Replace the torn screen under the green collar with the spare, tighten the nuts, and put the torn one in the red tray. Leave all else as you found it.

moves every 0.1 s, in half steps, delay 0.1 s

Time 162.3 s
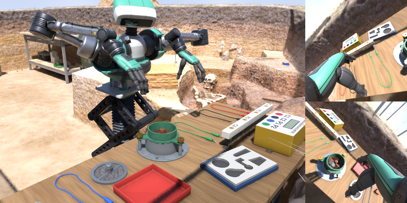C520 R488569490501600500584499446096t515488623i521606624m504606625r487607622l472604602e390515537 L551577553499600500415499553096t515512623i521394624m504394625r487393622l472396602e576539638

hold
R500494500 L500494500e500508498
R498480502e491502491 L498480500e497516494
R498464502e484498483 L496462500e493512495
R498452502e486488481 L496450502500500498500e489504495
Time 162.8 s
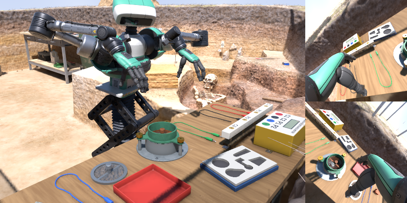C520 R488566490501600500584499446096t515488623i521606624m504606625r487607622l472604602e389515537 L551574553499600500415499553096t515512623i521394624m504394625r487393622l472396602e575540637

R498448500e490478483 L498448502e487498495
R500456500500500500500e493474487 L500456500e488492497
R502462500e495470488 L502462500e488488499
R502464500e495468490 L502462498e488488499
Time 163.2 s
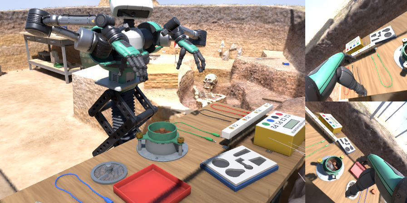C520 R488555490501600500584499446096t515488623i521606624m504606625r487607622l472604602e387510533 L550563553500600500415500553096t515512623i521394624m504394625r487393622l472396602e572539636

R500464500e495468490 L500464500e488488499
R500460500e497468490 L498460500e486488499
R500460500e497466490 L500460500e484494497
R502468500e499464490 L502468498e484500497
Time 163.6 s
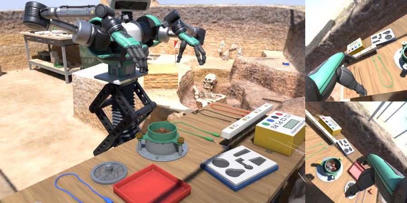C520 R488548490501600500584499446096t515488623i521606624m504606625r487607622l472604602e387505531 L550555553500600500415500553096t515512623i521394624m504394625r487393622l472396602e570537635

Re499474492 L502484498500500502500e484512497
L500498500e490518497
Le496514498
hold
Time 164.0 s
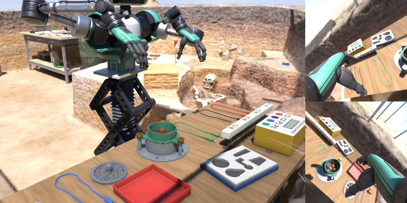C520 R488545490501600500584499446096t515488623i521606624m504606625r487607622l472604602e386500529 L551553553499600500415499553096t515512623i521394624m504394625r487393622l472396602e567539634

hold
hold
B500498500
L500498500 B501492500
B502483501
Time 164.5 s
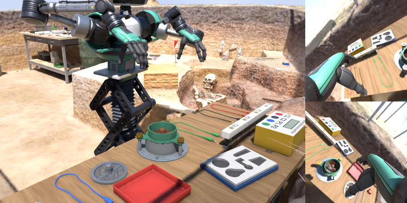C520 R488545490501600500584499446096t515488623i521606624m504606625r487607622l472604602e386500528 L551553553499600500415499553096t515512623i521394624m504394625r487393622l472396602e566539633

B504475502
B505467502
B505460502
B506454503
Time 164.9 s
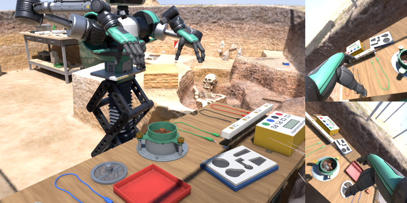C520 R484545481501600499584499447096t515488623i521606624m504606625r487607622l472604602e382500520 L547553544499600500415499553096t515512623i521394624m504394625r487393622l472396602e563539626

B507450503
B507447503
B507444503
B507443503
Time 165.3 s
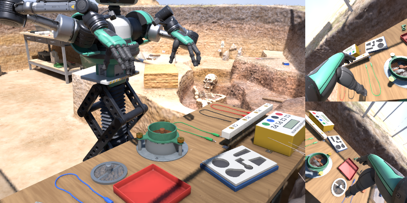C520 R477545462501600500585499447096t515488623i521606624m504606625r487607622l472604602e374500500 L539553526499600500415499552096t515512623i521394624m504394625r487393622l472396602e554539607

B508443503
B508445503
B507447503
R502498502 B506451503
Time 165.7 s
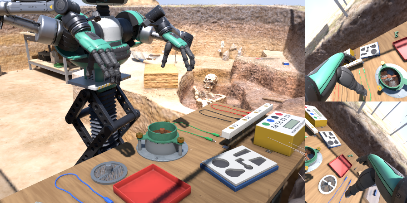C520 R468545440501600500585499448096t515488623i521606624m504606625r487607622l472604602e365500477 L529553504499600500414499552096t515512623i521394624m504394625r487393622l472396602e544539586

B506457503
B505463502
B504470502
B503478501
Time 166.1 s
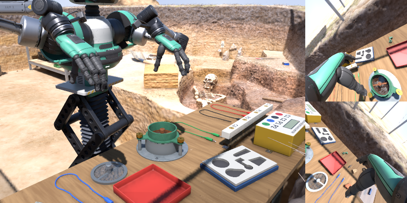C520 R461545422501600500586499449096t515488623i521606624m504606625r487607622l472604602e358500459 L522553487499600501414499551096t515512623i521394624m504394625r487393622l472396602e536539570

B502486501
hold
hold
hold
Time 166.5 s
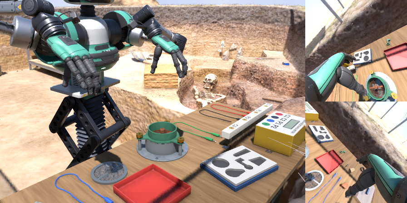C520 R459545416501600500586499449096t515488623i521606624m504606625r487607622l472604602e356500453 L519553481499600501414499551096t515512623i521394624m504394625r487393622l472396602e533539564

Lm500501500 B500499500
Li498500500m500515500r500508501l500502501
Li496500500m500547485r500538496l502520507
Li495500500m501555465r502563471l505551498
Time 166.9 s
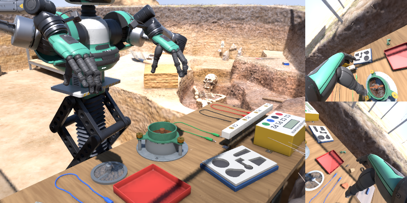C520 R459545417501600500586499449096t515488623i521606624m504606625r487607622l472604602e356500453 L520553482499600500414499551096t515512623i521394624m504398625r488395622l472396603e533539564

Lm502540454r502552450l507561471
Li498500500m502516465r502525452l505540452
Lr501504474l502513464
Ll500500483
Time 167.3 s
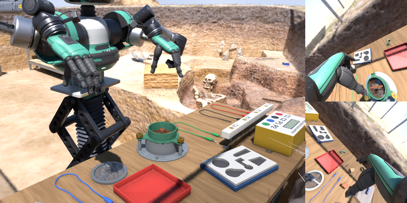C520 R459545416501600500586499449096t515488623i521606624m504606625r487607622l472604602e356500453 L520553481499600500414499551072t515512623i516396624m506455580r490460575l479462577e533539563

hold
Rm500499500 Lr500500499l500499497
Ri498500500m500485500r500492501l500499501
Ri496500500m500453485r500462496l502480507
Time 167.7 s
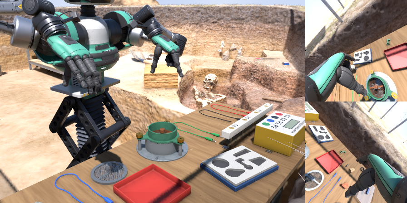C520 R459545416501600500586499449096t515488623i521606624m504606625r487607622l472604602e356500453 L520553481499600500414499551072t515512623i515394624m506456575r490460567l478462560e533539564

Ri495500500m501445465r502438471l505448498
Rm502460454r502448450l507438471
Ri498500500m502484465r503475452l505460452
hold
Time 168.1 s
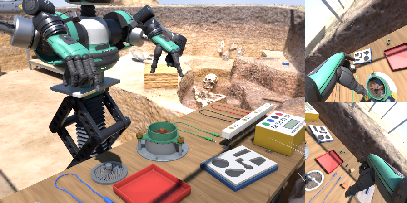C520 R459545416501600500586499449073t515488623i516604624m505548591r489544593l477551599e356500453 L520553481499600500414499551072t515512623i515394624m506456575r490460566l478461560e533539564

Rl500501483
Rl500501497
R505506508500496500500t500505501i500495501r500501499l500501498 L500504504500506500500t500495501i500505501
R510516519500490500500t500511501i500489501 L501512510500514500500t500489502i500511502e513490529
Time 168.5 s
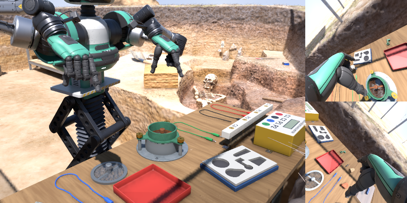C520 R459545417501600500586499449072t515488623i515605624m506544575r490540567l478539561e356500453 L520553481499600500414499551072t515512623i515395624m506456575r490460566l478461560e533539564

R521532536500482500500t500512501i500488501 L502526520500528500500t500488501i500512501e519494552
R535548555500472500500t500513500i500488500 L503538530500544500500t500487500i500513500e519512573
R547564572500462500500t500512500i500487500 L504554540500558500500t500490500i500511500
R554574581500454500500t500513500i500487500 L504566548500572502500t500489500i500512500
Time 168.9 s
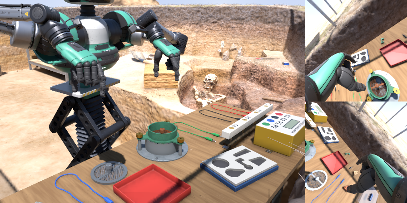C520 R464553425501600500593499464048t515503624i515589625m506544575r490541566l478539560e359502448 L520559486500600501429500571048t515496625i515411625m506456575r490460566l478461560e537541579

R556580589500452500500t500513500i500487500 L505572552500580502500t500488500i500512500e493550619
R557582591500452502500t500511500i500488500 L505574554500584500500t500489500i500512500
R553582596500452502500t500509500i500495500 L505576554498586500500t500491500i500505500
R549582600500450500500t500503500i500496500 L507576554498586502500t500492500i500505500
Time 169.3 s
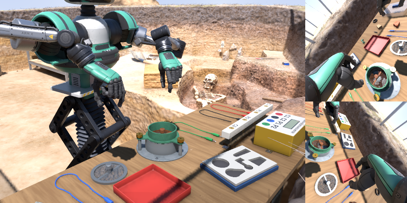C520 R475568442500600500600500494027t515517624i515574625m506544575r490541566l478539560e366509439 L521573496500600501472499596029t515485625i515424625m506456575r490460566l478461560e535548597

R546580602500450500500t500502500 L507576556500584502500t500498499i500506499m500500499r500500499l501500500
R544580606500452500500t500499500i500499500 L507576556500584500500t501484496i502521495m500500497r500500498l501500498
R542580609500452500500t501511498i501489498m500500498r500500498l501500499 L507574552500584500500t500499500i500501500m500501500r500499500l501500500
R540580609502452500500t500502500i500499500m500499500r500499500l501500500 L506568546500582500500t501486497i501510497m500500499r500499499l500500499
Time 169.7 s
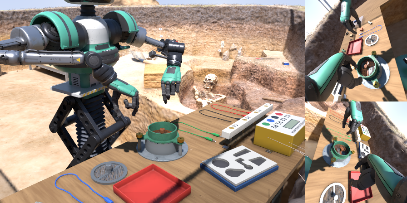C520 R485585463500600499596501529022t515521624i516571625m506544575r490541566l478539560e382530428 L522589507500600500533500594015t515476624i516435624m506456573r490460566l479461559e532551611

R537580599502456500500t500509498i500492498m500500499r500500499l500500499 L503564538500568500500t499506501i498490502m500500502r500500501l500500501
R530578582500464500500t499497501i499505501m500500501r500500501l500499500e569578512 L503562530500546500500
R517566555500476498500i499504501 L502556520500526500500t499508502i499491502
R506552524 L499546510
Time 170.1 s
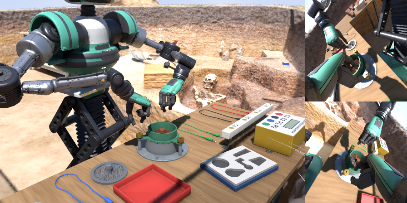C520 R492602484499600500582501558012t515528623i516565624m506544574r490540565l479539559e400552429 L523603515500600500573500568014t515474623i515433625m507456574r490460566l479461559e530555611

R499536506 L498532502
R498516500
R500504498500500500500
hold
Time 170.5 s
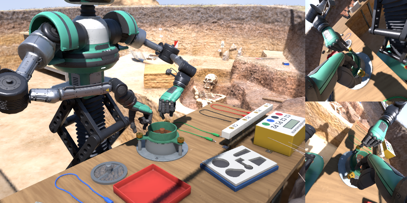C520 R493610487500600500579500561018t515524625i515570625m506544574r490540566l479539559e402556430 L523610517500600500576500565019t515477624i515430625m507456575r490460566l479461559e529557611

R500498500
hold
R500498500
R500498500
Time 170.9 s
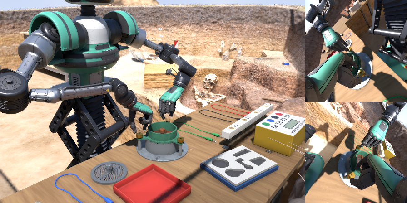C520 R493610487500600500579500561018t515524625i515570625m506544574r490540566l479539559e402556430 L523610517500600500576500565019t515477624i515430625m507456575r490460566l479461559e529557611

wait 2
R500498500
hold
R500498500500502500500 L500500500500502500500
R500500500500510500500 L500500500500510500500
R500500500500522500500 L500502500500522500500
R498502500500538500500 L500502500500538500500
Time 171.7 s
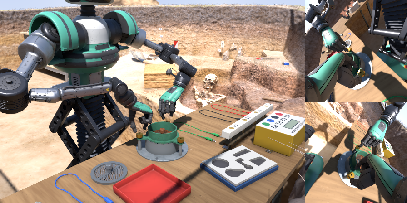C520 R493610487500600500581500559018t515524625i515570625m506544574r490540566l479539559e402556430 L523610517500600500578500563019t515477624i515430625m507456575r490460566l479461559e529557610

R498502500498552500500 L500504500500554500500
R498502502498568500500 L500504500500570500500
R498502502498580500500 L500506500500580500500
R498502500498586500500 L500506498502586500500e511492423
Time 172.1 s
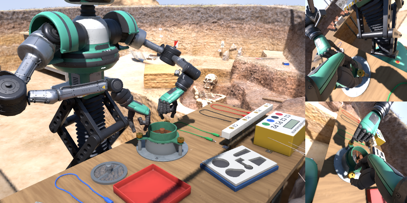C520 R493610487499600500598501519018t515524625i515570625m506544574r490540566l479539559e400562434 L523611517500600499597500522019t515477624i515430625m507456575r490460566l479461559e531558597

R498502500498588498500 L498506498502588498500
R498502502496588498500 L500504500502588498500
R498502502496586500500 L500504500500586500500e508468433
R498502504498580502500 L500506500500580500500e514446438
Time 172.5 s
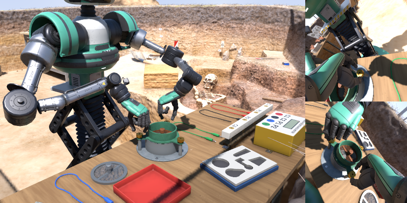C520 R493611486501600500593500464018t515524625i515570625m506544574r490540566l479539559e403573441 L523612517500600500594500467019t515477624i515430625m507456575r490460566l479461559e532557585

R498502502498572502500 L500504500502572498500e513440447
R498504502496558502500 L500504500502558500500e508452457
R500504502498542502500 L500506500500540500500e505464469
R500514502498522502500 L500516500500522500500
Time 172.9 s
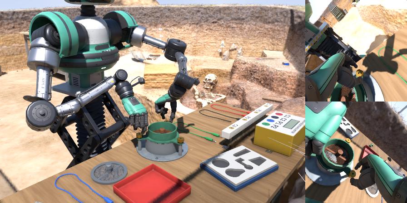C520 R493611486500600500559500420018t515524625i515570625m506544574r490540566l479539559e413585455 L523614516500600500562500422019t515477624i515430625m507456575r490460566l479461559e535544573

R498522500498508500500 L500522500
R498518500 L498518500
hold
R500502502
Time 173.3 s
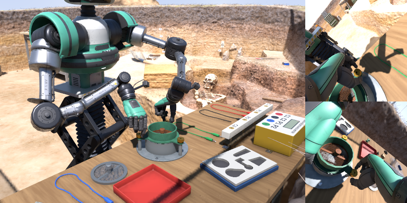C520 R493615486500600500554499416018t515524625i515570626m506544574r490540566l479539559e413586457 L522617516500600500557500418019t515477624i515430625m507456575r490460566l479461559e534545571

hold
hold
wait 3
R500502500i500499500
hold
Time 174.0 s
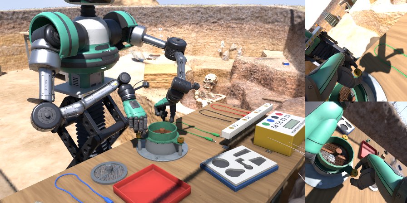C520 R493615486500600500554499416019t515524625i515571626m506544574r490540566l479539559e413586457 L522617516500600500557500418019t515477624i515430625m507456575r490460566l479461559e534545571

hold
Ri500498499
Rt500506500 Lt501494500i500504500
R500500496500498500500i500499500 L498498498500498500500
R499500494t500506500i500501500 Lt500494500i500504500
R498500496502498500500t500505500 L498498500500496500500t500500499i500504500
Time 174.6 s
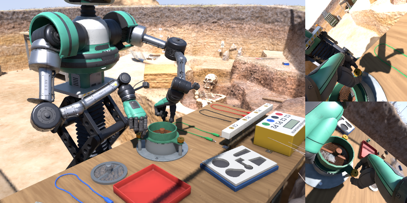C520 R493615486500600500555499416014t515528625i515570625m506544574r490540566l479539559e412586456 L522617516500600500558500418014t515473625i515433625m507456575r490460566l479461559e534545571

R498500500502496500500t500502499i500498500 Lt500498499i500501500
R500500500t501507498i501492499m500500498r500500498l500501499 L500500500500498500500t500491498i500506498m500500499r500500499l500500499
R502500498500486500500t501513496i502485497m500500497r500500497l501500498 L500500500500486500500t501483496i502512496m500500497r500500497l500500497
R500500498500466500500t501512496i502488497m500500497l501500497e483474465 L500500500500464500500t502479494i503517495l501500497
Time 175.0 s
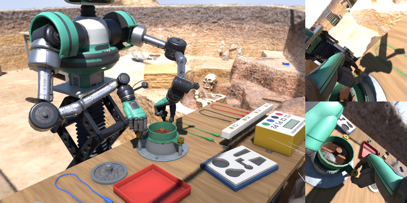C520 R493615486500600500556500417011t515530624i515569625m507544574r490540566l479539559e411586456 L522617516500600500560500420013t515473624i515435625m507456574r490460566l479461559e534545572

R500500498500438500500t501513496i502489497m500500497r500500497l501500497 L498500500500436500500m500500497r500500497
R500500500502410500500t501515495i501488496m500500497r500500497 L498500500500410500500m500500497r500500497l501499498
R500498500504392500500t501518494i501486496m500500497r500500497l500500498 L498500502498394500500m500500497r500500497l500500498e509508579
R500498500504386500500t502519494i502485496m500500497r500500497l500500498 L500500502498388500500m500500497r500500497l500500498
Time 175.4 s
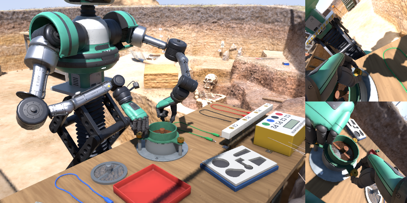C520 R493615486500600500585500448010t515530624i516567625m507544570r490540562l479539556e405577445 L522617516500600500588500452011t515471624i517436625m507456570r490460562l479460556e535547579

R500498500504388500500m500500497l500501498 L500500502498388500500m500500497r500500497l500500498
R500498502504390500500t501518494m500500497r500501497l500501498 L500500500498390502500e495500601
R500498502504394500500i502484495m500500497l500501498e518428456 L500500500498396502500t503481494m500500497r500499498l500499498
R500496502504400500500e541432462 L498500502498400500500
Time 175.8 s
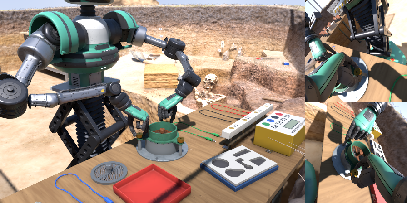C520 R492615486499600499593501536009t514531624i515567625m507544565r491541558l479540553e401556430 L522617516500600500592500540011t515471624i517435625m507456567r490460559l479460553e535547603

R500496500504406500500t504518494m500501498r499501499l500501499 L498500502498404500500m500500497r500499498
R500496500504410500500e549484491 L500500502498410500500
R498496502504412500500 L498500502500412500500m500499498r499499499l500499499
R498496504504412500500r500501499l500501499 L498500500500414500500e480508544
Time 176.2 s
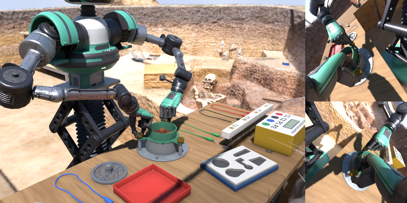C520 R493615486500600499557501582010t515531624i515567625m507545563r490541557l478541551e408550427 L522617516500600500553500585010t515471624i517435625m507456563r490459557l478459552e533545615

R498494504504412502500 L496500500500414500500e467540539
R496494504502412502500 L496498498498412500500t504482495i501517494r500498499e459564530
R496494504502404500500 L498498498500404500500e455576514
R496494504502394500500 L500498500500394500500
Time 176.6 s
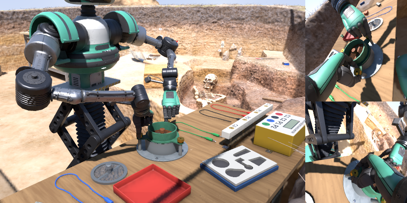C520 R493615486500600500497500600010t515531624i515567625m507545563r490542556l478542551e422553429 L522617516499600500493500600011t515471624i516435625m507455562r490458556l478458551e526552623

R494494505502388502500e597496531 L500498500500386498500
R494492503500388502500 L500496498500386498500
R494492503500404502500e573486529 L500496500500402498500
R494492501500426502500 L500496500502426498500
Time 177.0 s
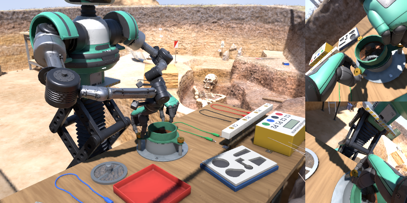C520 R493615486500600501427500569011t515530624i515566625m507545563r490542556l478542551e440553436 L522617516499600499425500566011t517471624i515435625m507455562r490457556l478458551e519568618

R494494501498458500500 L498496500502456498500
R494494501498484500500
Lt500482494
hold
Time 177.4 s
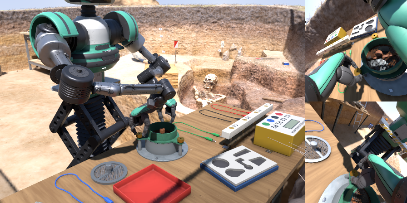C520 R493615486500600500408500540011t515529624i515565625m507545563r490542556l478542551e447552439 L522617516500600499406500535011t517471624i515435625m507455562r490457556l478458551e516575610

Rt501517495i502488497r500501500 Lt500484496i502514496
R494488501498520500500t501507498i501495499 L498490500502520500500t500493499i501506499
R494480501498544500500t500499500i500501500r500499500 L498484500500544500500t500501500i500499500e521464534
R494478501498576500500r500499500 L498480500500574498500e529440556
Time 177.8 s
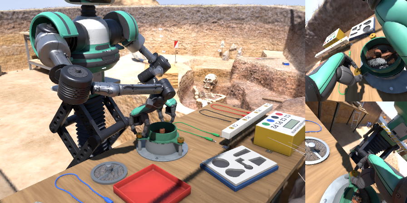C520 R493614486500600500412500548011t515529624i515565625m507545563r490543556l478542551e447552439 L522617516500600500410500545012t517471625i515434625m507455562r490457556l478458551e516574610

R496486500498602498500t500497500i500504500 L498482502500600500500t500502500i500498500
R500494498498610500500t500494500i500504500m500499505r500499504l500498504 L498490502500610500500t500504500i500497500m500500501r500501501l500500501
R502498498500608500500i500503501m500498507l500499503e409492466 L500496502500608500500t499505500i500497500m500501505r500502504l500501504
R500500498500602500500m500498507r500499507l501498505 L500500500500600500500i500498500m500501506l500501503e531434511
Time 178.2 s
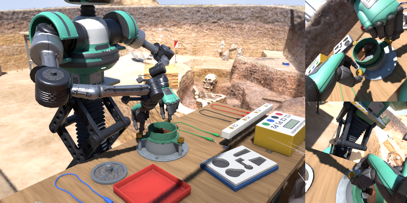C520 R492611486499600500464500593016t515526624i515568624m507544566r490541558l478541553e433552432 L522614516501600501460500592016t517474625i515432625m507455563r490458556l478458552e522561622

R500502498498594500500m500500506 L502500500498594502500t499501500i500498500m500500506r500501506l501502505e539430490
R500502498498590498500m500500502r500500504l500500502 L502500502498588502500t499500500m500500503r500501505l500500503e536442477
R500502500498590498500m500500502l500500502 L504500502500588500500m500500502r500501504l500500503
R498502500500590498500m499501502r500500502 L502500502500590500500m500500502r500500502l500500502
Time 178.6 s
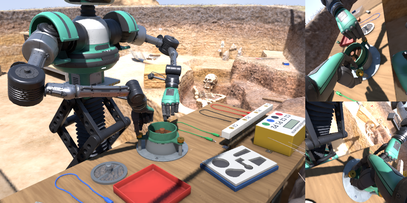C520 R493611486499600499531501595018t515524624i515570625m507543572r490541564l478540556e416549427 L522614516501600500526500597019t516477625i515430625m507456570r490460563l478460557e529547621

R498502502500590498500l500500502e440502502 L500500500500592502500r500500502
R498500502498594500500l500500502e441530513 L500500500500594502500m500500502
R498500502498596500500m500500501e448558529 L500500500500596500500m499500502l501500501
R500502502498602500500 L500498500500600500500m499500502
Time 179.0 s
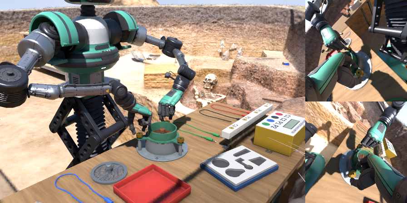C520 R492612486499600500588501548018t515524624i515570626m506543574r490540566l478540559e401553429 L522614516500600499586500552019t516477625i515429625m506456572r490460566l478460559e534549606

R500502500496606498500e489570537 L500500500502604500500m500500502l501501501
R502502500496610498500 L502504500502610498500
R502508500496614498500 L502510500502614498500e504484395
R502512502496604500500 L502514500502602498500e500482408
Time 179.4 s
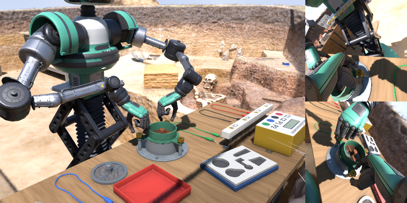C520 R493612486500600501598500481018t515524624i515570626m506543574r490540566l478540559e400564435 L522614516500600499599500486019t516477625i515429625m506456574r490460566l479461560e535550591

R500516502496582500500 L504516500502580498500e494490432
R498514502496550502500 L502514502502550498500
R498508502496522502500 L500506502502522498500
hold
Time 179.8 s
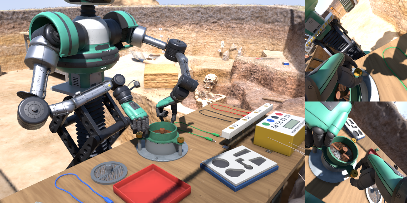C520 R493615486500600500576500435018t515524624i515570626m506543574r490540566l478540559e408579448 L522617516500600499580500440019t516477625i515429625m507456574r490460566l479461560e535547577

hold
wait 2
R500500500500498500500t500503500i500496500 L500498500500498500500t500496500i500503500
R500498498t500504500i500495500 Lt500494500i500504500
R500498498500498500500t500504500i500495500 L500500498500496500500t499494500i500504500
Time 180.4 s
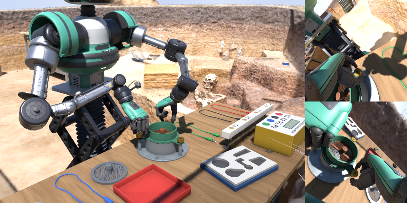C520 R493615486500600500576500435017t515524624i515569626m506543574r490540566l478540559e408579448 L522617516500600500580500440018t516476625i515430625m507456574r490460566l479461560e535547577

R498500500500496500500t500504500i500500499 Lt499495500i500504500
R498500500t500503500 L500500500500498500500t500499500i500501500
R498500500500494500500t500499500i500498499 L498498500500494500500t500496499i500504499l500500499
R500500500500474500500t500502499i501492499m500500499r500500499 L498500500500474500500t500491497i501509498m500500497r500500497l500500498
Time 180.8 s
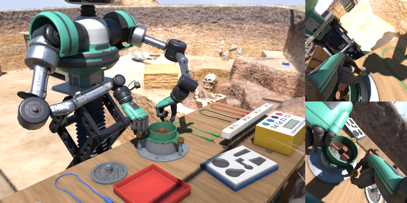C520 R493615486500600500578500437012t515529624i515568625m506543574r490540566l478540559e408579447 L522617516500600500581500442012t515471625i515433626m507456574r490460566l479461560e535547577

R500500500502450500500t500507498i501488498m500500497r500500497l501500498 L500500500500450500500t501488496i502511497l501500497
R500500500502420500500t500510497i501487497 L500500502500420500500m500500497r500500497
R500500500504398500500m500500497r500500497l501500497 L498500502498398500500t502488497i501511497m500500497r500500497l501499497e506506586
R498498500504390500500m500500497r500500497 L498500502498392500500m500500497r500500497
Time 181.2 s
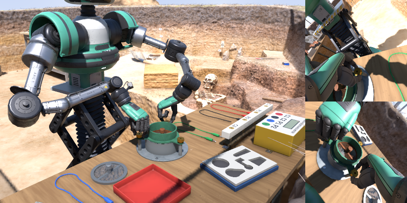C520 R493615486500600499597500477010t516529624i515565625m506543572r490540563l479540558e401567437 L522617516500600500598500483010t514470624i516435625m507456571r490460563l479461557e535549589

R498498500504392500500m500500497l500500498 L500500500498392500500m500500497r500500497l500500498
R500498500504398500500t500509498m500500497r500500497l500500498e513436465 L500500500498398500500m500500497r500500497l500500498e491494593
R500498500504404500500m500500497l500501498e535438467 L498500500498404500500
R500498500504406500500m500500497r500501497l500501498 L498500500498408502500m500500497r500499498l500499498
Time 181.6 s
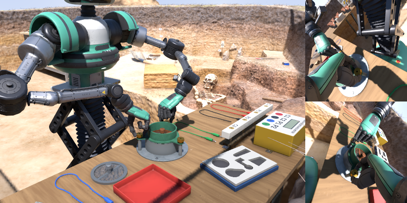C520 R493615486499600499590501543010t515529624i515565625m506543568r490540560l479540555e401556430 L523617516501600500588499548010t515471624i515435625m507456567r490460559l479460554e534549604

R500498498504408500500e551482489 L498500500498408502500
R498498500502410500500m500500497r499501498l500501498 L498500500498410500500
R498498500502410500500 L496498498498412500500t503488497m500499498r499499499l500499499e474516549
R498498500502408502500 L496498498498410502500e460550542
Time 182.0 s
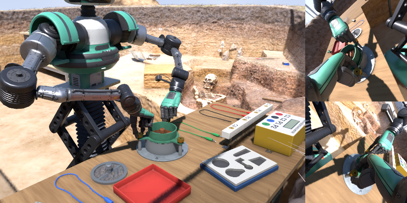C520 R493615486500600499544501590010t515529624i515565625m506544565r490541558l479541553e411551427 L523617516501600500539500592010t514471624i515435625m507456564r491459558l479460552e531546617

R500498502502408502500m500501499r500501499l500501499 L498498498500408502500e450572529
R498498502502404500500 L500498498500404500500i501509498r500499499
R498498500502400500500 L500498498500398500500
R498498500502394500500 L500498498500392500500
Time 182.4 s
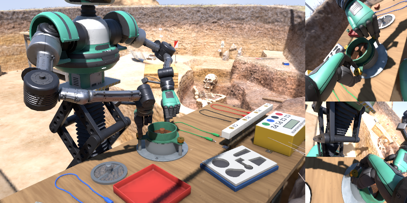C520 R493616486500600500478500598011t515529624i515565625m506544563r490542556l478542551e426554431 L522617516499600500475499597011t514471624i515435625m507455563r490459557l478459551e523558624

R498498500500388500500e590496536 L500498498500388500500
R498498500500402500500 L500498498500402498500
R498496498500426502500 L500498498502424498500
R498498498500458502500 L500498498502454500500
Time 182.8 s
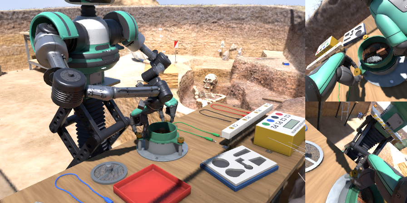C520 R493616486500600500417500556011t515528624i515564625m506544563r490542556l478542551e444554438 L522617516499600499415500553011t514471624i515435625m507455563r490458556l478459551e516572615

R498498500498484500500
hold
hold
R498490500500524500500t500509498i501492498r500501500 L500490498502524500500t503489497i501508498r500499499
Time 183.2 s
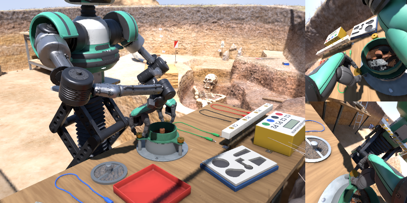C520 R493616486500600500408500539011t515528624i515564625m506544563r490542556l478542551e447554440 L522617516500600499407500536011t514471624i515435625m507455563r490458556l478459551e514577610

R498482500500552500500t500504499i500496499 L500484498502550498500t501495499i500504499r500499500
R500480498500582500500t501500500i500501500r500499500e443494467 L498480498502582498500t499500500i500499500r500501500e531438555
R500482498498604498500t501499500i500501500r500499500e424492461 L498482500502604500500t498501500r500501500e536420563
R498492500498612500500t501495500i500505500m500500502r500499501l500499501e410496462 L498490502502610500500t499502500i500497500e531420553
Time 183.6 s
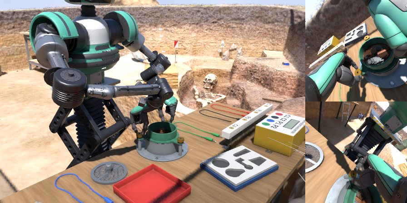C520 R493613486500600500426500568009t515529624i515563625m506544563r490543556l478542551e441553436 L522615516501600500424501565011t516471625i515435625m507455563r490458556l478459551e518570616

R500498500500608500500t500495500i500505500m500497504r500498503l500500503e407496468 L500498502500608502500t500506500i500495500m500501504r500500503l500501501e529432533
R500500498500600498500i500504500m500499507r500499506l500499504 L502500502500602502500i500497500m500501506r500501504l500502505e537430509
R500500498500594498500m500499507l501498506 L502500502498594502500m500500506r500501507e543428488
R500500498500590498500m500501506r500500503l501498504 L504500502500588500500m499500506
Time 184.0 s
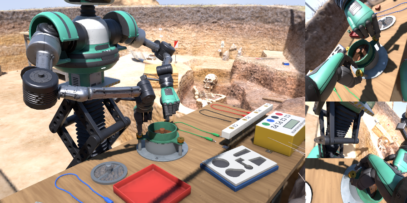C520 R492612486499600499495501600017t515524624i515569625m506542567r490540560l478542554e422552429 L522614516500600501491499600017t515476625i515430625m507456566r490459559l478460553e525555623

R500500500500590500500i500501500m500500502r500500502l500500502 L504500502500588500500m499500505r500500504l501500502
R498500500498592500500m500500502r500500502l500500501 L500502500502592502500m500501504
R498502502498594500500m500501502r500500502e438508506 L500500500500596502500m500500502r500500502l500500502
R498500504498598498500m500501502r500500502l501499502e440544524 L500498500500600502500m500500502l500500502
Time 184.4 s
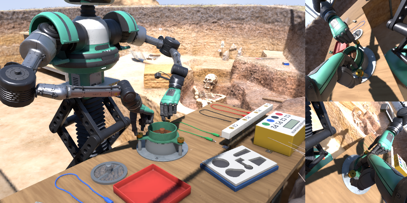C520 R493612486499600499558501582018t515524624i515570625m506543572r490540563l478540558e408549427 L522614516501600500553499585018t515477624i515430625m506457573r490460564l479461557e531549616

R498500502498602498500r500500502l500499501e449564535 L502498500500602500500
R500500500498606498500l500499501 L502500500502604500500
R502502500496608500500 L500502500502608500500l500500501e511498401
R502506500496612500500 L500506500502612498500e509486397
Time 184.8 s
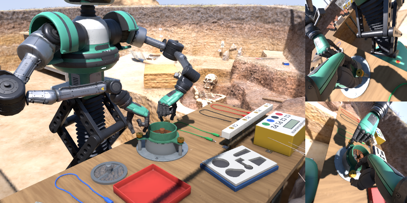C520 R492612486499600500597501522019t515523624i515571625m506544574r490540566l478539560e398559433 L522613516500600499596500527018t515477624i515430625m506457574r490460566l479461559e534551599

R502510500496610500500 L502510500502610498500
R500514502496592500500 L502514500502592498500
R498516502496566500500 L502516500502566498500e493494444
R498512502496536500500 L502512502502534498500
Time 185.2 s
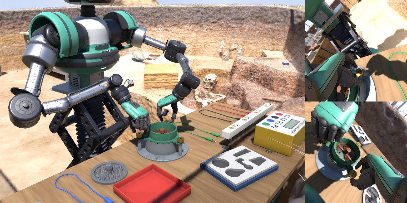C520 R493613486500600501586500450019t515523624i515571625m506544574r490540566l478539560e404576444 L522615516499600499589500454018t515477624i515430625m506457574r490460566l478461560e535550581

R498504502
hold
R500500500500500502500
R500500500
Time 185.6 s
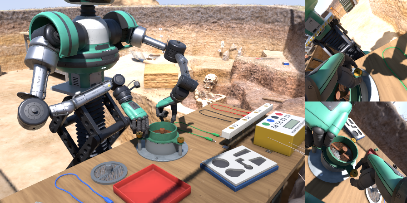C520 R493615486501600500577500436019t515523624i515571625m506544574r490540566l478539560e407580449 L522617516500600500581500441018t515477624i515430625m506457574r490460566l478461560e534549577

hold
Rt500502500i500498500 Lt500496500i500503500
R500500500500498500500t500504500i500496500 Lt500495500i500505500
L500498500500498500500t500495500
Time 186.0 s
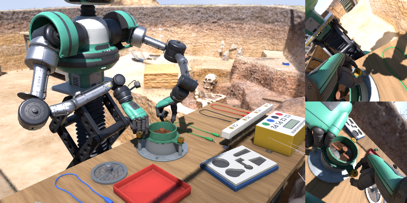C520 R493615486500600500577500436017t515524624i515570625m506544574r490540566l478539560e407580449 L522617516500600500581500441016t515475624i515431625m506457574r490460566l478461560e534549577

R500500498500498500500t500503500i500496500 Lt500495500i500505500
R500500498500496500500t500503500i500501500 L500500500500496500500t500498499i500502499
Lt501494498i501507498m500500499r500500499l501500499
R498500500500492500500t499500500i500498500 L500500500500492500500t501490497i501511497m500500497r500500497l501500497
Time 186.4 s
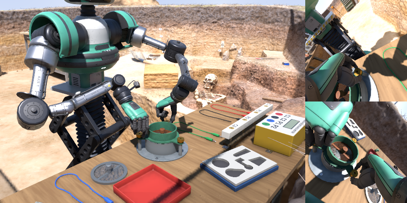C520 R493615486500600500579500438013t515528624i515568625m507544574r490540566l478539560e406580448 L522617516500600500582500443012t515472624i515433625m506457574r490460566l478461560e534549577

R500500500500472500500t500504499i500493499m500500499r500500499l501501498 L500498500500472500500t501489497
R500500500500448500500m500500497r500500497 L500498500500448500500i501511497m500500497r500500497l501500497
R500500500502418500500t501505499i501493499l501500497 L500500500500418500500m500500497r500500497l501500498e506506564
R500500500504396500500t500506498i501493498m500500497r500500497l500500497 L498500500498398500500i502511497m500500497l500500498
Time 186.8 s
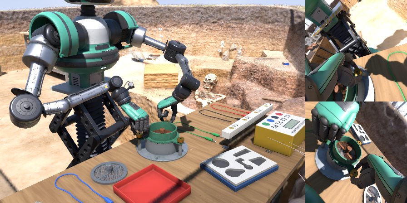C520 R493615486500600499592500462011t516529624i515566625m507544572r490540564l479540558e403575444 L522617516500600500594500467011t514471624i515435625m506457571r490460562l479461556e534550581

R500500500504390500500t499507498i501492498m500500497r500500497 L498498500498392500500m500500497r500500497l500500498
R500500500504394500500t499508498i501491497m500500497r500500497l501500498 L500498500498394500500e493498597
R500498500504398500500i502490497m500500497r500500497l501501498e517440464 L500500500498398502500t502489497i501509497m500500497r500499497l500499498
R500498500504400500500t500509498m500500497l500501498e539442466 L500500500498402502500
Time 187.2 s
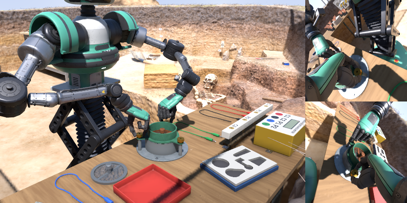C520 R493615486499600499589501546011t515529624i515566625m507544568r490540560l479540555e400557431 L522617516500600500586499551011t514472624i516435625m506457567r491460559l479460553e534550605

R500498498504404500500m500500497r500501497l500500498 L500500500498404500500m500500497l500499498
R500498498504406500500m500500497l500500498 L498498500500406500500t503489498r499499499
R500498500504406502500 L498498500498406500500
R500498502504406502500m500501498r499501499l500501499e571512508 L498498498498408500500i501510498m500499499r499499499l500499499e468528547
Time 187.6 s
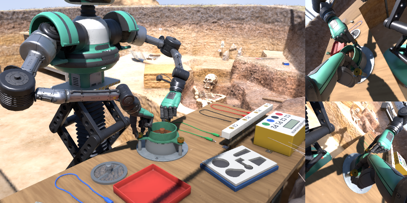C520 R493615486500600499547501588010t515530624i515566625m507544565r491541558l479540552e408553428 L523617516500600501542499591011t514471624i515435625m506457564r490459557l479459552e531548616

R500498502502406500500 L496498498498408502500e451564539
R498496502502404500500 L498498498498404502500e448576523
R498496502502398500500r500501499l500501499 L500498498500398500500
R498498502502392500500 L500498498500392498500
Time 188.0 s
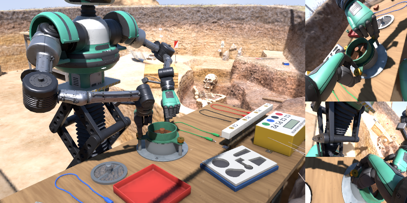C520 R493615486500600500479500598011t515529624i515566625m507545563r490542557l478541552e423555431 L522617516499600500476500597011t513472624i515435625m506456563r490458556l478458551e523558624

R498498502500388500500 L500498498500386498500
R498498500500394502500e584492534 L500498498500392500500
R498498500500414502500 L500498498500412500500
R498498500500442500500 L500498498502440500500
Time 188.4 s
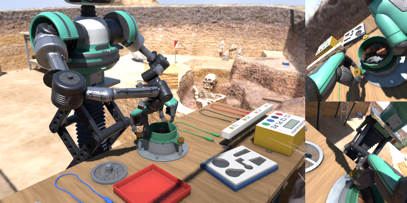C520 R493615486500600501417499556011t515529624i515565625m507545563r490542556l478542551e441556437 L522617516499600499415500553011t513472624i515435625m506456563r490458556l478458551e515573616

R498498500498472500500 L498498498502470498500t504488497m500499499r500499499
R498498500
hold
R498498500500500500500
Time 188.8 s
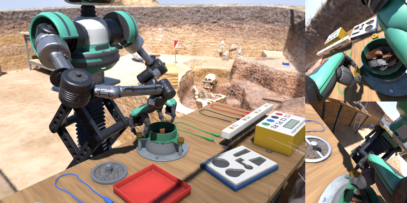C520 R493615486500600500408500539011t515529624i516565625m507545563r490542556l478542551e447555440 L522617516500600499407501536012t514472624i515435625m506455562r490457556l478458551e512578610

hold
R498496500500508500500t500506498i501495499 L500494500502508500500t503493498i501506498
R498488500500530500500t500501500i500499500 L500488500502530500500t500499500i500501500e518474522
R498482500500558500500t500499500i500501500 L498482498500558500500t500501500i500499500e528454544
R500480500498588498500t501499500i500502500 L498482500500588500500t499501500i500498500e534432561
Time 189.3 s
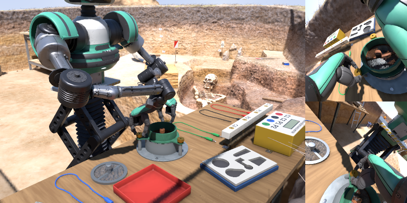C520 R493615486499600500412500548013t515527624i516565625m507545563r490542556l478542551e445555439 L522617516500600500410500544013t515473625i515435625m506455562r490457556l478458551e514576611

R500486498498608500500t501498500i500503500 L498488502502606500500t499501500i500498500
R500494498500612500500t500497500m500499504r500500503l500499503 L498494502502612500500t500504500i500496500m500501503r500501502l500501502
R500500498500608498500t500497500i500502500m500499507r500499504e405490469 L500500502500608502500m500502507r500501503l500501503
R500500498498602498500i500502500m500498507r500497504l501498506 L500500502500602502500t501502500m500502508r500500505l501503504e537434505
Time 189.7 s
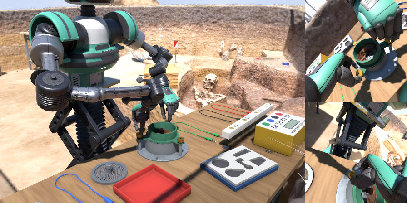C520 R493612486499600499465500594016t515526624i516568625m507544564r490542557l478542551e429555432 L522614516501600501461499592016t514475625i515432625m506455563r490458556l478459551e521562623

R500500500500598498500t500499500m499500506r500499505l500499503 L502500502498596502500m500501507r500500505l501501505e543438484
R500500500500596498500m499500504l500500503 L502500502500594502500m500500502r500501503
R500500498498596498500m500500502r500501503l500500502 L502502502500596502500m500500502r500500502l500500503
R500498500498596500500m500500502r500500502e436496500 L500500502500598502500m500500502r500500502
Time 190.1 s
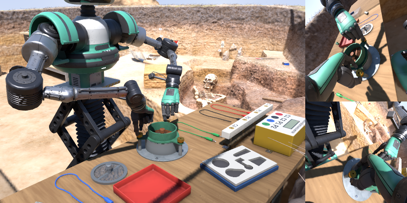C520 R493612486499600499544501590018t515524624i516570625m506543573r490541563l478540557e409551427 L522613516501600501538499592018t515477625i515430625m506457571r490459562l479460557e529551618

R498500504500598500500r500500502e437530518 L500500502500600500500r500500502l500500502
R498500504498602498500l501500501e443558533 L500498500500602500500m500499502r500500502
R498502500496606498500r500500501e462568542 L500500500502606500500
R500500500496610498500 L502500500502608500500r500501501
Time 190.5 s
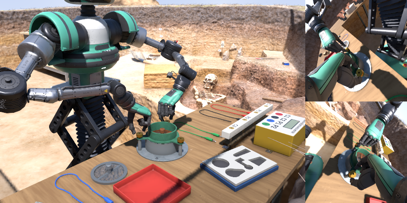C520 R492612486499600500588501547018t515524624i516570625m506543574r490541565l478540558e400556431 L522613516501600499586500552018t515477625i515430625m507457573r490459564l478461559e532553606

R502504500496614498500l500499501 L502504500502612500500r500501501
R502510500496616498500 L502510500502614500500
R502514502496600500500 L502516500504598498500e498490414
R500516502496576500500 L500518502504574498500
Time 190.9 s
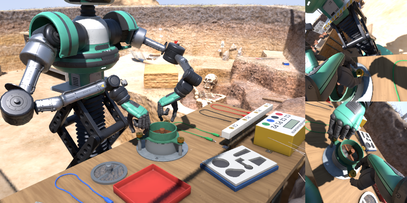C520 R493612486500600501595500468018t515524624i516570625m506543574r490541566l479539560e400573442 L522614516499600499597500474019t515477625i515430625m507456574r490459566l478461559e534553586

R498512502496544502500 L500512502502544498500
hold
hold
hold
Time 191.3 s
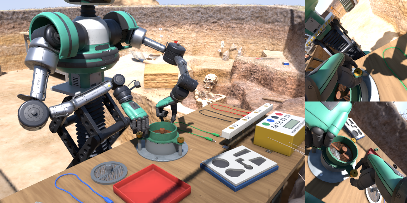C520 R493615486500600500577500436018t515524624i516570625m506543574r490541566l479539560e405582452 L522617516500600500581500441019t515477625i515430625m507456574r490460566l478461559e533552578

R500500500500500500500
hold
Rt500504500i500498500 L500500500t501495500i500504500
Ri500497500 Lt501494500
R500500500500498500500i499497500 L500500500500498500500t500494500i500504500
R500500500500496500500t499503500i499497500 L500500500500496500500t500499500i500501500
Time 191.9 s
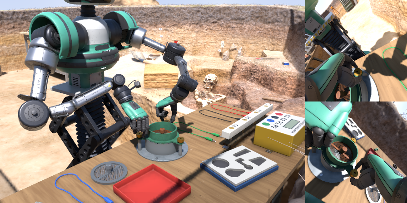C520 R493615486500600500577500436015t515526624i516569625m506543574r490541566l479539560e405583452 L522617516500600500581500442014t515473625i515432625m507456574r490460566l478461559e533552578

Rt500503500i500502500 Lt500495499i500505499m500500499
R500500500500496500500t500499500i500501500 L500500500500498500500t501491497i501510497m500500497r500500497l501500498
R500500500500488500500t500503499i500495499m500500499l500500499 L500500500500488500500t501489497i502512497
R500500500500468500500t501508498i501490498m500500497r500500497l501500497 L500500500500468500500t501489497m500500497r500500497l501499497
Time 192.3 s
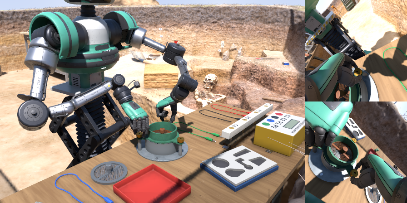C520 R493615486500600500578500438014t515528624i515569625m506543574r490541566l479539560e405582451 L522617516500600500582500443012t515472625i515433625m507456573r490459565l478461559e533552578

R500500500502442500500t501510498i501489498 L500498500500442500500t501489497m500500497r500500497
R500500498502412500500t500510498m500500497r500500497l501501497e466424431 L500500500500414500500m500500497l501500498e502508568
R500500498504394500500i501490498m500500497r500500497l501501497 L500500500498396500500t502489497m500500497r500500497l500500498
R500500500504392500500m500500497 L500500500498392500500
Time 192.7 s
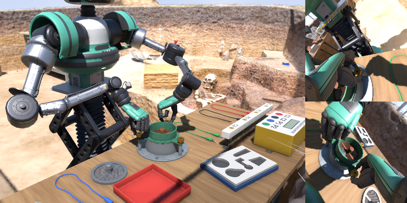C520 R493615486499600499597500474010t516529624i515566625m506543571r490540563l479539557e400573442 L522617516501600501598500480011t514471624i516434625m507456569r490459561l479460556e534554586

R500500498504394500500m500500497r500500497l500500498 L500500500498394502500t503489497m500500497r500499497l500500498e491500599
R500500500504396500500t499510497m500500497r500500497l500500498e521442464 L498500500498396502500
R502500500504398500500e543446466 L498500500498398500500m500500497r500499498l500499498
R502500498504398500500m500500497r500501498l500501498 L498500500498400500500
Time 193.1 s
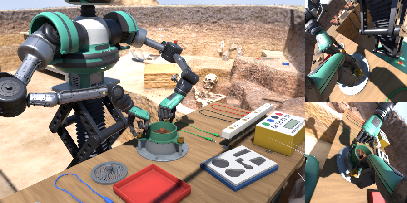C520 R493615486499600499587501549010t516529624i515566625m506543567r490540559l479540554e400558432 L523617516500600501584500555011t514472624i516435625m507456566r490459558l479460553e532554606

R502500498504400500500e564492492 L498500500498400500500
R500498500504398500500 L498498500498400500500t504488497m500499499r500499499l500499499e469514553
R500498502504398502500m500501498r499501499l500501499 L496498498498400502500e450554545
R500498502502396502500 L498498498500398500500e438578528
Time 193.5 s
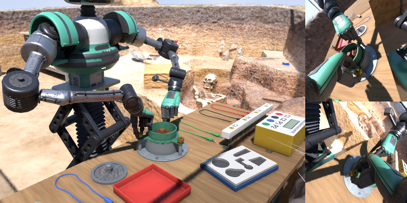C520 R493615486501600500523500597010t516530624i515566625m506543564r490541557l479541552e417555430 L523617516500600500517500599012t514472624i516435625m507456563r490458557l478458552e524557623

R500498502502392502500 L500498498500394500500
R498498502502388500500i502490497m500501500r500501499 L500498498500390498500
R498498502500384500500 L500498498500386498500
R498498502500388502500 L500496498500388498500
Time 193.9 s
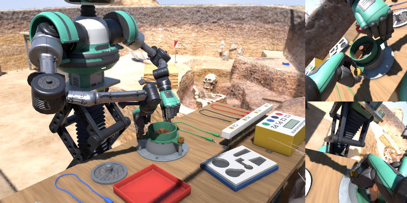C520 R493615486501600501457500590011t516529624i515566625m506544563r490542557l478542551e431557434 L522617516499600500453499588011t514472624i516435625m507455563r490458556l478458551e516568623

R498498502498408502500e571490530 L500496498500408498500
R498498500498434502500e552480517 L500496498502434498500
R498498500498464502500 L500498498502464500500t505488497i500509498r499499499
hold
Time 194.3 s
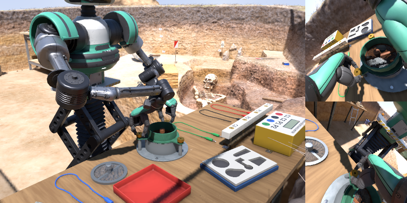C520 R493615486501600500410500544011t516529624i515565625m506545563r490543556l478542551e445555439 L522617516500600499409500541012t514472624i516435625m507455563r490458556l478458551e508581611

hold
R498498500500500500500 L500498498502500498500
hold
hold
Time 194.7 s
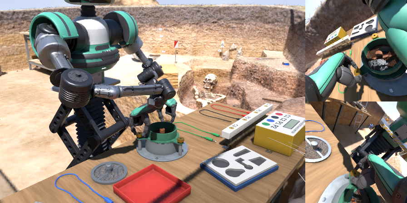C520 R493615486500600500408500539011t516529624i515565625m506545563r490543556l478542551e447555440 L522617516500600499407500536012t516472624i515435625m507455563r490457556l478458551e507582610

R498492500500524500500t499507498i501494498 L500490498502524500500t502491498i501506498
R498484500500552500500t500502500i500498500 L500482498502550500500t500498500i500502500
R498480500500582500500t501500500i500501500e445496469 L500478498500580500500t499501500i500499500
R498480500498604500500t502499500i500501500e424494463 L498482500500602500500t499501500
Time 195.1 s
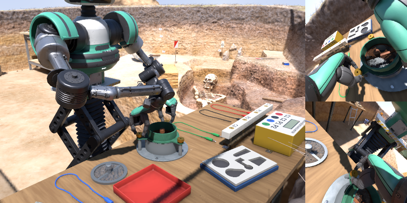C520 R493614486500600500421500561012t514528624i515566625m506545563r490543556l478542551e440555436 L522615516500600500418500557012t517473625i515435625m507455563r490457556l478458551e512576616

R500490500498612500500t501498500i500503500e408496462 L498492502500612500500t499502500i500497500
R502498498500612498500t500496500i500503500m500499505r500500503l500499504e403494467 L500500502500612500500t499504500i500496500m500501505r500501502l500501501
R500502498500610498500i500503500m500500506r500499504l500499503 L500500502500608500500m500500506r500502506l501503503e543436510
R500500498500606500500t500497500m500500506r500498507l501498506 L502500500500604500500m500500506r500501504l501503504e551434487
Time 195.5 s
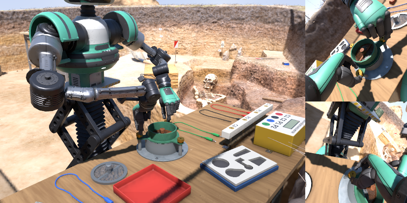C520 R493612486500600499479501598015t516526624i516568625m506545564r490543557l478541552e426554431 L522614516500600501474499596015t516474624i515432625m507456564r490457556l478458551e518564624

R500500498498604500500m500500506l500499503 L502500502500602500500m499500506r501503504l501501505
R500500498498602498500m500499504r500501503l500500503 L504500502500602502500m500501504r501502504
R498500502498602498500m500499504r500500502l500500502e430500502 L500500502500602502500m500501503l500500503
R498500504500602498500m500500502r500500502e434534520 L500500500500602502500m500500502r500500502
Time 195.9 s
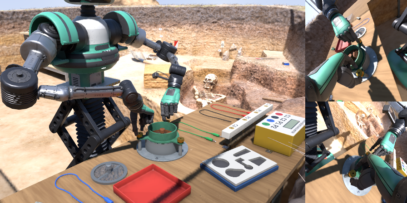C520 R493612486499600499552501585018t515524624i516570625m506544572r490541563l478540557e409550427 L522613516501600501546499589018t515476624i515430625m506457572r491461562l479461557e527556618

R500500502498602498500e443562535 L500500500502602502500r499500502l500500502
R500502500496606498500r500499501l501500501 L500500500502606500500r499499501
R502500500496612498500 L502500500502610500500r500499501
R502504500496614498500 L502504500502614500500r500499501
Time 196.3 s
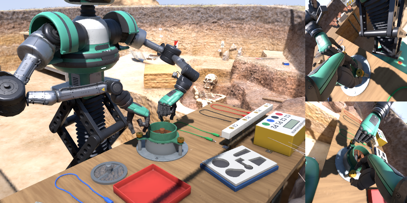C520 R492612486499600500596501527018t515524624i516570625m506544574r490541565l478539559e398560433 L522613516500600499594500534018t515476624i515430625m506457574r490461565l478461559e531557601

R502508500496614498500 L500510500502612500500e505488401
R500512502496598498500 L500514500502594498500e501486420
R500514502496574500500 L502516500504572498500
R500510502496540500500 L502512502502540498500
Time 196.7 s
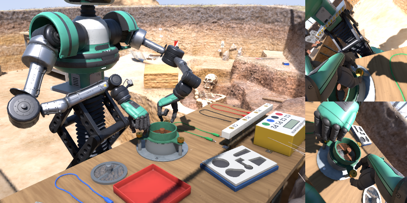C520 R493613486500600501587500451018t515524624i516570625m506544574r490540566l479539559e403577446 L522615516499600499591500459018t515476624i515430625m506457574r490460566l478461560e532556582

R500506502496514500500 L500504502502514500500
hold
hold
hold
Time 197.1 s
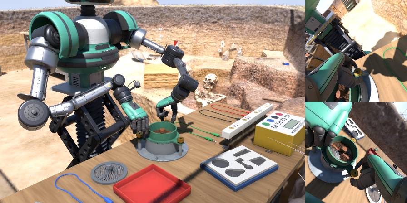C520 R493615486500600500577500436018t515524624i516570625m506544574r490540566l479539559e405582451 L522617516499600500582501443018t515476624i515430625m506457574r490460566l478461560e532555578

hold
hold
R500498498
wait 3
Rt499504500i499497500 Lt500495500i500505500
L500500500500498498500
R500500500500498502500t500504500i500497500 Lt500495500i500505500
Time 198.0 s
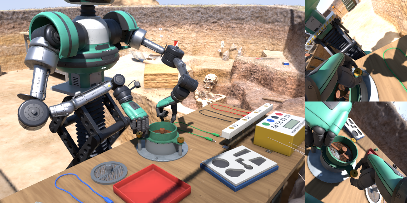C520 R493615485500600500577500436016t515525624i515569625m506544574r490540566l479539559e405582451 L522617516500600500583500444015t515474624i515432626m506457574r490460566l478461560e532555578

R500500500500496502500t500504500i500496500 L500500500498498500500t500501500i500502500
R500500500500496500500t500501500i500501500 L500500500498496500500t501496499i501506499
R500500500502494500500t500503499i500497499 L500500500500492500500t501491498i502510497m500500497r500500497l501500498
R498500500502476500500t501507498i501493498m500500497r500500498l500500498 L500500500500474500500t501488497i502512496
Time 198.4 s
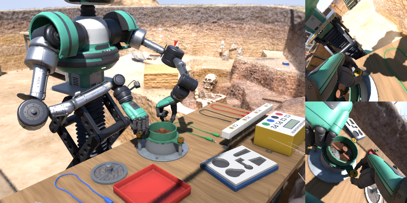C520 R493615485500600500578500438014t515527624i515568625m506544574r490540566l479539559e405581450 L522617516500600500584500446013t515473624i515433626m506457574r490460566l478461560e532555579

R500500500502450500500t501509498i502490498r500500497 L500500500500452500500m500500497r500500497l501500497
R500500500502420500500m500500497r500500497l501500497 L500500500500422500500i501511497m500500497r500500497
R500500500502398500500t499509498i501491498m500500497r500500497 L500500500498400500500m500500497l501500498e500510582
R500500500504390500500m500500497r500500497l501500498 L500500500498392502500m500500497r500500497l500500498
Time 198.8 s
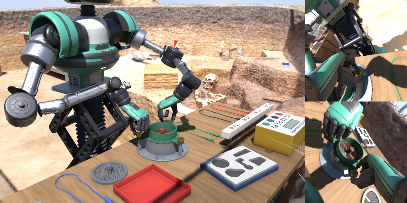C520 R493615486499600500597501477011t516529624i516566625m507544571r490540563l479540556e400574443 L522617516501600500599499486011t514472624i516435625m506456569r490460562l479461556e532557586

R500500500504392500500t500510498i501490498m500500497r500500497l500500498 L500500500498394502500
R500500498504396500500m500500497r500500497l500500498 L498500500498398502500t503489497m500500497r500499497l500500498
R500500498504398500500e535446465 L498500500498400500500e484492590
R500500498504398500500m500500497r500501498l500501498e554456471 L498500500500400500500m500500497r500499498l500499498
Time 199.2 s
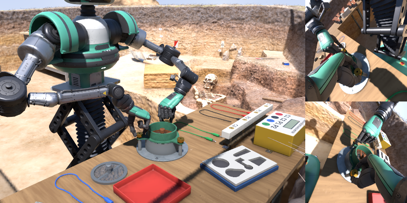C520 R493615486499600499580501560011t516530624i515566625m507544566r490540559l479540554e402556430 L522617516501600500575499566011t514472624i516435625m507456566r490459558l479460554e529558610

R500500498504398500500 L498500500500400502500
R500500500504398500500 L498498498498400502500e463514560
R500500502504394502500t498508498i502489497m500501498r499501498l500501499 L496498498498396500500t504488497m500499499r500499499l500499498e442550548
R498500502502388502500 L496500498500392500500e426578529
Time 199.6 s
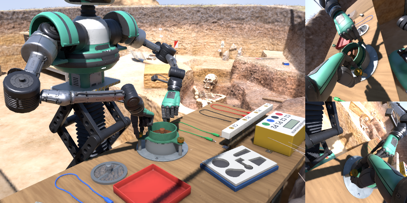C520 R493615486500600499518501598010t516530624i515566625m507544564r490541557l479541552e415555430 L522617516500600501512499599011t514472624i516435625m507456564r490459557l478459552e521561623

R498500502502384502500 L498498498500388500500
R498500502502382502500t499509497r500502499l500501499 L502498498500384498500t505488497i501509498r499499499
R498500500502382502500 L502498498500382498500
R496498500500388502500e589494534 L500496498500388498500
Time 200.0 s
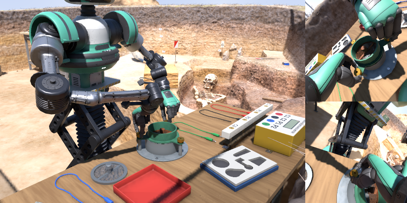C520 R493615486501600500448500585011t515529624i516566625m507545563r490542556l478542551e431558434 L522617516499600500444499583011t515472624i516435625m507455563r490458556l478459551e511573623

R496498500500408502500 L500496498500408498500
R498498500500434502500e548484520 L500498498502434498500
R498498500498466500500 L500498498502464498500
R498500500498488500500t500509498i501493498
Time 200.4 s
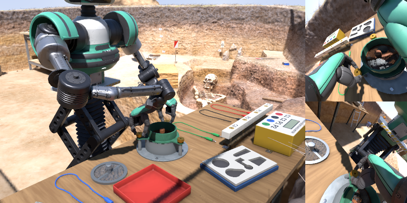C520 R493615486500600500408500540012t515528624i516565625m507545563r490543556l478542551e446555440 L522617516500600499407500536012t515472624i516435625m507455563r490457556l478459551e501586610

Rt500506499i500497499l500499500 L498498498502498500500
Rt500507499i500496499m500500501r500500501l501499501
R498498500500506500500t500506499i500496499l500500501 L500496498502506500500t502492498i500507498
R498490500500528500500t500502500i500498500m499500500r500500499l500501500 L500490498500526500500t501498500i500502500
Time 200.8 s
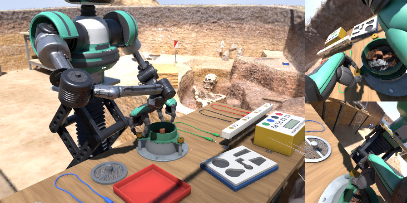C520 R493615486500600500408500540012t515528624i515565625m507545563r490543556l478541551e446555440 L522617516500600500407500536012t515472624i515435625m507455563r490457556l478459551e500586609

R498484500500554500500t500499500i501500500m500500499r500500499 L500482498500554500500t500501500i500499500
R500482500498584500500t501499500i501501500e443496467 L498480500500584500500t500501500i501499500
R500486500498608500500t501498500i500502500e420494459 L498486502502606500500t499501500i500498500
R500492498500620500500t501497500m500500502r500499501l500499501 L498494502502618500500t499503500i500496500m500501503r500501502l500501502
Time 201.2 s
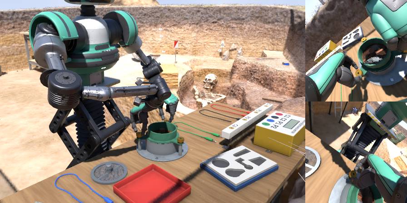C520 R493612486500600499436501577014t515527624i516566625m507545563r490543556l478543551e439555436 L522614516500600500432500574013t516473624i516434625m507455563r490457556l478459551e506580617

R500496498500620500500t500497500i499503500m500499506r500497503l500499503 L500498502500618500500m500500506r500501504l500501503
R500500498498616500500m500498507r500498506l501498505 L500498500498614500500m500500506r501503505l501502506e557430507
R500500498498612498500m500499507r500499504l501499503 L502500502498610502500t500501500i500499500m500500506r500501506l501500504e561434482
R500500498500606498500m500500505r500500503l501498504 L504500502500606502500m500500502l501500502
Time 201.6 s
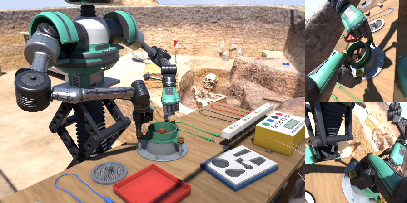C520 R493612486499600499516501599018t515524625i515570625m507543569r490540560l478541555e419554429 L522613516501600501510499600018t515476624i515430625m507456569r490460561l478461555e518565623

R500500500500602498500r500500502 L504500502500602500500m500500502r500499503l500500502
R498500502498600498500m500500502r500500502l501499503e436506506 L500500500500602502500m500500502r500500502
R498498504498602498500m499500502r500500502l500500502e440540524 L500500500500602502500r500500502l500500502
R498500502498604498500r500500502e452568541 L500498500502604500500m500500502
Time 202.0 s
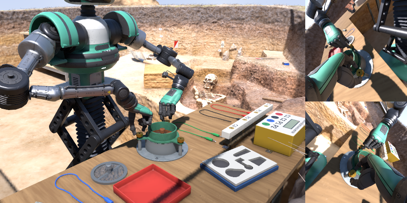C520 R492612486499600500579501562018t515524625i515570625m507543573r490540563l479539558e404551428 L522613516500600500575500567018t515476624i515430625m507456572r490460565l478460558e526561613

R500500500496610498500r500500502l500500501 L500500500502608500500
R502500500496614498500r500500502 L500500500502612500500l501501501
R504502500496618498500 L500506500502616500500
R502510502496614500500 L502512500502614498500e509470407
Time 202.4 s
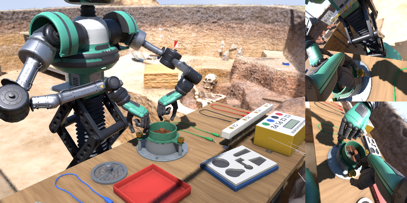C520 R493612486500600501599501486018t515524625i515570625m506543574r490540566l479539560e398566437 L522613516500600499600500494018t515476624i515430625m507456574r490460566l479461559e530561593

R500514502496594500500 L502516502502594498500e515454426
R498514502496568500500 L502514502504566498500e511458449
R498510502496536500500 L500510502502534500500e503480472
R500502502496512500500 Le501494490
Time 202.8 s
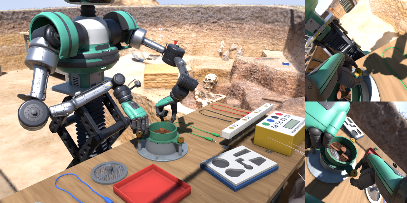C520 R493614485500600501573501432018t515524625i515570625m506543574r490540566l479539560e405582451 L522616516500600500579500438018t515476624i515430625m507456574r490460566l479461559e532554578

hold
hold
Rt500504500i500497500 Lt500497500i500503500
R500500500500498500500t500506500i500496500 L500498502500498498500t500495500i500505500
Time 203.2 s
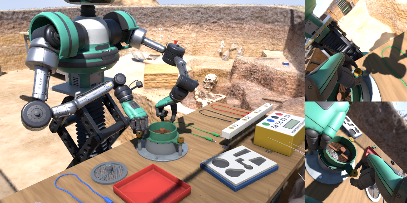C520 R493615485500600500572500430018t515524625i515570625m506543574r490540566l479539560e407583453 L522616516500600500578500437018t515476624i515430625m507456574r490460566l479461559e533553577

R500500500500496500500i500496500
Rt500505500i500495500 L500500500500496500500t500496500
R500500500500498500500t500503499i500496499 Lt500497499i500504499
R500500500500494500500t500507498i501492498m500500498r500500498l500500498 L500500500500494500500t501493498i501508498m500500498r500500498l500499498
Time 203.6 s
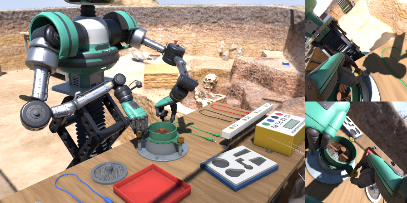C520 R493615485500600500573500432013t515528625i515568626m506543574r490540566l479539560e406583452 L522616516500600500579500439013t515473625i515433626m507456574r490460566l479461559e533553577

R500500500502474500500t501511497i502489497m501500497r500500497l501500497 L500500500500474500500t501489497i501512497m500500497r500500497l501500497
R500500500502448502500r500500497 L500500500500450500500m500500497l501500497
R500502500502418502500t501512497i502489497m500500497r500500497l501501497 L500500500500420500500i501512497m500500497r500500497l501500498
R500502500502396500500i501489497m500500497r500500497 L500500500498396500500m500500497r500500497l500500498
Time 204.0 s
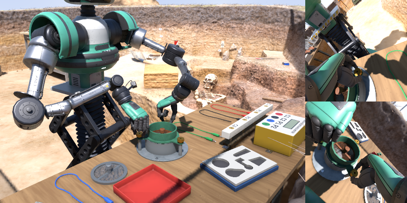C520 R493615486499600500589501454011t515529624i515566625m507543571r490540563l479539557e403579448 L522616516501600500592500460012t515472624i515434625m507456571r490460563l479461556e533554581

R500500500504386500500m500500497r500500497l500500498 L500500500498386500500m500500497l500500498e497508599
R500500500504386500500m500500497r500500497l500500498 L500500500498388500500t501489497m500500497r500500497l500500498
R500500498506392499500 L500500500498394502500
R500500498506398499500m500500497r500501497l500501498e527454469 L500500500498398502500i502511497m500500497r500499497l500499498
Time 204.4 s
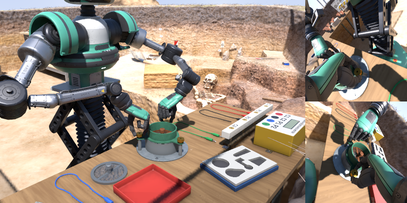C520 R493615486499600499591501542011t515529624i515566625m507543567r490540559l479540554e399559433 L522616516501600500588499548012t515472624i515434625m507456566r490460559l479461554e531556604

R500500500504400500500 L500500500498400500500
R500500500504400500500m500500497l500501498 L498500500498400500500
R500500502504396500500m500501498r499501499 L498500500498400500500m500499498r500499498l500499499e474498563
R500500502502396500500 L496500498498398502500e456532550
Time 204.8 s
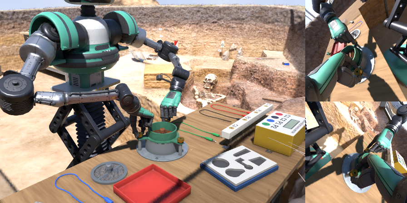C520 R493615486500600499549500587011t515529624i515567625m507543564r490541557l478541552e406557430 L522617516501600500542499591012t515472624i515434625m507456564r490459557l479460552e528555617

R498500502502394502500 L498498498498396502500e439568534
R498500502502392502500t500511497m500501499r500502499l500501500 L500500498500392500500r499498499l500499499e437578516
R498500502502388500500e599502525 L500500498500388500500
R498498502502384500500 L500498498500386500500
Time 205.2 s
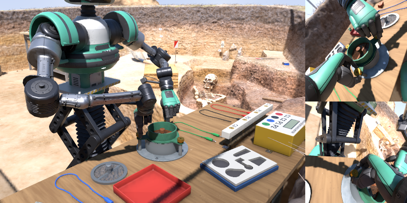C520 R493615486500600500473500596012t514529624i515566625m507545563r490542556l478542551e423560433 L522617516500600500468499595013t515472624i515435625m507455563r490457556l478458551e517565624

R498498500500384500500e595488531 L500496500500384500500
R498496500500402502500e579480525 L500494500500400498500
R500494500500426502500e561464512 L500494500500424498500
R500494500500456500500 L498496498502454500500
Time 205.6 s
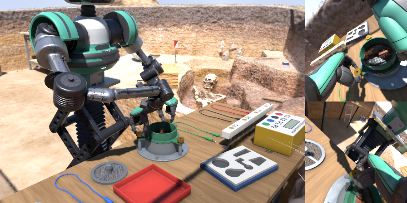C520 R493615486500600501414499552012t514528624i515565625m507545562r490543556l478542551e442558439 L522616516500600499412501548013t515472624i515435625m507455563r490457556l478458551e507580615

Rt503512497
R498500500498496500500t503509498i501494499
Rt503506499i501497500m500500501r500500501
Rt502506499m500499502r500499502l501499501
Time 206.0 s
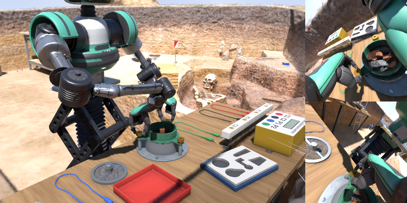C520 R493614486500600500408500539012t515528624i515566625m507545562r490543556l478542551e447554440 L522616516500600499407501536013t515472624i515435625m507455563r490457556l478458551e505584609

Rt501506499m500499503l501499502 L498488502
Ri500495499r500499502 L500474500
Rm500500502 L512468499500508500500
R498498498 L528472497502520500500
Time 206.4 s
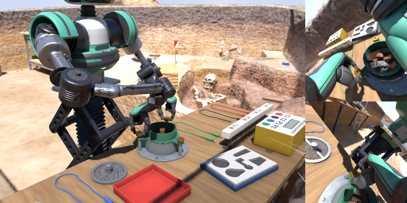C520 R493614486500600500408500539012t515528625i515567626m507544565r490542558l479541553e447554440 L522612516500600500407500536012t515472624i515435625m507455563r490457556l478458551e505584609

R500486500e502488496 L554484493502538500500
R500470500500502500500t501508498i501494498e503474490 L577496489500554500500
R496466496500512500500t501506499i501495499e496466482 L587508490500564500500
R489474493500524500500e480476476 L588516492500566500500
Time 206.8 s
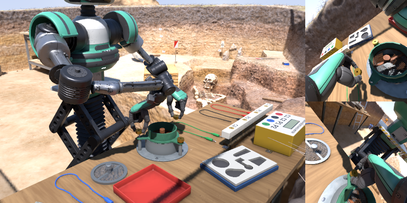C520 R492610486500600500409500540012t515528624i515567625m507544566r490542559l479541553e447552439 L535610514500600501422499563012t515472624i515435625m507455563r490457556l478458551e512578613

R483486490500544500500e455490470 L568536492498548500500
R476494484500564500500t501507498i501493498e433498466 L544560494496524500500
R470498481500578500500t501508498i501492498m500500499r500501499e410504464 L520572496498510498500
R466500479500584500500t501509498i501491498m500500498r500501498l500500499 L504572500
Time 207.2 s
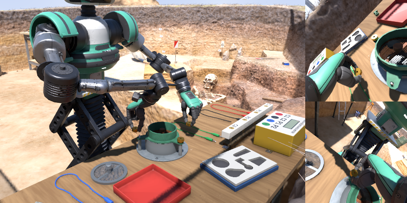C520 R489608483500600500429500571012t515529624i515567625m507544566r490542559l479541553e438548433 L548619513500600500443500582012t515472624i515435625m507455563r490457556l478458551e516572616

R464504479500586500500t501510497i501490497m500501498 L498558502
R468504481500586500500t502512497i502489497m500501498l500501498 L500540500
R472508482500586500500r500501499 L500530500
R474512484498582500500 L498528500
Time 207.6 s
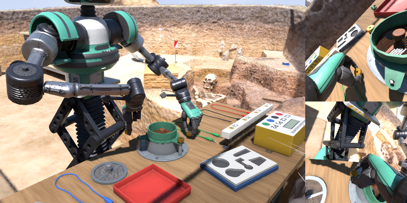C520 R482609479500600500485500599012t515529624i516566625m507545564r490543557l478542551e416547426 L548630513501600500444500583012t515472624i515435625m507455563r490457556l478458551e514575615

R476528484498564500500i501489497 L498518500
R477546486500540500500
R483566492500518500500
R494576497500506498500
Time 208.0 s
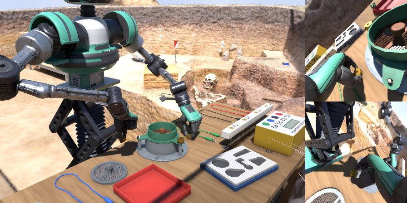C520 R477616476499600500525500597012t515529624i515566625m507545563r490543556l478542551e400544426 L548633513501600500444500583012t515472624i515435625m507455563r490457556l478458551e513576615

R500566500
R500546500e512514503
R500534500e512508501
R500528500
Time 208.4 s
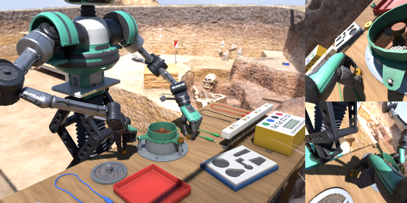C520 R477629476500600500526500596012t515529624i515566625m507545563r490543556l478542551e401548427 L548633513501600500444500583012t515472624i515435625m507455563r490457556l478458551e513576615

R498518500
hold
hold
Rt501507499i501494499 L500500500500498500500t501494499i501506499
R500504500500498502500t500501500i500499500 Lt500499500i500501500
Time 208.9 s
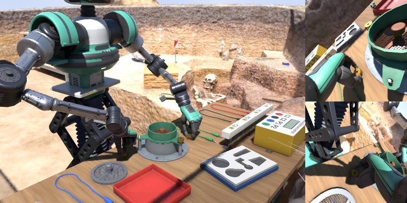C520 R477632476500600500526500596012t515529624i515566625m507545563r490543556l478542551e402549427 L548633513501600500444500583012t515472624i515435625m507455563r490457556l478458551e513576615

Rt500499500i500501500 Lt500501500i500499500
R500500500500500500500t500499500i500501500 L500498500500502502500t500501500i500499500
R500484500500502500500t500498500i500502500 L500484500t500502500i500498500
R500464500t500498500i500502500 L502466500
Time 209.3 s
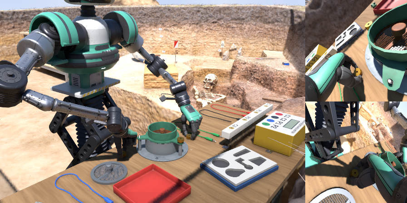C520 R477632476500600500526500597015t515527625i515567625m507545563r490543556l478542551e402549427 L548633513500600500444500583015t515474624i515433625m507455563r490457556l478458551e513576615

R500438500 L500440500
R500420500t500497500m500499504r500499502l500500502 L500422502t500501500i500498500m500501504r500502504l500501503
R502408500t500498500m500498507r500497504l501498505 L500410502t500501500m500501506
R506408499i500501500m500498508r500496505l500498503 L500410500t500502500m499500506r500502507l501502506
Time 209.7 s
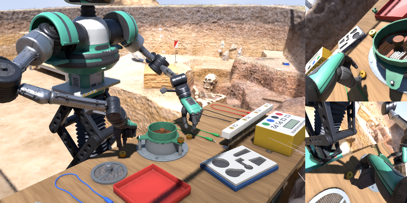C520 R477620476500600500527500596017t515525625i515569625m507545564r490543557l478542551e399545426 L548622513500600500444500583016t515475624i515432625m507455564r490457556l478458551e515573616

R530418499500496500500m500500506r500499505l501498505 L500418500500506500500m499500506r500500504l501501503
R558434499500494500500r500500504l500499504 L500432500500516500500m500500505r500500504l500500503
R594462499500490502500m499500502r500501503l500499504e592518498 L502460500502540500500m500501504l500500502
R618488499500486502500m499500502r500500502l500500502e623528507 L502486500502560500500m500500502r500500502
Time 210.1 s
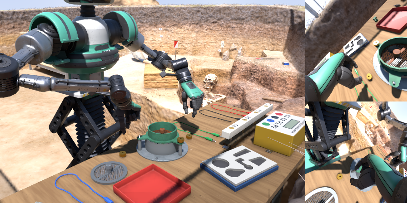C520 R482603476500600500524500597018t515524625i515570625m507543573r490540563l479539557e402542425 L547605513501600500448501586018t515476624i515430625m506456572r490459563l478460556e519568617

R631498500500484500500r500500502e632528520 L502500500500564500500m500500501r500500502
R631502500500486500500e630524532 L502502502500556502500l501500501
R629500500500486498500e628510542 L500498500498542500500m500500501r500501501
R623504501500486498500 L498500500500528500500
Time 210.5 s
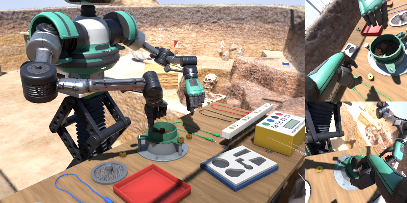C520 R509601475499600500514500599018t515524625i515570625m506543574r490540566l479539559e429547429 L548603513501600500488500599018t515477624i515430625m506457574r490459565l478460558e523563617

R608514498498486498500 L500500500500514500500l500501501
R586526498498490498500
R548536498
R516538499 L498500500500500500500
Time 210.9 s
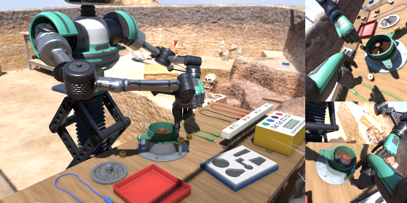C520 R531604476499600501505500600018t515524625i515570625m506543574r490540566l479539559e453548441 L548603513500600500501500600018t515477624i515430625m506457574r490460566l478461559e524563616

R498526498
R496510498
R500502498500500498500
R500500500
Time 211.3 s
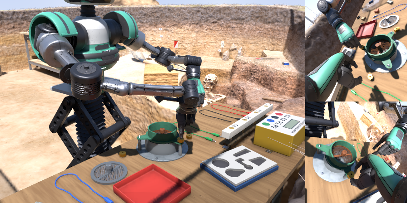C520 R533609475499600500504500600018t515524625i515570625m506543574r490540566l479539559e455550444 L548603513500600500501500600018t515477624i515430625m506457574r490460566l478461560e524563616

hold
hold
R500498500 L500498500
Re502502496 Le504506502
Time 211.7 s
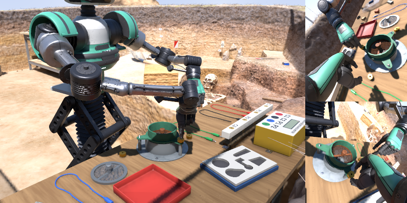C520 R533609475500600500504500600018t515524625i515570625m506543574r490540566l479539559e454550444 L548603513500600500501500600018t515477624i515430625m506457574r490460566l478461560e524563616

Re501510490 L500496502e508514501
Re499520486 L500498502e510522501
Re499524484 Le512526499
Re501524484 Le512528499
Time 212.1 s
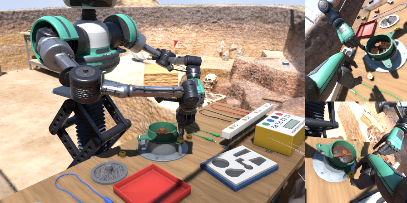C520 R533609476500600500504500600018t515524625i515570625m506543574r490540566l479539559e454552442 L548603513501600500501500600018t515477624i515430625m506457574r490460566l478461560e525565616

Re501524486 L498498500e512526499
Re501522488 L500498500e512522497
R500498500e501516492 L500500500e510518497
R500502500e502510496 Le506512497
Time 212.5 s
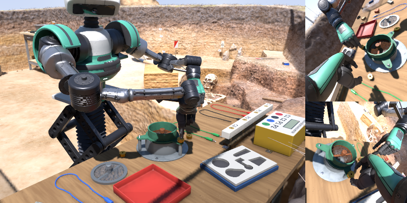C520 R533609475500600500504500600018t515524625i515570625m506543574r490540566l479539559e454557439 L548603513500600500501500600018t515477624i515430625m506457574r490460566l478461560e527571616

R500500500
hold
hold
hold
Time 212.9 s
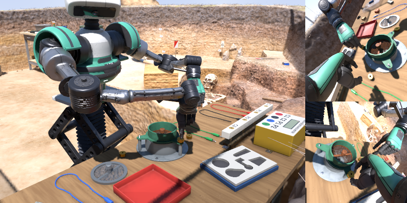C520 R533609475500600500504500600018t515524625i515570625m506543574r490540566l479539559e454559438 L548602513501600500501500600018t515477624i515430625m506457574r490460566l478461560e528572615

hold
R500500500500510500500
R500500500500522500500
R498502500500538500500
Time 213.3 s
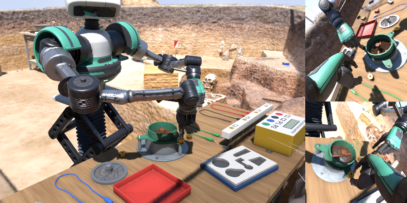C520 R533609475500600500509500600018t515524625i515570625m506543574r490540566l479539559e454559438 L548603513500600500501500600018t515477624i515430625m506457574r490460566l478461560e528572615

R498504500500552500500
R498506500498568500500
R500506500498580500500
R498506500500586500500e447488471
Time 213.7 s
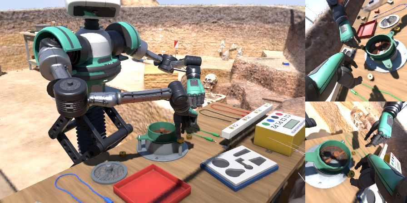C520 R533610475500600499549501587018t515524625i515570625m506543574r490540566l479539559e445560433 L548603513500600500501500600018t515477624i515430625m506457574r490460566l478461560e528572615

R498506500500588500500
R498504502498588500500
R498504502498588498500
R500504502500582498500
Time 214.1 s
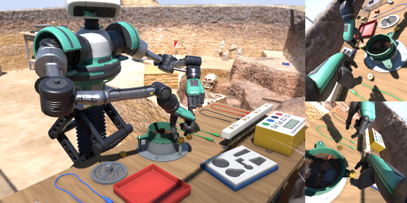C520 R533611476499600500591501541018t515524625i515570625m506543574r490540566l479539559e437558428 L548603513500600500501500600018t515477624i515430625m506457574r490460566l478461560e528573615

R500504500500572500500
R500502500498558500500
R500504500498542500500
R500516500500524500500
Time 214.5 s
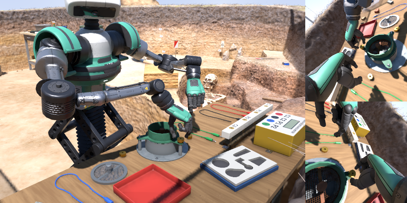C520 R533612476500600500600500494018t515524625i515570625m506543574r490540566l479539559e437560429 L548603513500600500501500600018t515477624i515430625m506457574r490460566l478461560e528573615

R500524500
R500518500
R498508500
hold
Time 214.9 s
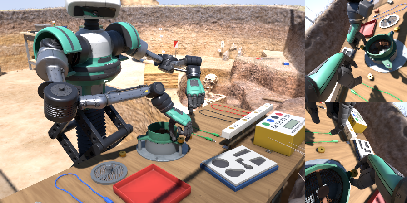C520 R533615476500600501599500487018t515524625i515570625m506543574r490540566l479539559e438563430 L548603513500600500501500600018t515477624i515430625m506457574r490460566l478461560e528573615

hold
R500498502498498500500t500504500i499498500
R502496502t500506500i499496500
R502496502500496500500t500506500i500495500
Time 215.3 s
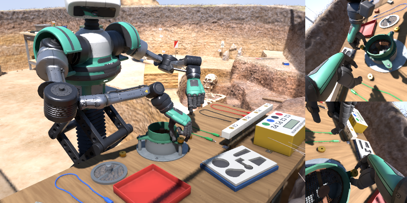C520 R533615476500600500599500488016t515525625i515570625m506543574r490540566l479539559e438563430 L548603513500600500501500600018t515477624i515430625m506457574r490460566l478461560e528573615

Rt500505500i500495500
R500500500500498500500t500502499i500498499
R500500500500494500500t501509497i501492498m500500499r500500499l500500499
R500500500500476500500t501516495i502485496m500500497r500500497l500500497
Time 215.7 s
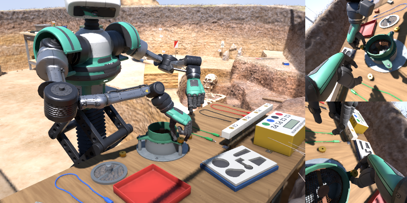C520 R533615476500600500600500490013t515528625i515568625m506543574r490540566l479539559e438563430 L548603513500600500501500600018t515477624i515430625m506457574r490460566l478461560e528573615

R500500500502456500500t502519494i503482495l501500497
R500500500502434500500m500500497r500500497e493470487
R500498500502420500500t502519494m500500497r500500497l501501498
R500498500502414500500i503482494m500500497l500500498
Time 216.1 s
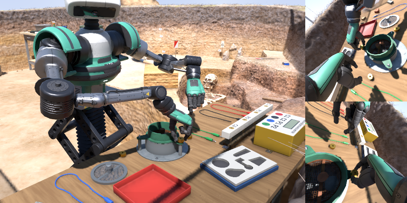C520 R533615476500600500596501527010t515530624i515566625m506543571r491540562l479539556e436559429 L548603513500600500501500600018t515477624i515430625m506457574r490460566l478461560e528573615

R500498500502412500500m500500497r500500497l500500498
R500498500502408500500m500500497l500500498
R500498502502402500500m500500497r499500497l500501498
R498498502502396500500e570506538
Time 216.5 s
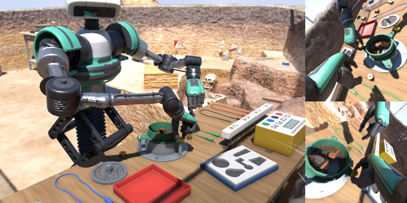C520 R533615476500600499553501585010t515530624i516566625m506544566r490540559l479540553e443559431 L548603513500600500501500600018t515477624i515430625m506457574r490460566l478461560e528573615

R498498502502392500500m500500497r500501498l500501498
R500498502502392500500
R500496502502394500500e591482568
R498496502500394500500i502483495m500501499r499501499l500501499
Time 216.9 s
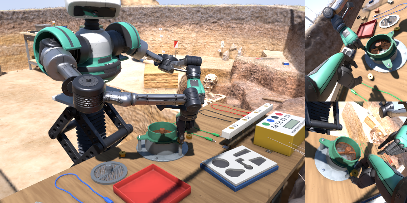C520 R533616476500600500487500599010t515529624i516566625m506544564r490541557l478541551e456559440 L548603513500600500501500600018t515477624i515430625m506457574r490460566l478461560e528572615

R498496502498392500500
R498496500498392500500
R498496500500394502500t503519494m500501500r500502499e560474587
R498494500498400502500
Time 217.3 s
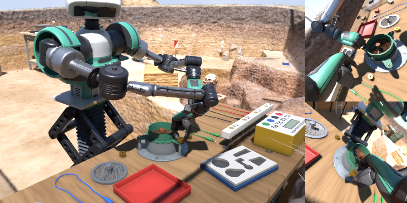C520 R533616476500600501422500562011t515529624i516565625m506544563r490542556l478542551e473555456 L548603513500600500501500600018t515477624i515430625m506457574r490460566l478461560e528572615

R500494500498418500500
R498496500498444500500
R498496498498472500500
hold
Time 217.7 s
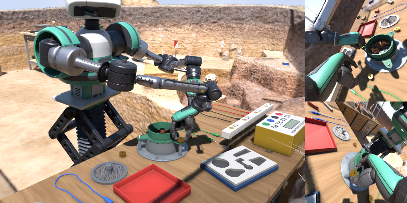C520 R533616476500600501401499515011t516529624i516565625m506545563r490543555l478542551e479552467 L548603513500600500501500600018t515477624i515430625m506457574r490460566l478461560e528573615

hold
R498488498498522498500t501517495i501485495
R498480498498550498500t500508498i500493498
R498478498498582500500t501500500i500501500
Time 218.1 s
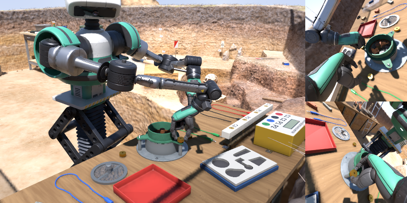C520 R533615476500600500403500524011t516529624i515565625m506545563r490543555l478542551e479552467 L548603513500600500501500600018t515477624i515430625m506457574r490460566l478461560e528573615

R500482498498606500500t501498500e459504429
R500494498498616500500t500490501i500509501m500500502r500499502l500499501e439512409
R500500498498618498500t499493500i500505500m500497505r500498506l501498505
R498504498500618498500m500498507r500499504l500498504
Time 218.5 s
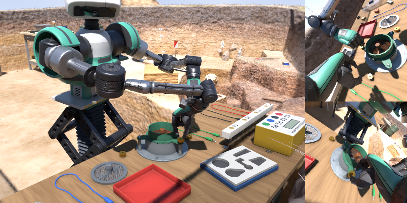C520 R533612476500600499445501584015t516526624i516568625m506545564r490543557l478541551e471553453 L548603513500600500501500600018t515477624i515430625m506457574r490460566l478461560e528573615

R498500498500620498500t499498500i499501500m500499507r500497504l501498504e400514413
R498500500500620498500m500501506r500498504l501499504
R498500500500618498500m500500502l501500504e406494436
R498502500500608498500m500500502
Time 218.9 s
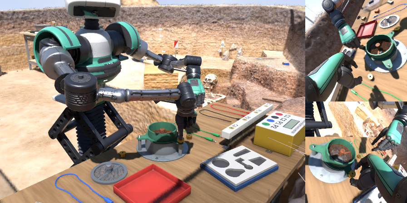C520 R533612476499600499528502596019t515523624i515570625m506543572r490540563l479539557e452556435 L548603513500600500501500600018t515477624i515430625m506457574r490460566l478461560e528572615

R500500500500598498500m500500502r500500502
R498502502500590498500l500500501
R498506504500588498500e465512491
R498510504500586498500r500501501e472552505
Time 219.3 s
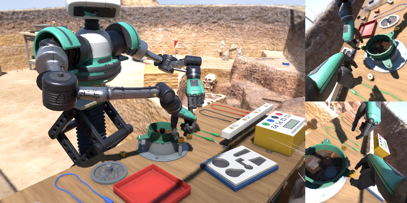C520 R533612476499600499587501548019t515523624i515570625m506543574r490540565l479539559e437554427 L548603513500600500501500600018t515477624i515430625m506457574r490460566l478461560e528573615

R498512502500580498500e485558513
R500518500498568498500e499544514
R502510500498544498500
R500508502500520500500
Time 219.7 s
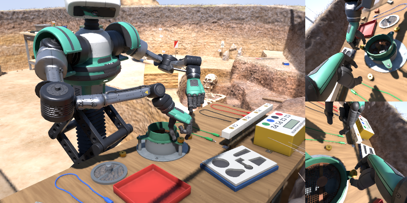C520 R533614476500600500600500505019t515523624i515570625m506543574r490540566l479539560e436562429 L548603513500600500501500600018t515477624i515430625m506457574r490460566l478461560e528572615

hold
R498500500
Rt500501500
Rt500505500i500496500
R500500500498498502500
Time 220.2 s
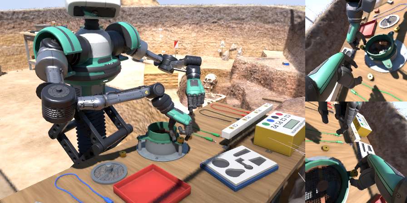C520 R533615476500600500600500501018t515524624i515570625m506543574r490540566l479539560e436564430 L548603513500600500501500600018t515477624i515430625m506457574r490460566l478461560e528573615

R500500498498496502500t500504500i500496500
R498500500500496500500t500504500i500501500
Rt500502499i501497499
R500500500500496500500t500506498i501492498m500500498r500500498l500500498
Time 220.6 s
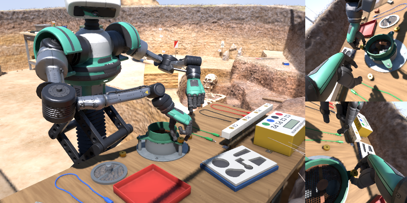C520 R533615476500600500600500503013t515528624i515569625m506543574r490540566l479539560e436563430 L548603513500600500501500600018t515477624i515430625m506457574r490460566l478461560e528573615

R500500500500480500500t500509497i501487497m500500497r500500497l501500497
R500500500502458500500m500500497r500500497
R500500498502438502500m500500497r500500497l501501497e499472490
R498500498502422502500t500509498m500500497r500500497
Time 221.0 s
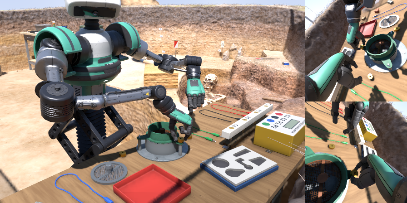C520 R533615476500600500597500523011t516529624i515567625m506543571r490540563l479539557e435562429 L548603513500600500501500600018t515477624i515430625m506457574r490460566l478461560e528573615

R500500500502412500500m500500497r500500497l500500498
R500500502502408500500m500500497r500500497l500500498
R498500502502404500500
R498500502502396500500m500500497r500501497l500501498
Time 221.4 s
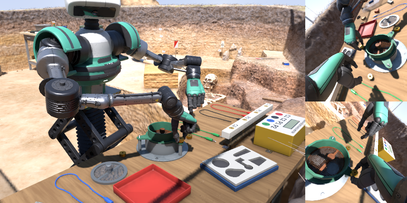C520 R533615476500600499557501582011t516529624i515566625m506543567r490540559l479540554e442560431 L548603513500600500501500600018t515477624i515430625m506457574r490460566l478461560e528572615

R498500502502388502500
R500500502502384502500m500500497l500501498e596492563
R500500502502384500500m500501498r499501499
R500498500502384500500e596470582
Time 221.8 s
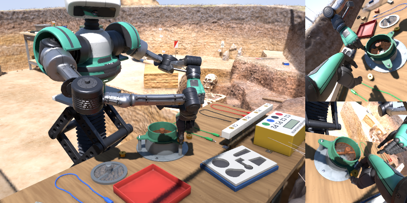C520 R533615476500600500489500599011t516529624i515566625m507543564r490541557l478541552e456560440 L548603513500600500501500600018t515477624i515430625m506457574r490460566l478461560e528572615

R498498500500382500500
R500498500500382500500t499509498i502491498m500501499r500502499
R498498500498384502500
R498498500498400502500
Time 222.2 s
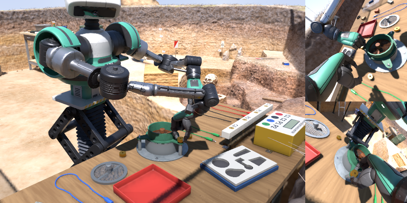C520 R533616476500600501418499558012t516528624i515565625m506545563r490543556l478541551e473555458 L548603513500600500501500600018t515477624i515430625m506457574r490460566l478461560e528573615

R500498500498424500500e522482538
R500498500498454500500
R498500498498480500500
Rt499512497i501491497
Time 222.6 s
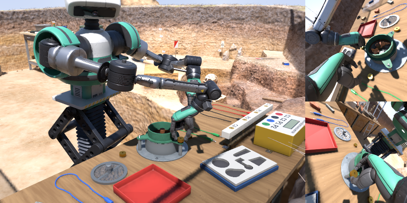C520 R533616476499600500401499514012t516528624i516564625m506545562r490543556l478541551e479552467 L548603513500600500501500600018t515477624i515430625m506457574r490460566l478461560e528573615

hold
Rt499511498i501492498
R500494500498516498500t499505499i500496499
R500486500498540498500t500499500i500501500
R498482500498572498500
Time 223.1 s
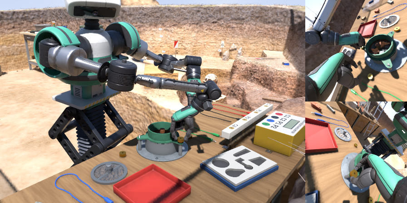C520 R533615476499600500401499517012t516528624i516565625m506545562r490543556l478541551e479552467 L548603513500600500501500600018t515477624i515430625m506457574r490460566l478461560e528573615

R500482498498600500500t501498500i501501500
R500490496498614500500t500497500i500503500m500499502r500499501l500499501e446514417
R500496496498618500500i499504500m500499506r500500503l501498503e427516404
R498500498500620498500t499498500r500499504l501498505
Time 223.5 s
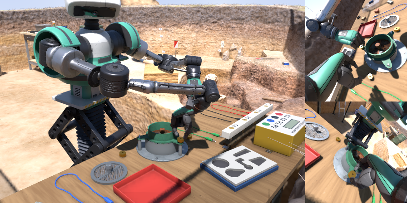C520 R533612476499600499432500573015t516525624i516567625m506545563r490543556l478541551e472554455 L548603513500600500501500600018t515477624i515430625m506457574r490460566l478461560e528572616

R498500498500620498500m500500506r500497505
R500500498498620498500m500500502r500498505e398510421
R500500500498620498500m500500502r500499505l500500502
R500500500500612498500m500500502
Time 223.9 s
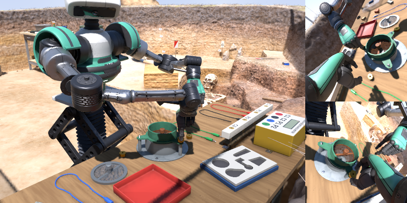C520 R533612476499600498512502599018t515524624i515570625m507544570r490540562l479539556e453558437 L548603513500600500501500600018t515477624i515430625m506457574r490460566l478461560e528573615

R498500500500600496500l500500502
R498500500500594496500m500500502r500500501
R498504502500590498500m500500502l500500502e463504487
R498508504500590500500m500500502e474542504
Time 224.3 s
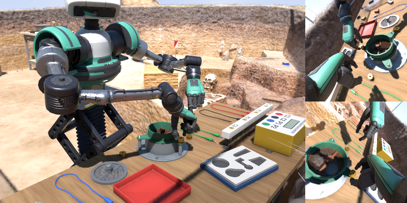C520 R533612475499600499577501564018t515524624i515570625m507544572r490540565l478539558e439556428 L548603513500600500501500600018t515477624i515430625m506457574r490460566l478461560e528573615

R500512502498584498500m500500502e485560515
R500516500498572498500e497548516
R502512500498550498500
R500506500498524500500
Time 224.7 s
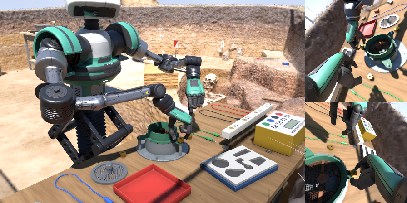C520 R533614476500600500599500510018t515524624i515570625m507543574r490540566l478539560e435565430 L548603513500600500501500600018t515477624i515430625m506457574r490460566l478461560e528573615

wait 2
R500500500500500500500
hold
Rt500505500i500496500
R500498502500498500500
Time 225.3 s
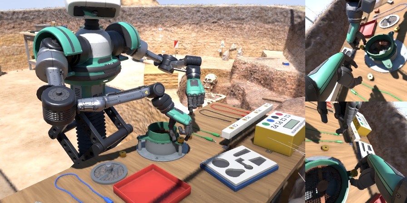C520 R533615476500600499600500499018t515524624i515570625m507543574r490540566l478539560e436566431 L548603513500600500501500600018t515477624i515430625m506457574r490460566l478461560e528573615

Rt500505500
R500500500502498500500t500504500i500501500
R498500500502496500500t499500500i500499500
R498500500500496500500t500504499i501495499m500500499l501500499
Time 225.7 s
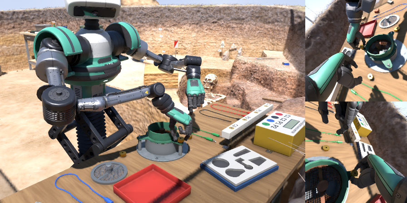C520 R533615476500600500600500501012t515528625i515568625m507543574r490540566l478539560e435566431 L548603513500600500501500600018t515477624i515430625m506457574r490460566l478461560e528573615

R500500500500484500500t500508498i501490498m500500497r500500497l501500497
R500500500500464500500t501511497i502488497
R500500500502442500500m500500497r500500497l501500497e501468488
R498500500502424502500m500500497r500500497l501501497e513446485
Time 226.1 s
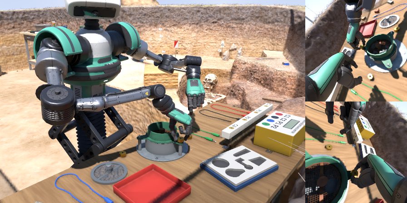C520 R533615476500600500599500514010t515530624i515566625m507544572r490540564l479539557e435565430 L548603513500600500501500600018t515477624i515430625m506457574r490460566l478461560e528573615

R500500500502414500500m500500497
R500500500502410500500m500500497r500500497l500500498
R500500500502408500500m500500497r500500497l500500498
R500500502502402500500e559508531
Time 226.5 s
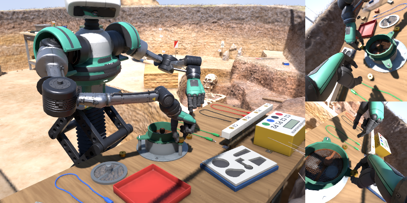C520 R533615476499600499574501567010t516530624i516566625m507544568r490540560l479540554e439558429 L548603513500600500501500600018t515477624i515430625m506457574r490460566l478461560e528573615

R498500502502392500500m500500497r500501498l500501498
R498500502502384500500
R500500502502382500500
R500498502502382502500m500501498r499501499l500501499e600478585
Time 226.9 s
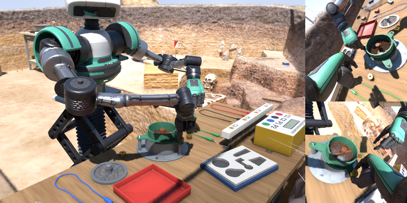C520 R533615476500600500496500600010t515530624i516566625m507544564r490541558l479541552e459559442 L548603513500600500501500600018t515477624i515430625m506457574r490460566l478461560e528572615

R498498502500382502500
R498498502500382500500
R498498500500382500500r500501499
R498498500498394500500
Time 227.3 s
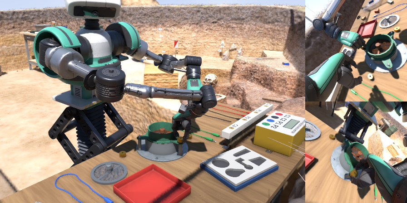C520 R533616476500600501429499571011t516529624i516565625m507545563r490542557l478541551e473555456 L548603513500600500501500600018t515477624i515430625m506457574r490460566l478461560e528573615

R498498500498416500500e526482544
R498500498498444500500
R498498498498472500500
hold
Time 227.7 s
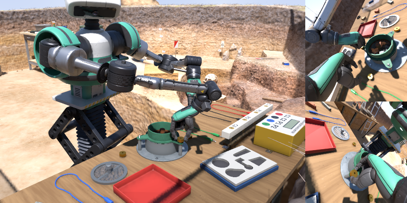C520 R533616476500600501401499515011t516528624i516565625m507545563r490542556l478542551e479552467 L548603513500600500501500600018t515477624i515430625m506457574r490460566l478461560e528573615

hold
R498492498498524500500t499510498i500493499
R498484498498552500500t500504499i500497499
R500482498498582498500t501500500i500501500
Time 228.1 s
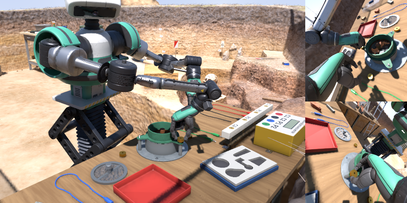C520 R533615476499600501402499519012t516528625i516564625m507545563r490542556l478542551e479552467 L548603513500600500501500600018t515477624i515430625m506457574r490460566l478461560e528573615

R500482498496604498500t502499500i501502500e457508426
R500492498498616500500t501496500i500504500m500500501r500500501e439514409
R500498498500618500500t499495500i499504500m500499505r500498503l501498503e423520405
R500500498500618498500i499503500m500499506r500498506l500498505
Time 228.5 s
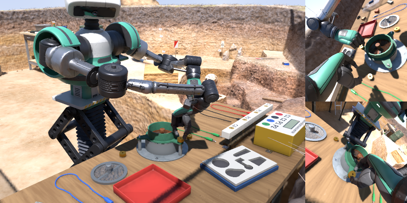C520 R533612476499600500445500584014t517526624i516567625m507545563r490542557l478541551e467555449 L548603513500600500501500600018t515477624i515430625m506457574r490460566l478461560e528573615

R500498498498620498500i500503501m499500506r500499504l500499504
R498500498498620498500t499499500m499500506r500500503l500500502
R498500500500618498500i500501500m500500505r500500502l500500502e404498437
R500498500500608498500r500500502
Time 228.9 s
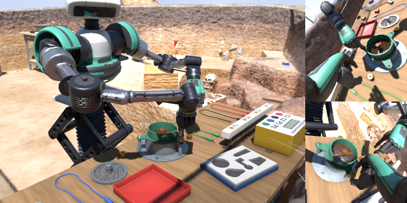C520 R533612476499600499517502599018t516524624i516570626m506544570r490540562l478540555e452558436 L548603513500600500501500600018t515477624i515430625m506457574r490460566l478461560e528573615

R500498500500600498500m500500502r500500502
R498502502500594498500r500500502l501500502
R498506504500590498500r500500502e463522491
R498508504498588498500r500500502e473560511
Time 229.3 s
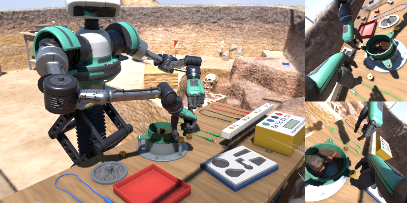C520 R533612476499600500579501561019t515523624i515570625m506543574r490540564l478539557e438555428 L548603513500600500501500600018t515477624i515430625m506457574r490460566l478461560e528572615

R500512500498580498500l500500501e486560517
R502512500498566498500
R500512500500540500500
hold
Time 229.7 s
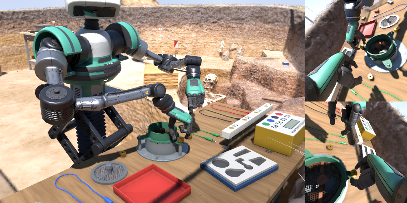C520 R533614476500600500600500509019t515523624i515570625m506543574r490540566l478539559e435565431 L548603513500600500501500600018t515477624i515430625m506457574r490460566l478461560e528572615

hold
hold
R500498500498498500500t500505500i500496500
R500498502
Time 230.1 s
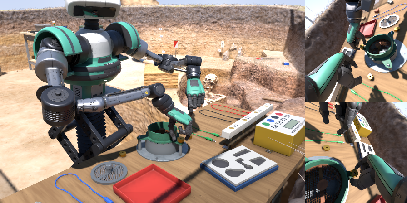C520 R533615476500600500600500502018t515524624i515570625m506543574r490540566l478539559e435566431 L548603513500600500501500600018t515477624i515430625m506457574r490460566l478461560e528572615

R500500502500498500500t500505500i500496500
R498500500500496500500t500504500i499500500
Rt500502499i500498499
R500500500500494500500t500505498i501493498m500500499r500500498l501500499
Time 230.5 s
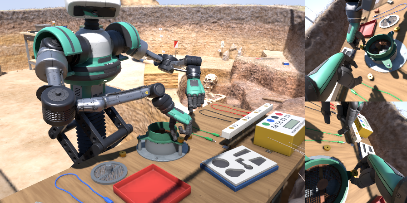C520 R533614476500600500600500504013t515529624i515569625m506543574r490540566l478539559e435566431 L548603513500600500501500600018t515477624i515430625m506457574r490460566l478461560e528572615

R500500500500476500500t501509497i502488497m500500497r500500497l501500497
R500500500500452500500t501510498r500500497
R500500500502430500500m500500497r500500497l501500497e506454483
R500500500502418502500m500500497r500500497e519446486
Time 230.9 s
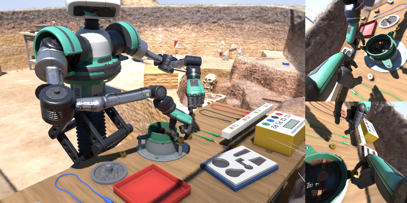C520 R533615476500600499596501528011t515529624i516566625m506543571r490540563l479539557e435565430 L548603513500600500501500600018t515477624i515430625m506457574r490460566l478461560e528572615

R500500498502412502500m500500497r500500497l500500498
R500500500502408500500m500500497r500500497l500500498
R500500502504402500500
R498500502504394500500m500500497r500501497l500501498
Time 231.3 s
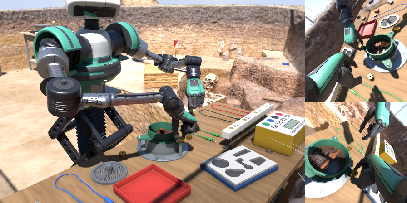C520 R533615476499600499552501585011t516529624i516567625m506544567r490540559l479540554e443560432 L548603513500600500501500600018t515477624i515430625m506457574r490460566l478461560e528572615

R498500502502388500500
R500500502502384500500m500500497l500501498e596488565
R500500502502384502500m500501498r499501499l500501499
R498500502500384502500
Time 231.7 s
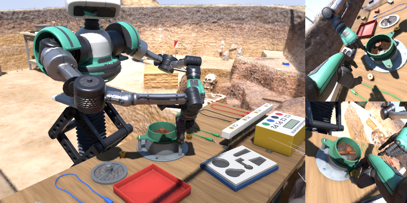C520 R533615476500600500483500598011t515529624i516566625m506544564r490541557l479541552e457559440 L548603513500600500501500600018t515477624i515430625m506457574r490460566l478461560e528572615

R498500502500384500500
R498500502500382500500t500510497m500501499r500501499
R498500500498386500500e554474579
R498498500498408500500
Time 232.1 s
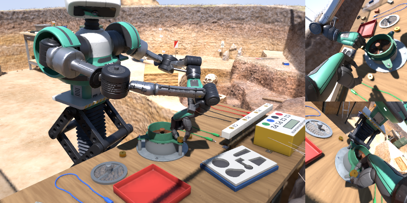C520 R533615476500600501415500552012t516528624i516565625m506545563r490542556l478541551e474555459 L548603513500600500501500600018t515477624i515430625m506457574r490460566l478461560e528572615

R498498500498432500500
R498500500498462500500
hold
R498500500498498500500
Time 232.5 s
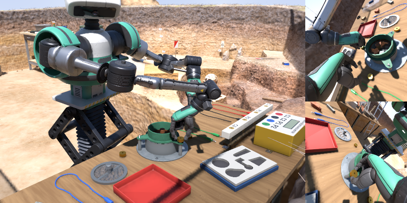C520 R533615476500600501401500514013t516528624i516565625m506545563r490542556l478541551e479552466 L548603513500600500501500600018t515477624i515430625m506457574r490460566l478461560e528573615

hold
R500498500498504500500t500509498i501495499
R500492500498522500500t500503500i500498500
R498486500498548498500t500499500i500501500
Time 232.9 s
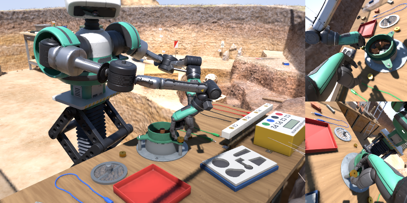C520 R533615476499600500401499516013t516527624i516565625m506545563r490542556l478541551e479552467 L548603513500600500501500600018t515477624i515430625m506457574r490460566l478461560e528572615

R498482498498578498500t500499500
R500486498498600500500t500498500i500503500e460508431
R500492498498612500500t500497500m500499504r500498502l500499502e444514415
R500498498498614498500i500503500m500499506r500498506l500499503e425520406
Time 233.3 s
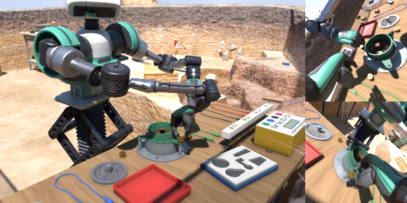C520 R533612476499600499427500569016t516526624i516567625m506545563r490542556l478541551e474553459 L548603513500600500501500600018t515477624i515430625m506457574r490460566l478461560e528573615

R500498498500616498500i499502500m500500506
R500500498500616498500m500500506l501499505
R498500498500616498500m500500502r500500502e403512425
R500500498498614498500m500500502r500500502l501499504
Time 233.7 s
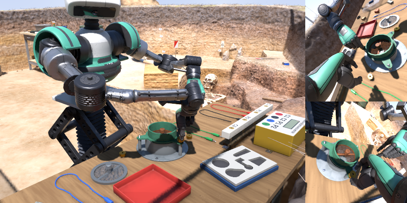C520 R533612476499600499502501600018t516524624i515570625m506544571r490540562l479540556e458558441 L548603513500600500501500600018t515477624i515430625m506457574r490460566l478461560e528572615

R498500500500608498500m500500502r500500502l500500502
R500498502500602496500t499499500r500500502
R498502502498598498500m500500502r500500502l500500501
R498506502498594498500e463508487
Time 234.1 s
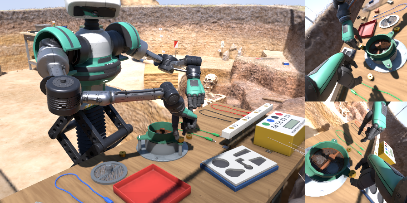C520 R533611476499600499572501570018t515524624i515570625m507544572r490540565l478539559e441557430 L548603513500600500501500600018t515477624i515430625m506457574r490460566l478461560e528573615

R498510502500588498500m500500502e474536502
R500514502500574498500e487540509
R502514500498556498500
R500508500498532500500
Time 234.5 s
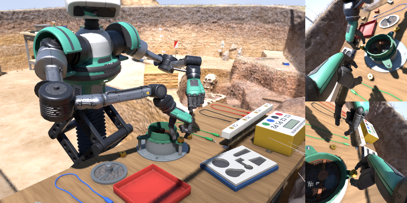C520 R533614476500600500598500519019t515523624i515570625m507544574r490540566l479539560e435562429 L548603513500600500501500600018t515477624i515430625m506457574r490460566l478461560e528573615

R500504500
hold
hold
R498500500500498500500t500504500i500498500
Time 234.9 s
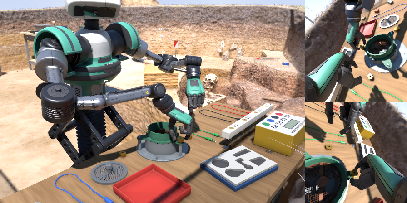C520 R533614476499600499600501509019t515523624i515570625m507544574r490540566l479539560e436563430 L548603513500600500501500600018t515477624i515430625m506457574r490460566l478461560e528573615

Rt500505500i500497500
R500500500502496498500t500505500i500497500
Rt500504500i500501500
R500500500500498500500t501500500i500501500
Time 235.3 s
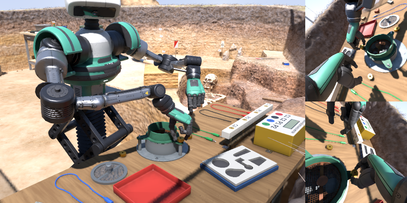C520 R533615476500600500599500512014t515527624i515568625m507544574r490540566l479539560e435563430 L548603513500600500501500600018t515477624i515430625m506457574r490460566l478461560e528573615

R498500500500494500500t500504499i500496499m500500499
R500500500500474500500t501508498i501492499m500500497r500500497l501500497
R500500500500454502500t501506498i501494499
R500500500502432502500t500505499i501494499m500500497r500500497e510476495
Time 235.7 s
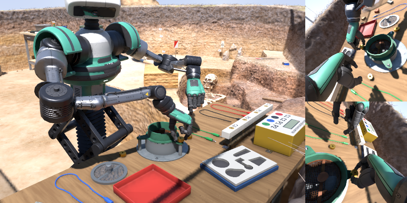C520 R533615476500600500597500524011t516529624i515567625m507544573r490540564l479539558e435563429 L548603513500600500501500600018t515477624i515430625m506457574r490460566l478461560e528573615

R500498500502418500500m500500497r500500497l500500498
R500498500502408498500t499505499i501494499m500500497l500500498
R500500502502402500500t499506498i501493498m500500497r500500497l500500498
R500500502502396500500t499508498i501491498m500500497r500501497l501501498
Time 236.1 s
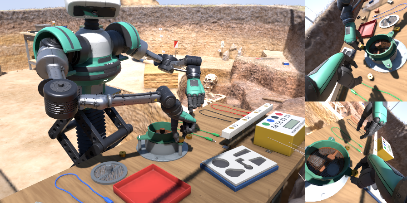C520 R533615476500600499559501581011t516530624i515567625m507544568r490540560l479539555e441561431 L548603513500600500501500600018t515477624i515430625m506457574r490460566l478461560e528572615

R500498502502392500500t499509498i501490498m500500497l501501498
R500498502502388500500m500500497r500501498l500501498
R500498502502386500500t500510497m500500497r500501498e599480567
R500498502502386500500t500511497l500501498
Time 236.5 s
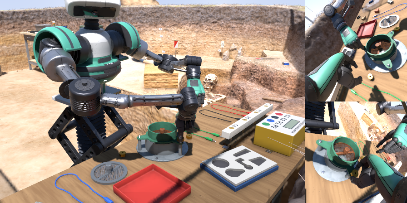C520 R533615476500600500494500600011t516529624i515565625m507544565r490541558l479540553e454561439 L548603513500600500501500600018t515477624i515430625m506457574r490460566l478461560e528572615

R500498502500386500500e590466586
R498498502498386500500m500501499r499501499l500501499
R498498502498386500500
R498498502498396502500
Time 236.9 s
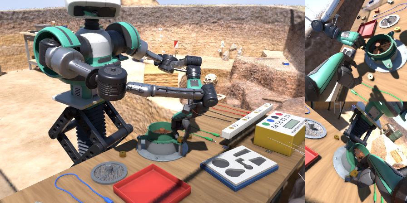C520 R533615476501600501422500563011t516529624i515565625m507545563r490542556l478542551e472555456 L548603513500600500501500600018t515477624i515430625m506457574r490460566l478461560e528572615

R498498502498416502500
R498498502498442500500t498511497r500501499
R498498500498470500500
hold
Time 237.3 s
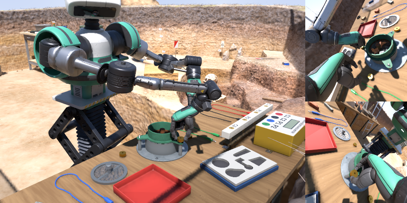C520 R533615476500600501401500514012t517529624i515565625m507545563r490543556l478542551e479553467 L548603513500600500501500600018t515477624i515430625m506457574r490460566l478461560e528572615

hold
R498492500496524498500t497510498i501493498e497494486
R498484500496550498500t499504499i501497499e489494473
R498480500498580498500t501500500i500501500e477502452
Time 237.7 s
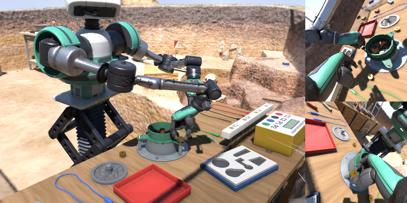C520 R533615476500600500403500524012t515528625i515565625m507545563r490543556l478542551e479552466 L548603513500600500501500600018t515477624i515430625m506457574r490460566l478461560e528572615

R498482500498604500500t502499500e459510429
R498492498498614500500t501496500i499504500m500500501r500499501l500500501e440520411
R500498496500616500500t499495500i499505500m500499505r500498504l501498503e423524407
R500500496500618498500m500500506r500497505l501498505
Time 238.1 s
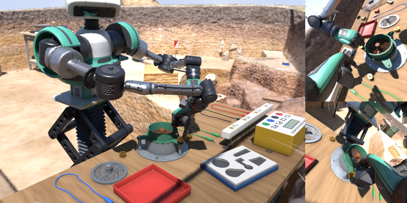C520 R533612476500600499444500583015t517526624i515567625m507545563r490542556l478542552e471554453 L548603513500600500501500600018t515477624i515430625m506457574r490460566l478461560e528573616

R500500498500618498500t499498500m499500506r500499506l500499503
R498500500498618498500l500500502e401512425
R498498500498616498500r500500502l500500502
R498500500500610498500m500500502r500500502
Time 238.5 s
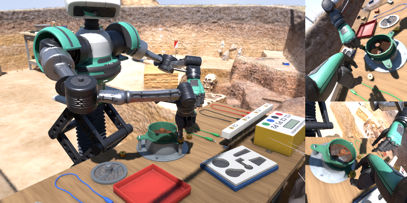C520 R533611476499600499525502597019t516524624i515570625m506545570r490540563l478540556e452558436 L548603513500600500501500600018t515477624i515430625m506457574r490460566l478461560e528573615

R500500498500602498500m500500502r500500502l500500502
R500502500500596498500m500500502r500500502
R498506502500592498500m500500502r500500502l500500502e465512491
R498510504500586498500m500500502e472548507
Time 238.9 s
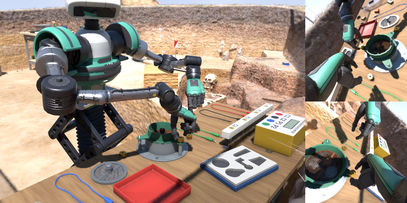C520 R533612476499600500584501555019t516524624i515571625m506544572r490540565l478540558e438556428 L548603513500600500501500600018t515477624i515430625m506457574r490460566l478461560e528573615

R500512502498576498500e486558517
R500514500498562498500l501499501
R500510500498538498500m500500501
R500506502500514500500
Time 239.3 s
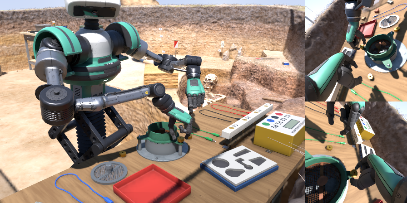C520 R533614476500600500600500507019t516524624i515571625m506544573r490540566l478539560e435565430 L548603513500600500501500600018t515477624i515430625m506457574r490460566l478461560e528572615

hold
R500500500
Rt499502500i500498500
Rt499505500i500496500
R500500500498498500500
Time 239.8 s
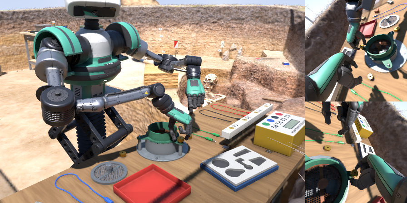C520 R533614476500600500600500505017t515525624i515570625m506544574r490540566l479539560e435566431 L548603513500600500501500600018t515477624i515430625m506457574r490460566l478461560e528572615

R500500500498496500500t500504500i500496500
Rt500504500i500496500
R498500500500498500500t501502500i501498500
R498500500502494500500t501506498i501494498m500500498r500500498l500500498
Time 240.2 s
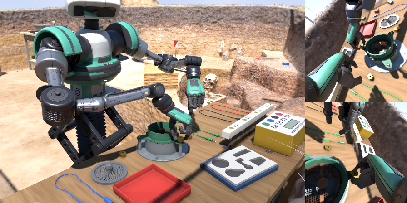C520 R533614476500600499600500507012t515528625i515567626m506544574r490540566l479539560e435566431 L548603513500600500501500600018t515477624i515430625m506457574r490460566l478461560e528572615

R500500500502474502500t501510497i502490497m500500497r500500497l501500497
R500500500500452502500i501489497m500500497r500500497
R498500500500430500500t500510497m500500497r500500497l501501497e509458485
R498500500502416500500m500500497r500500497e521450488
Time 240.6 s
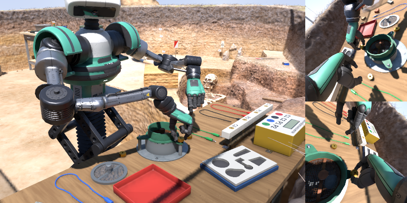C520 R533615476499600499595501531011t515530624i515567625m506544571r490540563l479539557e435565430 L548603513500600500501500600018t515477624i515430625m506457574r490460566l478461560e528572615

R500498498502410500500m500500497r500500497l500500498
R500498500504406500500t501509498i502489498m500500497r500500497l500500498
R500500502504402500500
R500500502502396500500m500500497r500501497l500501498
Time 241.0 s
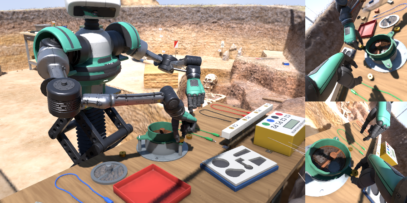C520 R533615476500600500556501583011t515530624i515567625m506544567r490540560l479540554e441559430 L548603513500600500501500600018t515477624i515430625m506457574r490460566l478461560e528572615

R500500502502388500500e589494554
R498500502502384500500m500500497l500501498
R498500502500384500500
R498500502500386500500m500501498r500501499l500501499
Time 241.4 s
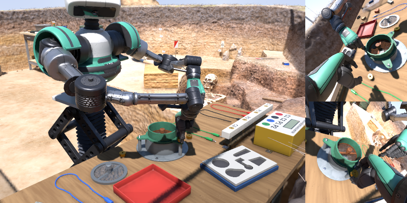C520 R533615476500600500479500598011t515529624i515566625m507544564r490541557l478541552e458559441 L548603513500600500501500600018t515477624i515430625m506457574r490460566l478461560e528572615

R498500502498386500500
R498498500498384500500
R498498500498390502500i501492498r499501499e553472577
R498500500498410502500
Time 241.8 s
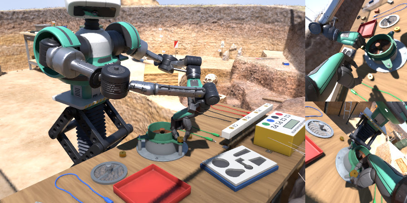C520 R533615476500600501414500551012t515528624i515564625m506545562r490542557l478542551e474555459 L548603513500600500501500600018t515477624i515430625m506457574r490460566l478461560e528572615

R498500500498436500500
R498500500498464500500
hold
hold
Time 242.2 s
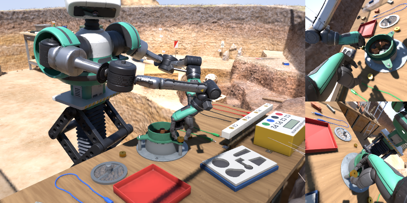C520 R533615476499600501401499513012t516527625i515564625m506545562r490542556l478542551e479552467 L548603513500600500501500600018t515477624i515430625m506457574r490460566l478461560e528573615

R498498500498504500500t499512497i501493498r500501500
R498492500498522498500t499505499i500497499
R498486500498546498500t500499500i500501500r500499500
R500482498498574498500r500499500
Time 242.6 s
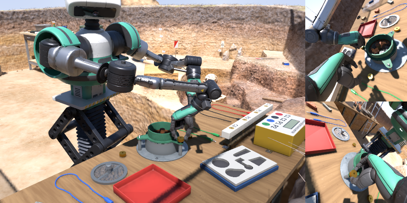C520 R533614476500600500403500524013t516527625i515564625m507545562r490543556l478542551e479552466 L548603513500600500501500600018t515477624i515430625m506457574r490460566l478461560e528573615

R500484498498596500500t500499500i500502500e462508439
R500492498498608500500t500496500i500504500m500499503r500499502l500499501e444514421
R500498498498610498500i500504500m500499506r500498503l500500503e429520410
R500500498500610498500m500500507r500499506l500499503
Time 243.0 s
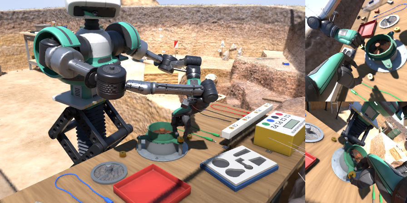C520 R533612476499600499440500580016t516525625i515568625m507544564r490541557l478541552e472554455 L548603513500600500501500600018t515477624i515430625m506457574r490460566l478461560e528573616

R500500498500610498500i500502500m500500506r500500504l501498506
R500500498500610498500m500500505r500500503e407514426
R500500498498610498500t499500500m500499504r500500502l500500503
R498500498498610498500m500500502r500500502l500500502
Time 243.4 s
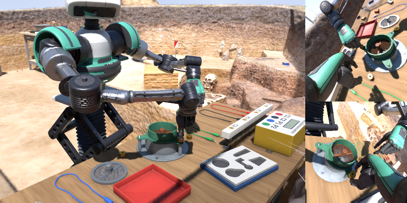C520 R533611476499600499515501599019t516523625i515570625m507544572r490540563l479539558e454558438 L548603513500600500501500600018t515477624i515430625m506457574r490460566l478461560e528573615

R498500500500610498500m500500502r500500502
R498502500500604496500r500500502
R498508502500594498500r500500502
R500512502500580498500e475512494
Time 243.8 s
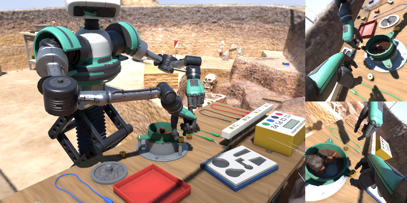C520 R533612476499600499584501554019t515523625i515570625m507543574r490540565l478539559e437557428 L548603513500600500501500600018t515477624i515430625m506457574r490460566l478461560e528573615

R500514502500568498500
R500512502500546498500
hold
hold
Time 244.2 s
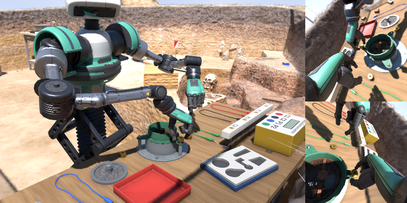C520 R533614476500600500597500523019t515523625i515570625m507543574r490540566l478539559e435560428 L548603513500600500501500600018t515477624i515430625m506457574r490460566l478461560e528573615

Rt500501500i499501500
R500500500t500506500i499496500
R500500500498498500500i500496500
Rt500505500i500496500
R500500500500496500500t500505500
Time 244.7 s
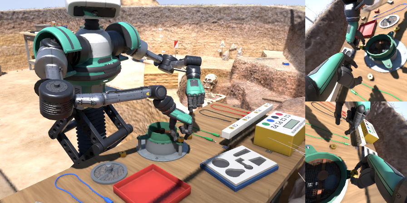C520 R533614476500600499597500524013t515528625i515568625m507543574r490540566l478539559e435560428 L548603513500600500501500600018t515477624i515430625m506457574r490460566l478461560e528573615

Rt500501500
R500498500500494500500t501505498i501494499m500500499r500500499l501500499
R500500500500476500500t501509497i502490498m500500497r500500497l501500497
R500500500502456500500t501511497i502489497
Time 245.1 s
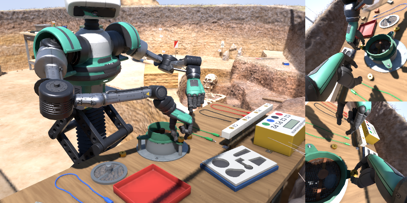C520 R533614476500600499595500532011t515529624i515567625m507543573r490540565l479539558e436560428 L548603513500600500501500600018t515477624i515430625m506457574r490460566l478461560e528573615

R500500500502434502500t500511497i501489497m500500497r500500497l501500497
R500500502502418502500i501489497m500500497r500500497l501500498
R500500502502406500500m500500497l500500498
R500500502502398500500m500500497r500500497l500500498
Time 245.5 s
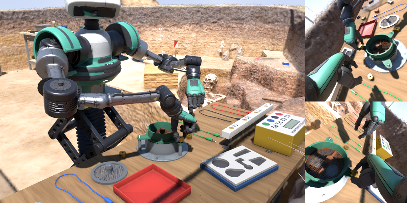C520 R533615476499600499570501571010t516530624i515566625m507544570r490540561l479539555e439559429 L548603513500600500501500600018t515477624i515430625m506457574r490460566l478461560e528573615

R498500502502394500500
R498500502502392500500m500500497r500501497l500501498
R500500502502392500500e590486562
R498500502500392500500m500500497r500501498l500501498
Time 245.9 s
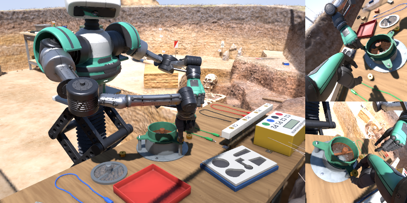C520 R533615476500600500501500600010t515530624i515566625m507544566r490540558l479540553e452561438 L548603513500600500501500600018t515477624i515430625m506457574r490460566l478461560e528573615

R498498502500392500500
R498500502500392502500
R498498502498392502500m500501499r499501499l500501499
R498498502498392500500e556472579
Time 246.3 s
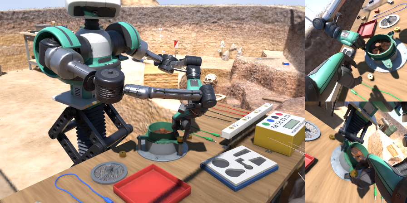C520 R533615476500600501430499572011t515529624i515565625m507544564r490541557l478541551e470557454 L548603513500600500501500600018t515477624i515430625m506457574r490460566l478461560e528573615

R498496500498404500500
R498492498498426500500i501492498m500501499r500502499
R498494498498454500500
hold
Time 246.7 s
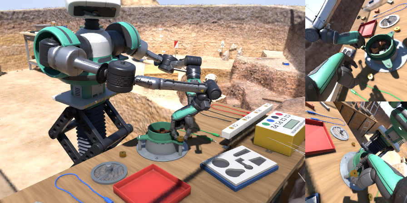C520 R533614476500600501402500518012t515528624i515565625m507545563r490543556l478542551e478552466 L548603513500600500501500600018t515477624i515430625m506457574r490460566l478461560e528572615

hold
R500496500
R500482500e501482494
R500466498e501470488
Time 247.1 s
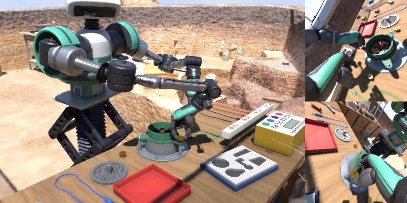C520 R533613476500600501401499514012t515529624i515565625m507545562r490543556l478542551e479551466 L548603513500600500501500600018t515477624i515430625m506457574r490460566l478461560e528573615

R499466492498512500500e499474486
R501476488498528500500
R501488484498550500500
R502494482500568498500
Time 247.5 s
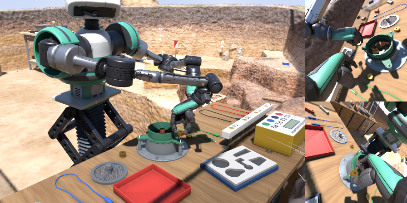C520 R533608475500600499404500527011t515529624i515566625m507545562r490543556l478542551e479547464 L548603513500600500501500600018t515477624i515430625m506457574r490460566l478461560e528573615

R502498478500582498500
R502500476500588500500
R502502474500590500500e452508432
R502502476500590500500
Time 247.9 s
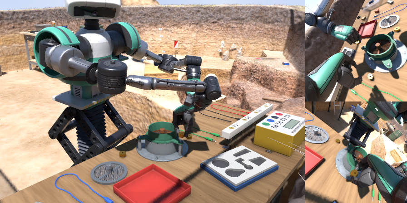C520 R534608470500600500436500577011t515529624i515566625m507545562r490543556l478542551e473550454 L548603513500600500501500600018t515477624i515430625m506457574r490460566l478461560e528573615

R502502476500590500500
R502502476500590498500
R502502476498590498500e420504435
R502502476498590498500e420498443
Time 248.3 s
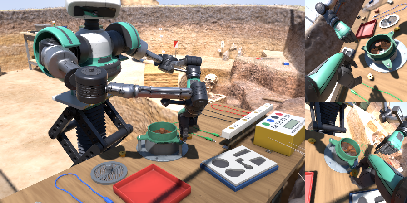C520 R535608464499600499505501600011t515529624i515566625m507545562r490543556l478542551e455552437 L548603513500600500501500600018t515477624i515430625m506457574r490460566l478461560e528573616

R500506478500588498500e421496451
R500508480500588498500i502490497e426494459
R501508484498588500500e435488466
R501510484498586498500e443484473
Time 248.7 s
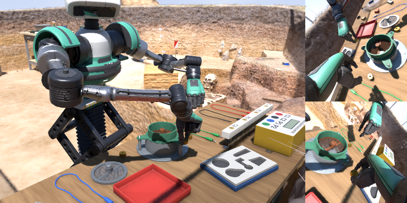C520 R535609460499600500558501581011t515529624i515566625m507545562r490543556l478542551e443551429 L548603513500600500501500600018t515477624i515430625m506457574r490460566l478461560e528572615

R500526482500566498500e462492485
R502542482500544498500
R499566488500522500500
R499576494
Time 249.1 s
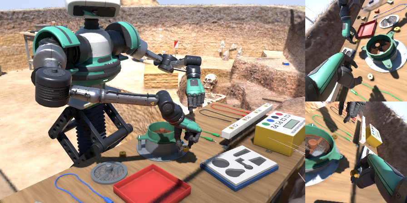C520 R535618456500600500587500549011t515529624i515566625m507545562r490543556l478542551e435551426 L548603513500600500501500600018t515477624i515430625m506457574r490460566l478461560e528572615

R498566498
R500546500
R498534500
R498528500
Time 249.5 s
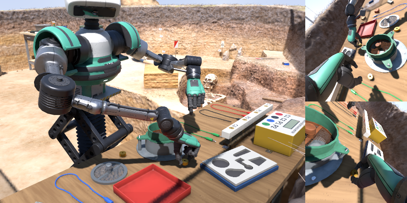C520 R535629456500600500587500549011t515529624i515566625m507545562r490543556l478542551e436556428 L548603513500600500501500600018t515477624i515430625m506457574r490460566l478461560e528572615

R498516500
hold
R500502500
hold
Li500499500
Lt500507502i499490500m500499505r500500501
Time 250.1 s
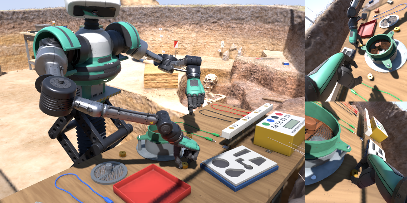C520 R535631456500600500587500549011t515530624i515566625m507545562r490543556l478542551e437557428 L548603513500600500501500600018t515477624i515430625m506457574r490460566l478461560e528572615

Lt499526501i500474498m498487524r500498514l501501505
Lt500545492i502458491m496454539r497475542l499493530
Lt499547483i506456484m498424528r496434544l494459545
Lt500534481m500428507r498414520l489422523
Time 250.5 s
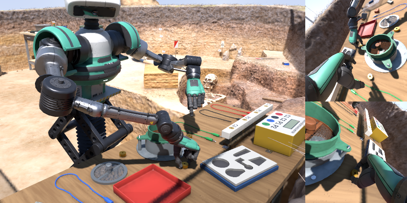C520 R535631456500600500587500549011t515530624i515566625m507545562r490543556l478542551e437557428 L548603513500600500501500600064t515502625i515403623m504442601r489457586l480463570e528572615

Lt500516488i504483489l492424492
Lt501506494m501484494l498459482
Lm500496498r501491495l501487489
Rt501508498i501492498 L498500498500502500500t500501499r500497498l501496496
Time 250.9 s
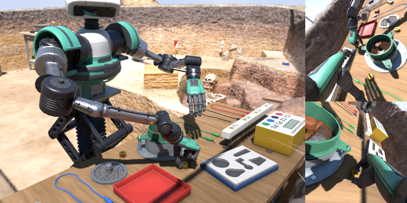C520 R535631456500600500587500549011t515530624i515566625m507545562r490543556l478542551e437557428 L548603513500600500501500600096t515536607i521372608m504371609r487372607l469380589e528572615

Rt500503499i500497499 L485498491500510500500l500496496
R500502500500498500500t500499500i500501500 L468494481500520500500
Rt500499500i500501500 L445488465500534500500
R498498500500500500500t500498500i500502500 L423484449500548500500
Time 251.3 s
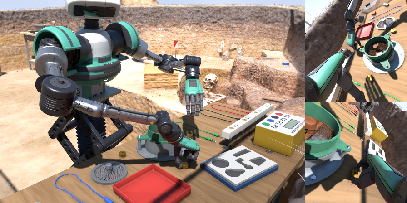C520 R536631456500600500587500549013t515529624i515567625m507545562r490543556l478542551e437557428 L544602511500600500509500600096t515536606i521371607m504370608r487369605l470376584e528573613

R498482500t500498500i500502500e499484494 L406482436500560500500
R500460500 L397482433500564500500
R502432500t500498500m500500501r500499501l500500501 L406492442500556502500
R502412500t500497500m500499505r500498504l500499504 L428508456500544502500
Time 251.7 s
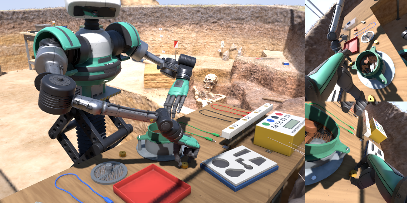C520 R535628456500600500587500549016t515526624i515569625m507545562r490543556l478542551e437555427 L526599499500600500548500588096t515536606i521371607m504370608r487369605l470376585e531576597

R502402500m500498507l501497504 L462526477500524500500
R500404502500502502500m499498507r500499506l500499504 L485534493500508500500
R500422502m499500506l500500502e493466493 L498524500
R502444502m500500502r500500504l501500502e500474496
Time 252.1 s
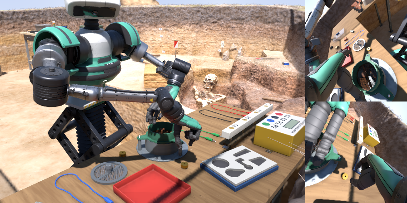C520 R535608456500600500587500549018t515524624i515569625m507543569r490541560l478539555e434548425 L516603493500600501565500576096t515536606i521371607m504370608r487369605l470376585e530578588

R500472500m500500502l501500502e500486498
Rm500500502r500500502
Rl500500502
Rr500499501
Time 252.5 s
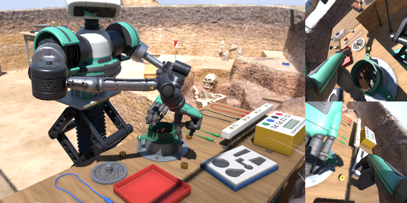C520 R535601456500600500587501549018t515524624i515570625m506543573r490541565l479540558e434544425 L516605493500600500565500576096t515536606i521371607m504370608r487369605l470376585e530578589

Rm500500501r500499501
Rl500500501
L498508500t500495505i500504505m500505505r500505504l502505506
L496524502
L496538502i500505504m500505504r500505504
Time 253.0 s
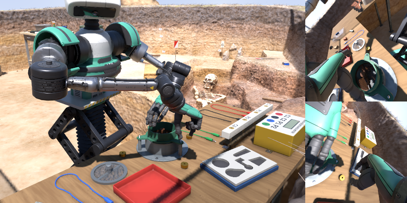C520 R535601456500600500587501549018t515524624i515570625m506543574r490540566l478539559e434544425 L516606493500600500565500576096t515534609i521372609m504372611r487372607l471379588e530579589

L498544502t500497502i500505503m500504502r500504503l500501501
L500544502t500497502i500503502m500503502
L500540500t500500499i500501501m500501501
L500528500t500497502i500503502m500502501
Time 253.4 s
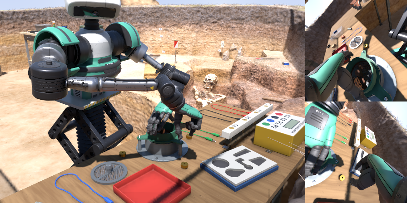C520 R535601456500600500587501549018t515524624i515570625m506543574r490540566l478539559e434544425 L516615493500600500565500576096t515530612i521378613m504377614r487377610l471382591e528581590

L498512500t500500501i500499500m500501500
Lt500498501i500501500
Lt500497501i500502500m500501500r500505504l501504503
L500500500t500496502i500503501m500502501
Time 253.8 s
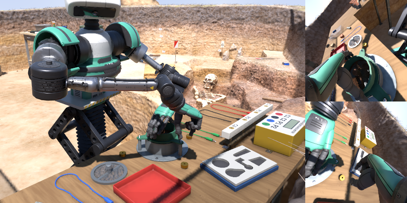C520 R535601456500600500587501549018t515524624i515570625m506543574r490540566l478539559e434544425 L516618493500600500565500576096t515530612i521379614m504378615r487377611l471382592e527583591

Li500502501m500501501r500505504l500503503
hold
hold
Li500500501
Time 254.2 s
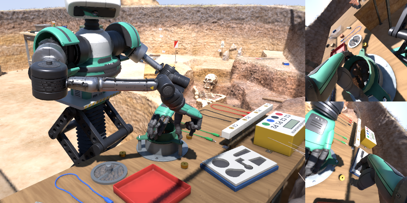C520 R535601456500600500587501549018t515524624i515570625m506543574r490540566l478539559e434544425 L516618493500600500565500576096t515526615i521381615m504379616r487383615l472387596e527583591

Lt500498501i500502501m500502501r500501501l500501501
Lt500496502i500503502m500503502r500502502l500502501
Lt500495503i500504503m500504503r500503502l500502502
Lt500499502i500500502r500505503l500504503
Lt500502499i500501502m500503503r500506503l500505504
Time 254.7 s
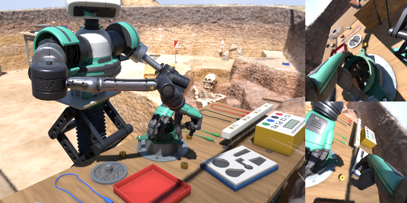C520 R535601456500600500587501549018t515524624i515570625m506543574r490540566l478539559e434544425 L516618493500600500565500576096t515522617i521384617m504383618r488385617l472389597e527583591

Li500498499m500504503r500506503
Lm500504503r500505502l500505503
Lm500505503r500505502l500506503
Lm500505503r500499500l500504502
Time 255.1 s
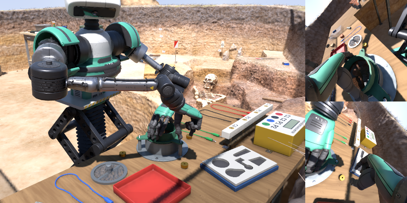C520 R535601456500600500587501549018t515524624i515570625m506543574r490540566l478539559e434544425 L516618493500600500565500576096t515524616i521382617m504387622r488392621l472395602e527583591

Lm500505503l500500501
Lt500495503i500504502m500501500l500495497
Lt500487505i500508503m500503499
Lt500480507i500511504m500506500r500501500
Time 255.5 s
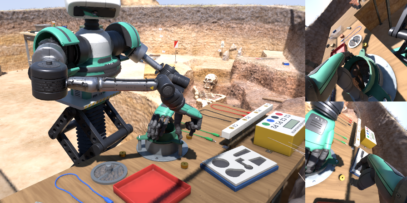C520 R535601456500600500587501549018t515524624i515570625m506543574r490540566l478539559e434544425 L516618493500600500565500576096t515524616i521382617m504389624r487391621l472396603e527583591

Lt500485505m500508501
Lt500487504i499509504m500511502r500505501l499498499
Lm500512502
Li499510504r500503501
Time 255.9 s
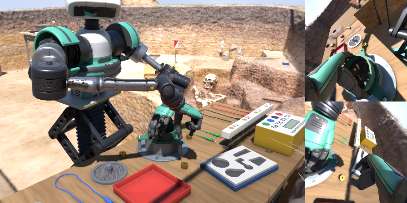C520 R535601456500600500587501549018t515524624i515570625m506543574r490540566l478539559e434544425 L516618493500600501565500576096t515517620i521386618m504388622r487391620l472396602e527582591

Lt500488503
hold
L498496500
L498484500
L498472498t500490503r501504501
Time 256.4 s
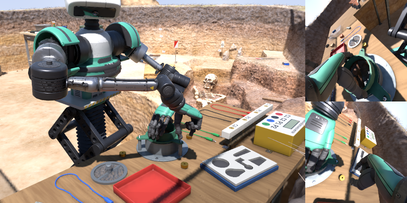C520 R535601456500600500587501549018t515524624i515570625m506543574r490540566l478539559e434544425 L516617493500600501565499576096t515517620i521386619m504387622r487391620l472394601e527582591

L498462498
L500450498
L502432500t498489502m501512502
L511426511
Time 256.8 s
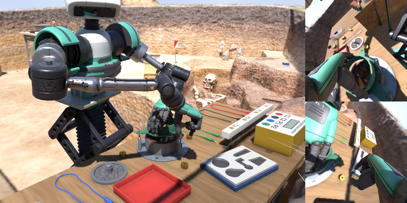C520 R535601456500600500587501549018t515524624i515570625m506543574r490540566l478539559e434544425 L516609493500600500565500576096t517518620i522386619m504388622r487392620l472394601e528580590

L529426531
R495498511 L553436553t496491502r501504501
R488498525 L571450572
R474496549 L582460583e510466565
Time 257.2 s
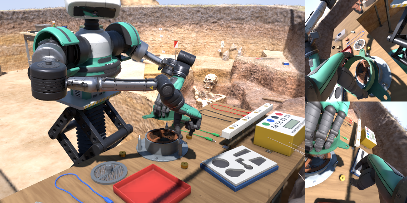C520 R535601457500600500587501549018t515524624i515570625m506543574r490540566l478539559e434544424 L524594501500600500565500576096t517517620i522386619m504388622r487391620l472394601e532575593

R461494574 L584462585t495492502i498510504
R449492597 L584462585
R440494612 L584464585
R440500612 L582464581
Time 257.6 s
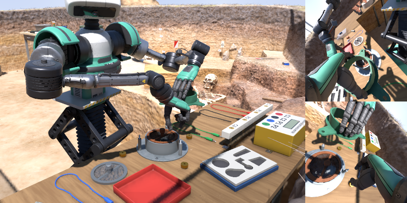C520 R524600477500600499587500549018t515524624i515570625m506543574r490540566l478539559e430543424 L543585521500600499565501576096t515518620i521386619m504388623r487391620l472394601e533567609

R447510599e510502503 L577466575
R462524572 L564472562
R481536536 L544480544
R493534509 L524488524t497491502m502513503r502505502
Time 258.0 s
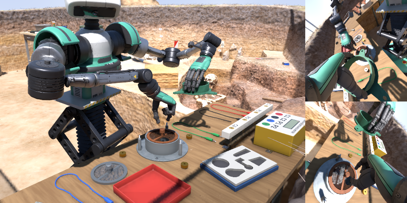C520 R516603492500600499587500549018t515524624i515570625m506543574r490540566l478539559e432544424 L556580534500600499565501576096t515518620i521386619m504388623r487391620l472394601e533563614

L511494509
L502496502
hold
hold
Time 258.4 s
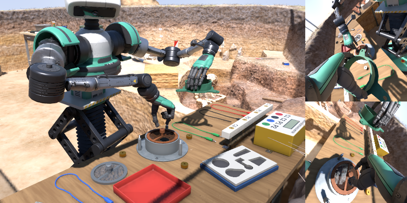C520 R516607493500600500587500549018t515524624i515570625m506543574r490540566l478539559e432546424 L558579536500600500565500576096t515518620i521386619m504388623r488392621l472394601e533562615

R500500500
R500502500
R500514502
R498528504
R498534504
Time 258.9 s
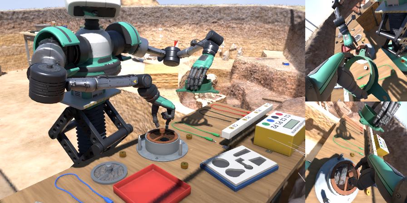C520 R516608493500600500587500549018t515524624i515570625m506543574r490540566l478539559e433547424 L558579536500600500565500576096t515518620i521386619m504388623r488392621l472394601e533562615

R498530502 Lt498491502i498511504r501506502
R498518500
hold
hold
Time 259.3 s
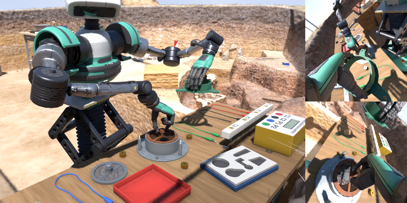C520 R516614493500600500587500549018t515524624i515570625m506543574r490540566l478539559e433550425 L558579536500600500565500576096t516518620i521386619m504388623r487392621l472394601e533562615

hold
Rt501504500i500497500
hold
Rt500504500i500497500
Rt500503500i500497500
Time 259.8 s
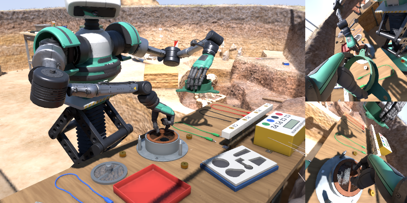C520 R516614493500600500587500549013t515527624i515568625m506543574r490540566l478539559e433550425 L558579536500600500565500576096t516518620i521386619m504388623r487392621l472394601e533562615

Rt500503500i500497500
Rt500503500i500497500
Rt500503500i500497500
Rt500499500i500496500
Rt500502500i500498500
Rt501509498i501493498m500500498r500501498l501500499
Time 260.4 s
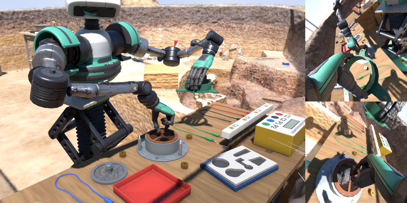C520 R516614493500600500587500549009t515529624i515564625m506543574r490540566l478539559e433550425 L558579536500600500565500576096t516518620i521386619m504388623r487392621l472394601e533562615

R500500500t501516495i502487495m500500497r500500497l501500497
Rt501517495i502486495m500500497r500500497
Rt501517495i502485495m500500497r500500497l501500497
Rt501516495m500500497r500500497 Lt496490502r502505501
Rm500500497r500500497l500500498
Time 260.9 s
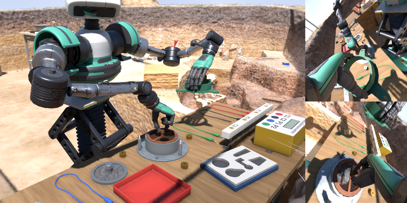C520 R516614493500600500587500549006t515532624i516563625m506543571r490540562l479540556e433550425 L558579536500600500565500576096t516518620i521386619m504388623r487392621l472394601e533562615

Rm500500497r500500497l500500498
hold
R500492500m500500497r500501497l500501498
R500482500500498498500
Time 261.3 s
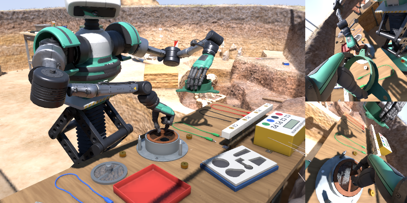C520 R516614493500600500587500549006t515532624i515563625m507543567r490540559l479540554e433550425 L558579536500600500565500576096t516517620i521386619m504388623r488392621l472394601e533562615

R500466500m500500497l500501498
R500450500500500500500
R514442499m500501498r499501499l500501499e510470499
R538448497e529470505
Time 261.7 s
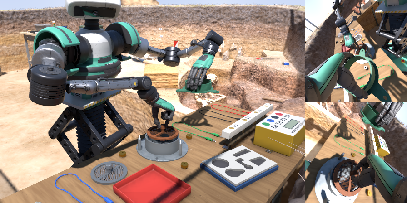C520 R516608493500600500587500549006t515532624i515563625m507543564r490541557l478541552e432547424 L558579536500600500565500576096t516517620i521386619m504388623r488392621l472394601e533562615

R572464491
R601486487m500501500r500502499
R619498483
R625502482
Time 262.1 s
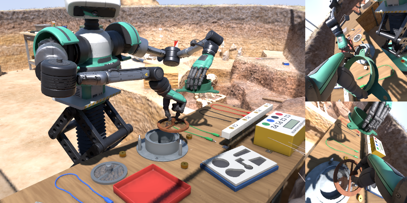C520 R530600491500600500587500549007t515532624i515563625m507545563r490542556l478542551e442544428 L558579536500600500565500576096t516517620i521386619m504388623r488392621l472394601e533562615

R623506483e581508553
R615514485e578510559
R589534488
R552562493
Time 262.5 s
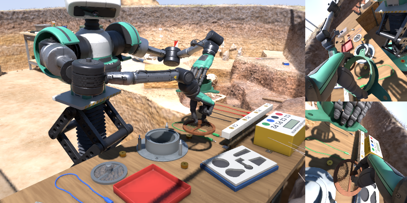C520 R558602488499600500587501549007t515532624i515563625m507545563r490543556l478542551e463547442 L558579536500600500565500576096t516517620i521386619m504388623r488392621l472394601e533562615

R520580496
R504582498
R500568498
R500550500
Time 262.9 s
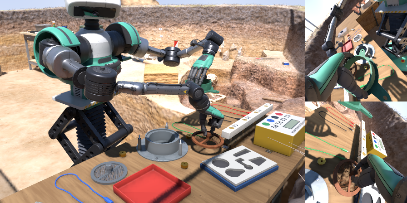C520 R562616487499600500587500549007t515532624i515563625m507545563r490543556l478542551e465554446 L558579536500600500565500576096t516517620i521386619m504388623r488392621l472394601e533562615

R500534500e501510506
R498526500500500498500
R498518500
R496510500
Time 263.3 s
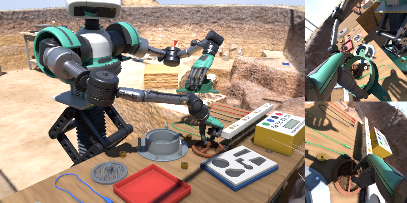C520 R563626487500600500587500549007t515532624i515563625m507545563r490543556l478542551e465558447 L558579536500600500565500576096t516517620i521386619m504388623r488392621l472394601e533562615

Li498512504r501504501
hold
hold
R500502500t501508498i501492498
R500502500500498500500t499500500i500499500
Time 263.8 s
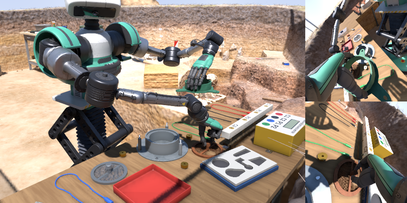C520 R563626487500600500587499549007t515532624i515563625m507545563r490543556l478542551e465558447 L558579536500600500565500576096t516517620i521386619m504388623r488392621l472394601e533562615

Rt500499500i500501500
R500498500500500500500t500498500i500501500
R500484500t500498500i500502500
R500462500t500498500i500503500
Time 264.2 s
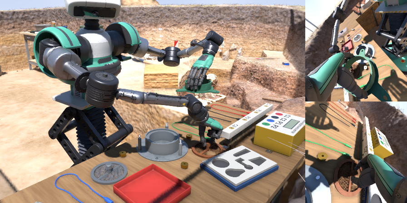C520 R563626487500600500587500549011t515529624i515565625m507545563r490543556l478542551e465558448 L558579536500600500565500576096t516517620i521386619m504388623r488392621l472394601e533562615

R500434500t500495500i500505500m500498503r500498504l501498502
R496416498m500499506l501497503
R481412492m500500507r500498507l500498505e483452469
R458422482500502502500t501498500m500500506
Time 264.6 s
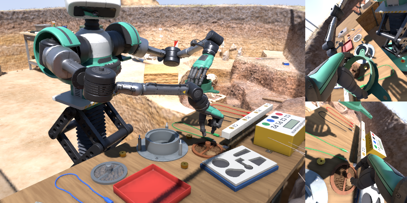C520 R561610487501600500587499549017t514525624i515570625m507544568r490541560l479539554e463550443 L558579536500600500565500576096t516517620i521386619m504388623r488392621l472394601e533562615

R423450467m500500505
R391480456m500499503r500500502l501500502
R377498449m499500502r500500502
R373500447r500500502l501500502
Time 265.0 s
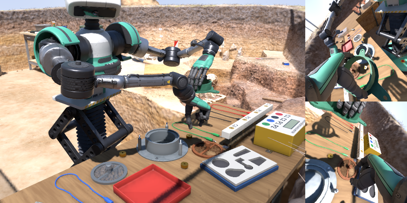C520 R545603479501600500587499549018t515524624i515570625m507543573r490540564l479539557e451546433 L558579536500600500565500576096t516517620i521386619m504388623r488392621l472394601e533562615

R373500449m500500501r500500502l500500502e377488455
R373502449e370482466
R373502449
R373502447502498502500
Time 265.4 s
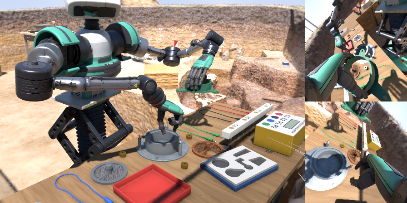C520 R518603468501600499587499549018t515524624i515570625m506543574r490540566l478539559e425544422 L558579536500600500565500576096t516517620i521386619m504388623r488392621l472394601e533562615

R373500447
R373500447
R375500449
R375502449
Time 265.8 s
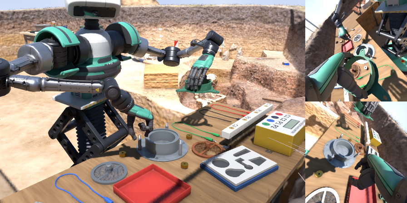C520 R492603457501600500587499549018t515524624i515570625m506543574r490540566l478539559e394541423 L558579536500600500565500576096t516517620i521386619m504388623r488392621l472394601e533562615

R385512454
R402528461
R435554472
R468572485
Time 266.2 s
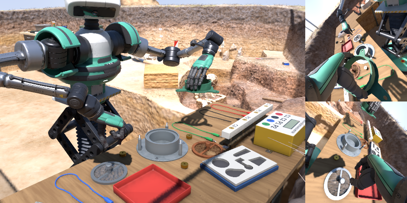C520 R470607448501600500587499549018t515524624i515570625m506543574r490540566l478539559e371536434 L558579536500600500565500576096t516517620i521386619m504388623r488392621l472394601e533562615

R489568495
R496550498
R498526500
hold
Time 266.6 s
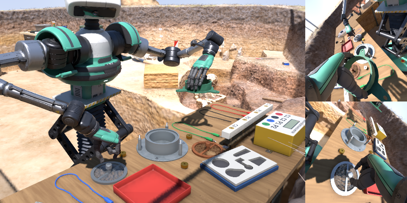C520 R468620447500600500587500549018t515524624i515570625m506543574r490540566l478539559e371537434 L558579536500600500565500576096t516517620i521386619m504388623r488392621l472394601e533562615

hold
hold
R498512500
R496526500
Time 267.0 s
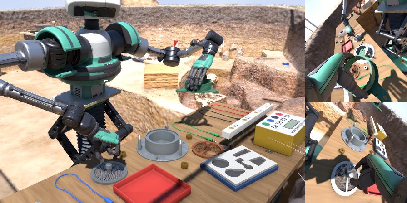C520 R468621447500600500587500549018t515524624i515570625m506543574r490540566l478539559e372537433 L558579536500600500565500576096t516517620i521386619m504388623r488392621l472394601e533562615

R496530500
R498526500
R500516502
hold
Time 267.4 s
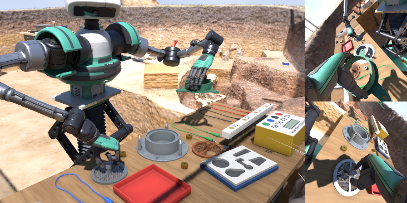C520 R467626447500600500587500549018t515524624i515570625m506543574r490540566l478539559e374538432 L558579536500600500565500576096t516517620i521386619m504388623r488392621l472394601e533562615

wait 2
Rt500505500i500496500
hold
Ri500495500
Rt500504500i500495500
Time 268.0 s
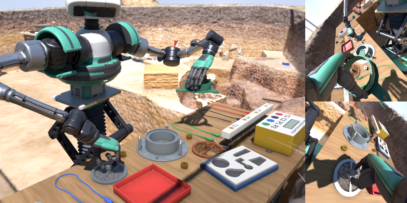C520 R467627448500600500587500549013t515527624i515568625m507543574r490540566l478539559e374538432 L558579536500600500565500576096t516517620i521386619m504388623r488392621l472394601e533562615

Rt500504500i500495500
Ri500495500
Rt500502499i500496499
Rt500509497i501490497m500500498r500500498l501500498
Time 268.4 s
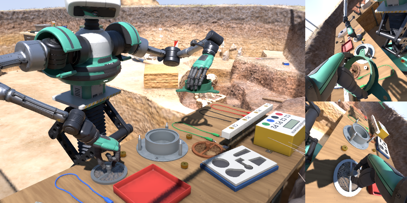C520 R467627448500600500587500549008t515530624i515563625m507543573r490540566l479539559e374538432 L558579536500600500565500576096t516517620i521386619m504388623r488392621l472394601e533562615

Rt501515495i503485494m500500497r500500497
Rt502517495i503485495m500500497r500500497l501500497
Ri503484495m500500497r500500497
Rt501517495m500500497r500500497l501500497
Rm500500497r500500497
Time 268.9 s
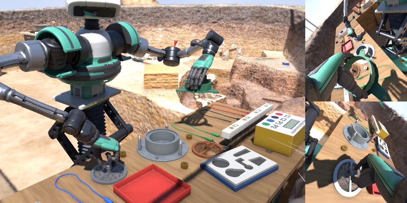C520 R467627447500600500587500549007t516531624i516562625m507543570r490540562l479539556e374538432 L558579536500600500565500576096t516517620i521386619m504388623r488392621l472394601e533562615

Rm500500497r500500497l500500498
Rm500500497r500500497l500500498
R500490500
R500474500t502516495m500500497r500501498l500501498
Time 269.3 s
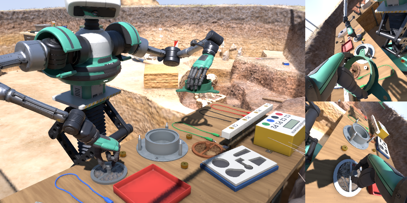C520 R467627448500600500587500549007t515531624i516562625m507543566r490540559l479539553e374538432 L558579536500600500565500576096t516517620i521386619m504388623r488392621l472394601e533562615

R500450500
R502424500e471496517
R506410503m500501499r499501499l500501499e472496521
R513406511
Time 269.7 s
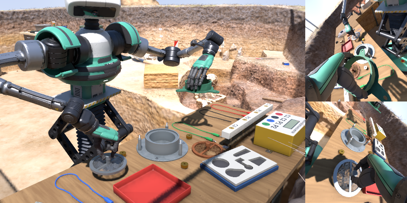C520 R468612447501600499587500549007t516531624i516562626m507544563r490541557l479540551e369537436 L558579536500600500565500576096t516517620i521386619m504388623r488392621l472394601e533562615

R531426531
R561454557r500501499l500501500
R585480576
R594494586
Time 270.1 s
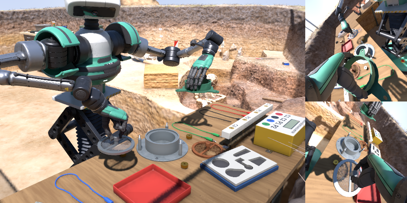C520 R476602456500600500587500549007t516531624i516562626m507544563r490542556l478541551e372537433 L558579536500600500565500576096t516517620i521386619m504388623r488392621l472394601e533562615

R597498592
R597500593500502500500
R597500592e648520476
R597500592e650514492
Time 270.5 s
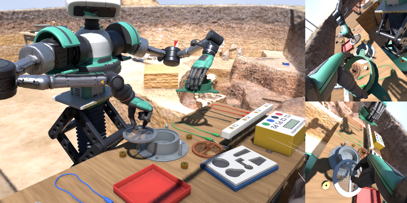C520 R497601475499600500587501549007t516531624i516562626m507544563r490542556l478542551e399543422 L558579536500600500565500576096t516517620i521386619m504388623r488392621l472394601e533562615

R590506582
R577516571
R553530549
R522538524
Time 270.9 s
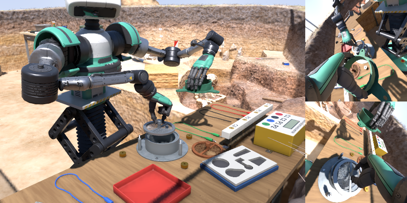C520 R514603492499600500587501549007t516531624i516562626m507544563r490542556l478542551e428546423 L558579536500600500565500576096t516517620i521386619m504388623r488392621l472394601e533562615

R502532504
R498516496
R498504498
hold
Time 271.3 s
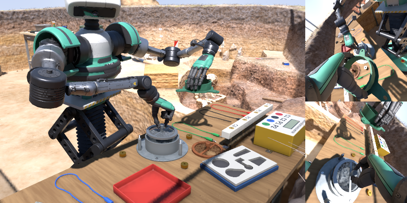C520 R516609493500600501587500549007t516531624i516562626m507544563r490542556l478542551e432550425 L558579536500600500565500576096t516517620i521386619m504388623r488392621l472394601e533562615

hold
R502508500498500500500
R502514498
R500516498
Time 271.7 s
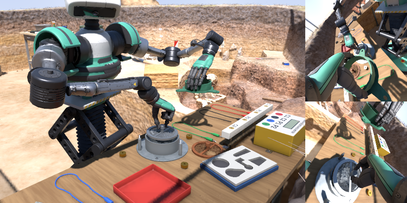C520 R516610493500600500587500549007t516531624i516562626m507544563r490542556l478542551e432551425 L558579536500600500565500576096t516517620i521386619m504388623r488392621l472394601e533562615

R500514498
R500512500t503516495
R500510500
hold
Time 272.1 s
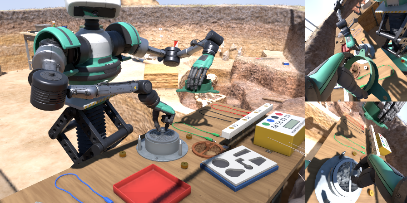C520 R516613493500600500587500549007t517531624i516562626m507544563r490542556l478542551e432552425 L558579536500600500565500576096t516517620i521386619m504388623r488392621l472394601e533562615

hold
hold
R498500500500498500500t500508498i500492498
Rt499500500i500499500
Rt500499500i500501500
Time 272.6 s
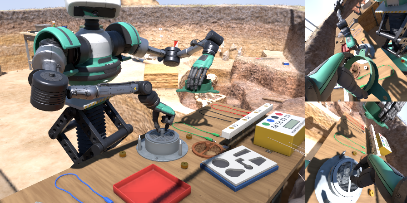C520 R516614493500600500587500549008t517531624i516562626m507544563r490542556l478542551e432552425 L558579536500600500565500576096t516517620i521386619m504388623r488392621l472394601e533562615

R500496500t500498500i500501500 L498498498
R500482500500502500500t500498500i500502500 L489504489
R498464500t500498500i500502500 L476510478
R491442495500496500500t499495500i500506500m500499504r500500503l500499503e489468491 L458518462
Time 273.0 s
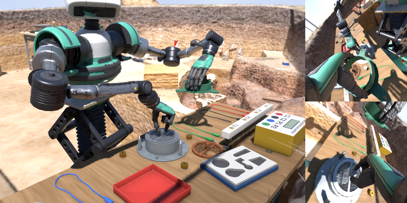C520 R516612493500600500587500549011t517528624i516564626m507544563r490542556l478542551e432552425 L557579535500600500565500576096t516517620i521386619m504388623r488392621l472394601e533562614

R479430486500488500500t499496500m500500506r500499504 L443526445
R453430468500468500500t499497500m500500506r500497504l501498506 L429534430e499520472
R427438452502446502500t499499500i499501500m499500506r500499505l501499503 L423536425
R414444442502436502500m499499505r500499505l500500503 L420536421
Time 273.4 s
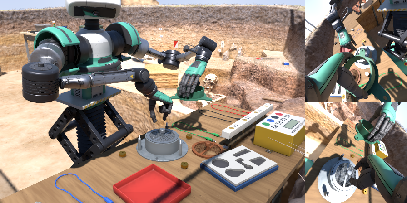C520 R511600490500600499581501558018t516524624i516570626m507544569r490541560l478540555e426544423 L546586524500600500565500576096t516517620i521386619m504388623r488392621l472394601e533566610

R410446442504434500500m500500502r500500504l500500502 L418538421
R415452446502438500500m500500502 L421538423
R425458451502444502500r500500501 L423538425
R442468461502456502500r500500501l501500501 L429538430
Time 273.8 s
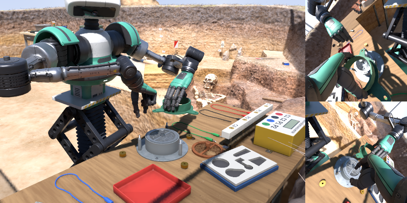C520 R493588477501600499548500588018t516523624i515570626m506543573r490540565l478540558e407540421 L530594507500600501565500576096t516517620i521386619m504388623r488392621l472394601e532572600

R461478473502470502500 L438538437
R481490488 L456544458498500500500
L476550476
R500500500498498502500 L491548491
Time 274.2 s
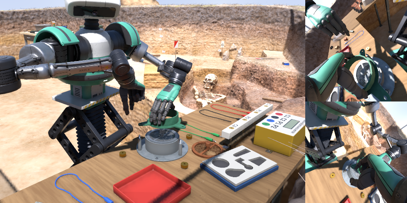C520 R484584471501600500527499596018t515523624i515570626m506543574r490540566l479540559e402539422 L517603494500600501565500576096t516517620i521386619m504388623r488392621l472394601e530578590

L498538498
L500520502
hold
hold
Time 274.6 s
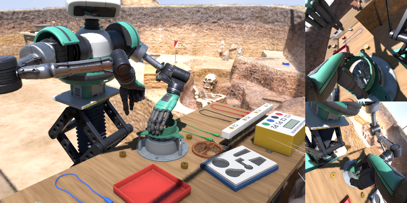C520 R484584471500600499526500597018t515523624i515570626m506543574r490540566l479540559e402539422 L516612493500600500565500576096t516517620i521386619m504388623r488392621l472394601e528581590

hold
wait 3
L502496502
hold
L500498500
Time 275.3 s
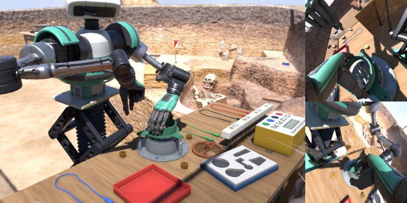C520 R484584471500600499526500597018t515523624i515570626m506543574r490540566l479540559e402539422 L516612493500600500565500576096t516517620i521386619m504388623r488392621l472394601e528581590

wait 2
L500500500502502504500
L500502502505502506500
L500504502502502504500
L500506500
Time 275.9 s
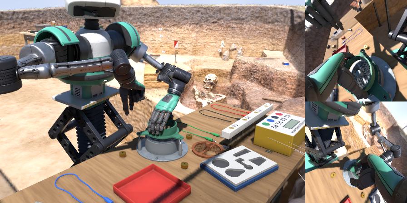C520 R484584471500600499526500597018t515523624i515570626m506543574r490540566l479540559e402539422 L516612493498600502565500576096t516517620i521386619m504388623r488392621l472394601e528581589

L500508500
L500508500
L500510500
L500510500
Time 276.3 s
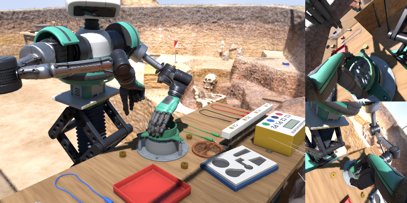C520 R484584471500600499526500597018t515523624i515570626m506543574r490540566l479540559e402539422 L516614493497600502566501575096t516517620i521386619m504388623r488392621l472394601e527581589

L498512500
L498512500
hold
hold
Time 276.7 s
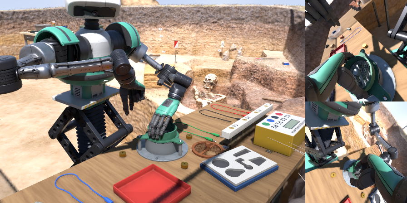C520 R484584471500600499526500597018t515523624i515570626m506543574r490540566l479540559e402539422 L516617493497600502566501575096t516517620i521386619m504388623r488392621l472394601e527582590

L500500502
hold
Lt499492502i499510503m501510501r501503501
L500500500500498500500t499498501i500503502m500503501r500501500
Lt500501500i500499500m500499500r500499500
Lt500501499i500499499m500499499r500499499l500498499
Lt500501499i499500499m500499499r500498499l500497498
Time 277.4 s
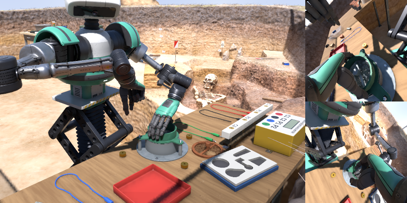C520 R484584471500600499526500597018t515523624i515570626m506543574r490540566l479540559e402539422 L516617493497600502565500576096t516519620i522384618m504386623r487391621l472394601e527582590

Lt500502498i499499498m500498498r500498498l500497498
L500498500t499504498i499494496m500494495r500493496l500493495
L500486500t500511493i500489492m500489491r501490493l500489491
L500470500500502498500t499509494i500492494m500492493
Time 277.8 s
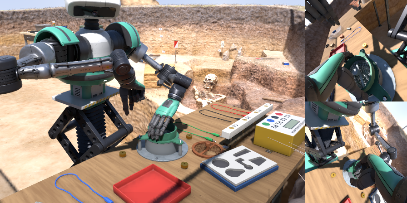C520 R484584471500600499526500597018t515523624i515570626m506543574r490540566l479540559e402539422 L516617493497600502565501576096t516521618i521382616m504383621r487387618l471390599e527582590

L500452502498502496500t498505496i500497498r500492494
L498440502t499501499i500502502l499496496
L498446502498500498500i500502502
L500460500498500498500r500499499
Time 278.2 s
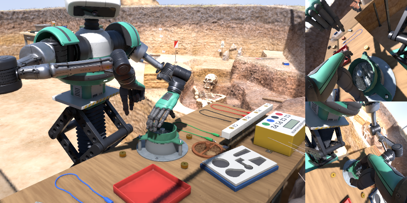C520 R484584471500600499526500597018t515523624i515570626m506543574r490540566l479540559e402539422 L516608494499600501566500575096t514530612i521375611m504376614r488376611l471382591e529580589

L500480500500500498500
hold
hold
hold
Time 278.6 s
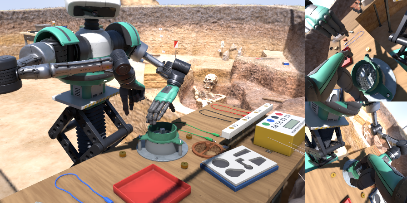C520 R484584471500600499526500597018t515523624i515570626m506543574r490540566l479540559e402539422 L516603493500600500566500575096t515530612i521376612m504375614r488375610l471380589e530578589

L500498500i499501501m500501500
Lt500496503i498505504m500515503r500509504l500502502
Lt501491507i496511508m500556496r499541506l501521514
L500500500t501485509i496515509m501570476r501576482l505557513
Lt501486507i496513507m502556462r502569459l508575484
Li498508504r502538454l506555457
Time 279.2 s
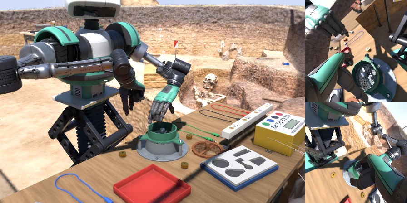C520 R484584471500600499526500597018t515523624i515570626m506543574r490540566l479540559e402539422 L516603493500600500566500575096t515522619i517386620m504430609r488422614l473406604e530578589

Lt499495502l503522463
Lt499498501m500502493r501501493l500502481
Lm500502495r501500498l500500494
L500500500r500500498e502494504
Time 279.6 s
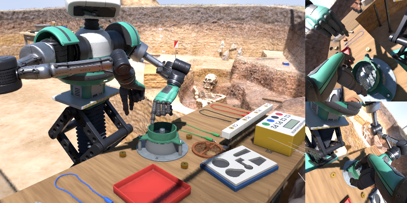C520 R484584471500600499526500597018t515523624i515570626m506543574r490540566l479540559e402539422 L516603493500600500566500575073t515512623i515394624m506455578r490460569l478461563e530578589

R498502500e498490500 L500502500r500500497l501500498e500488504
Re498482502 Le494482505
Re498476504 Le489478507
Re498472504 Le487472507
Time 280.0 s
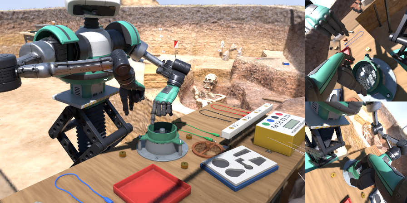C520 R484584471500600499526500597018t515523624i515570626m506543574r490540566l479540559e402538422 L516603493500600500566500575071t515512623i515394624m506457575r490460566l479461560e530576589

Re498470504 Le486472505
Re500472504 L500500500e486472505
R500500500e500476504 Le488476505
Re500480502 L500498500e492482503
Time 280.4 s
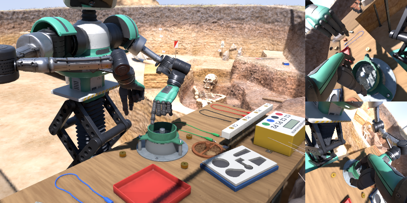C520 R484584471500600500526500597018t515523624i515570626m506543574r490540566l479540559e402532423 L516603493500600500566500575071t515512623i515394624m506457575r490460566l479461559e527570590

Le494490503
hold
hold
hold
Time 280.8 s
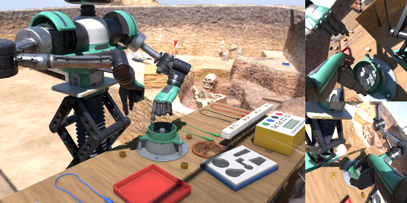C520 R484584471500600500526500597018t515523624i515570626m506543574r490540566l479540559e402528423 L516603494500600500566500575071t515512623i515394624m506457575r490460566l479461559e525567591

hold
hold
R494510505 L509498505500490500500t501496501i500505501
R487528507500502500500 L519498512500476500500t501490501i500510502
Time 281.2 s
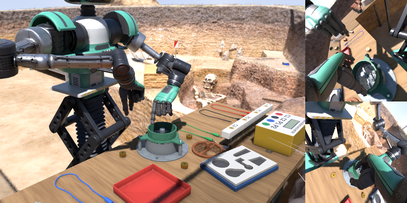C520 R484584471500600500526500597018t515523624i515570626m506543574r490540566l479540559e402529423 L516603494500600500565500576071t515512623i515394624m506457575r490460566l479461559e526568591

R477550514 L534500521500460500500t500489501i500512501
R472564519 L547498528498444500500t500487500i500514500
R472576519 L560500537500428500500t500488500i500512500
R475582514 L568498544500418500500t500488500i500512500
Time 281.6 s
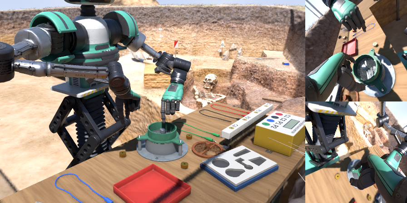C520 R479598475500600500527500596018t515523624i515570626m506543574r490540566l479540559e399532424 L526603500500600500529500596045t515495624i515413625m506457575r490460566l479461559e524567603

R483584508 L572498546500414500500t500487500i500513500
R490580505 L572500544498412500500t500489500i500512500
R494578503 L564508538500414500500t500490500i500505500
R498572500 L553518531500422500500t500493500i500505500
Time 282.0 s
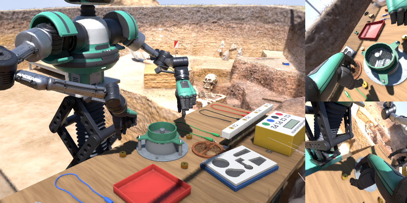C520 R476615476500600500527500596018t515523624i515570626m506543574r490540566l479540559e400537424 L541603509500600500467500594024t515481625i515426625m506457575r490460566l479461559e521567615

R498558498 L540538522500446500500t500500499i500504500m500500499
R500540498 L530558517500472500500t501493498i501512498m500500497r500500498l500500498
R500520500 L517576508t500499500i500501500m500499500r500500499l500500501
L506582503t500492499i500506498m500500499r500500499l500500499
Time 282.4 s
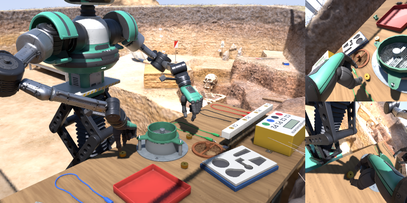C520 R476625476500600500527500596018t515523624i515570626m506543574r490540566l479540559e403541425 L548615513500600500444500583015t516475623i516434625m506457573r490460565l479461558e517571616

L500570500t499501501i499496501m500500502r500500501l500500501
L498550500
L498526500
hold
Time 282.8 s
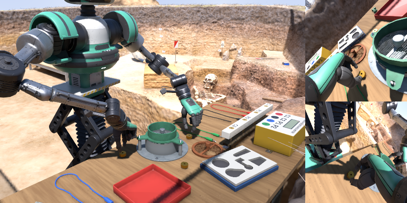C520 R476625476500600500527500596018t515523624i515570626m506543574r490540566l479540559e402541425 L548626513500600500444500583017t515476624i515430626m506457574r490460566l479461559e514574616

L500500500
R500500500
R500502500e506494497 L500502500
R498512500 L500512500
R498524500 L498524500
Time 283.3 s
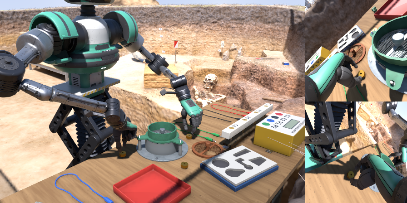C520 R476625476500600500527500596018t515523624i515570626m506543574r490540566l479540559e403540425 L548626513500600500444500583017t515476624i515430626m506457574r490460566l478461559e514574616

R498530500 L498530500
R498528500 L500528502
R500516500 L500516500
hold
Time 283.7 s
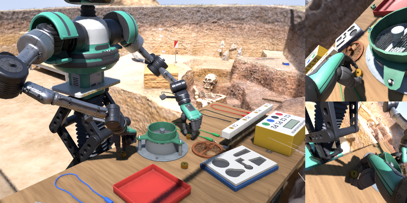C520 R476630476500600500527500596018t515523624i515570626m506543574r490540566l479540559e405542425 L548632513500600500444500583018t515476624i515430626m506457574r490460566l478461559e513576615

hold
hold
Rt499505500i500493500 Lt500495500i500505500
hold
Rt500505500i501492499 Lt500495500i500506500
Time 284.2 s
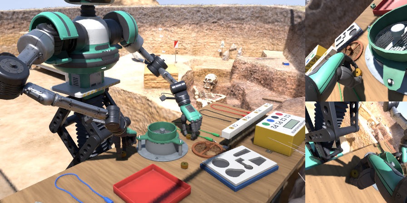C520 R476631476500600500527500596014t515526624i515567626m506543574r490540566l479540559e405543425 L547633513500600500444500583014t515474624i515432626m506457574r490460566l478461559e513576615

Rt500501500i500496499 Lt500501500
Rt501505499i501493498r500500499 Lt500496499i500505499m500500499
Rt501510497i501489497m500500497r500500497l500500498 Lt501491497i501509497m500500497r500500498l500499498
Rt502513496i502488496 Lt501487497i501511497r500500497l501500497
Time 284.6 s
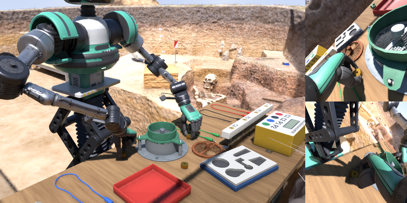C520 R476631476500600500527500596012t515527625i515564626m506543574r490540566l479540559e405543425 L547633513500600500444500583012t515473624i515435626m506457574r490460566l478461559e513576615

Rm500500497r500500497l501500497 Lm500500497r500500497l501499497
Rm500500497r500500497 Lt501488497i502511497m500500497r500500497l501499498
Rt501512497i501488497m500500497r500500497l501500498 Lm500500497r500500497l501500498
Rm500500497r500500497l500500498 Lm500500497r500500497l500500498
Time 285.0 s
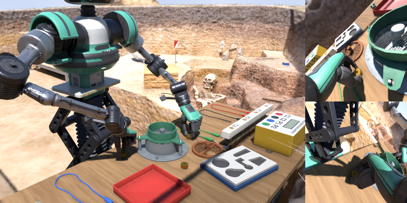C520 R476631476500600500527500596011t515527624i516564625m506543570r490540562l479540556e405543425 L547633513500600500444500583011t515472624i515435626m506457570r490460562l479460556e513576615

hold
Rm500500497r500501497l500500498 Lm500500497r500499497l500500498
R500490500 L500490500
R500474500m500500497r500501498l500501498 L500472502m500500497r500499498l500499498
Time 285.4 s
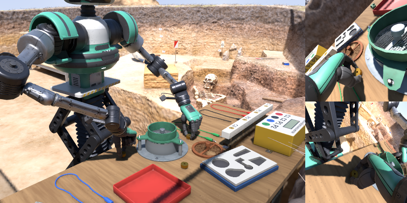C520 R476631476500600500527500596011t515527624i515564626m506544566r490540559l479540553e405543425 L547633513500600500444500583011t515471624i516435626m506457566r490460559l479460553e513576615

R500452500 L500448502
R502432502 L500424502m500499498r499499498e521476506
R506416503500500502500m500501499r499501499l500501499 L496410500500498500500e523474506
R511410507 L484410501500494500500m500499499r500499499l500499499e518478504
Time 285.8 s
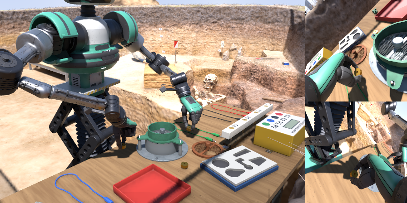C520 R476620476500600500527500596011t515527624i515564626m506544564r490541557l479541552e402539425 L547620513500600500444501583011t515471624i516435626m506456564r490459557l478459552e515573616

R515428509500486502500 L460430506502478500500
R517458510500460500500m500501499r500502499 L432460508502452502500r500498499
R521482512502436500500 L417484510500436502500
R525490514502424500500e599512503 L413496510500434500500
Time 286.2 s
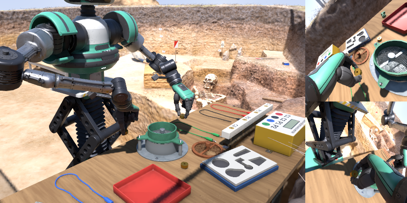C520 R479607478500600499508501600012t515527624i515564626m506545563r490543556l478542551e405536424 L537608514500600500426500567011t515471624i516435626m506455563r490457556l478458551e516573616

R530494515500418502500 L425500509500444500500
R532498517500416502500 L444502507500460500500
R534500521502418500500 L466502503500476500500
R534500521502420500500e604506537 L484502501
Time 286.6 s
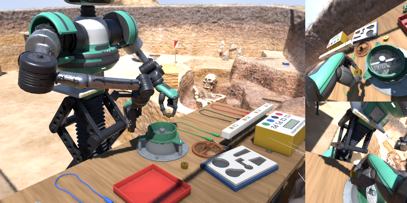C520 R485606481499600500450500587012t515527624i515564626m506545562r490543556l478542551e426539426 L523608516500600499407501538011t515471624i516435626m506455563r490457556l478458551e508582609

R530500517500426500500e592500538
R526500516500436500500e574498535
R519502512500450500500
R513500509500466500500
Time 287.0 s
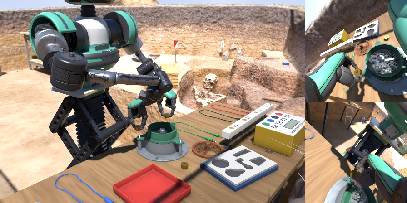C520 R491607485499600500414499551012t515527624i515564626m506545562r490543556l478542551e445540433 L522608516500600500407500536011t515471624i516435626m506455563r490457556l478458551e507583607

R506500503500480500500
hold
R500500502498498498500
hold
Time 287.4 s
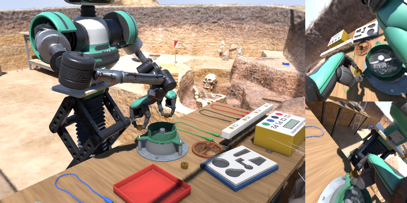C520 R493607486499600500408499540012t515527624i515564626m506545562r490543556l478542551e450540437 L522608516500600500407500536011t515471624i516435626m506455563r490457556l478458551e507583607

hold
R500498500
hold
L500500500
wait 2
L498500500
hold
R500502500 L500502500
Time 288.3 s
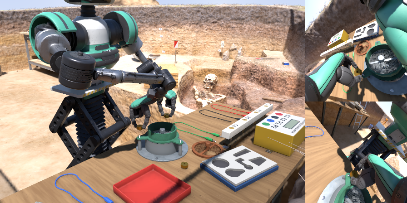C520 R493607486500600499408500539012t515527624i515564626m506545562r490543556l478542551e450540437 L522609516500600500407500536011t515471624i516435626m506455563r490457556l478458551e507583607

R498512500 L500510502
R496522500 L500522502
R496524500 L500526502
R496522500 L500524502
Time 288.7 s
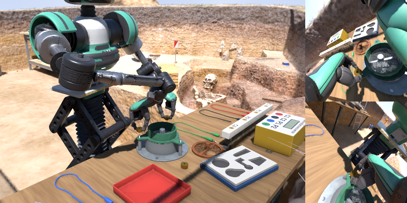C520 R492610486500600499408500540012t515527624i515564626m506545562r490543556l478542551e450541437 L522612516500600500407500536011t515471624i516435626m506455563r490457556l478458551e506584608

R498516500 L500516502
R500510500 L500510502
R500508500 L500508500
R500508500 L500508500
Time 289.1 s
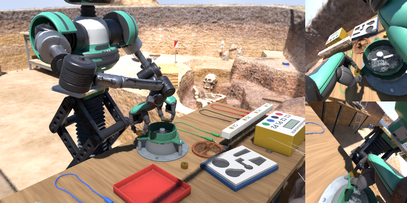C520 R492613486500600499408500540012t515527624i515564626m506545562r490543556l478542551e450543437 L522615517500600500407500536011t515471624i516435626m506455563r490457556l478458551e505584609

hold
hold
hold
R500502500 L500504500
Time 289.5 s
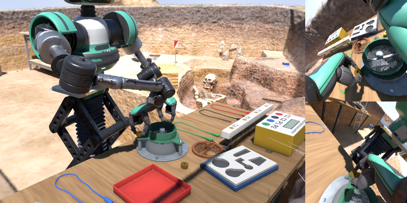C520 R492614486500600499408500539012t515528624i515564626m506545562r490543556l478542551e450544438 L522616517500600500407501536011t515471624i516435626m506455563r490457556l478458551e505584610

R500506500 L500506500
L500506500
R500504500 L500504500
R500502500500502500500
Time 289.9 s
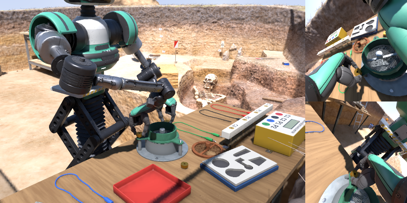C520 R492615486500600499408500540012t514528624i515564626m506545562r490543556l478542551e450544438 L522617516501600500407501536011t516472624i516436626m506455563r490457556l478458551e505584610

R500502500502506500500 L500504500502504502500
R500502500502524500500e487498491 L500504500502524502500
R500502500500548500500 L500504502500548500500
R500502500498578500500 L498504502500578500500e540442565
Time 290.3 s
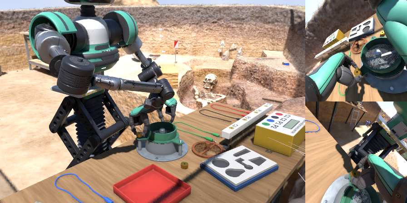C520 R492615486500600500417500555012t514528624i515564626m506545562r490543556l478542551e447544436 L522617516500600500414500551011t516472624i516436625m506455563r490457556l478458551e507581614

R500502500498602500500 L498504502500602500500
R502502498500612500500e412498460 L498504500500614500500
R502502498500614500500 L498504502500614502500t499490498
R502502496500608500500 L500504502500608502500
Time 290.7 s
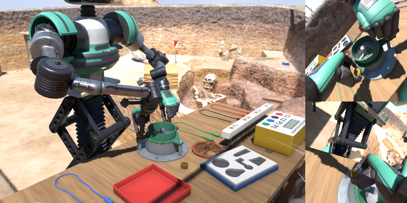C520 R492615486499600500468500595012t514528624i515564626m506545562r490543556l478542551e435544430 L522617516501600501464500593011t516471624i515435625m506455563r490457556l478458551e515569623

R502502496498604498500 L500504500500602502500
R502502496498598498500 L502502500500598502500
R501502494498592498500e439480490 L502502500498592502500
R501504494498590500500 L502504500498590502500
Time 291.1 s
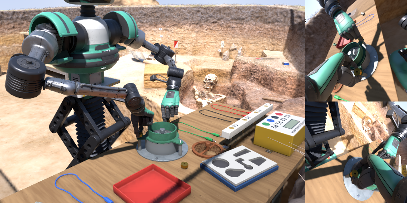C520 R493615486499600499540501592011t514529624i515565626m506545562r490543556l478542551e418542425 L522616517500600501535499594011t515471624i515435625m506455563r490457556l478458551e523560621

R500502496500588500500e446512503 L500504500500590500500
R498502496500588500500e443542511 L500502498502588500500
R498504498498592500500e450564523 L500502498502592500500
R498504498496600500500e465580531 L500502498500602500500
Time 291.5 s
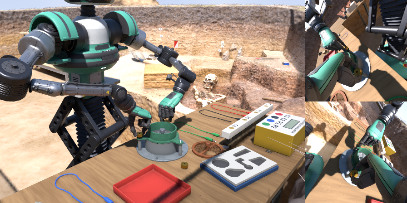C520 R493615486499600501586501551011t515529624i515565626m506545562r490543556l478542551e407544425 L522616516500600500584500554011t515471624i515435625m506455563r490457556l478458551e527561609

R498502496496610498500 L500502498500610500500e521484400
R500502496496614498500 L500502498502612500500
R500502496496616500500 L500500498502614500500
R498502498496616500500 L500500498502616500500e506466409
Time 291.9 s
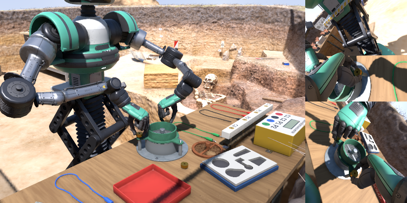C520 R493614486500600501597500475011t515529624i515565626m506545562r490543556l478542551e404560432 L522616516500600499598500479011t516472624i516436625m506455563r490457556l478458551e531559590

R498500498496606500500 L500500498502606500500e513444420
R498500500496584500500 L500500498502584500500e512440439
R496500500496554502500 L500500500502554500500e508456461
R496500500498524502500 L500500500502526500500
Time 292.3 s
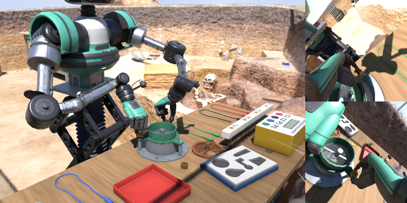C520 R493615486501600501559500419011t515528624i515564626m506545562r490543556l478542551e416577445 L522616516500600500563500423011t516472624i516436625m506455563r490457556l478458551e533550574

hold
hold
R498492500500478500500t500509498i502489497 L498492500500478498500t499491498i501509498
R498486500500452502500t500503499i501496499 L498486500500452498500t499497499i500504499
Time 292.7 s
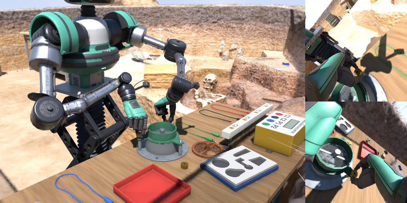C520 R493614486500600500555500417012t516528624i515564626m506545562r490543556l478542551e418579448 L522616516500600500559500419011t516472624i516436625m506455563r490457556l478458551e534547572

R498482498502422502500t499500500i500501500 L498482498498424500500t501500500i500499500
R498482500504400500500t499499500 L498482500498404500500t501501500e510502567
R496488500504390498500t499498500i499502500 L498490500498392500500t501502500i500499500e510502581
R498494500504390498500t500495500i500506500m500500502r500499502l500499501 L498498500498390502500t500505500i500495500m500500502r500501502l500501501e504506592
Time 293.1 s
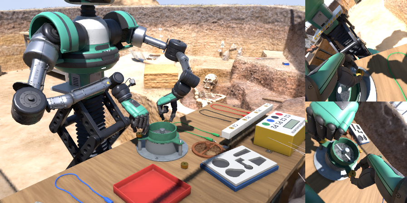C520 R493612485499600500592501461013t516528624i515565626m506545562r490543556l478542551e410569438 L522613516501600500594499466012t515472624i516435626m506455563r490457556l478458551e535548581

R500498500504390500500t500496500m500498507r500498506l501498505 L500500502498392502500m500500506r500504504l500500503
R502498500504392500500m500499505r500499504l500499504e487426467 L500500502498394500500r500501505l500501503
R502496500506400497500t499500500i500500499m500500506r500497504l500499503e511428471 L500500502498402500500m500500506r500501503l501502506
R502494498506408497500m500500506r500498504l500500502e528438477 L498500500498408500500m500500502r500499504
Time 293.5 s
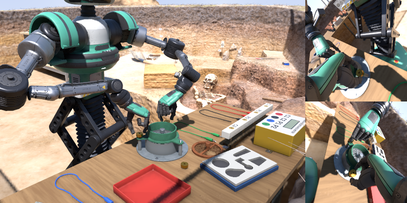C520 R492612486498600499589502545019t515523624i515571626m506544569r490541561l478540555e404549427 L522613516501600500587499550019t515477624i516430626m506456569r490459560l478460555e534548605

R502494496504412498500m500500502 L498502500498410500500m500500502r500500504l500500503
R504494500504410498500m500500502l501500502 L498500500498410500500m500500502l500500502
R502498502504408498500m500500502r500500502 L498502502500410500500r500500502
R502496502504408500500r500501502l500500502 L498500500500410500500m500500502e476514546
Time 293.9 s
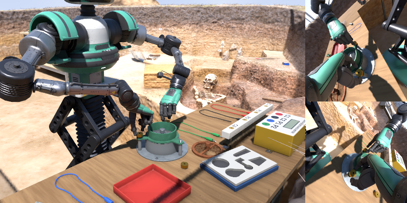C520 R492612486499600499551501586018t515524624i515570625m507544572r490539564l479540557e410545426 L522613516500600501546499589019t515477624i516429626m506456572r490459564l478460559e532547616

R502496502504408500500l500500502 L496498498498410500500m500500502r500501501e465544539
R502498502504404500500 L498498498498404500500r500501501e454572526
R502498500502396500500e590506522 L500498500498394500500m500501501
R500502500500392500500 L502502500498388500500
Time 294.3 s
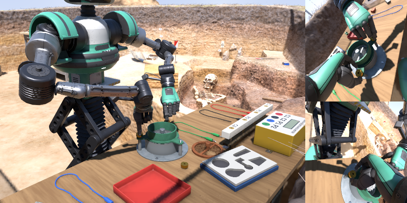C520 R493611486500600501474499597018t515524624i515570625m507544574r490540566l478540559e429548429 L522613516499600501470499595019t515477624i516429626m506456574r490460566l478461559e523558624

R500508500500390500500 L504508498500388498500
R500516500500404500500e582496535 L502514498500402498500
R502518500500426500500e563490528 L500516500500424498500
R502512498498454500500e538494519 L500514500502452500500
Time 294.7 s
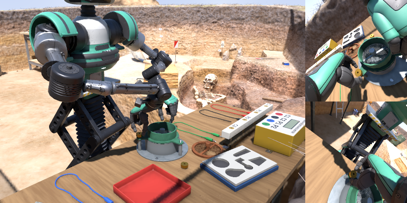C520 R493614486500600501419499559018t515524624i515570625m507544574r490540566l478540559e445548436 L522616516500600499416501554019t515477624i516429626m506457574r490460566l478461559e517572614

R500506500e515498509
hold
R500500500500500500500 L498500502
hold
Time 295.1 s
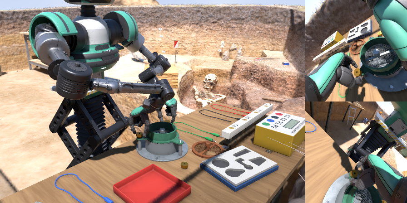C520 R493615486500600500414500552018t515524624i515570625m507544574r490540566l478540559e447547437 L522617516500600500411500547019t515477624i516430626m506457574r490460566l478461559e517574612

Ri500501500 Lt500499500i500501500
R500500500500502500500t500504500i500497500 Lt500495500i500505500
R498500500 L500500500
R498500500500502500500t500504500 L500500500500502500500t500495500i500506500
R498500500500504500500t500499500i500497500 L500500500500504500500t500496500i499500500
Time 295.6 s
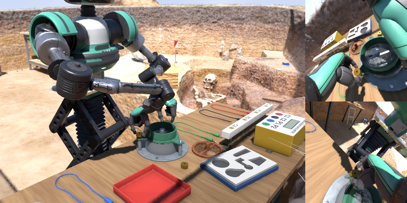C520 R493615486500600500415499552015t515526624i515568625m507544574r490540566l478540559e447548437 L522617516500600500412500547014t515473624i516432626m506457574r490460566l478461559e517574612

Ri500497500 Lt500497499i500505499
R500500500500504500500i500496500 L500500500500502500500t500493498i501509497m500500498r500500498l501500498
R500500500500516500500t501504500i500499500 L500500500500516500500t501491497i502512496m500500497r500500497
R500500500498536500500t501508499i501495499m500500498r500500498l501500498 L500500500500536500500t500490498i501511497m500500497r500500497l501500497
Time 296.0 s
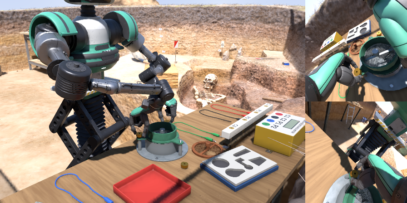C520 R492615486499600500416499554015t514525624i515566625m507544574r490540566l478540559e446548437 L522617516500600500413500549012t515472624i515433626m506457573r490460565l479461559e517573612

R500500500498562498500t501507499m500500497r500500497 L500500502500564500500t500489497i501511497m500500497r500500497
R500500500500588498500t501507499i501493499m500500497r500500497l501500497 L498500502500590500500m500500497r500500497l500500498
R500500500500602500500i500493498m500500497r500500497e416496466 L498500502500604500500i502511497m500500497r500500497l500500498
R500500500500606500500t502507498i500493498m500500497r500500497l500500498 L500502502500606500500i502512497m500500497r500500497l500499498
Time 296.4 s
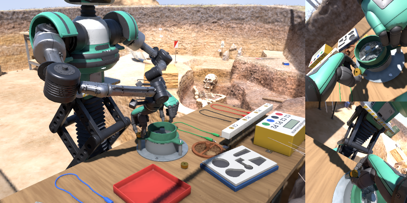C520 R493615486500600500446500584012t514528624i516565625m507544571r490540564l479540557e437549432 L522617516500600501441499581011t516471624i515434625m507457569r490460561l479460556e520565620

R500500498498602500500t502509498i501491498m500500497r500500497l500500498 L500502502500602500500m500500497r500499497l500499498e540430500
R500500498498594498500t502510497i501490497m500500497r500500497l500500498 L500500502500594500500e546428480
R502500498500588498500m500500497r500500497l500501498 L504500502500588502500m500500497r500499498l500499498
R502500498500588498500i501489497m500500497l500501498 L504502500500588502500
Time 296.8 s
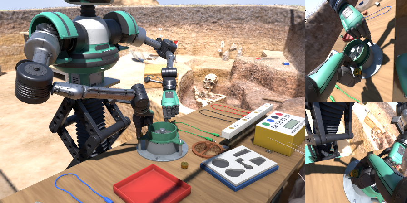C520 R493615486499600499516501599011t514529624i516565625m507544567r490540560l479540554e420547427 L522617516501600501510499599010t516471624i515435625m507457566r490459558l479459553e528551621

R500500498498590500500m500500497r500501498l500501498 L502500500500592502500
R500500498498590500500e446508503 L502500498500592502500t498489497m500499499r499499499l500499499
R500502500498590500500e445538513 L502500498500592502500
R498502500498592498500m500501499r499501499l500501499e452560526 L502500498500594500500e517506420
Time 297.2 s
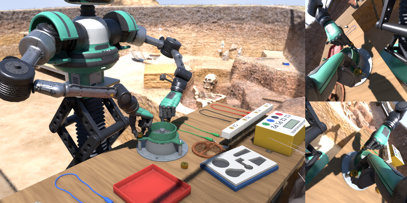C520 R493615486499600500572501569011t515529624i515565625m507544564r490541558l478541552e408546426 L522617517501600501568499573011t517471624i515435625m507456563r490459557l478458551e532550612

R498502498498600500500 L502500498500602500500m500499500r500498499
R500500498496606500500 L502500498502608500500
R500500498496610500500i501490497r500501499 L500500496502610500500e506492395
R500500498496610500500 L500500496502610500500e503480397
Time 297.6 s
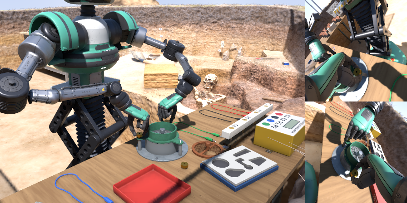C520 R493615486499600501600501506011t514529624i515565625m507545563r490542557l478542551e402558431 L522617517500600499599500510011t516471624i515435625m507455563r490457556l478458551e535551594

R498500500496610500500e553596569 L500500498502612500500
R498498500496602500500 L498498498502606500500
R498498502496582500500 L498498496504584500500
R498498502496558502500 L498498498504558500500t497489497
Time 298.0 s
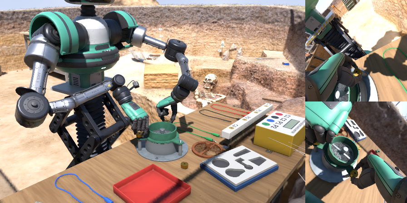C520 R493615486501600501575500433011t515528624i515565625m507545563r490542556l478542551e411576444 L522617516500600499578500437012t516471624i515435625m507455563r490457555l478458551e535548577

R498498502498530502500t500506499i501494499r500501500 L496498498502530498500
Rt500504500i501496500m500500501r500500501l501499501 L496498498500512498500
R496498500i501496499m500500502r500500502
Rm500499503l501499502
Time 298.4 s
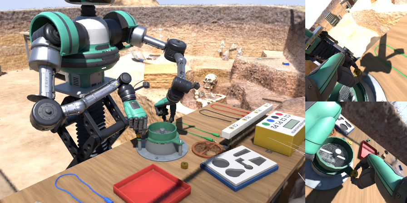C520 R493615486500600500554500416012t515528624i515566625m507545563r490543556l478542551e416582451 L523617516500600500558500419011t516471624i515435625m507455563r490457555l478458551e534547572

R498498500500492500500t500502499i500497499m500500501l500500501 L496496498502494500500t498493498i501508498e502494498
R498490500500474500500t500500499i500499500m500500499r500500499l500500499 L496490498500474500500t499498500i500502500e505494510
R498484498500448500500t500499500i500500501 L496484498500448500500t500501500i500499500e507500530
R500482498502418500500t499498500i500501500 L496480498500420500500i500499500e509504551
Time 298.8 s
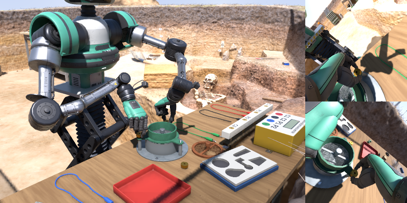C520 R493614486500600500564500424013t515528624i515567626m507545564r490542557l478541552e413578446 L522616516500600500568500427013t515472624i515433626m507455563r490457555l478458551e535546575

R498488500502398500500t499498500i500502500m500500499 L496484500500400500500t500502500i500499500e511508571
R498492500504390500500t500496500i500503500m500500501r500500501l500500501 L498494502500392500500t500503500i500497500m500501502r500501502l500501501e508508588
R498498500504388502500m500499505r500498503l501498502 L500498502498390500500t500503500m500501506r500502504l500501502
R500498500504390500500m500499507r500498506l500499505 L500500502498392500500r500504505l501502505
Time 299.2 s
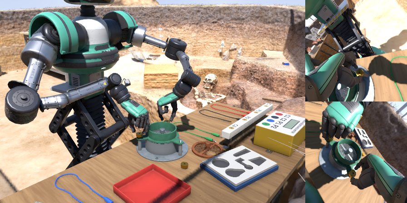C520 R492612486499600499597501477016t514525624i515569626m507544564r490542557l478541552e404565435 L522613516501600500598499479015t515474624i515432626m507455564r490457556l478458551e536547586

R502498500506394499500m500499507r500499505e497426464 L500500502498394502500i500499500m500500506r500502506l501501503e491498595
R502498498506402499500m499500505r500500504l500500502e521430468 L498500500498402502500t500501500m500500502l501501505
R503496494504410498500r500500503l500500502e536444477 L498500500498408500500m500500502l500501504
R502498496504410498500m500500502 L498502502500410500500m499500502r500500502
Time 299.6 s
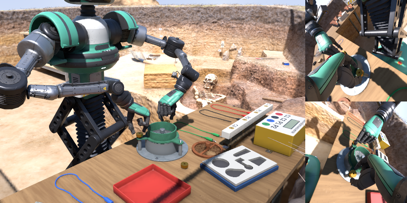C520 R492612486499600499586502551018t515523624i515570626m507543572r490540563l478540556e403549427 L522613516500600500585500552018t515476624i515430626m507456570r490460563l479460556e535547605

R502498500504408500500r500500502 L498500502500410500500r500500502
R502498502504406500500l501500502 L498500500498410500500m500500502r500500502l501500501e475510557
R502498502504404500500m500501501 L498500500498408500500m500500502e464538549
R502498502502402500500 L498500500498404500500e455562538
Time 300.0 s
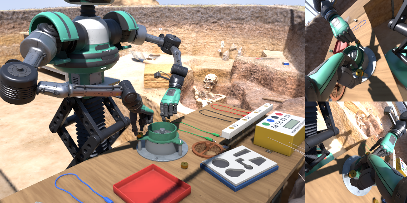C520 R492612486500600499536501593018t515523624i515570626m507543574r490540566l478540558e413547426 L522613516500600501535499593018t515476624i515430626m506456572r490460565l478461559e531546619

R502498502502398500500 L498498498500398500500e450576521
R500500500500392502500 L502500498500392500500m500500501
R500504500500388502500 L504504500500388498500
R500512500500390500500e596494535 L504510500500390498500
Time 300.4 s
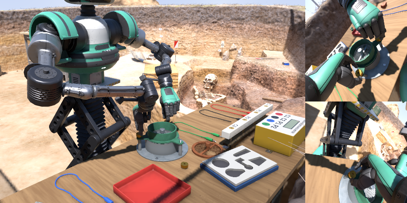C520 R492612486500600500464500593019t515523624i515570626m506544575r490540566l479540559e431550431 L522614516499600501465499594018t515476624i515430626m506456574r490460566l479461559e522560623

R500516500500408500500e577488531 L502514500500408498500
R500516498498432500500e553494527 L500516500500432498500
R500510500498462500500e528500518 L498510500502460498500
hold
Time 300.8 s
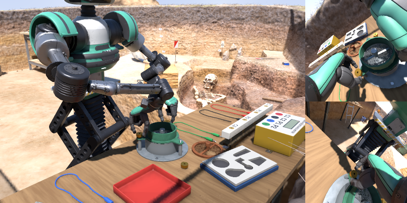C520 R493615486500600500412500548019t515523624i515570626m506544575r490540566l479540559e447549438 L522617516500600499413500549018t515476624i515430626m506457574r490460566l479461559e515574613

hold
L500500500
Rt500502500i499496499 Lt500499500i500503500
R500500500t500505500i500493499 Lt500496500i500505500
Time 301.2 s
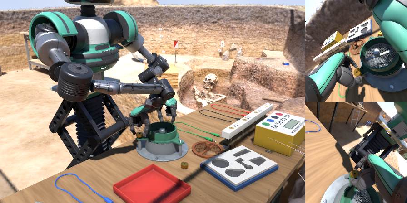C520 R492615486500600500411500546019t515523624i515570626m506544575r490540566l479540559e447549438 L522617516500600500411500546018t515476624i515430626m506457574r490460566l479461559e515575612

R500500500500502500500i500494500 L500500500500502500500i500506500
Rt500504500i500496500 L500500500500504500500t500496500i500506500
R500500500500504500500t500502499i500498499 Lt500497500i500501499
Rt501506499i501494498m500500498r500500498l500500499 L500500500500502502500t500499500i500504499
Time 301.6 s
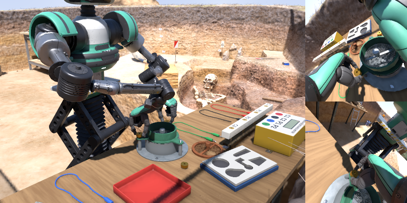C520 R493615486500600500411500546013t515527624i515565626m507544575r490540566l479540559e447549438 L522617516500600500412500548012t515473624i515435626m506457574r490460566l479461559e515575612

R500500500500506500500t502510498i502490497m500500497r500500497l500500497 L500500500500506502500t500495499i501508498m500500498r500500499l500500499
R500500500500522500500i502490497m500500497 L500500500500522500500t501491498i502512497m500500497r500500497l500500497
R500500500500544500500t501511497i501489497m500500497r500500497l501500498 L498500500500544498500t501489497i502512497m500500497
R500500500500574500500m500500497r500500497l501501498 L498500500502572500500t500488497i501512497m500500497r500500497l501500497
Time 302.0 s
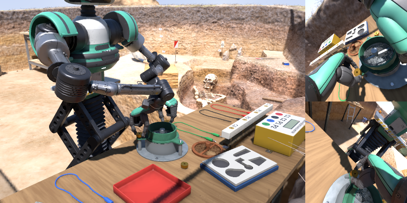C520 R493615486500600500418500557012t515528624i516565625m507544572r490540563l479540557e446550437 L522617516500600500418500557011t515472624i516436625m506456572r490460564l479461558e516573614

R500500500500596500500m500500497r500500497l501501498e426500465 L498502500502596500500t500489497m500500497r500500497
R500500500500606500500m500500497r500500497l500500498 L498502502500606502500m500500497l501499498
R500500498498606500500m500500497r500500497l500500498 L498502502500606502500m500500497r500500497l500500498e536430519
R502500498498600500500 L500502502498598502500e544428496
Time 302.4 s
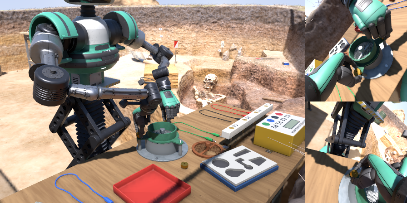C520 R493615486499600500473500596011t515528624i515564625m507544568r491540560l479540554e432550431 L522617516500600501473499596011t515472624i515436626m506456569r490460560l479460555e521562623

R502502498498592498500m500500497r500501498l500501498 L500502502498592502500m500500497r500499497l500500498e544434478
R502502498498590498500 L502502502500588502500
R500502498500592498500m500500497 L502502502502590500500m500500497l500499498
R500502498500594500500m500501498r499501499l500501499e432508502 L502502500500594500500
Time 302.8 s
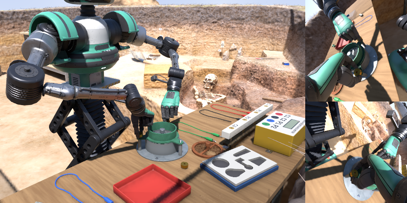C520 R493615486500600500548500588011t515528624i515565625m507544564r491541557l479541552e412547426 L522617516501600501546499589011t515472624i515436626m507456565r490459557l479460552e530550617

R500502498498596500500e433534514 L502502500500596502500m500499498r499499499l500499499
R500504500498596500500e440554526 L502502500502596502500
R498504498496600500500r500502499e453566534 L502502500502600500500
R498502498496606500500 L502502500502606500500r500498499l500499499
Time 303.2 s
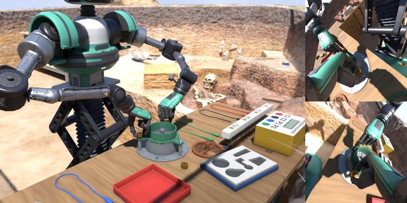C520 R493615486500600500593500537012t514528624i515565625m507545563r490542556l478542551e400556431 L522617516500600500592500538011t516472624i515436626m507455563r490459556l478459551e534552602

R500502498496612500500 L502502500502610500500
R500502498496612500500 L502502498502612500500e505484397
R500502498496612500500 L502500498502612498500
R498502500496612502500 L502500498502610498500e494480412
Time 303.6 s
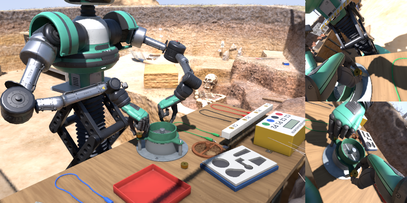C520 R493615486501600501591500458012t515528624i515565625m507545563r490543556l478542551e403573442 L522617516499600499592500461011t517472624i515436626m507455563r490457556l478458551e535550582

R498500500496596502500 L502500498504594498500t497490497i502513496
R498500502496574502500 L502500498504572498500
R498500502498544502500 L500500498502544498500
R498500502498518502500
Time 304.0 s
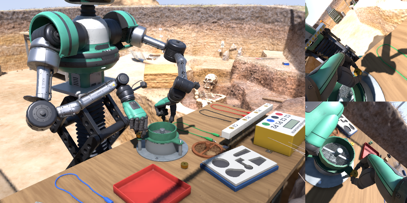C520 R493615485501600501557500418012t515528624i515565625m507545563r490543556l478542551e411584453 L522617516499600500561501421011t515471624i515436626m507455563r490457556l478458550e534548573

hold
hold
R498492500500478502500t501506499i501492498 L498492498500480498500t499494499i501509498
R498486500502452502500t500501500i500498500 L498486498500454498500t500499500i500502500
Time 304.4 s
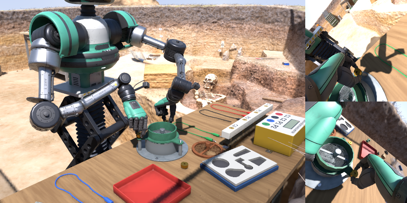C520 R493615486500600500555500417012t515528624i515565625m507545563r490543556l478542551e412585456 L522617516499600500559500419011t515471624i515436626m507455563r490457556l478458550e533547572

R498482498502424500500t499499500i500501500e459444429 L498482498500424498500t500501500i500499500e510502543
R498484498502402500500t499498500i500501500 L498482498500404500500t501501500i500499500e512502563
R498492500502392500500t500497500i500502500 L500490500500394500500t501502500i500499500e509506579
R500496500504390500500t500497500i500504500m500499505r500498504l501498502 L500498502500392500500t500504500i500496500m500500501r500501501l500500501e504508592
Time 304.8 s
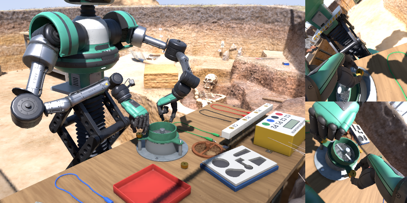C520 R493612485499600499592500462014t515527624i515566625m507545563r490543556l478542551e405575443 L522614516500600500594500465013t515473624i515434626m507455563r490457556l478458550e535548580

R500498498504392500500t500497500m500499506r500499503l500499503 L500500502500392500500t500503500i500496499m500502504r500502504l500502504
R500498498504394500500m500500506r500498507l500498505 L498500502500394500500m500501507l501503504
R500498498506398499500m499500506r500500504e515430464 L498500502498398500500m500501507r500501506l501501503
R502498498506400499500m499500502r500500504e539430464 L498500502498400500500t500501500m500500506r500501505
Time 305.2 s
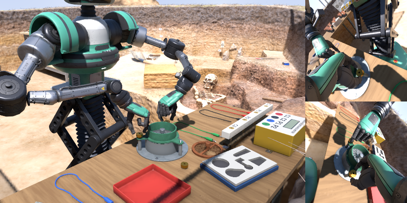C520 R492612486499600499592501538018t515524624i515570625m507544569r490541561l478540555e399558432 L522614516500600501591499540017t515476624i515430625m507457568r490459560l478461554e535549599

R504496496504402498500m500500502r500500502l500500502e554446473 L500500502498402500500m500500504r500501504l500500502
R504498498504404500500m500500502r500500502 L498502502500404500500r500501503
R502498500504404500500r500500502l501500502 L498502502500406500500m500500502r500500502l500500502
R500498502504406500500m500500502 L496500500498408500500e476512544
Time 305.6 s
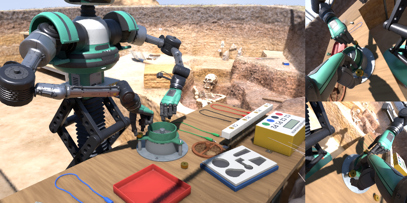C520 R493612486500600499545501589018t515524624i515570625m506544572r490541564l478540558e409548427 L522614516500600501543499590018t515476624i515429625m507457573r490460565l478460556e532547616

R500498502502406500500r500499501 L496498498498408500500l500500502e463546536
R500498500502400500500m500500501l500500501 L498498498500402500500e452576523
R500498500500394500500 L502500500500394498500
R500506502500392502500 L504506500500390498500l501500501
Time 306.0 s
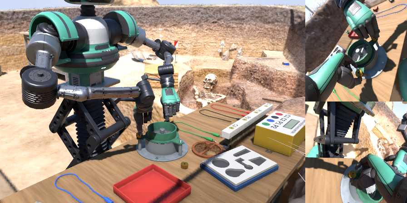C520 R492612486501600500467500594018t515524624i515570625m506544574r490540566l479539559e429552431 L522614516499600501466499594018t515476624i515429625m507457574r490460566l478460558e523559623

R502512500500394502500e595494533 L504510498498392498500
R502516498500412502500e577488529 L502514498500410498500
R500516498498436500500 L500514500502434498500
R498510500498466500500 L498510500502464498500
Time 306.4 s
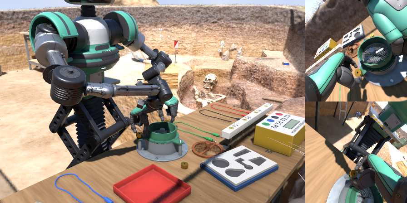C520 R493615486500600501420499560018t515524624i515570625m506544574r490540566l479539559e442551436 L522616516499600499419500559018t515476624i515429625m507457574r490460566l479460559e518569616

R500502500500488500500
R500500500500498500500
hold
Rt500502500i500497500 Lt500498500i500502500
R500500500498502500500t500504500i500495500 L500500502t500496500i500504500
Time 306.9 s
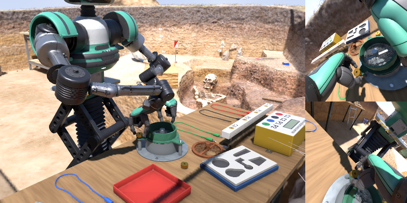C520 R493616486500600501414500551018t515524624i515570625m506544574r490540566l479539559e445552438 L522617516500600500414500551018t515476624i515430625m507457574r490460566l479460559e517573613

Ri500495500 L500500502500502502500
R500500500500502500500t500503500i500495500 L500500502500504502500t500497500i500504500
R500500500500504500500t500501500i500498499 L502500500500504500500t500501500i500504500
Rt501505499i501494498m500500499r500500499l500500499 L500500500t500499500i500501500
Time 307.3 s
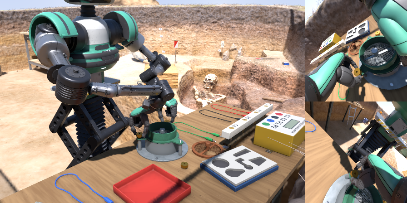C520 R493616486500600500415500552014t515526624i515566626m506544574r490540566l479539559e445552438 L522617516500600500414500552014t515473624i515433625m507457574r490460566l479460559e517573613

R500500500500506500500t501510498i501490497m500500497r500500497l500500497 L500500500500506500500t501495499i501504499m500499498r500500499l500500499
R500500500500524500500t501511497i501489497l501500497 L498500500500524500500m500500497r500500497l500500497
R500498500500546500500m500500497r500500497 L500500500500546500500t500495499m500500497
R500498500498574498500m500500497r500500497l501501498 L500500500500574500500i500504499m500500497r500500497l500500498
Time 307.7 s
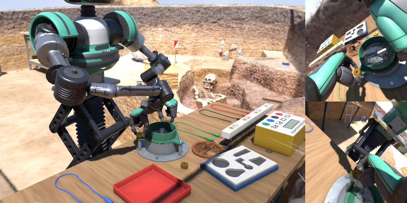C520 R493616486500600500419500559012t514528624i515565625m506544572r490540563l479539557e444552437 L522617516500600500419500559013t516473624i516434625m507456573r490460564l479460558e517571615

R500500500498596498500t502510498m500500497l500500498e425498467 L500500502500596500500t499495499i500505499m500500497r500500497l500499498
R502500500500604500500i502489497m500500497r500500497l500500498 L500500502500604500500t499494499i501506499m500500497l500499498
R502500500500604500500m500500497r500500497l500500498 L500500502500604500500t499493498i501507498m500500497r500500497l500499498e539428508
R502500498500598498500 L500502502500598502500t499492498i501509498m500500497l500499498e547424486
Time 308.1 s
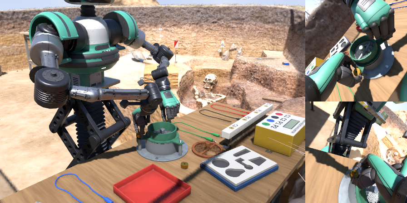C520 R493616486499600499470500595011t514528624i515565625m507544568r490540560l479540555e430552431 L522617516500600501469499595011t516471624i515434625m507457569r490460561l478459555e522560623

R502500498500592498500m500500497r500501498l500501498 L502502502500590502500t500491498i501510498m500500497r500499498l500499498e542440472
R502500498498590498500 L504500502500588502500m500500497r500499498l500499498
R500500498498594500500 L504500500500592502500i502510497
R500502498498596500500m500501498r499501499l500501499e436506502 L502500500500598502500m500499498r500499498l500500499
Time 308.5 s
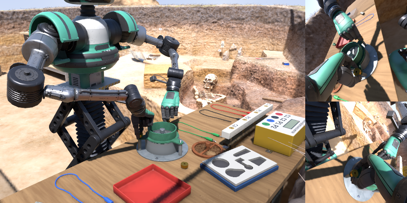C520 R493616486499600500538501593011t515528624i516565625m507544564r491541558l479541552e414549427 L522617516501600501535499594010t516471624i515435625m507456565r490459558l478458552e530548618

R500502498498598500500e437534518 L502500498500600502500
R500502498498598498500e443558531 L502500498500600502500
R498502498496600498500t503510497r500501499 L502500498500602502500t498491498r499498499
R500502498496604500500 L502500498500604500500
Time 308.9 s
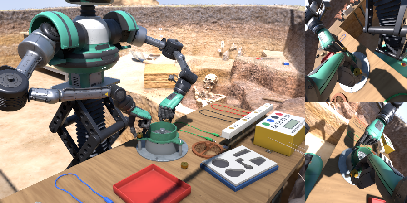C520 R493615486499600500589500546012t514528624i516565625m507545563r490541557l478542551e401555430 L522617516500600500587500548011t517471624i516435625m507455563r490458556l478458551e534550604

R500502498496608500500 L502500498502606500500
R500502498496608500500 L500500498502608500500e503482401
R498500500496610500500 L500500498502608500500
R498500500496608500500 L500498498502606500500e494478418
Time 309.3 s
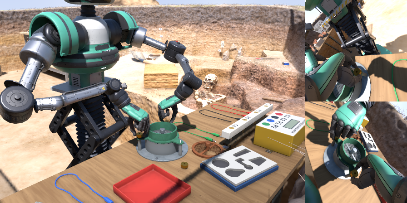C520 R493615486500600501593500463012t515528624i516565625m507545563r490542556l478542551e404574443 L522617516500600499594500466011t516471624i516435625m507455563r490457556l478458551e535549581

R498500500496590500500 L500498498502590500500
R498498502496566502500 L500498498502568498500
R496498502498538502500 L498498500502538498500
hold
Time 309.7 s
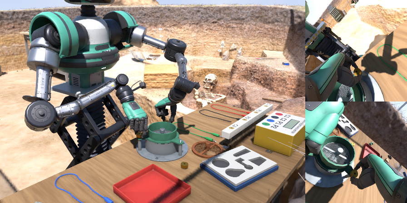C520 R493615485501600500559500419012t516528624i516564625m507545562r490542556l478542551e411584454 L522617516500600500563500422011t516471624i516434625m507455563r490457556l478458551e534547572

L498498498502504500500t498493498i501509498
Lt498497499i500505499
Lt498498499i500504499m500500501r500501501l501501501
R498498502500496502500t500508498i500492498r500501500 L498498500500498500500t499498499
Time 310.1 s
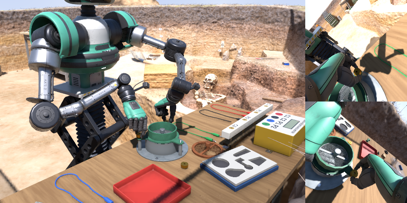C520 R493615485501600500554500416012t516528624i516565625m507545562r490542556l478542551e412585456 L522617516500600501558501418011t515471624i515434625m507455563r490457556l478458551e534547571

R498492502500480502500t500503499i500497499 L498492500500480500500t500499500i501502500l500500501
R498486500500456502500t500499500i500501500r500499500 L498486500500456500500t500499500i501500500m500500499r500499499l500499499
R498482498502428502500r500499500 L498482500500426498500t501500500i500499500m500500499e510500545
R498484500502404500500t500498500i501501500 L498484500500404498500t501501500i500498500e512502567
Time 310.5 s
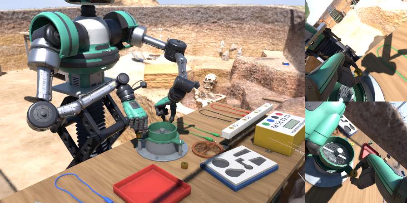C520 R493614485500600500565500424014t516527624i515566625m507545562r490543556l478542551e410583452 L522616516500600501569501428013t515472624i516433625m507455564r490458557l478458552e534547574

R498490500502394500500t500498500i501501500 L500490500498392500500t501502500i500497500e510506583
R498496500504392500500i500503500m500499504r500500503l501498502 L500498502498388502500t500504500i500498500m500501505r500502504l500500502e505508594
R500498500504390500500t499498500m500499506r500499504l501498503 L500500502498388500500m500502507r500501504l501502505
R500500500504390502500i499502500m500500506r500497504l500498505 L498502502498390500500i499499500m499501508r500503504l501503505
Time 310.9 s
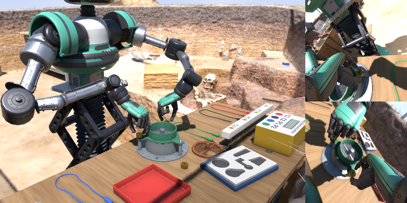C520 R493612485499600499599500487016t516525624i516568625m507545563r490542557l478541552e400567437 L522614516500600501600500494016t516474624i516431625m507456564r490458557l478458552e536548589

R500498500504394500500m500500506r500499506l500499504e513438465 L498500502498390500500m499500506r500501505l501502504
R502496498506396497500m500500505e533440467 L500500502498392500500m500499504r500501505l500500503
R502496498506402499500m500500502l501500502 L500500500498398500500r500500504l500500502
R504496498504406500500m500500502r500500502e553486491 L498500500498404500500l500500502e486480564
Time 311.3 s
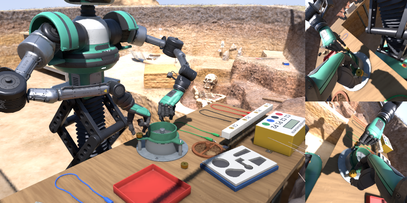C520 R492613486499600499580501560018t515524624i515570625m507544572r490540564l478539557e402553429 L522614516500600501574499567018t515476624i515429625m506457573r490460563l478461557e534547610

R502498502504408500500l500500502 L498500500498408500500r500500501e481496552
R500496500504410500500 L496500500498408500500r500500501e472524543
R500498502502408500500m499500501 L496500500500406500500e461558534
R500498502502402500500 L498498498500400500500e455576518
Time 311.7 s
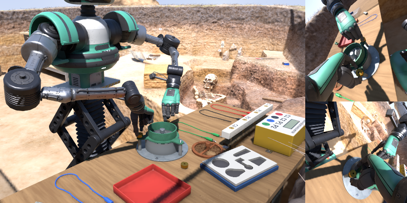C520 R493612486500600500525500597018t515524624i515570625m507544573r490540566l479539559e414553428 L522614516500600501515499599018t515476624i515430625m507457573r490460566l478461559e529548621

R500500502502396502500m500500501 L502500500500392498500
R500504500500392502500 L504504500498388498500
R500510500500396500500 L504508498498390498500
R502514500500414500500 L502514498500408498500
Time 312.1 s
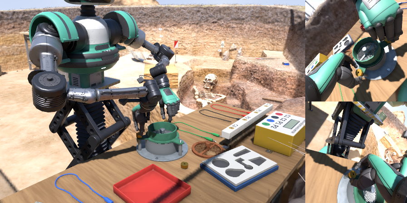C520 R492613486500600500453500588018t515524624i515570625m506544574r490540566l478539559e432556433 L522615516499600500443499582018t515476624i515430625m507457573r490460566l478461559e521562621

R500516500500438502500 L498516500502434498500
R500510498498466502500 L498512502502464498500
R500504500498488500500
R500500500
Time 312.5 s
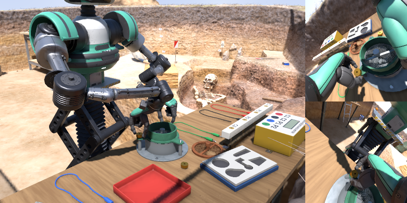C520 R493616486499600500418499557018t515524624i515570625m507544574r490540566l478539559e443557439 L522617516500600499410500544018t515476624i515430625m507457573r490460566l478461559e516574612

L498500500502500500500
hold
hold
R500500500500502500500t500501500i500498500 L500500500500502500500t499498500i500503500
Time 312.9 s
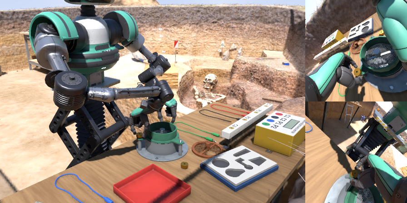C520 R493616486500600500417500556018t515524624i515570625m507544574r490540566l478539559e443556439 L522617516500600500410500544018t515476624i515430625m507457573r490460566l478461559e516574611

Rt500503500i500496500e500494496 Lt499496500i500505500
R500500500500502500500 L500498500500504500500t500496500i500505500
R500500500500502500500t500503500i500496500 Lt500496500i500505500
R500498502500504500500i500496500 Lt500499500i500502500
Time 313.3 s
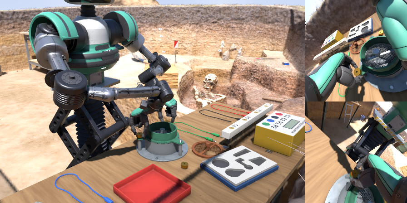C520 R493616486500600500418500557014t515526624i515567625m507544574r490540566l478539559e443556438 L522618516500600500411500545014t515473624i515433626m507457573r490460566l478461559e517574611

R500498502500508500500t500499501i500499500 L500500500500506500500t500495499i501506498r500500499l501500499
R500500500500524500500t500503500i501496499m500500499 L500500500500526500500t501491498i502510497m500500497r500500497l501500497
R500500500500544500500t500508498i501492497m500500497r500500497l501501498 L500500500500548500500t501489497i502511497
R500500500500572500500t500510497i501489497 L500500500500576500500t501489497i502511497m500500497r500500497l501500497e525444548
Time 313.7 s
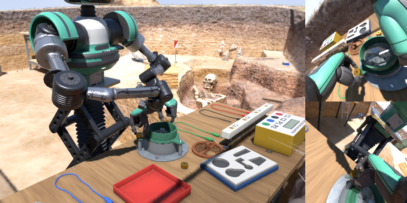C520 R493616486500600500423500564014t515526624i516566626m507544574r490540566l478539559e441556438 L522618516500600500415500552013t515473624i515434625m507456573r490460565l479461558e517572613

R500500500498594498500t501506498i500493498m500500497r500500497l501500497 L498500500500596500500t500491498i501509498m500500497r500500497
R502500500498604498500t501504499i500496499m500500497r500500497l500500498 L498500502500606502500t500490497i501510497m500500497l500500498
R502500498500602498500m500500497r500500497l500500498e413488474 L498500502500606502500t500489497i501511497m500500497r500500497l500500498e532430517
R502500498500594500500t500505499i501494499m500500497r500500497l500500498 L500500500500598502500m500500497l500500498e542426494
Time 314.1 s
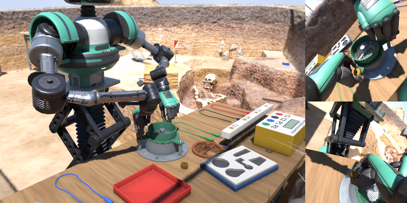C520 R493616486500600499475501597013t515527624i515565625m507544570r490540562l479540556e427557432 L522618516500600501463499593012t515472624i515434625m507456569r490460561l479461555e523560622

R502500498500586500500t500506499i501492498m500500497l500501498 L502500502498590502500t501490498m500500497r500499497l500499498e542432476
R502502498498584500500t500508499i501490498m500500497r500501498l500501498 L506502501500586502500
R500502496498586498500t500509498i501490497m500500497r500501498l500501498 L506500499500588500500m500499497l500499498
R500502498498588498500m500500497l500501498e440500502 L504500500500592500500t498490497r500499499
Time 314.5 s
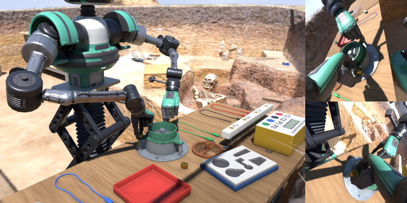C520 R493616486499600500540501592012t516527624i516566625m507544566r491540559l479541554e412553429 L522617516500600501529499596011t517472624i515435625m507456565r490459558l479460553e530547619

R500502498498592500500m500501498r499501498e440532520 L502500500500598502500
R500502498498598500500i501489497l500501499e447550531 L502500498500602502500
R500504498498604500500m500501499r499501499 L502500498502606502500r499499499l500499500
R500502496498606500500 L502500498502610500500
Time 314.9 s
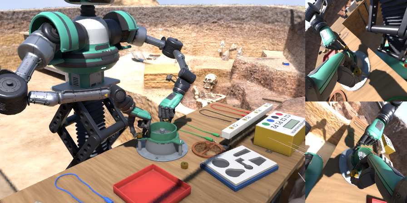C520 R493616486499600500588501548012t515528624i515566625m507545563r490541557l478542552e400558432 L522617516500600500584500555012t517472624i515435625m507455563r490459557l478459551e534549606

R500502496496608500500r500502499 L502500498502612500500e506498395
R500502498496608500500 L502500498502612500500e502486395
R500502498496608500500 L502498496502612500500e499478402
R498502498496606500500 L500498496502610500500
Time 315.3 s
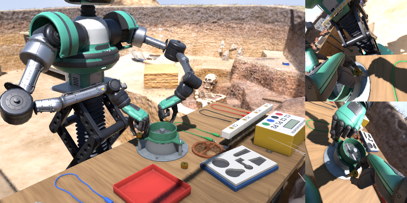C520 R493615486500600501596500472013t516528624i515565625m507545563r490543556l478542551e400572442 L522617516500600499598500478011t517471624i515435625m507455563r490458556l478458551e535549586

R498500500496588500500 L500498498504594500500t496491498i502512497r500499499
R498500500496566502500 L500498498504572498500
R498500500498538502500 L498498498502542498500
hold
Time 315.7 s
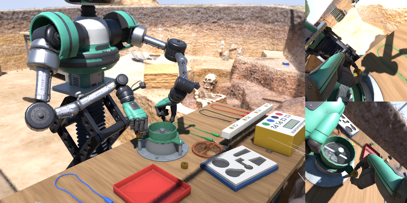C520 R493616485500600500560500420013t516527624i515565625m507545563r490543556l478542551e409587457 L523617516499600500563500423012t515471624i515434625m507455563r490457556l478458551e534546572

hold
R498492500500476500500t499507498i501492498 L498492498502478500500t499492498i501510498e503494506
R498486500500450500500t500503499i501497499 L498484498502452500500t500497499i501504499
R498482498502420500500t500499500i500501500 L496480498500422498500t501500500i500500499
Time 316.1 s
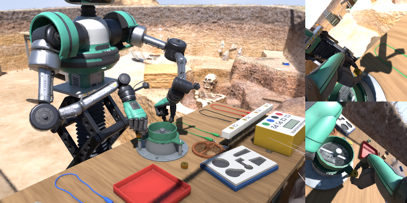C520 R493615485500600500559500419013t516528624i515565625m507545563r490543556l478542551e409587458 L523617516500600500562500422012t514472624i515434625m507455563r490457556l478458551e534546572

R498482498502398500500t500498500 L496482498498398498500t501502500i500499499
R498490500502386500500t500497500i500502500 L498488498500388500500t500503500i500499500e510506585
R500496500504384500500i500503500m500499504r500499502l500499501 L500498502500386502500t500504500i500496500m500501503r500501502l500501502e505504596
R500498500506386499500t500498500i500503500m500498507r500498506l501497503 L500500502500388502500t500503500i500497500m500501507r500501504l501502503
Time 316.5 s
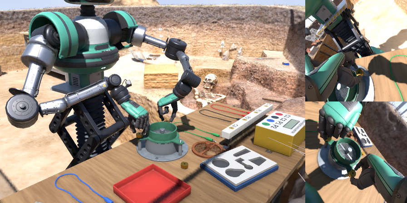C520 R493613485499600499596500473015t516526624i515566625m507545563r490543556l478542551e400573442 L522614516501600500597499478014t515473624i515433625m507455563r490457556l478458551e536547585

R500496500506390499500m500500506e503418447 L500500502500390500500m499502507r501503505l501502506
R500494500504394500500t499499501m500500505l500499502e528424453 L498502502500394500500t500501500m499500506r500501506l500500504
R502494496504398498500m500500504r500500503l500500502e545436462 L498500502498398500500m500500505l500500503
R504494496506404497500m499500502 L498500502498402500500m500500502r500499503l500500502
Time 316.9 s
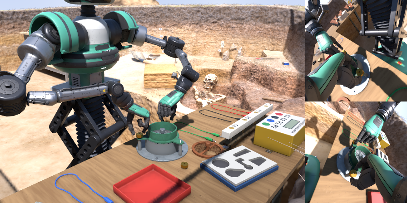C520 R492613486499600498581502558018t515524624i515569625m507544570r490541562l478539554e403553429 L523614516500600501579499562017t515476624i515430625m506457571r490460563l478460557e534546610

R504496498506406499500i500501501m499500502r500500502l501500502e556492493 L498502502500406500500m500500502r500500502e486482562
R502496502504408500500m500500502r500500502 L496500500500408500500r500500502e482494550
R502496500504408500500m500500502l500500502 L496498498498410500500l501500501e472526543
R500498502504408500500 L496500498498410500500e461558534
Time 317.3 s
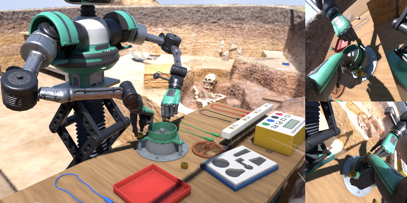C520 R492613486500600499526501596019t515524625i515571626m506543573r490541564l479539557e416554429 L522614516500600501522499598017t515476624i515430625m506457574r490459565l478460558e530546621

R500496502502404500500r500499501l500500502 L500500500500404498500e458574520
R500498502500398500500 L502500500500396498500l500501501
R502502500500392500500 L502502500500390498500
R502506500502390500500 L504506500500386498500
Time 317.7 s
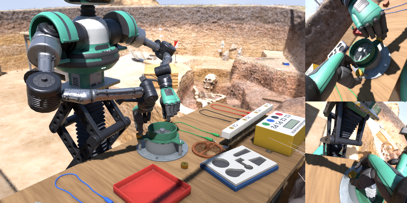C520 R492613486500600500465500594019t515524625i515571626m506544574r490540566l478539559e429556432 L522614516499600501462499593018t515476624i516430625m506457574r490459566l479461559e524557622

R502512500500400502500e578496535 L502512500500398498500
R500516498498422502500e559494529 L500518500502418498500
R500514500498450500500e536496519 L498516500502448498500
R500508500500478500500 L498508502502476500500
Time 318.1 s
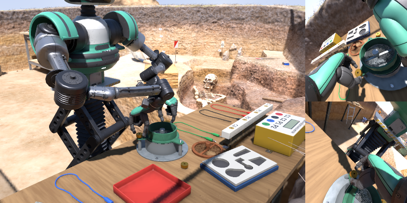C520 R492615486500600500410500545019t515524625i515571626m506544574r490540566l478539559e446556440 L522617516500600499409500541018t515476624i516430625m506457574r490459566l479461560e518573610

R500502500500494500500
hold
R500498500 L500502500
Rt500506500i500493500 Lt500496500i499503500
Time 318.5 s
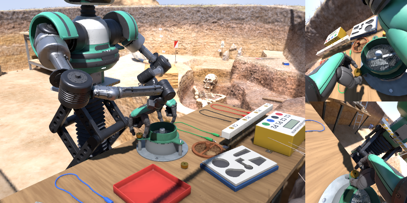C520 R493616486500600500408500539019t515524625i515571626m506544574r490540566l478539559e446556440 L522617516500600500407500536018t515476624i516430625m506457574r490459566l479461560e517574609

R500498500500502500500 L500500500502502500500
Rt500506500i500493500 Li500503500
R500500500500504500500t500503499i500496499 L498500500500502500500t500502500i500504500
Rt500507498i500492498m500500499r500500499 L500500500500504500500
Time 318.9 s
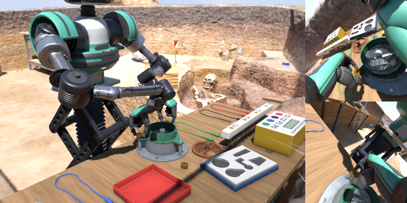C520 R493616486500600500408500540013t515527625i515566626m506544574r490540566l478539559e446556440 L522618516500600501407500537014t515473624i515433625m506457574r490459566l479461560e517574609

R500500502500504500500t501512496i502488496m500500497r500500497l501500497 Li500504500
R500500502498510500500t501512497i502488496 L500500500500512500500t500498500i500501500
R500498500498524500500t501512497i502487496m500500497r500500497 L498500500500530500500t501493499i501505499m500499499r500500499l500499498
R500498500500542498500t500510498i501489498m500500497r500500497l501500498 L498500502500554500500t501489498i501509497m500500497r500500497l501500497
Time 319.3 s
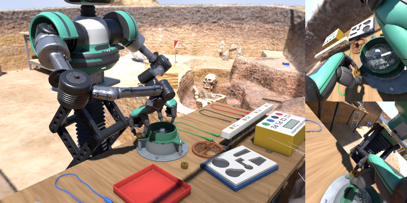C520 R493616486500600499411500546012t515528624i516565626m506544571r490540563l479539556e446556440 L522618516500600501410500543013t515474624i515434625m506457574r490459566l479461560e518573610

R500500500500562498500t501506499i500493499m500500497l500500498 L500500502500576500500t501490498i502510497m500500497l501499497e523444554
R502500500500574500500m500500497r500500497l500500498 L500500500500590500500t500490498i502511497m500500497r500500497l501499497
R502500500500576500500m500500497r500501498l500501499 L498500500500596502500m500500497r500500497
R502500500500574498500t502508498i501492497l500501499 L498500502500596502500m500500497l500500498
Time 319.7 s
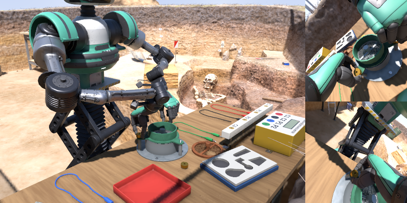C520 R493616486500600500441500581012t514528624i515565626m506544567r490540560l479540554e437557436 L522618516500600502447499585011t516472624i516436625m506457570r490459562l479460556e522563619

R502500500500574498500t502506499i501493498r500502499e438492478 L500500502498592502500m500500497r500500497l500500498
R500500500500568500500t502507499i501492498 L500500500498582502500
R500500500500554500500t501508498i501491498 L502500500498566502500m500500497r500499497l500499498
R500500500500534500500t501507498i501492498 L502500500498544500500
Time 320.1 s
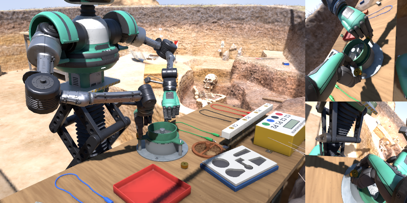C520 R493616486500600500488500599012t515528625i515565626m506544566r490542559l479540553e425556432 L522618516500600501507499600011t515472624i516436625m507456567r490459559l479460554e526553622

R500500498500516500500t501506498 L502498500498522500500
Rt502506499 Li501510497m500499498r500499498l500499498
Rm500500501
Rr500500501 L500500500
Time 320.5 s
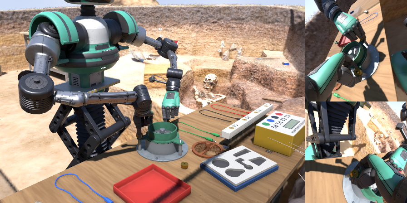C520 R493616486500600500499500600012t515528624i516565626m506544566r490542559l479540553e421556431 L522617516500600500521500598011t516472624i515436625m507456563r490458556l478458551e528552621

R500500500500508500500t502510498i501490497 L500500500502508500500t500485496i502515496r499499500
R500500500500524500500t502511497i501488497m500501498r499500499l500501499 L500500500502524500500t500481494i503519494
R500500498500544500500r499501498l500501498 L500500500500542500500t500481494i503520493
R500500498498564498500m500501498r500501497 L502500500500562500500t501479493i504521492
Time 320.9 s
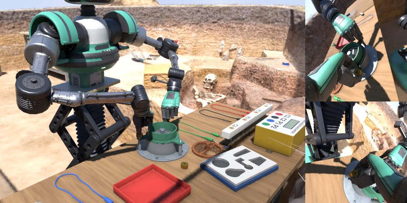C520 R493616486500600500511500599011t515528624i515565626m506544565r490542559l478541553e419556430 L522618516500600501533499595011t516471624i515436625m507456563r490457556l478458551e528551619

R500500498498578498500t502511497i502487496m500500498r500501498 L502500500500576500500i504521493
R500500498498584500500t502513497i502485496 L502500498500582500500t500480494r500500499
R500500498498584500500t503515496i503483495m500500499 L502500498500584500500
R500502498498584500500t503517495i503481494 L502500500502584500500
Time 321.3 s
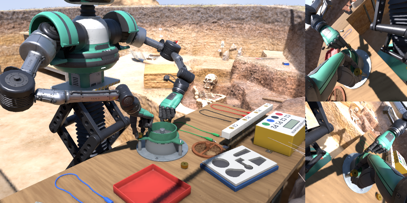C520 R493616486499600499568501573011t515529624i516565626m506545563r490543556l478541551e405553429 L522617516500600500581500558010t516471624i517436625m507456563r490457556l478458551e532554607

R500502498498584498500t503519494i503479493 L502500500502582500500e515500424
R498500498498584498500t503521493i503477492 L500500498502582500500
R498500496498586500500t505521493 L500500498502582500500
R500500498498586500500 L502500500502582500500
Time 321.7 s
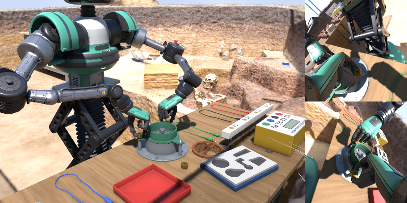C520 R493616486500600500596500529010t514530624i516565626m506545563r490543556l478541551e401555430 L522617516500600500600500510010t517471624i517436626m507456563r490457556l478458550e534554596

R500500498498578500500 L502498500500576500500
R498500498498562500500 L500500500500560498500e499488450
R498500498498540500500t506519494i502480493 L500500500502540498500
R498500498498520500500t507521493i502478492
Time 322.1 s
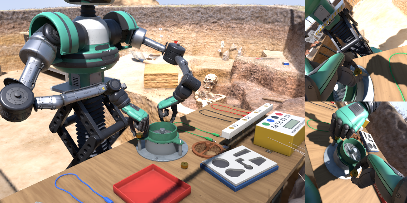C520 R493615486501600500597500477010t513530624i517564626m506545563r490543556l478541551e402566437 L522617516499600500592501460010t519471624i516435626m507456563r490457556l478458550e534552581

hold
Lt496481493
Rt508521493
R500500498500506502500 L502498500500508500500
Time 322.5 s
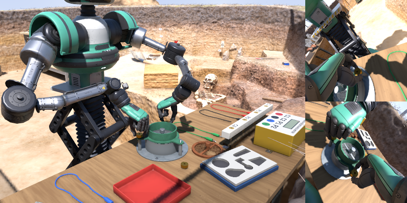C520 R493616486501600500597499474010t513530624i517564626m506545563r490543556l478541551e402567437 L522617516500600501591501458010t519470624i516435626m507456563r490457556l478458550e533552581

R498500498500518502500 L502498500500520500500t495481494i503522492
R498500498498532502500e519522514 L500500500500534498500
R498500500498548500500 L500498500500548498500
R498498500498552500500t509521493 L500498500500552500500e499486468
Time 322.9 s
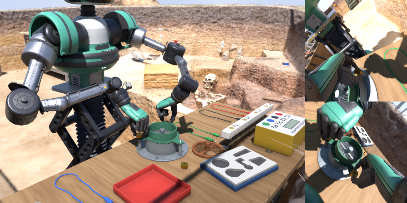C520 R493616486500600500591500458010t513530624i517564626m506545563r490543556l478541551e404570439 L522617516500600500582500443010t519470624i515435626m507456563r490457556l478458550e533552578

R498498500498544502500 L500498500500546500500t493481494e503476470
R498498500498530502500 L498498496500532500500
R498498500t512522493 L498498496
Lt492483493i504523491
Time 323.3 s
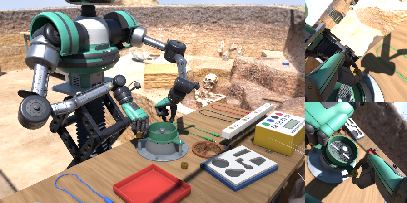C520 R493616486500600500576499435010t511530624i518564626m506545563r490543556l478541551e409577445 L523617516500600501563501423008t519469624i515436625m507456563r490457556l478458550e533548573

R498498500500502500500
Rt514522493
L496498496
R498498500500508500500
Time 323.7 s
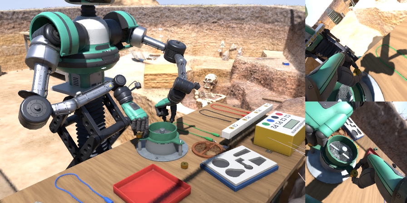C520 R493616486500600499576499435010t511530624i518564626m506545563r490543556l478541551e409577445 L523617517500600501563501423008t519469624i516436625m507456563r490457556l478458550e533548573

R498498500500522500500 Lt491483494
R498498500500534500500
R498498500500540500500
R498498500500534500500
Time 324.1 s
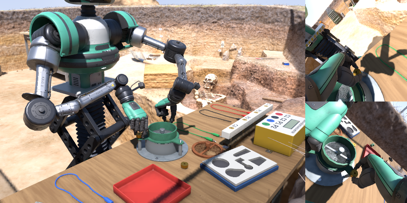C520 R493616485501600500564499423010t511530624i518564626m506545563r490543556l478541551e411580449 L523617517500600501563501423008t519469624i516436625m507456563r490457556l478458550e533548573

hold
R498498500500506502500 Lt490482494
hold
hold
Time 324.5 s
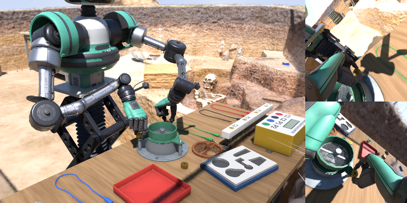C520 R493616485500600500555500417010t511530624i518564626m506545563r490543556l478541551e414583452 L523617517500600501563501423008t519469624i516436625m507456563r490457556l478458550e533548573

Rt509513497i500487496 Lt494490497i502513496
R498498500500500500500t501501500i500499500 Lt500499500i500501500
Rt500499500i500501500 Lt500501500i500499500
R496496500500502500500t501499500i500502500 L496496496t499502500i500499500
R498482500t501498500i500502500 L496482496t498502500i500499500e504486498
R500466500t501497500i500501500 L498466498t498502500i500498500e510470499
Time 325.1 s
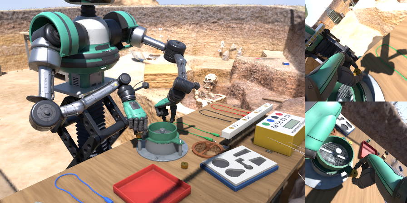C520 R493615485500600500555500416013t510528624i518567626m506545563r490543556l478541551e414583452 L523617516500600501563501422012t520471624i516434626m507456563r490457556l478458550e533548572

R506454497t502495500i499503499m500499504r500498502l500499502e521492492 L502454504t499503499i500497499e514458505
R514448497500498500500t503496500i498503499m500500506r500499504l500499503e519504508 L507450509500498500500t499503500m500501503r500501502l500501502
R521448492500490500500t503498500i498502499m500500506r500499503e492542561 L509452509500490500500t498503500i500498500m500500506r500501504l500501503e508484519
R532464479500466500500i498500500m500500506r500497504l501499506e473536551 L507470507500464500500t497502500i499499500m500500506r500503505l501502506
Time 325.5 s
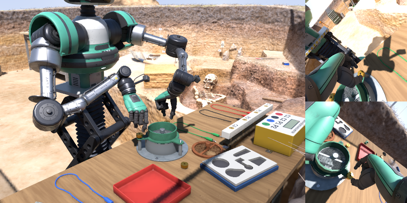C520 R494606485500600500555500416019t512523624i517570626m506544567r490541559l478541553e418583453 L523608517500600500563500423016t518474624i516431625m507456564r490458556l478458551e536541574

R547482464500440500500m500499505r500499505e473498490 L505486510500438500500m500500506r500501506l501501503
R566492450500424500500t501500500e485464443 L507492507500422500500m500501505r500500504
R579500443502418500500m500500502r500501503 L509496505500418500500r500499503l500500502
R585502438502414500500r500500502 L511496507500416500500m500500502r500500502
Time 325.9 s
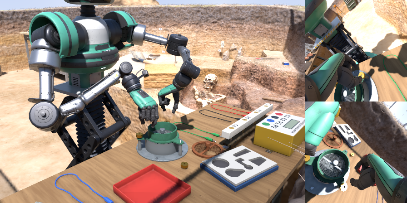C520 R503601478499600500582500442019t514523624i515570626m506543573r490540564l479540559e414584454 L524604518500600500588500452018t516476624i515430625m507457572r490460563l479460556e537541583

R583500440504414498500 L511496511500414500500r500500502
R583498440504414498500 L511498513498414500500l500500502e496498585
R581500440504416496500 L509498513498416500500r500500501e492492587
R570506449504422496500 L511500513498416500500e486492586
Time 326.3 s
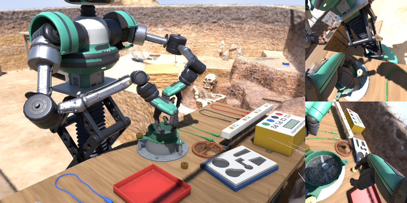C520 R521602466498600499600502501019t515523624i515570626m506544574r490540566l479540559e419575443 L527603520500600501599499513018t515476624i515430625m507457573r490459565l478460558e537542599

R556520459502434496500 L511500513500414500500e480490586
R541542470502458498500 L511498515500414500500l501501501e477486580
R526562480500480498500 L511498515498416500500e475484575
R511576491 L511500513498418500500
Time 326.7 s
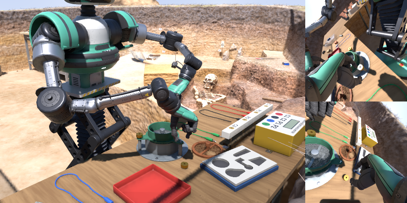C520 R534606457499600500589501546019t515523624i515570626m506544574r490540566l479540559e431570442 L529603523500600501573499569018t515476624i515430625m507457574r490459566l478461559e534540616

R502576496 L509498511498420500500
R498564498 L507498509500430500500
R498546500 L507498507500442500500
R500524500500500500500 L507500505500458500500
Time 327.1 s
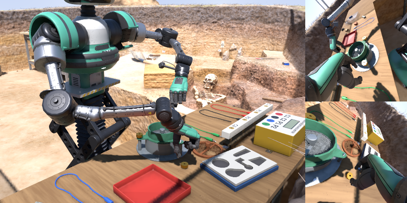C520 R535622456500600500587500549019t515523624i515570626m506544574r490540566l479540559e432574446 L532603526500600501519499598018t515476624i515430625m507457574r490459566l479461560e527536630

L504500504500472500500
L502500502500486500500
hold
hold
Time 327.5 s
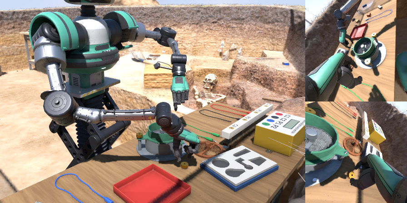C520 R535624456500600500587500549019t515523624i515570626m506544574r490540566l479540559e432574447 L533603527500600500502500600018t515476624i515430625m507457574r490459566l479461560e526536631

R500510496 L498500500500500500500
R499524494
R500530496
R500526500
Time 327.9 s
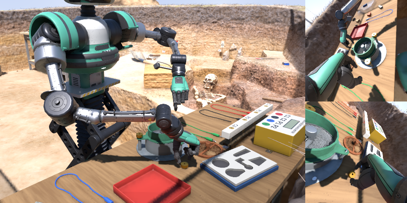C520 R535628455500600500587500549019t515523624i515570626m506544574r490540566l479540559e432575448 L533603527500600500502500600018t515476624i515430625m507457574r490459566l479461560e526536632

R500514500 L500498500
hold
hold
hold
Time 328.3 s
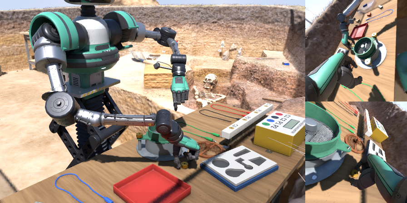C520 R535630455500600500587500549019t515523624i515570626m506544574r490540566l479540559e433575448 L533603527500600500502500600018t515476624i515430625m507457574r490459566l479461560e526536632

Rt500505500i499495500
hold
Rt500505500i500494500
Rt500504500i501493500
Rt500501499i500497499
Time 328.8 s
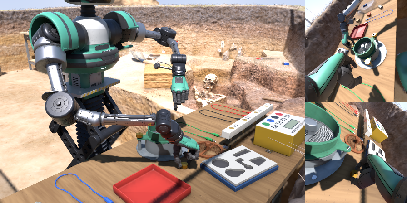C520 R535630455500600500587500549013t515527625i515566626m507544574r490540566l479540559e433575448 L533603527500600500502500600018t515476624i515430625m507457574r490459566l479461560e526536632

Rt501506498i501494498m500500499r500500499
Rt501511497i501490497m500500497r500500497l500500497
Rt501512497i502489497
Rm500500497r500500497l501500497
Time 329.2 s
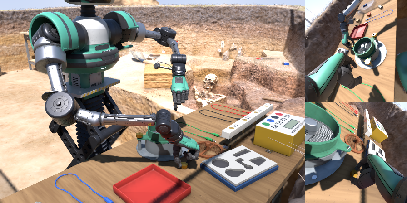C520 R535630455500600500587500549011t515528624i515564625m507544572r490540563l478540557e432575448 L533603527500600500502500600018t515476624i515430625m507457574r490459566l479461560e526536632

Rm500500497r500500497l501501498
Rm500500497l501501498
Ri501489497m500500497r500500497l500500498
hold
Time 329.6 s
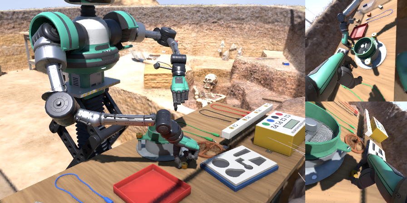C520 R535630455500600500587500549011t515528624i516564625m507544568r490540561l479540555e433575448 L533603527500600500502500600018t515476624i515430625m507457574r490459566l479461560e526536632

R500490500m500500497r500501497l500500498
R500474500
R500450500m500500497l500501498
R502426500r500501499
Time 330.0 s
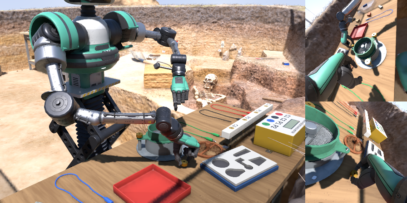C520 R535627455500600500587500549011t515528624i515564625m507544565r490541558l479540552e432575447 L533603527500600500502500600018t515476624i515430625m507457574r490459566l479461560e526536632

R501416506500498500500
R499416514500494500500m500501499r499501499l500501499
R500434518502478500500
R499464516502450502500
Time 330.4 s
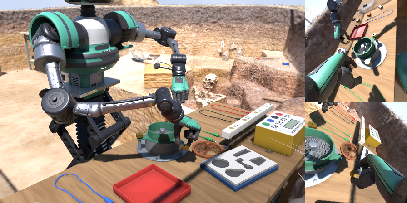C520 R535610457501600499586500552011t515528624i515564625m507545563r490542557l478542551e432571444 L533603527500600500502500600018t515476624i515430625m507457574r490459566l479461560e526536632

R499486514502428502500r500501499
R499492516502418500500
R498492518502416500500
R498494520500414500500
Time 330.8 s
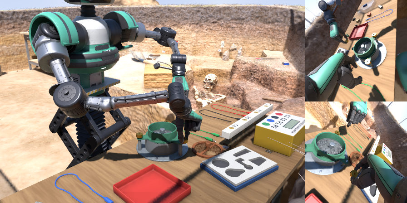C520 R535607460500600500548500587012t515528624i515564625m507545563r490543556l478542551e442566445 L533603526500600501502499600018t515476624i515430625m507457574r490459566l479461560e526536632

R498496522500414500500
R498498522502414500500
R498498522502414500500
R496498524500414500500
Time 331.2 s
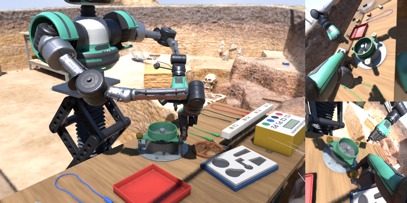C520 R534607466500600501480499598012t515528624i515564625m507545563r490543556l478542551e462556454 L533603527500600501502499600018t515476624i515430625m507457574r490459566l479461560e526536632

R496498524500414500500
R496498524500414500500
R498498524500414500500e554448579
R498498524500416500500e543454576
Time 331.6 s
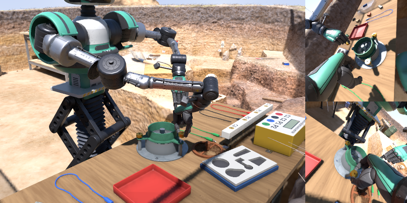C520 R534607471500600501431499573012t515528624i515564625m507545563r490543556l478542551e472548465 L533603527500600501502499600018t515476624i515430625m507457574r490459566l479461560e526536632

R500498518498422498500e527470558
R499500516500432500500e511488535
R497500514500448500500e503496512
R497502510500464502500e498502500
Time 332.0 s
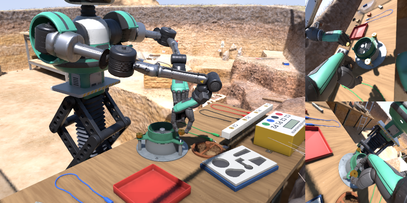C520 R533607475500600500403500523012t515528624i515564625m507545563r490543556l478542551e479542477 L533603527500600501502499600018t515476624i515430625m507457574r490459566l479461560e526536632

R498498504500478500500e498500496
hold
hold
R498500502
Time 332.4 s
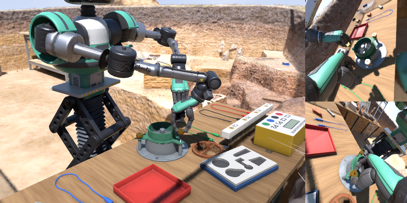C520 R533607476500600500401500514012t515528624i515564625m507545563r490543556l478542551e479542477 L533603526500600500502500600018t515476624i515430625m507457574r490459566l479461560e526536632

L500500500
hold
hold
R500498500 L500498500
Re501500486 Le502502502
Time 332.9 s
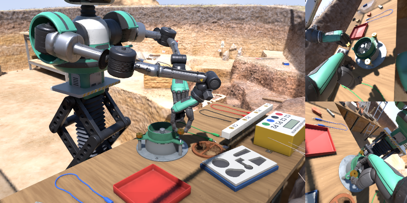C520 R533607476500600500401500514012t515528624i515564625m507545563r490543556l478542551e478542476 L533603527500600500502500600018t515476624i515430625m507457574r490459566l479461560e526536632

R500496500e499504472 Le502510504
Re499510464 L500498500e503520506
R502496498e501510464 Le501524506
Re501510464 Le503526506
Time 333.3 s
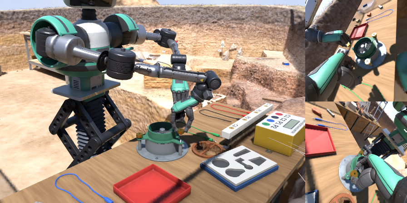C520 R533607476500600500401500514012t515528624i515564625m507545563r490543556l478542551e478543472 L533603527500600500502500600018t515476624i515430625m507457574r490459566l479461560e527538632

R500498500e501510468 Le502526504
R500498500e502510476 L500498500e502524504
R500500500e503506484 Le502518502
Re501504492 L500500500
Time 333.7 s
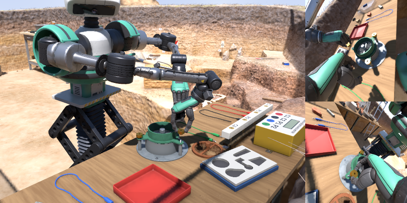C520 R533607476500600500401500514012t515528624i515564625m507545563r490543556l478542551e479545465 L533603527500600500502500600018t515476624i515430625m507457574r490459566l479461560e527544633

hold
hold
hold
hold
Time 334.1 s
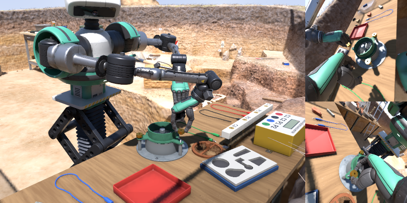C520 R533607476500600500401500514012t515528624i515564625m507545563r490543556l478542551e479546464 L533603527500600500502500600018t515476624i515430625m507457574r490459566l479461560e527545633

R500500500
R500504500
R498516500
R498524500
R498526500
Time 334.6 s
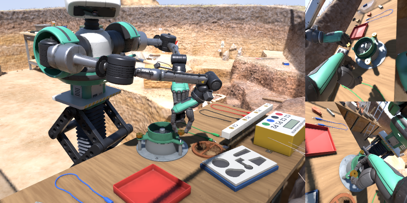C520 R533608476500600500401500514012t515528624i515564625m507545563r490543556l478542551e479546464 L533603527500600500502500600018t515476624i515430625m507457574r490459566l479461560e527545633

R500520500
R500514500
R500510500
R500510500
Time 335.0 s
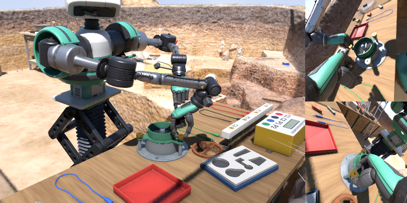C520 R533613476500600500401500514012t515528624i515564625m507545563r490543556l478542551e479549466 L533603527500600500502500600018t515476624i515430625m507457574r490459566l479461560e527545633

R500506500
R498502500
hold
hold
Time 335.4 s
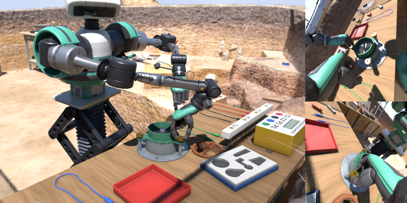C520 R533614476500600500401500514012t515528624i515564625m507545563r490543556l478542551e479549466 L533603527500600500502500600018t515476624i515430625m507457574r490459566l479461560e527545633

hold
R500502500
R500506500
R500506500
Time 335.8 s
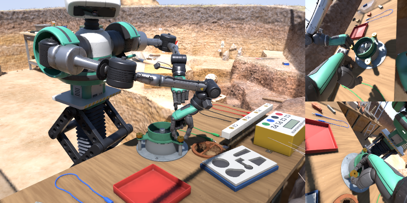C520 R533615476500600500401500514012t515528624i515564625m507545563r490543556l478542551e479550466 L533603527500600500502500600018t515476624i515430625m507457574r490459566l479461560e527545633

R500504500
hold
R500502500500506500500
R500502500500524500500
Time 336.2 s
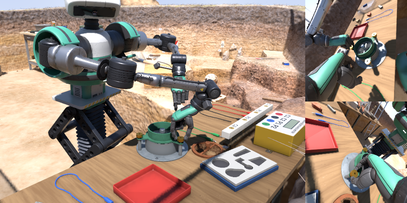C520 R533615476500600500401500515012t515528624i515564625m507545563r490543556l478542551e479550467 L533603527500600500502500600018t515476624i515430625m507457574r490459566l479461560e527545633

R500502500500546500500
R500502500500572500500
R500504500500594500500e464510439
R500504500500606500500
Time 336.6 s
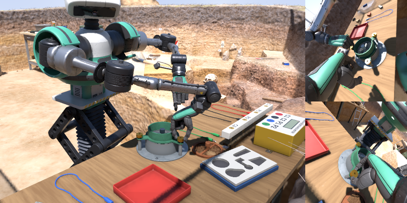C520 R533615476500600500414500551011t515528624i515564625m507545563r490543556l478542551e477551463 L533603527500600500502500600018t515476624i515430625m507457574r490459566l479461560e527545633

R500502500500608500500
R500502500500610500500e421512409
R500502498500610500500 L500500500
R500502498500608498500e408502422
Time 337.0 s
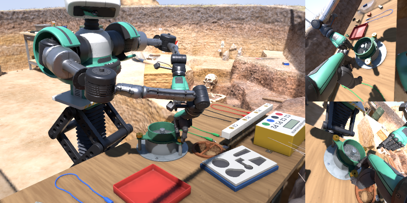C520 R533615476499600499475501597011t515528624i515564625m507545563r490543556l478542551e465554446 L533603526500600500502500600018t515476624i515430625m507457574r490459566l479461560e527545633

R500502498500608498500
R500502498500606498500e421486445
R500502496500604498500
R500502496500594498500
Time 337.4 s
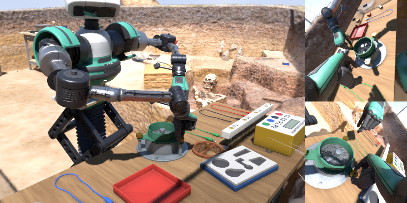C520 R533615476499600499549501587011t515528624i515564625m507545563r490543556l478542551e447553432 L533603527500600500502500600018t515476624i515430625m507457574r490459566l479461560e527545633

R500502496500584498500
R498502498500580500500e477486488
R498502498500582500500e480522496
R498502500498584500500e484556505
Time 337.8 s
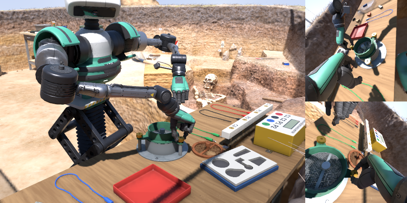C520 R533614476499600500590501543011t515529624i515565626m507545563r490543556l478542551e439548427 L533603527500600500502500600018t515476624i515430625m507457574r490459566l479461560e527545633

R498500498498578498500
R500500498498566498500
R500500498498544500500
R498500498498520500500
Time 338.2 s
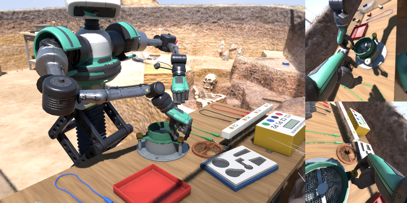C520 R533614476500600501600500492011t515529624i515565626m507545563r490543556l478542551e438557428 L533603527500600500502500600018t515476624i515430625m507457574r490459566l479461560e527545633

hold
hold
R498494498500478502500t501507499i501491498
R500486498500454502500t500502500i500497500
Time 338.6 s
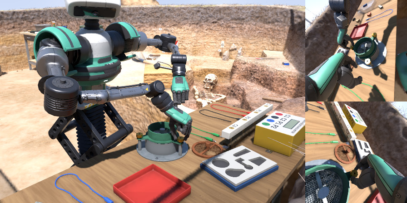C520 R533614476500600500599500489011t515529624i515565626m507545563r490543556l478542551e439558429 L533603527500600500502500600018t515476624i515430625m507457574r490459566l479461560e527545633

R498484498500432502500t499499500i500501500e489466487
R498484500502420500500t499498500e493464489
R500488500504416500500t499497500i500501499
R502494500504414500500t500496500i500502500
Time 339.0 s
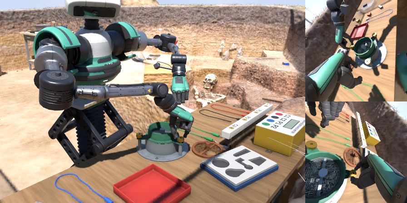C520 R533612476499600499593501538013t515528624i515566626m507545563r490543556l478542551e437552427 L533603526500600500502500600018t515476624i515430625m507457574r490459566l479461560e527545633

R502496500504412498500i500504500m500499505r500498503l500499501
R500500502502404500500m500500506r500498506l501498505
R500500502502396500500t500499500m499500506r500499505l500498504
R502500502502392500500r500500503l501499506
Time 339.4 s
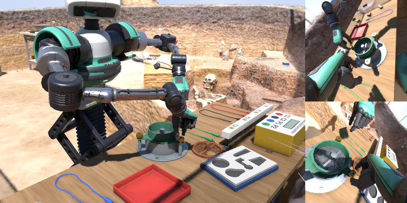C520 R533612476499600499549501587018t515524624i515570626m507544568r490541560l478540554e443554430 L533603526500600500502500600018t515476624i515430625m507457574r490459566l479461560e527545633

R502498502502392500500m500500502r500500502e586500558
R500498502502392500500m500500502r500500502l501499504
R500498500502392500500m500500502r500500502l500500502e589480576
R500500500500392500500m500500502r500500502l500500501
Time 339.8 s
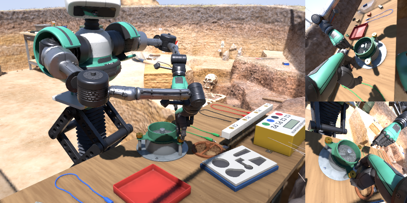C520 R533612476500600501473499596018t515524624i515571626m506544571r490541563l479539559e460555441 L533603526500600500502500600018t515476624i515430625m507457574r490459566l479461560e527545633

R500500498498392500500m500500502r500500502
R500506500498392500500m500500502r500500502e560480589
R500510498498396500500
R500514498498414500500m500500501
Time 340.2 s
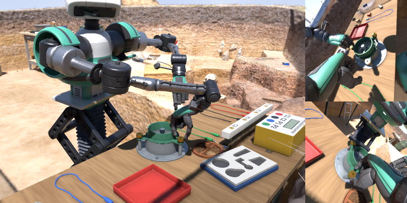C520 R533613476500600502413499550018t515524624i515571626m506544573r490541566l478539559e475552459 L533603527500600500502500600018t515476624i515430625m507457574r490459566l479461560e527545633

R500516498496438500500
R500512496496466498500
R500504498
hold
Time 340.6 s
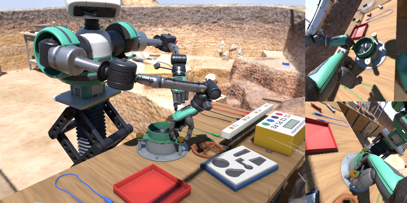C520 R533616476500600500401500514018t515524624i515571626m506544574r490541566l479539559e479551467 L533603527500600500502500600018t515476624i515430625m507457574r490459566l479461560e527545633

R500500500500500500500
hold
hold
Rt500502501i500496500
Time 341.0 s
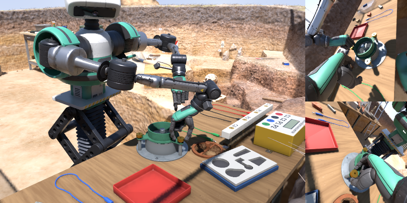C520 R533616476500600500401500513018t515524624i515571626m506544574r490541566l479539559e479551467 L533603527500600500502500600018t515476624i515430625m507457574r490459566l479461560e527545633

R500498500500502500500t500504501i500494500
R500498500500504500500t500504500i500494500
Rt500506500i501493500
R498500500498502500500t500502499i500497499
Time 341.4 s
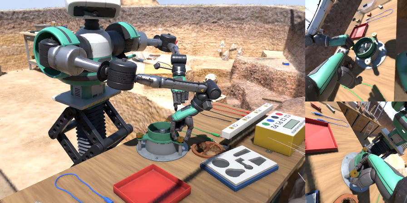C520 R533616476500600500401500515013t515527625i515566626m506544574r490541566l479539559e479551467 L533603527500600500502500600018t515476624i515430625m507457574r490459566l479461560e527545633

R498500500498506500500t500506498i501493498r500500499
R500500500500524500500t501511497i501490497m500500497r500500497l501500497
R500500500500546500500t501514497i501489497
R500498500500572500500t502513497m500500497r500500497
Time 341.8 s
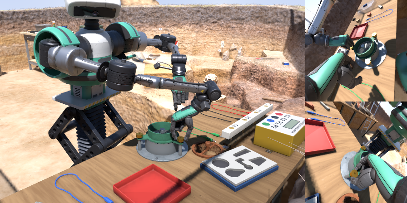C520 R533616476500600500404500527011t515528624i515564626m506544572r490541564l479539558e479551466 L533603527500600500502500600018t515476624i515430625m507457574r490459566l479461560e527545633

R500500500500594498500i502488497m500500497r500500497l501500498
R498500500500604498500m500500497l500500498e446516417
R498498500500606500500t501512497m500500497r500500497l500500498
R500500500500606500500m500500497l500500498
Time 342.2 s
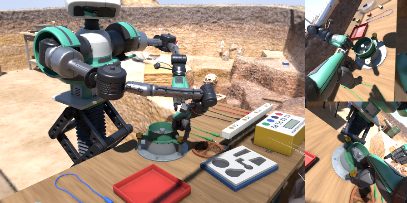C520 R533615476500600499442501581011t515528624i515564626m507544568r490540561l479539555e472555454 L533603526500600500502500600018t515476624i515430625m507457574r490459566l479461560e527545633

R500500500500606500500m500500497r500501497l500501498e414514418
R498500498500606498500
R498500498500606498500t502512497m500500497r500501498l500501498
R498500498498606498500e417490445
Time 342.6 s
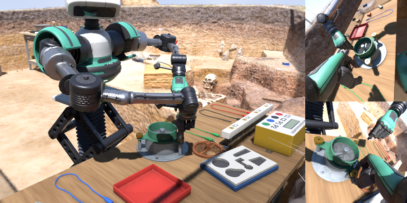C520 R533615476500600500515501599011t514528624i516564626m507544565r490541558l479540553e455557438 L533603527500600500502500600018t515476624i515430625m507457574r490459566l479461560e527545633

R500500498498606500500
R498500498500598498500t503512497m500501499r499501499l500501499
R498500500498590498500
R498500502498586500500e469522495
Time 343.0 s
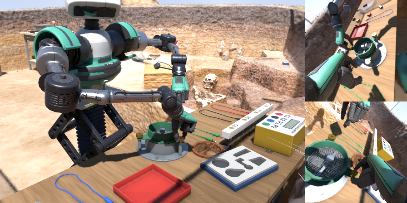C520 R533615476499600500582501557011t515529624i515565626m507545563r490542556l478542551e439554428 L533603527500600500502500600018t515476624i515430625m507457574r490459566l479461560e527545633

R498500502498590500500e477560510
R498500500496590498500
R498498500496576498500
R498498500496552498500
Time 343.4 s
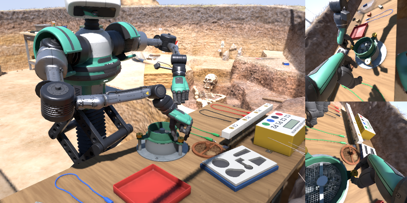C520 R533615476500600501600500505011t515529624i515565626m507545563r490542556l478542551e436562429 L533603526500600500502500600018t515476624i515430625m507457574r490459566l479461560e527545633

R500498500498526500500
hold
hold
R498498502498500500500
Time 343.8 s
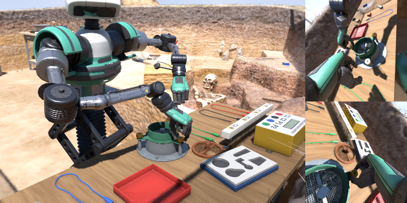C520 R533615476500600500599500487011t516529624i515565626m507545563r490542556l478542551e437564431 L533603526500600500502500600018t515476624i515430625m507457574r490459566l479461560e527545633

hold
hold
R498492500500474502500t501507498i501492498
R498484500500448502500t500501500i500499500
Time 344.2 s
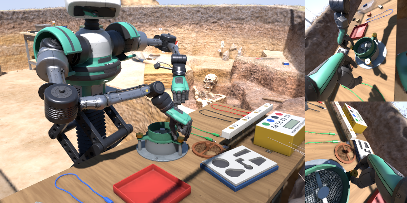C520 R533615476500600500599500489011t515529624i515565626m507545563r490542556l478542551e437564431 L533603526500600500502500600018t515476624i515430625m507457574r490459566l479461560e527545633

R500482500502430500500t500499500i500501500e494448478
R500484500502420500500t499498500i500501500e506428479
R500488498502416500500t499497500i500501500e513450491
R500492498504414500500t500496500i500502500e520484504
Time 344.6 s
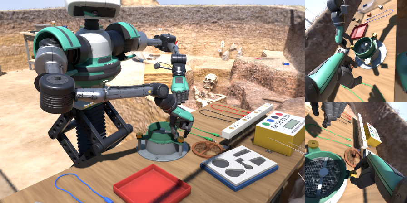C520 R533612476499600499591501541014t516528624i515567626m507545563r490542556l478542551e437555427 L533603527500600500502500600018t515476624i515430625m507457574r490459566l479461560e527545633

R500498498504412500500t500496500i500504499m500499505r500500503l500498504
R502500498502408500500m500498507r500499504l500499503
R500502502502396500500m500498507r500498507l501498506
R500500502502386500500i500501500m500500506l501499504
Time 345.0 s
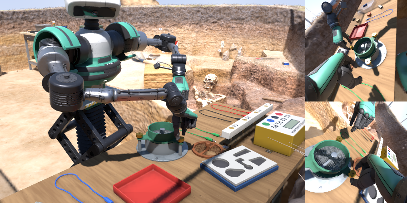C520 R533612476500600499538501592019t515523624i515571625m507543569r490541561l478540555e447556432 L533603526500600500502500600018t515476624i515430625m507457574r490459566l479461560e527545633

R500500502502380500500i500499500m500500504r500499505l500500503e596498565
R500498502500378500500i500499500r500500502l500500502
R500498502500378500500m499500502r500500502e601474591
R500500500500378502500
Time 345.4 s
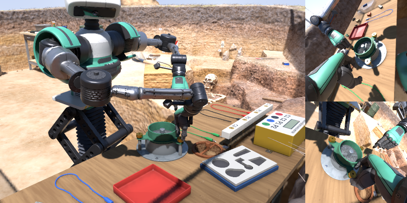C520 R533612476501600500464500593019t515523624i515570625m507543573r490540565l478539558e462555443 L533603526500600500502500600018t515476624i515430625m507457574r490459566l479461560e527545633

R500504498498378500500l501500501
R498512498498388500500
R498516498496410500500
R500514498496438500500e519492536
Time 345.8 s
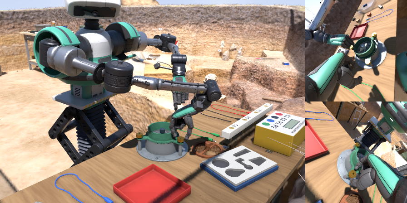C520 R533614476500600502407500536019t515523624i515570625m506543574r490540566l479539559e477552462 L533603527500600500502500600018t515476624i515430625m507457574r490459566l479461560e527545633

R500508498496470500500
R500502496498490500500
hold
hold
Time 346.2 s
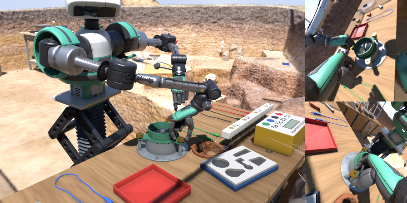C520 R533616476500600500401500516019t515523624i515570625m506543574r490540566l479539559e479551467 L533603527500600500502500600018t515476624i515430625m507457574r490459566l479461560e527545633

R500500500498502500500t500505500i500496500
R500498500498504500500
R500498500500504500500t500505500i500495500
Rt499500500i500495500
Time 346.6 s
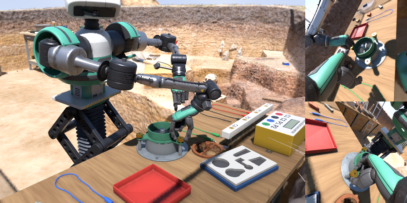C520 R533616476500600499402500518014t515526625i515567625m506543574r490540566l479539559e479551467 L533603527500600500502500600018t515476624i515430625m507457574r490459566l479461560e527545633

R498500500500502500500i500495500
R498500500500508500500t500504499i500497499
R500500500500526500500t501510498i501494498m500500498r500500498l500500498
R500500500500550500500t501514497i501491497m500500497r500500497
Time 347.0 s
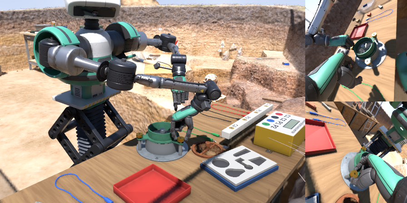C520 R533616476500600500403500523013t515526625i515565625m506543574r490540566l479539559e479551466 L533603527500600500502500600018t515476624i515430625m507457574r490459566l479461560e527545633

R500500500500582498500t502513497l501500497
R500500500498606498500t502513497i501490497m500500497r500500497e452512418
R498500500500618500500m500500497r500500497l501501498
R498500500500620500500m500500497r500500497l501500498
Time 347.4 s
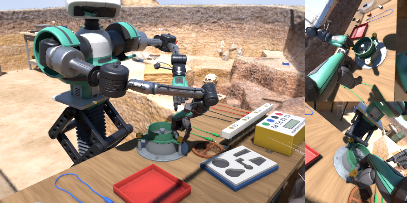C520 R533615476500600499435501576011t515528624i516565625m506543570r490540562l479539556e473553457 L533603527500600500502500600018t515476624i515430625m507457574r490459566l479461560e527545633

R500500500500620498500m500500497r500500497l500500498e403514407
R500500500500620498500
R498500498500620498500m500500497r500501497l500500498e399496427
R498500498500616498500
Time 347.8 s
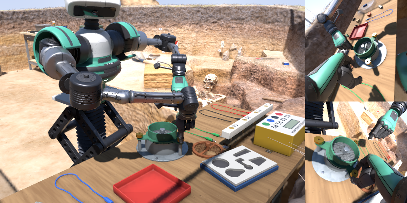C520 R533615476499600499517501599011t515528624i515565625m506543567r490540559l479540554e455556438 L533603527500600500502500600018t515476624i515430625m507457574r490459566l479461560e527545633

R500500498500604498500m500500497r500501498l500501498
R500500500500590498500
R498500500498584498500
R498500502498584500500t501511497m500501499r500501499l500501499e473518494
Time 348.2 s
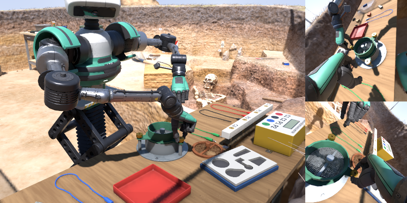C520 R533615476500600500578501563011t515529624i515566625m506543564r490541557l478541552e440553428 L533603527500600500502500600018t515476624i515430625m507457574r490459566l479461560e527545633

R500500502500584500500e477558508
R500500500500584500500e488572519
R498500500498576500500t502511497m500501500r499502499
R500500500496560500500
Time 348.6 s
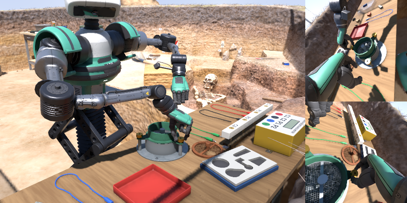C520 R533615476500600501600500508011t515529624i515566625m506544563r490542556l478541551e436561429 L533603526500600500502500600018t515476624i515430625m507457574r490459566l479461560e527545633

R500498500498532500500
hold
hold
R498492500500476500500t501510497
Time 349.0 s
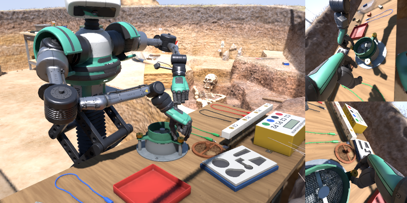C520 R533615476500600500599500488012t515529624i515566625m506545563r489543556l478541551e437565431 L533603527500600500502500600018t515476624i515430625m507457574r490459566l479461560e527545633

R498484500500450500500t501504499i501495499
R500482500500430500500t499499500i501500500e494458480
R500482500502418500500t499498500i500501500e504440482
R498490498502412502500t499497500i499503500e513452491
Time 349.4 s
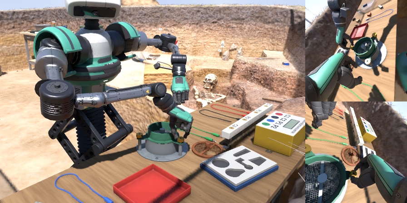C520 R533612476500600499594501534012t515529624i516566625m506545563r489543556l478541551e436557428 L533603526500600500502500600018t515476624i515430625m507457574r490459566l479461560e527545633

R502494498502412500500t500494500i500505500m500499502r500499501l500499501
R500500500502412500500i500503500m500499505r500499502
R500500500502402502500m500498507r500498506l501498505
R500500502502390502500t500499500m500499507r500499504l501499504
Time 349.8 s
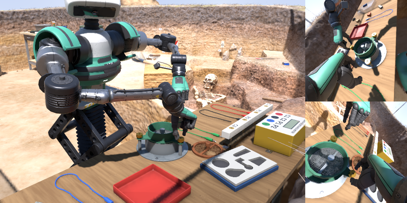C520 R533612476500600499562501579018t515524624i515570625m506544566r490542557l478540552e440555429 L533603527500600500502500600018t515476624i515430625m507457574r490459566l479461560e527545633

R500500504504382500500m500500505r501497504
R500500502502380500500m500500502r500499505l501500502e599492567
R500500502500378500500m500500502
R500498500500378500500m500500502r500501503l500500502
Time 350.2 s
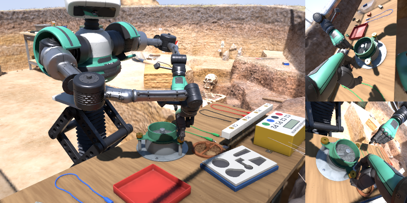C520 R533612476501600500481500598019t515523624i515570625m506543572r490539564l479539556e457557440 L533603526500600500502500600018t515476624i515430625m507457574r490459566l479461560e527545633

R498502500500380502500l500500502
R498508500498380502500
R498512500498394502500l500500502e552480580
R500516498496418500500
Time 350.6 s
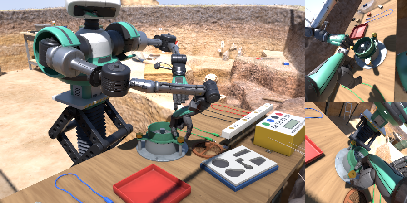C520 R533613476500600502413499549018t515523624i515570625m506543574r490540566l478539558e475554459 L533603527500600500502500600018t515476624i515430625m507457574r490459566l479461560e527545633

R500514496496450500500
R500506498498478500500l501500500
R500500498
hold
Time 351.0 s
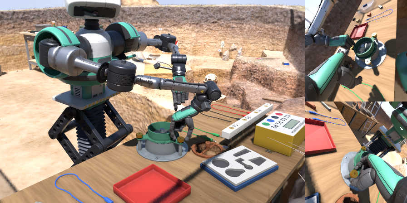C520 R533616476500600500402500521019t515523624i515570625m506543574r490540566l479539560e479552466 L533603527500600500502500600018t515476624i515430625m507457574r490459566l479461560e527545633

hold
Rt500504500i500496500
R500500500500502500500
Rt500504500i500496500
R498500500500502500500t500499500i500496500
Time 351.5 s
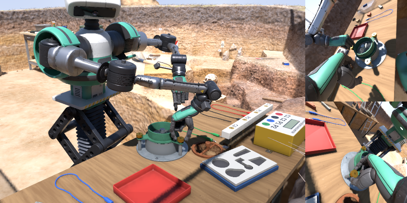C520 R533616476500600500402500521014t515526624i516567625m506543574r490540566l479539559e479552466 L533603527500600500502500600018t515476624i515430625m507457574r490459566l479461560e527545633

R498498500500504500500i500495500
Rt500503499i500498499
R500500500500518500500t501509499i501494498m500500498r500500498l500500498
R500500500500540500500i501494498m500500497r500500497
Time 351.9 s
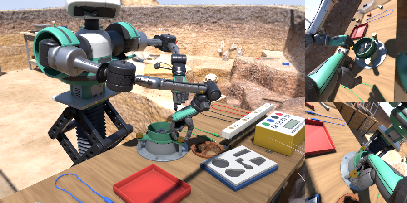C520 R533616476500600500403500524014t515525624i516565625m506543574r490540566l479539559e479552466 L533603527500600500502500600018t515476624i515430625m507457574r490459566l479461560e527545633

R500500500498570498500m500500497r500500497l500500497
R500500500498596498500t501508498i500492498m500500497r500500497
R500500500500612500500m500500497r500500497l501501498e440518415
R500502500502618500500t501509498i501490498m500500497r500500497l501501498
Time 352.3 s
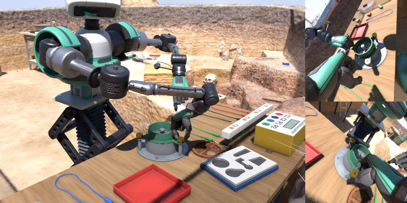C520 R533616476500600499431501572012t515527624i515565625m506543570r490540562l479540556e474555458 L533603527500600500502500600018t515476624i515430625m507457574r490459566l479461560e527545633

R500500500500620498500t501510497i502489497m500500497r500500497l500501498
R500500500500620498500m500500497l500500498e400514413
R500502498500618498500i501489497m500500497r500501497l500500498
R498500498500616498500i501490497m500500497l500501498
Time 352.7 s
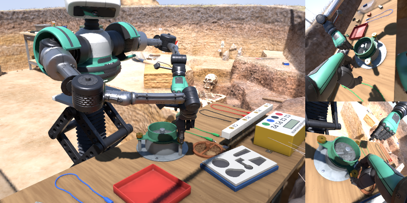C520 R533615476500600499510501599012t515527624i516565625m506543566r490540559l479540553e456558439 L533603527500600500502500600018t515476624i515430625m507457574r490459566l479461560e527545633

R498500498500608498500
R498500498500598498500t501510498m500501498r499501499l500501499e443480467
R498500498498590498500
R498500500498590498500e467520493
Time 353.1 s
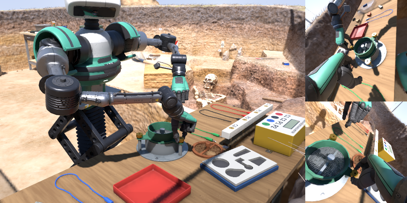C520 R533615476499600500576501565012t515528624i516566625m506544563r490542557l478542552e440557429 L533603527500600500502500600018t515476624i515430625m507457574r490459566l479461560e527545633

R498502502498592500500i501488497m500501500r500502499l500500499e473568513
R498500500498590500500e486580527
R500500498496578498500
R500500498496556498500
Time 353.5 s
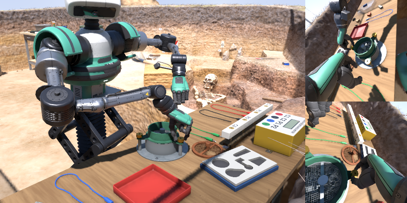C520 R533615476500600501600500506012t514528624i515566625m506545563r490543556l478542551e435566431 L533603526500600500502500600018t515476624i515430625m507457574r490459566l479461560e527545633

R498500500498528500500
R498500500498510500500
hold
hold
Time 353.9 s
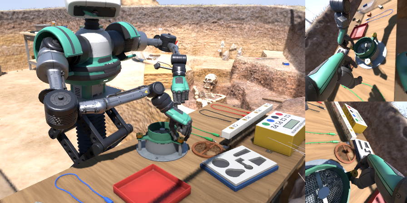C520 R533615476501600500599499487012t515528624i515566625m506545563r490543556l478542551e436570433 L533603527500600500502500600018t515476624i515430625m507457574r490459566l479461560e527545633

R498492500500476502500t501505499i501493498
R498486500500450502500t500501500i500499500
R498482500502426500500t500499500i500501500e492462479
R498484500502412500500t499498500i500501500e504438476
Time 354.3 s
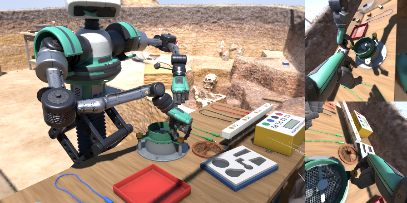C520 R533613476500600500599501510013t515528624i515567626m506545563r490543556l478542551e435568432 L533603526500600500502500600018t515476624i515430625m507457574r490459566l479461560e527545633

R500488498502408500500t499496500i500502500e517446484
R504492496502406500500t500496500i500502500
R502498500504404500500i500502500m500499505r500499502l500499501
R502498500504396500500m500498507r500498506l501498505
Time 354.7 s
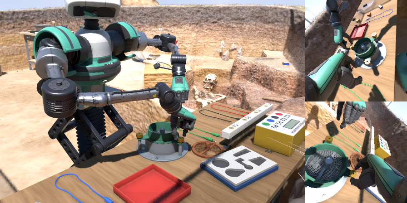C520 R533612476499600499571501570018t515525624i515569625m506545563r490543556l478542551e438559429 L533603527500600500502500600018t515476624i515430625m507457574r490459566l479461560e527545633

R500500502502388500500i500501500m500498508r500498504l501498504
R500498502502382500500m500498504r500498506l501498504
R500498502502382500500m500500502r500499505l500499504e601482567
R502498500500382500500m500500502r500499505l500500504
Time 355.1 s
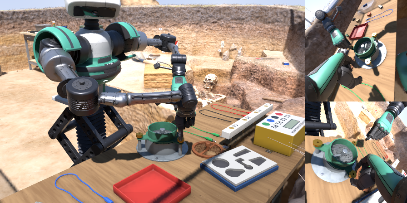C520 R533612476500600500498500600017t515524624i515570626m506542571r490540562l479539556e453561438 L533603526500600500502500600018t515476624i515430625m507457574r490459566l479461560e527545633

R500500500500382500500r500500502
R498506500498382502500m500501502r500500501
R500510500498388502500
R500512498498406500500m500501501
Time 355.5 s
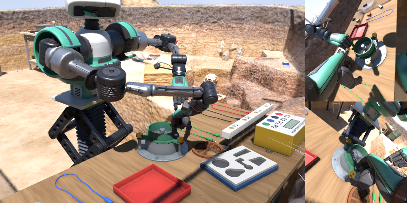C520 R533613476500600501424500565018t515524624i515570626m507543573r490540566l478539559e472556455 L533603527500600500502500600018t515476624i515430625m507457574r490459566l479461560e527545633

R500514498496432500500
R498510498496462500500
R500504498
hold
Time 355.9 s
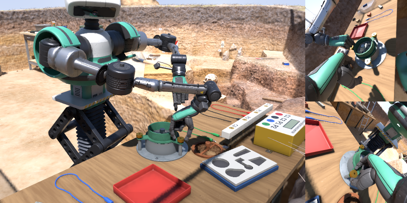C520 R533616476500600500404500528018t515524624i515570625m507543574r490540566l478539559e478554466 L533603527500600500502500600018t515476624i515430625m507457574r490459566l479461560e527545633

hold
Rt500502500i500497500
R500500500500502500500t500504500i500495500
R500500500500504500500i500494500
Rt500504500i500494500
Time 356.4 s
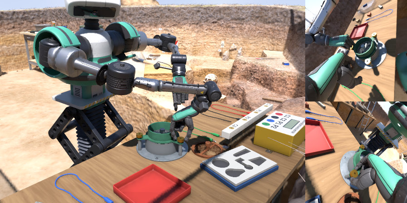C520 R533616476500600500404500529014t515526624i515567626m507543574r490540566l478539559e478554466 L533603527500600500502500600018t515476624i515430625m507457574r490459566l479461560e527545633

R498500500500502500500t500501500i500497499
R498500500500506500500t500505499i501493498m500500499r500500499l501500499
R500500500500526500500t501510498i502490497m500500497r500500497l501500497e495496484
R500500500500550500500t501512497i502490497
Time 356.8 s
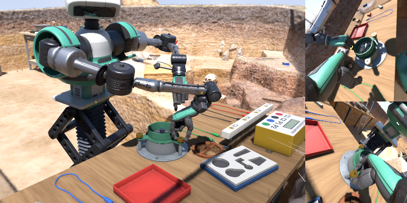C520 R533616476500600500406500533013t515526624i515565625m507543573r490540565l479539559e478554466 L533603527500600500502500600018t515476624i515430625m507457574r490459566l479461560e527545633

R500500498498580498500t501512497i501489497m500500497r500500497l501500497
R500500498500602498500m500500497r500500497
R500500498500612498500t503511497m500500497l500500498
R500500500500616500500m500500497r500500497l500500498e414524412
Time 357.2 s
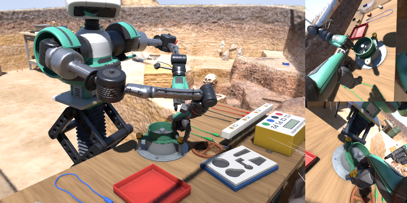C520 R533616476500600499451501587011t514528624i515565625m507544569r490540561l479539555e467559450 L533603526500600500502500600018t515476624i515430625m507457574r490459566l479461560e527545633

R500500500500616500500
R500500498500616498500m500500497r500501497l500501498
R500500498500616498500e402508435
R498500498500616498500m500500497
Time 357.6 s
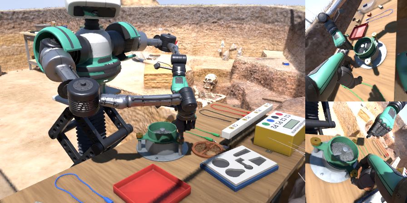C520 R533615476499600499522501597011t514528624i515565625m507544566r490540558l479540553e453562438 L533603527500600500502500600018t515476624i515430625m507457574r490459566l479461560e527545633

R498500498498608498500m500501498r499501499l500501499
R498500498498598498500
R498500500498594498500e457528496
R498500502498596498500t503510498m500501499r500501499l500501499e468574521
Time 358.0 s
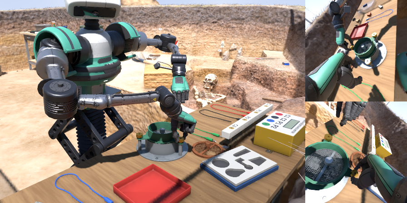C520 R533615476499600500583501555012t514528624i515565625m507544563r490541557l478541552e438560429 L533603527500600500502500600018t515476624i515430625m507457574r490459566l479461560e527545633

R498500500498594498500e483580532
R498500498496582498500
R500500498496560498500
R500500500498532500500
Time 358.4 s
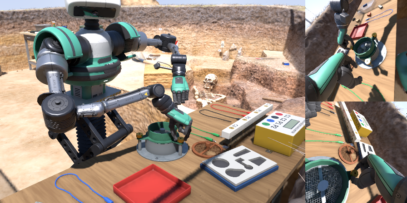C520 R533615476500600500600500496011t515529624i515566625m507545562r490542556l478542551e434573434 L533603527500600500502500600018t515476624i515430625m507457574r490459566l479461560e527545633

hold
hold
R498492500498476500500t502508498i502489497r500501500
R498486500500450500500t501504499i501495499
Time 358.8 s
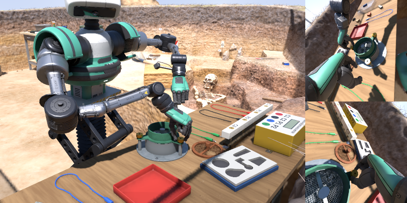C520 R533615476500600500599500489012t515529624i515566625m507545562r490542556l478542551e435575435 L533603526500600500502500600018t515476624i515430625m507457574r490459566l479461560e527545633

R498482500500424500500t499500500i500499500r500499500
R498480500502408500500t499499500i500500499r500499500e504460482
R500484498502400500500t499497500i500501499
R502494498502398500500t500496500i500503500
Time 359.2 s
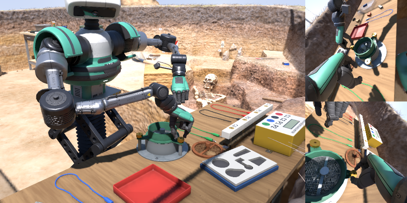C520 R533612476499600499590501544012t516529624i515566625m507545562r490542556l478542551e434569432 L533603526500600500502500600018t515476624i515430625m507457574r490459566l479461560e527545633

R502498500504394500500t500496500i500504500m500499505r500500503l500498504
R502498500504388500500m500498507r500499504l500499503
R502498500504384500500i500501500m499499508r500499507l501498506
R500498502502384500500m499500506l501500503
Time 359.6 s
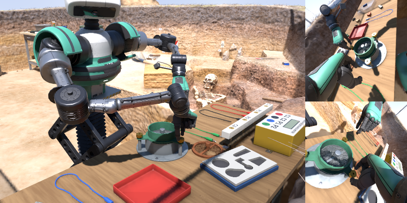C520 R533612475500600499532501595018t516524624i515570625m507544568r490541560l478541554e445567435 L533603526500600500502500600018t515476624i515430625m507457574r490459566l479461560e527545633

R500498502502384500500m500500505r500500504l500500503e600462561
R500498500500382500500m500500502l500500502
R500500498500382500500m500500502r500500502
R500506500498384500500e579458589
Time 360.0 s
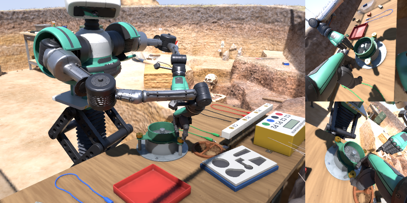C520 R533612476501600501450500587018t516524624i515571625m506543573r490541565l478540558e465561448 L533603526500600500502500600018t515476624i515430625m507457574r490459566l479461560e527545633

R500512500498394500500l500500501
R500514498498416500500
R498516498498444500500
R500508496496474500500l501499501
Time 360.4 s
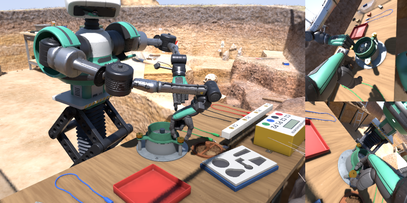C520 R533615476500600501406500535017t516524624i515570625m506543574r490541566l478540559e477555464 L533603527500600500502500600018t515476624i515430625m507457574r490459566l479461560e527545633

R500502496496492500500
R500500498
hold
Rt499503500i500496500
R500500500500502500500
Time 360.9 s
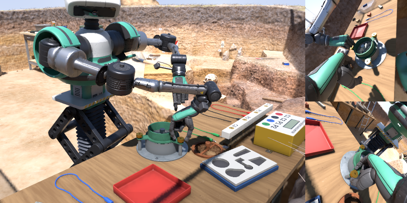C520 R533616476500600500404500528018t515524624i515570625m506543574r490541566l479539560e478555466 L533603527500600500502500600018t515476624i515430625m507457574r490459566l479461560e527545633

Rt500503500i500495500e502494496
R500500500500504500500t500503500i500495500
Rt500498500i500495500
R500498500500504500500t500502500i500497499
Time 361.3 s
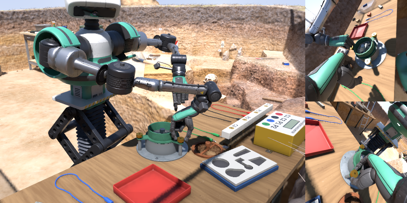C520 R533616476500600500405500530013t515527624i515566626m506543574r490541566l479539560e478554466 L533603527500600500502500600018t515476624i515430625m507457574r490459566l479461560e527545633

R498500500500514500500t501507499i501493498m500500498r500500498l500501498
R500500500500534500500i501493498m500500497r500500497l501500497
R500500500500560498500t501505499i501495499m500500497
R500502500500588498500m500500497r500500497l500500497
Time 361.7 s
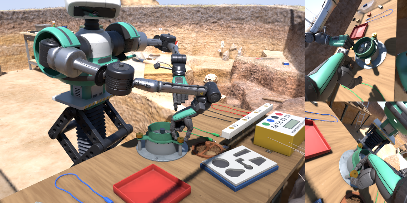C520 R533616476500600499409500541012t515527624i515565625m506543572r490541564l479539558e477554464 L533603527500600500502500600018t515476624i515430625m507457574r490459566l479461560e527545633

R500500500500608500500i501494498m500500497r500500497e438524419
R500500500500614500500t501506499i501493498m500500497l500500498
R500502500500616500500t501508498i501492497m500500497r500500497l501501498
R500502498500616498500t501509498i501491498m500500497l501501498e400522419
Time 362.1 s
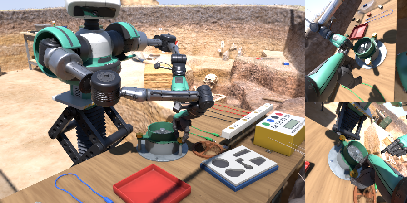C520 R533616476500600499469501595012t515527624i516565625m506544568r490540561l479539555e461561445 L533603527500600500502500600018t515476624i515430625m507457574r490459566l479461560e527545633

R500500498500616498500t501510497i501490497m500500497r500501497l500501498
R498500498500616498500t501509498m500500497l500501498
R500500498500612498500
R500500498498604498500m500501498r499501499l500501499
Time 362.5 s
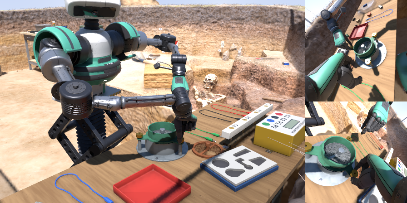C520 R533615476499600499541501591011t515528624i516565625m506544565r490541558l479541552e446563434 L533603527500600500502500600018t515476624i515430625m507457574r490459566l479461560e527545633

R498500500498600498500e452510484
R498500502498600498500e461550508
R498500500498602498500r500501499e478564522
R498500500498590498500
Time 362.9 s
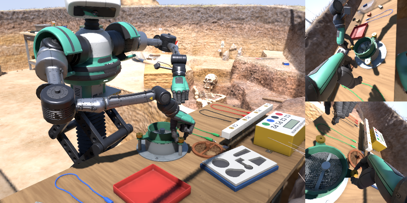C520 R533615476499600500592501539012t514528624i515565625m506545563r490542557l478542551e435566431 L533603527500600500502500600018t515476624i515430625m507457574r490459566l479461560e527545633

R498500500498570498500
R500498500498542500500
R498498500498518500500
hold
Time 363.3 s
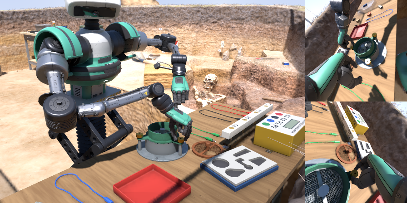C520 R533615476500600501599500489012t514528624i515565625m506545563r490543556l478542551e435574435 L533603527500600500502500600018t515476624i515430625m507457574r490459566l479461560e527545633

hold
R498492500498478500500t502507498i501491498
R498484500498452502500t501503499i501496499
R498482500500426502500t499499500i501500500
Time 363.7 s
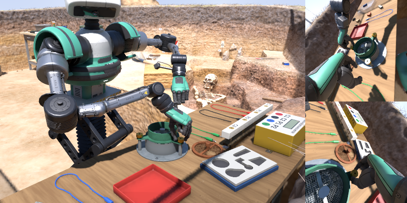C520 R533615476500600500600500492012t515529624i515566625m506545563r490543556l478542551e435573434 L533603527500600500502500600018t515476624i515430625m507457574r490459566l479461560e527545633

R500482500502408500500t499498500i500501499
R500490500502400500500t499496501i499502500
R502496500502396500500t500496500i500503500m500499502r500499502l500499501
R502500500504394500500i500503500m500499506
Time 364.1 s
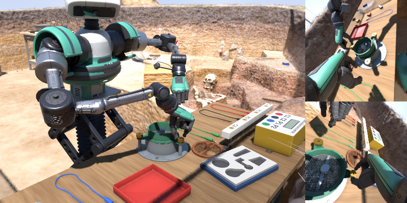C520 R533612476499600499581501559014t515527624i515567625m506545563r490542556l478542551e437567432 L533603527500600500502500600018t515476624i515430625m507457574r490459566l479461560e527545633

R502498500504394500500t500498500i500502500m500498507r500498506l500498505
R500498500502392500500m500500506r500499504l500499504
R500498502502392500500t500499501m500500505
R500500502502392500500m500501503r500500502l501500502
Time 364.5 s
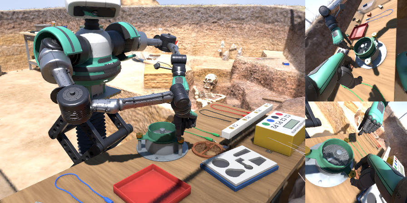C520 R533612475500600499526501597017t515524624i515569625m506543570r490540561l478540555e448567438 L533603526500600500502500600018t515476624i515430625m507457574r490459566l479461560e527545633

R500498500500392500500m500500502r500500502e590464566
R500498500498392500500m500500502r500500502
R500498500498394500500r500500502l500500502e579450573
R498506500498394502500r500500502
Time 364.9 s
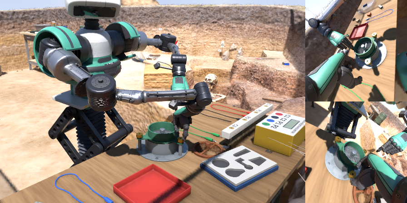C520 R533612476501600500450500587018t515524625i515570625m507543573r490540564l479540557e467560451 L533603526500600500502500600018t515476624i515430625m507457574r490459566l479461560e527545633

R500508496498394500500r500500502
R500514498498410500500e535480557
R500516498498432500500e521484536
R500512498498460500500e512492519
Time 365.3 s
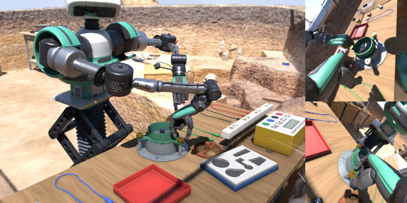C520 R533614476500600501405500531018t515524625i515570625m507543574r490540566l478540559e477554465 L533603527500600500502500600018t515476624i515430625m507457574r490459566l479461560e527545633

R498506498498484500500
hold
hold
R500500500500502500500t501503500
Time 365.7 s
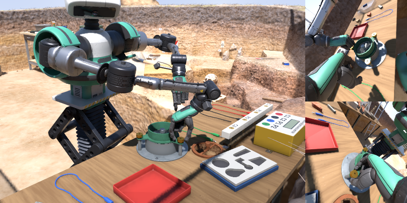C520 R533616476500600500401500514018t515524625i515570625m507543574r490540566l478540559e479553467 L533603527500600500502500600018t515476624i515430625m507457574r490459566l479461560e527545633

Rt501506500i500497501
R500500502500502500500t500506500
R500500500500504500500t500501499i500496500
R500500500t500500499i500494499
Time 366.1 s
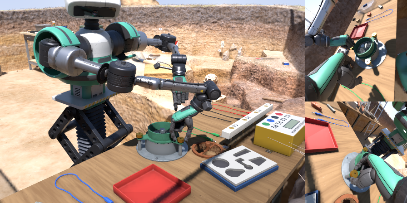C520 R533616476500600500401500515014t515526625i515568626m507543574r490540566l478540559e479553467 L533603527500600500502500600018t515476624i515430625m507457574r490459566l479461560e527545633

R500500500500506500500i500494500
R500498500500520500500t500507499i500495499m500501499
R500498500500540500500t501515496i501488496m500500497r500500498l501500498
R500500500500564500500t502523494i503481493r500500497
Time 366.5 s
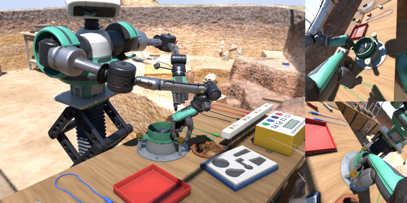C520 R533616476500600500402500522013t515526624i515565626m507543574r490540566l478540559e479553467 L533603527500600500502500600018t515476624i515430625m507457574r490459566l479461560e527545633

R500500500500582500500t503523493i504480493m500500497r500500497l501500497
R500500500498590500500t501515496i502486496m500500497r500500497e456516434
R498500500498592500500t502517495i502484494m500500497r500500497l500500498
R498500500500592498500t502519494i502482493m500500497r500500497l500500498
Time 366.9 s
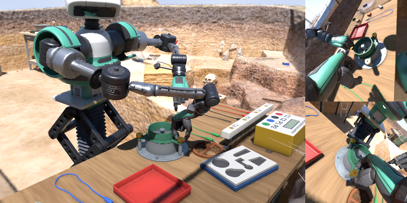C520 R533616476500600499428500570011t515529624i516565626m507544570r490540563l479540556e473556458 L533603527500600500502500600018t515476624i515430625m507457574r490459566l479461560e527545633

R500500500500592498500t503521493i503480493m500500497r500500497l500500498e427520424
R500500500500594498500m500500497l500501498
R500500500500594500500m500500497r500501497l500501498
R500500500500594500500m500500497l500501498
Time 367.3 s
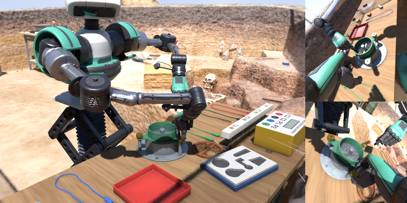C520 R533616476500600499488501599011t513529624i516565625m507544566r490540559l479540553e459560442 L533603526500600500502500600018t515476624i515430625m507457574r490459566l479461560e527545633

R500500500500594498500e425502453
R500500498500594498500t508521493m500501498r499501499l500501499
R498498500500590498500
R498498500500574500500t511520494m500501499r500501499
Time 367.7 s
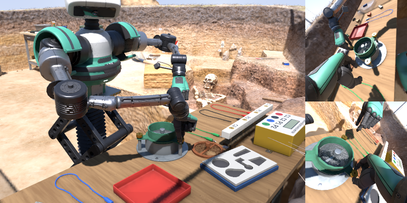C520 R533615476500600500560500580009t509530623i517564625m507544563r490541557l478541551e440561431 L533603527500600500502500600018t515476624i515430625m507457574r490459566l479461560e527545633

R500498498500554500500
R500498498500530500500t514520494r500501499
hold
hold
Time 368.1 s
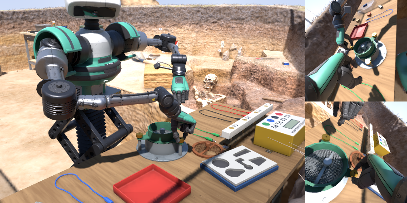C520 R534615476500600500582500557010t513529624i516564625m507545562r490542556l478542551e437561429 L533603527500600500502500600018t515476624i515430625m507457574r490459566l479461560e527545633

hold
R498498502498514500500e498492496
R498500502498528500500
R496498502498544500500
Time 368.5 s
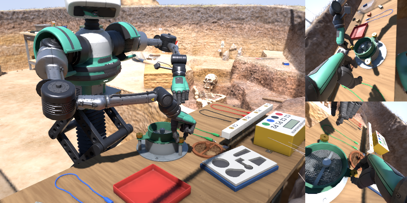C520 R534615476500600500586500551011t515529624i516564625m507545562r490543556l478542551e436560429 L533603526500600500502500600018t515476624i515430625m507457574r490459566l479461560e527545633

R496498502500552500500
R498498502500548500500
R498498502498536500500
R498498502498522500500
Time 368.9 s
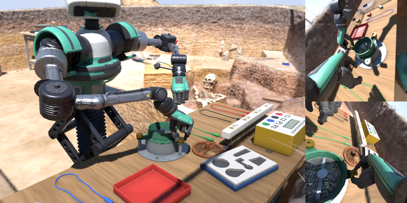C520 R534615476501600500597499524010t514529624i516564625m507545562r490543556l478542551e435561429 L533603526500600500502500600018t515476624i515430625m507457574r490459566l479461560e527545633

hold
R498498502500502502500
hold
hold
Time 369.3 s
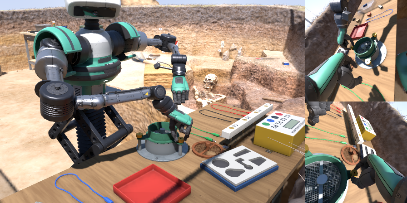C520 R533615476501600500599500515010t513529624i516564625m507545562r490543556l478542551e435561429 L533603526500600500502500600018t515476624i515430625m507457574r490459566l479461560e527545633

R498490502500478500500t507516495i501485495
R498484502500454502500t502505499i500495499e503474492
R500480500500432500500t500499500i501500500e509466493
R500478500502418500500t498498500i501500500
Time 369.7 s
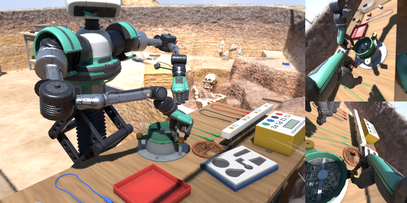C520 R533615476499600500595501530011t515529624i515566626m507545562r490543556l478542551e436559428 L533603526500600500502500600018t515476624i515430625m507457574r490459566l479461560e527545633

R498486500502408500500t498497500i501501500
R500498502502404502500t500494500i500505500m500499504r500500503l501498502
R502504500502400500500i499504500m500499506r500499504l501498503
R500508502502394500500m500500507r500498507l500498506
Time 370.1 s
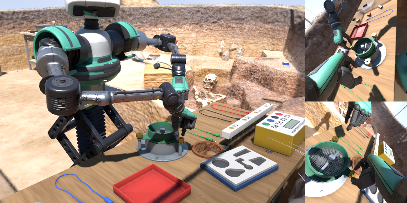C520 R533612476500600499559501581015t514526624i516567626m507544563r490542556l478541552e442558431 L533603527500600500502500600018t515476624i515430625m507457574r490459566l479461560e527545633

R500512502502400500500i499501500m500500506
R500514502502420500500m499500505r500500504l500499503e569496548
R498514500500448500500t501500501m499500502r500500502l501500502
R498508500498476500500m500500502r500500502l501500502
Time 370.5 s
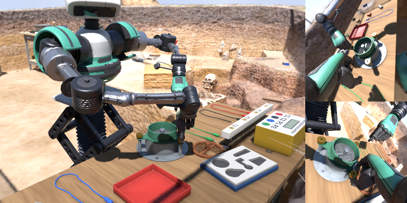C520 R533615476500600500494500600019t514523624i515570626m507544572r490541563l478539557e457559440 L533603527500600500502500600018t515476624i515430625m507457574r490459566l479461560e527545633

Rm500500502
Rr500500501
hold
Rt500506500i500495500
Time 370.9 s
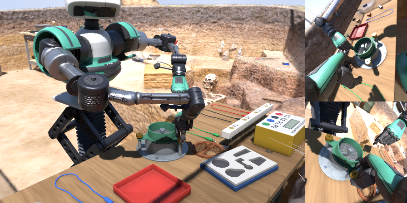C520 R533616476500600500483500599019t515523625i515570626m506543574r490541565l479539559e460559442 L533603526500600500502500600018t515476624i515430625m507457574r490459566l479461560e527545633

R500500498500502500500
Rt500506500i500494500
R500498498500502500500t500501500i500494500
R500498500500504500500t500505499i500495499
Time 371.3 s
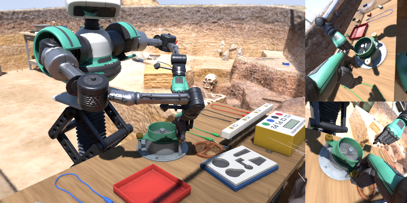C520 R533616476500600500484500599012t515527625i515566626m506544574r490541565l479539559e459559442 L533603526500600500502500600018t515476624i515430625m507457574r490459566l479461560e527545633

Rt501513496i501488496m500500498r500500498l500500498
R500500500500508500500t502521493i503481493m500500497r500500497
R500500500500518500500t503523492i504479492m500500497l501500497
R500498500500530500500t503523492i504479492m500500497r500500497
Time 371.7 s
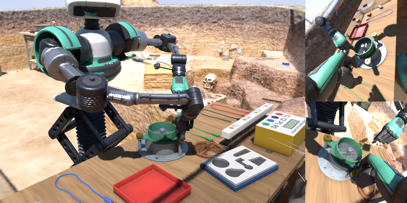C520 R533616476500600500489500599010t514529624i515564625m506544572r490541563l479539557e459559442 L533603527500600500502500600018t515476624i515430625m507457574r490459566l479461560e527545633

R500498500500544500500m500500497r500500497l501501497
R500498500500550500500m500500497
R500498500500542498500t507523493m500500497r500500497l500500498
R500498500500528498500t509523493m500500497l500500498e476494482
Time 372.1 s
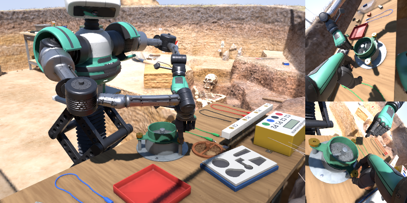C520 R533616476500600500522500597009t509529624i518564625m506544568r490541560l479540554e450561436 L533603527500600500502500600018t515476624i515430625m507457574r490459566l479461560e527545633

hold
R502498498500504500500t512523493m500500497r500501498l500501498
hold
Rt513523493m500501498l500501499
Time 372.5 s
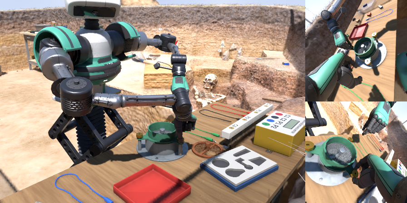C520 R533616476500600500528500596010t509529624i518564625m506544565r490541558l479540552e449560435 L533603527500600500502500600018t515476624i515430625m507457574r490459566l479461560e527545633

Rt507513497i500488497 L500494500
Rt500501500i500499500m500500501r500500501l500500501 L500480500
Rt499499500i500501500l500499501 L500464500
Rt500499500i500501500 L500450500
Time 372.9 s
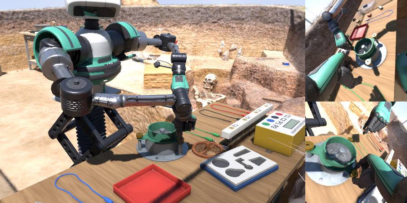C520 R533615476500600500528500596012t509528624i518565626m506544564r491541557l478541552e449560435 L533600527500600500502500600018t515476624i515430625m507457574r490459566l479461560e527544633

R502492500t500498500i500501500 L500446500
R500478500t500497500i500502500 L500454500
R506460501500502500500t502495500i499504499m500499503r500500502l501500502 L500468500
R517448506500506500500t504496500i498504499m500500506r500498503l500500502
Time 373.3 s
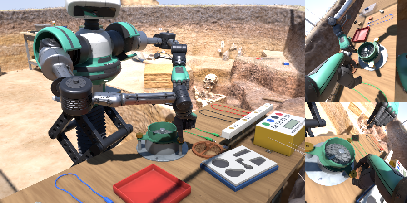C520 R533612476500600500528500596015t509526624i518568626m506544565r491541558l478540553e449559434 L533590527500600500502500600018t515476624i515430625m507457574r490459566l479461560e527542634

R536450515500522500500t505498500i498502500m500500506r500497504l500499505 L500496500
R558468523498546500500m500500506r500498503
R581488529498566500500i499499500l501500504
R596498535498576500500t501501500r500500502l501500502e545484528
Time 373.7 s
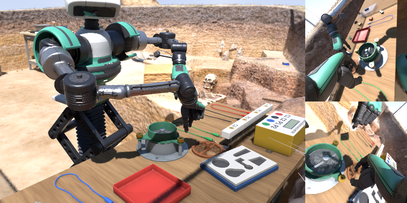C520 R543604479500600500550501587019t514523624i516571626m506543572r491539562l478539557e452556435 L533589527500600500502500600018t515476624i515430625m507457574r490459566l479461560e527542634

R592506536498574498500m500500501e547480532
R575516529498562498500r500501501l500500501e541488532
R552534519500544498500r500501501e529502527
R529556509500522498500e518518522
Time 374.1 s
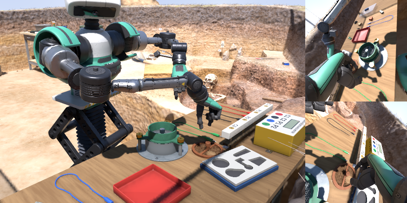C520 R561607487499600500586501551018t514524624i515570625m506543574r491539564l479539559e463553444 L533590527500600500502500600018t515476624i515430625m507457574r490459566l479461560e527542634

R512566503r499501501
R502558502r499501501
R500536500
R500516500r500500501
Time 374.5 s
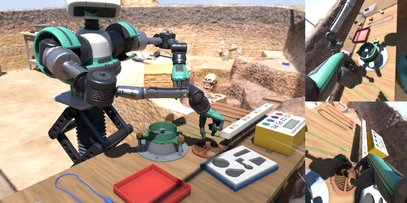C520 R563619487499600500587501549018t514524624i515570625m506543574r490540565l479539560e464558447 L533589527500600500502500600018t515476624i515430625m507457574r490459566l479461560e527542634

hold
hold
R498514500
R498528500
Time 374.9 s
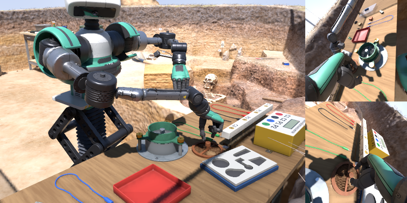C520 R563619487500600500587500549018t514524624i515570625m506543574r490540566l479539560e464558447 L533589527500600500502500600018t515476624i515430625m507457574r490459566l479461560e527542634

R498534500
R500528500500500498500
R500518500
hold
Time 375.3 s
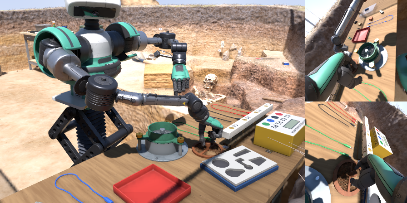C520 R563626487500600500587500549018t514524624i515570625m506543574r490540566l479539560e464561448 L533589527500600500502500600018t515476624i515430625m507457574r490459566l479461560e527542634

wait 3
Rt501503500i500498500
Rt501505500i500495500
hold
Rt500504500i500495500
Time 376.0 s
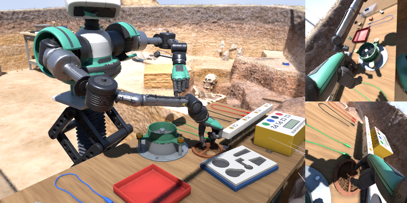C520 R563626487500600500587500549015t515526624i515568625m506543574r490540566l479539560e464562448 L533589527500600500502500600018t515476624i515430625m507457574r490459566l479461560e527542634

Rt500504500i500495500
Rt500504500i500495500
Rt499500500i500499500
Rt500506498i501493498m500500499r500500499l500500499
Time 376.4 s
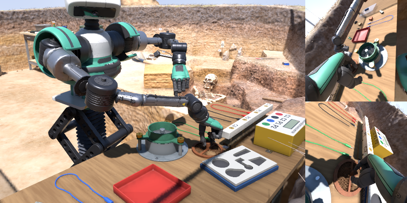C520 R563626487500600500587500549008t515530624i515563626m506543574r490540566l479539560e464562448 L533589527500600500502500600018t515476624i515430625m507457574r490459566l479461560e527542634

Rt501513496i502487495m500500497r500500497l500500497
Rt502517495i503483494l501500497
Rm500500497r500500497
Rm500500497r500500497l501501497
Rm500500497
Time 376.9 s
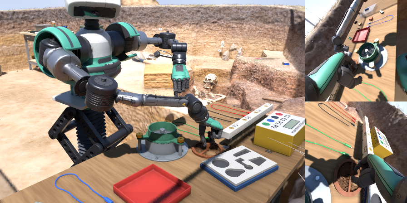C520 R563626487500600500587500549007t515531624i516562625m506543570r490540562l479539557e464562448 L533589527500600500502500600018t515476624i515430625m507457574r490459566l479461560e527542634

Rm500500497r500500497l500500498
Rm500500497r500501497l500500498
R500496500
R500480500m500500497r500501498l500501498
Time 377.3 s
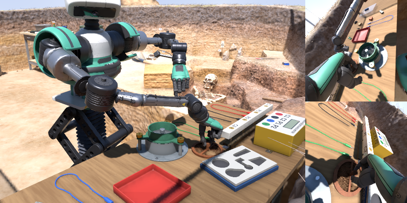C520 R563626487500600500587500549007t515531624i516562625m507544566r490540559l479540553e464562448 L533589527500600500502500600018t515476624i515430625m507457574r490459566l479461560e527542634

R500460500
R500432500e501464486
R498412498t502517495m500501498r500501499l500501499
R493402493
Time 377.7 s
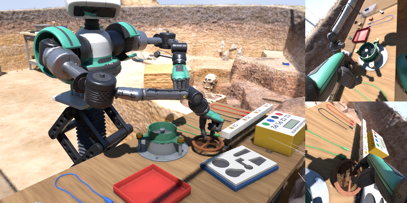C520 R563616487501600500587500549007t515531624i516562625m507544564r490541557l478541552e464558446 L533589527500600500502500600018t515476624i515430625m507457574r490459566l479461560e527542634

R482410480
R457438448t502516495m500501500r499501499
R432468420e428484438
R415490401e412492436
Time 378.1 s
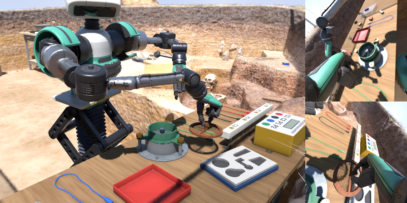C520 R556601480501600499587500549007t516532624i516562625m507545563r490542556l478542551e459550439 L533590527500600500502500600018t515476624i515430625m507457574r490459566l479461560e527542634

R410496396e402494443
R408500396e397498451
R408500396e398496461
R408502396e401496471
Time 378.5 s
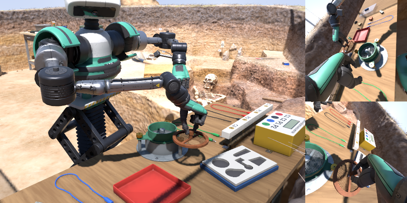C520 R538599458501600499587499549007t516532624i516562625m507545563r490542556l478542551e438549427 L533590527500600500502500600018t515476624i515430625m507457574r490459566l479461560e527542634

R410498396502500502500e402490479
R408500394
R410500396
R415508401
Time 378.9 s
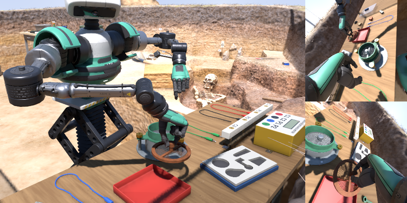C520 R517600433501600500587499549007t516532624i516562625m507545563r490542556l478542551e413547422 L533589527500600500502500600018t515476624i515430625m507457574r490459566l479461560e527542634

R424520413
R448546440
R473566468
R489564489
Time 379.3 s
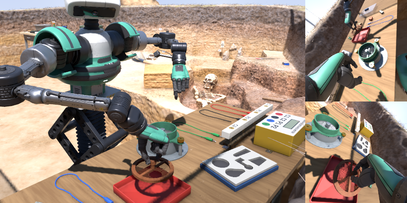C520 R506606420501600500587500549007t516532624i516562625m507545563r490542556l478542551e405547422 L533589527500600500502500600018t515476624i515430625m507457574r490459566l479461560e527542634

R496548498
R500526500
R500508500
hold
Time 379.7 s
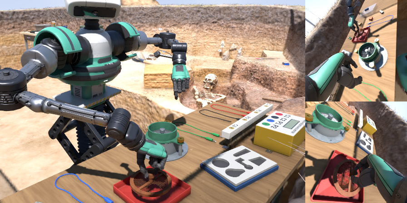C520 R505615419500600500587500549007t516532624i516562625m507545563r490542556l478542551e405550423 L533589527500600500502500600018t515476624i515430625m507457574r490459566l479461560e527542634

hold
hold
hold
R505508510
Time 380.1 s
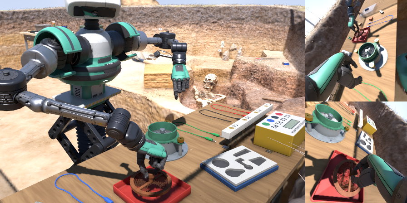C520 R505615419500600500587500549007t516532624i516562625m507545563r490542556l478542551e405550423 L533589527500600500502500600018t515476624i515430625m507457574r490459566l479461560e527542634

R508522517e510500499
R505536516
R503538506
R500536500
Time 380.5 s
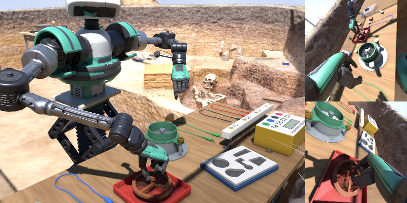C520 R506621422500600500587500549007t516532624i516562625m507545563r490542556l478542551e407551423 L533589527500600500502500600018t515476624i515430625m507457574r490459566l479461560e527542634

R500526500
R498514500
R498504500498500500500
Rt503516495r500501500
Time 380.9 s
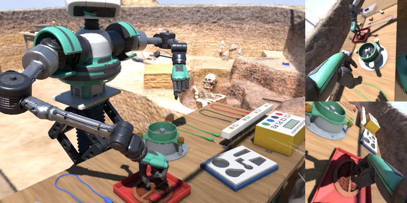C520 R506625422500600500587500549007t516532624i516562625m507545563r490542556l478542551e408553423 L533589527500600500502500600018t515476624i515430625m507457574r490459566l479461560e527542634

hold
R500502500t502512496i501488496
Rt500504499i500496499
R500502500500498500500t499500500i500501500r500499500
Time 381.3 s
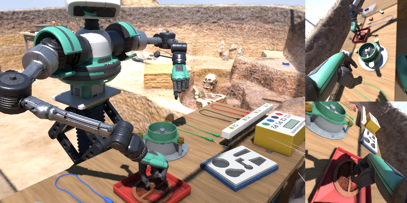C520 R506626422500600499587500549008t516531624i516562625m507545563r490543556l478542551e408553423 L533589527500600500502500600018t515476624i515430625m507457574r490459566l479461560e527542634

Rt499499500i500502500
R500498500t500499500
R500482500500502500500t500498500i500502500
R500460500t500494500i500506500m500499502r500500501l500499501
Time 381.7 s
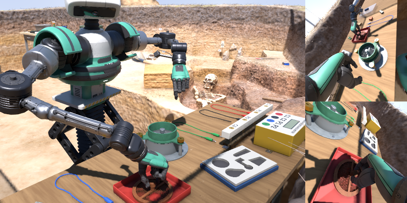C520 R506625422500600499587500549011t516529624i516565625m507545563r490542556l478542551e408553423 L533590527500600500502500600018t515476624i515430625m507457574r490459566l479461560e527542634

R500434500t500489500i500511500m500499505r500499504l500498504
R498414500t500485500i500515500m500500506l500499503
R486402499t500483500i500517500m500500506r500499507l501499505
R474400496t499484500i499515500m500500505l501499504
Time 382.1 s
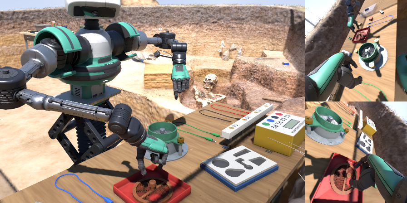C520 R505608422500600499587500549035t515513625i516581625m507545569r490541561l478540555e404548422 L533589527500600500502500600018t515476624i515430625m507457574r490459566l479461560e527542634

R459404496502500502500m500499505r500500504l501499504
R451412494t500495500r500500502
R457434496502500500500
R470456497
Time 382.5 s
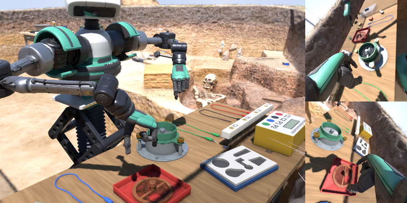C520 R497591420500600499587500548049t515503625i515590625m507544574r490540565l479539559e396543423 L533589527500600500502500600018t515476624i515430625m507457574r490459566l479461560e527542634

R486478499
hold
hold
R500500500
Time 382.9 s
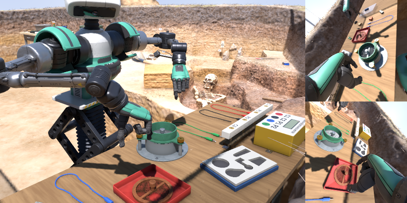C520 R494587420500600500587500549049t515503625i515590625m507544574r490540566l479539559e393541424 L533589527500600500502500600018t515476624i515430625m507457574r490459566l479461560e527542634

hold
hold
hold
hold
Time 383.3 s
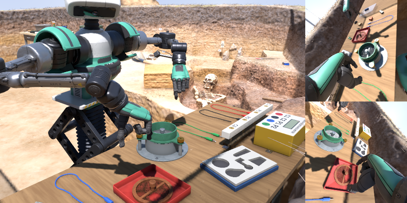C520 R494587420500600500587500549049t515503625i515590625m507544574r490540566l479539559e393541424 L533589527500600500502500600018t515476624i515430625m507457574r490459566l479461560e527542634

hold
hold
hold
hold
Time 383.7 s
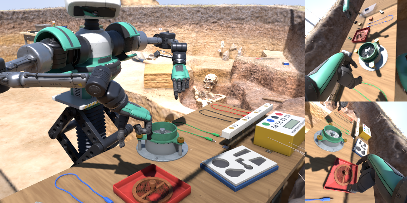C520 R494587420500600500587500549049t515503625i515590625m507544574r490540566l479539559e393541424 L533589527500600500502500600018t515476624i515430625m507457574r490459566l479461560e527542634

done
